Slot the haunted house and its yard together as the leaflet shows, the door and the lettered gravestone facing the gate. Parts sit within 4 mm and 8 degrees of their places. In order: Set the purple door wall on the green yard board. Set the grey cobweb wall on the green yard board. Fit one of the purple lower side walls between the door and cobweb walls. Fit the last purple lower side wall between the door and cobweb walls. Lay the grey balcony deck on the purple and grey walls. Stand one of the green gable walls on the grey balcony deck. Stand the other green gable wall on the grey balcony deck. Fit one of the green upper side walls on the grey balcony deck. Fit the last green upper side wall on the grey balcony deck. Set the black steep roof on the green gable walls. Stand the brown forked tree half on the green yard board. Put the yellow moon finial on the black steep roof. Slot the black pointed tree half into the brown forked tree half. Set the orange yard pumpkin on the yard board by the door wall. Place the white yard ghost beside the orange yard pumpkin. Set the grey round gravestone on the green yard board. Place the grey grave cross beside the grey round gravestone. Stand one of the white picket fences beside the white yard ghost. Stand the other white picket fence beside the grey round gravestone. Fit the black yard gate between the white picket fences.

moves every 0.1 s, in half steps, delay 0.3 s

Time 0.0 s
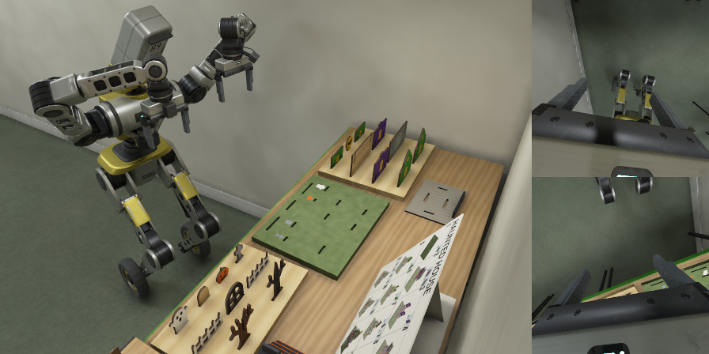C535 R424646515500600500572500569110e354605502 L469640574500600500428500431110e473605643

hold
R500496500 L500496500
R500486500e500486500 L500486500e500486500
R500474500e500472500 L500474500e500472500
R500464500e500462500 L500464500e500462500
R500454500e501458502 L500454500e499458498
R500450500e501458502 L500450500e499456498
R500452500e501458502 L500452500e499458498
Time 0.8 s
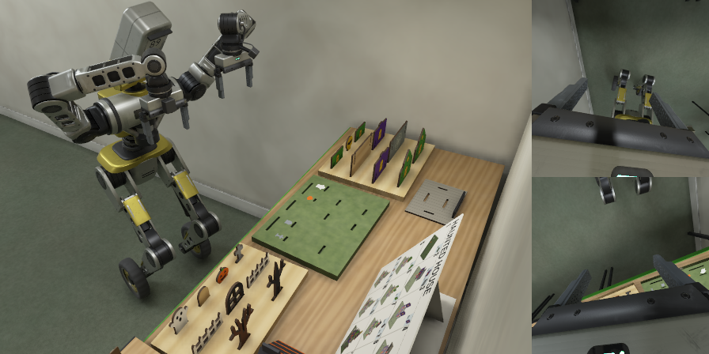C535 R424642515500600500572500569110e354602502 L469636574500600500428500431110e473602643

R500458500e500460500 L500458500e500460500
R500460500e500460500 L500460500e500460500
R500464500e499460498 L500464500e501460502
R500460500e500458500 L500460500e500458500
R500460500e500458500 L500460500e500460500
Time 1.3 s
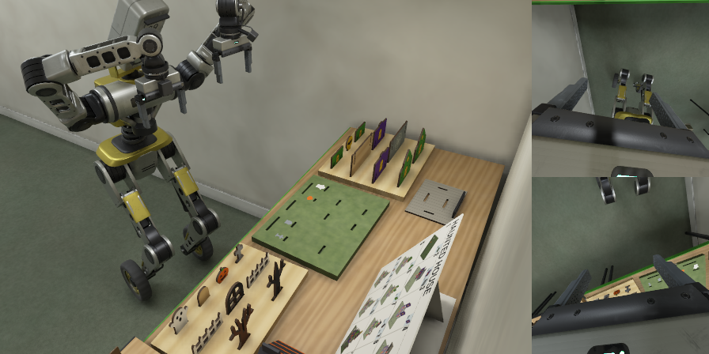C535 R424629515500600500572500569110e355591502 L469623574500600500428500431110e472590642

R500458500e500460500 L500458500e500460500
R500462500e500460500 L500462500e500460500
R500462500e500460500 L500462500e500460500
R500462500e500460500 L500462500e500460500
R500464500e499462498 L500464500e501462502
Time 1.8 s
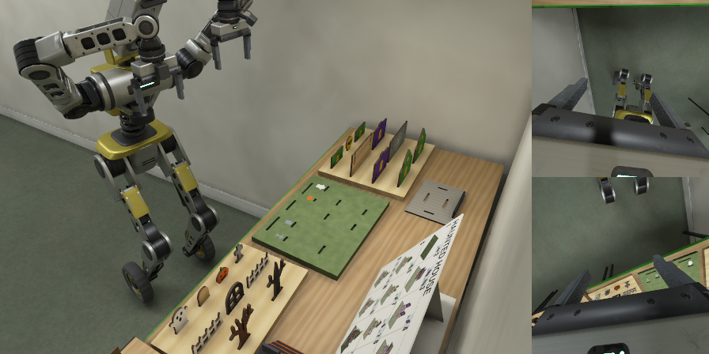C535 R424618515500600500572500569110e355579502 L469611574500600500428500431110e472579643

R500472500e499464496 L500472500e504464502
R500484500e500476497 L500484500e504478502
Le500492500
hold
hold
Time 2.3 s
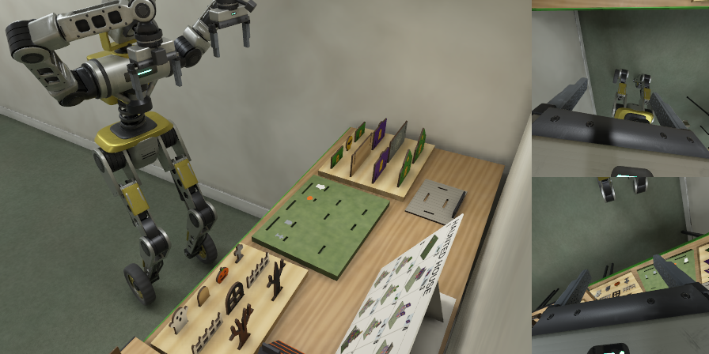C535 R424609515500600500572500569110e354568502 L469602574500600500428500431110e473568643

hold
hold
R500500497500502500500
R501502492502508499500
R501504479500518497500e496512488 L500500500
R502508462502532496500e494520479
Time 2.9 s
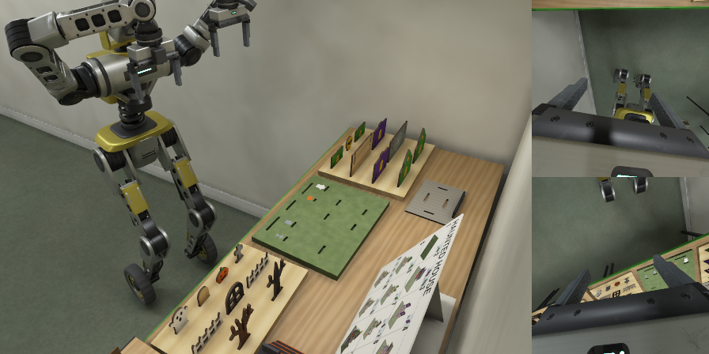C535 R424609515500600500572500569110e354567502 L469602574500600500428500431110e473567643

R501514448503544495500e488526473
R498520432506556495500e482532468
R493526418506568495500e479540465
R488534406506578495500e475546463
R479542398507586496500e470552463
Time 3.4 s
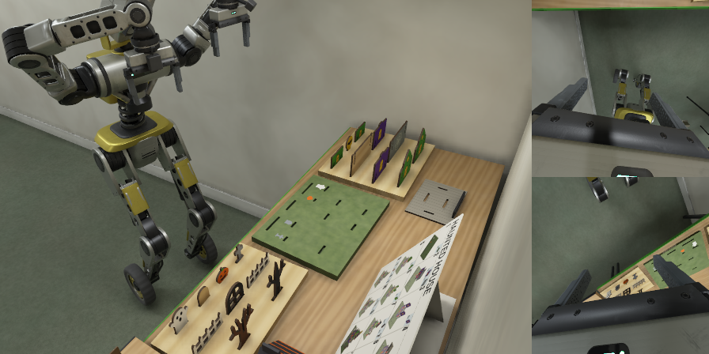C535 R424611507503600501586497550110e353571498 L469602574500600500428500431110e473567643

R470552393507592499500e467554465
R460560391506596501500e463556468
R450564391507598502500e460556473
R438568396507598505500e458556477
R431570406505594506500e459552482
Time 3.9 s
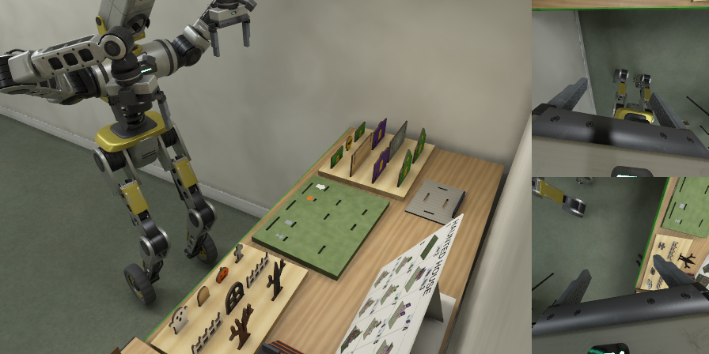C535 R419621481509600504597492476110e345585488 L469602574500600500428500431110e473567643

R429568416502586509500e461546488
R428562427502578509500e461540493
R431554440499568508500e463534496
R439544454499556508500e470530498
R453534468499542506500
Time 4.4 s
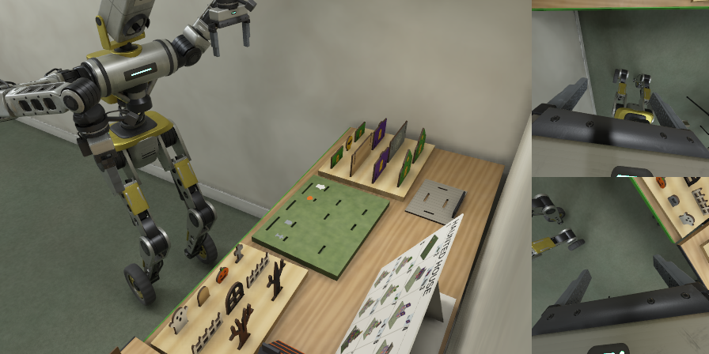C535 R402640453506600502541499409110e334599482 L469602573500600500428500431110e473567643

R469522478498528504500
R485510491500514503500
R496502498
R500500500
hold
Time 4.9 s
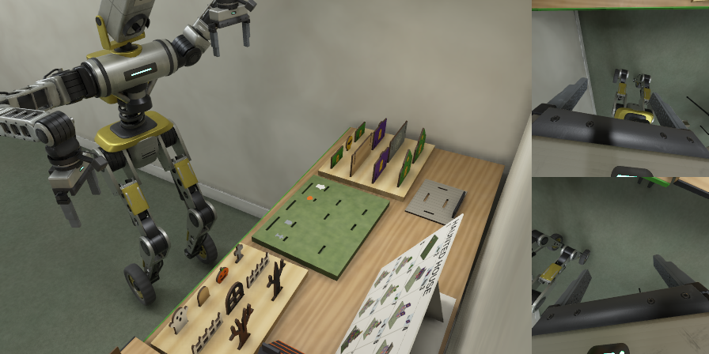C535 R387651442501600500494500400110e327606482 L469602573500600500428500431110e473567643

hold
B502500503
B507500515
B514500532
R506500501 B521501548
L504502502 B525502558
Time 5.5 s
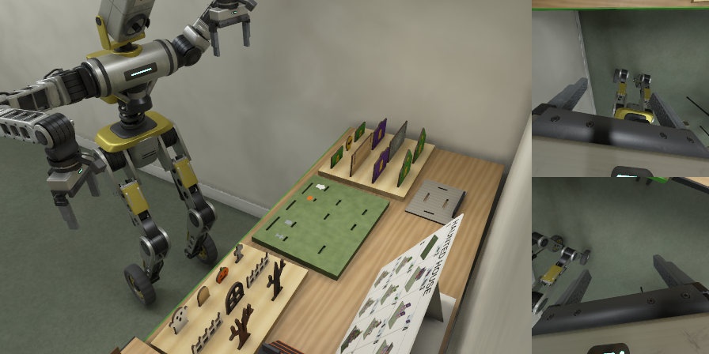C535 R388652441500600500493500400110e328606481 L469602574500600500428500430110e473567643

B527502563
R500500500 B527501563
B525501556
B520501545
B512501529
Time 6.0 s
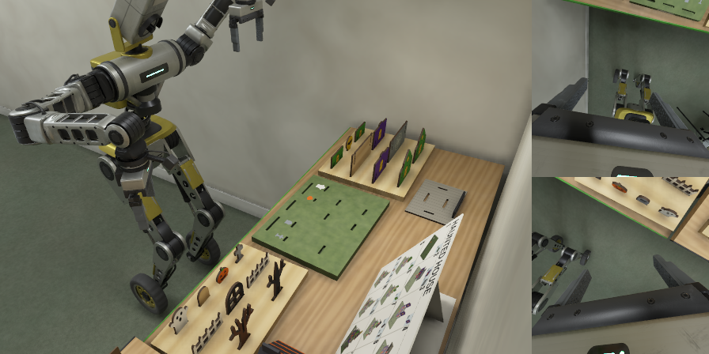C535 R430651440500600500513500401110e359606468 L483602586500600500444500417110e472567654

L497498500 B505500512
R493498498 L496498498 B508500501
B521500499
B536500500
B548500501
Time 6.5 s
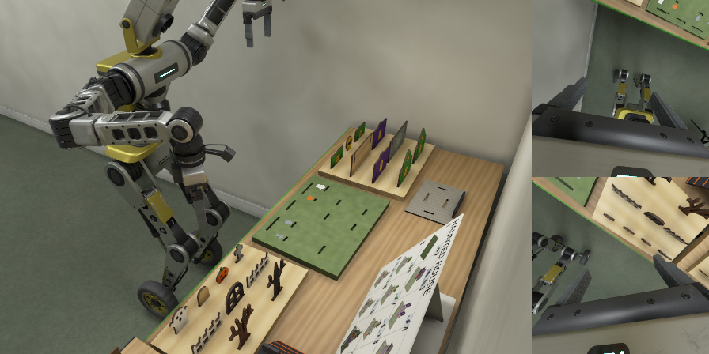C535 R455651443500600500525500403110e386606461 L490602595500600500454500411110e470567661

B555500502
B558500502
B555500502
B547500501
B535500501
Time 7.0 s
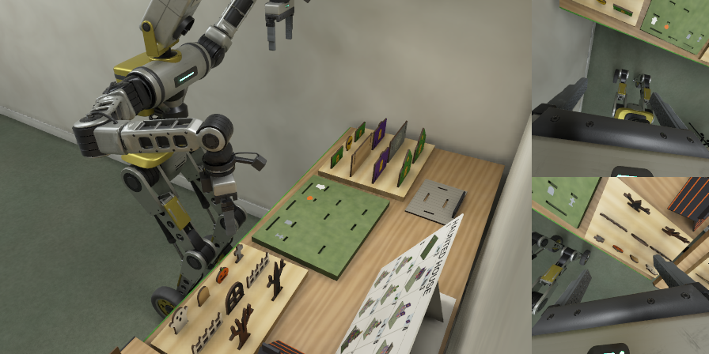C535 R475651432500600500525500403110e403606452 L510602584500600500455500411110e488567652

B521500501
B509500500
B512500495
B525500488
R506504498 B539499484
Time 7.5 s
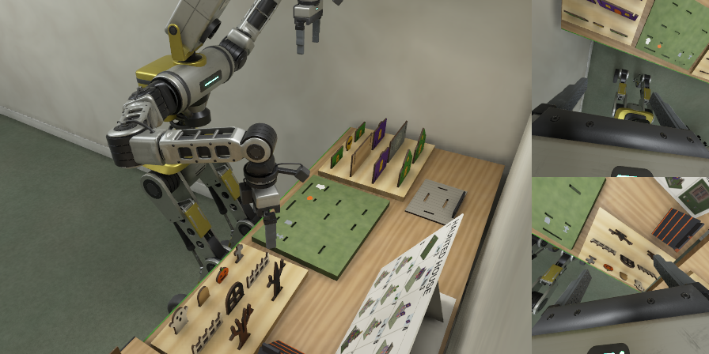C535 R494652423500600501526501403110e425606441 L529602575500600500455500411110e509567642

B543499483
B537500486
B522500491
hold
hold
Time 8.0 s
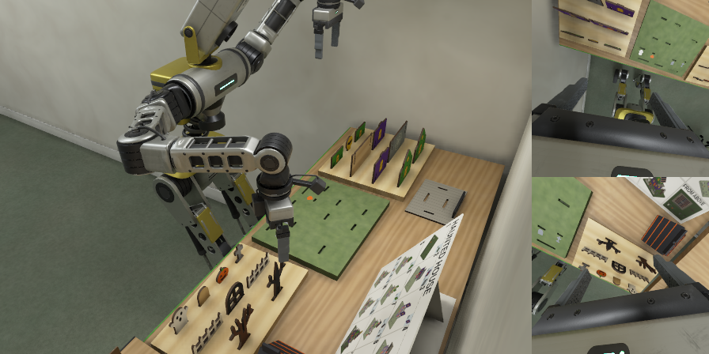C535 R502652412500600500521500402110e432606434 L544603562500600500451500413110e525567631

hold
hold
hold
hold
hold
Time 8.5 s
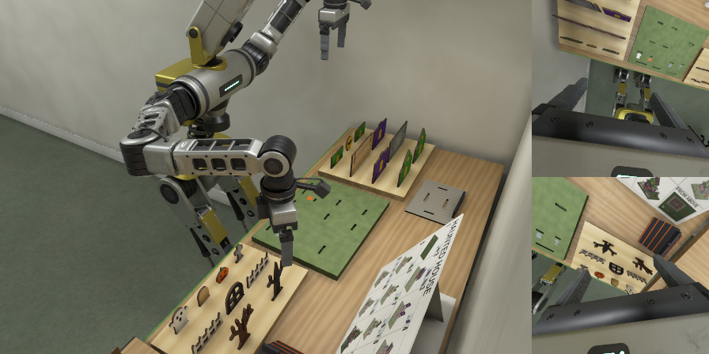C535 R503651410500600500520500402110e435606432 L546602560500600500450500414110e531567627

L506508501500508500460
L513518503500518500460
L523538507500532500460
L535558508500546500460
L540578508500558500500e530542514
L542592510500566500500e531548516
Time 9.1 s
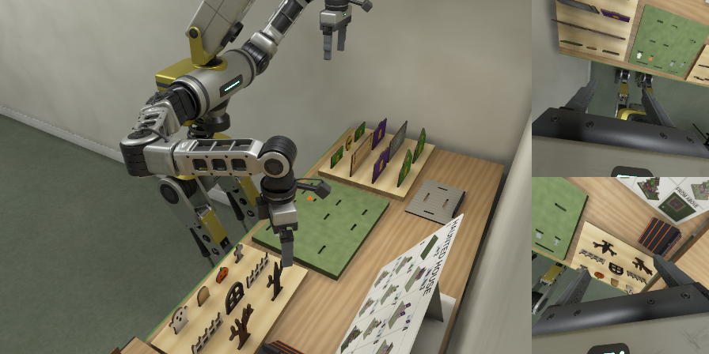C535 R503652410500600500520500402110e435606432 L547604560500600500444500417070e532568627

L542600510500568500500e531552516
L543602509500568500500e529552513
L542606510500570500500e526552510
L542608510499570498500e523552509
L542610510499568498500e521550506
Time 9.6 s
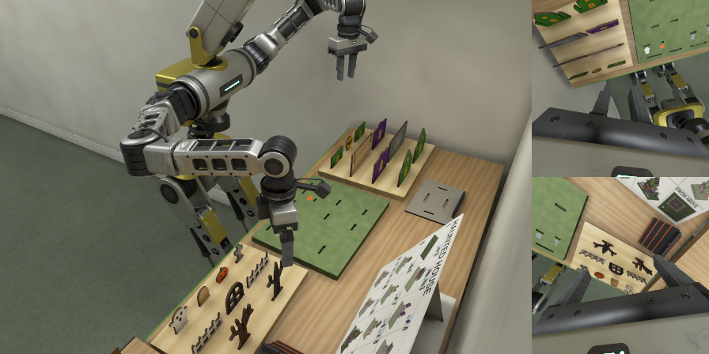C535 R503651410500600500520500402110e435606432 L558626562500600500409500459030e540581631

L542612510500566500500e520546499
L540614508500562500500
L538610508499554498500
L529598507499540498500
L522580505499526498500
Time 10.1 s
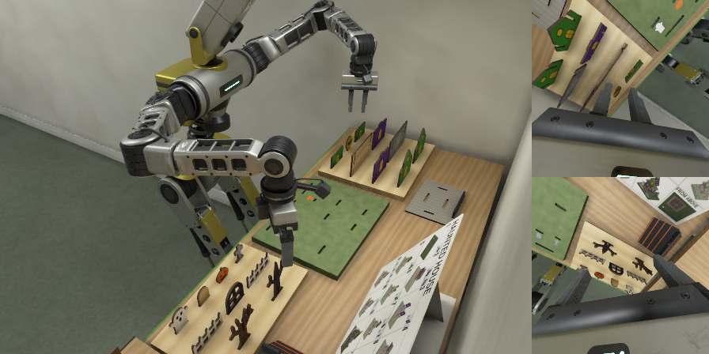C535 R503652410500600500520500402110e435606432 L570657564500600500403500523030e547595632

L511554501499514498500
L504530499e504518499
Le503514500
L501502502
hold
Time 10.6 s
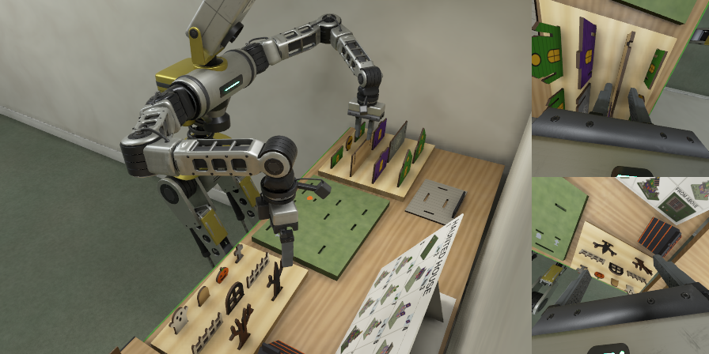C535 R503652410500600500520500402110e435606432 L577681566500600500416500554030e551605630

hold
L499506498
L499518498503500500500
L500532500
L500542500
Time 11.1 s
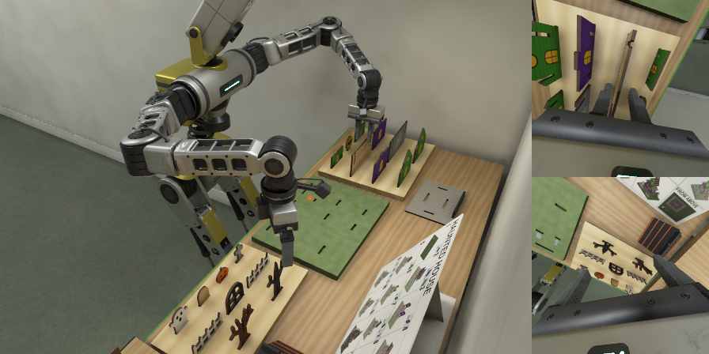C535 R503652410500600500520500402110e435606432 L577683566500600499416501554030e551607631

L500544500
L500540500
L500528500
L500516500500500500470
L500506500
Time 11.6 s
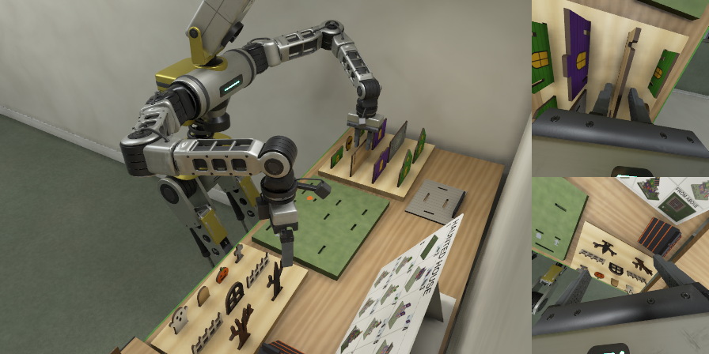C535 R503652410500600500520500402110e435606432 L577691566500600501416500554030e553610628

hold
hold
hold
L500494500
L499486498
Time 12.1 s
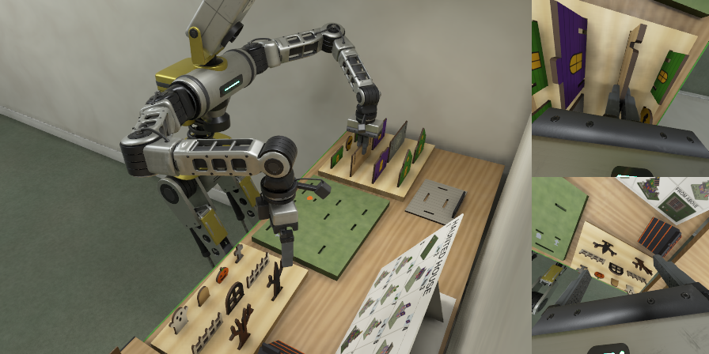C535 R503652410500600500520500402110e435606432 L577696566500600501416500554005e553612627

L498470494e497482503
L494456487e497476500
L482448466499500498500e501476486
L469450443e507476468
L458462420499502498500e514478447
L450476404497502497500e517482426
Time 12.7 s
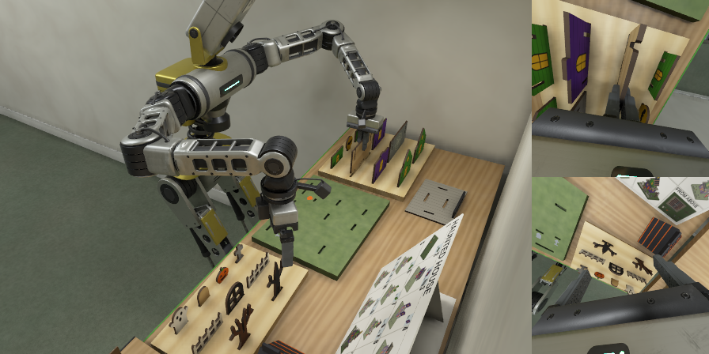C535 R503652410500600500520500402110e435606432 L576690565500600501416500554005e553609628

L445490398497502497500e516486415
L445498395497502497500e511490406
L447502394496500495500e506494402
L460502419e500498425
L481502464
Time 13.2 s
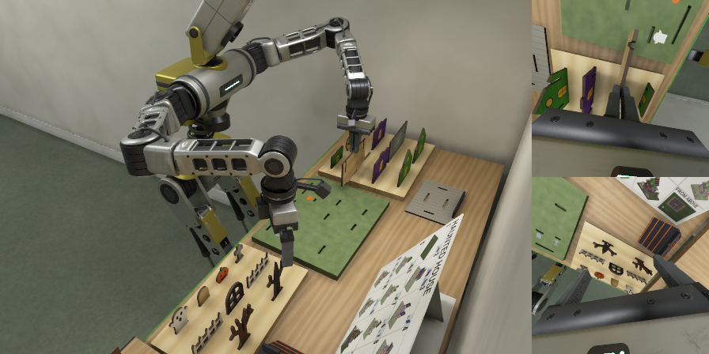C535 R503651410500600500520500402110e435606432 L564681542503600499416503555000e556603611

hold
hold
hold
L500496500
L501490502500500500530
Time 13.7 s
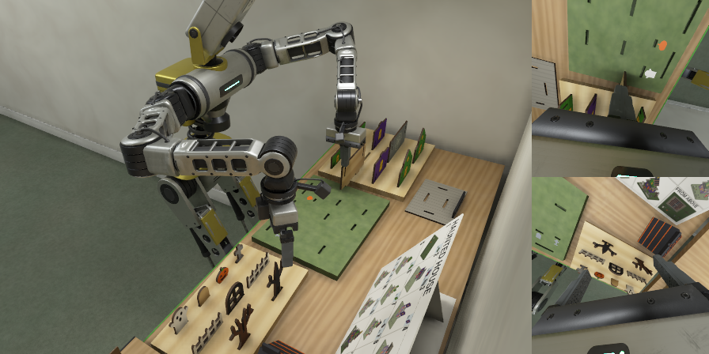C535 R503652410500600500520500402110e435606432 L556681526505600498416506555000e557603595

L509482514
L516478529501500502500
L525480547502500506500
L532488562502502506500
L534502560504502505500
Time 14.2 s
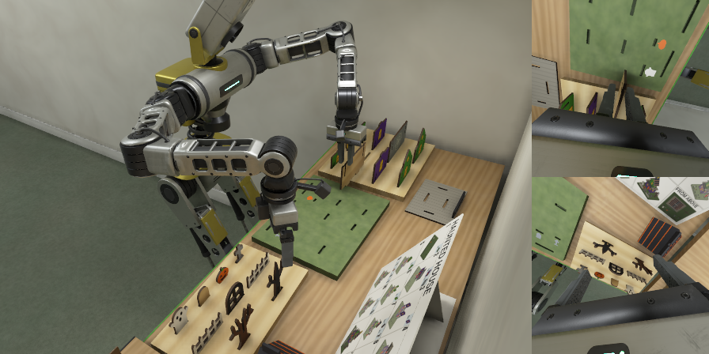C535 R503652410500600500520500402110e435606432 L556679527505600497417506555030e556602597

L530514553e496504539
L519516536501500502500
L510512518501500502500
hold
L501504502
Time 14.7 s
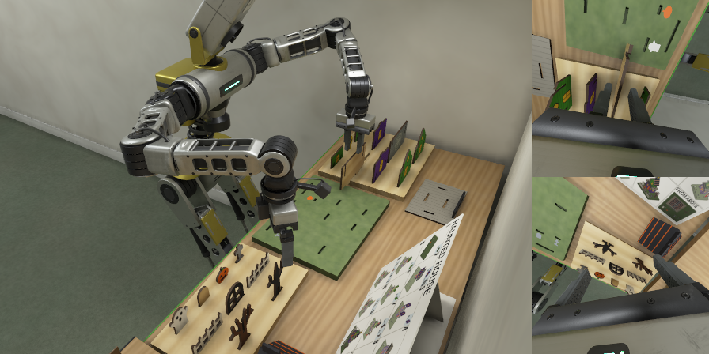C535 R503652410500600500520500402110e435606432 L564678542501600500417501556030e556603611

hold
L500500500
L499500498
L499508498
L500518500
L500532500498500501500
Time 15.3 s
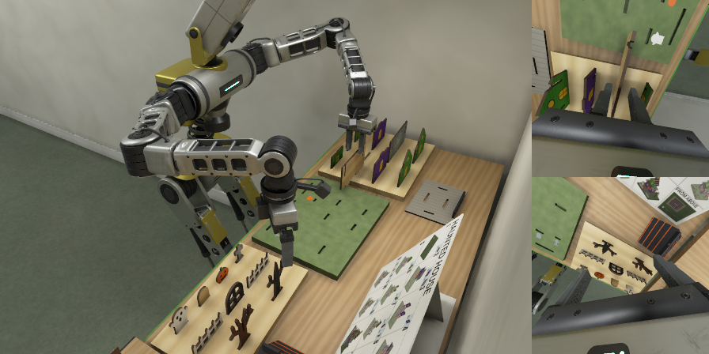C535 R503651410500600500520500402110e435606432 L566679544500600500417500556030e556603612

L500542500
L500544500
L500540500
L500528500
L501516502500500500470
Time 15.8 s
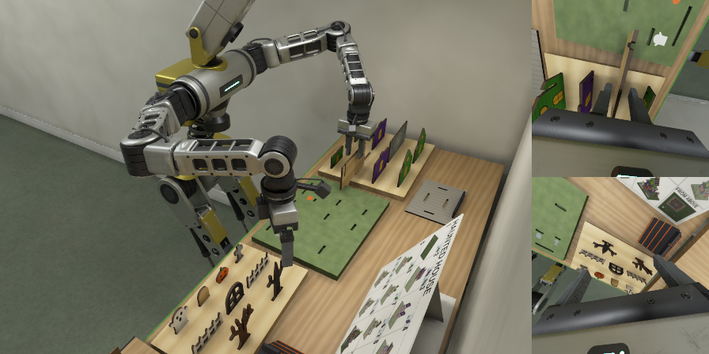C535 R503651410500600500520500402110e435606432 L566686544500600500417500556030e557607612

L500508500
hold
L500502500
hold
L500496500
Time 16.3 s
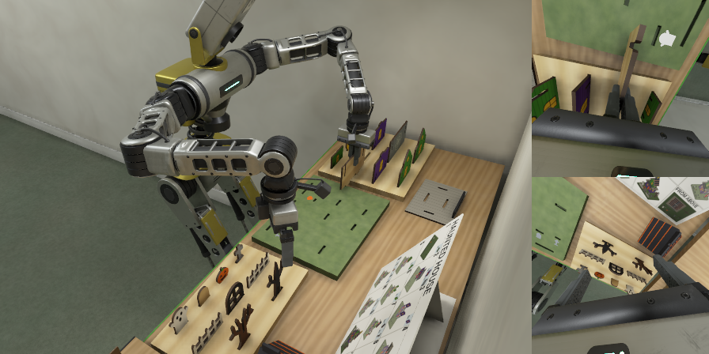C535 R503651410500600500520500402110e435606432 L566692544500600500417500556005e557610610

L499488498
L496470493e497478500
L491454486499500498500
L480450462
L468454438497500497500
L457470416498500494500
L447488401498500494500e497488407
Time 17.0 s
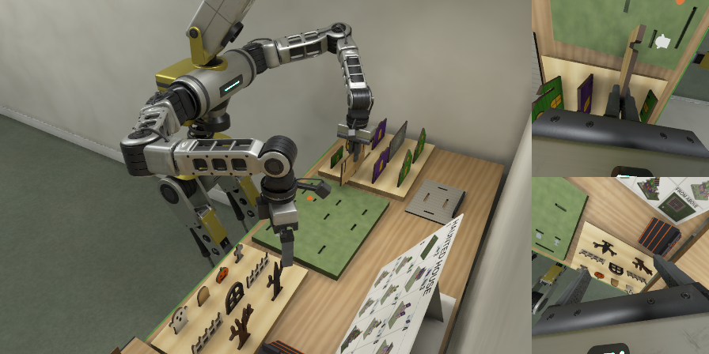C535 R503651410500600500520500402110e435606432 L565687542500600499417501556005e557606610

L444508396496502495500e492498398
L446522399495502494500e486506400
L453534414496500495500
L466540433496500498500
L479534458
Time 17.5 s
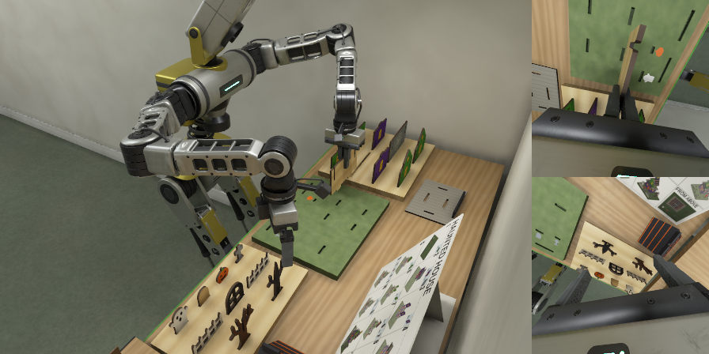C535 R503652410500600500520500402110e435606432 L552681519504600497417505556005e556603589

L489524480499500498500
L495512494
hold
hold
L503506500
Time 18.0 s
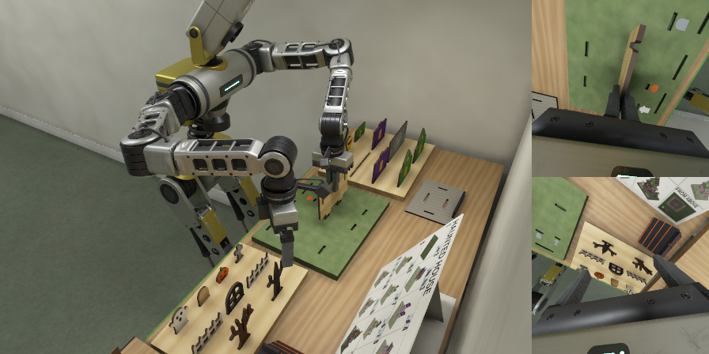C535 R503652410500600500520500402110e435606432 L544689504507600495418509556005e552609573

L503514500
L501514502
L498510501
L497506503
L494504505
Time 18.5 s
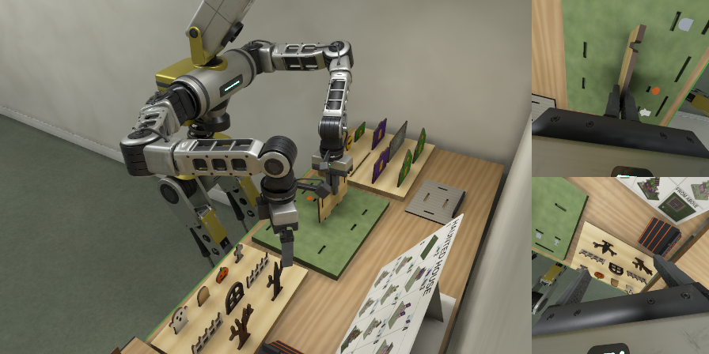C535 R503652410500600500520500402110e435606432 L544692504507600495418509556005e552610572

L492504506
L494504505
L497504503502500506500
L500506500506500511500
L503510497507500512500
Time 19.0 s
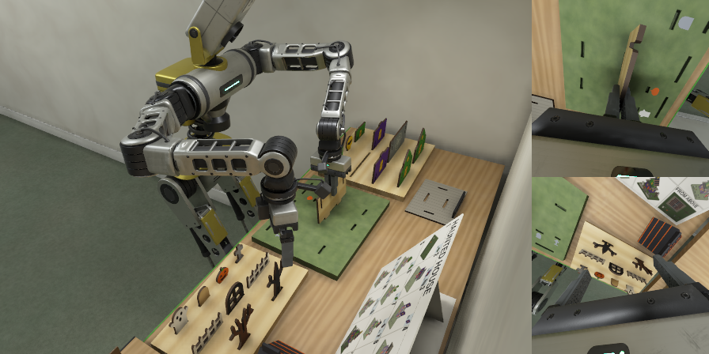C535 R503652410500600500520500402110e435606432 L543693504508600494418510556005e553610573

L505512496509500511500
L505512496
L502512499
hold
L501508502500500500500
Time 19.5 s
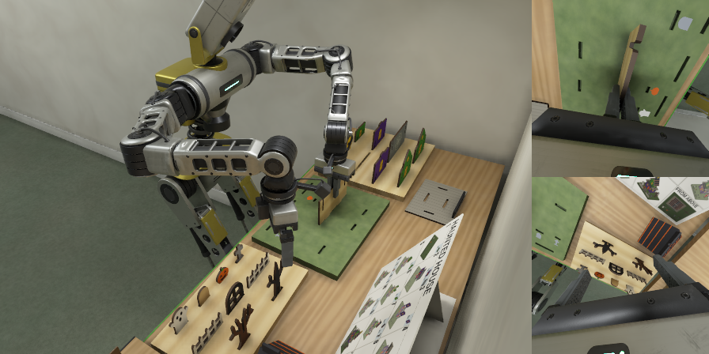C535 R503651410500600500520500402110e435606432 L544694503501600499417501556005e552613571

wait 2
L500504500500500500510
L500502500500500500512e499494498
hold
L500496500
L500492500
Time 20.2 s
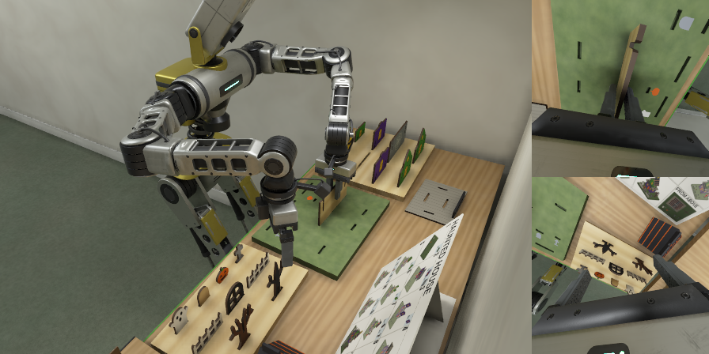C535 R503652410500600500520500402110e435606432 L544695503500600500417500556017e552614571

L500486500
L501468502
L504450505
L517438517
L529434536500500500513e510462544
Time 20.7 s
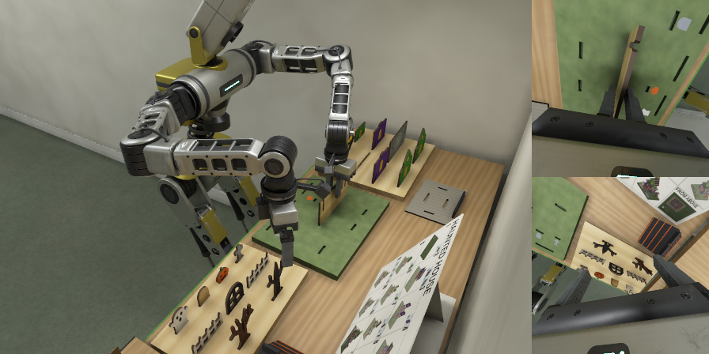C535 R503652410500600500520500402110e435606432 L544693503500600500417500556017e552613571

L548444559e513464564
L563460577e516476583
L573478590501498502500e515490591
L577488594e509496590
L578494596
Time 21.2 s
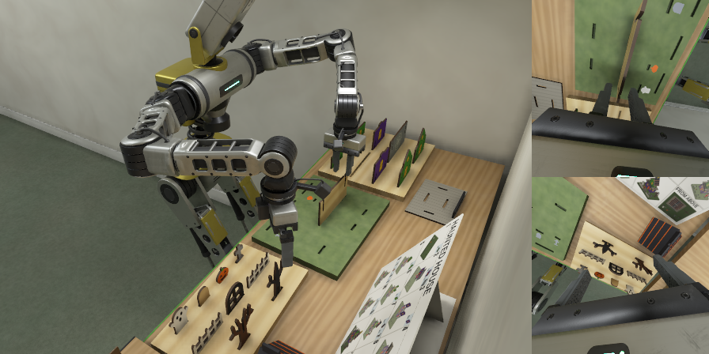C535 R503652410500600500520500402110e435606432 L553677513500600499417501556030e554604581

L580496598
L580498598
L578498596500498500500e492506569
L580498595e490506560
L580496595502498499500e489510553
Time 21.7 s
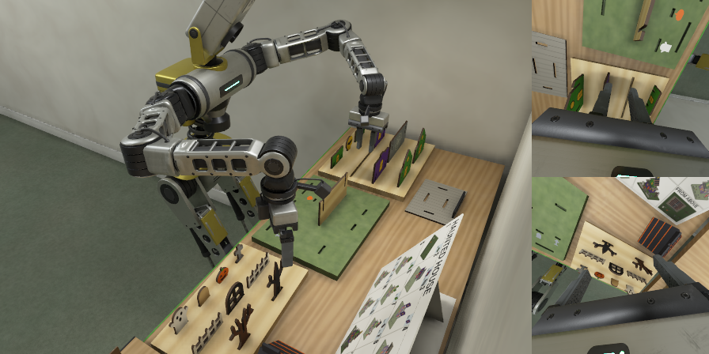C535 R503651410500600500520500402110e435606432 L575674539500600499417500556030e557604606

L580500598e488510546
L578502596e491510533
L576510593e493512523
L572520588
L559530573
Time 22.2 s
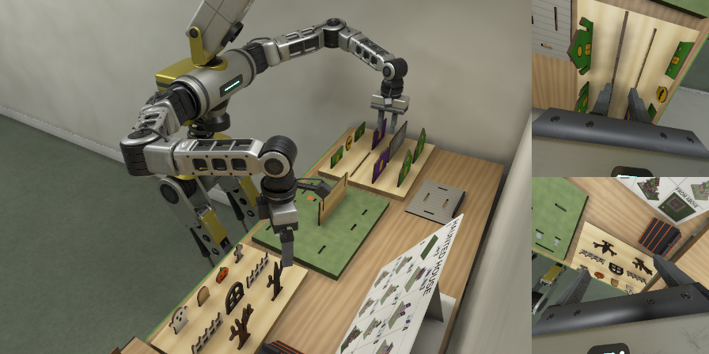C535 R503651410500600500520500402110e435606432 L597673566500600499416500554030e554606622

L543536553
L526530528
L510522510
L503510500
hold
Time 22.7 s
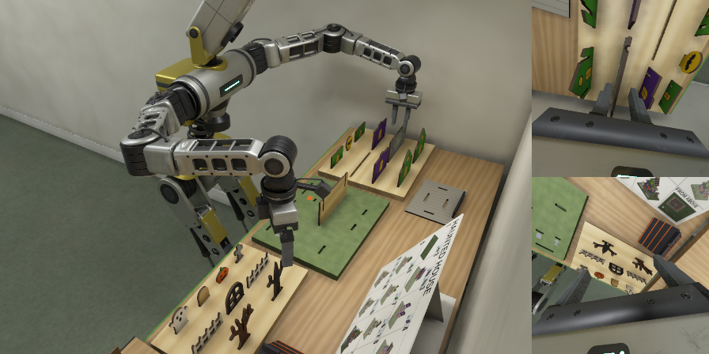C535 R503651410500600500520500402110e435606432 L613680586499600500416500554030e554612625

L500500500
hold
L500502500500498500500
L499508498
L499518498
L500532500
L500542500
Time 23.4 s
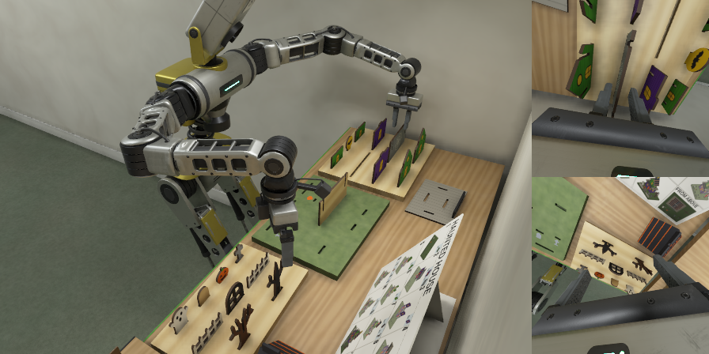C535 R503652410500600500520500402110e435606432 L614682586500600500416500554030e554613625

L500544500
L500540500e502510490
L500528500
L500516500499500498470
hold
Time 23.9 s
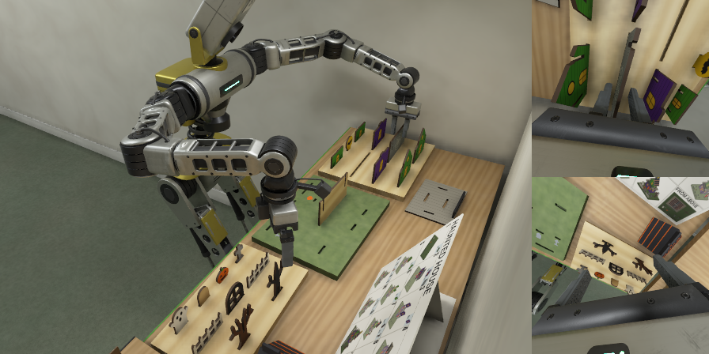C535 R503652410500600500520500402110e435606432 L614691586500600500416500554030e555617624

hold
hold
hold
L500494500
L500484500
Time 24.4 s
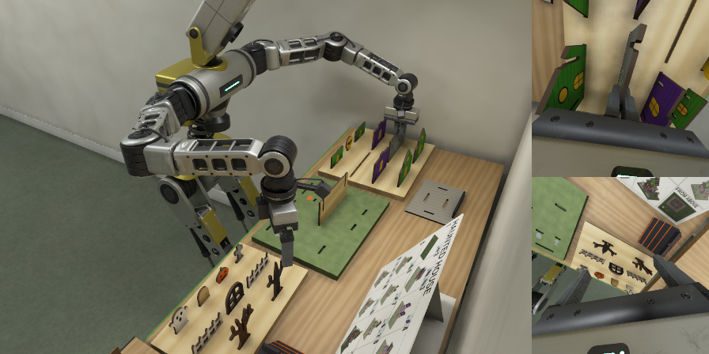C535 R503651410500600500520500402110e435606432 L614696586500600499416501554005e555618623

L500466497
L498446494
L494422489
L489406480
L481402464e496456498
L470410444e497452487
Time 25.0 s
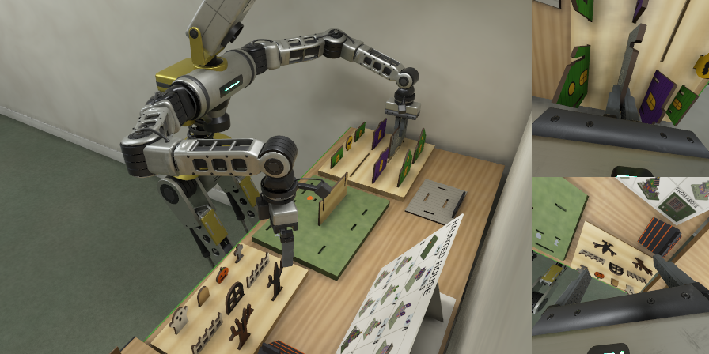C535 R503652410500600500520500402110e435606432 L613689585501600499416501554005e555615624

L460430422499500498500
L453454407
L446474397499502498500
L443486392499502498500e508482452
L441496390499500498500e507482442
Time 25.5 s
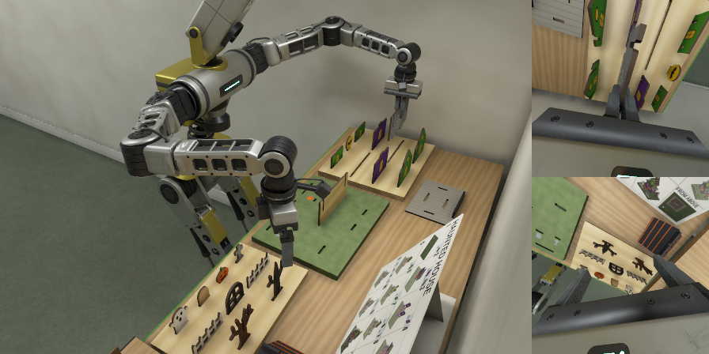C535 R503652410500600500520500402110e435606432 L607665573501600499416502554005e554604623

L443500389497500497500e508488434
L443506389497502497500e506494431
L443510392e502496423
L444518393497502497500e500500418
L444528393e496508416
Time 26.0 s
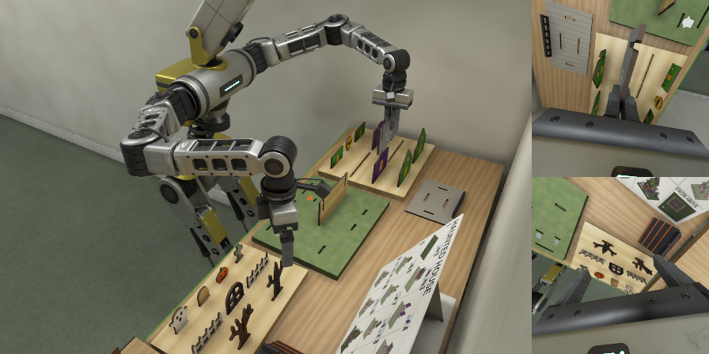C535 R503652410500600500520500402110e435606432 L591661544504600498416504554005e556600609

L446542397e492518414
L450552401497500497500e487526415
L453562407e483536416
L454570416e477538421
L463570429497502500500
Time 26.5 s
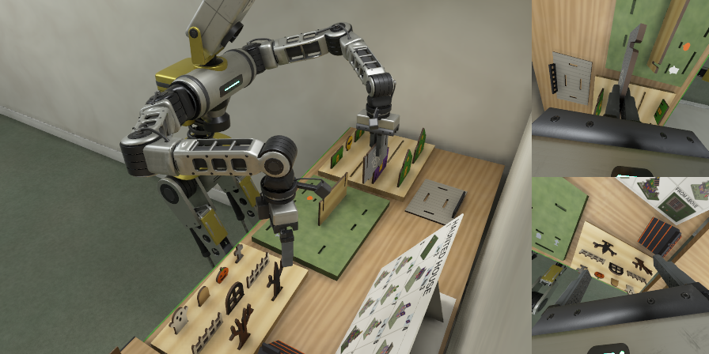C535 R503651410500600500520500402110e435606432 L575668514506600497417506555005e555601585

L473566447
L485550469499500498500
L493530485
L496512495
hold
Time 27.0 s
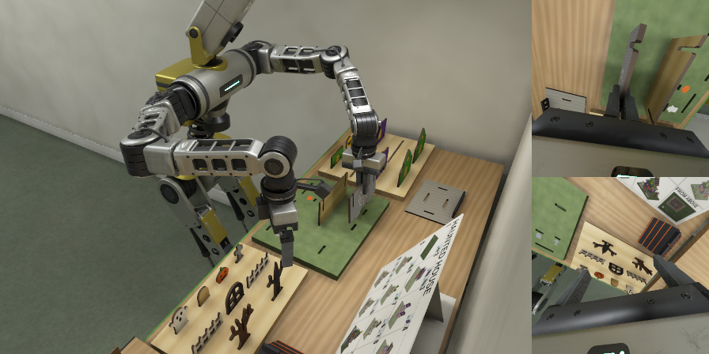C535 R503652410500600500520500402110e435606432 L563686493507600495417508556005e549613565

hold
hold
L500506500
L503514500
L500516500
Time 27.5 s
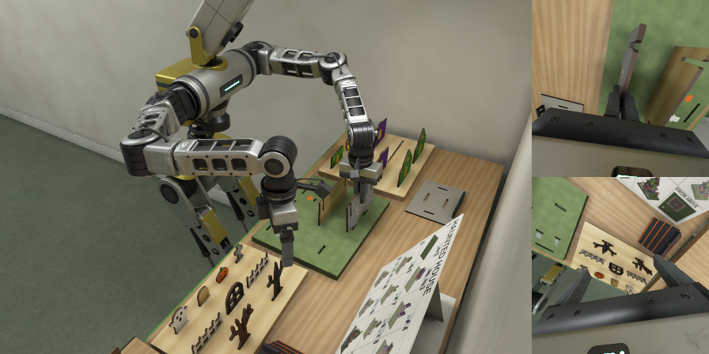C535 R503652410500600500520500402110e435606432 L562690491507600495417509556005e548615562

L498510501
L497504503
L495502504
L494502505
L494502505
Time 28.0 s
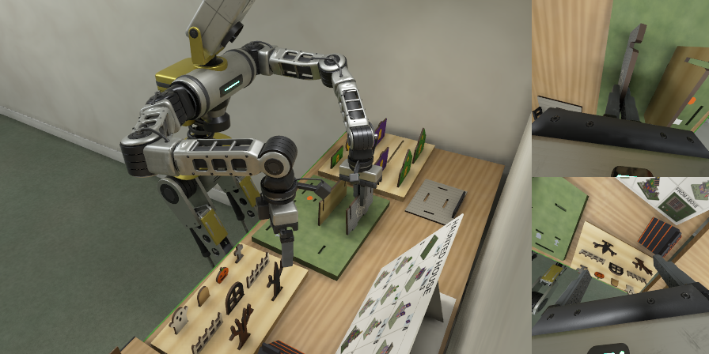C535 R503651410500600500520500402110e435606432 L562693491507600495417509556005e548617562

L497504503502500506500
L502506499506500511500
L505510496509500511500
L505510496509500511500
L503510497
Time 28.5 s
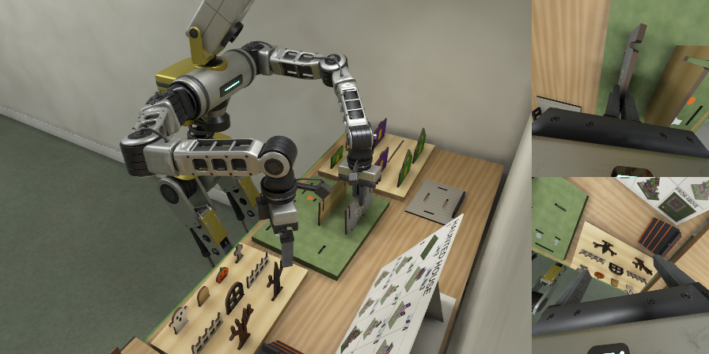C535 R503652410500600500520500402110e435606432 L562693492506600495418508556005e548617563

L502510499501500502500
L502508499
hold
hold
L500504500500500500510
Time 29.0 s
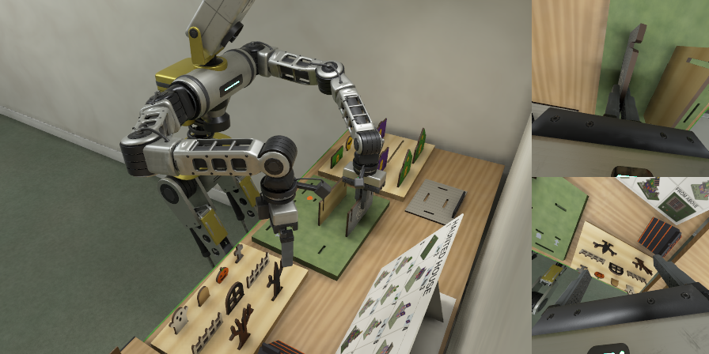C535 R503651410500600500520500402110e435606432 L563695491500600500417500556005e545621558

L500502500500500500512
hold
L502496499
L502492499
L502484499
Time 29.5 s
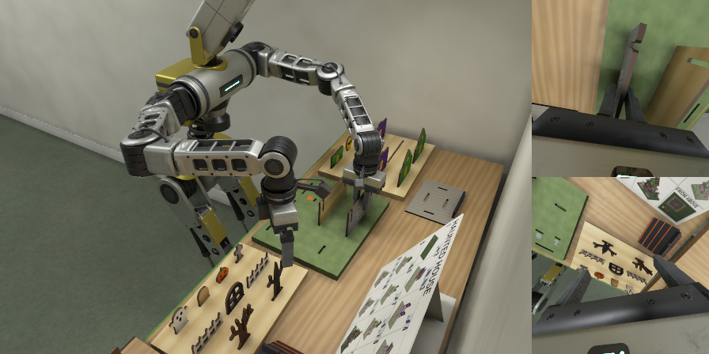C535 R503652410500600500520500402110e435606432 L563696491500600500417500556017e545622558

L501468502
L502452506e506464511
L506438521
L512434540502500499513
L522444568
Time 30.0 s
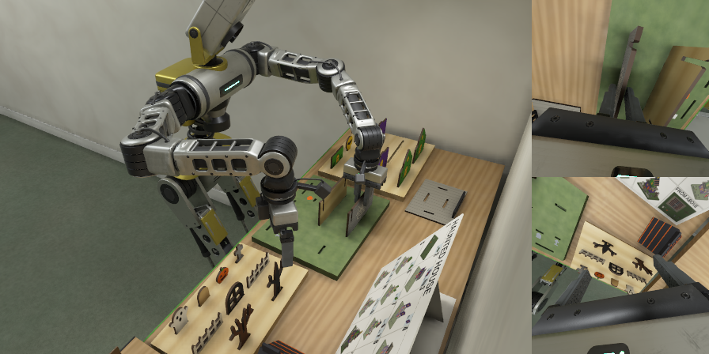C535 R503651410500600500520500402110e435606432 L563690491500600500417500556017e546619559

L531458591504500499500
L536474607506498498500e529468592
L537486615507498496500e522470596
L538494619507500496500e516478598
L539496618506500498500e510488598
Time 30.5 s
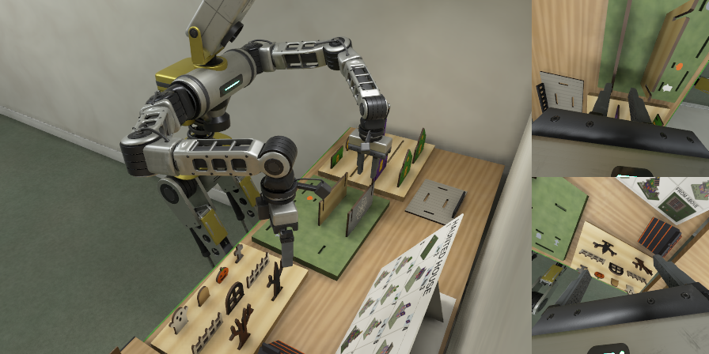C535 R503652410500600500520500402110e435606432 L569675508502600501417501556030e553608574

L539498618506498498500e503492596
L539498618507498496500e496494593
L536496617507500496500e491498590
L538496616507500496500e486500587
L539498618507500496500e480504586
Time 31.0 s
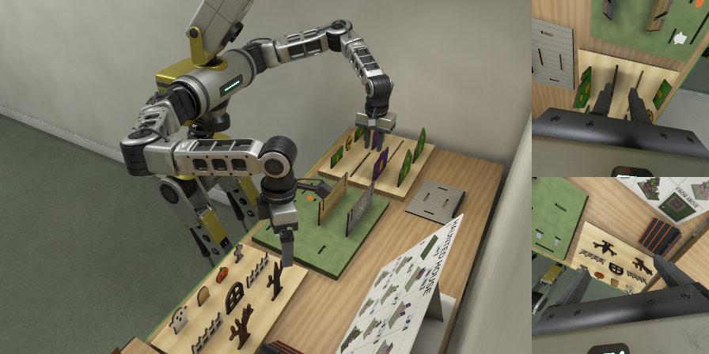C535 R503652410500600500520500402110e435606432 L580674541505600507416501555030e557602601

L539498618507498496500e476506581
L536498617506498498500e472508577
L538500616505500496500e472512570
L538510613506500495500
L535520606507498496500
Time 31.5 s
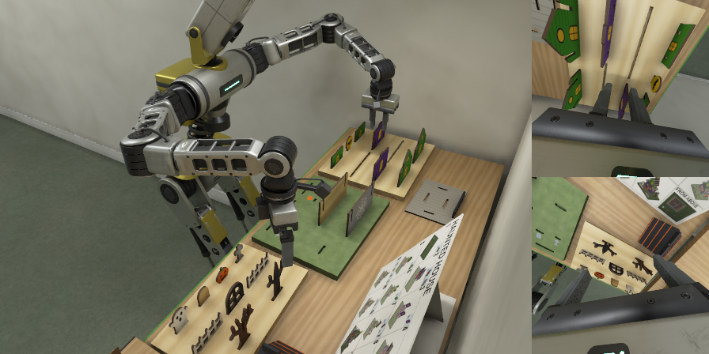C535 R503651410500600500520500402110e435606432 L591673573509599513416500554030e553603626

L528530585e482530538
L521536563
L511532535502500499500
L506520513
L503510503
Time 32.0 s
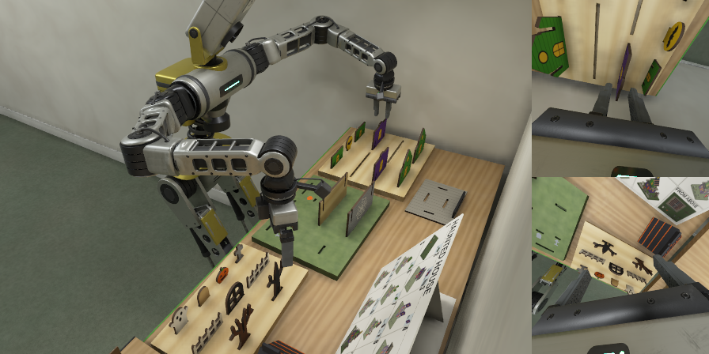C535 R503651410500600500520500402110e435606432 L600678601511598517416500554030e546609642

L500504500
hold
hold
L500510500
L500522500
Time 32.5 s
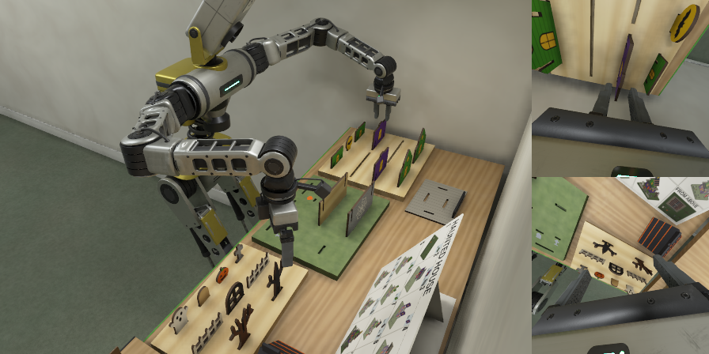C535 R503652410500600500520500402110e435606432 L601682604511598517416500554030e545611643

L500538500
L500552500
L500560500
L500560500
L500556500
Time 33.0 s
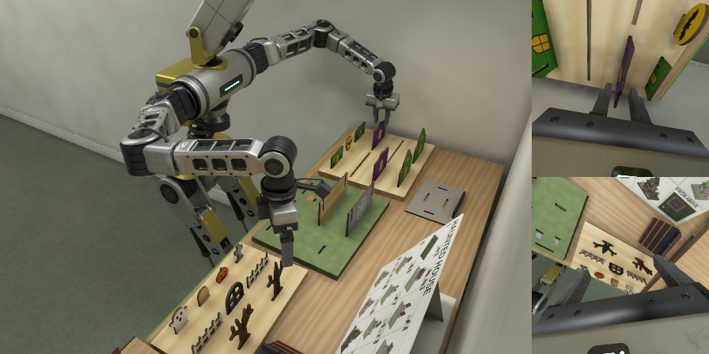C535 R503652410500600500520500402110e435606432 L601688604511598517416500554030e546612643

L500548500
L500534500
L500520500500500500470
L500508500
hold
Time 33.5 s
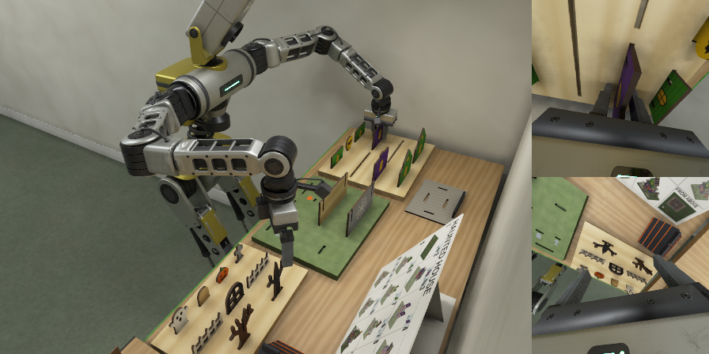C535 R503651410500600500520500402110e435606432 L601703604511598517416500554030e548617639

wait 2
L500496500
L500486500
L498468494
L496452488
L486440470
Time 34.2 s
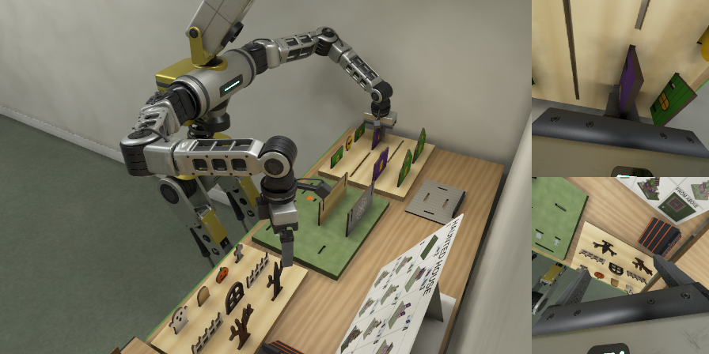C535 R503652410500600500520500402110e435606432 L601705604511598517416500554005e548618638

L477434449
L466436427
L459444412500502500500
L456452402500508500500
L455458397500518500500
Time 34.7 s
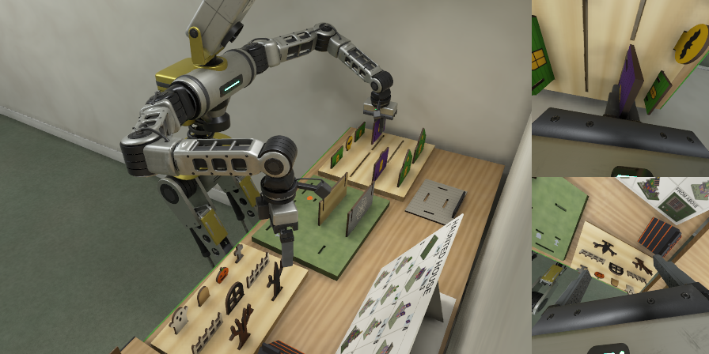C535 R503651410500600500520500402110e435606432 L598691597511598517416500554005e548614640

L454462396500530500500e521472444
L454464393498540501500
L454466393500548503500
L455470395500552500500
L454476393500554500500
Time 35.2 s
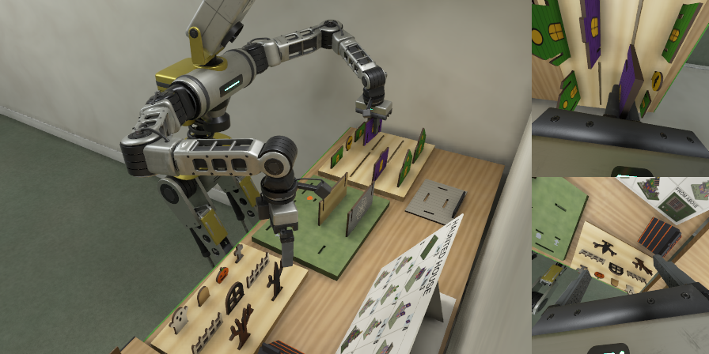C535 R503652410500600500520500402110e435606432 L586678571514598516424501565005e553608628

L453482391498554501500e509484423
L451488390498554501500e505488418
L451494390499556498500e502496413
L450498388500556500500e496498410
L452498387498556501500e491500410
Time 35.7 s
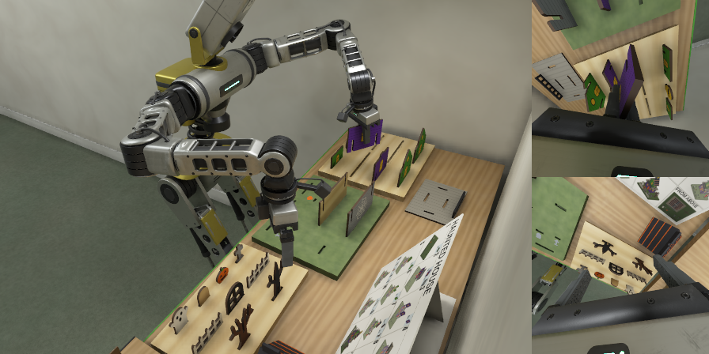C535 R503651410500600500520500402110e435606432 L573671541519598508464500593005e557604608

L450498388498554501500
L451500390499554498500
L451506390499554498500
L452514394498550501500e469520414
L458524410498538501500e468522426
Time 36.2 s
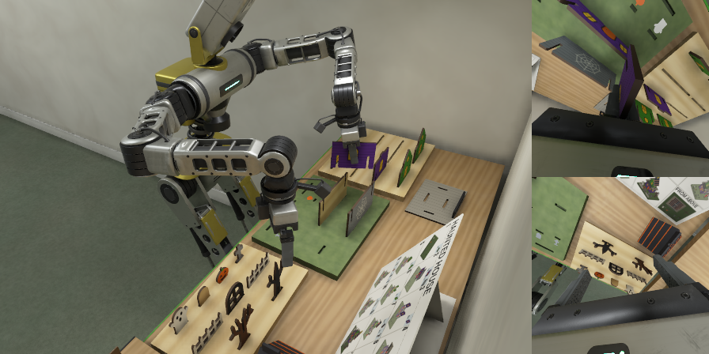C535 R503652410500600500520500402110e435606432 L558670510520598497516500599005e555603583

L468532433499526498500e472524443
L481530458499514498500e481520464
L494522479497506500500
L499510493
L500504500500500500500
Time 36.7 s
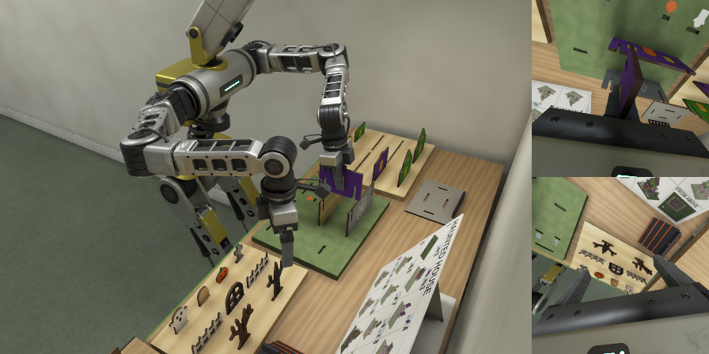C535 R503652410500600500520500402110e435606432 L546675484517598489554500584005e546609561

hold
hold
L500504500
L500508500
L500514500
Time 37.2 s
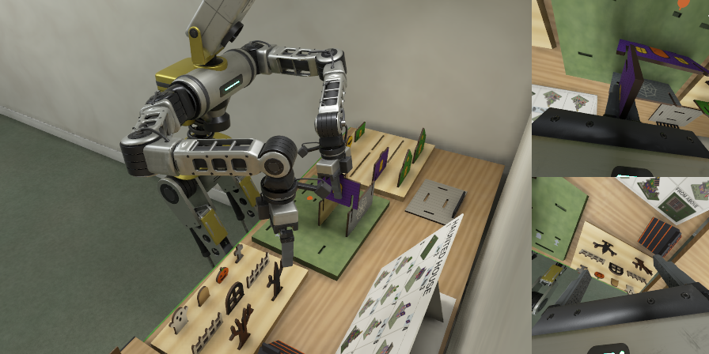C535 R503652410500600500520500402110e435606432 L545678482517598488556500583005e545611559

L500520500501500502500
L500526500
L500530500
L502534499
L502534499
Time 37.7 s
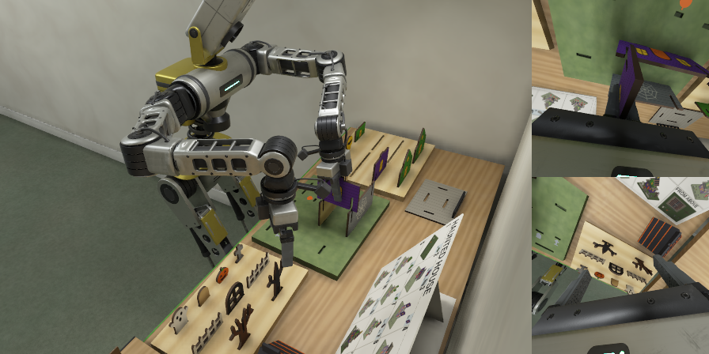C535 R503652410500600500520500402110e435606432 L545681482517598488556500583005e545613558

L502530499
L502526499
L502522499
L502518499
L502516499
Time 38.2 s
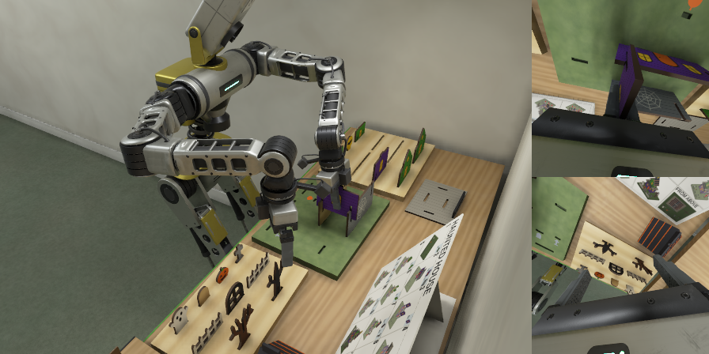C535 R503651410500600500520500402110e435606432 L545688481516598489556500583005e545617557

L500514500
hold
L498506501
hold
hold
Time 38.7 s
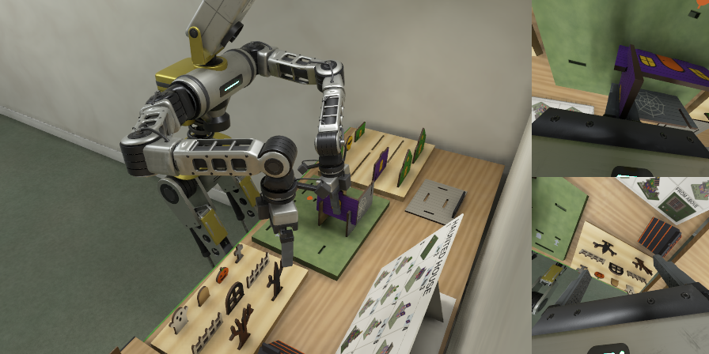C535 R503651410500600500520500402110e435606432 L545692481516598488556500583005e544620557

L500518500
L498528501
L501538502500500500500e496512495
L501540502
L501536502
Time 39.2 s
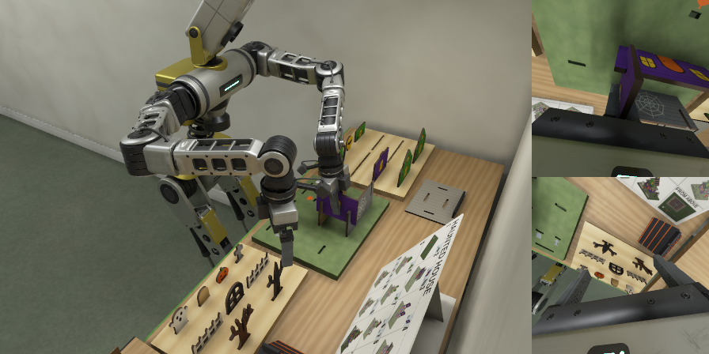C535 R503651410500600500520500402110e435606432 L545692481517598488556500583005e544620557

L501532502
L500526500
L500522500
L500516500
hold
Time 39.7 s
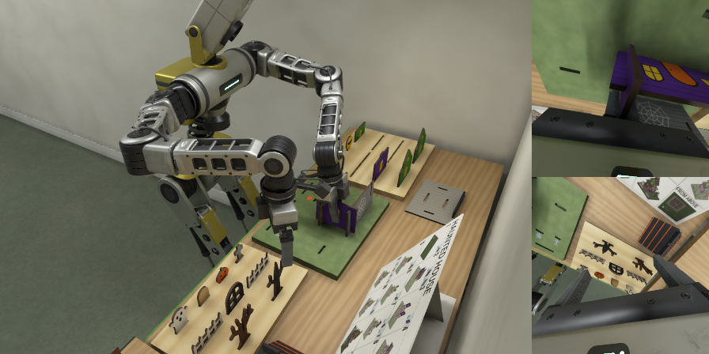C535 R503651410500600500520500402110e435606432 L545700481518598488556500583005e543624556

hold
L501504502503500500510
L501502502503500500512
L500498500
hold
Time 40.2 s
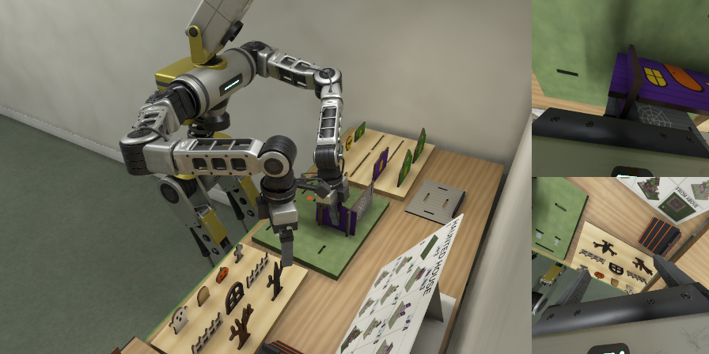C535 R503651410500600500520500402110e435606432 L545702481517598488556500583005e543625556

L500492500
L500486500
L500470500
L500452500
L500434500
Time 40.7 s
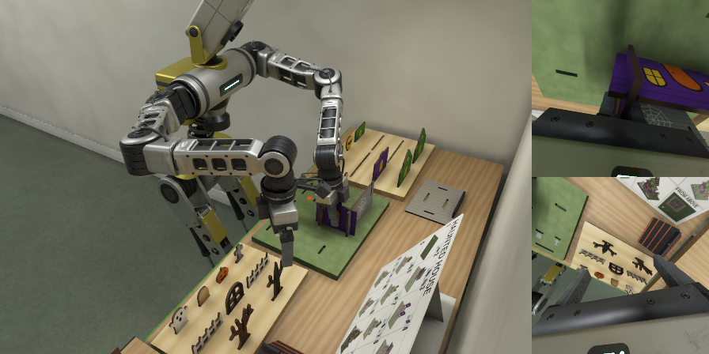C535 R503651410500600500520500402110e435606432 L545702481517598489556499583017e543625555

L503424503500498500500
L510422515500492500500e511448520
L520426528501484502513
L535440552501468504500
L547456573502454506500
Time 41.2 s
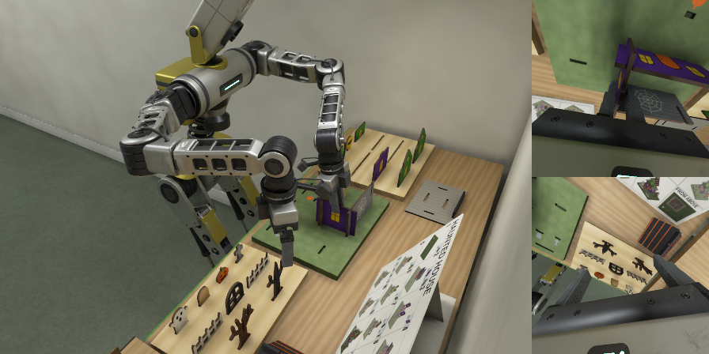C535 R503651410500600500520500402110e435606432 L545687482517598489556500583017e545617558

L555474587504442507500
L559488591502436509500e527486568
L560498593500434510500e525492575
L560498593500434510500e521496573
L559500594500434510500e517500574
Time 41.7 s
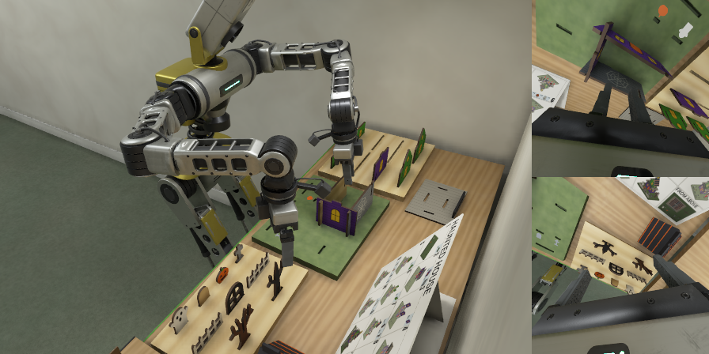C535 R503651410500600500520500402110e435606432 L555672497516599496524500597030e551608571

L560502593499434508500e512500575
L559504591498434507500
L558504590498436507500
L558514590497438505500
L556524584495444504500
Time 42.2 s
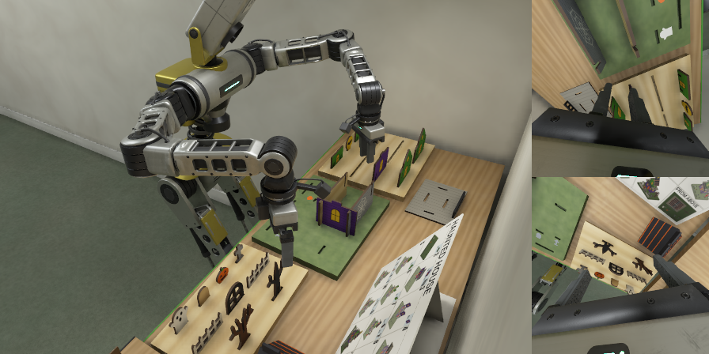C535 R503652410500600500520500402110e435606432 L572672523507600503461500592030e557607592

L544534567495458504500
L534536547497472503500e497512531
L520532528498486501500
L509520511500496500500
L503510503
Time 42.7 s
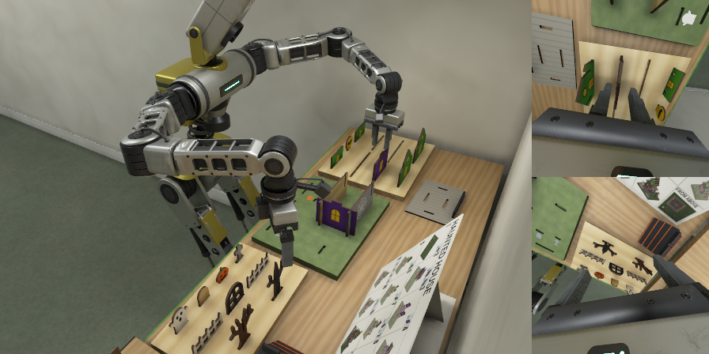C535 R503651410500600500520500402110e435606432 L587677546500600500419500559030e558611610

hold
hold
L500510500
L500524500
L499540498
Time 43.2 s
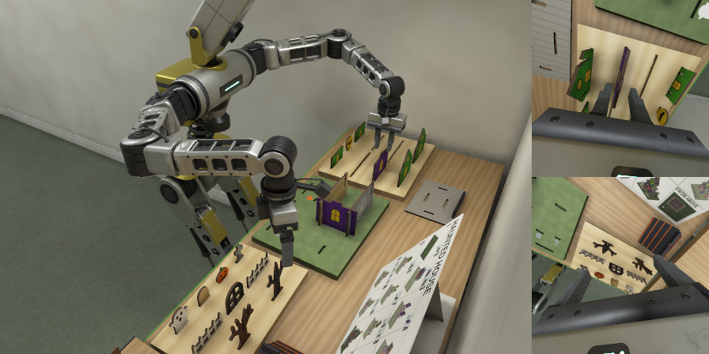C535 R503652410500600500520500402110e435606432 L590682549500600500416500553030e557613612

L499552498
L500560500
L500562500
L500558500
L500552500e501520489
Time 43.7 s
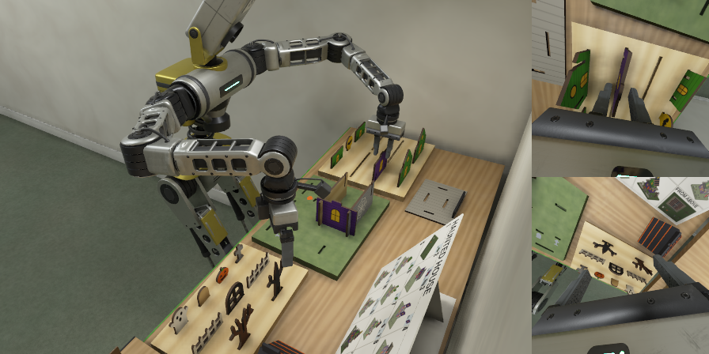C535 R503651410500600500520500402110e435606432 L590690549500600500416500554030e558616611

L500536500e501510489
L500520500499500498470
L500510500
hold
hold
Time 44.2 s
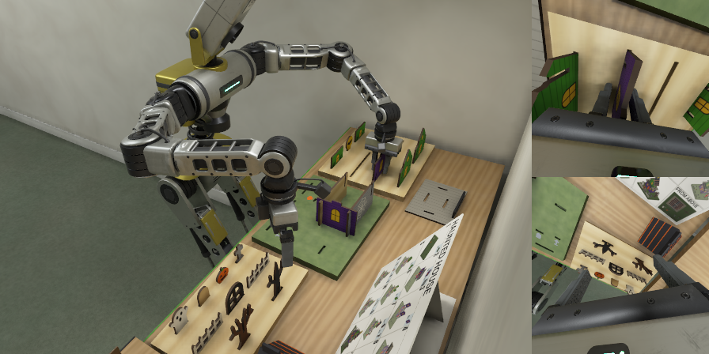C535 R503651410500600500520500402110e435606432 L590705549500600500416500554030e558623608

hold
L500496500
L500488500
L500470497
L495452494501494502500
L488436482501482502500
L480426470500468500500
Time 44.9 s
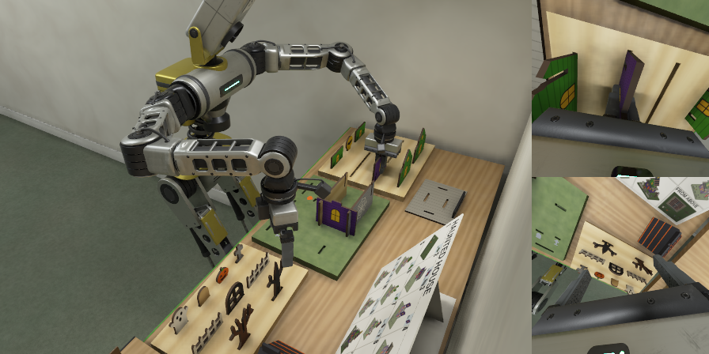C535 R503652410500600500520500402110e435606432 L590705549500600500416501554005e558623609

L470428460500454500500
L465432451500442500500e499462477
L465440448501438502500e499462464
L464446449501436502500e498466463
L464452449500434500500
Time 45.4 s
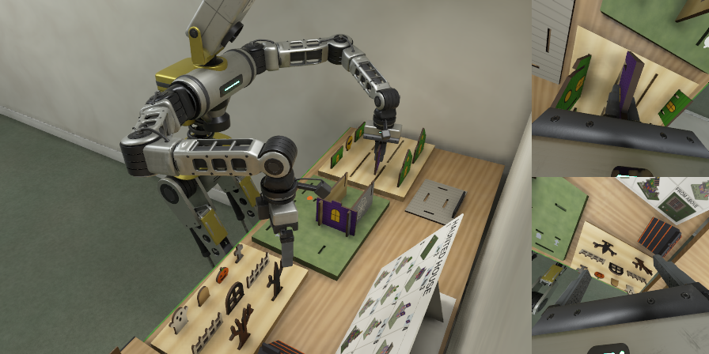C535 R503651410500600500520500402110e435606432 L586688543500600500405500532005e558615608

L463458448500434500500
L464472447500434500500
L465484448500434500500
L465498448498436501500e493488454
L464512449498440501500
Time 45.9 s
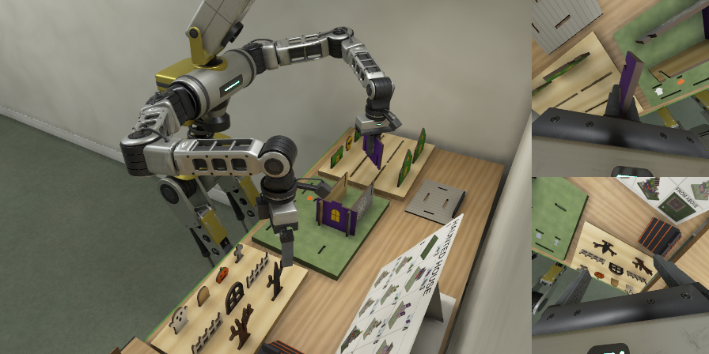C535 R503651410500600500520500402110e435606432 L575673529500600500404500472005e558607598

L469524456500448500500
L474528462500460500500
L483526475500476500500
L490520488500490500500
hold
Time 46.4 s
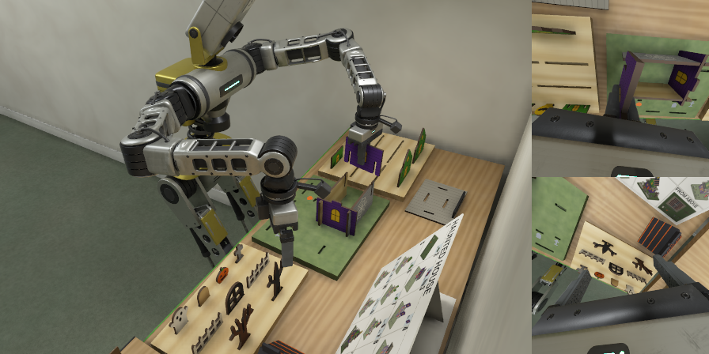C535 R503651410500600500520500402110e435606432 L566674515500600500435500424005e556605585

hold
hold
hold
L502504499499500498500
L502510499
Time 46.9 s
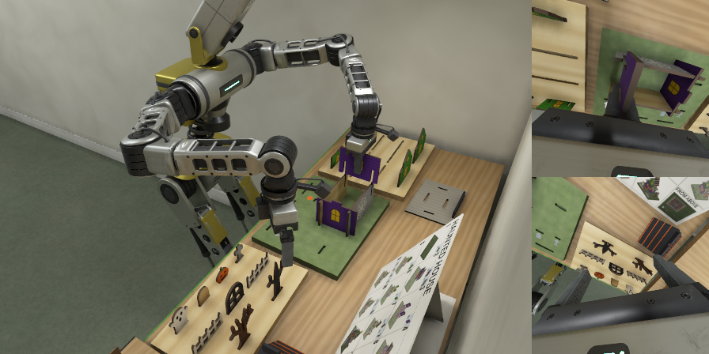C535 R503652410500600500520500402110e435606432 L563678512500600500443500418005e555607582

L500516500
L500520500
L500526500
L500530500
L498534501
L500532503
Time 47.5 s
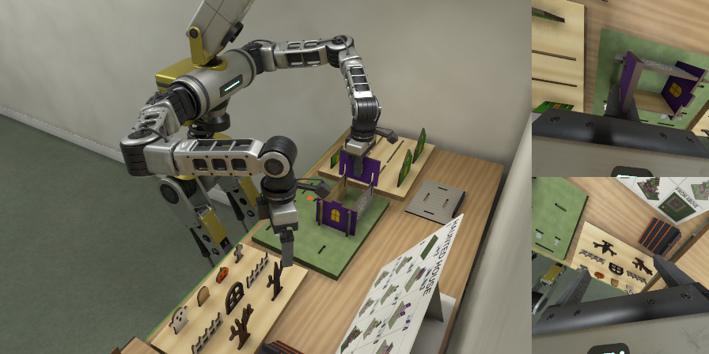C535 R503652410500600500520500402110e435606432 L563681512500600500443500418005e555609581

L500528503
L500524503e499504496
L500520503
L500516503
L500514503
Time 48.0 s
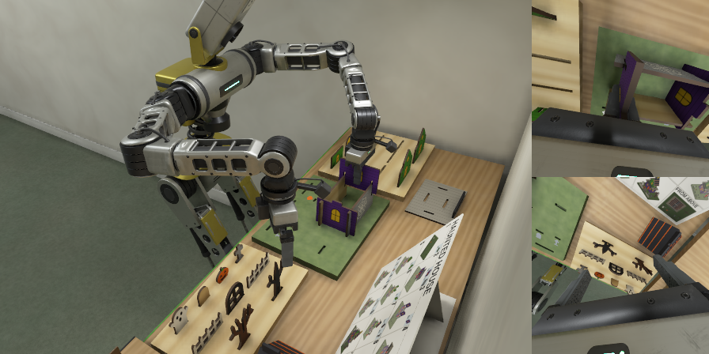C535 R503652410500600500520500402110e435606432 L564688512501600500444500417005e556613581

L500514500
hold
hold
hold
L498502501
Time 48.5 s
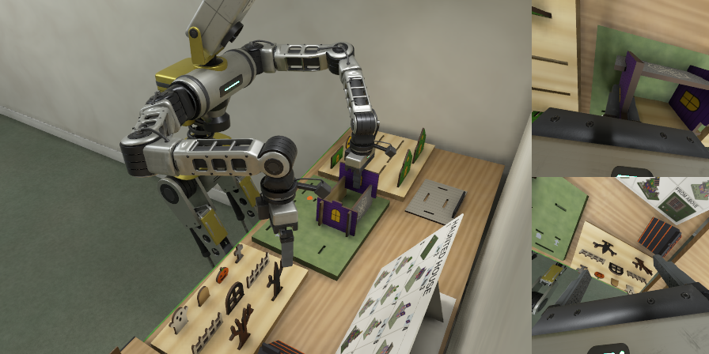C535 R503651410500600500520500402110e435606432 L564692512501600500444500417005e555614580

L498504501
L500514500
L500524500
L502532499
L500536500
L500534500
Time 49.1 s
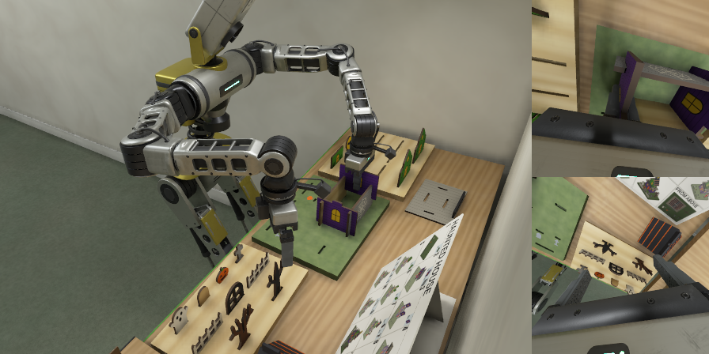C535 R503651410500600500520500402110e435606432 L564694512501600500443500417005e555615580

L500530500
L500524500
L500518500
L500512500
hold
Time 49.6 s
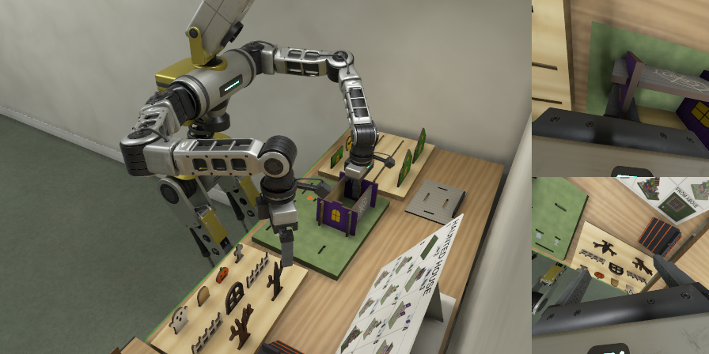C535 R503651410500600500520500402110e435606432 L564702512500600500444500417005e555620578

hold
L500504500500500500510
L500502500500500500512
hold
hold
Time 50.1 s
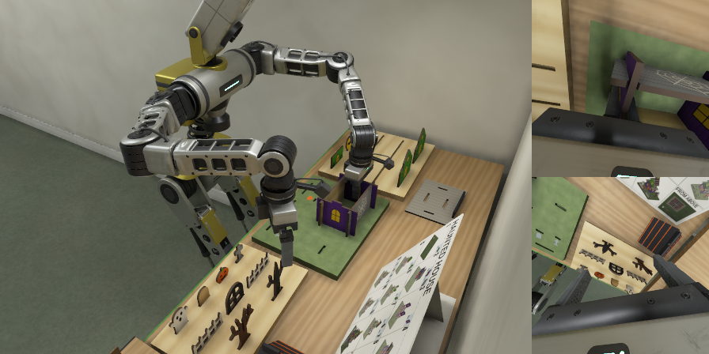C535 R503651410500600500520500402110e435606432 L564703512500600500443500418005e555621578

L500492500
L500484500
L500470500
L500454500
L502436499e500458510
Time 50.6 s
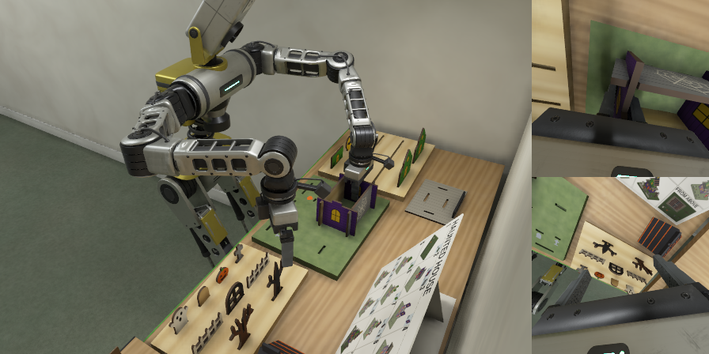C535 R503651410500600500520500402110e435606432 L564702512500600500443500418017e555620578

L501424502500498500500
L509420511500492500500
L519426526500486500513
L535438546500472500500
L548452564501456502500e504470559
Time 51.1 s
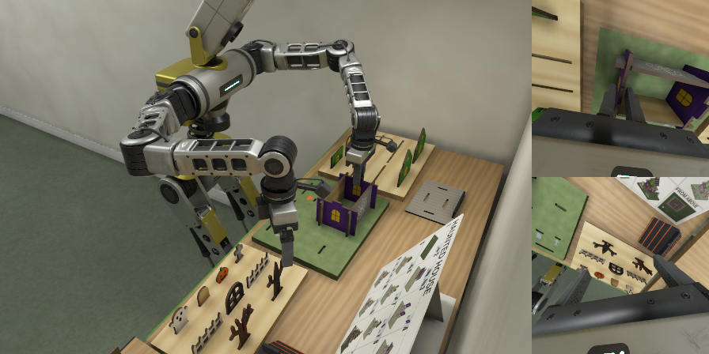C535 R503651410500600500520500402110e435606432 L564686512501600500445500417017e556612581

L559470578501444502500e503480564
L564482585500438500500e502488568
L566490588500434500500e499492565
L566494588500434500500
L566496588500434500500
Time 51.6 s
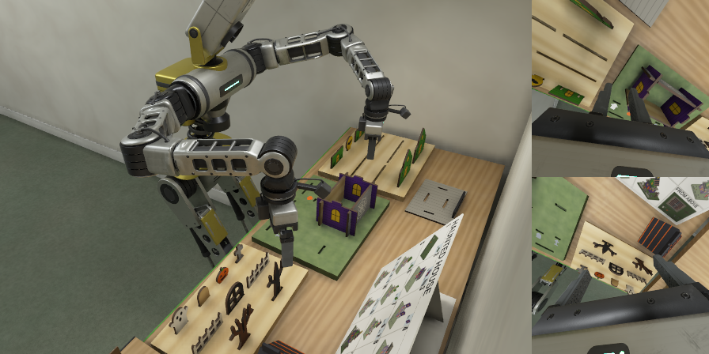C535 R503652410500600500520500402110e435606432 L577672528501600500480500402030e557604595

L566496588500434500500
L565494586503434500500
L565496586503436500500e494500531
L566496588500436500500e494500528
L566496588499434498500e498506523
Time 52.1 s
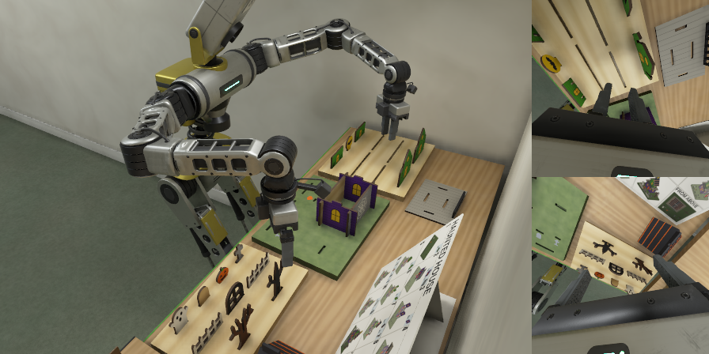C535 R503651410500600500520500402110e435606432 L595670552500600500542499409030e556604611

L565502586502436499500e500510510
L564508585502438499500e504512499
L558518577500448500500
L549526566500460500500
L534526542502476499500
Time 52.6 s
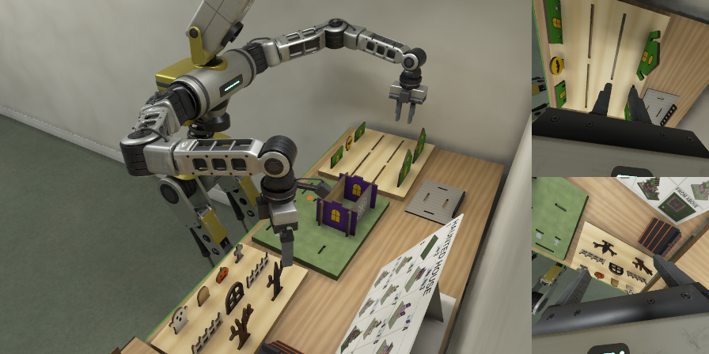C535 R503652410500600500520500402110e435606432 L614670576500600500587500451030e555605618

L519520523502490499500
L508510509
hold
hold
B501500499
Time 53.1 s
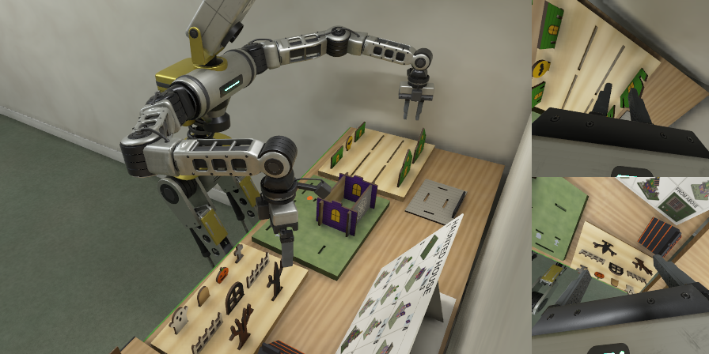C535 R503652410500600500520500402110e435606432 L624676589500600501597500477030e557611615

B505500491
B512500476
R499502498 L502500496 B521499459
B528499445
R499502496 L501502494 B533498437
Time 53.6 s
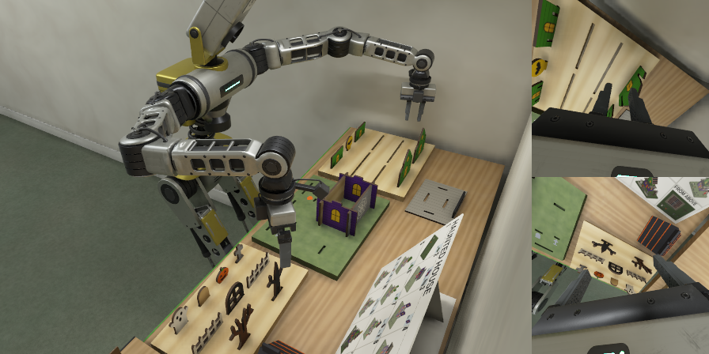C535 R501651408500600500518500402110e434606431 L625676585500600500597500474030e558612614

B534498435
B533498437
R498500501 L500498500 B529498444
B522499456
L500500503 B514500472
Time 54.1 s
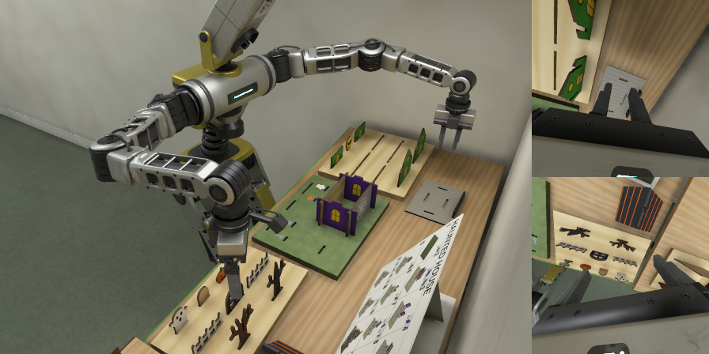C535 R480652389500600500496500400110e420606428 L640676534500600501589500454030e579612580

R503498503 B505500489
R504498502 L501500507
hold
hold
hold
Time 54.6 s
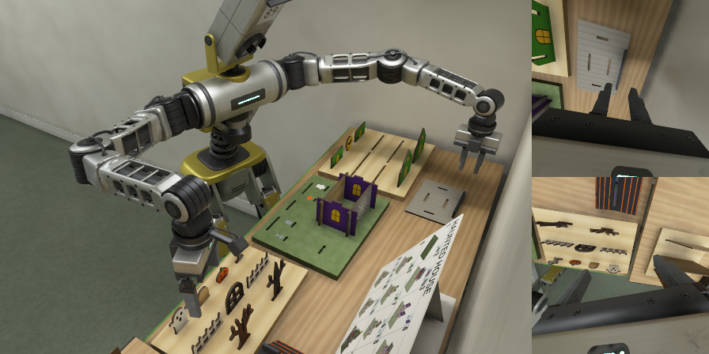C535 R467652382500600500484500401110e411606426 L643676507500600501583500444030e590612554

hold
hold
L500510500
L500522497
L500536497
L499548496
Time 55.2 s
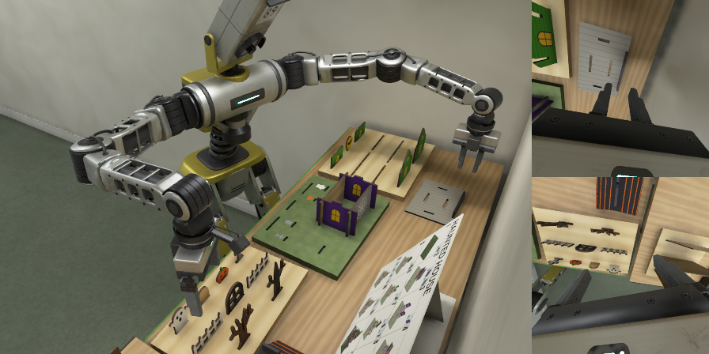C535 R467652382500600500484500401110e411606426 L643676508500600501583500444030e589612555

L501554494
L501556494
L501556494500502500500
L500554497
L501554494
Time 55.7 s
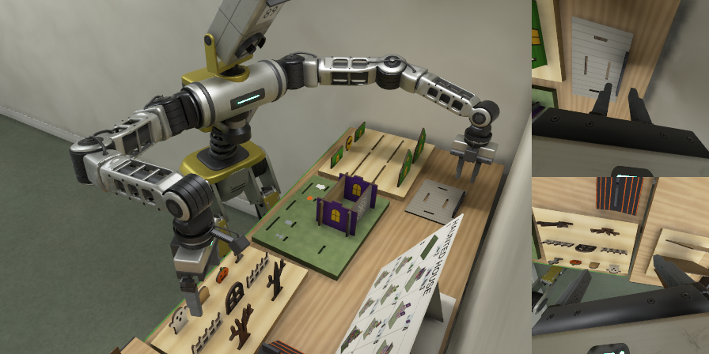C535 R467651382500600500484500401110e411606426 L643686507500600501583500444030e589617553

L500556497
L500554497
L502548499
L502536499
L500522500499500498470
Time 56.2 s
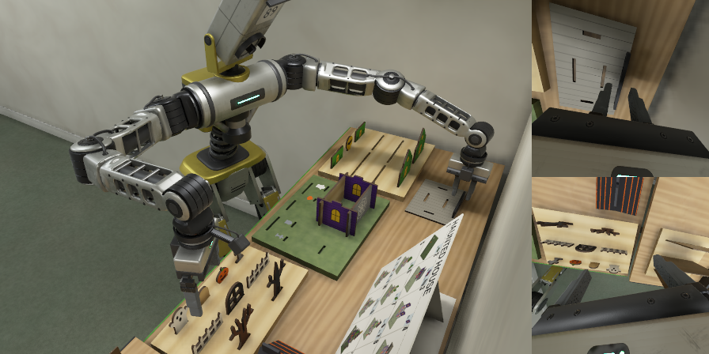C535 R467652382500600500484500401110e411606426 L643702506500600501582500443030e587627547

L500510500
hold
hold
hold
L500494500
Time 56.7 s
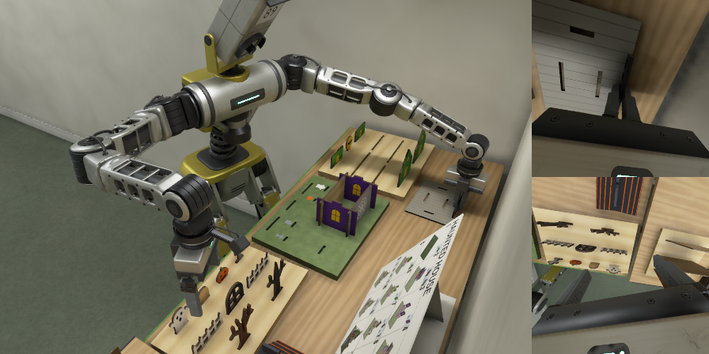C535 R467651382500600500484500401110e411606426 L643710506501600500582500443005e585634543

L499484498
L496464498500504500500
L490444498501508502500e514448527
L479420494500520503500
L466404489498534501500
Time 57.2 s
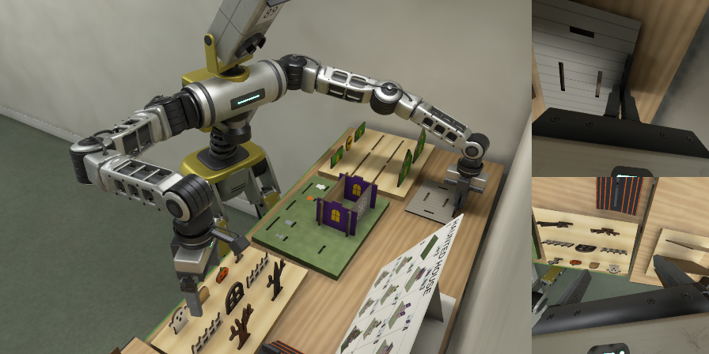C535 R467652382500600500484500401110e411606426 L643709506501600500582499443005e586632545

L456398490498550501500
L447402489500562503500
L441418488500566503500e501454536
L440434490501568502500e497462531
L438450491501568502500e497474525
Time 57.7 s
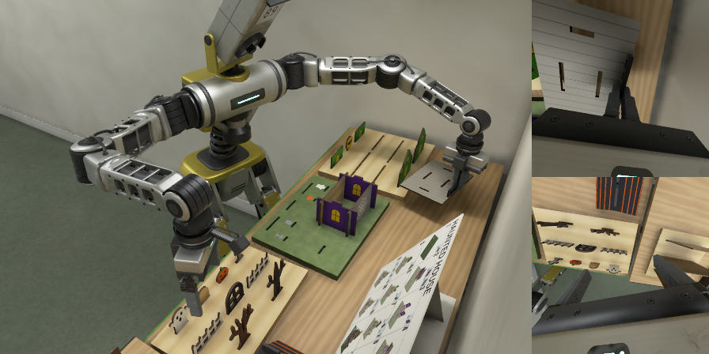C535 R467652382500600500484500401110e411606426 L636687504501600499564499423005e590615557

L437462492500568503500e498480523
L435474493500568503500
L432482493501568502500
L431488494501568502500
L431492497501566502500
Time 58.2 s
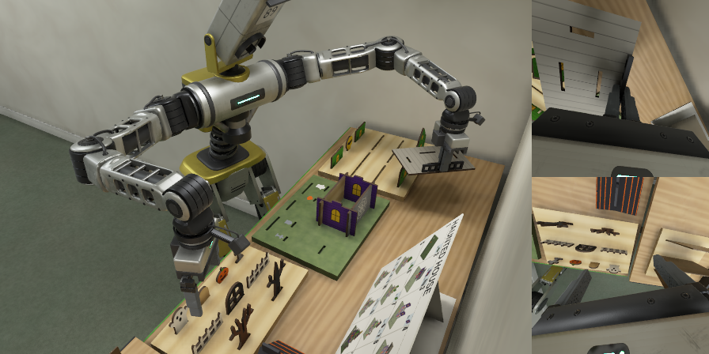C535 R467651382500600500484500401110e411606426 L619670501499600499505499400005e590606567

L428498500503566503500e498492507
L426500501503568503500
L425502500501568502500
L423502501501566502500
L420502503501566502500
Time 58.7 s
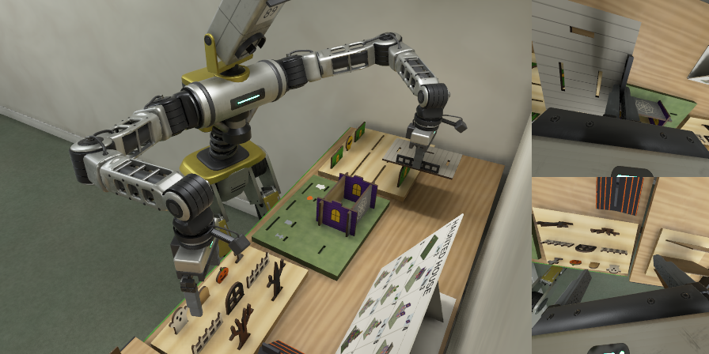C535 R467651382500600500484500401110e411606426 L600667501498600501443500418005e589604571

L420502503501568502500e499492496
L419502505501568502500e498490488
L417502506501568502500e499492483
L415504507500568500500
L414508508500566500500
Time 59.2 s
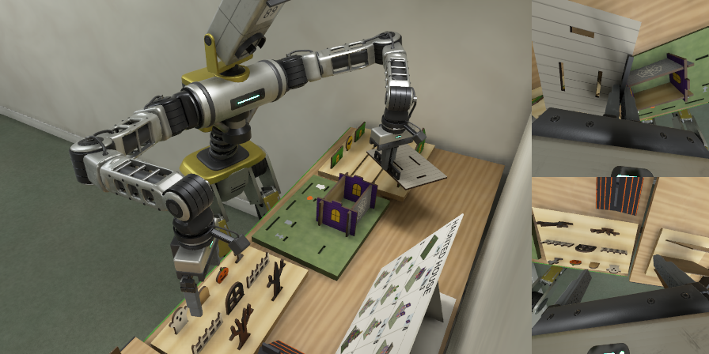C535 R467652382500600500484500401110e411606426 L579668501499600503405500470005e589603571

L411514511503562500500
L411520511502558499500
L420528509500546500500e494500448
L435532509501530502500e493498454
L458528506500516500500e496504467
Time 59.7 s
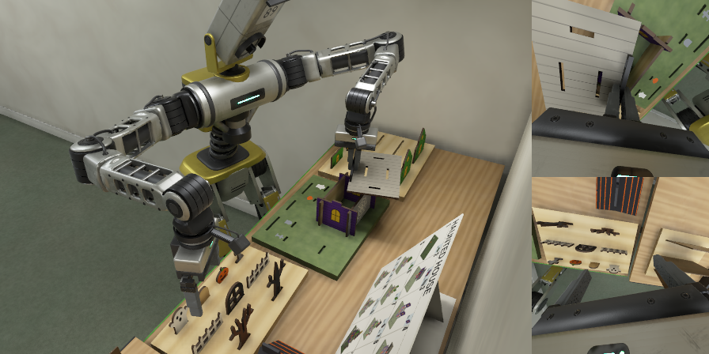C535 R467651382500600500484500401110e411606426 L555670504501600504406500533005e589602563

L478520502
L491510502
hold
hold
L500504500
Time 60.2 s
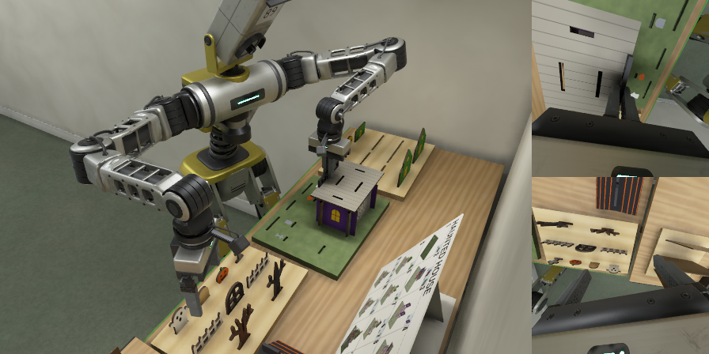C535 R467651382500600500484500401110e411606426 L540677506503600504418500557005e587603553

L499510498
L499510498
L500508500
L503504503
L504502505
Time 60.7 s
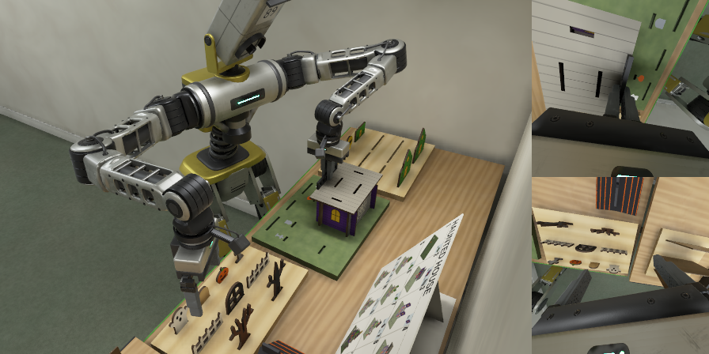C535 R467652382500600500484500401110e411606426 L539679506503600504418500557005e588604552

L504504505500498500500
L504506505500496500500
L501510504500496500500
L501512502500498503500
L500508500500500503500
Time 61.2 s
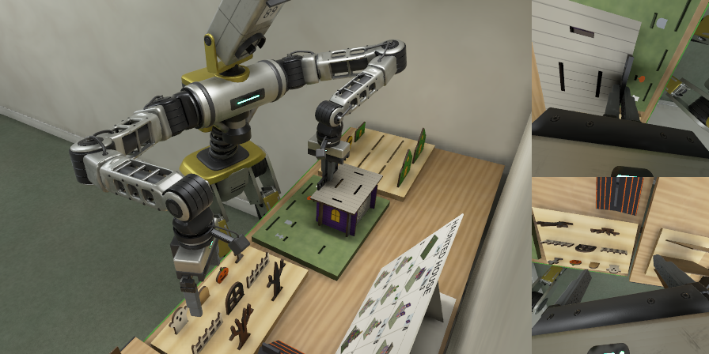C535 R467652382500600500484500401110e411606426 L540680506503600502417501556005e588605553

L499506498498502504500
L497506497498504504500
L496504495
L495504494497504503500
L496502493498506501500
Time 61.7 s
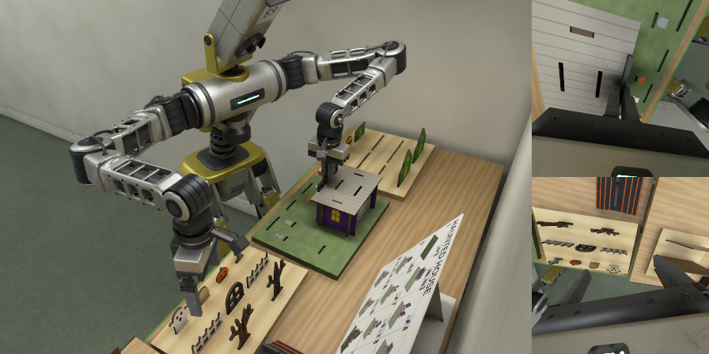C535 R467652382500600500484500401110e411606426 L540681507502600502417501556006e588606554

L498502494
L496504495498504501500
L499506498497500503500
L503508503
L504506505500498500500
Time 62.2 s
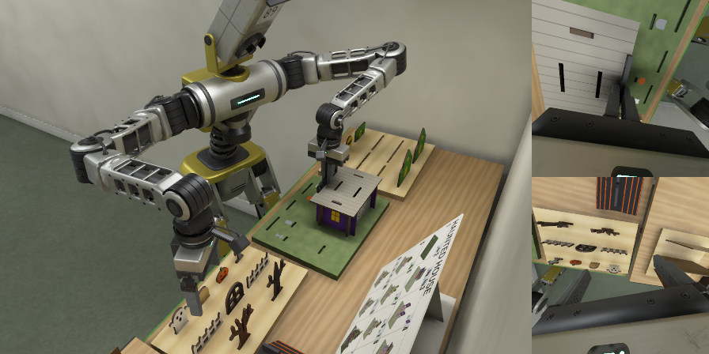C535 R467651382500600500484500401110e411606426 L539682506501600501418500557005e588606553

L502506506
hold
hold
L503504503503500500510
L503502503503500500511
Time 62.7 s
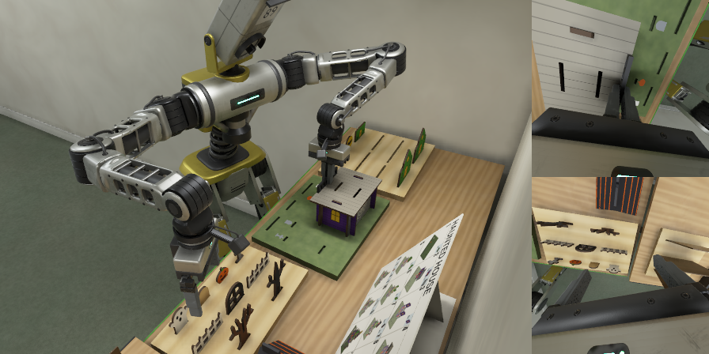C535 R467651382500600500484500401110e411606426 L539683506500600498418501557005e589608556

hold
L499498498502500499500
L499494498
L502486499
L507470502
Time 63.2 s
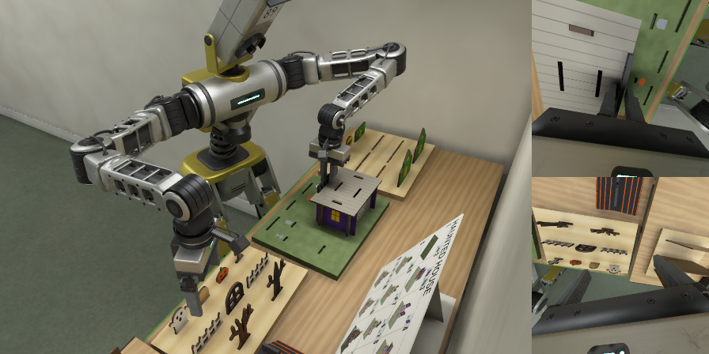C535 R467652382500600500484500401110e411606426 L540683507499600499417500556016e589608556

L514456507
L533450515
L555450523500500500513e501482577
L580458535
L596472545
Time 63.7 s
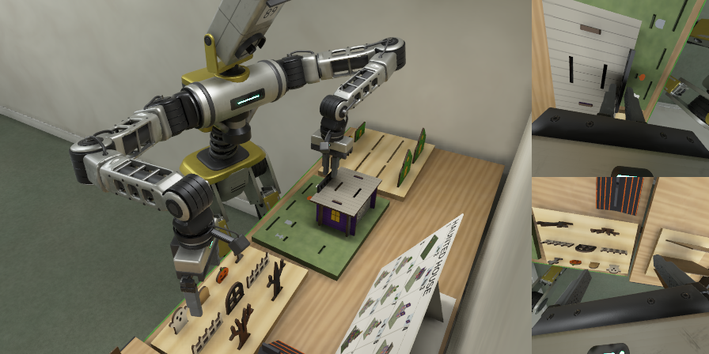C535 R467652382500600500484500401110e411606426 L542675508500600499417500556016e589605559

L601486551502498499500
L601492554
L602496559
L602498561
L600500566
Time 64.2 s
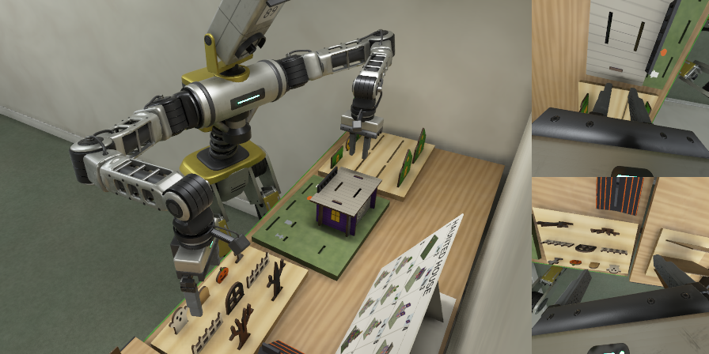C535 R467652382500600500484500401110e411606426 L566667519500600499417500556029e588607585

L597500568502498499500
L594498571
L594498573
L589498577
L586498580500498497500
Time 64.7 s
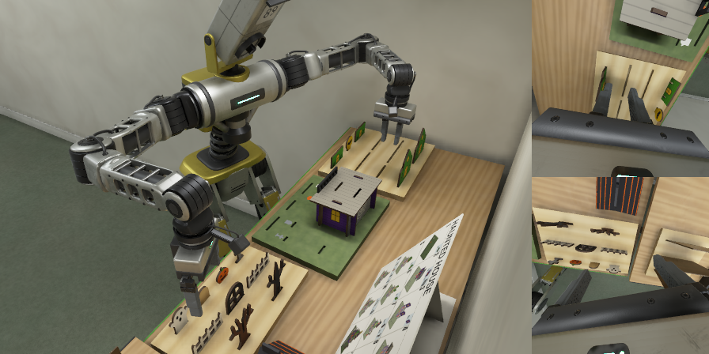C535 R467652382500600500484500401110e411606426 L593666536499600499416500555029e580616606

L584500584
L581502586
L574512587e489514512
L566522583e491514508
L552530566e491508505
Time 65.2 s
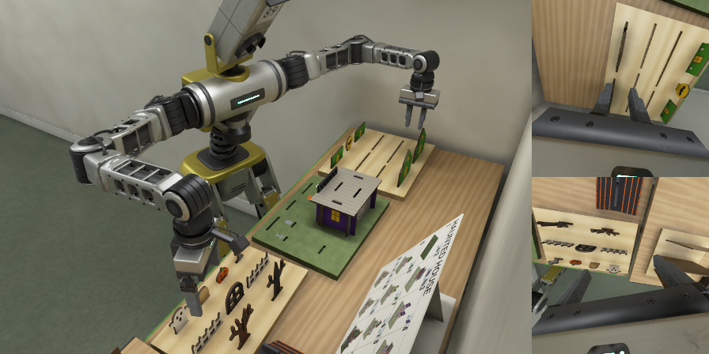C535 R467652382500600500484500401110e411606426 L617666558500600499416500554029e574620615

L536534548e497502503
L520532528
L507522512
L503510503
hold
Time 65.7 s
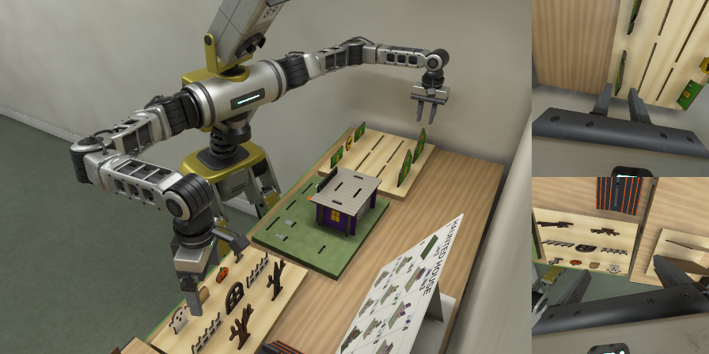C535 R467651382500600500484500401110e411606426 L631673576500600499416500554029e572623617

hold
hold
L499508498500498500500
L499520498
L500536500
L500546500
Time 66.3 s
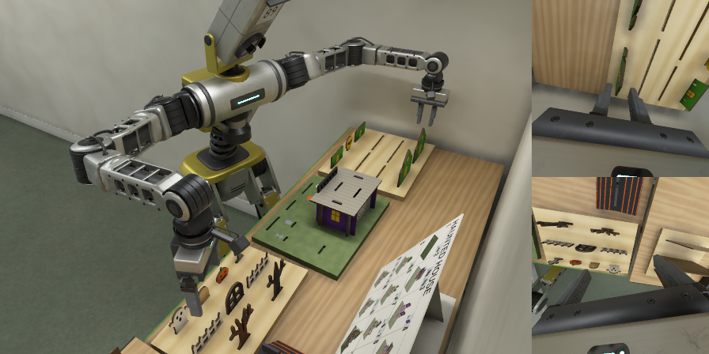C535 R467652382500600500484500401110e411606426 L632675577501600500416501554029e572623617

L500548500
L500542500
L500530500
L500518500500500500470
L500508500
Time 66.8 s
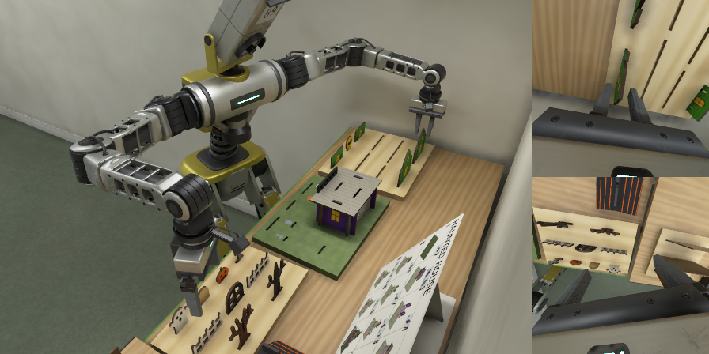C535 R467652382500600500484500401110e411606426 L632686577500600500416500553029e572623617

hold
hold
hold
L500494500
L500486500
L496470498
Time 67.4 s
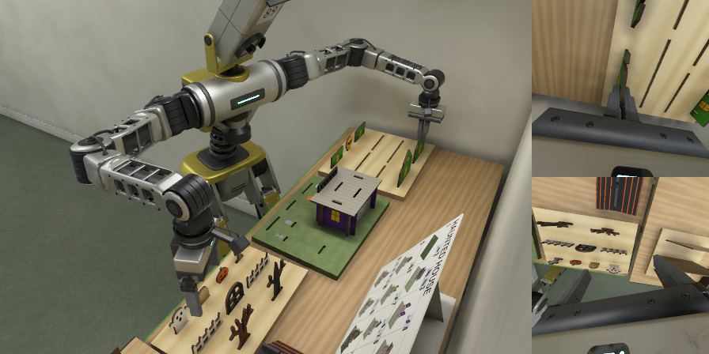C535 R467652382500600500484500401110e411606426 L632689577500600500416500554005e572622617

L492452496
L480434488
L467420478501500502500
L451418465e492506506
L435426455e498506501
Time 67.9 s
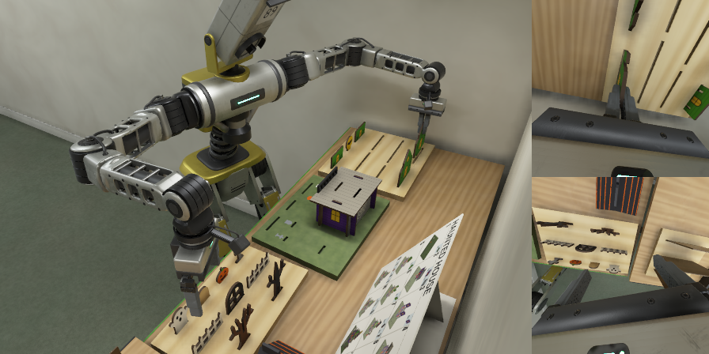C535 R467652382500600500484500401110e411606426 L630681576500600500415500553005e571623618

L426440444501502504500e502500499
L418456435e510496490
L416470426503500503500
L414480420503500503500
L415484417501502504500
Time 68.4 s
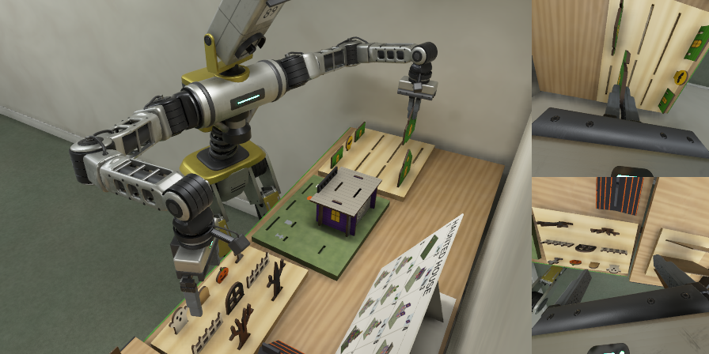C535 R467651382500600500484500401110e411606426 L614661565499600501416499554005e570624619

L418484415
L421484410501500504500
L426484406501500504500
L429484403499502506500e539446419
L432486401499502506500
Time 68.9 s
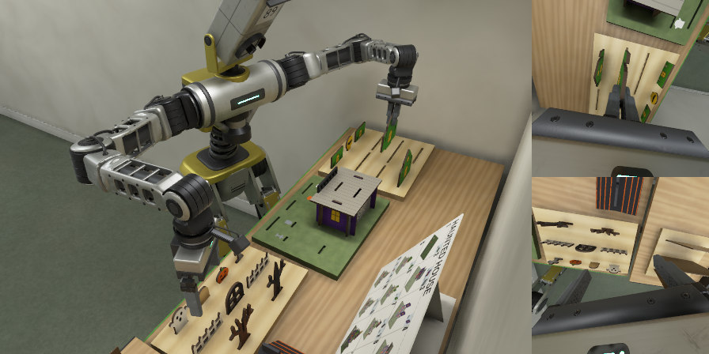C535 R467651382500600500484500401110e411606426 L591656543498600503416497555005e576618612

L436488400501500504500
L438496396501500504500
L444506393
L451516396500502503500e506470387
L461528411e499482400
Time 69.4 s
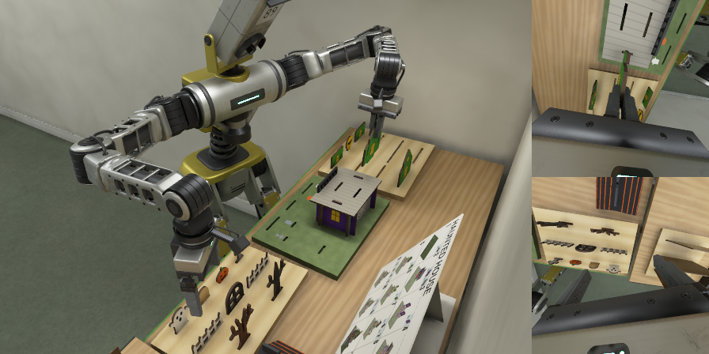C535 R467651382500600500484500401110e411606426 L572652517495600504417493555005e586605588

L473536429500500503500e496496423
L483532454
L493522475
L498512491
hold
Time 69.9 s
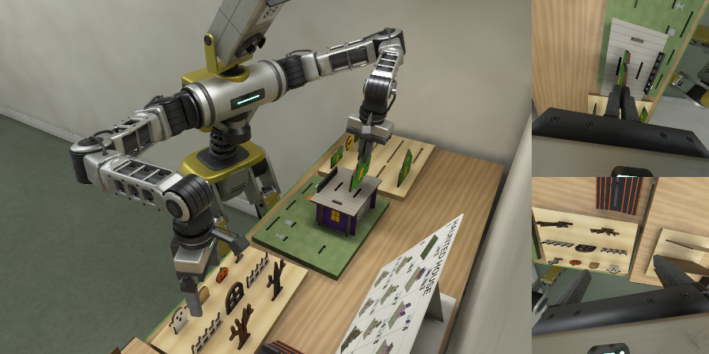C535 R467652382500600500484500401110e411606426 L561658494493600505418491556005e588598561

hold
hold
L500508500
L500516500
L500516500
L502510499
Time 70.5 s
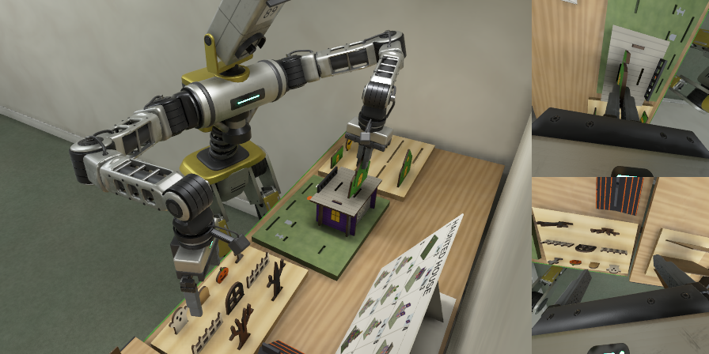C535 R467652382500600500484500401110e411606426 L561660492493600505418492556005e587599558

L503504497
L507504496
L511504494
L508504494
L502502499496500495500
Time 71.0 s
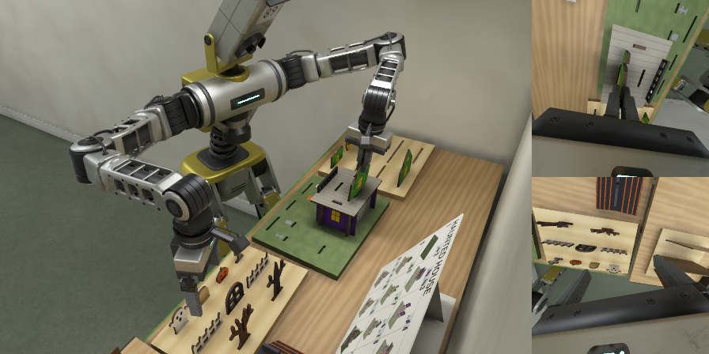C535 R467651382500600500484500401110e411606426 L561662492493600505418491556005e588601557

L496504501492500491500
L491508505491500489500
L489510506491500489500
L493510504
L497510503499500498500
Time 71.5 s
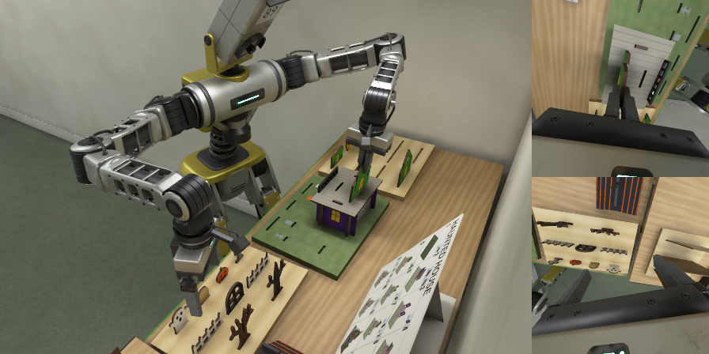C535 R467651382500600500484500401110e411606426 L561663492495600504417494556005e588601557

hold
hold
L500504500501500502510
L500502500501500502512
L500500500
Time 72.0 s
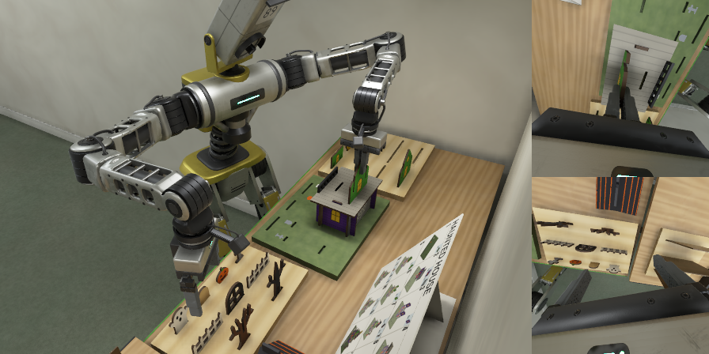C535 R467651382500600500484500401110e411606426 L560665493500600500417501556005e588601559

hold
L500494500
L500486500
L500468500
L503452503
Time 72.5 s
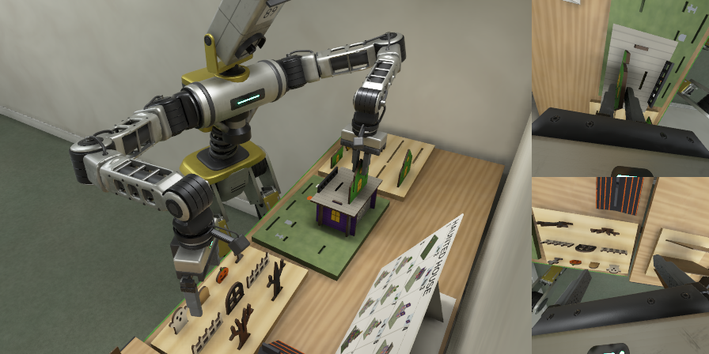C535 R467652382500600500484500401110e411606426 L560665493500600500417500556017e588601559

L513442513e495474522
L524440527500500500513
L544458547500498500500
L562480563
L575504576
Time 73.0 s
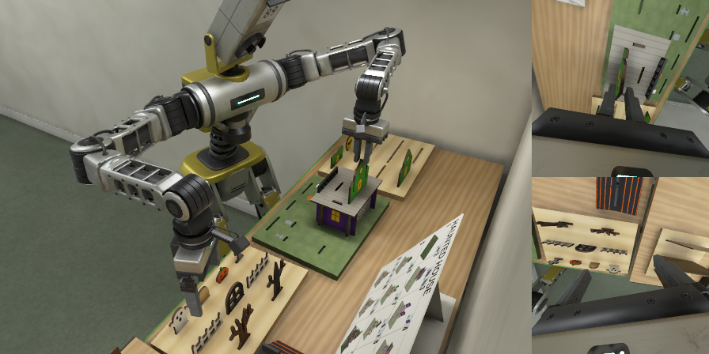C535 R467652382500600500484500401110e411606426 L561655494500600500417500556017e587597561

L579522580
L580532582502498499500e488538590
L581536581
L580536579
L579540580500498500500
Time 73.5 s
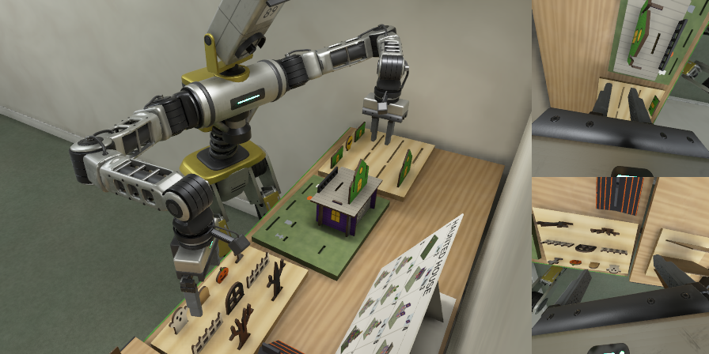C535 R467652382500600500484500401110e411606426 L578651511499600500417500556030e587603583

L575548576
L568554571
L554556557
L539552538502498499500
L522540521
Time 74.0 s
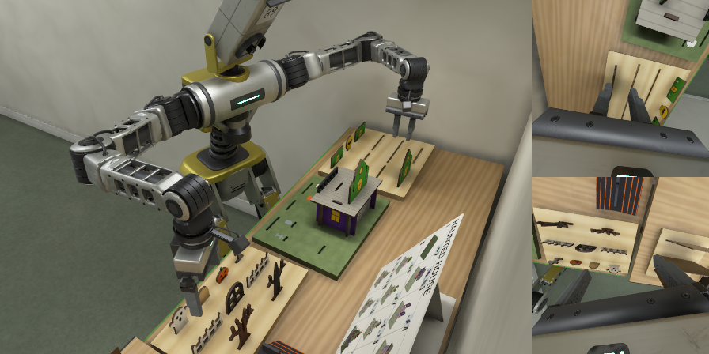C535 R467651382500600500484500401110e411606426 L600662533499600499416500554030e582614603

L509524508
L501510502
L500504500
hold
hold
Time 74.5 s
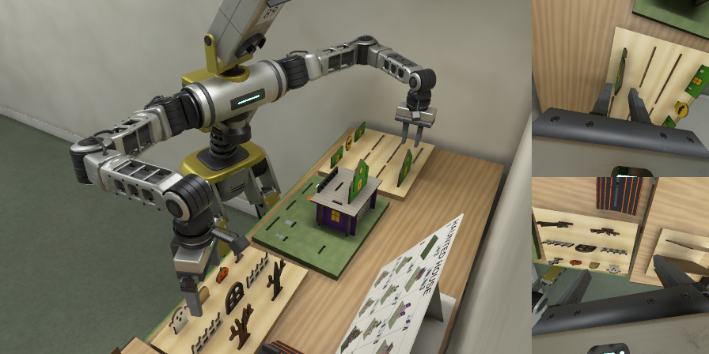C535 R467652382500600500484500401110e411606426 L610674542499600500415499553030e579618608

L500508500
L500518500499502498500
L500534500
L500546500
L500550500
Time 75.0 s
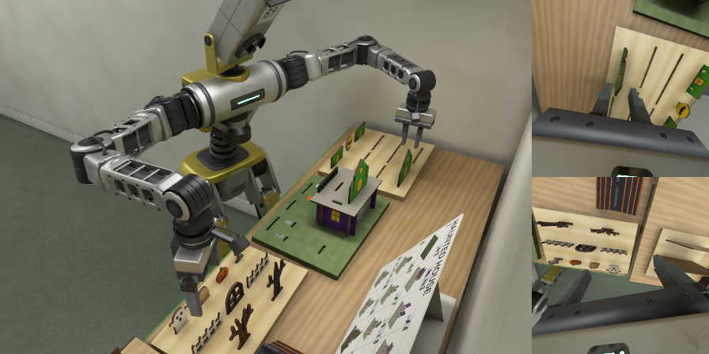C535 R467652382500600500484500401110e411606426 L610676543500600500415500553030e579618608

L500544500
L500530500
L500516500500500500470
L500508500
hold
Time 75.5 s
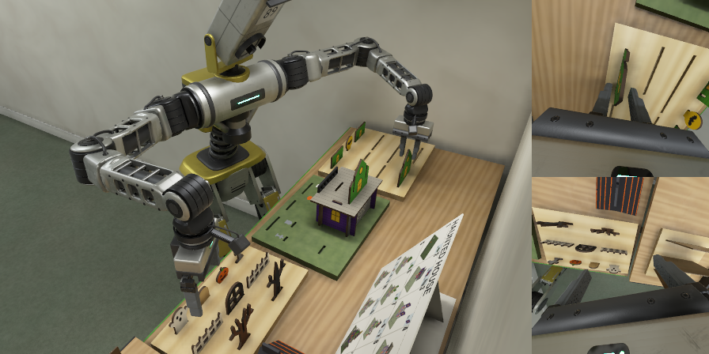C535 R467652382500600500484500401110e411606426 L610687543500600500416500554030e580619607

hold
L500500500
L500496500
L499486498
L495468497
L485450494
L469434487
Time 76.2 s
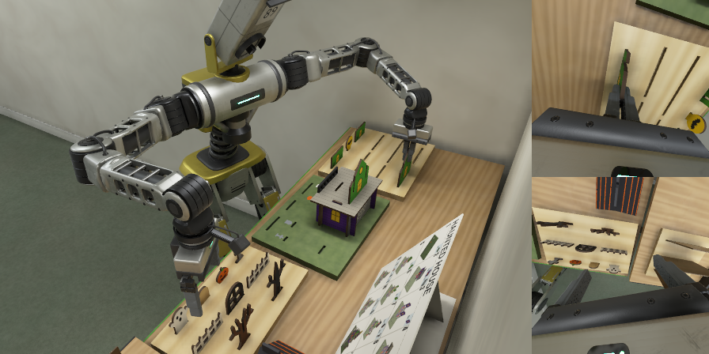C535 R467652382500600500484500401110e411606426 L610689543500600500416500554005e580619607

L451422478
L432418470499500498500
L418420463
L413426457e513472474
L411432454500502500500e519464464
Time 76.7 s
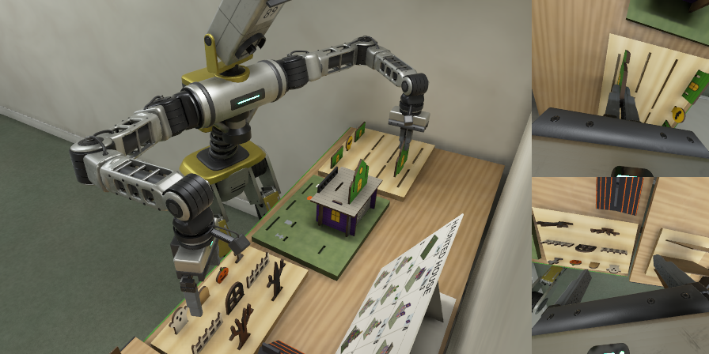C535 R467652382500600500484500401110e411606426 L603674540501600500416501554005e579618608

L405446451499502498500e520456452
L399462446499500498500e523454440
L397476440499500498500e525450426
L397488434499502498500e522448407
L404500426496502498500e515446392
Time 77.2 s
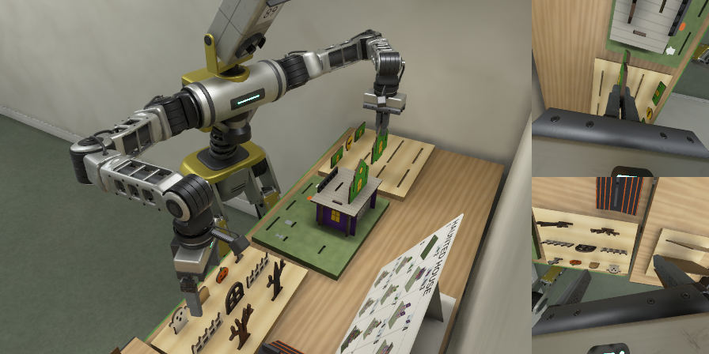C535 R467652382500600500484500401110e411606426 L579655528503600499416503555005e583610600

L414512423496502498500e507452386
L436526431496502498500e501472396
L458536442496502498500e497490417
L480534462e498498450
L493526482e501506476
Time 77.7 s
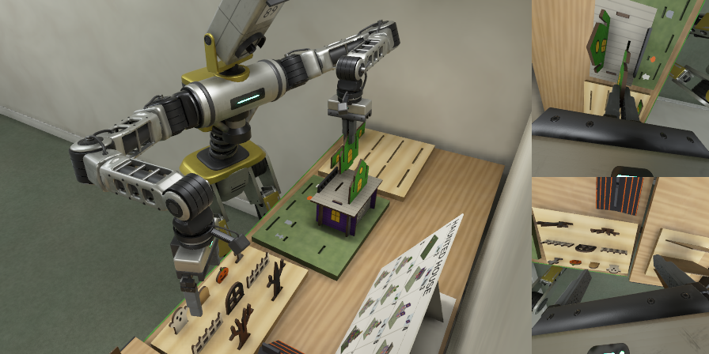C535 R467651382500600500484500401110e411606426 L552652511507600497417507556005e587596574

L499514493
hold
L502500499
hold
L500502500
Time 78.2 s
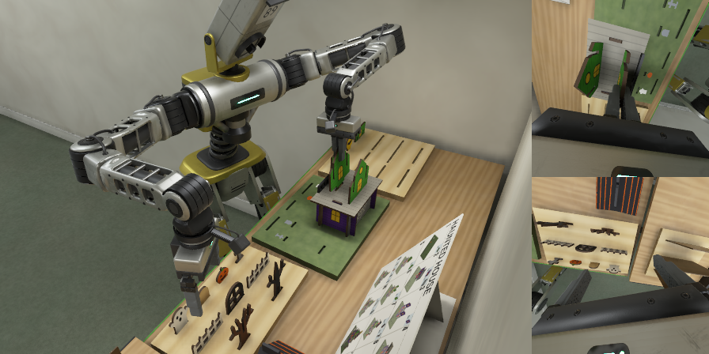C535 R467651382500600500484500401110e411606426 L546660502507600495418509556005e587596561

L500508500
L500514500
L501514502
L500510500
L497506503
L494504505
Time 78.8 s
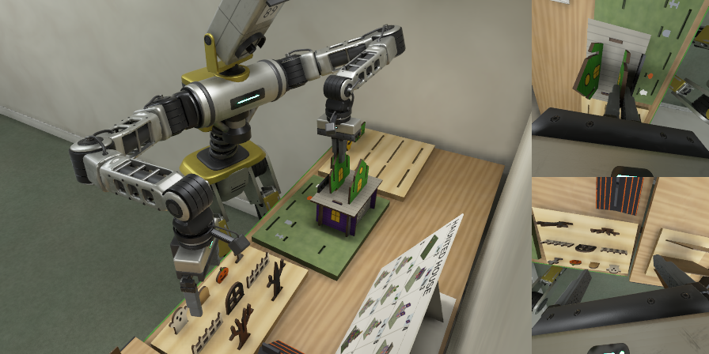C535 R467652382500600500484500401110e411606426 L547661502507600495418509556005e587596561

L491504505500500500500
L491504505501500502500
L498506501504500505500
L504506499506500511500
L509508495507500512500
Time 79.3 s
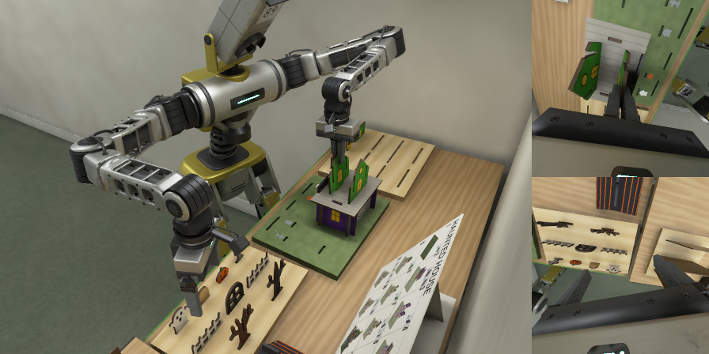C535 R467652382500600500484500401110e411606426 L546663503508600494418510556005e587597560

L511512494506500511500
L507512496505500506500
L503512497
hold
hold
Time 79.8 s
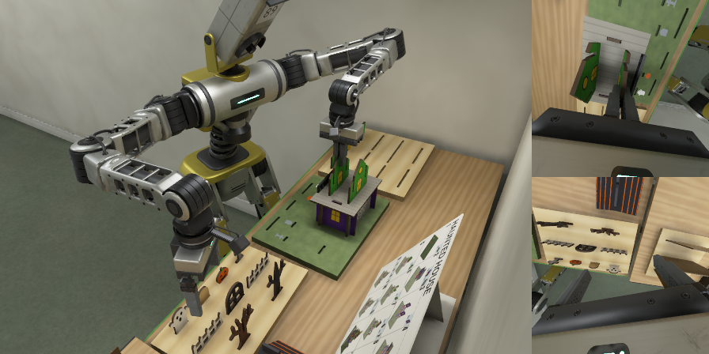C535 R467652382500600500484500401110e411606426 L547664502501600499417502556005e588599561

hold
L502504499500500500510
L502502499500500500512
hold
L500498500
L500494500
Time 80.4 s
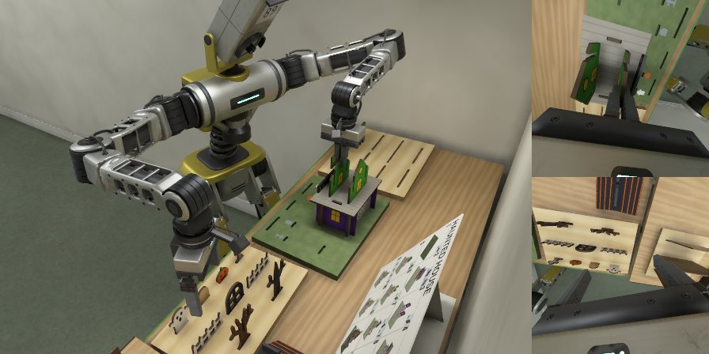C535 R467652382500600500484500401110e411606426 L547665501500600500417500556013e588599560

L500486500
L500470500
L503454500
L514442507e494478521
L527440514500500500540e494480533
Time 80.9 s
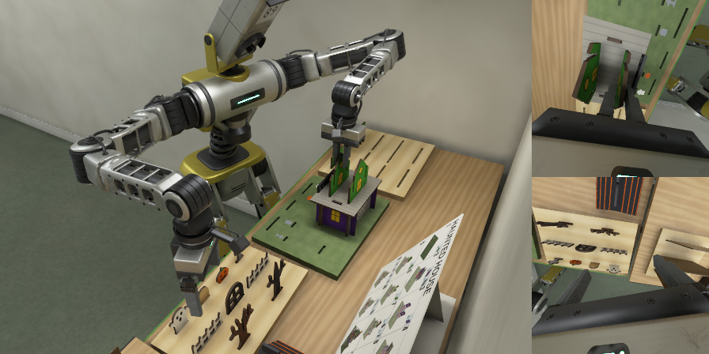C535 R467651382500600500484500401110e411606426 L548663501500600500417500556017e588599561

L550458524500496500540e499498552
L571484533500492500540e503518564
L584516540500482500540e504532571
L591540545500468500540
L592552546502454499512
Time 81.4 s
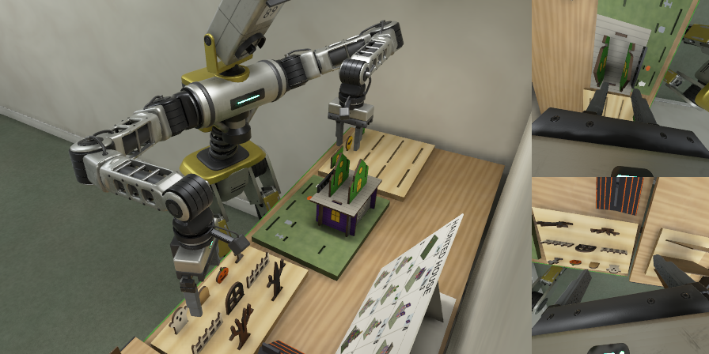C535 R467652382500600500484500401110e411606426 L554650504500600500417500555056e587595569

L591556545502446499500
L591558545502442499500
L592558543500440500500
L591558542499440498500
L588562544502440499500
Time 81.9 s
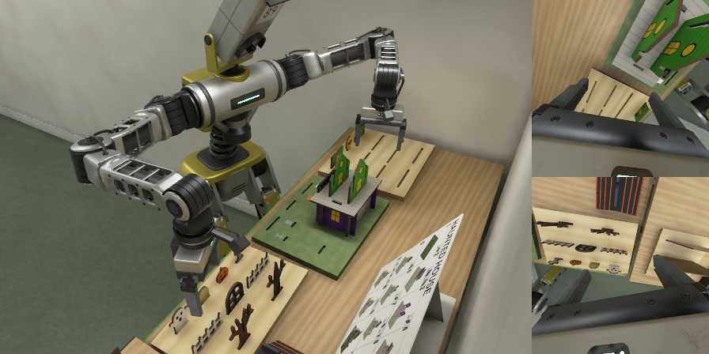C535 R467652382500600500484500401110e411606426 L579660516500600500403500524107e587606588

L585564541502442499500
L581568539500448500500e496510508
L572568534499456498500
L558562527500468497500
L537548516502482499500
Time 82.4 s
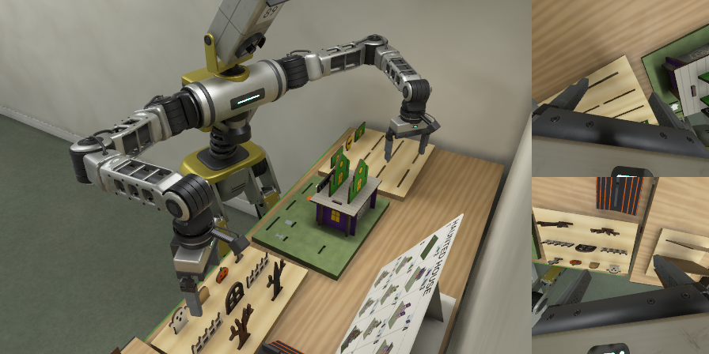C535 R467652382500600500484500401110e411606426 L603677528500600500405500468107e585614597

L520530509500492500500
L508514504499496498500
hold
L499500498
hold
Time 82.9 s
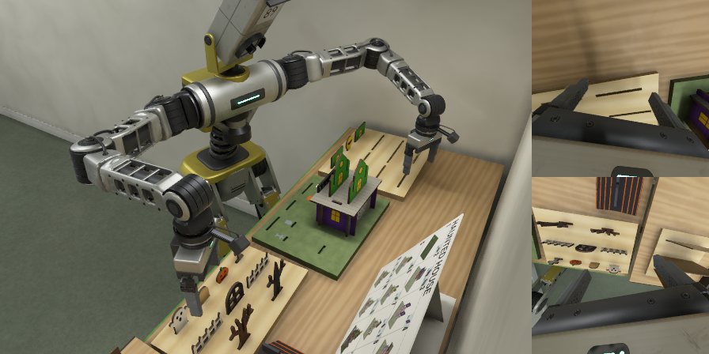C535 R467652382500600500484500401110e411606426 L617691534500600501417500444107e585616595

B499500501
B495500509
L500500500 B487500523
R501498502 L500500503 B479499539
R503498503 L499500506 B472499553
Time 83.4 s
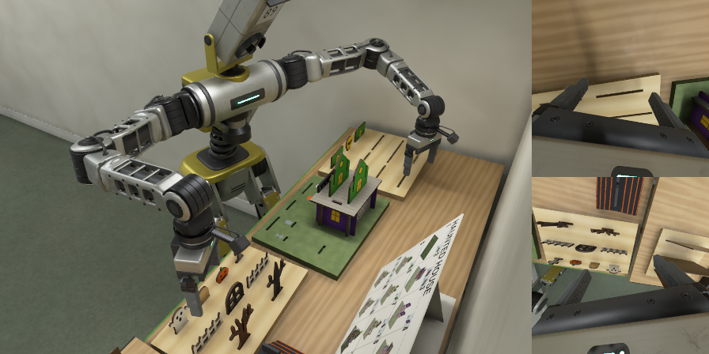C535 R467652382500600500485500401110e411606426 L617692535501600500418501443107e585617596

B466498562
B464498567
R498498501 L498498501 B464498567
B466498562
B471498554
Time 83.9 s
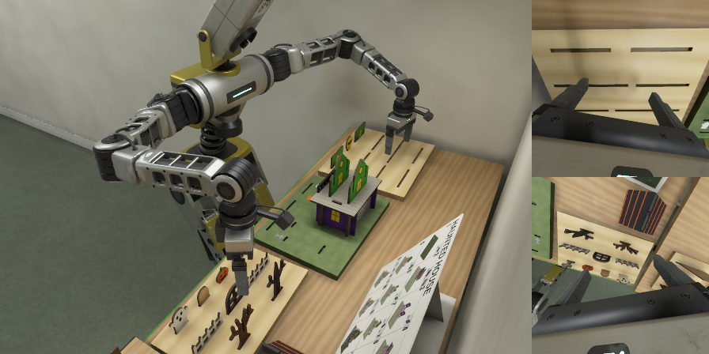C535 R487652396500600500503500400110e422606428 L606692573500600500430501429107e566617623

B478499542
R500502497 B486499527
R500502497 L503502497 B495500511
R497502497 L502500496
L502500496
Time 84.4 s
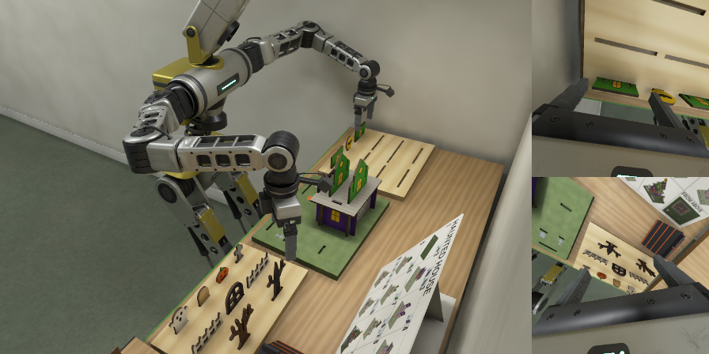C535 R505651415500600500523500403110e436606434 L585692613501600500446500416107e534617656

hold
hold
hold
hold
L498510501
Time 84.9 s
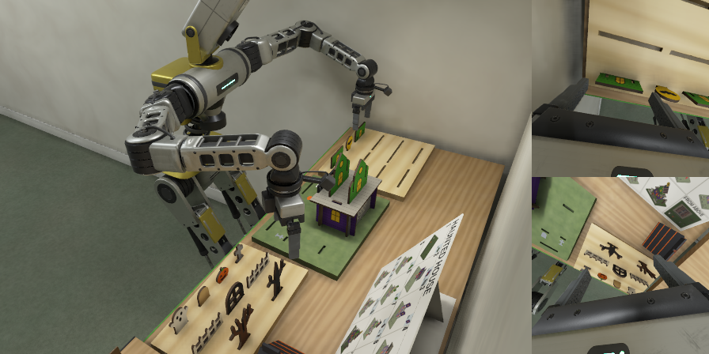C535 R506651415500600500524500403110e437606434 L585692614500600500446501416107e531617658

L497524503
L497540503
L498548501
L500540500
L501524502498500501470
L501510502
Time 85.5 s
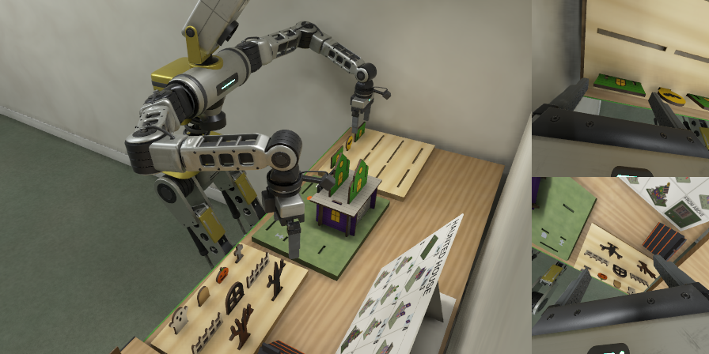C535 R506652415500600500524500403110e437606434 L584697614500600501446501416107e532618657

hold
hold
L499500498
L499494498
L499486498
L499468496
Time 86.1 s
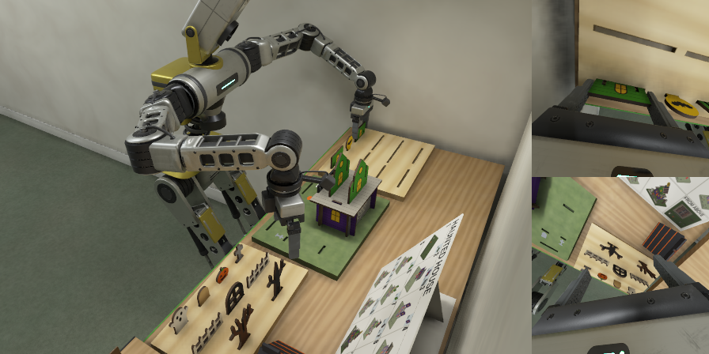C535 R506652415500600500524500403110e437606434 L584703615500600500446500416091e533619656

L498448491
L495428481500494500500
L491416464500488500500
L483414441500476500500e511474486
L478420422501466502500
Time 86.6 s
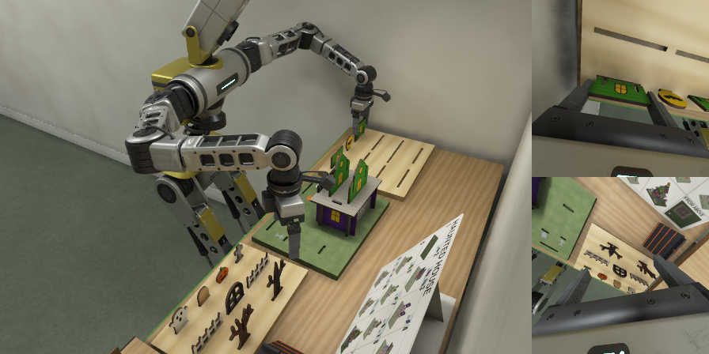C535 R506652415500600500524500403110e437606434 L584696613500600500446500416091e532618657

L474432408501458502500
L471444398500452500500
L471452392500450500500
L471454392498448501500
L470456390498448501500e536462427
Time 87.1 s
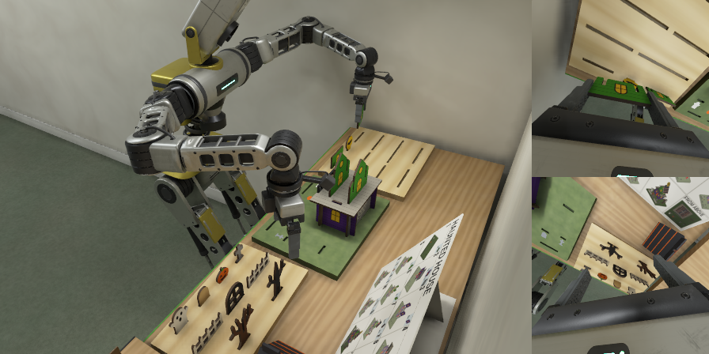C535 R506652415500600500524500403110e437606434 L579674596500600500470500405091e535611653

L470456390500448500500e531456421
L470454390500448500500e526460414
L470454390500448500500e520464411
L470454390499446498500e513466409
L470456390497446500500e505466405
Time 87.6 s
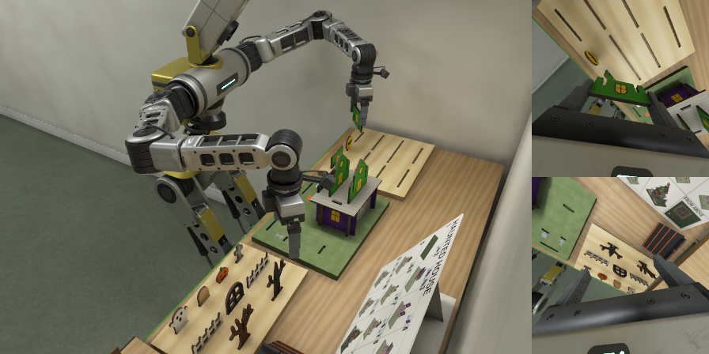C535 R506651415500600500524500403110e437606434 L570661566500600501518501402091e545601633

L468456392498448501500e497466402
L470454390500450500500e489468398
L470454390500456500500e482474396
L470458390499466498500e474480395
L470466390499478498500e467488393
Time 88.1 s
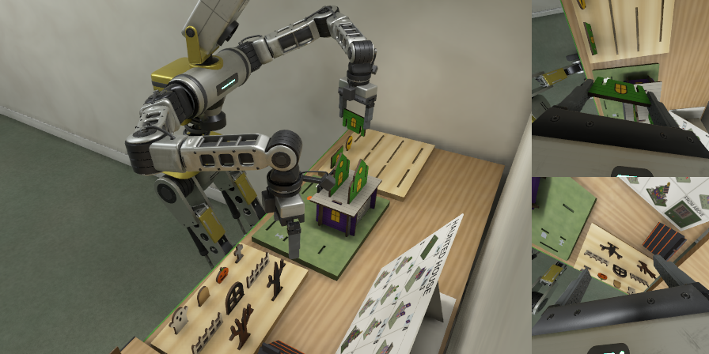C535 R506652415500600500524500403110e437606434 L561649536499600500563501423091e548592606

L468478392500488500500e461502392
L471506398e461518398
L475536409e463532411
L483558431499500498500e474538433
L489566452
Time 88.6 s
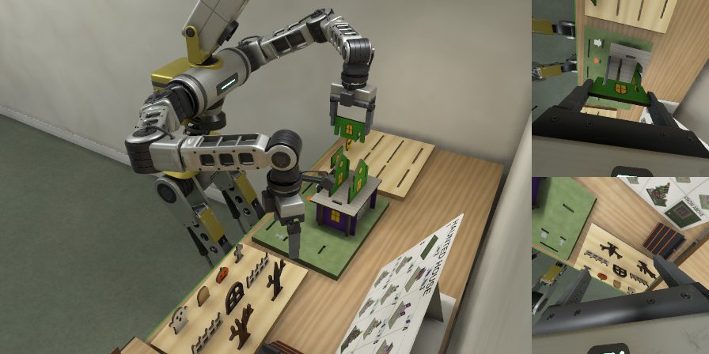C535 R506651415500600500524500403110e437606434 L552638505499600501582501443091e539588576

L494550474
L498532488
L500514497
hold
L500500500
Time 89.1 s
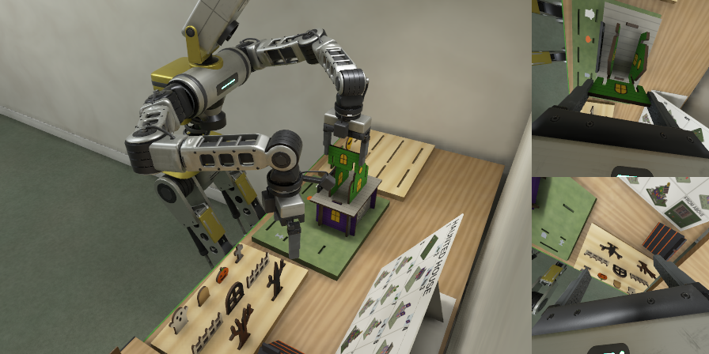C535 R506652415500600500524500403110e437606434 L547652488500600500583501444091e533597559

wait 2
L500506500
L502514499497500500500
L502522499
L500526500
L500528500
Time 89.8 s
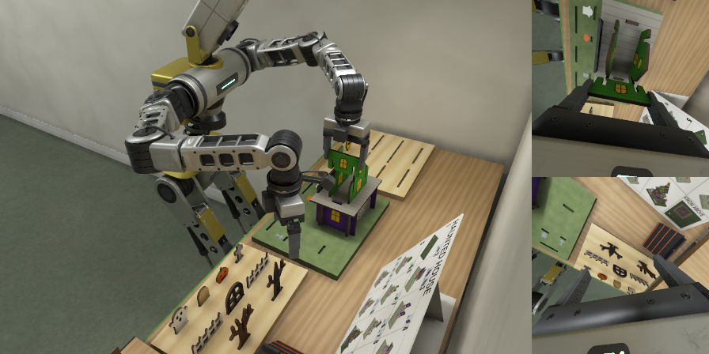C535 R506652415500600500524500403110e437606434 L547654488500600500583500444091e533598559

L500528500
L501526502
L503530503
L503532503
L503532500
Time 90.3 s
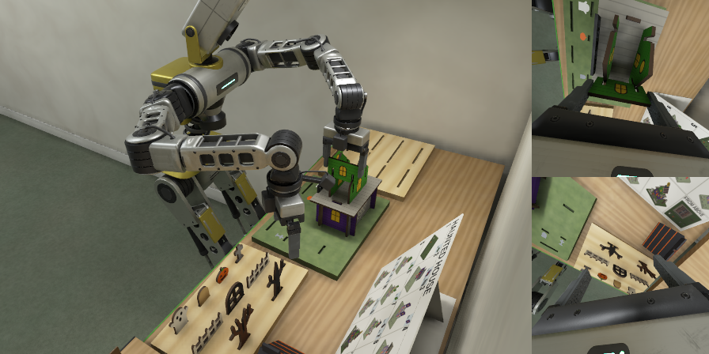C535 R506651415500600500524500403110e437606434 L547660488500600499583499444091e535601559

L503532500
L500532500
L500534500e499510493
L500538500
L502538499
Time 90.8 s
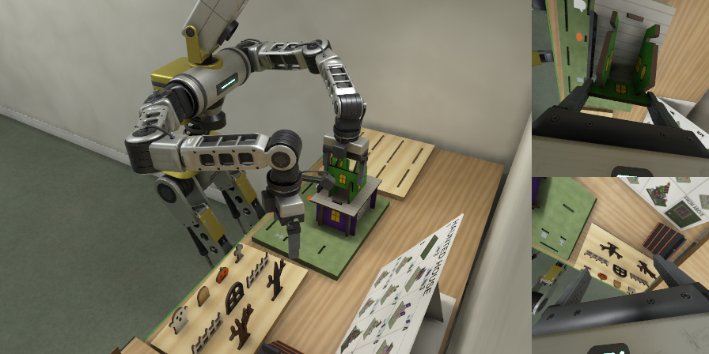C535 R506651415500600500524500403110e437606434 L548668488500600499583499444091e536605560

L501532502
L501526502
L500522500
L500518500
L498514501503500500500
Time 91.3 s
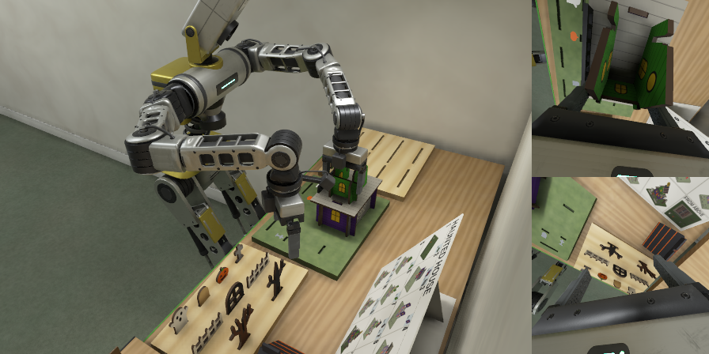C535 R506651415500600500524500403110e437606434 L548675488501600498583499444091e536608559

hold
hold
L498508501500500500510
L498504501500500500511
L500500500
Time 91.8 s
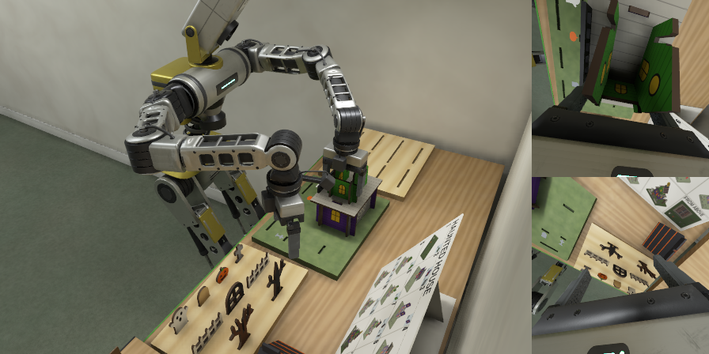C535 R506651415500600500524500403110e437606434 L548676488500600499583500444091e536609559

hold
L500492500
L500484500
L501466502
L501446504
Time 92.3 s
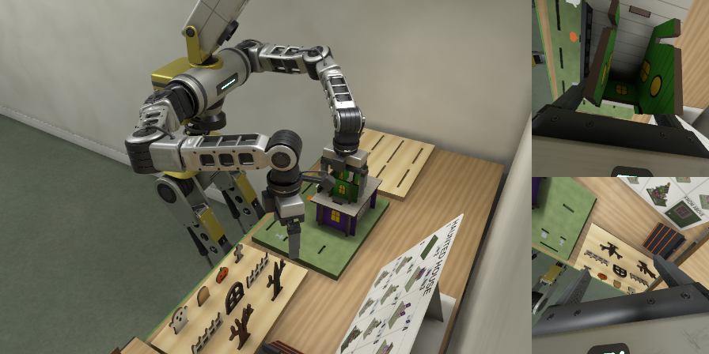C535 R506651415500600500524500403110e437606434 L548676488500600499583500444102e536609559

L502424512500504500500
L501408523500510500505e503446526
L504406543500520500500e510438544
L505414560500532500500
L507438582500546500500
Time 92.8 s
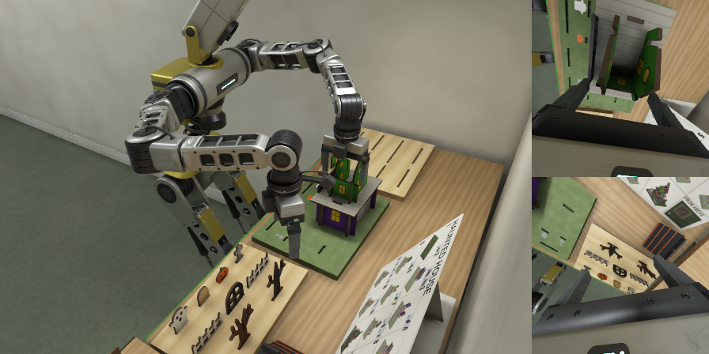C535 R506652415500600500524500403110e437606434 L548664490500600499582500443102e536603561

L510466600503558500500
L510498610503564500500
L510524610500564500500e531508611
L510548608501562502500e525520609
L509564606501562502500e519534603
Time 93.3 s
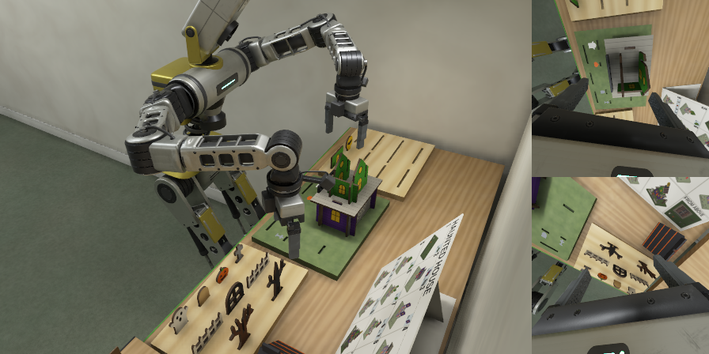C535 R506652415500600500524500403110e437606434 L550645509500600499557499418107e543590581

L508572602501560502500e513542598
L510574600502556499500e505544594
L510578598502556499500e498546589
L508580595501556502500e490542586
L508584589501550502500
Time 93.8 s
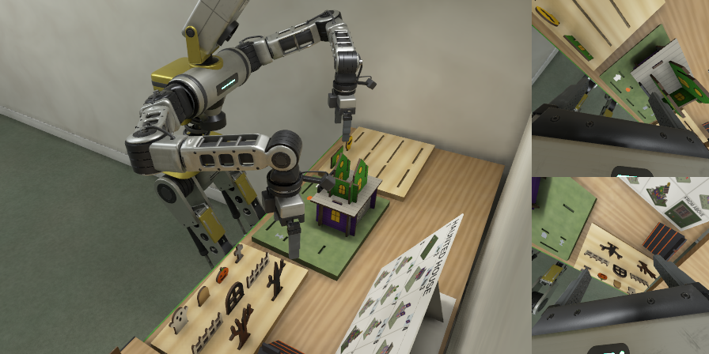C535 R506652415500600500524500403110e437606434 L553658538500600499501499400107e549597610

L507586582500542500500
L505580566500530500500
L504568546502518499500
L502548524502508499500
L500528510
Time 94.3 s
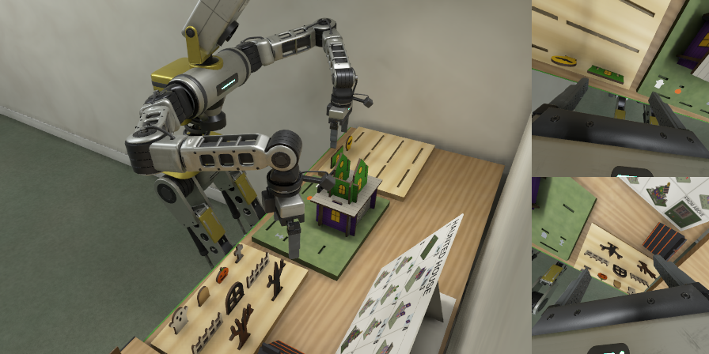C535 R506652415500600500524500403110e437606434 L555681563500600499454499411107e547610634

L501512502500500500500
hold
L500500500
hold
L500500500
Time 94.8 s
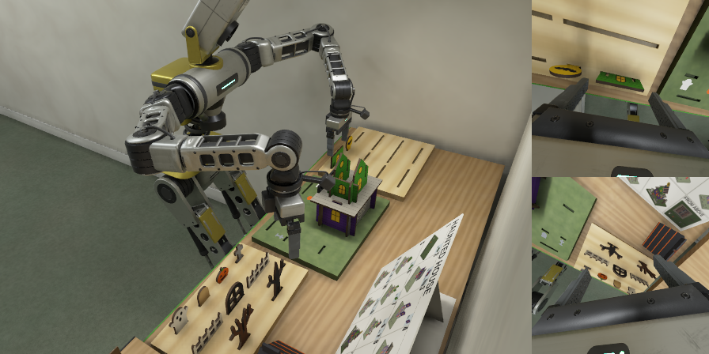C535 R506651415500600500524500403110e437606434 L556692570500600500446500416107e545615638

L500510500
L500524500
L500538500
L500546500e507512484
L500538500
L502524499500500500470
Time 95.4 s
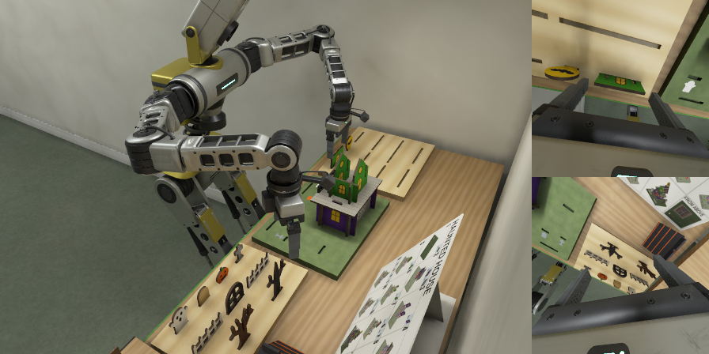C535 R506652415500600500524500403110e437606434 L556696570500600500446500416107e545616637

hold
L500502500
hold
hold
L498496501
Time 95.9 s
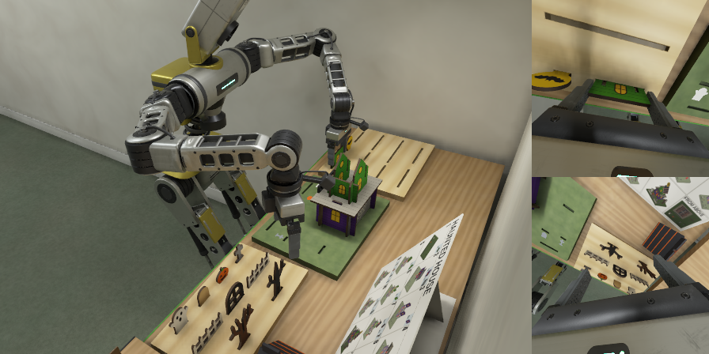C535 R506652415500600500524500403110e437606434 L556703570500600500446500416091e547618635

L500486500
L501466494500502500500
L501448489500506500500
L501432473502518499500
L503418453500532500500
L505416437500546500500e515458449
L506418422500558500500
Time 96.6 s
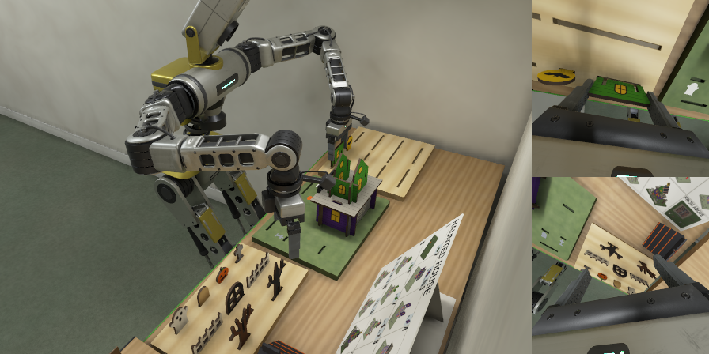C535 R506652415500600500524500403110e437606434 L556696569500600500445500417091e546616636

L507422414500564500500
L506428412500568500500
L506434412500568500500
L508436411500568500500
L508436411499568498500e497474414
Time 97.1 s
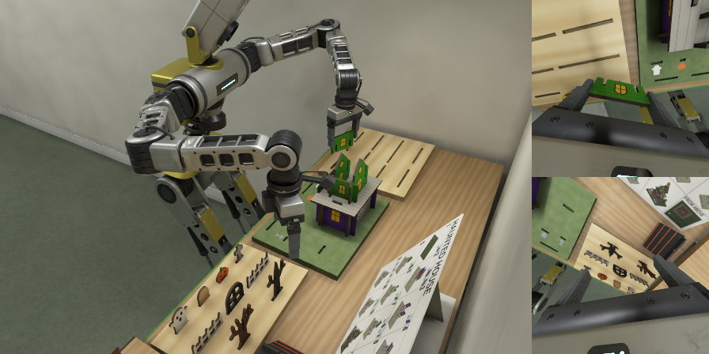C535 R506652415500600500524500403110e437606434 L557674551500600500413500450091e550606621

L506440412499568498500e492476414
L506450412499568498500e488486412
L507466414500564500500e483496410
L506486422500554500500
L505502437499542498500
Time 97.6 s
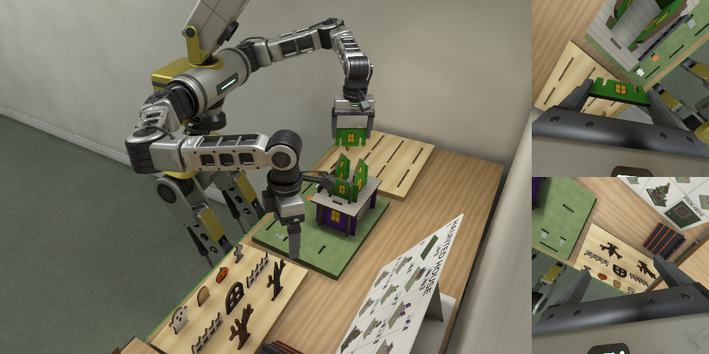C535 R506651415500600500524500403110e437606434 L559656526500600500401500513091e550600598

L506512459499524498500
L504514479499510498500
hold
hold
L500500500500500500500
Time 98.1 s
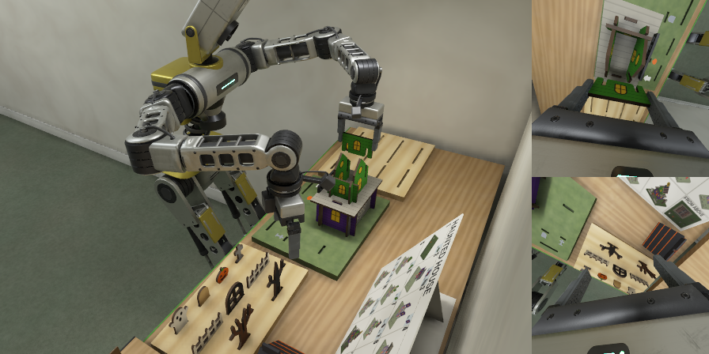C535 R506652415500600500524500403110e437606434 L560652507500600501416500555091e545601578

hold
hold
L500506500
L502514499
L502522499501500502500
L500526500
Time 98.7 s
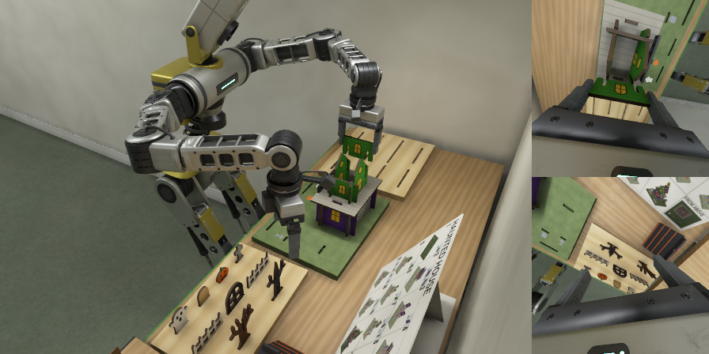C535 R506652415500600500524500403110e437606434 L560653506500600500417500556091e545602577

L500528500
L500528500
L497528500
L499532498
L499532498
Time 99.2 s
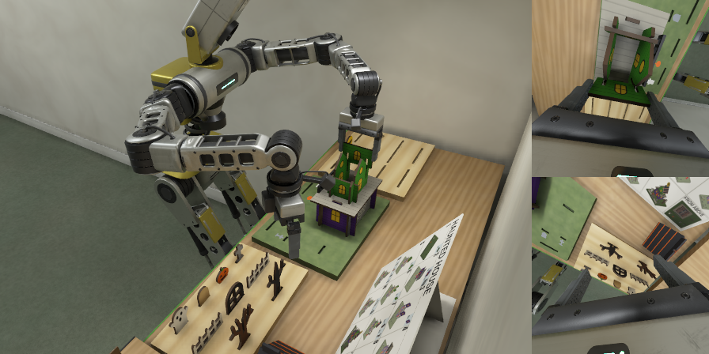C535 R506651415500600500524500403110e437606434 L560660506500600501417500556091e546605576

L499530498e500508500
L497530500
L498532501
L500536500
L500536500
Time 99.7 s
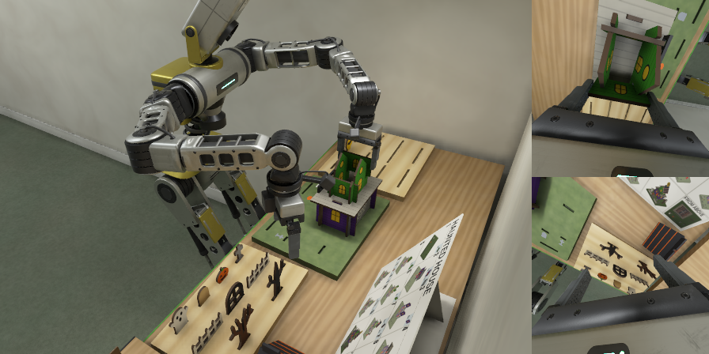C535 R506652415500600500524500403110e437606434 L560667506500600501417500556091e546608576

L498536501
L498532501
L500526500
L500526500
L500520500
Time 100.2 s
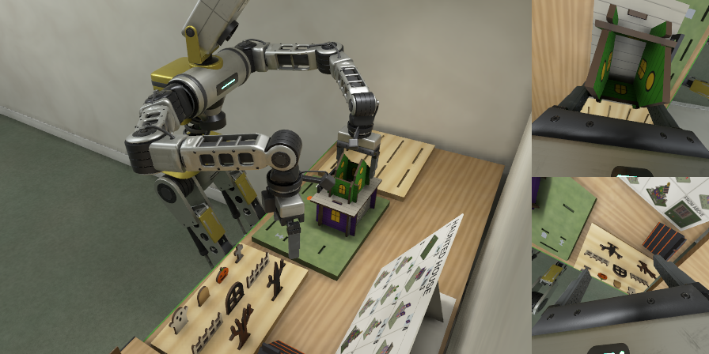C535 R506651415500600500524500403110e437606434 L560674506500600501417499556091e547612576

hold
hold
L500508500500500500510
L500504500500500500511
L500496500
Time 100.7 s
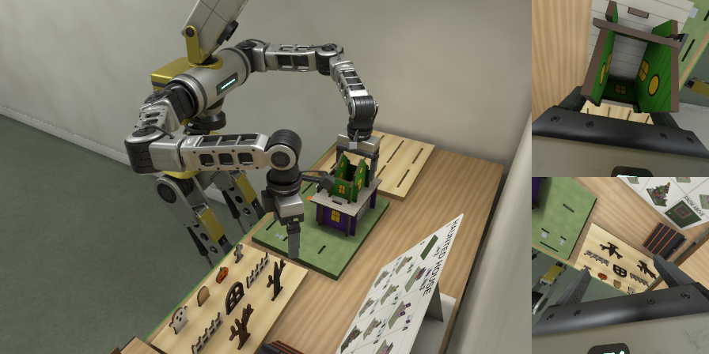C535 R506651415500600500524500403110e437606434 L559676506500600501417500556091e547613576

R499498498500500500460
R498498488500506497460 L500492500
R498500476501512494460 L502486499
R498508453501524489460 L500470500
R497520430502536483464 L500454503e498472504
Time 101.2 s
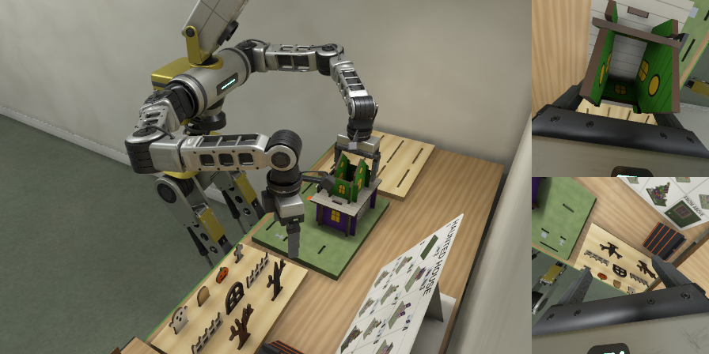C535 R506651415500600500524500403089e437606434 L559676506500600501417500556102e547613576

R496536413502544477500 L501438514498500501500e502464519
R495552406500548474500 L503430529497500503460e507460533
R495560406495550475500 L506442549495500504460e512468560
R495566409494548477500 L509462571492500506460e520486587
R496572416494544479500 L509490590488498507468e521502612
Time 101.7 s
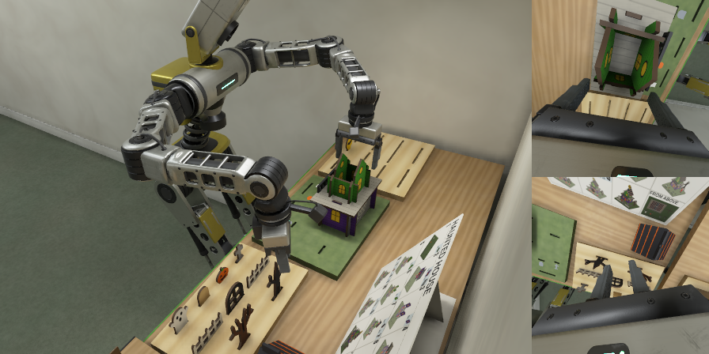C535 R505657397515599500493501400030e434609433 L560664508499600500417500556102e547608578

R496574423492538484500 L510516600486498509500
R496570439493528488500 L511530605488500510500
R499562457495518491500 L511534605488500510500
R499544477496510495500 L511536605488498507500
R501526492 L511536605488498507500e471526614
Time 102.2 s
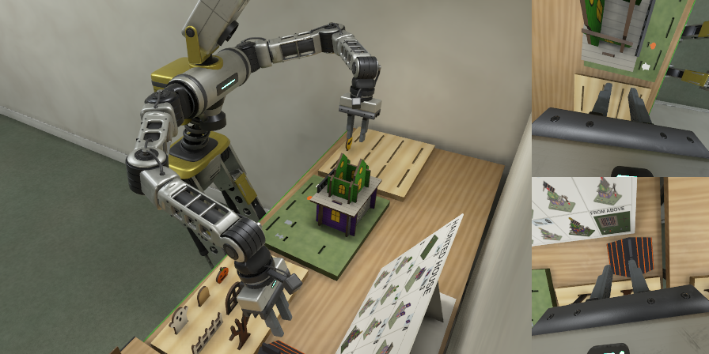C535 R503676374530594485454500411030e434618432 L562660531493599490417500555030e552605604

L511536605488500510500
L511536605488500510500
L511538605486498509500
R500500500 L511540602488498507500
L512548596491500508500
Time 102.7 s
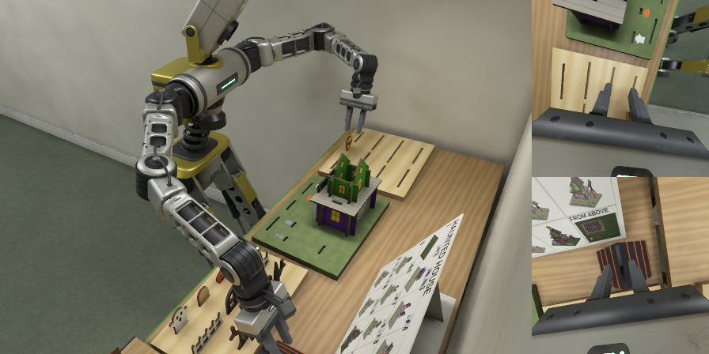C535 R503684370532593481448500414030e437623433 L566670559485596477416500555030e546614636

L510554588491500508500
L506556570494500505500
L505552550497500503500
L504540527
L502524512
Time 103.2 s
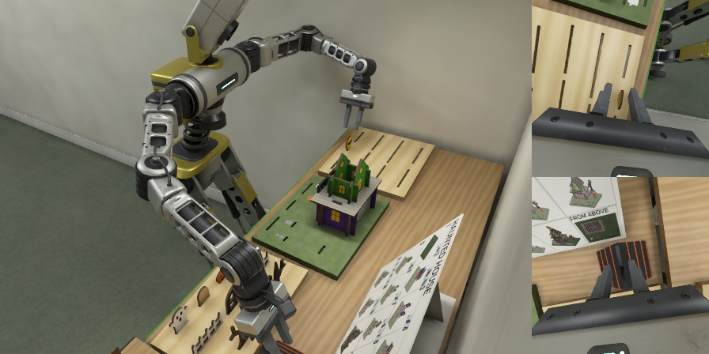C535 R503685370532593481448500414030e437623433 L569682586479592467416500554030e533620656

L501510502
L500504500
hold
hold
R500508500
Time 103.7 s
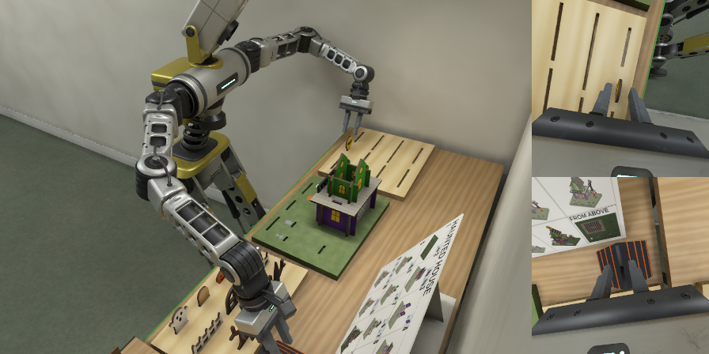C535 R503685370532593481448500414030e437623433 L569690591478591466416500554030e531622658

R500518500
R500528500
R500532500
R502526499
R500516500499500498470
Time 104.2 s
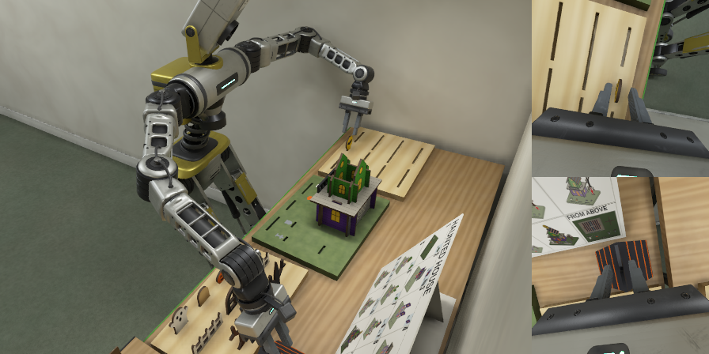C535 R503687370532593481448500414030e438623433 L569690591478592466416500554030e531622658

R500506500
R499502498500500500500
hold
R500500500
R500494500
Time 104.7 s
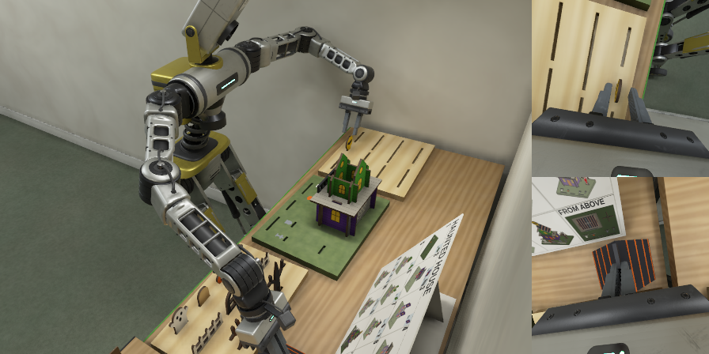C535 R503692369533592480448500414005e438626433 L569690591478592466416500554030e531622658

R500486503
R503466510
R509448521
R518434544
R525426565500500497500
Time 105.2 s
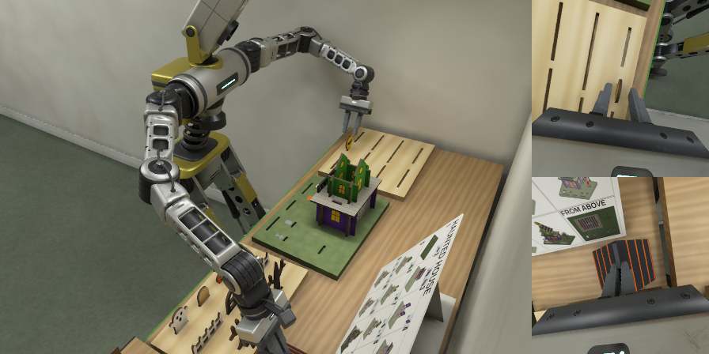C535 R503690370532593481448500414006e438625433 L569690591478592466416500554030e531622658

R531426583499502496500
R537432593
R543438600499500498500
R542442602499500496500e498474501
R541444604499502496500
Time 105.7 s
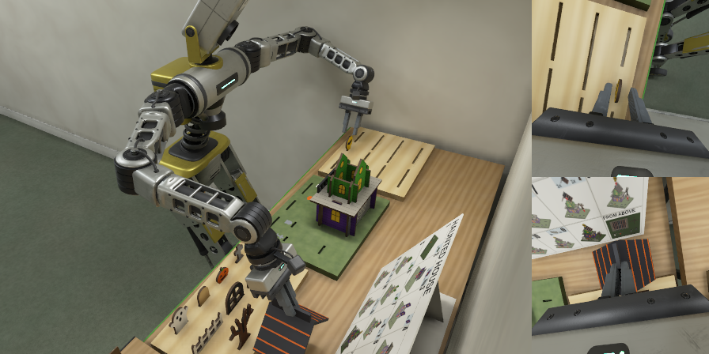C535 R509671386534592479448500415006e428617432 L569690591478592466416500554030e531622658

R541444604
R542444602499500498500
R542444602499500496500
R542444605499502496500
R541444604497502497500e550464514
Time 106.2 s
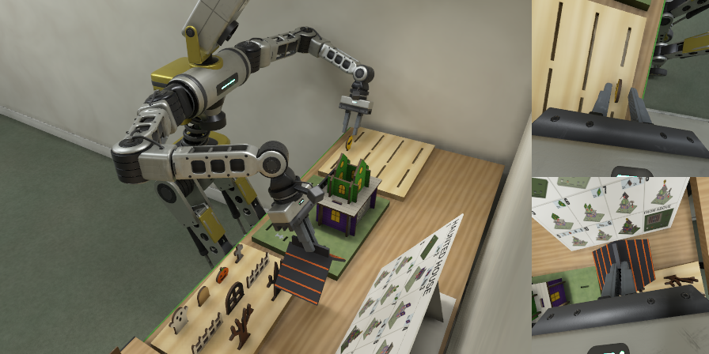C535 R521655414536591477447500415006e429611433 L569690591478592466416500554030e531622658

R542444602497502497500e556458518 Le500494500
R542444602499500496500e560460523
R542444602499500496500e562460529
R541446604e566458537 L500500500
R541444604497502497500
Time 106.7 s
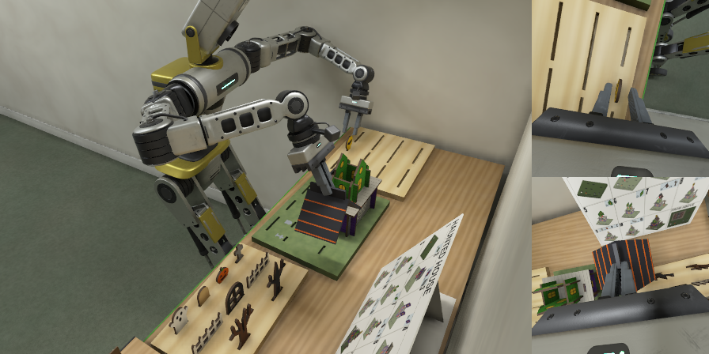C535 R533640443539589475445500416006e442602436 L569690591478592466416500554030e531622658

R541448604
R542468602499502496500
R541490601499502496500
R537524593497500497500
R533554582497500497500
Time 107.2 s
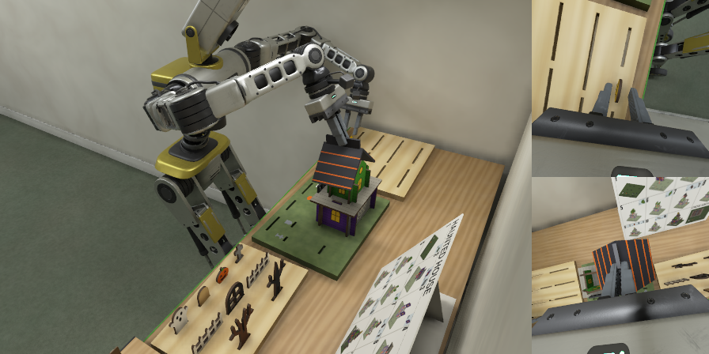C535 R545625471541587473444500417006e460591447 L569690591478592466416500554030e531622658

R526570564
R520572546
R512554527
R503532513e508506506
R499512506
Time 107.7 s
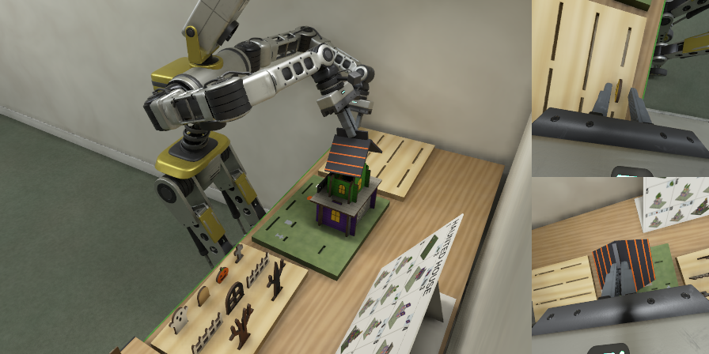C535 R554637493542586471443500418006e477591460 L569690591478592466416500554030e531622658

hold
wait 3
R500500497
hold
hold
hold
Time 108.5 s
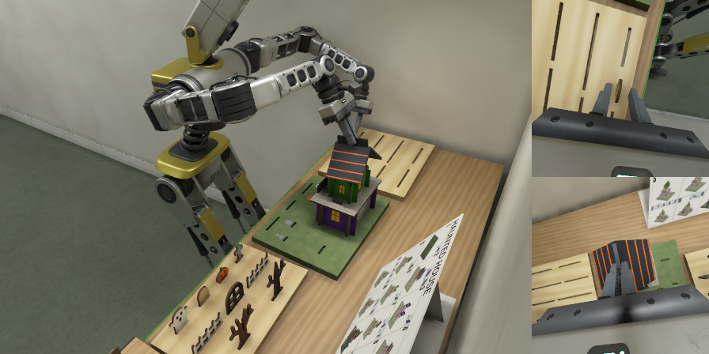C535 R555643496543586471444500417006e480593462 L569690591478592466416500554030e531622658

R501506502499500498500
R501512502
R500512503
R498508501
R494506502
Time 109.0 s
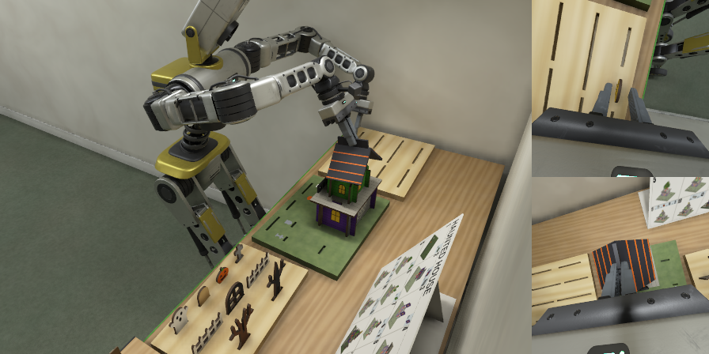C535 R555644496543585471444500417006e480593461 L569690591478592466416500554030e531622658

R493502504
R493500504501500502500
R495500504503500503500
R500504500506500511500
R504508499510500515500
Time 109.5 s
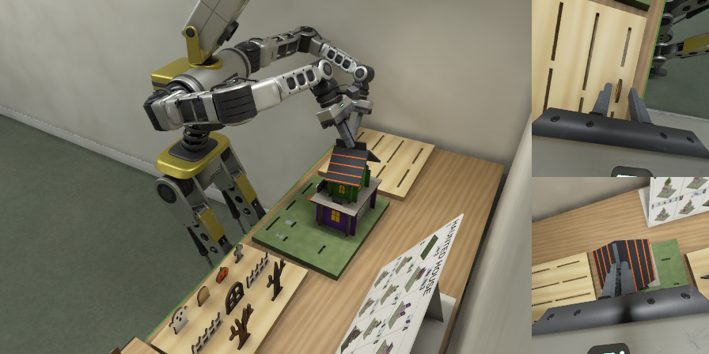C535 R554646497543585471444500417006e480594461 L569690591478592466416500554030e531622658

R506512498511500514500
R503516497508500509500
R503516497504500505500
R503516497501500504500
R502510499
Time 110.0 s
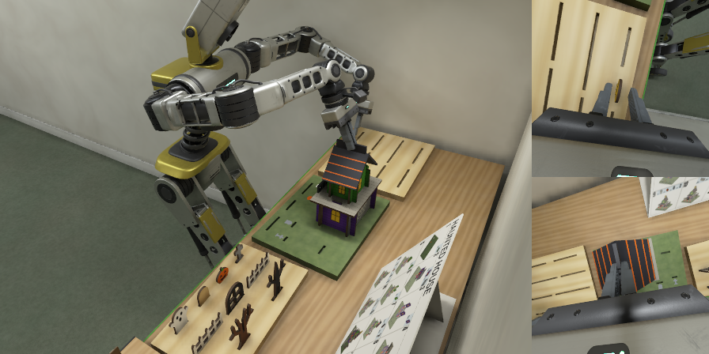C535 R554648497534591477443500417006e481596462 L569690591478592466416500554030e531622658

R500504500
hold
hold
R500502500500500500510
R500502500500500500506
hold
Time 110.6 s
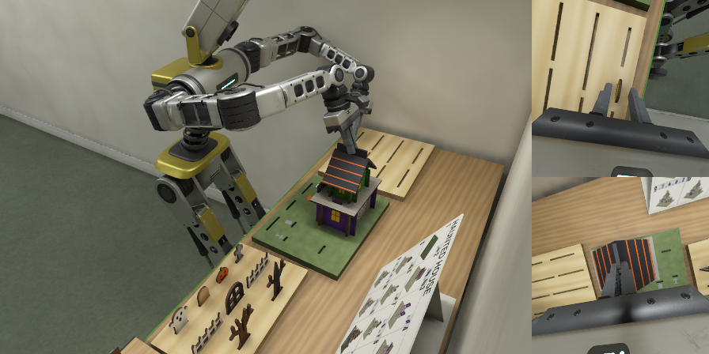C535 R555650496532592478444500417006e482598462 L569690591478592466416500554030e531622658

hold
R500498500500500500506
hold
hold
R500500500
R500498500
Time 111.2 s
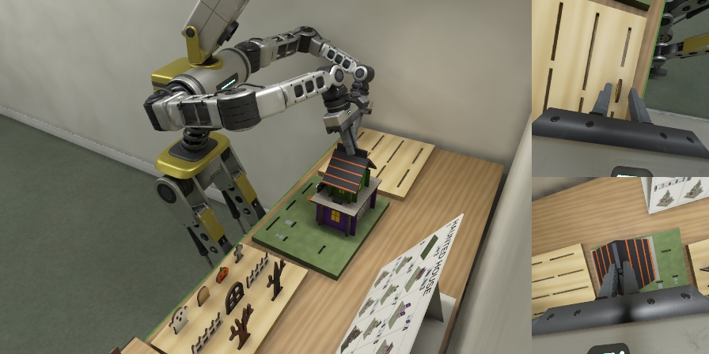C535 R555651496532592478444500417018e482598462 L569690591478592466416500554030e531622658

R500492500
R497478497
R492462491500502500500
R483452473501508502513
R469452453503516503500
R454466431504524505500
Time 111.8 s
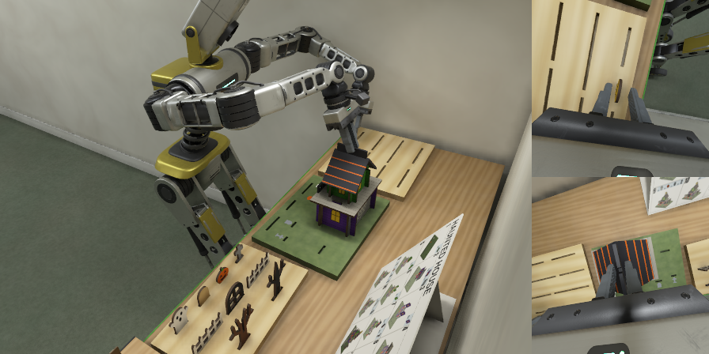C535 R554647496532592478443500418018e482597462 L569690591478592466416500554030e531622658

R440488414506534508500
R434510404508540506500
R433524402508540506500
R432532404509540508500e434516451
R433534405509540508500
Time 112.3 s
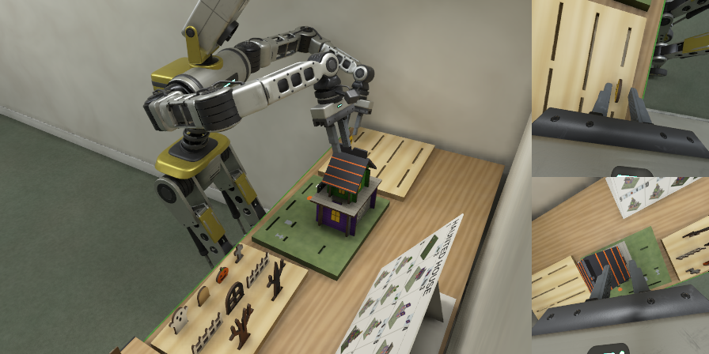C535 R543639479523594476426501432031e472593453 L569690591478592466416500554030e531622658

R433532405509542505500
R433532405509542505500
R434532404508540504500
R436532405510540502500
R436532405510540502500
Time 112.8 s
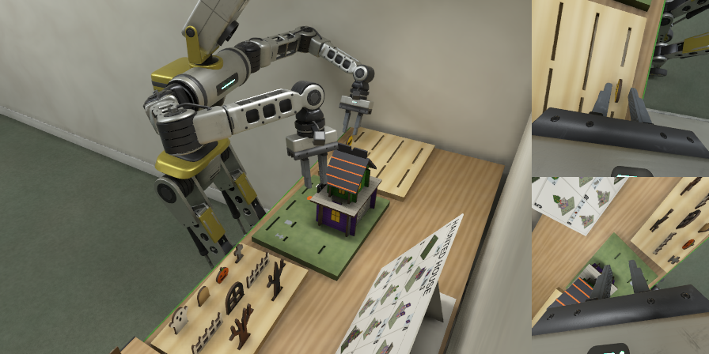C535 R523648452509597479406501466031e453599440 L569690591478592466416500554030e531622658

R437532407510540502500
R437532407510540500500e443518490
R436532405510542500500e448516493
R437532407510542500500e458518496
R438536408509540498500e462520498
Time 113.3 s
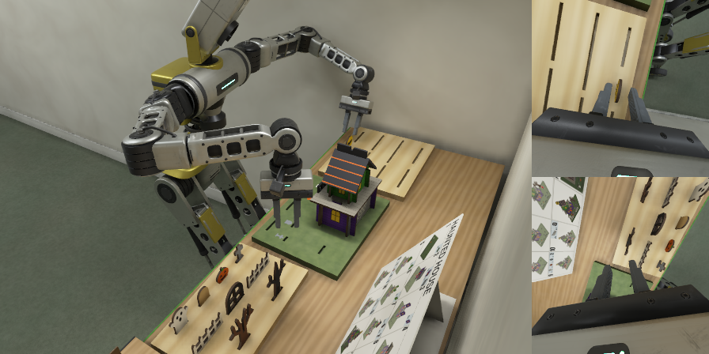C535 R505657426500599487400500504031e435607434 L569690591478592466416500554030e531622658

R441540409507536496500e470518498
R443548415507532496500
R452552428506526498500
R464554444503516497500
R478546464502508499500
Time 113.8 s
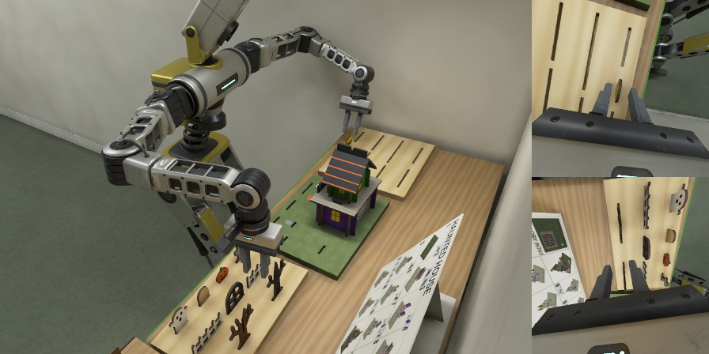C535 R488667401499600497409500541031e423612433 L569690591478592466416500554030e531622658

R489530483
R496516495
hold
hold
hold
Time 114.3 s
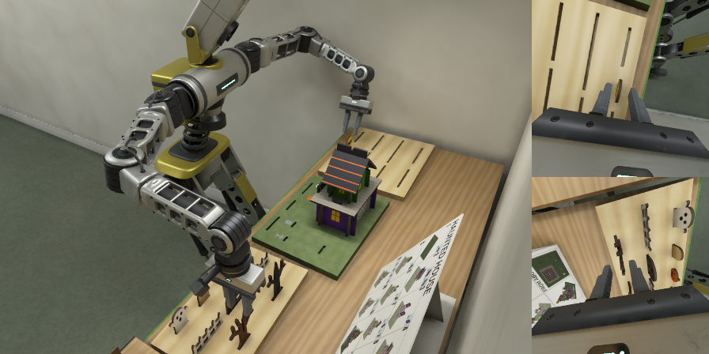C535 R480678390500600500414500550031e423616432 L569690591478592466416500554030e531622658

hold
hold
R501500502
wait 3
R502510499
R502524499
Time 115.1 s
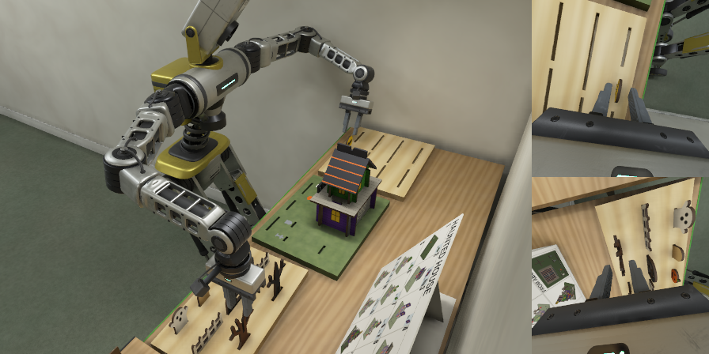C535 R480679390500600500414500550031e422616432 L569690591478592466416500554030e531622658

R500542500
R499554498
R500560500
R500554500
R500538500
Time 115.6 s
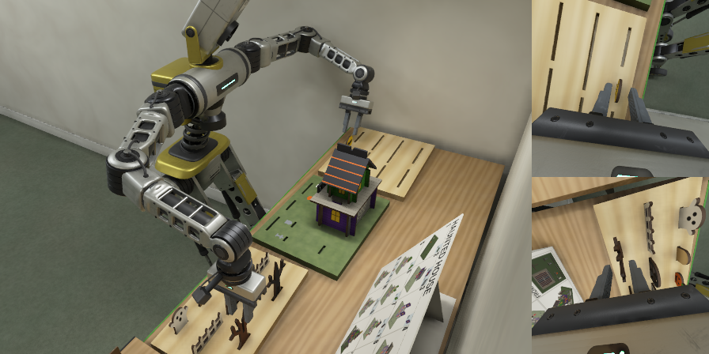C535 R480686390500600500414500550031e423618432 L569690591478592466416500554030e531622658

R500522500497500500470
R500510500
R498504501500500500500
hold
R500500500
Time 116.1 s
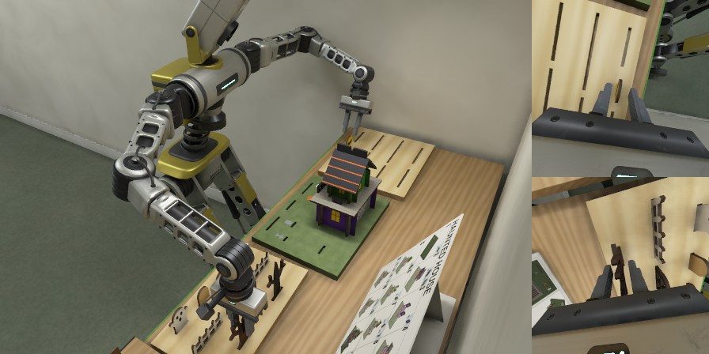C535 R481696390500600499414501550013e425622432 L569690591478592466416500554030e531622658

R500494500
R501486502
R505468503
R518454509
R540448524
R560450542499502498500e524478501
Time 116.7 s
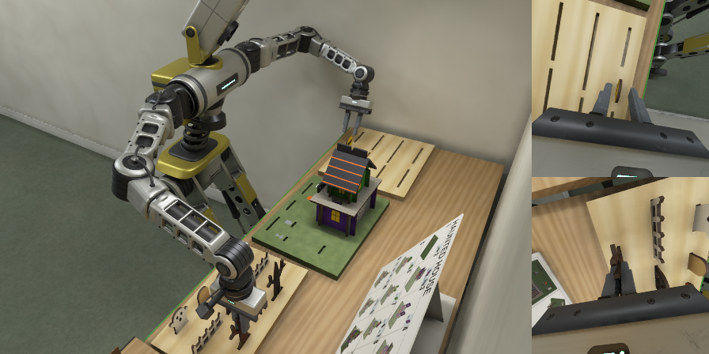C535 R481695390500600499414501550006e425621432 L569690591478592466416500554030e531622658

R578464560e535480502
R589478574499502498500e545484505
R591492583499504496500
R586498590499504496500
R578500596499502496500
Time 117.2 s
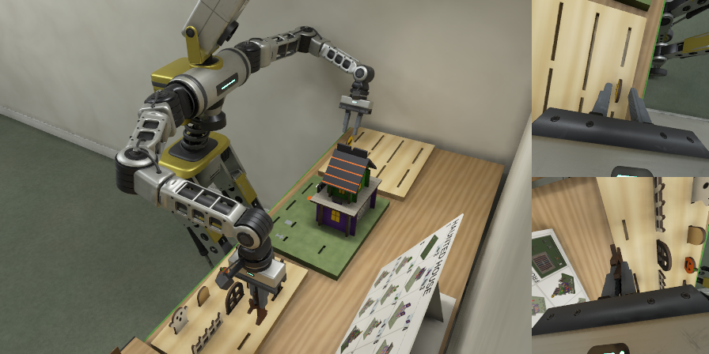C535 R493683399501600498414502551006e430617432 L569690591478592466416500554030e531622658

R574500603497502497500
R564502607497504497500
R559504610499504496500
R550510612e554496518
R540518609500502497500e549496519
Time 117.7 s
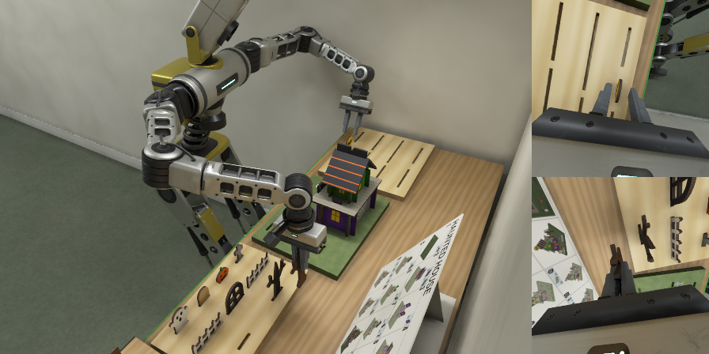C535 R517682424504600496416505554006e444615434 L569690591478592466416500554030e531622658

R530528597
R519536577499502498500
R511532548
R503522523
R499512508
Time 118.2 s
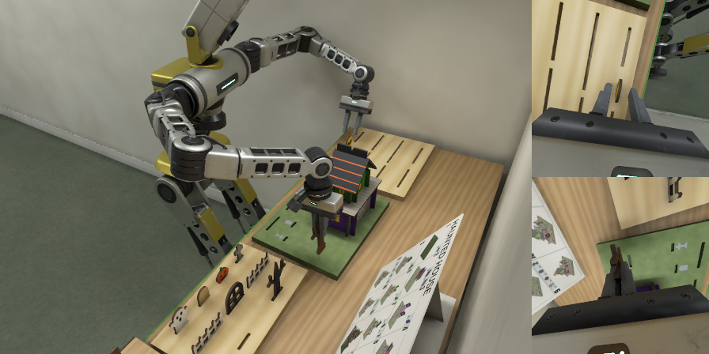C535 R530686453507600495417508556006e458615439 L569690591478592466416500554030e531622658

hold
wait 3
R502498499
R500498497
hold
hold
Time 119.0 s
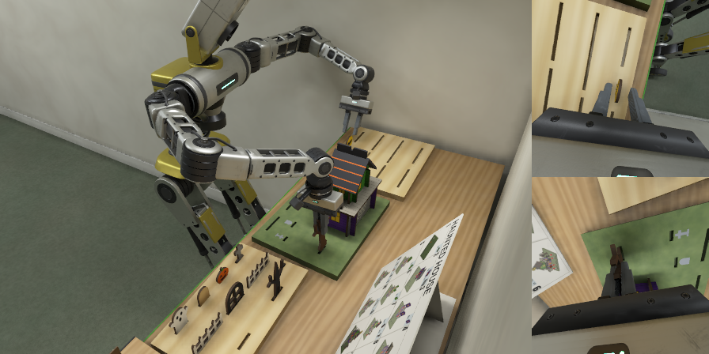C535 R531691460507600494418509556006e461617441 L569690591478592466416500554030e531622658

hold
R501508502
R501516502
R501516502
R498510501
R497506503
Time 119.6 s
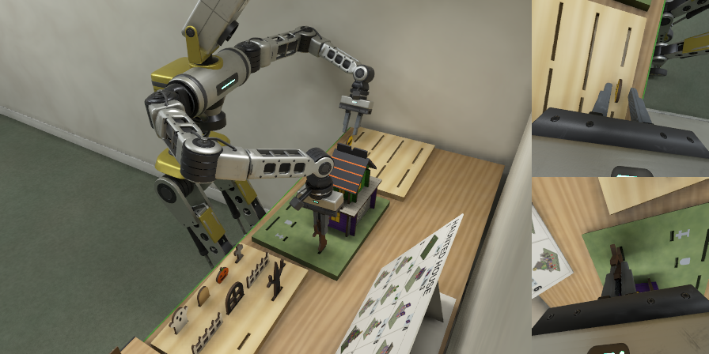C535 R531691460507600494418509556006e461617441 L569690591478592466416500554030e531622658

R493504504
R491504505
R491504505
R497506503502500506500
R500510500506500511500
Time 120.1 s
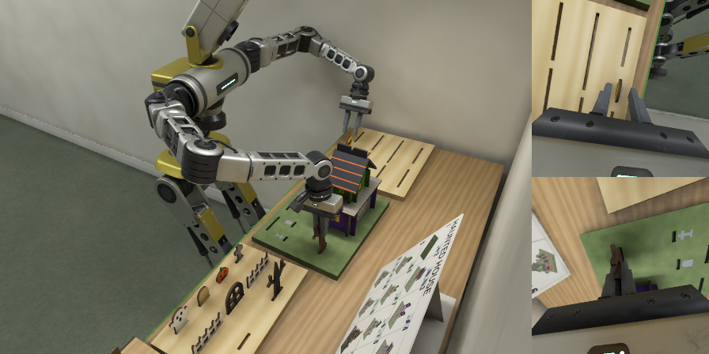C535 R531694461508600494418510556006e461618441 L569690591478592466416500554030e531622658

R503512497507500512500
R505512496507500512500
R505512496
R503512497
hold
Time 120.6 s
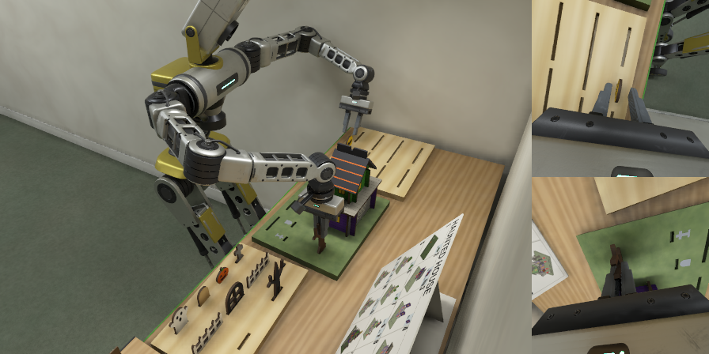C535 R531695461503600497417504556006e463619442 L569690591478592466416500554030e531622658

R500508500500500500500
hold
hold
L500512500
L500526500
L502542499
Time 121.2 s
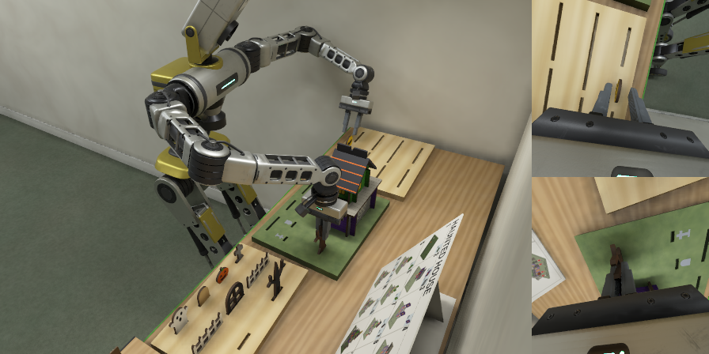C535 R532696460500600499417500556006e465620443 L569690591478592466416500554030e531622658

R500508500500500500510 L502550499
R500504500500500500506 L502540499
R500502500500500500509 L500526500497500500470
hold
L500502500500498500500
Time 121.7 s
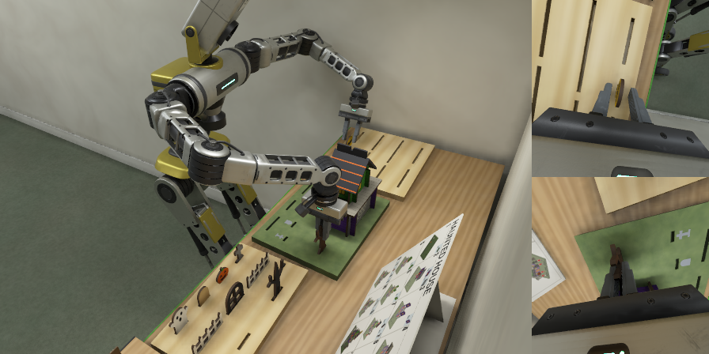C535 R532696460500600499417500556016e465620443 L569699591478592466416500554030e532624656

hold
hold
R499494498 L500494500
R499486498 L500486500
R500472500 L499466496
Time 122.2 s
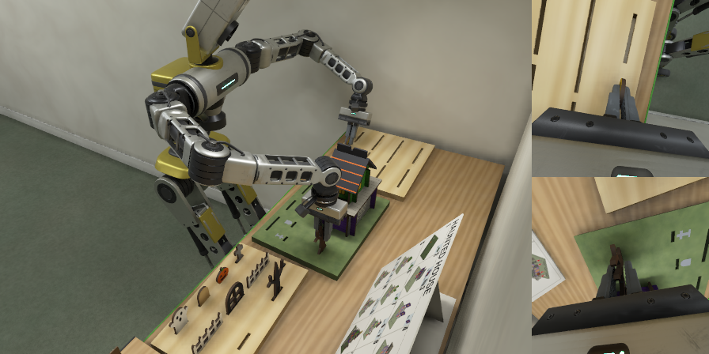C535 R532696460500600499417500556017e465620443 L569702591478591465416500554005e533625656

R500458500 L500448487
R497440497 L496430470
R492430491 L492420452500502500500e514480489
R480430475 L487416430e524476478
R466438458500498500513 L486418413e532480463
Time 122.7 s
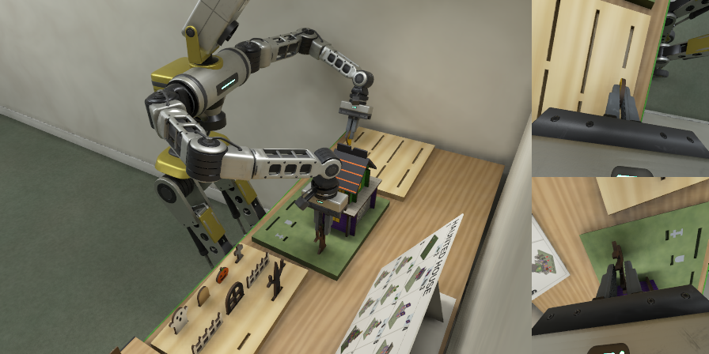C535 R531688460500600499417500556017e464618442 L569693589478591465415500553005e532623657

R452448441500496500500 L484424405e539480450
R441460427500496500500 L483428400e541478443
R431474419501496502500 L483430397500502500500e542474432
R430486418501496502500 L483432397e540472426
R433498418500494500500 L485432399e535470422
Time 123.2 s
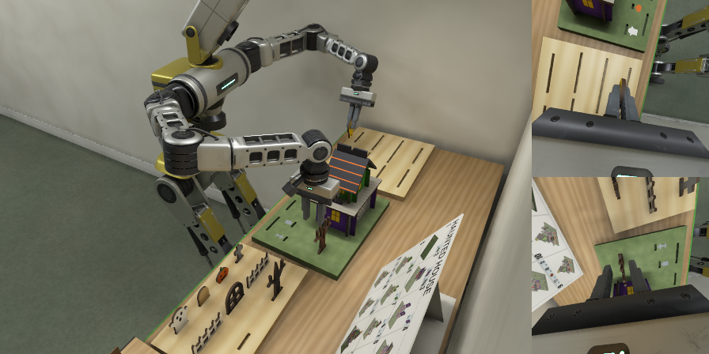C535 R522671449500600499416501555030e453610438 L565671567478591466416500554005e539618649

R437508423 L485432399e530466416
R447522438500498500500 L483432397e525464407
R462530454500498500500 L485432396498502501500e517464406
R480528475 L486434398e508460403
R492520491 L483436397
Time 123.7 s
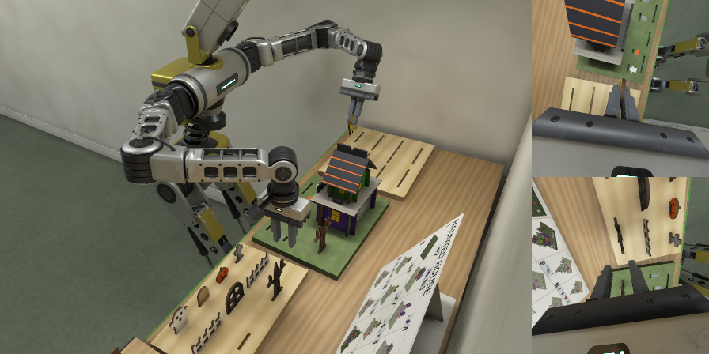C535 R504670427501600499414501552030e433611433 L560651539478592466416500555005e549609628

L482442396
R499504498 L483456397
R500500500 L485480409
L489502426499502498500
L495514453
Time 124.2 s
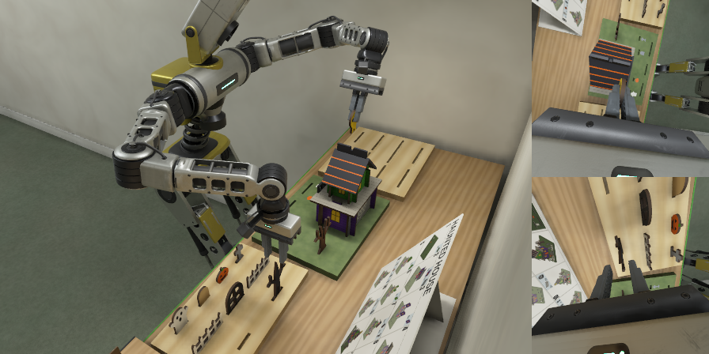C535 R500675423501600499414501551030e428614432 L555634510477591466417499556005e550600600

L498516476
L500510490e498500494
L499504498e498494501
hold
hold
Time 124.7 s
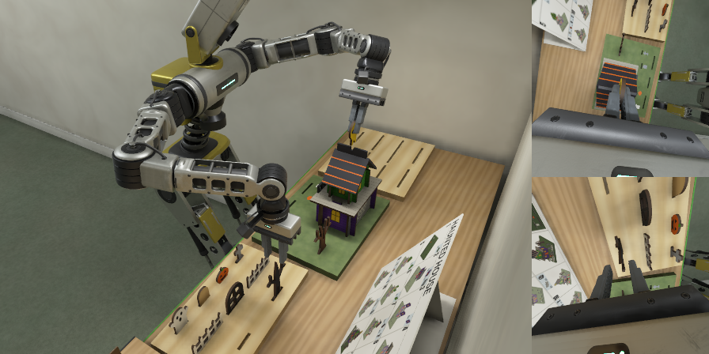C535 R500675423501600499414501551030e428614432 L553635496477591466418500557005e547600582

L501504502
L501510502498498501500
L501514502
L501516502
L500518500
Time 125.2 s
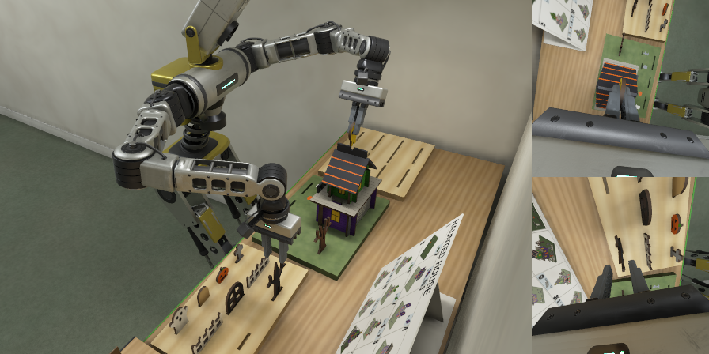C535 R500675423501600499414501551030e428614432 L553636496477591466417500556005e546599583

L500518500
L500518500
L500524500
L500522500
L498518501
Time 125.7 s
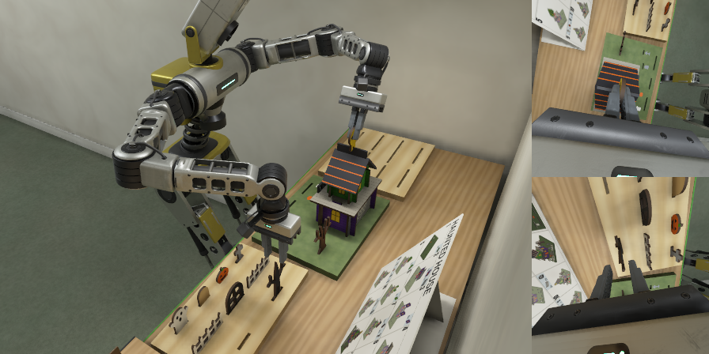C535 R500675423501600499414501551030e428614432 L553640496477591465417500556005e548601584

hold
hold
R500510500
R500520500
R500532500
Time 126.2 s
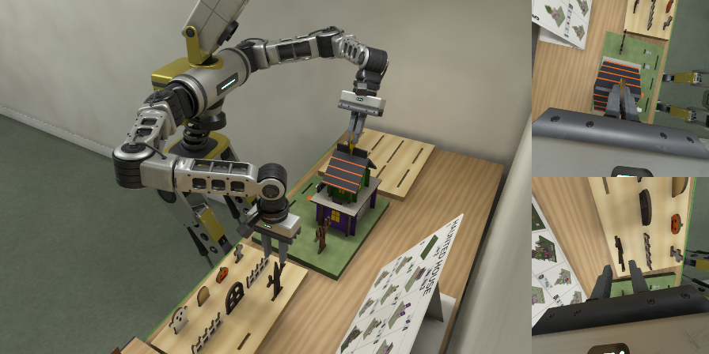C535 R500675423501600499414501551030e428614432 L553643496477591465417501556005e548603585

R503540500 L500506500503502500510
R500532500 L500504500503502500507
R500518500501498502470 L500502500500500500504
R500508500
L500498500
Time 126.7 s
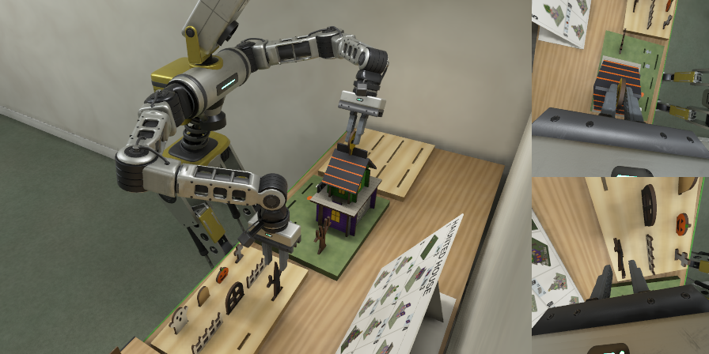C535 R500683423500600500414501551030e429616432 L553643496477591466417500556015e548603584

hold
hold
R500496500 L500494500
R500488500 L500486500
R501470502 L500468500
R505454506500496500500 L502452506
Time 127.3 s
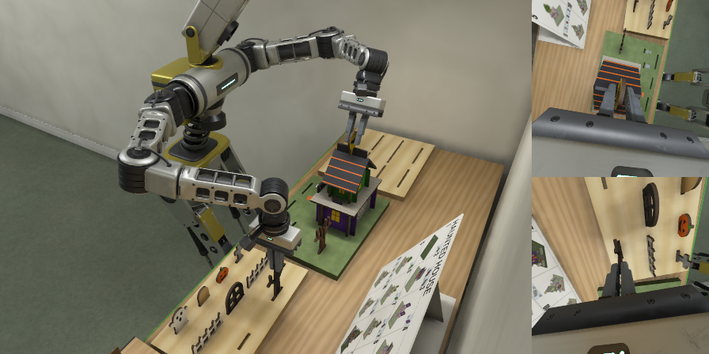C535 R500684423500600500413500550005e430616432 L553643496477591466417500556017e548603584

R514438517500482500500e507474502 L511440522502496499500e493464511
R524428529500470500500 L521438542505492496500
R533428540500456500500 L534448567509486495500
R539434548500444500500 L545464590512480496500
R543442553500438500500 L554480603513476494500e504480577
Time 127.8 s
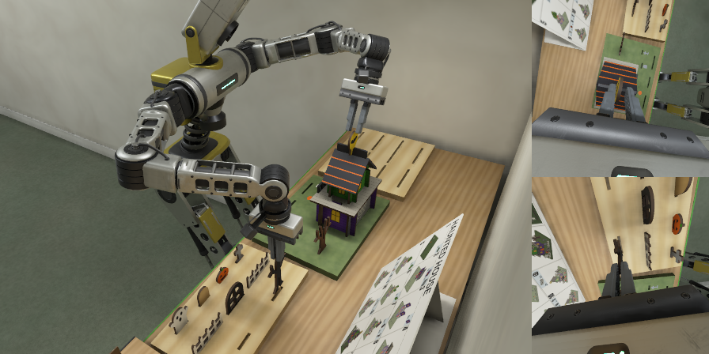C535 R501674424500600500411500545005e430613432 L554633498478591466417500555017e547598585

R543448553500436500500 L556490609515474493500e501484577
R543452553500436500500 L554496611516474495500e498490574
R545456551500436500500 L554500611516474495500e496496568
R545462551500438500500 L554500611515474496500e495498561
R543470553500438500500 L554502611516472497500e492498556
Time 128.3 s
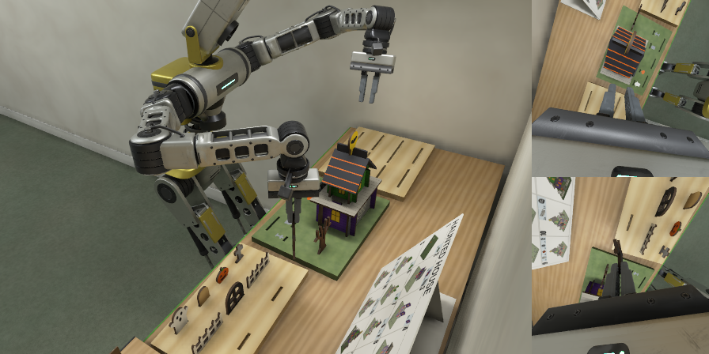C535 R512657437500600500400500494005e440606434 L567624522489595472407500538017e548592602

R543484553500438500500 L554500611517472499500e491498549
R542500551502440499500 L553500612519474498500e491502543
R537516545502450499500 L553506612517474499500e492504540
R531526534500462500500 L552512608516476500500e491508536
R521524522500478500500 L544520595513480500500e496512529
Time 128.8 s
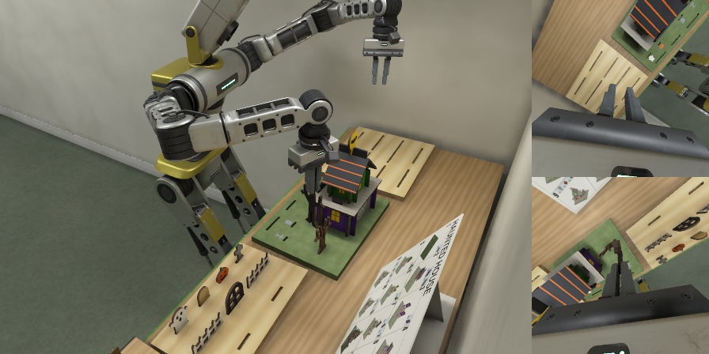C535 R524648452500600500421500438005e454602439 L582624553498599485401500513017e546591619

R510520512500492500500 L537528581510484500500e497514525
R504510505 L526528554507490499500
R501504502500500500500 L514522530504496499500
L507512512
hold
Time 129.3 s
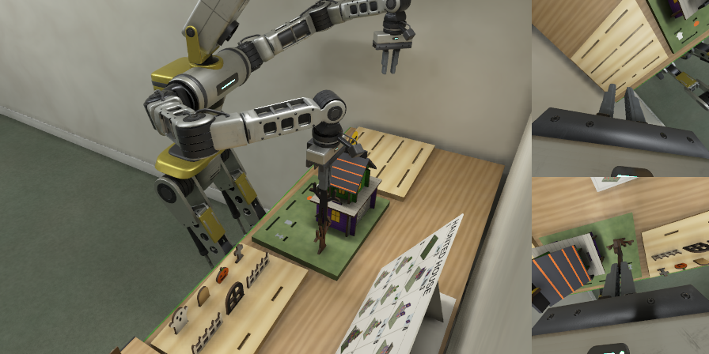C535 R531653460500600500444500417005e462603443 L595628581500600498400500492017e544594629

hold
hold
hold
hold
hold
hold
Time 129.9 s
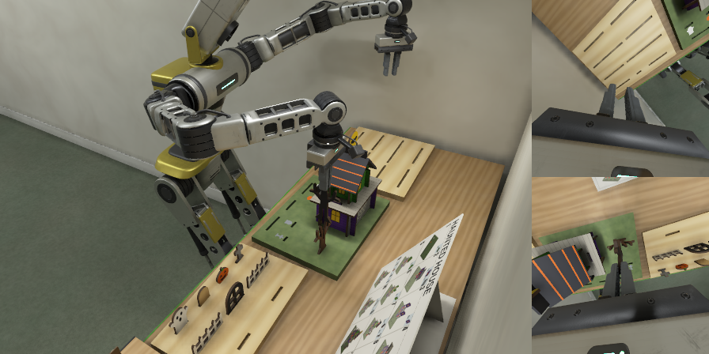C535 R532653460500600500444500417005e462604443 L597631585500600500400500490017e544595630

R499502498
R500508497
R500516497
R500524500
R500534500
R500540500 L499500498
R500546500
R500546500
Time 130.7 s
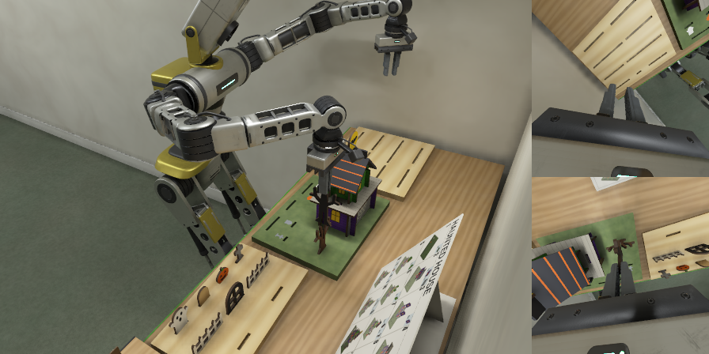C535 R531657460500600500444500417005e462605442 L597631584500600500400500490017e544595630

R500542500
R500538500
R500532500
R500528500
R498532501
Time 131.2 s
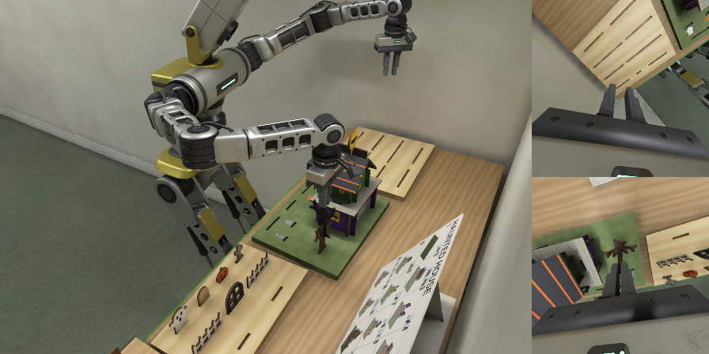C535 R532668460500600500444500417005e462610442 L597631584500600500400500490017e544595630

R498540501
R500540500
R500536500
R500528500
R500518500
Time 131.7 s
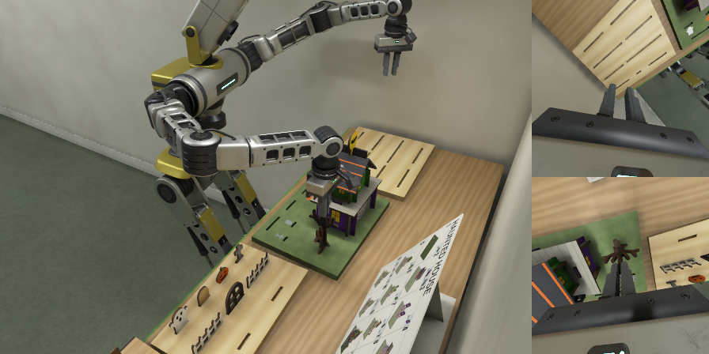C535 R531676460500600500444500417005e462614441 L597631584500600500400500490017e544595630

R500510500
hold
L502500499
hold
R500508500500498500510
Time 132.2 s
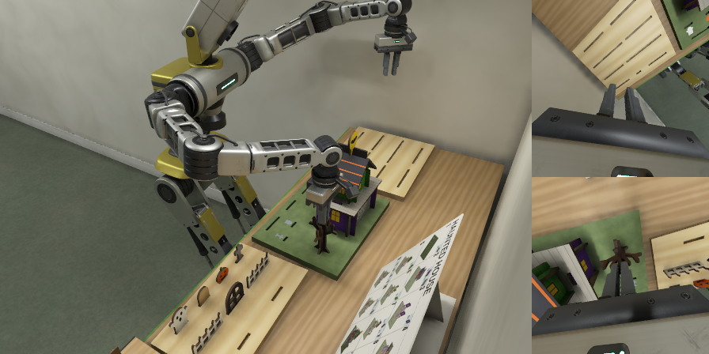C535 R532681460500600500444500417005e463616441 L597631584500600500400500490017e544595630

R500504500500498500507
R500502500500500500512
hold
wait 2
R500498500
R500494500
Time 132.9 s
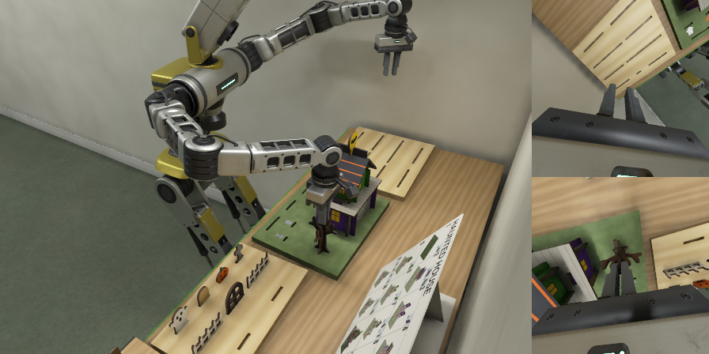C535 R531681460500600500444500417017e463616441 L597631584500600500400500490017e544595630

R500486500
R496472498
R488458495
R470450488501500502500e469472487
R448454481504498505540
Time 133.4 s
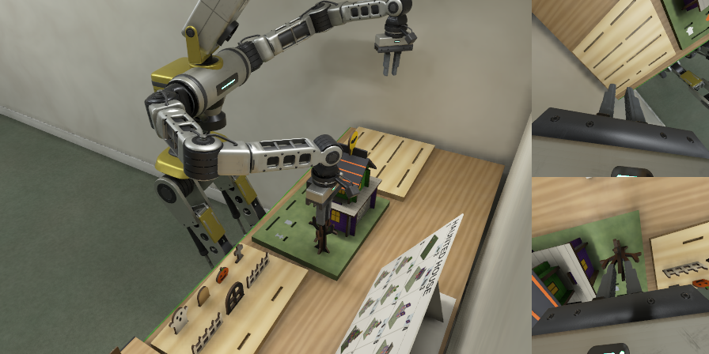C535 R531680460500600500444500417017e462616441 L597631584500600500400500490017e544595630

R423472472504498507540
R407494465505498509534
R399512461505496509500 L500500500
R397524463505496509500
R397530463505496509500
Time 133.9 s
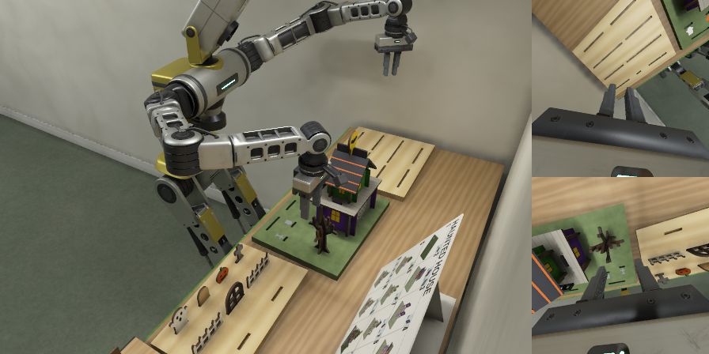C535 R520669456497600502445500417057e452611437 L597631584500600500400500490017e544595630

R397532463505496509500
R397536463506498511500
R400538463506498511500
R407544465504496507500
R412552468504496507500
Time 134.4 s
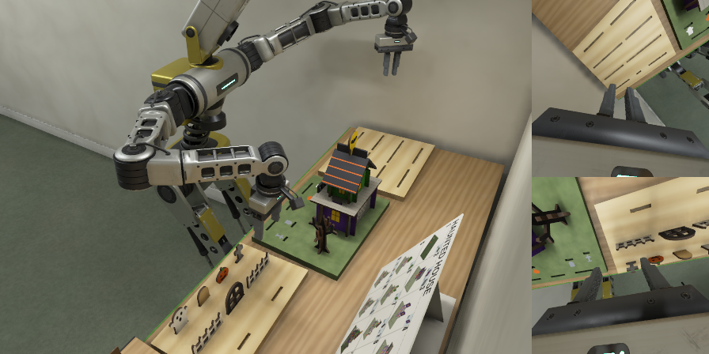C535 R492675446490599506448500415068e426615432 L597631584500600500400500490017e544595630

R431554476
R454550481503500503500
R474536490
R489522496
R499510498
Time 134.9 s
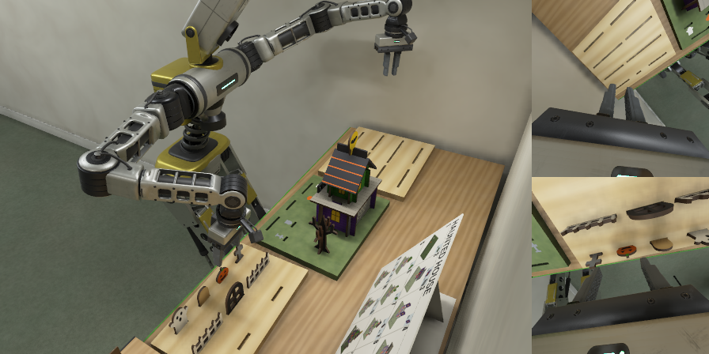C535 R467688437483598510450500413068e406620435 L597631584500600500400500490017e544595630

hold
hold
hold
hold
hold
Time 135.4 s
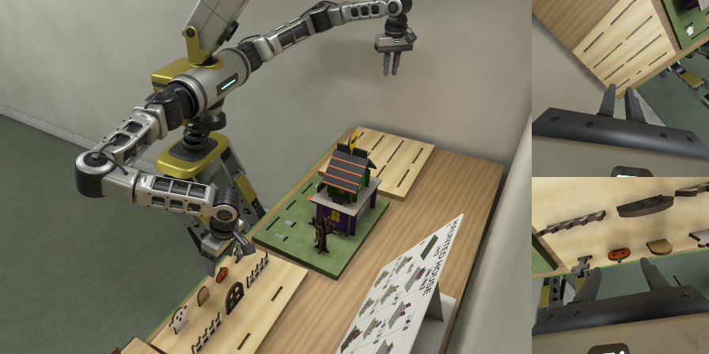C535 R464694436482598511450500413068e404621436 L597631584500600500400500490017e544595630

R500500503
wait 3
R500508500
R500518500
R502532499
R502540499
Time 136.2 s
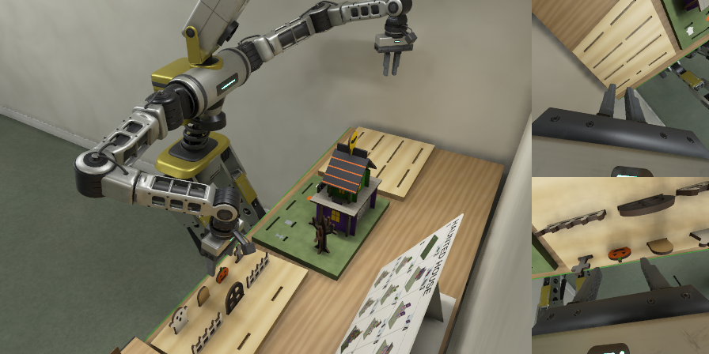C535 R464694436482598511450500413068e404621436 L597631584500600500400500490017e544595630

R500540500
R500536500
R500526500e512498496
R500516500498500501465
hold
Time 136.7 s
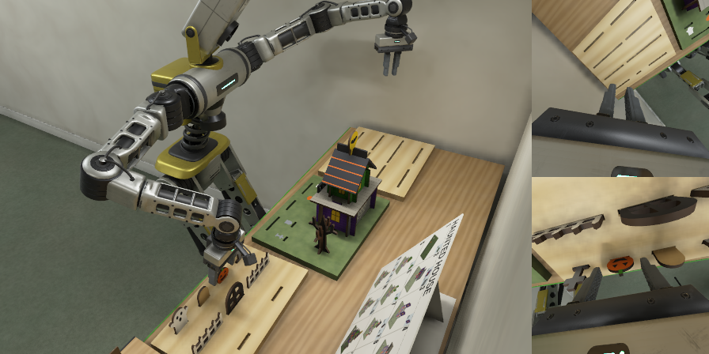C535 R464703436482598511450500413068e407622435 L597631584500600500400500490017e544595630

R500502500
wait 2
R500496500
R500486500
R503468503
R505448506500496500500
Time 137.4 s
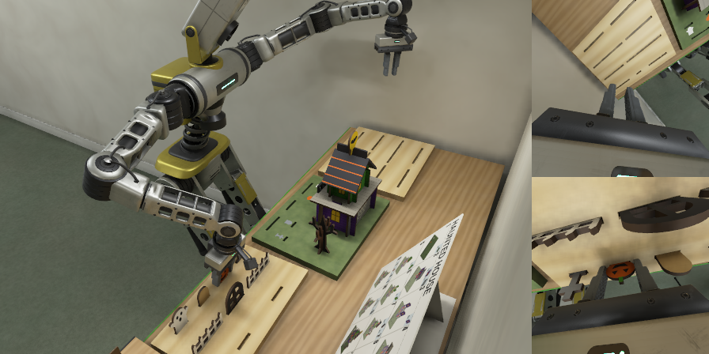C535 R464706436481598510450499413046e409622434 L597631584500600500400500490017e544595630

R512430518500486500500
R521420529501474502500
R530424540503458503500
R539438551501444504500
R543458555499436506500
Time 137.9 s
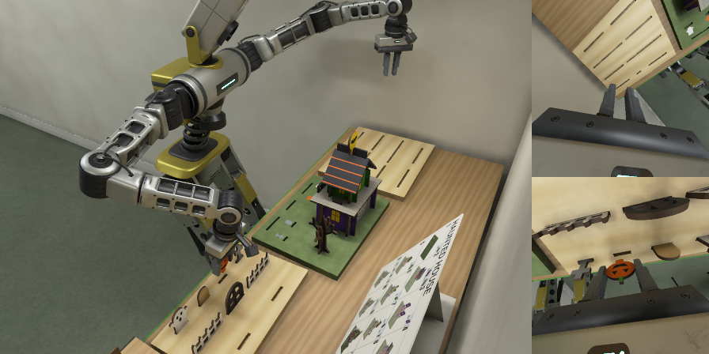C535 R465695438481598509454499411046e407620435 L597631584500600500400500490017e544595630

R543478555501434504500e577482494
R544494554501432504500
R546502556499432506500
R546508556499434506500
R547510554500434503500
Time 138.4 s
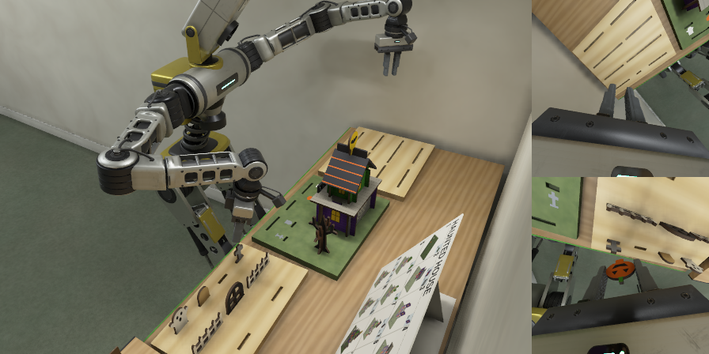C535 R476681451476597498505499400046e421616432 L597631584500600500400500490017e544595630

R546512556500432503500
R548512556497432503500
R548512556497434503500e581494527
R548512556497434503500
R550510555496432501500
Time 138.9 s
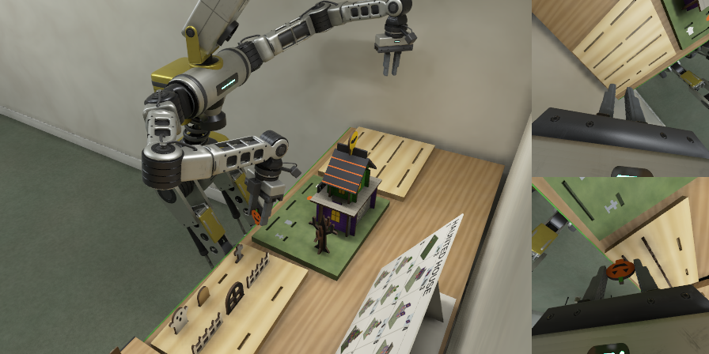C535 R488682467478596481565500424046e444615434 L597631584500600500400500490017e544595630

R551512556497432500500
R551512559497434500500
R551512559496434501500
R551510559494432499500
R551512559496432498500
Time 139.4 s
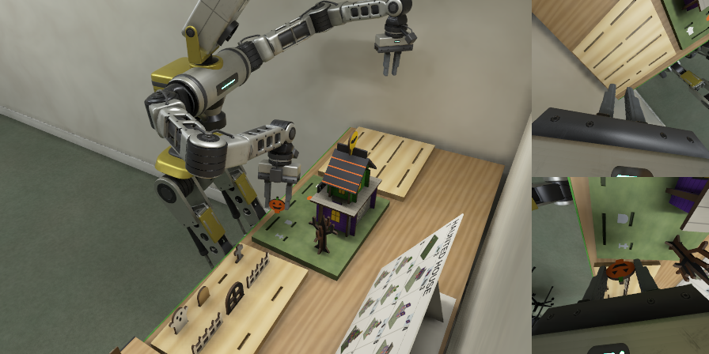C535 R502686482493594467598500479046e466615443 L597631584500600500400500490017e544595630

R551514559497432497500
R551516562497432497500e535498536
R552522564497434497500e534500539
R551528562497440497500
R543536555497452497500
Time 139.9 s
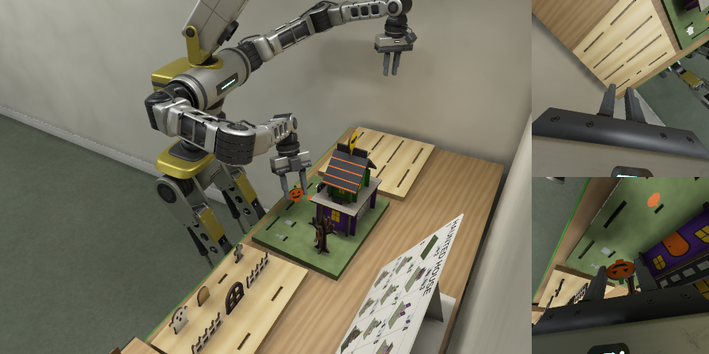C535 R517689498516593466590500543046e480616454 L597631584500600500400500490017e544595630

R535540546499466498500
R522532531500482500500
R510524515
R504512505
R501502502502500499500
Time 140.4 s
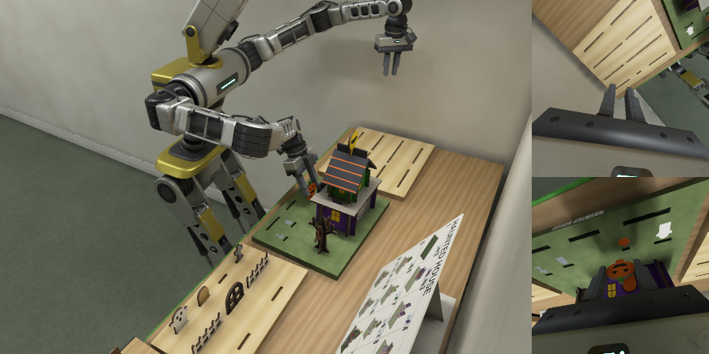C535 R530698514533591476558500581046e489619465 L597631584500600500400500490017e544595630

hold
hold
R500508497499500498500
R500516497
R500514497
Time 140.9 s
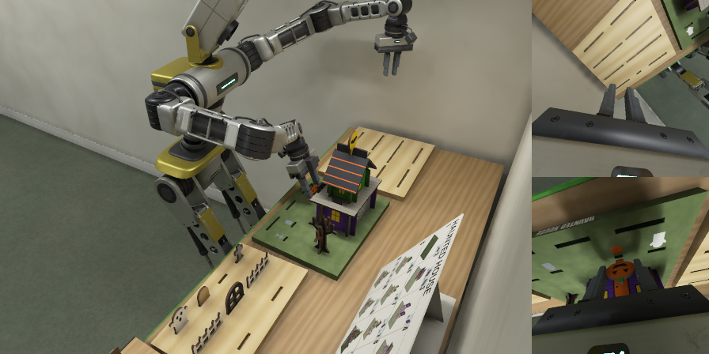C535 R531701516534591478556499583046e490621467 L597631584500600500400500490017e544595630

R499508498
hold
R497502503
R497502503
R497504503
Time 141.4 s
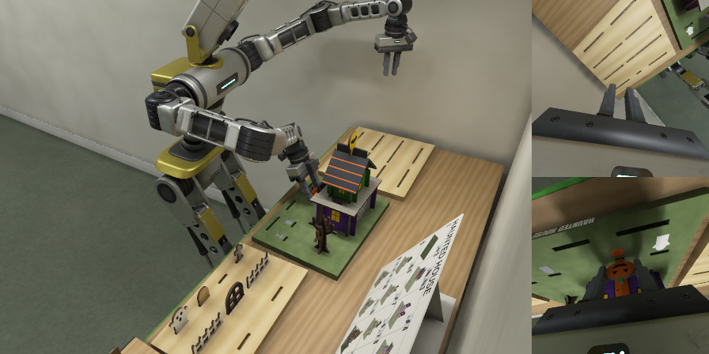C535 R531703516535591477556499583046e490623467 L597631584500600500400500490017e544595630

R498504501504500507500
R500504500509500514500
R502506499512500518500
R503508497512500518500
R505508496512500518500
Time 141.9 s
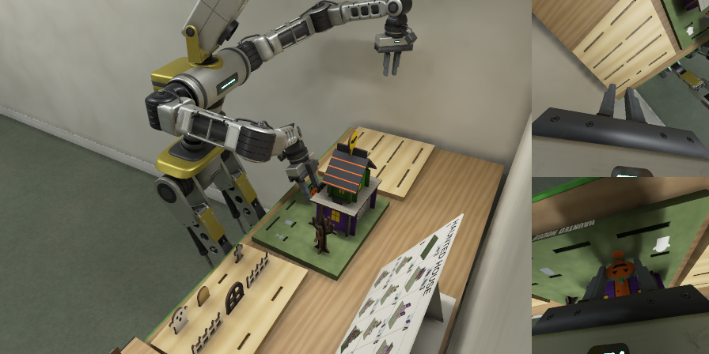C535 R531704516533592478556500583046e490623467 L597631584500600500400500490017e544595630

R505510496511500517500
R505512496507500512500
R503512497505500506500
R500510497501500502500
hold
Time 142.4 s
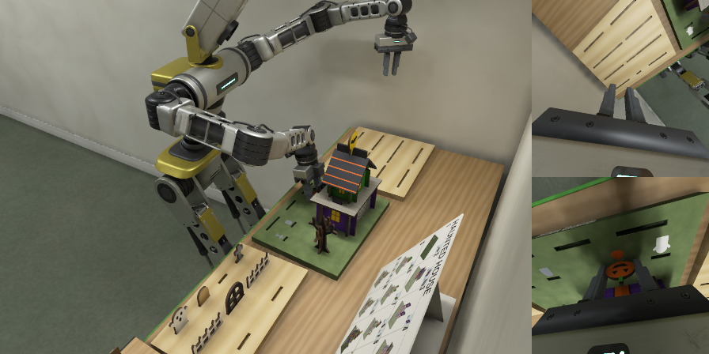C535 R532705516517598489556500583046e488624464 L597631584500600500400500490017e544595630

hold
R500506497500500500510
R500504497500500500512
R502500499
hold
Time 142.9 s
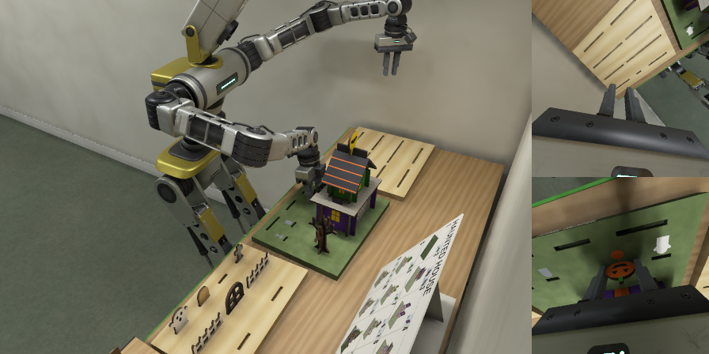C535 R532706516515598491556499583046e488625464 L597631584500600500400500490017e544595630

R502492499
R502486499
R500468500
R496452495
R488438482500504500500
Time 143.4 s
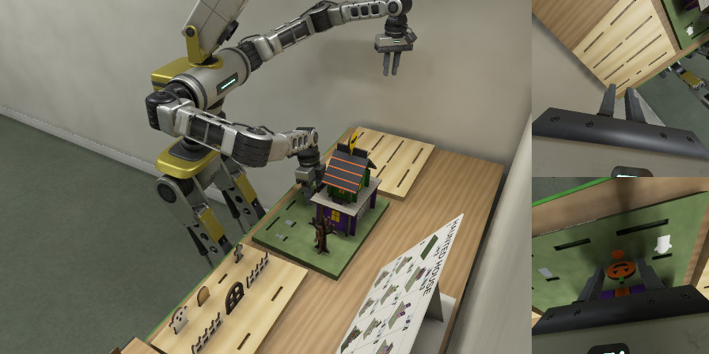C535 R532705515515598491556499583058e488625464 L597631584500600500400500490017e544595630

R474434465500510500472
R458444442500520500500
R441458422498528501500
R433472408498534501500
R429484403500538500500
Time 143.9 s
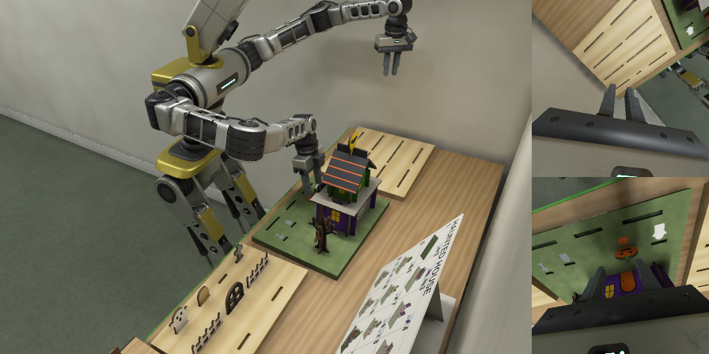C535 R529692511515598490559499581038e484616458 L597631584500600500400500490017e544595630

R427492402500538500500e402488440
R426494400498538501500
R426494400498538501500
R425494401498540501500
R427494402498540501500
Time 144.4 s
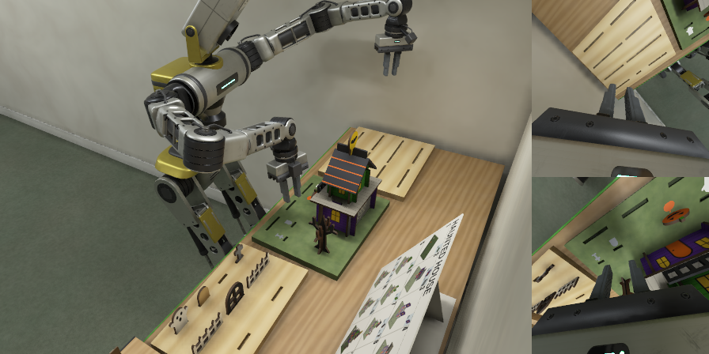C535 R510684487511598486581499558030e460611441 L597631584500600500400500490017e544595630

R427494402498538501500
R426494400497538500500
R425494401497538500500
R425494401498538501500
R427494402498538501500
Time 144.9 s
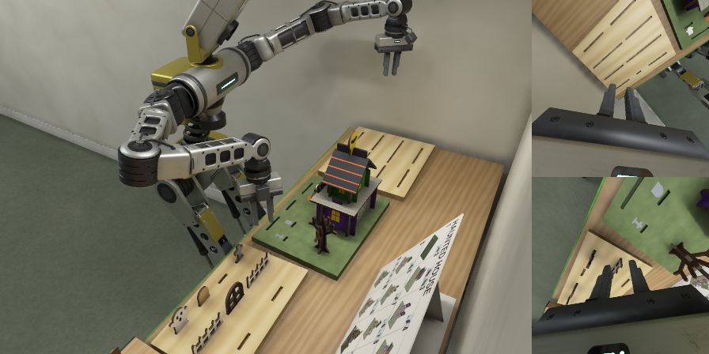C535 R490683460505598482597500524030e427613432 L597631584500600500400500490017e544595630

R426494403498540501500
R425494401498540501500
R425494401498538501500e443520528
R427498405498538501500e455520527
R431506406498534501500e468516518
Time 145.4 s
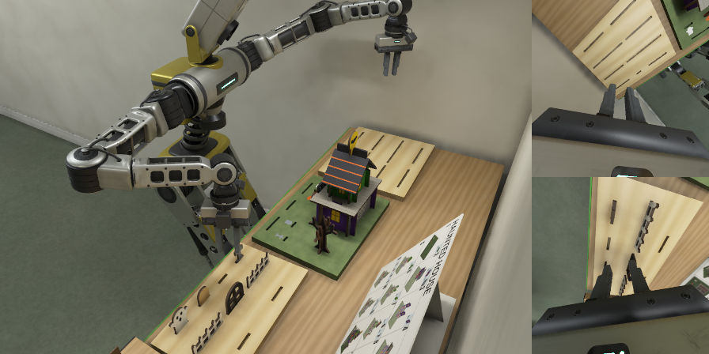C535 R469681433498598481599500487030e398619438 L597631584500600500400500490017e544595630

R435516411498530501500
R445528429498522501500
R460534448497512500500
R478530469497506500500
R493520488498502501500
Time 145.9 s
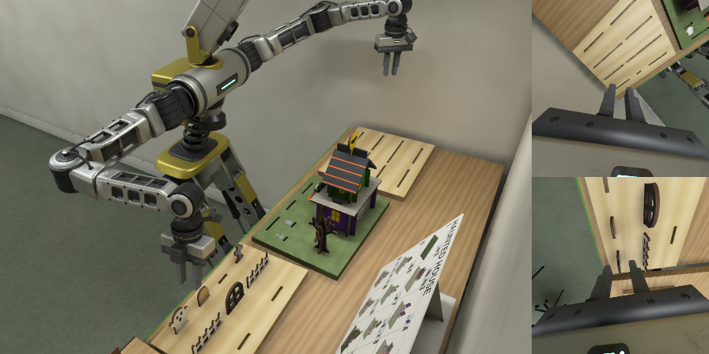C535 R448682407491598482589500455030e387623444 L597631584500600500400500490017e544595630

R500510497
hold
hold
hold
R500510500
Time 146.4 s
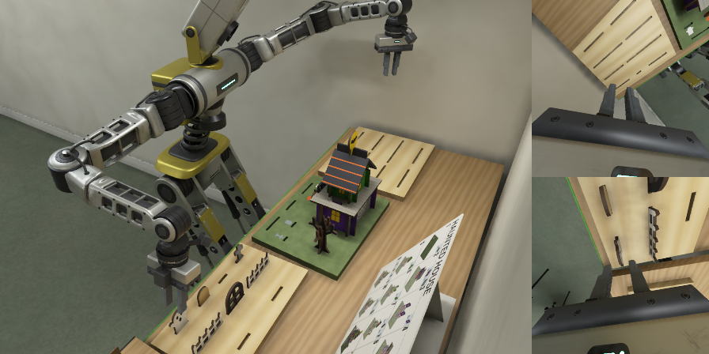C535 R442688399489598482586500450030e386623444 L597631584500600500400500490017e544595630

R500522500
R503536500
R503542500
R500534500
R500520500500500500470
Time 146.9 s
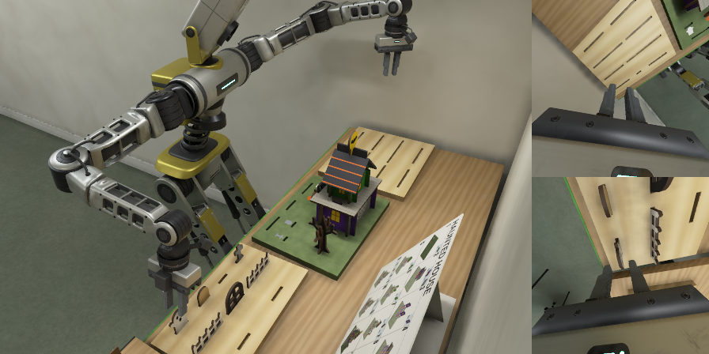C535 R442692399489598482586500450030e387623444 L597631584500600500400500490017e544595630

hold
R500502500
hold
R500500500
R500494500
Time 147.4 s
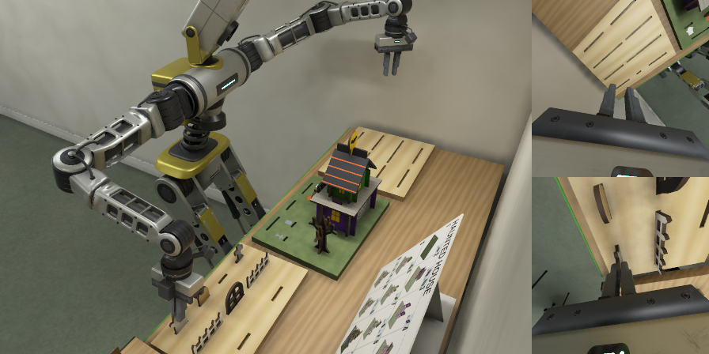C535 R443698399489598482586500450005e389622443 L597631584500600500400500490017e544595630

R500486500
R503468503
R508450509
R517432525
R527424540e500506503
R544428557499502498500
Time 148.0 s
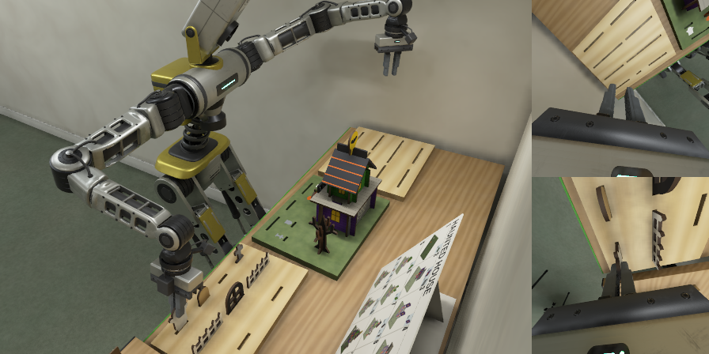C535 R443693400489598482586500450005e388622443 L597631584500600500400500490017e544595630

R557440573
R564458587
R569474594502502499500
R571486597500502497500
R573490598
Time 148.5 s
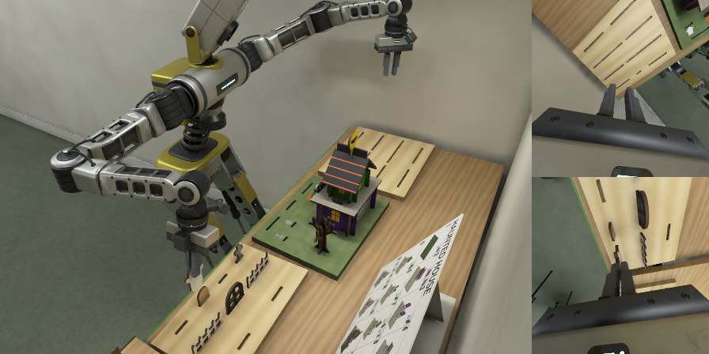C535 R454675414490598481586499449005e389622443 L597631584500600500400500490017e544595630

R574490600500502497500e588466475
R574490600e595460477
R574488597500502497500
R574490597
R573490598499502498500
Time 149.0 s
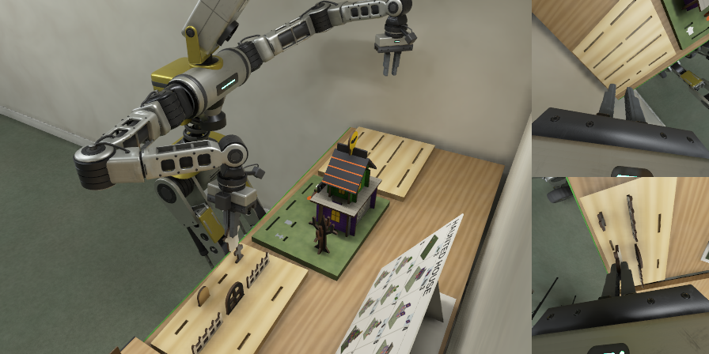C535 R475671441491598480585497448005e407615435 L597631584500600500400500490017e544595630

R573490598e626466518
R574490600500502497500
R575490599
R573490598500502497500
R573488598
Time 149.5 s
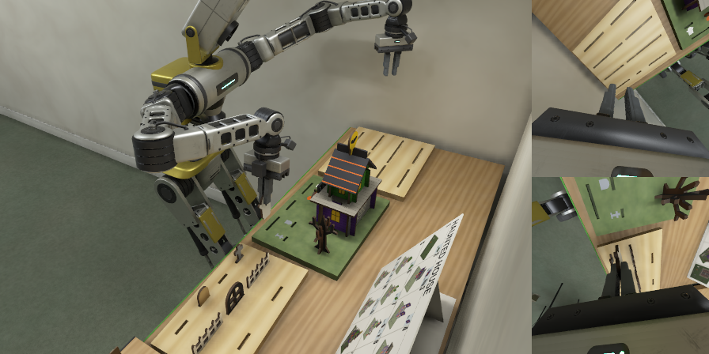C535 R495668468492597479584496447005e440606435 L597631584500600500400500490017e544595630

R573488598500500497500e599484571
R574492597499502496500e591484580
R573496595
R570506595
R566528591500500497500
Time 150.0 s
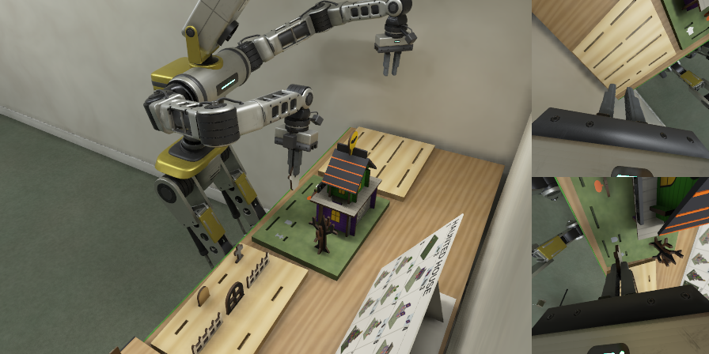C535 R516665495493598479583494445005e471601450 L597631584500600500400500490017e544595630

R561550582
R554572569499500498500
R547588557499500498500
R537588545500500497500
R527578533
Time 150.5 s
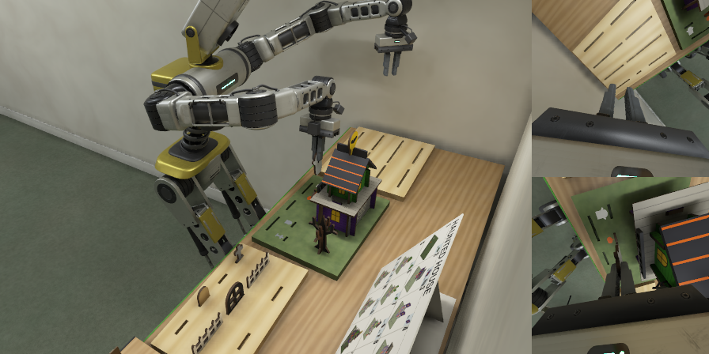C535 R534672520494597478583492444005e492604474 L597631584500600500400500490017e544595630

R517556517
R508534506
R503514500
R500504500
hold
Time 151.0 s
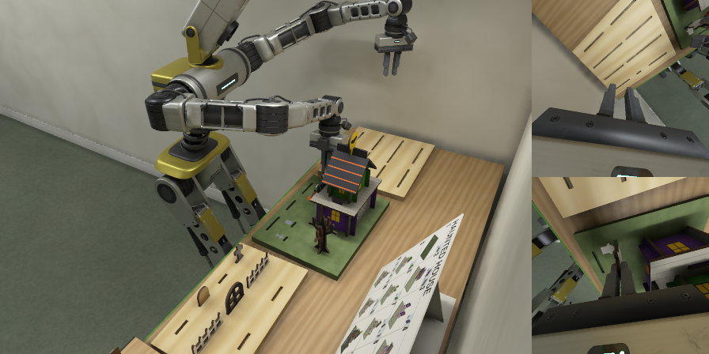C535 R542691530495597478582492444005e499618489 L597631584500600500400500490017e544595630

hold
R500508500
R500516500
R500516500
R498510501
R497506503
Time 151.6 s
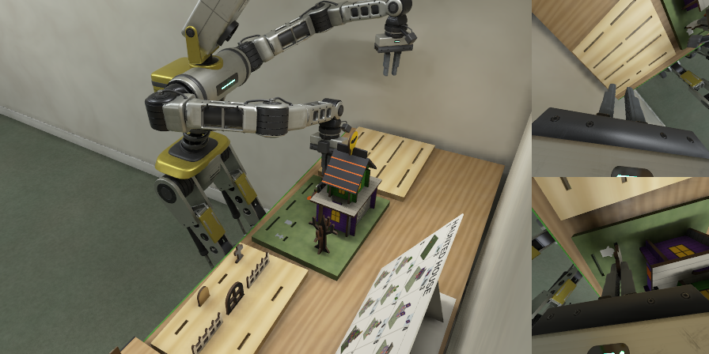C535 R542694530495597478582492444005e499619489 L597631584500600500400500490017e544595630

R494504505
R491504505
R491506505
R496506501502500506500
R500508500506500511500
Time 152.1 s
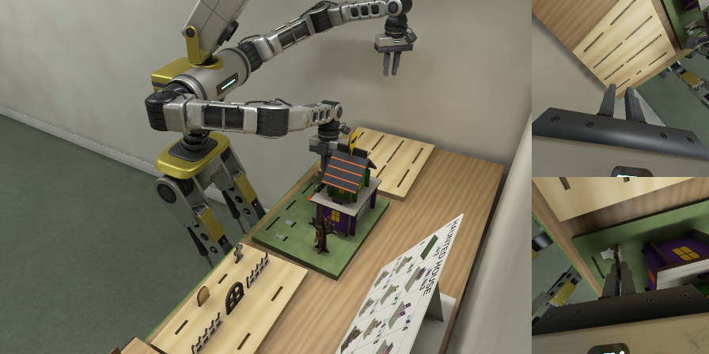C535 R541695530496597477582491444005e499620490 L597631584500600500400500490017e544595630

R502510499507500512500
R503510497507500512500
R503512497
R502512499
hold
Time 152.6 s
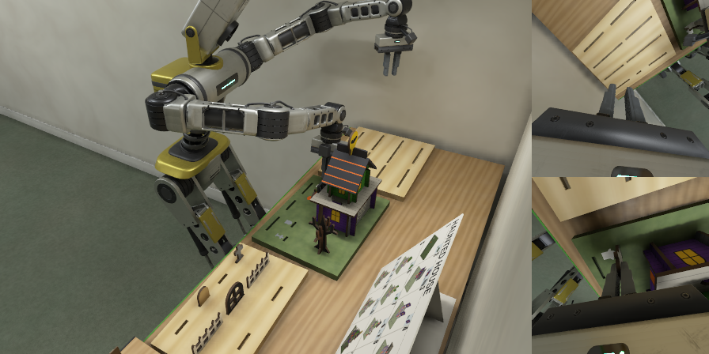C535 R542697530491598481583497444005e499622490 L597631584500600500400500490017e544595630

hold
R499506498500500500510
R499502498500500500512
hold
hold
R502494499
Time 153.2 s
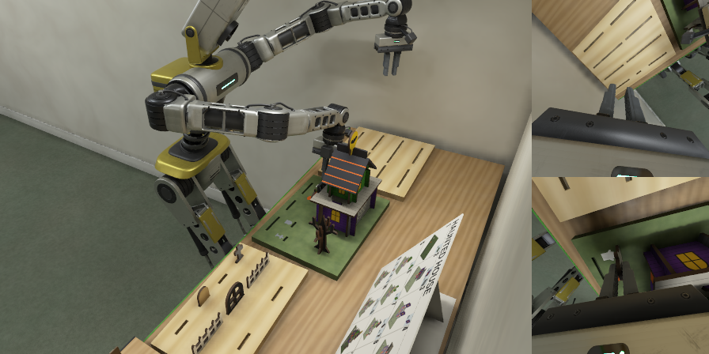C535 R542698530488598482583500444015e499624491 L597631584500600500400500490017e544595630

R502486499
R497468500
R491452495
R475442482
R458440467503500500513
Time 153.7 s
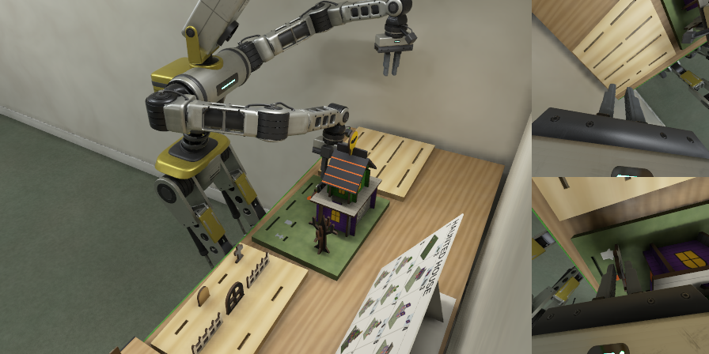C535 R542696530488598482583500444017e499623490 L597631584500600500400500490017e544595630

R438452450
R424468435503498497500
R416484426503498497500
R413494422504498499500
R412502417504498499500e421486407
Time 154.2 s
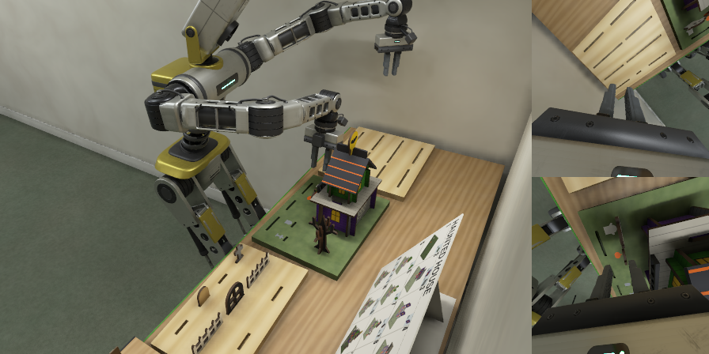C535 R533682523489598483583500444030e495613477 L597631584500600500400500490017e544595630

R415504415504498499500
R418504412504498499500
R419504411504498499500
R421506410504498499500
R423506408504498499500
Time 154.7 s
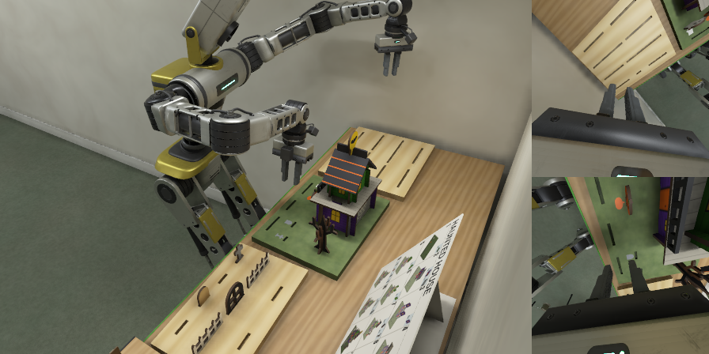C535 R509680501493599487584499446030e474608450 L597631584500600500400500490017e544595630

R426504406503500497500e355510458
R430504405503500497500e349514473
R433504402504498499500e352524492
R433506399504498499500e358528510
R436504400503498497500
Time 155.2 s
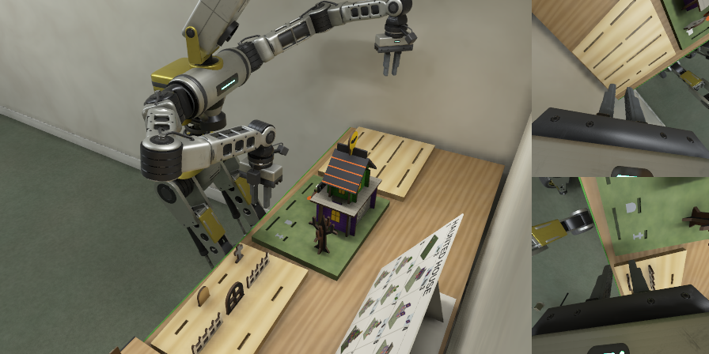C535 R487681476496600492585499447030e438611433 L597631584500600500400500490017e544595630

R438502398503498497500
R441504396504498499500
R445508395504498499500
R449518397503498497500
R454526403
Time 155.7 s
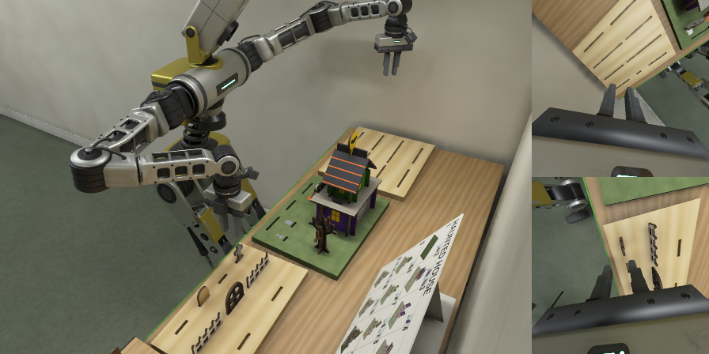C535 R469682449498600496586499448030e400619437 L597631584500600500400500490017e544595630

R465534420
R478540441500500500500
R488534466
R497522487
R500510497
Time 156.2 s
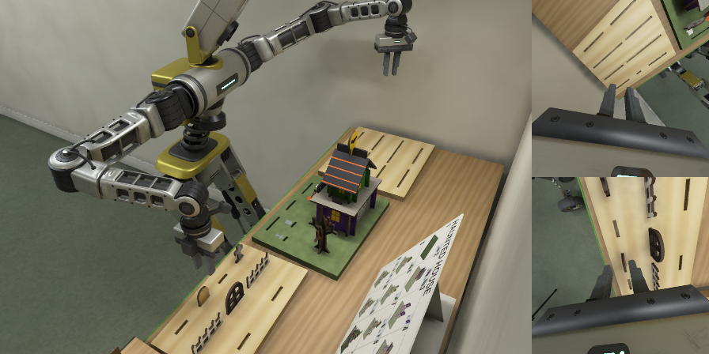C535 R456688423500600499586499449030e387622444 L597631584500600500400500490017e544595630

R500502500
hold
hold
R500510500
R500524500
R500538500501498502500
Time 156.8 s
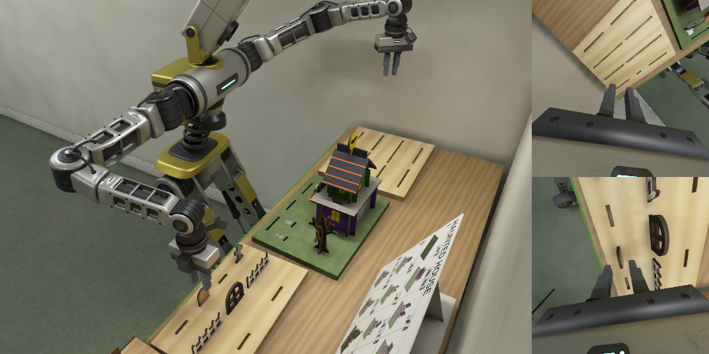C535 R454693418500600499586499449030e388622443 L597631584500600500400500490017e544595630

R500544500
R500536500
R500522500499500498470
R500510500
hold
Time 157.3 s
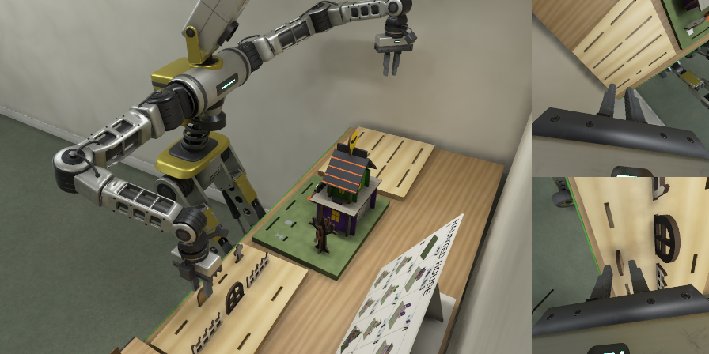C535 R454700418499600500587500450030e390622442 L597631584500600500400500490017e544595630

hold
hold
R500496500
R501486502
R504470505
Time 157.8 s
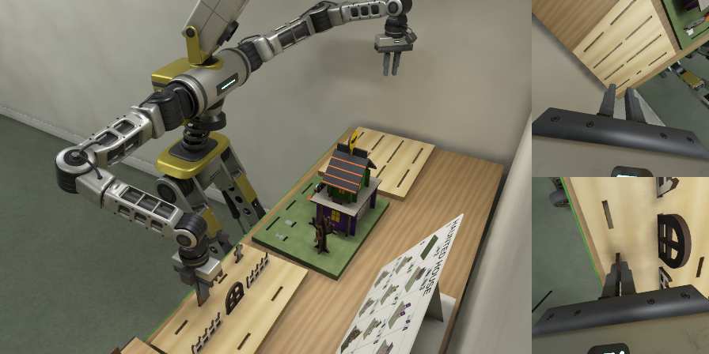C535 R454703418500600499587500450005e391622441 L597631584500600500400500490017e544595630

R508454509
R522440524502502499500
R536434541
R551438559499502498500
R564446575
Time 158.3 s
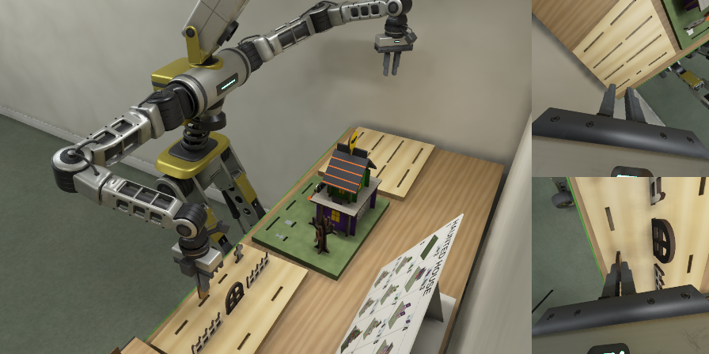C535 R455695420500600499587499450005e389622442 L597631584500600500400500490017e544595630

R570458582499502498500
R572470585499502498500
R572484585499502496500e578472472 Le502500499
R574498587499504496500
R574508587499504496500
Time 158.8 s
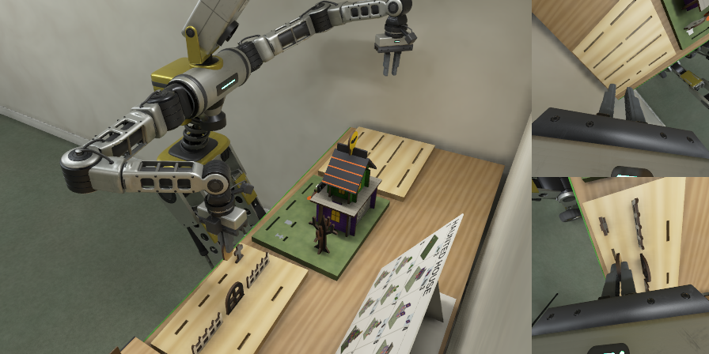C535 R472681439502600498585497448005e397620438 L597631584500600500400500490017e544595630

R573522590500502497500
R575526589499502496500
R575528586499504496500
R574534584499504496500e623496521
R569540581
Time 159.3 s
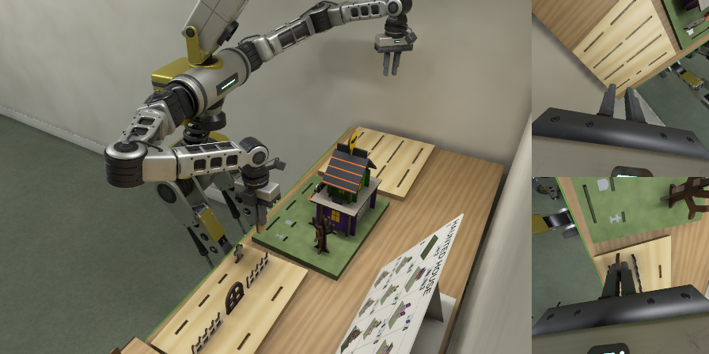C535 R492682463504600496584494446005e424613432 L597631584500600500400500490017e544595630

R557544567500502497500
R545546551500502497500
R527538530
R511526514
R504512505
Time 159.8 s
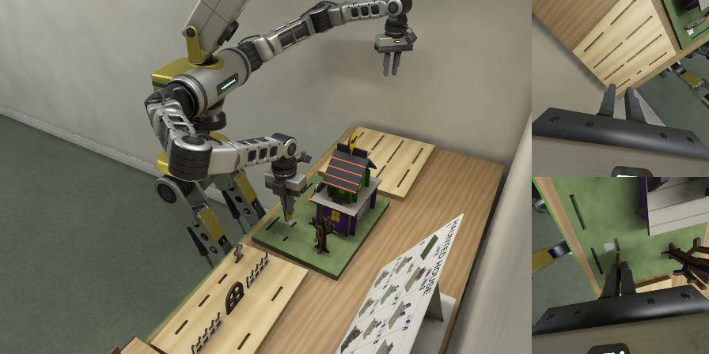C535 R510693484506600495583492444005e456614438 L598631584500600500400500490017e544595630

hold
hold
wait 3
R500500497
hold
hold
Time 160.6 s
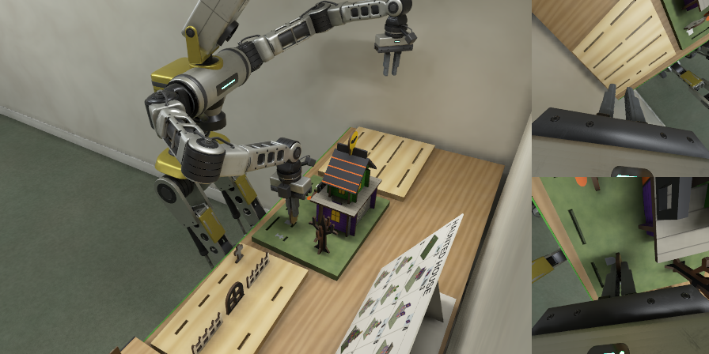C535 R513698487507600495582491444005e462618441 L597631584500600500400500490017e544595630

hold
R498506501
R498514501
R498514501
R498510501
R497506503
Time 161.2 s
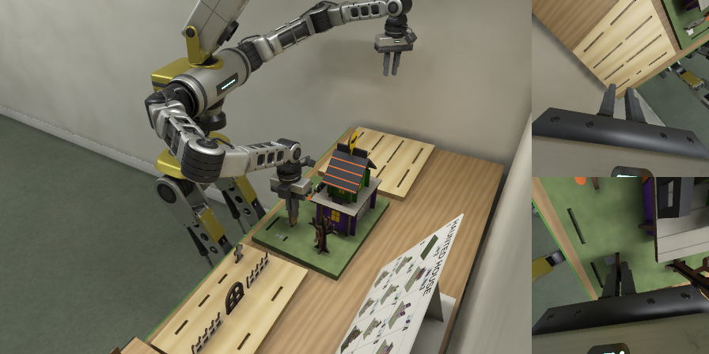C535 R513699487507600495582491444005e462618441 L597631584500600500400500490017e544595630

R495504504
R494502505
R493504504
R497504503504500505500
R498508501506500511500
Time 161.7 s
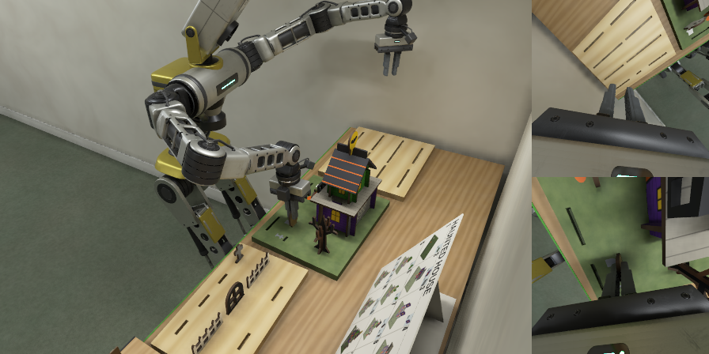C535 R512701487508600495582491444005e462619441 L597631584500600500400500490017e544595630

R500510500507500512500
R502510499508500509500
R502510499505500506500
R502512499
hold
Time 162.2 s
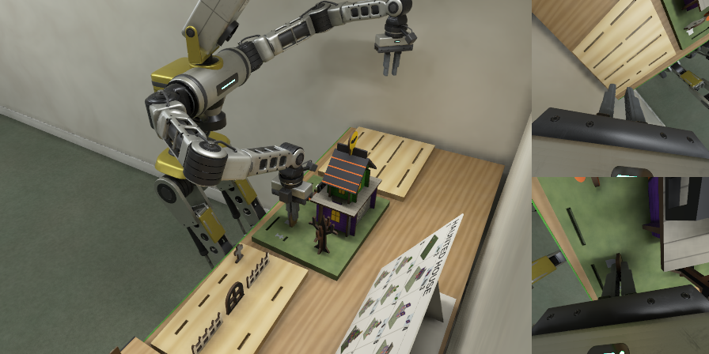C535 R513702487502600498582497443005e463620441 L597631584500600500400500490017e544595630

hold
R499504498500500500510
R499502498500500500512
R500500500
R501496502
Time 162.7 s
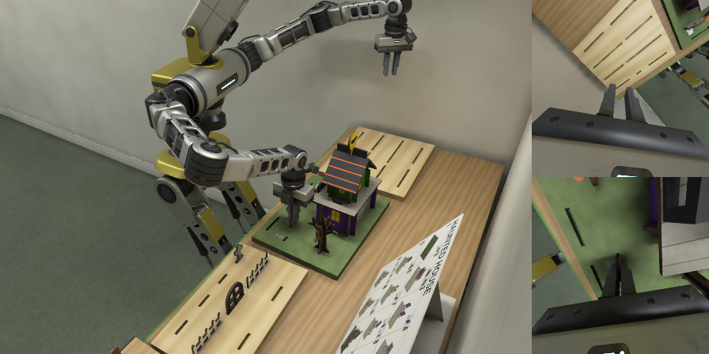C535 R513703487500600500583500444006e463621442 L597631584500600500400500490017e544595630

R500492500
R500486500
R497470497
R494454492
R479444481500498500500e466466484
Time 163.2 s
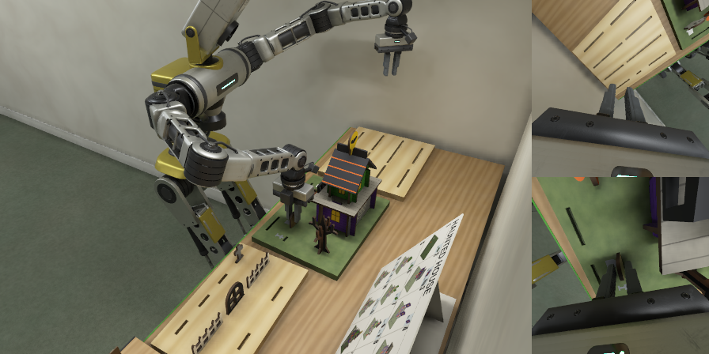C535 R513702487500600500582500443017e463621442 L597631584500600500400500490017e544595630

R462440466500498500513e444462476
R441448447498496501500
R426460434
R416476426501496502500
R412488424501494502500
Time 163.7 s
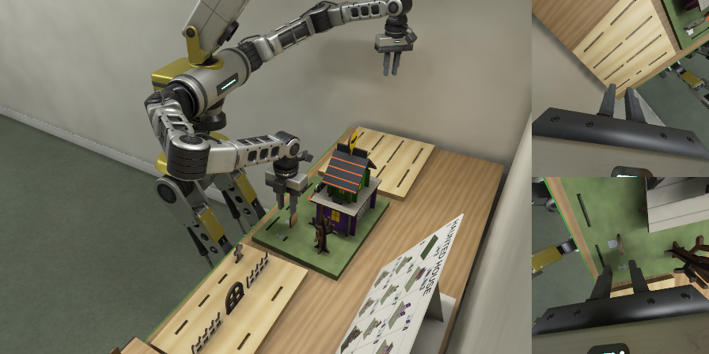C535 R507688481501600500583499445030e455614438 L597631584500600500400500490017e544595630

R412500424
R419512426498496501500
R433524441498496501500
R452532457
R473528476
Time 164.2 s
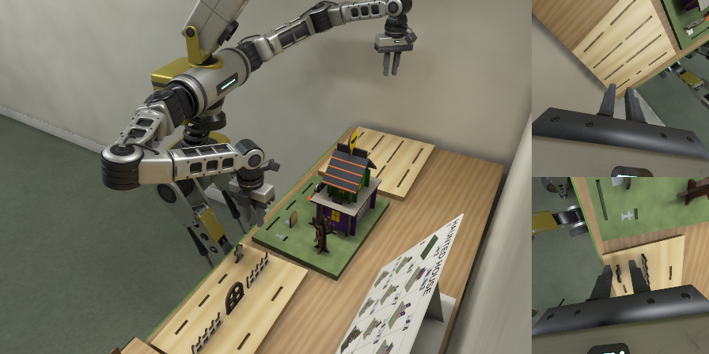C535 R483684461501600500585499448030e421614432 L597631584500600500400500490017e544595630

R490522490
R497510497500500500500
hold
R500500500
hold
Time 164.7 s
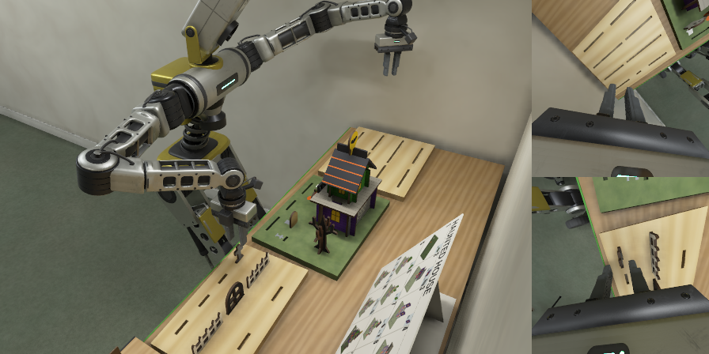C535 R474691453500600500586500449030e406619435 L597631584500600500400500490017e544595630

hold
hold
hold
R501500502
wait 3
R500512500
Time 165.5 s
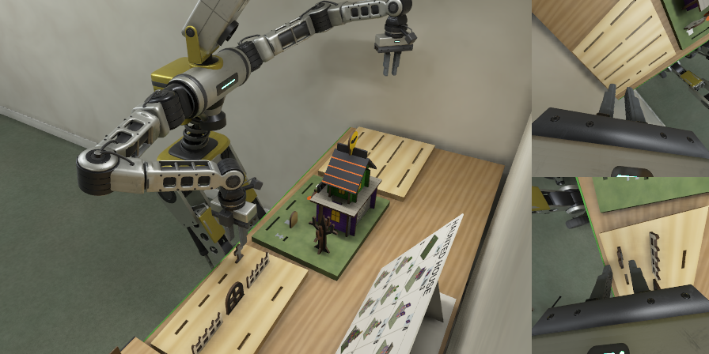C535 R474691453500600500586500449030e406619435 L597631584500600500400500490017e544595630

R499526498
R499540498
R500546500
R500538500
R500524500500500500470
hold
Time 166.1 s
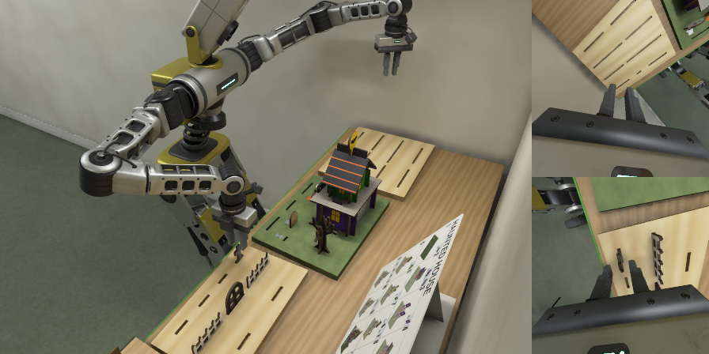C535 R474696453500600500586500449030e407619435 L597631584500600500400500490017e544595630

R500502500
hold
hold
hold
hold
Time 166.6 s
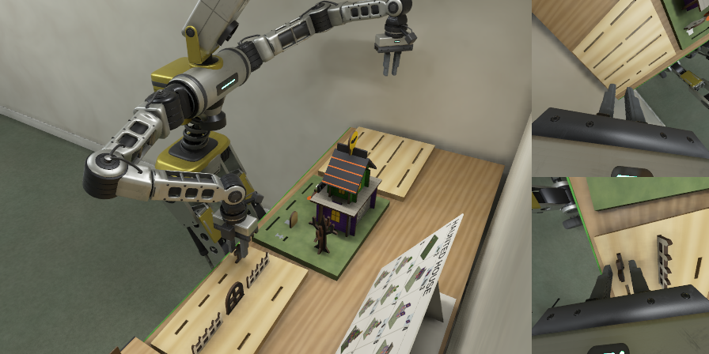C535 R474702453500600500586500449030e409620434 L597631584500600500400500490017e544595630

hold
hold
R500494500
R500488500
R504476502
R509462505
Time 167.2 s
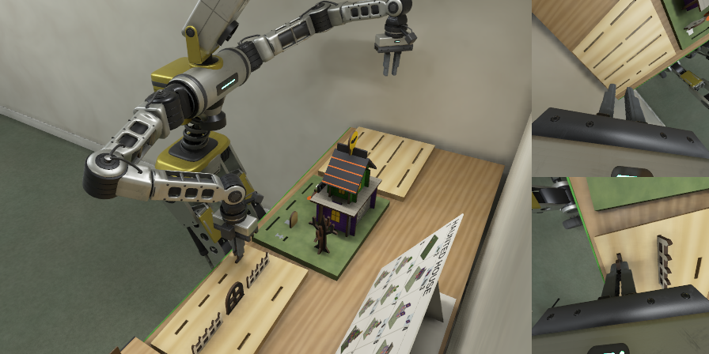C535 R474702453500600500586500449005e409620434 L597631584500600500400500490017e544595630

R524454514499500498500e517482496 Le498500501
R541454526497502497500
R564466538497504497500
R580482548498506494500
R586498551496506493500
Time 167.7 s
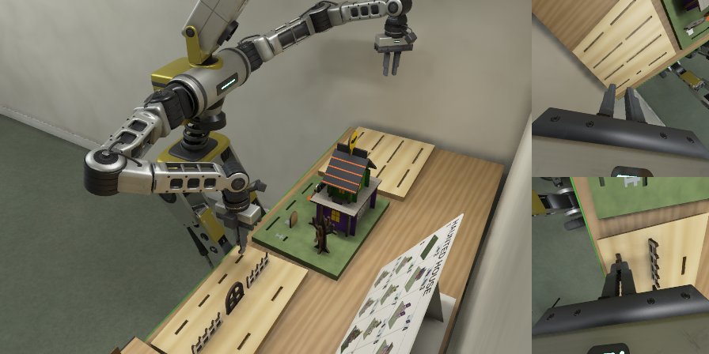C535 R478693455501600499586499449005e410618434 L597631584500600500400500490017e544595630

R583512551496506493500
R572524544498504494500
R556530534499502496500e574502515
R535526521e549502512
R518518509499502498500e522506505
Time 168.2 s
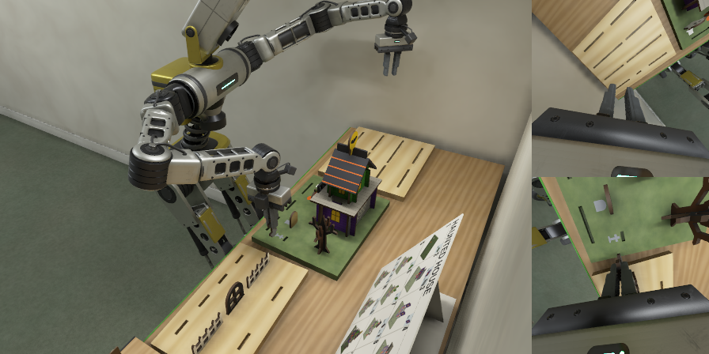C535 R499691468506600496583493445005e436615433 L597631584500600500400500490017e544595630

R505510503
hold
hold
hold
hold
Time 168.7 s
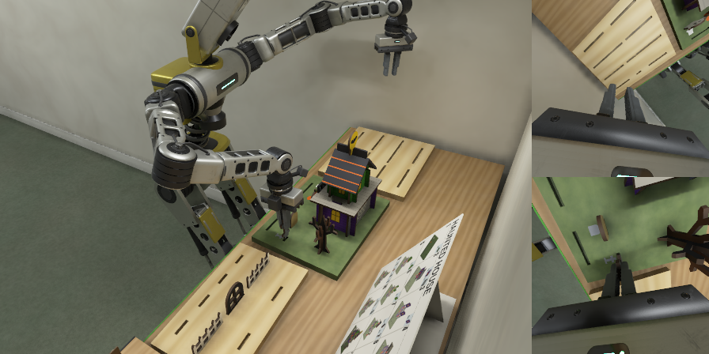C535 R506696472507600495582491444005e448616435 L597631584500600500400500490017e544595630

R500508500
R500516500
R500516500
R499510498
R496506501
R494504502
R493504504
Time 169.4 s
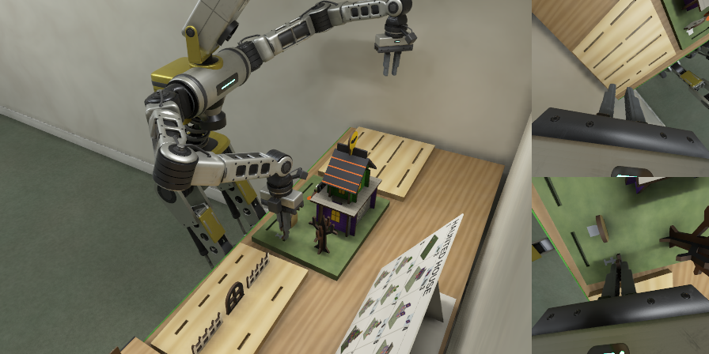C535 R506699472507600495582491444005e448618435 L597631584500600500400500490017e544595630

R491504505
R495506504504498505500
R498508501508498509500
R502510499507500512500
R502510499507500512500
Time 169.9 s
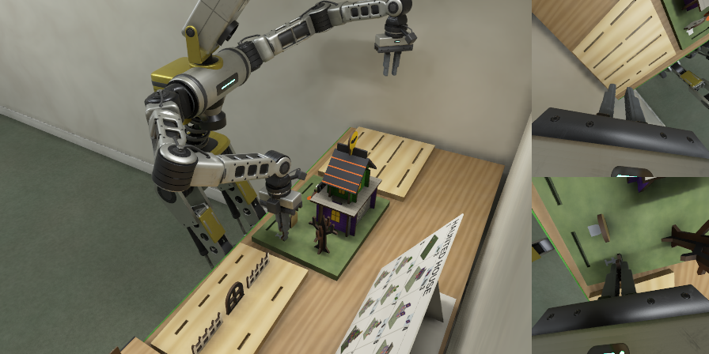C535 R506699472508600494582490444005e448618435 L597631584500600500400500490017e544595630

R502510499
R502512499
hold
hold
hold
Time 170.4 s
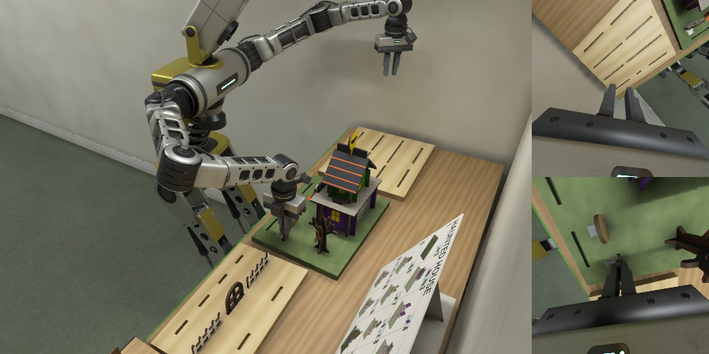C535 R506701472500600500583499444005e450619436 L597631584500600500400500490017e544595630

R500504500500500500510
R500502500500500500512
hold
hold
R500494500
R500486500
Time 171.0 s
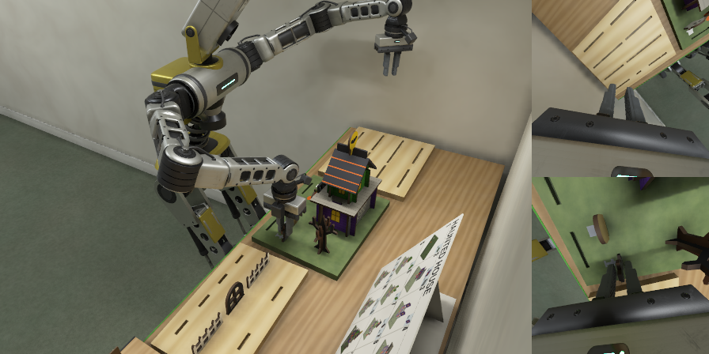C535 R506701472500600500583500444017e450619436 L597631584500600500400500490017e544595630

R497470497
R496456493
R488446476500498500500
R475444456500498500513
R460458432500496500500
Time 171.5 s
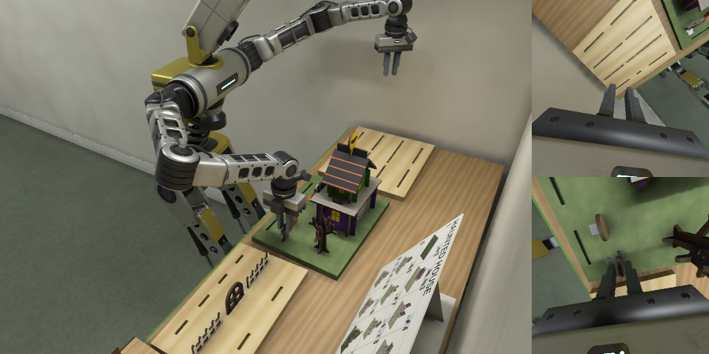C535 R506697471500600500583500444017e449618436 L597631584500600500400500490017e544595630

R452478413500494500500e413492488
R448500408501494502500
R449516410500494500500
R459530425498496501500
R469536446498496501500
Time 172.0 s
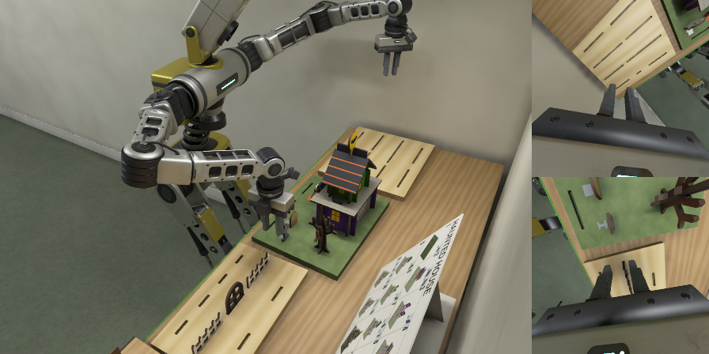C535 R496686455501600500585499447030e432613433 L597631584500600500400500490017e544595630

R483530470
R494520487
R499510496
hold
hold
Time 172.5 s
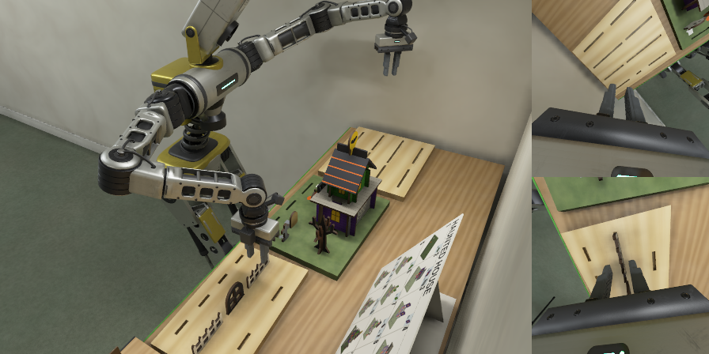C535 R488694439500600500587500450030e419617433 L597631584500600500400500490017e544595630

R501508502
R501518502
R500530500
R500538500500502500500
R500540500
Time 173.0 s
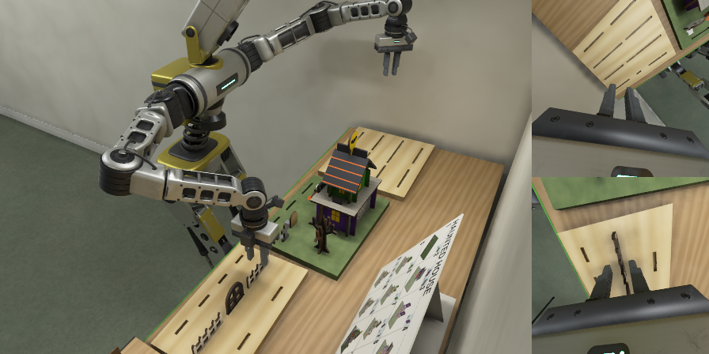C535 R488696439500600500587500450030e419618433 L597631584500600500400500490017e544595630

R500536500
R500526500
R500514500500500500470
hold
hold
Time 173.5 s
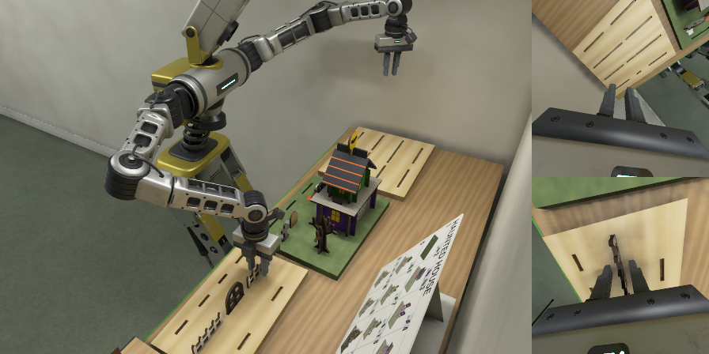C535 R488705439500600500586500449030e422620432 L597631584500600500400500490017e544595630

R500500500
hold
R500494500
R500486500
R501470504e494486499
R503452510e493480501 Le500496500
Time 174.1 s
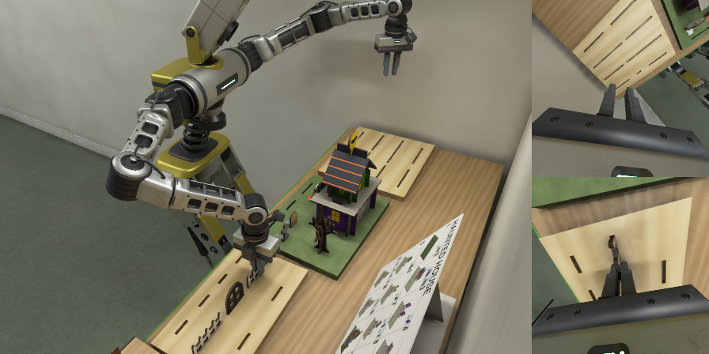C535 R488707439500600500586500449005e423621432 L597631584500600500400500490017e544595630

R510436525
R518428544500500500500
R528426565
R533434582499502498500
R537450593
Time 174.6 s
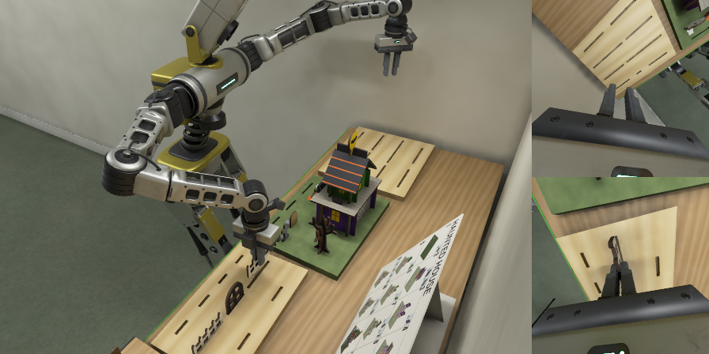C535 R489696442500600500586500449005e421617432 L597631584500600500401500490017e544595630

R541468601500502497500e576474508
R545484605500504497500
R545494608500504497500
R545502608499502496500
R545508608e607492542
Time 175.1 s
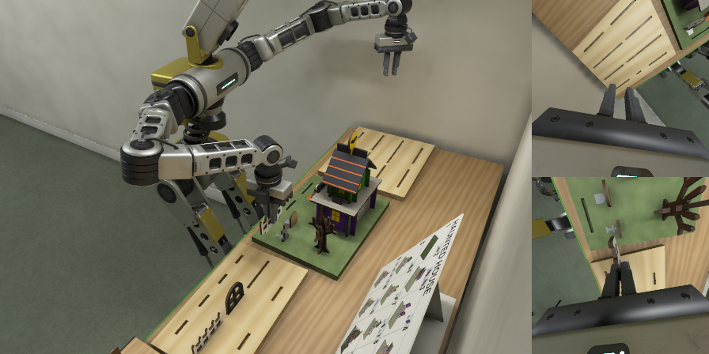C535 R498680465502600499585497448005e434611433 L597631584500600500400500490017e544595630

R545514608499502498500
R543520607499504498500
R544528604499504496500
R544532604
R542540602499502496500
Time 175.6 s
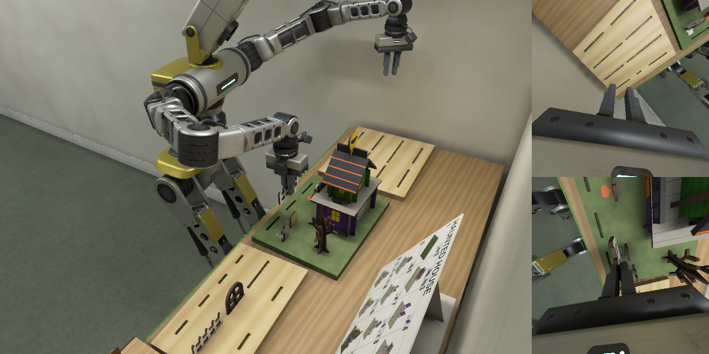C535 R511681495504600497584495446005e464609443 L597631584500600500400500490017e544595630

R539548595e569528581
R532552577
R525552559500500497500
R515542534
R508526516
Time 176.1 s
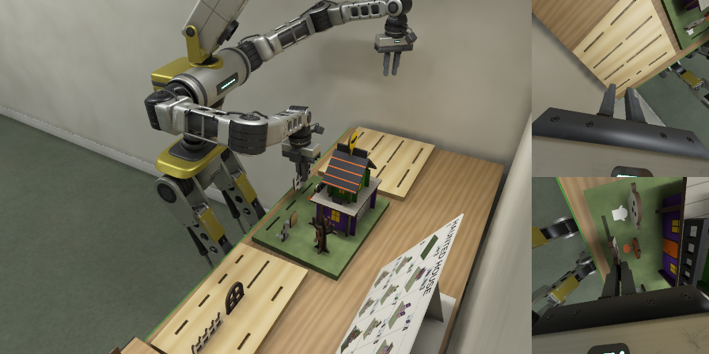C535 R523691523506600495582492444005e488615464 L597631584500600500400500490017e544594630

R502512506
hold
hold
hold
hold
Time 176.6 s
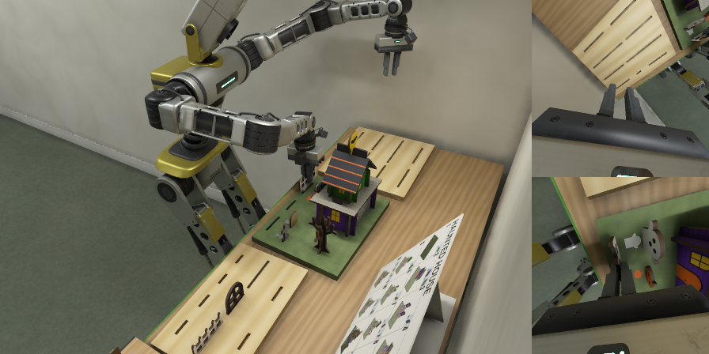C535 R527701532507600495582491444005e493622473 L597631584500600500400500490017e544594630

R502508499
R502516499
R500514500
R498510501
R497506503
R495504504
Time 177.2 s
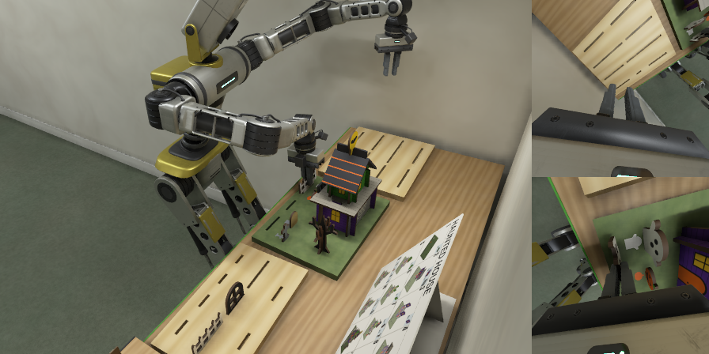C535 R527703532507600495582491444005e493623473 L597631584500600500400500490017e544594630

R494504505
R492504506
R495506504504500505500
R498508501508500509500
R500510500507500512500
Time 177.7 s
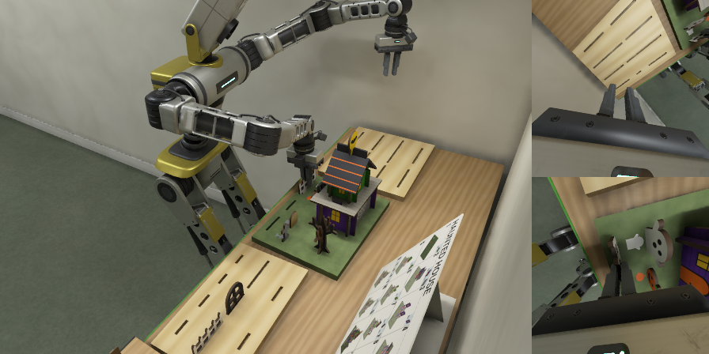C535 R526704532508600495582491444005e494623474 L597631584500600500400500490017e544594630

R500510500506500511500
R502510499
R502512499
R500510500
hold
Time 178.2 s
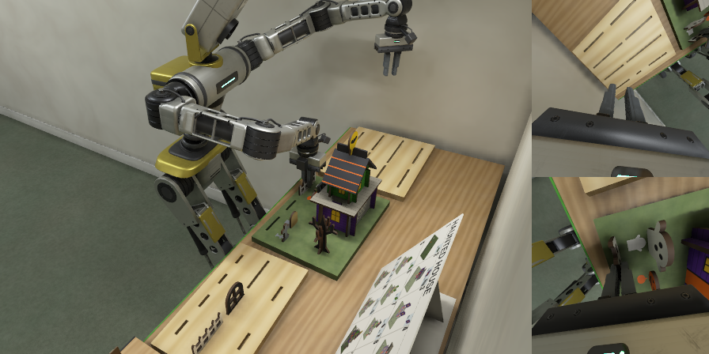C535 R527705532501600500583499444005e493625473 L597631584500600500400500490017e544594630

hold
R500504500500500500510
R500502500500500500512
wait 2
R500494500
R500486500
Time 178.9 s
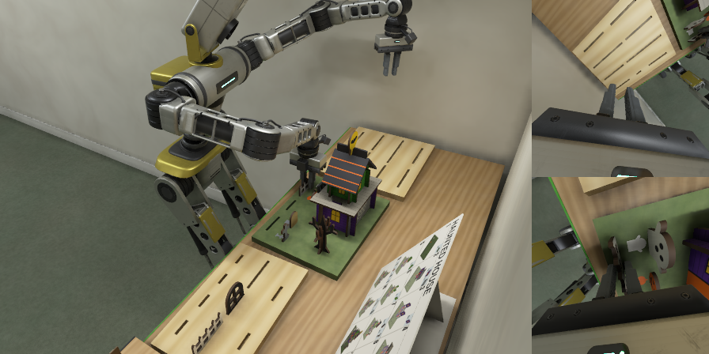C535 R527706532500600500583500444017e493626473 L597631584500600500400500490017e544594630

R500468497
R498452494
R491440479
R481438458500500500513
R468446433
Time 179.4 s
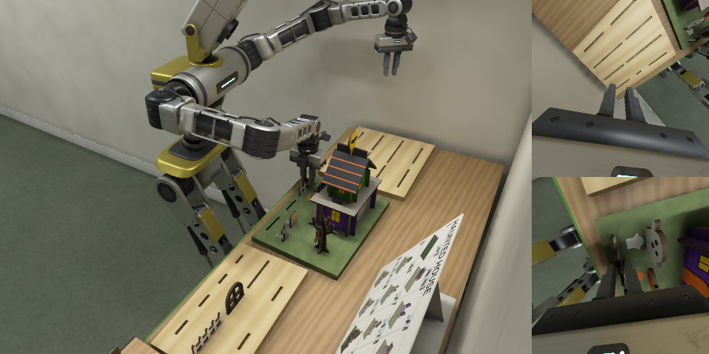C535 R527701532501600500583499444017e493624472 L597631584500600500400500490017e544594630

R459458412
R455472400500498503500
R451484396
R448490392500498500500e405482425
R450492391500498500500
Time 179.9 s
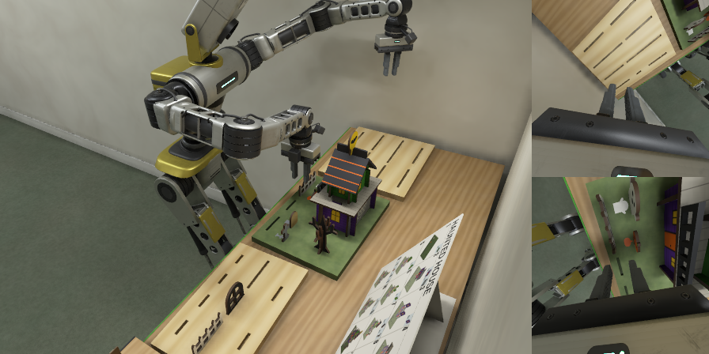C535 R519687515501600500583499444030e483615458 L597631584500600500400500490017e544594630

R450494391
R450494391498498501500
R450494391
R450494391
R451494390500498500500
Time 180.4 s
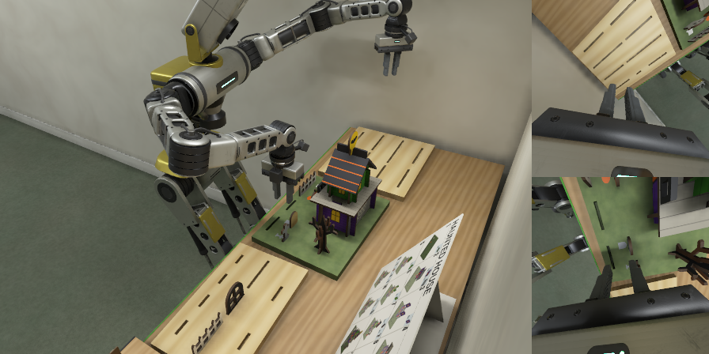C535 R504684485501600500584500445030e456611438 L597631584500600500400500490017e544594630

R451496390e400504494
R450496391498498501500e408504501
R450494391e417510506
R450494391
R450496391500498500500
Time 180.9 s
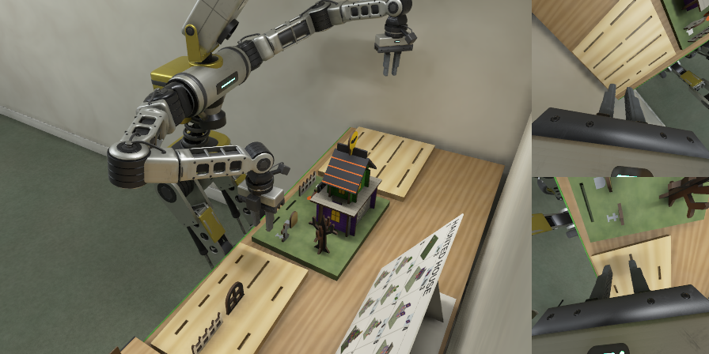C535 R490683455501600500585499447030e425613432 L597631584500600500400500490017e544594630

R450496391
R450498391498498501500
R451504393
R451510393498498501500
R455522397
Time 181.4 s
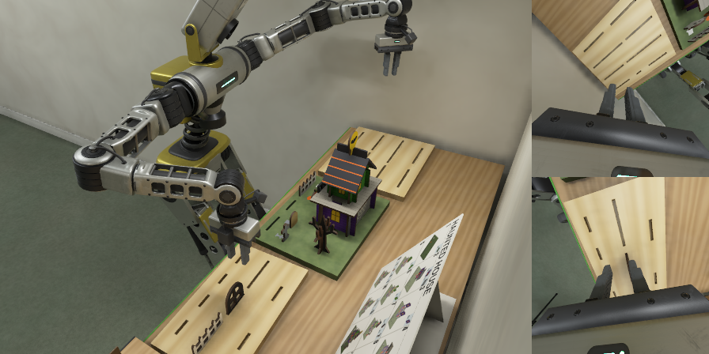C535 R476681425501600501585500448030e406616435 L597631584500600500400500490017e544594630

R457536406499498498500
R468546426
R477548447
R489536470
R496522488498500501500
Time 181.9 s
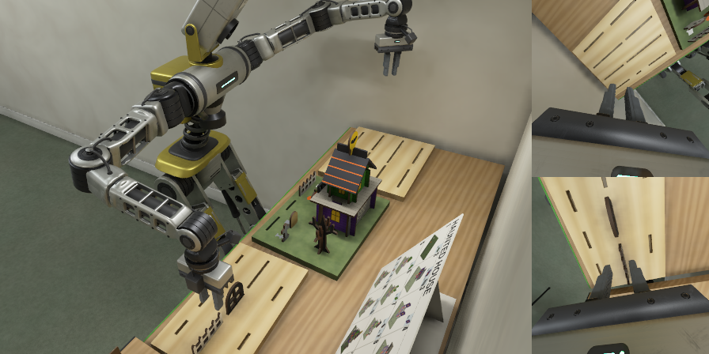C535 R462687397501600501586499449030e403618436 L597631584500600500400500490017e544594630

R499512498
hold
hold
hold
R502506499
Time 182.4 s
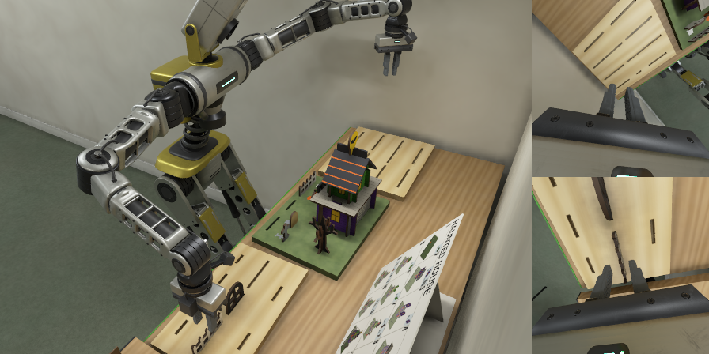C535 R460694392500600500586500449030e406619435 L597631584500600500400500490017e544594630

R502516499
R500530500
R500540500e516500495
R500540500e518500493
R500534500
R500524500
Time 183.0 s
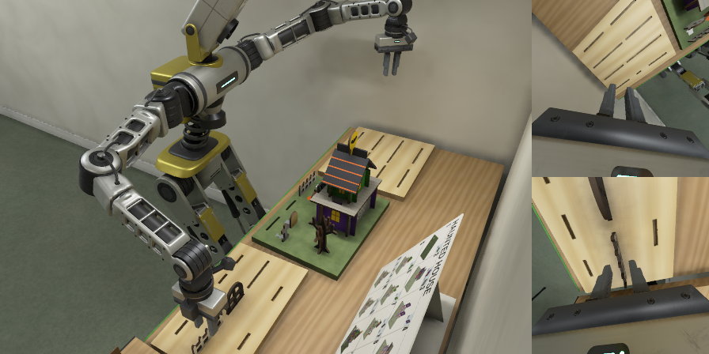C535 R460699392500600500586500449030e407619435 L597631584500600500400500490017e544594630

R500514500500500500470
R500508500
hold
hold
hold
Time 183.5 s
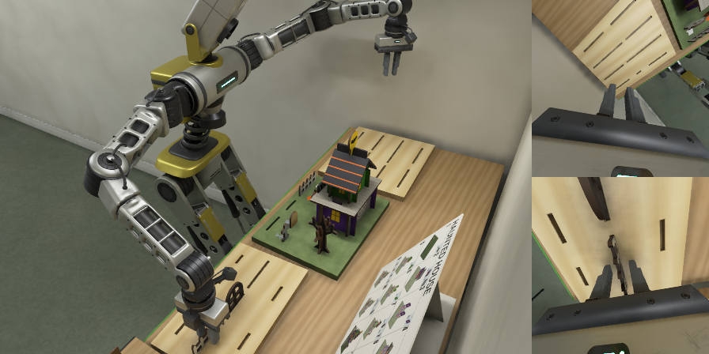C535 R460706392500600500586500449030e410620434 L597631584500600500400500490017e544594630

hold
hold
hold
R500498500
R500492500
R501484502
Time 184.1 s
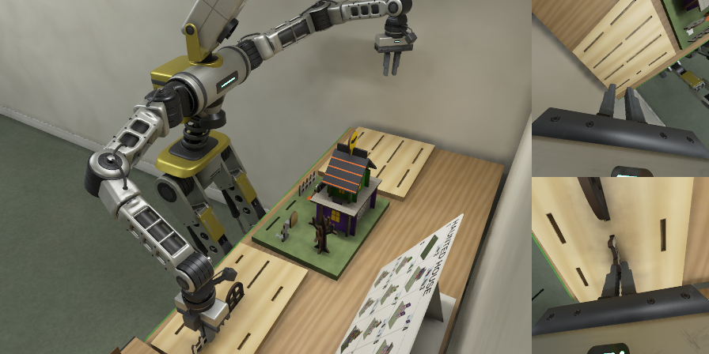C535 R460707392500600500586500449006e411620434 L597631584500600500400500490017e544594630

R501466504
R504446507
R507424518
R511410532
R520412553
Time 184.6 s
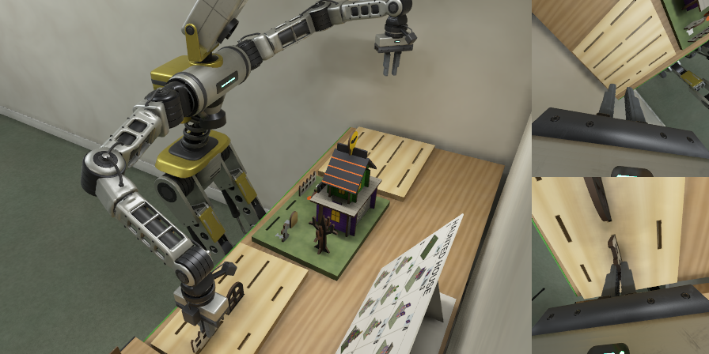C535 R460701392500600500586499449005e409619434 L597631584500600500400500490017e544594630

R527426574500502500500
R535450593499502498500
R540474606499502498500
R541494614500502497500
R544508617500502497500
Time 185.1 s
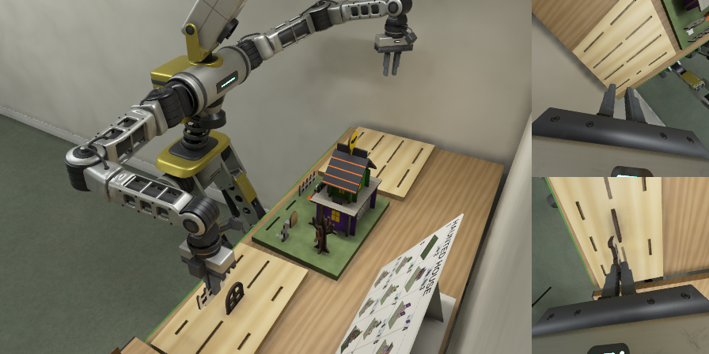C535 R466679406501600499586498449005e400617437 L597631584500600500400500490017e544594630

R545518618500502497500
R545524618500502497500e547488485 Le500502500
R544528617500504497500
R544528614499504496500
R542532615
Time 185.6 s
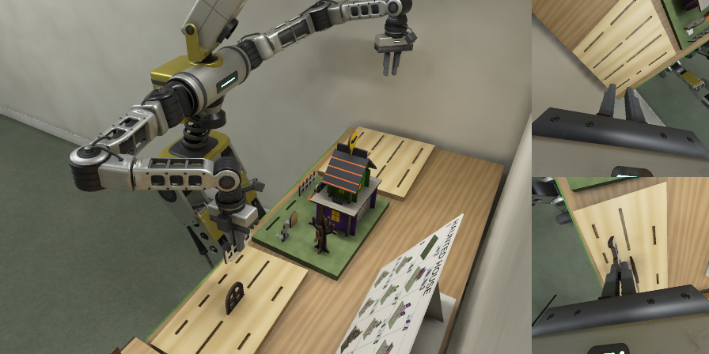C535 R478679438503600497585496447005e403617436 L597631584500600500400500490017e544594630

R544532614500502497500
R541536611500504497500e619498503
R539542605500504497500
R534548589500502497500
R526550569
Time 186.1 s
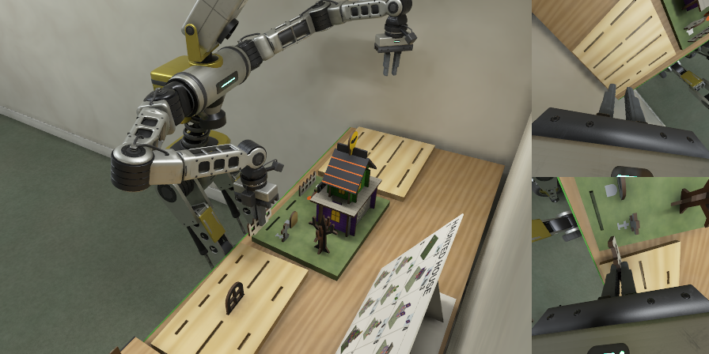C535 R490688469506600496583493445005e426615432 L597631584500600500400500490017e544594630

R516540541
R508526519499500498500
R501512507
hold
R500500500
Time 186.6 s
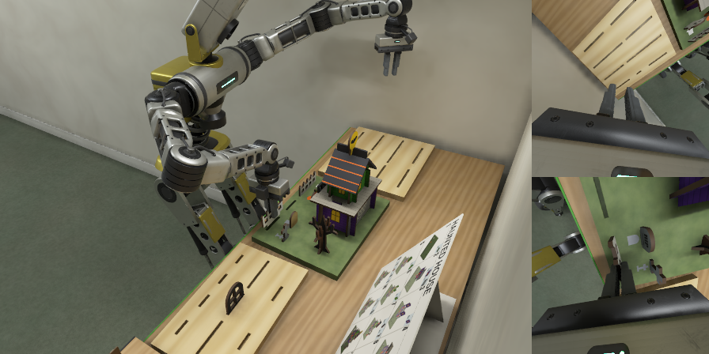C535 R497700488507600495583492444005e452620437 L598631584500600500400500490017e544594630

hold
R502502499
R502508499
R500516500
R500516500
R500510500
R496504501501502502500
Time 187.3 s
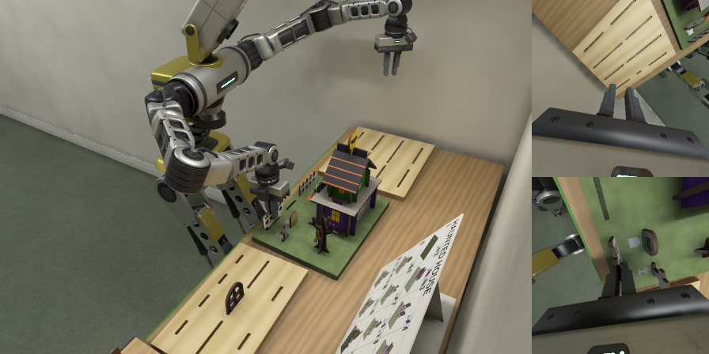C535 R498702489507600495583491444005e454621437 L597631584500600500400500490017e544594630

R494502502
R493504504
R493504504
R495506504504498505500
R498508501506500508500
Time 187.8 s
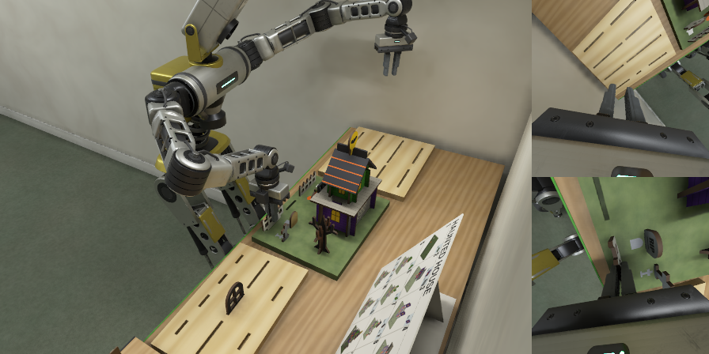C535 R497704489507600495582491443005e454623437 L597631584500600500400500490017e544594630

R500508500506500511500
R502510499506500511500
R502512499505500506500
R502512499
hold
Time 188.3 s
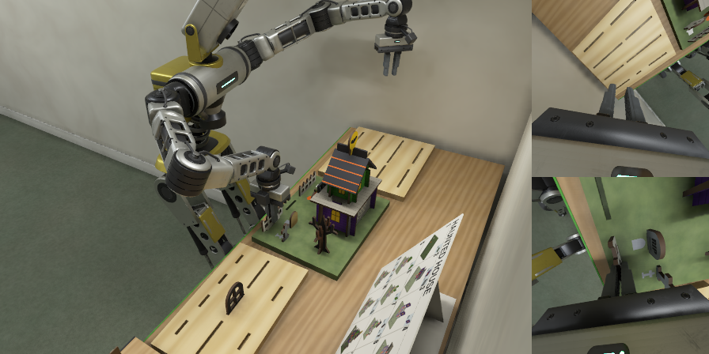C535 R497705489503600498583497444005e454623438 L597631584500600500400500490017e544594630

hold
hold
R502504499500500500510
R502502499500500500512
hold
R500498500
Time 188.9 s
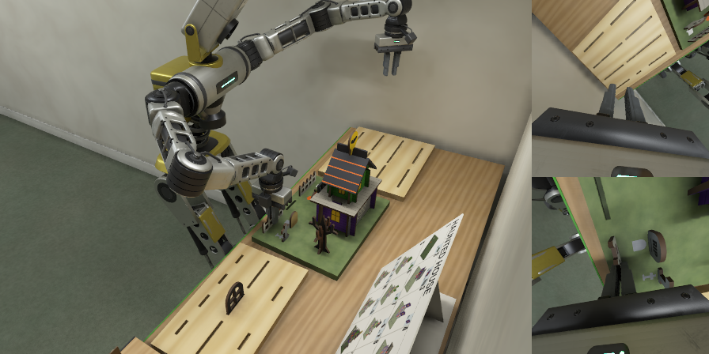C535 R497706489500600500583500444005e454624438 L597631584500600500400500490017e544594630

R500494500
R500486500e503484500
R499468498e499474498
R498452494e488472495
R494440477e465472485
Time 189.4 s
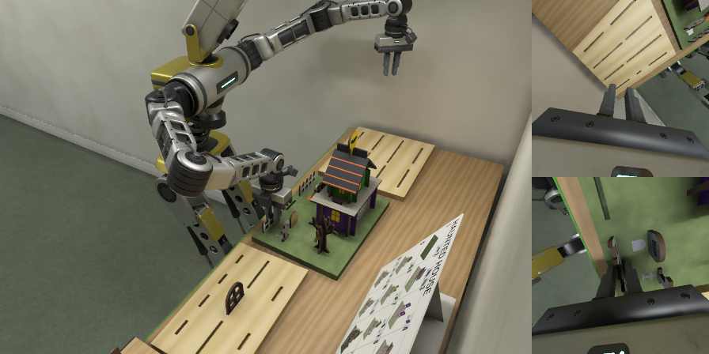C535 R497705489500600500583500444017e454624438 L597631584500600500400500490017e544594630

R487434456500500500513e445468483
R477442431498498501500
R472454409
R469466396501496502500
R467476390
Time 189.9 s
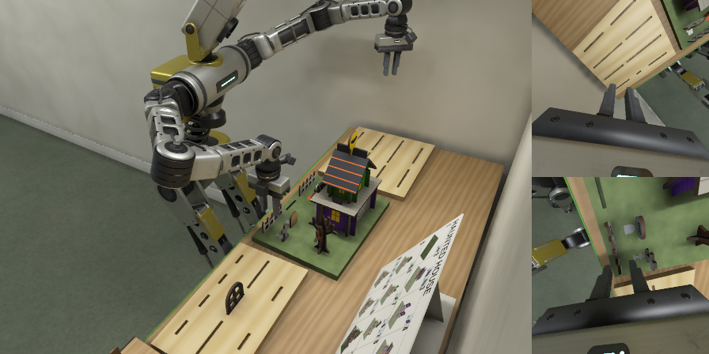C535 R495691482500600500583500444030e447616435 L597631584500600500400500490017e544594630

R464482387500496500500
R464484387
R466486386498496501500
R466488386
R466498389500496500500
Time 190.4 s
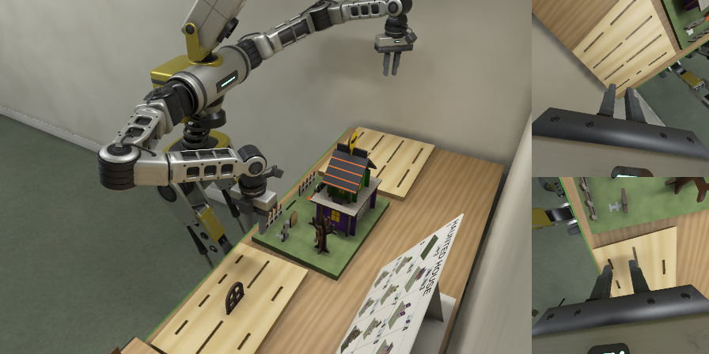C535 R486683452500600501584500446030e420614433 L597631584500600500400500490017e544594631

R468508394
R473520413497498500500
R481530438497498500500
R489528465
R496520485
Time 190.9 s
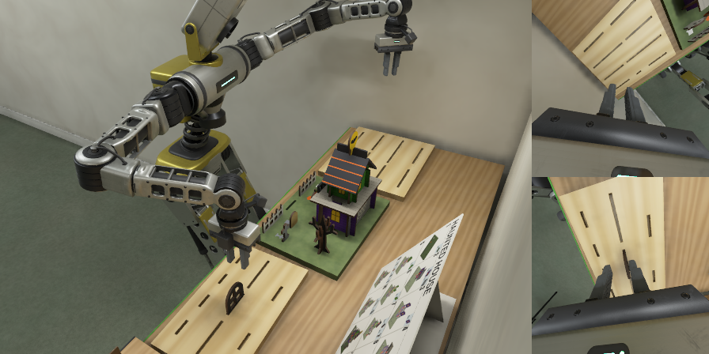C535 R476682422500600501586501449030e407616435 L597631584500600500400500490017e544594631

R499510496
hold
hold
R501512502
R500524500
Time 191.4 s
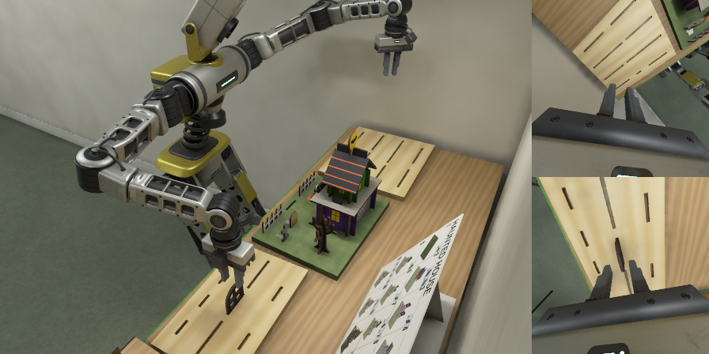C535 R474687415500600500586500449030e406617435 L597631584500600500400500490017e544594631

R500538500
R500546500
R500540500
R500524500500500500470
R500510500
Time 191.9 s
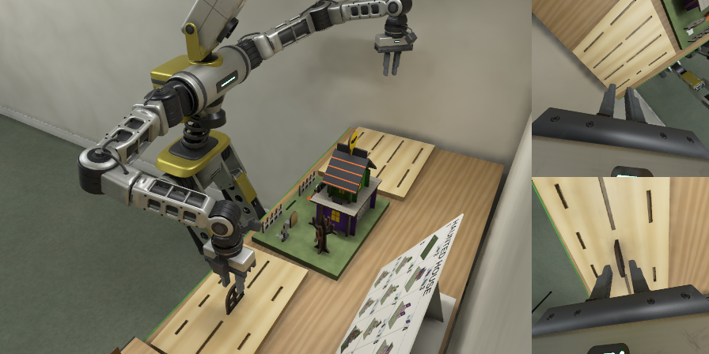C535 R474694416500600500586500449030e407618435 L597631584500600500400500490017e544594631

hold
hold
hold
R500494500
R500486500
R502468506
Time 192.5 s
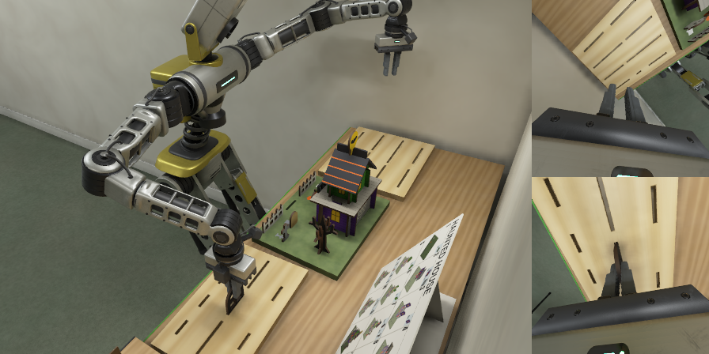C535 R474698415500600500586500449006e409619434 L597631584500600500400500490017e544594631

R506452513
R515442534
R522442559500500500500
R530448581499502498500e509486498 Le499500498
R538460598e523486494
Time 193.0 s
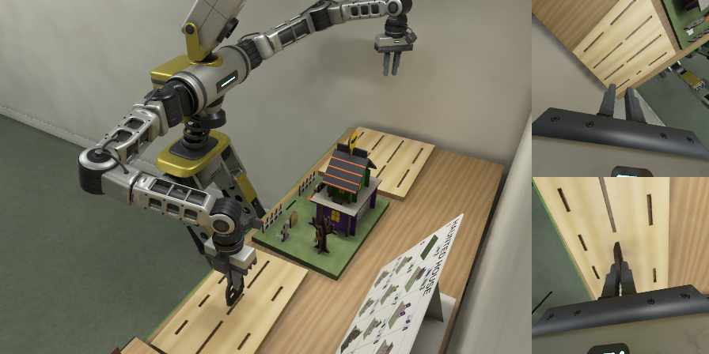C535 R475690418500600500586500449006e407618435 L597631584500600500400500490017e544594631

R542470605499502498500e538484492
R541478611500502497500
R543480612499502496500
R543482612500504497500
R544486611500504497500
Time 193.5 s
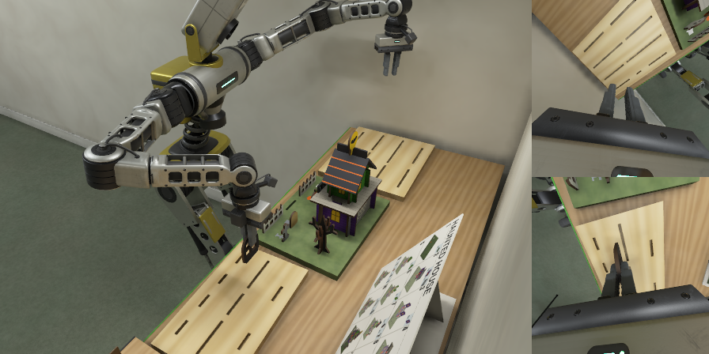C535 R485678443501600498585498448006e412614434 L597631584500600500400500490017e544594630

R544490611e599474507
R543496612499502496500
R543500612
R543506612500504497500
R542512608500504497500
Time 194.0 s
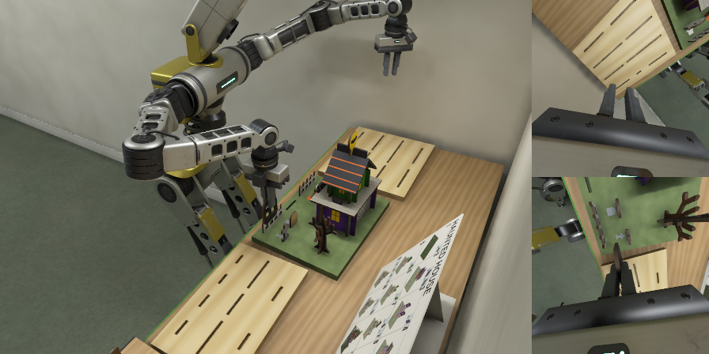C535 R497674473504600497584495446006e434609433 L597631584500600500400500490017e544594630

R538530598499502498500e607504555
R534546586497502497500e594512558
R523562563
R514566540
R508550519
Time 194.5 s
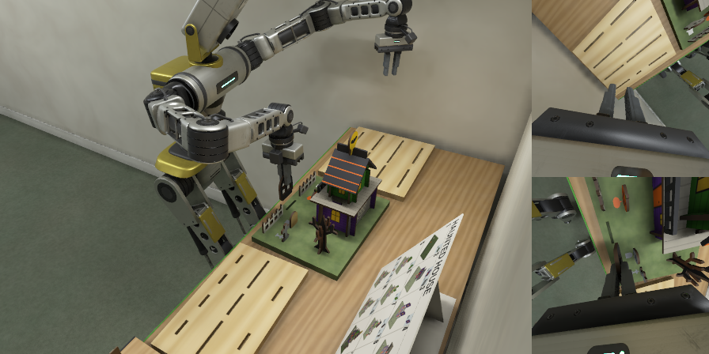C535 R509679502506600495583492444006e466607444 L597631584500600500400500490017e544594630

R504532507
hold
R500504500
hold
hold
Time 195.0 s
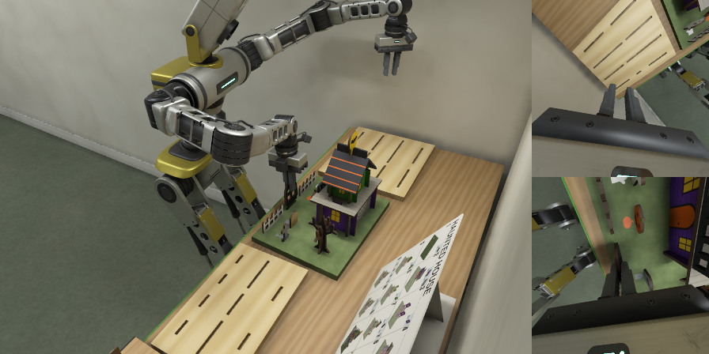C535 R512692511507600495582491444006e477615452 L597631584500600500400500490017e544594630

R500508500502500499500
R500516500
R500516500
R498510501
R497504503
R493504504
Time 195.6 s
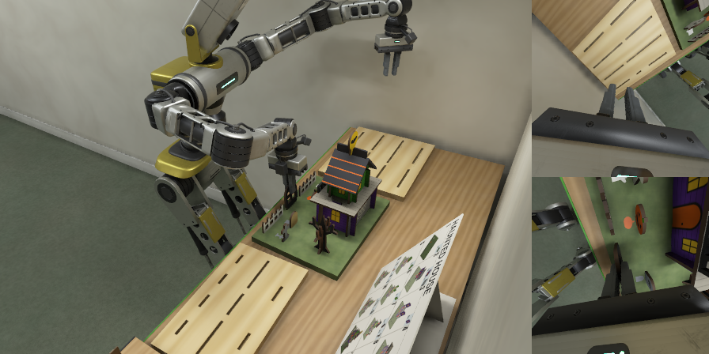C535 R512695511507600495582491444006e477617452 L597631584500600500400500490017e544594630

R491504505
R491504505
R497506503504500505500
R500506500508500509500
R503508497509500511500
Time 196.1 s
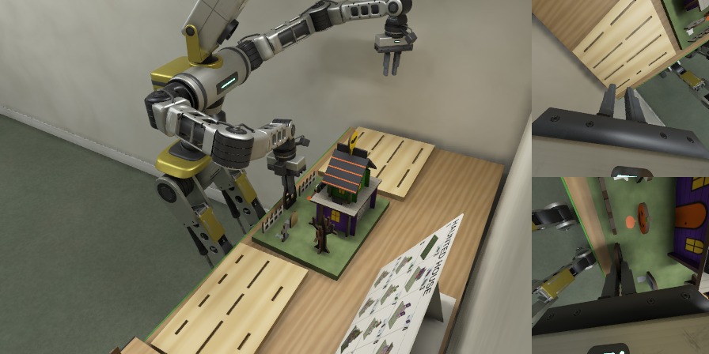C535 R511696511508600495582490444006e478617452 L597631584500600500400500490017e544594630

R505510496507500512500
R503512497
R502510499
R502508499
hold
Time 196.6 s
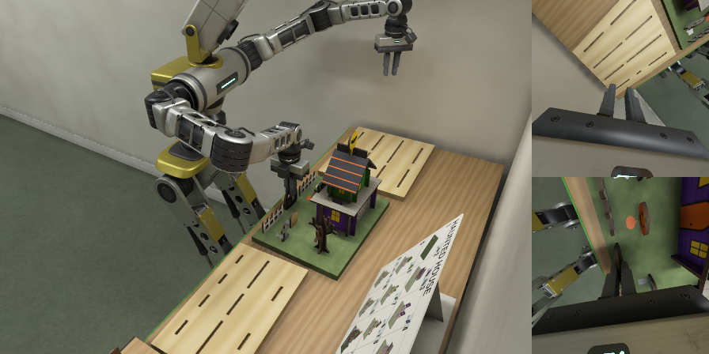C535 R512697510501600500583499444006e477619451 L597631584500600500400500490017e544594630

hold
R500504500500500500510
R500502500500500500511
hold
R500498500
R500494500
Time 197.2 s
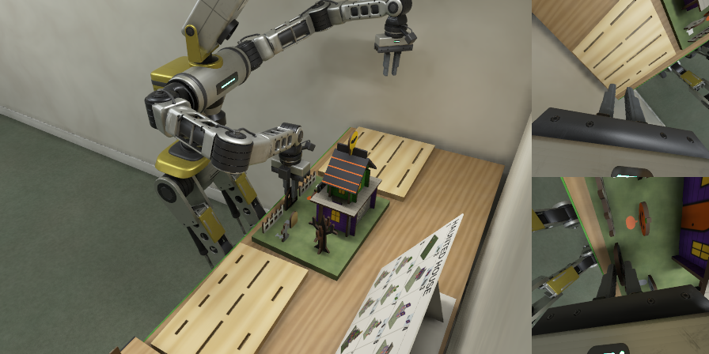C535 R512698510500600500583500444017e477619452 L597631584500600500400500490017e544594630

R502488499
R500474497
R498458494
R494442487
R488432473500500500533e469454478
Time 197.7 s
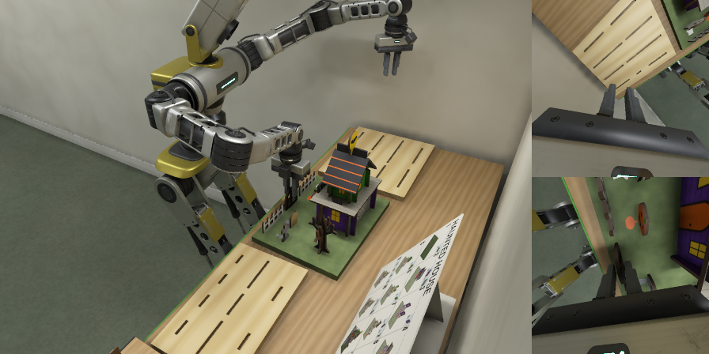C535 R512696510500600500583500444017e477619452 L597631584500600500400500490017e544594630

R482426453
R477428437
R472436428501500502500
R470444422
R471456423
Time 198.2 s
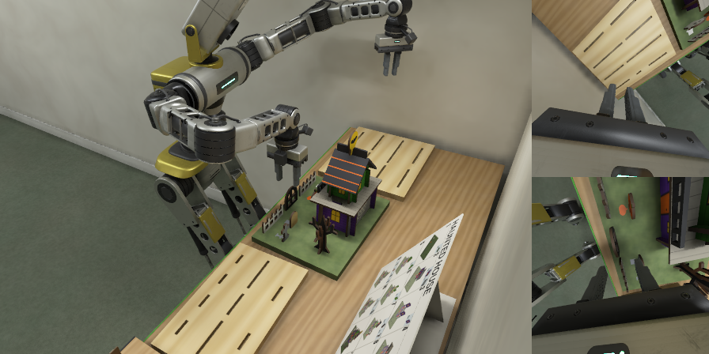C535 R509678502501600500583499444050e469609446 L597631584500600500400500490017e544594630

R473470432
R479486450498500501500
R489496468
R496500485
hold
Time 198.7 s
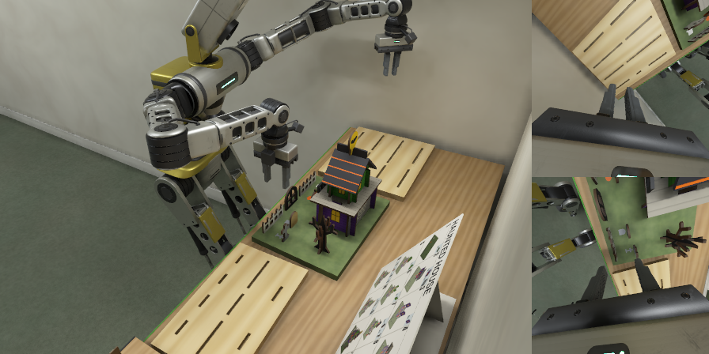C535 R501666482501600501583500444050e447605436 L597631584500600500400500490017e544594630

hold
hold
hold
hold
hold
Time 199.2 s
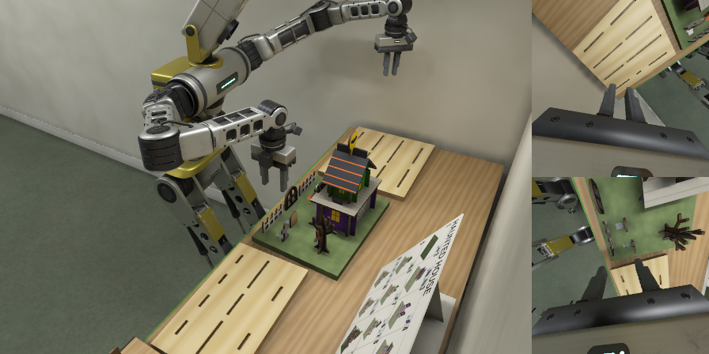C535 R500666480500600500583500444050e443606435 L597631584500600500400500490017e544594630

hold
hold
hold
hold
hold
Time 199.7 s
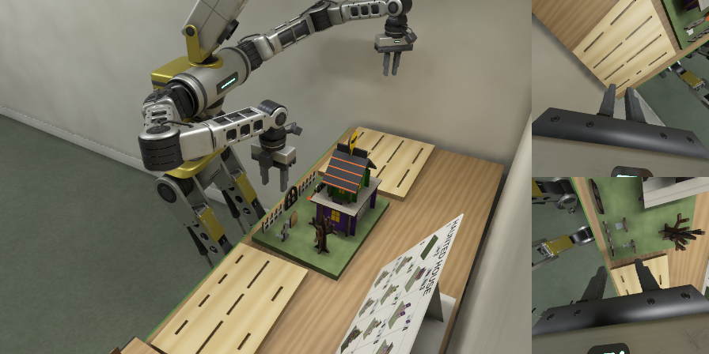C535 R500666480500600500583500444050e443606435 L597631584500600500400500490017e544594630

done
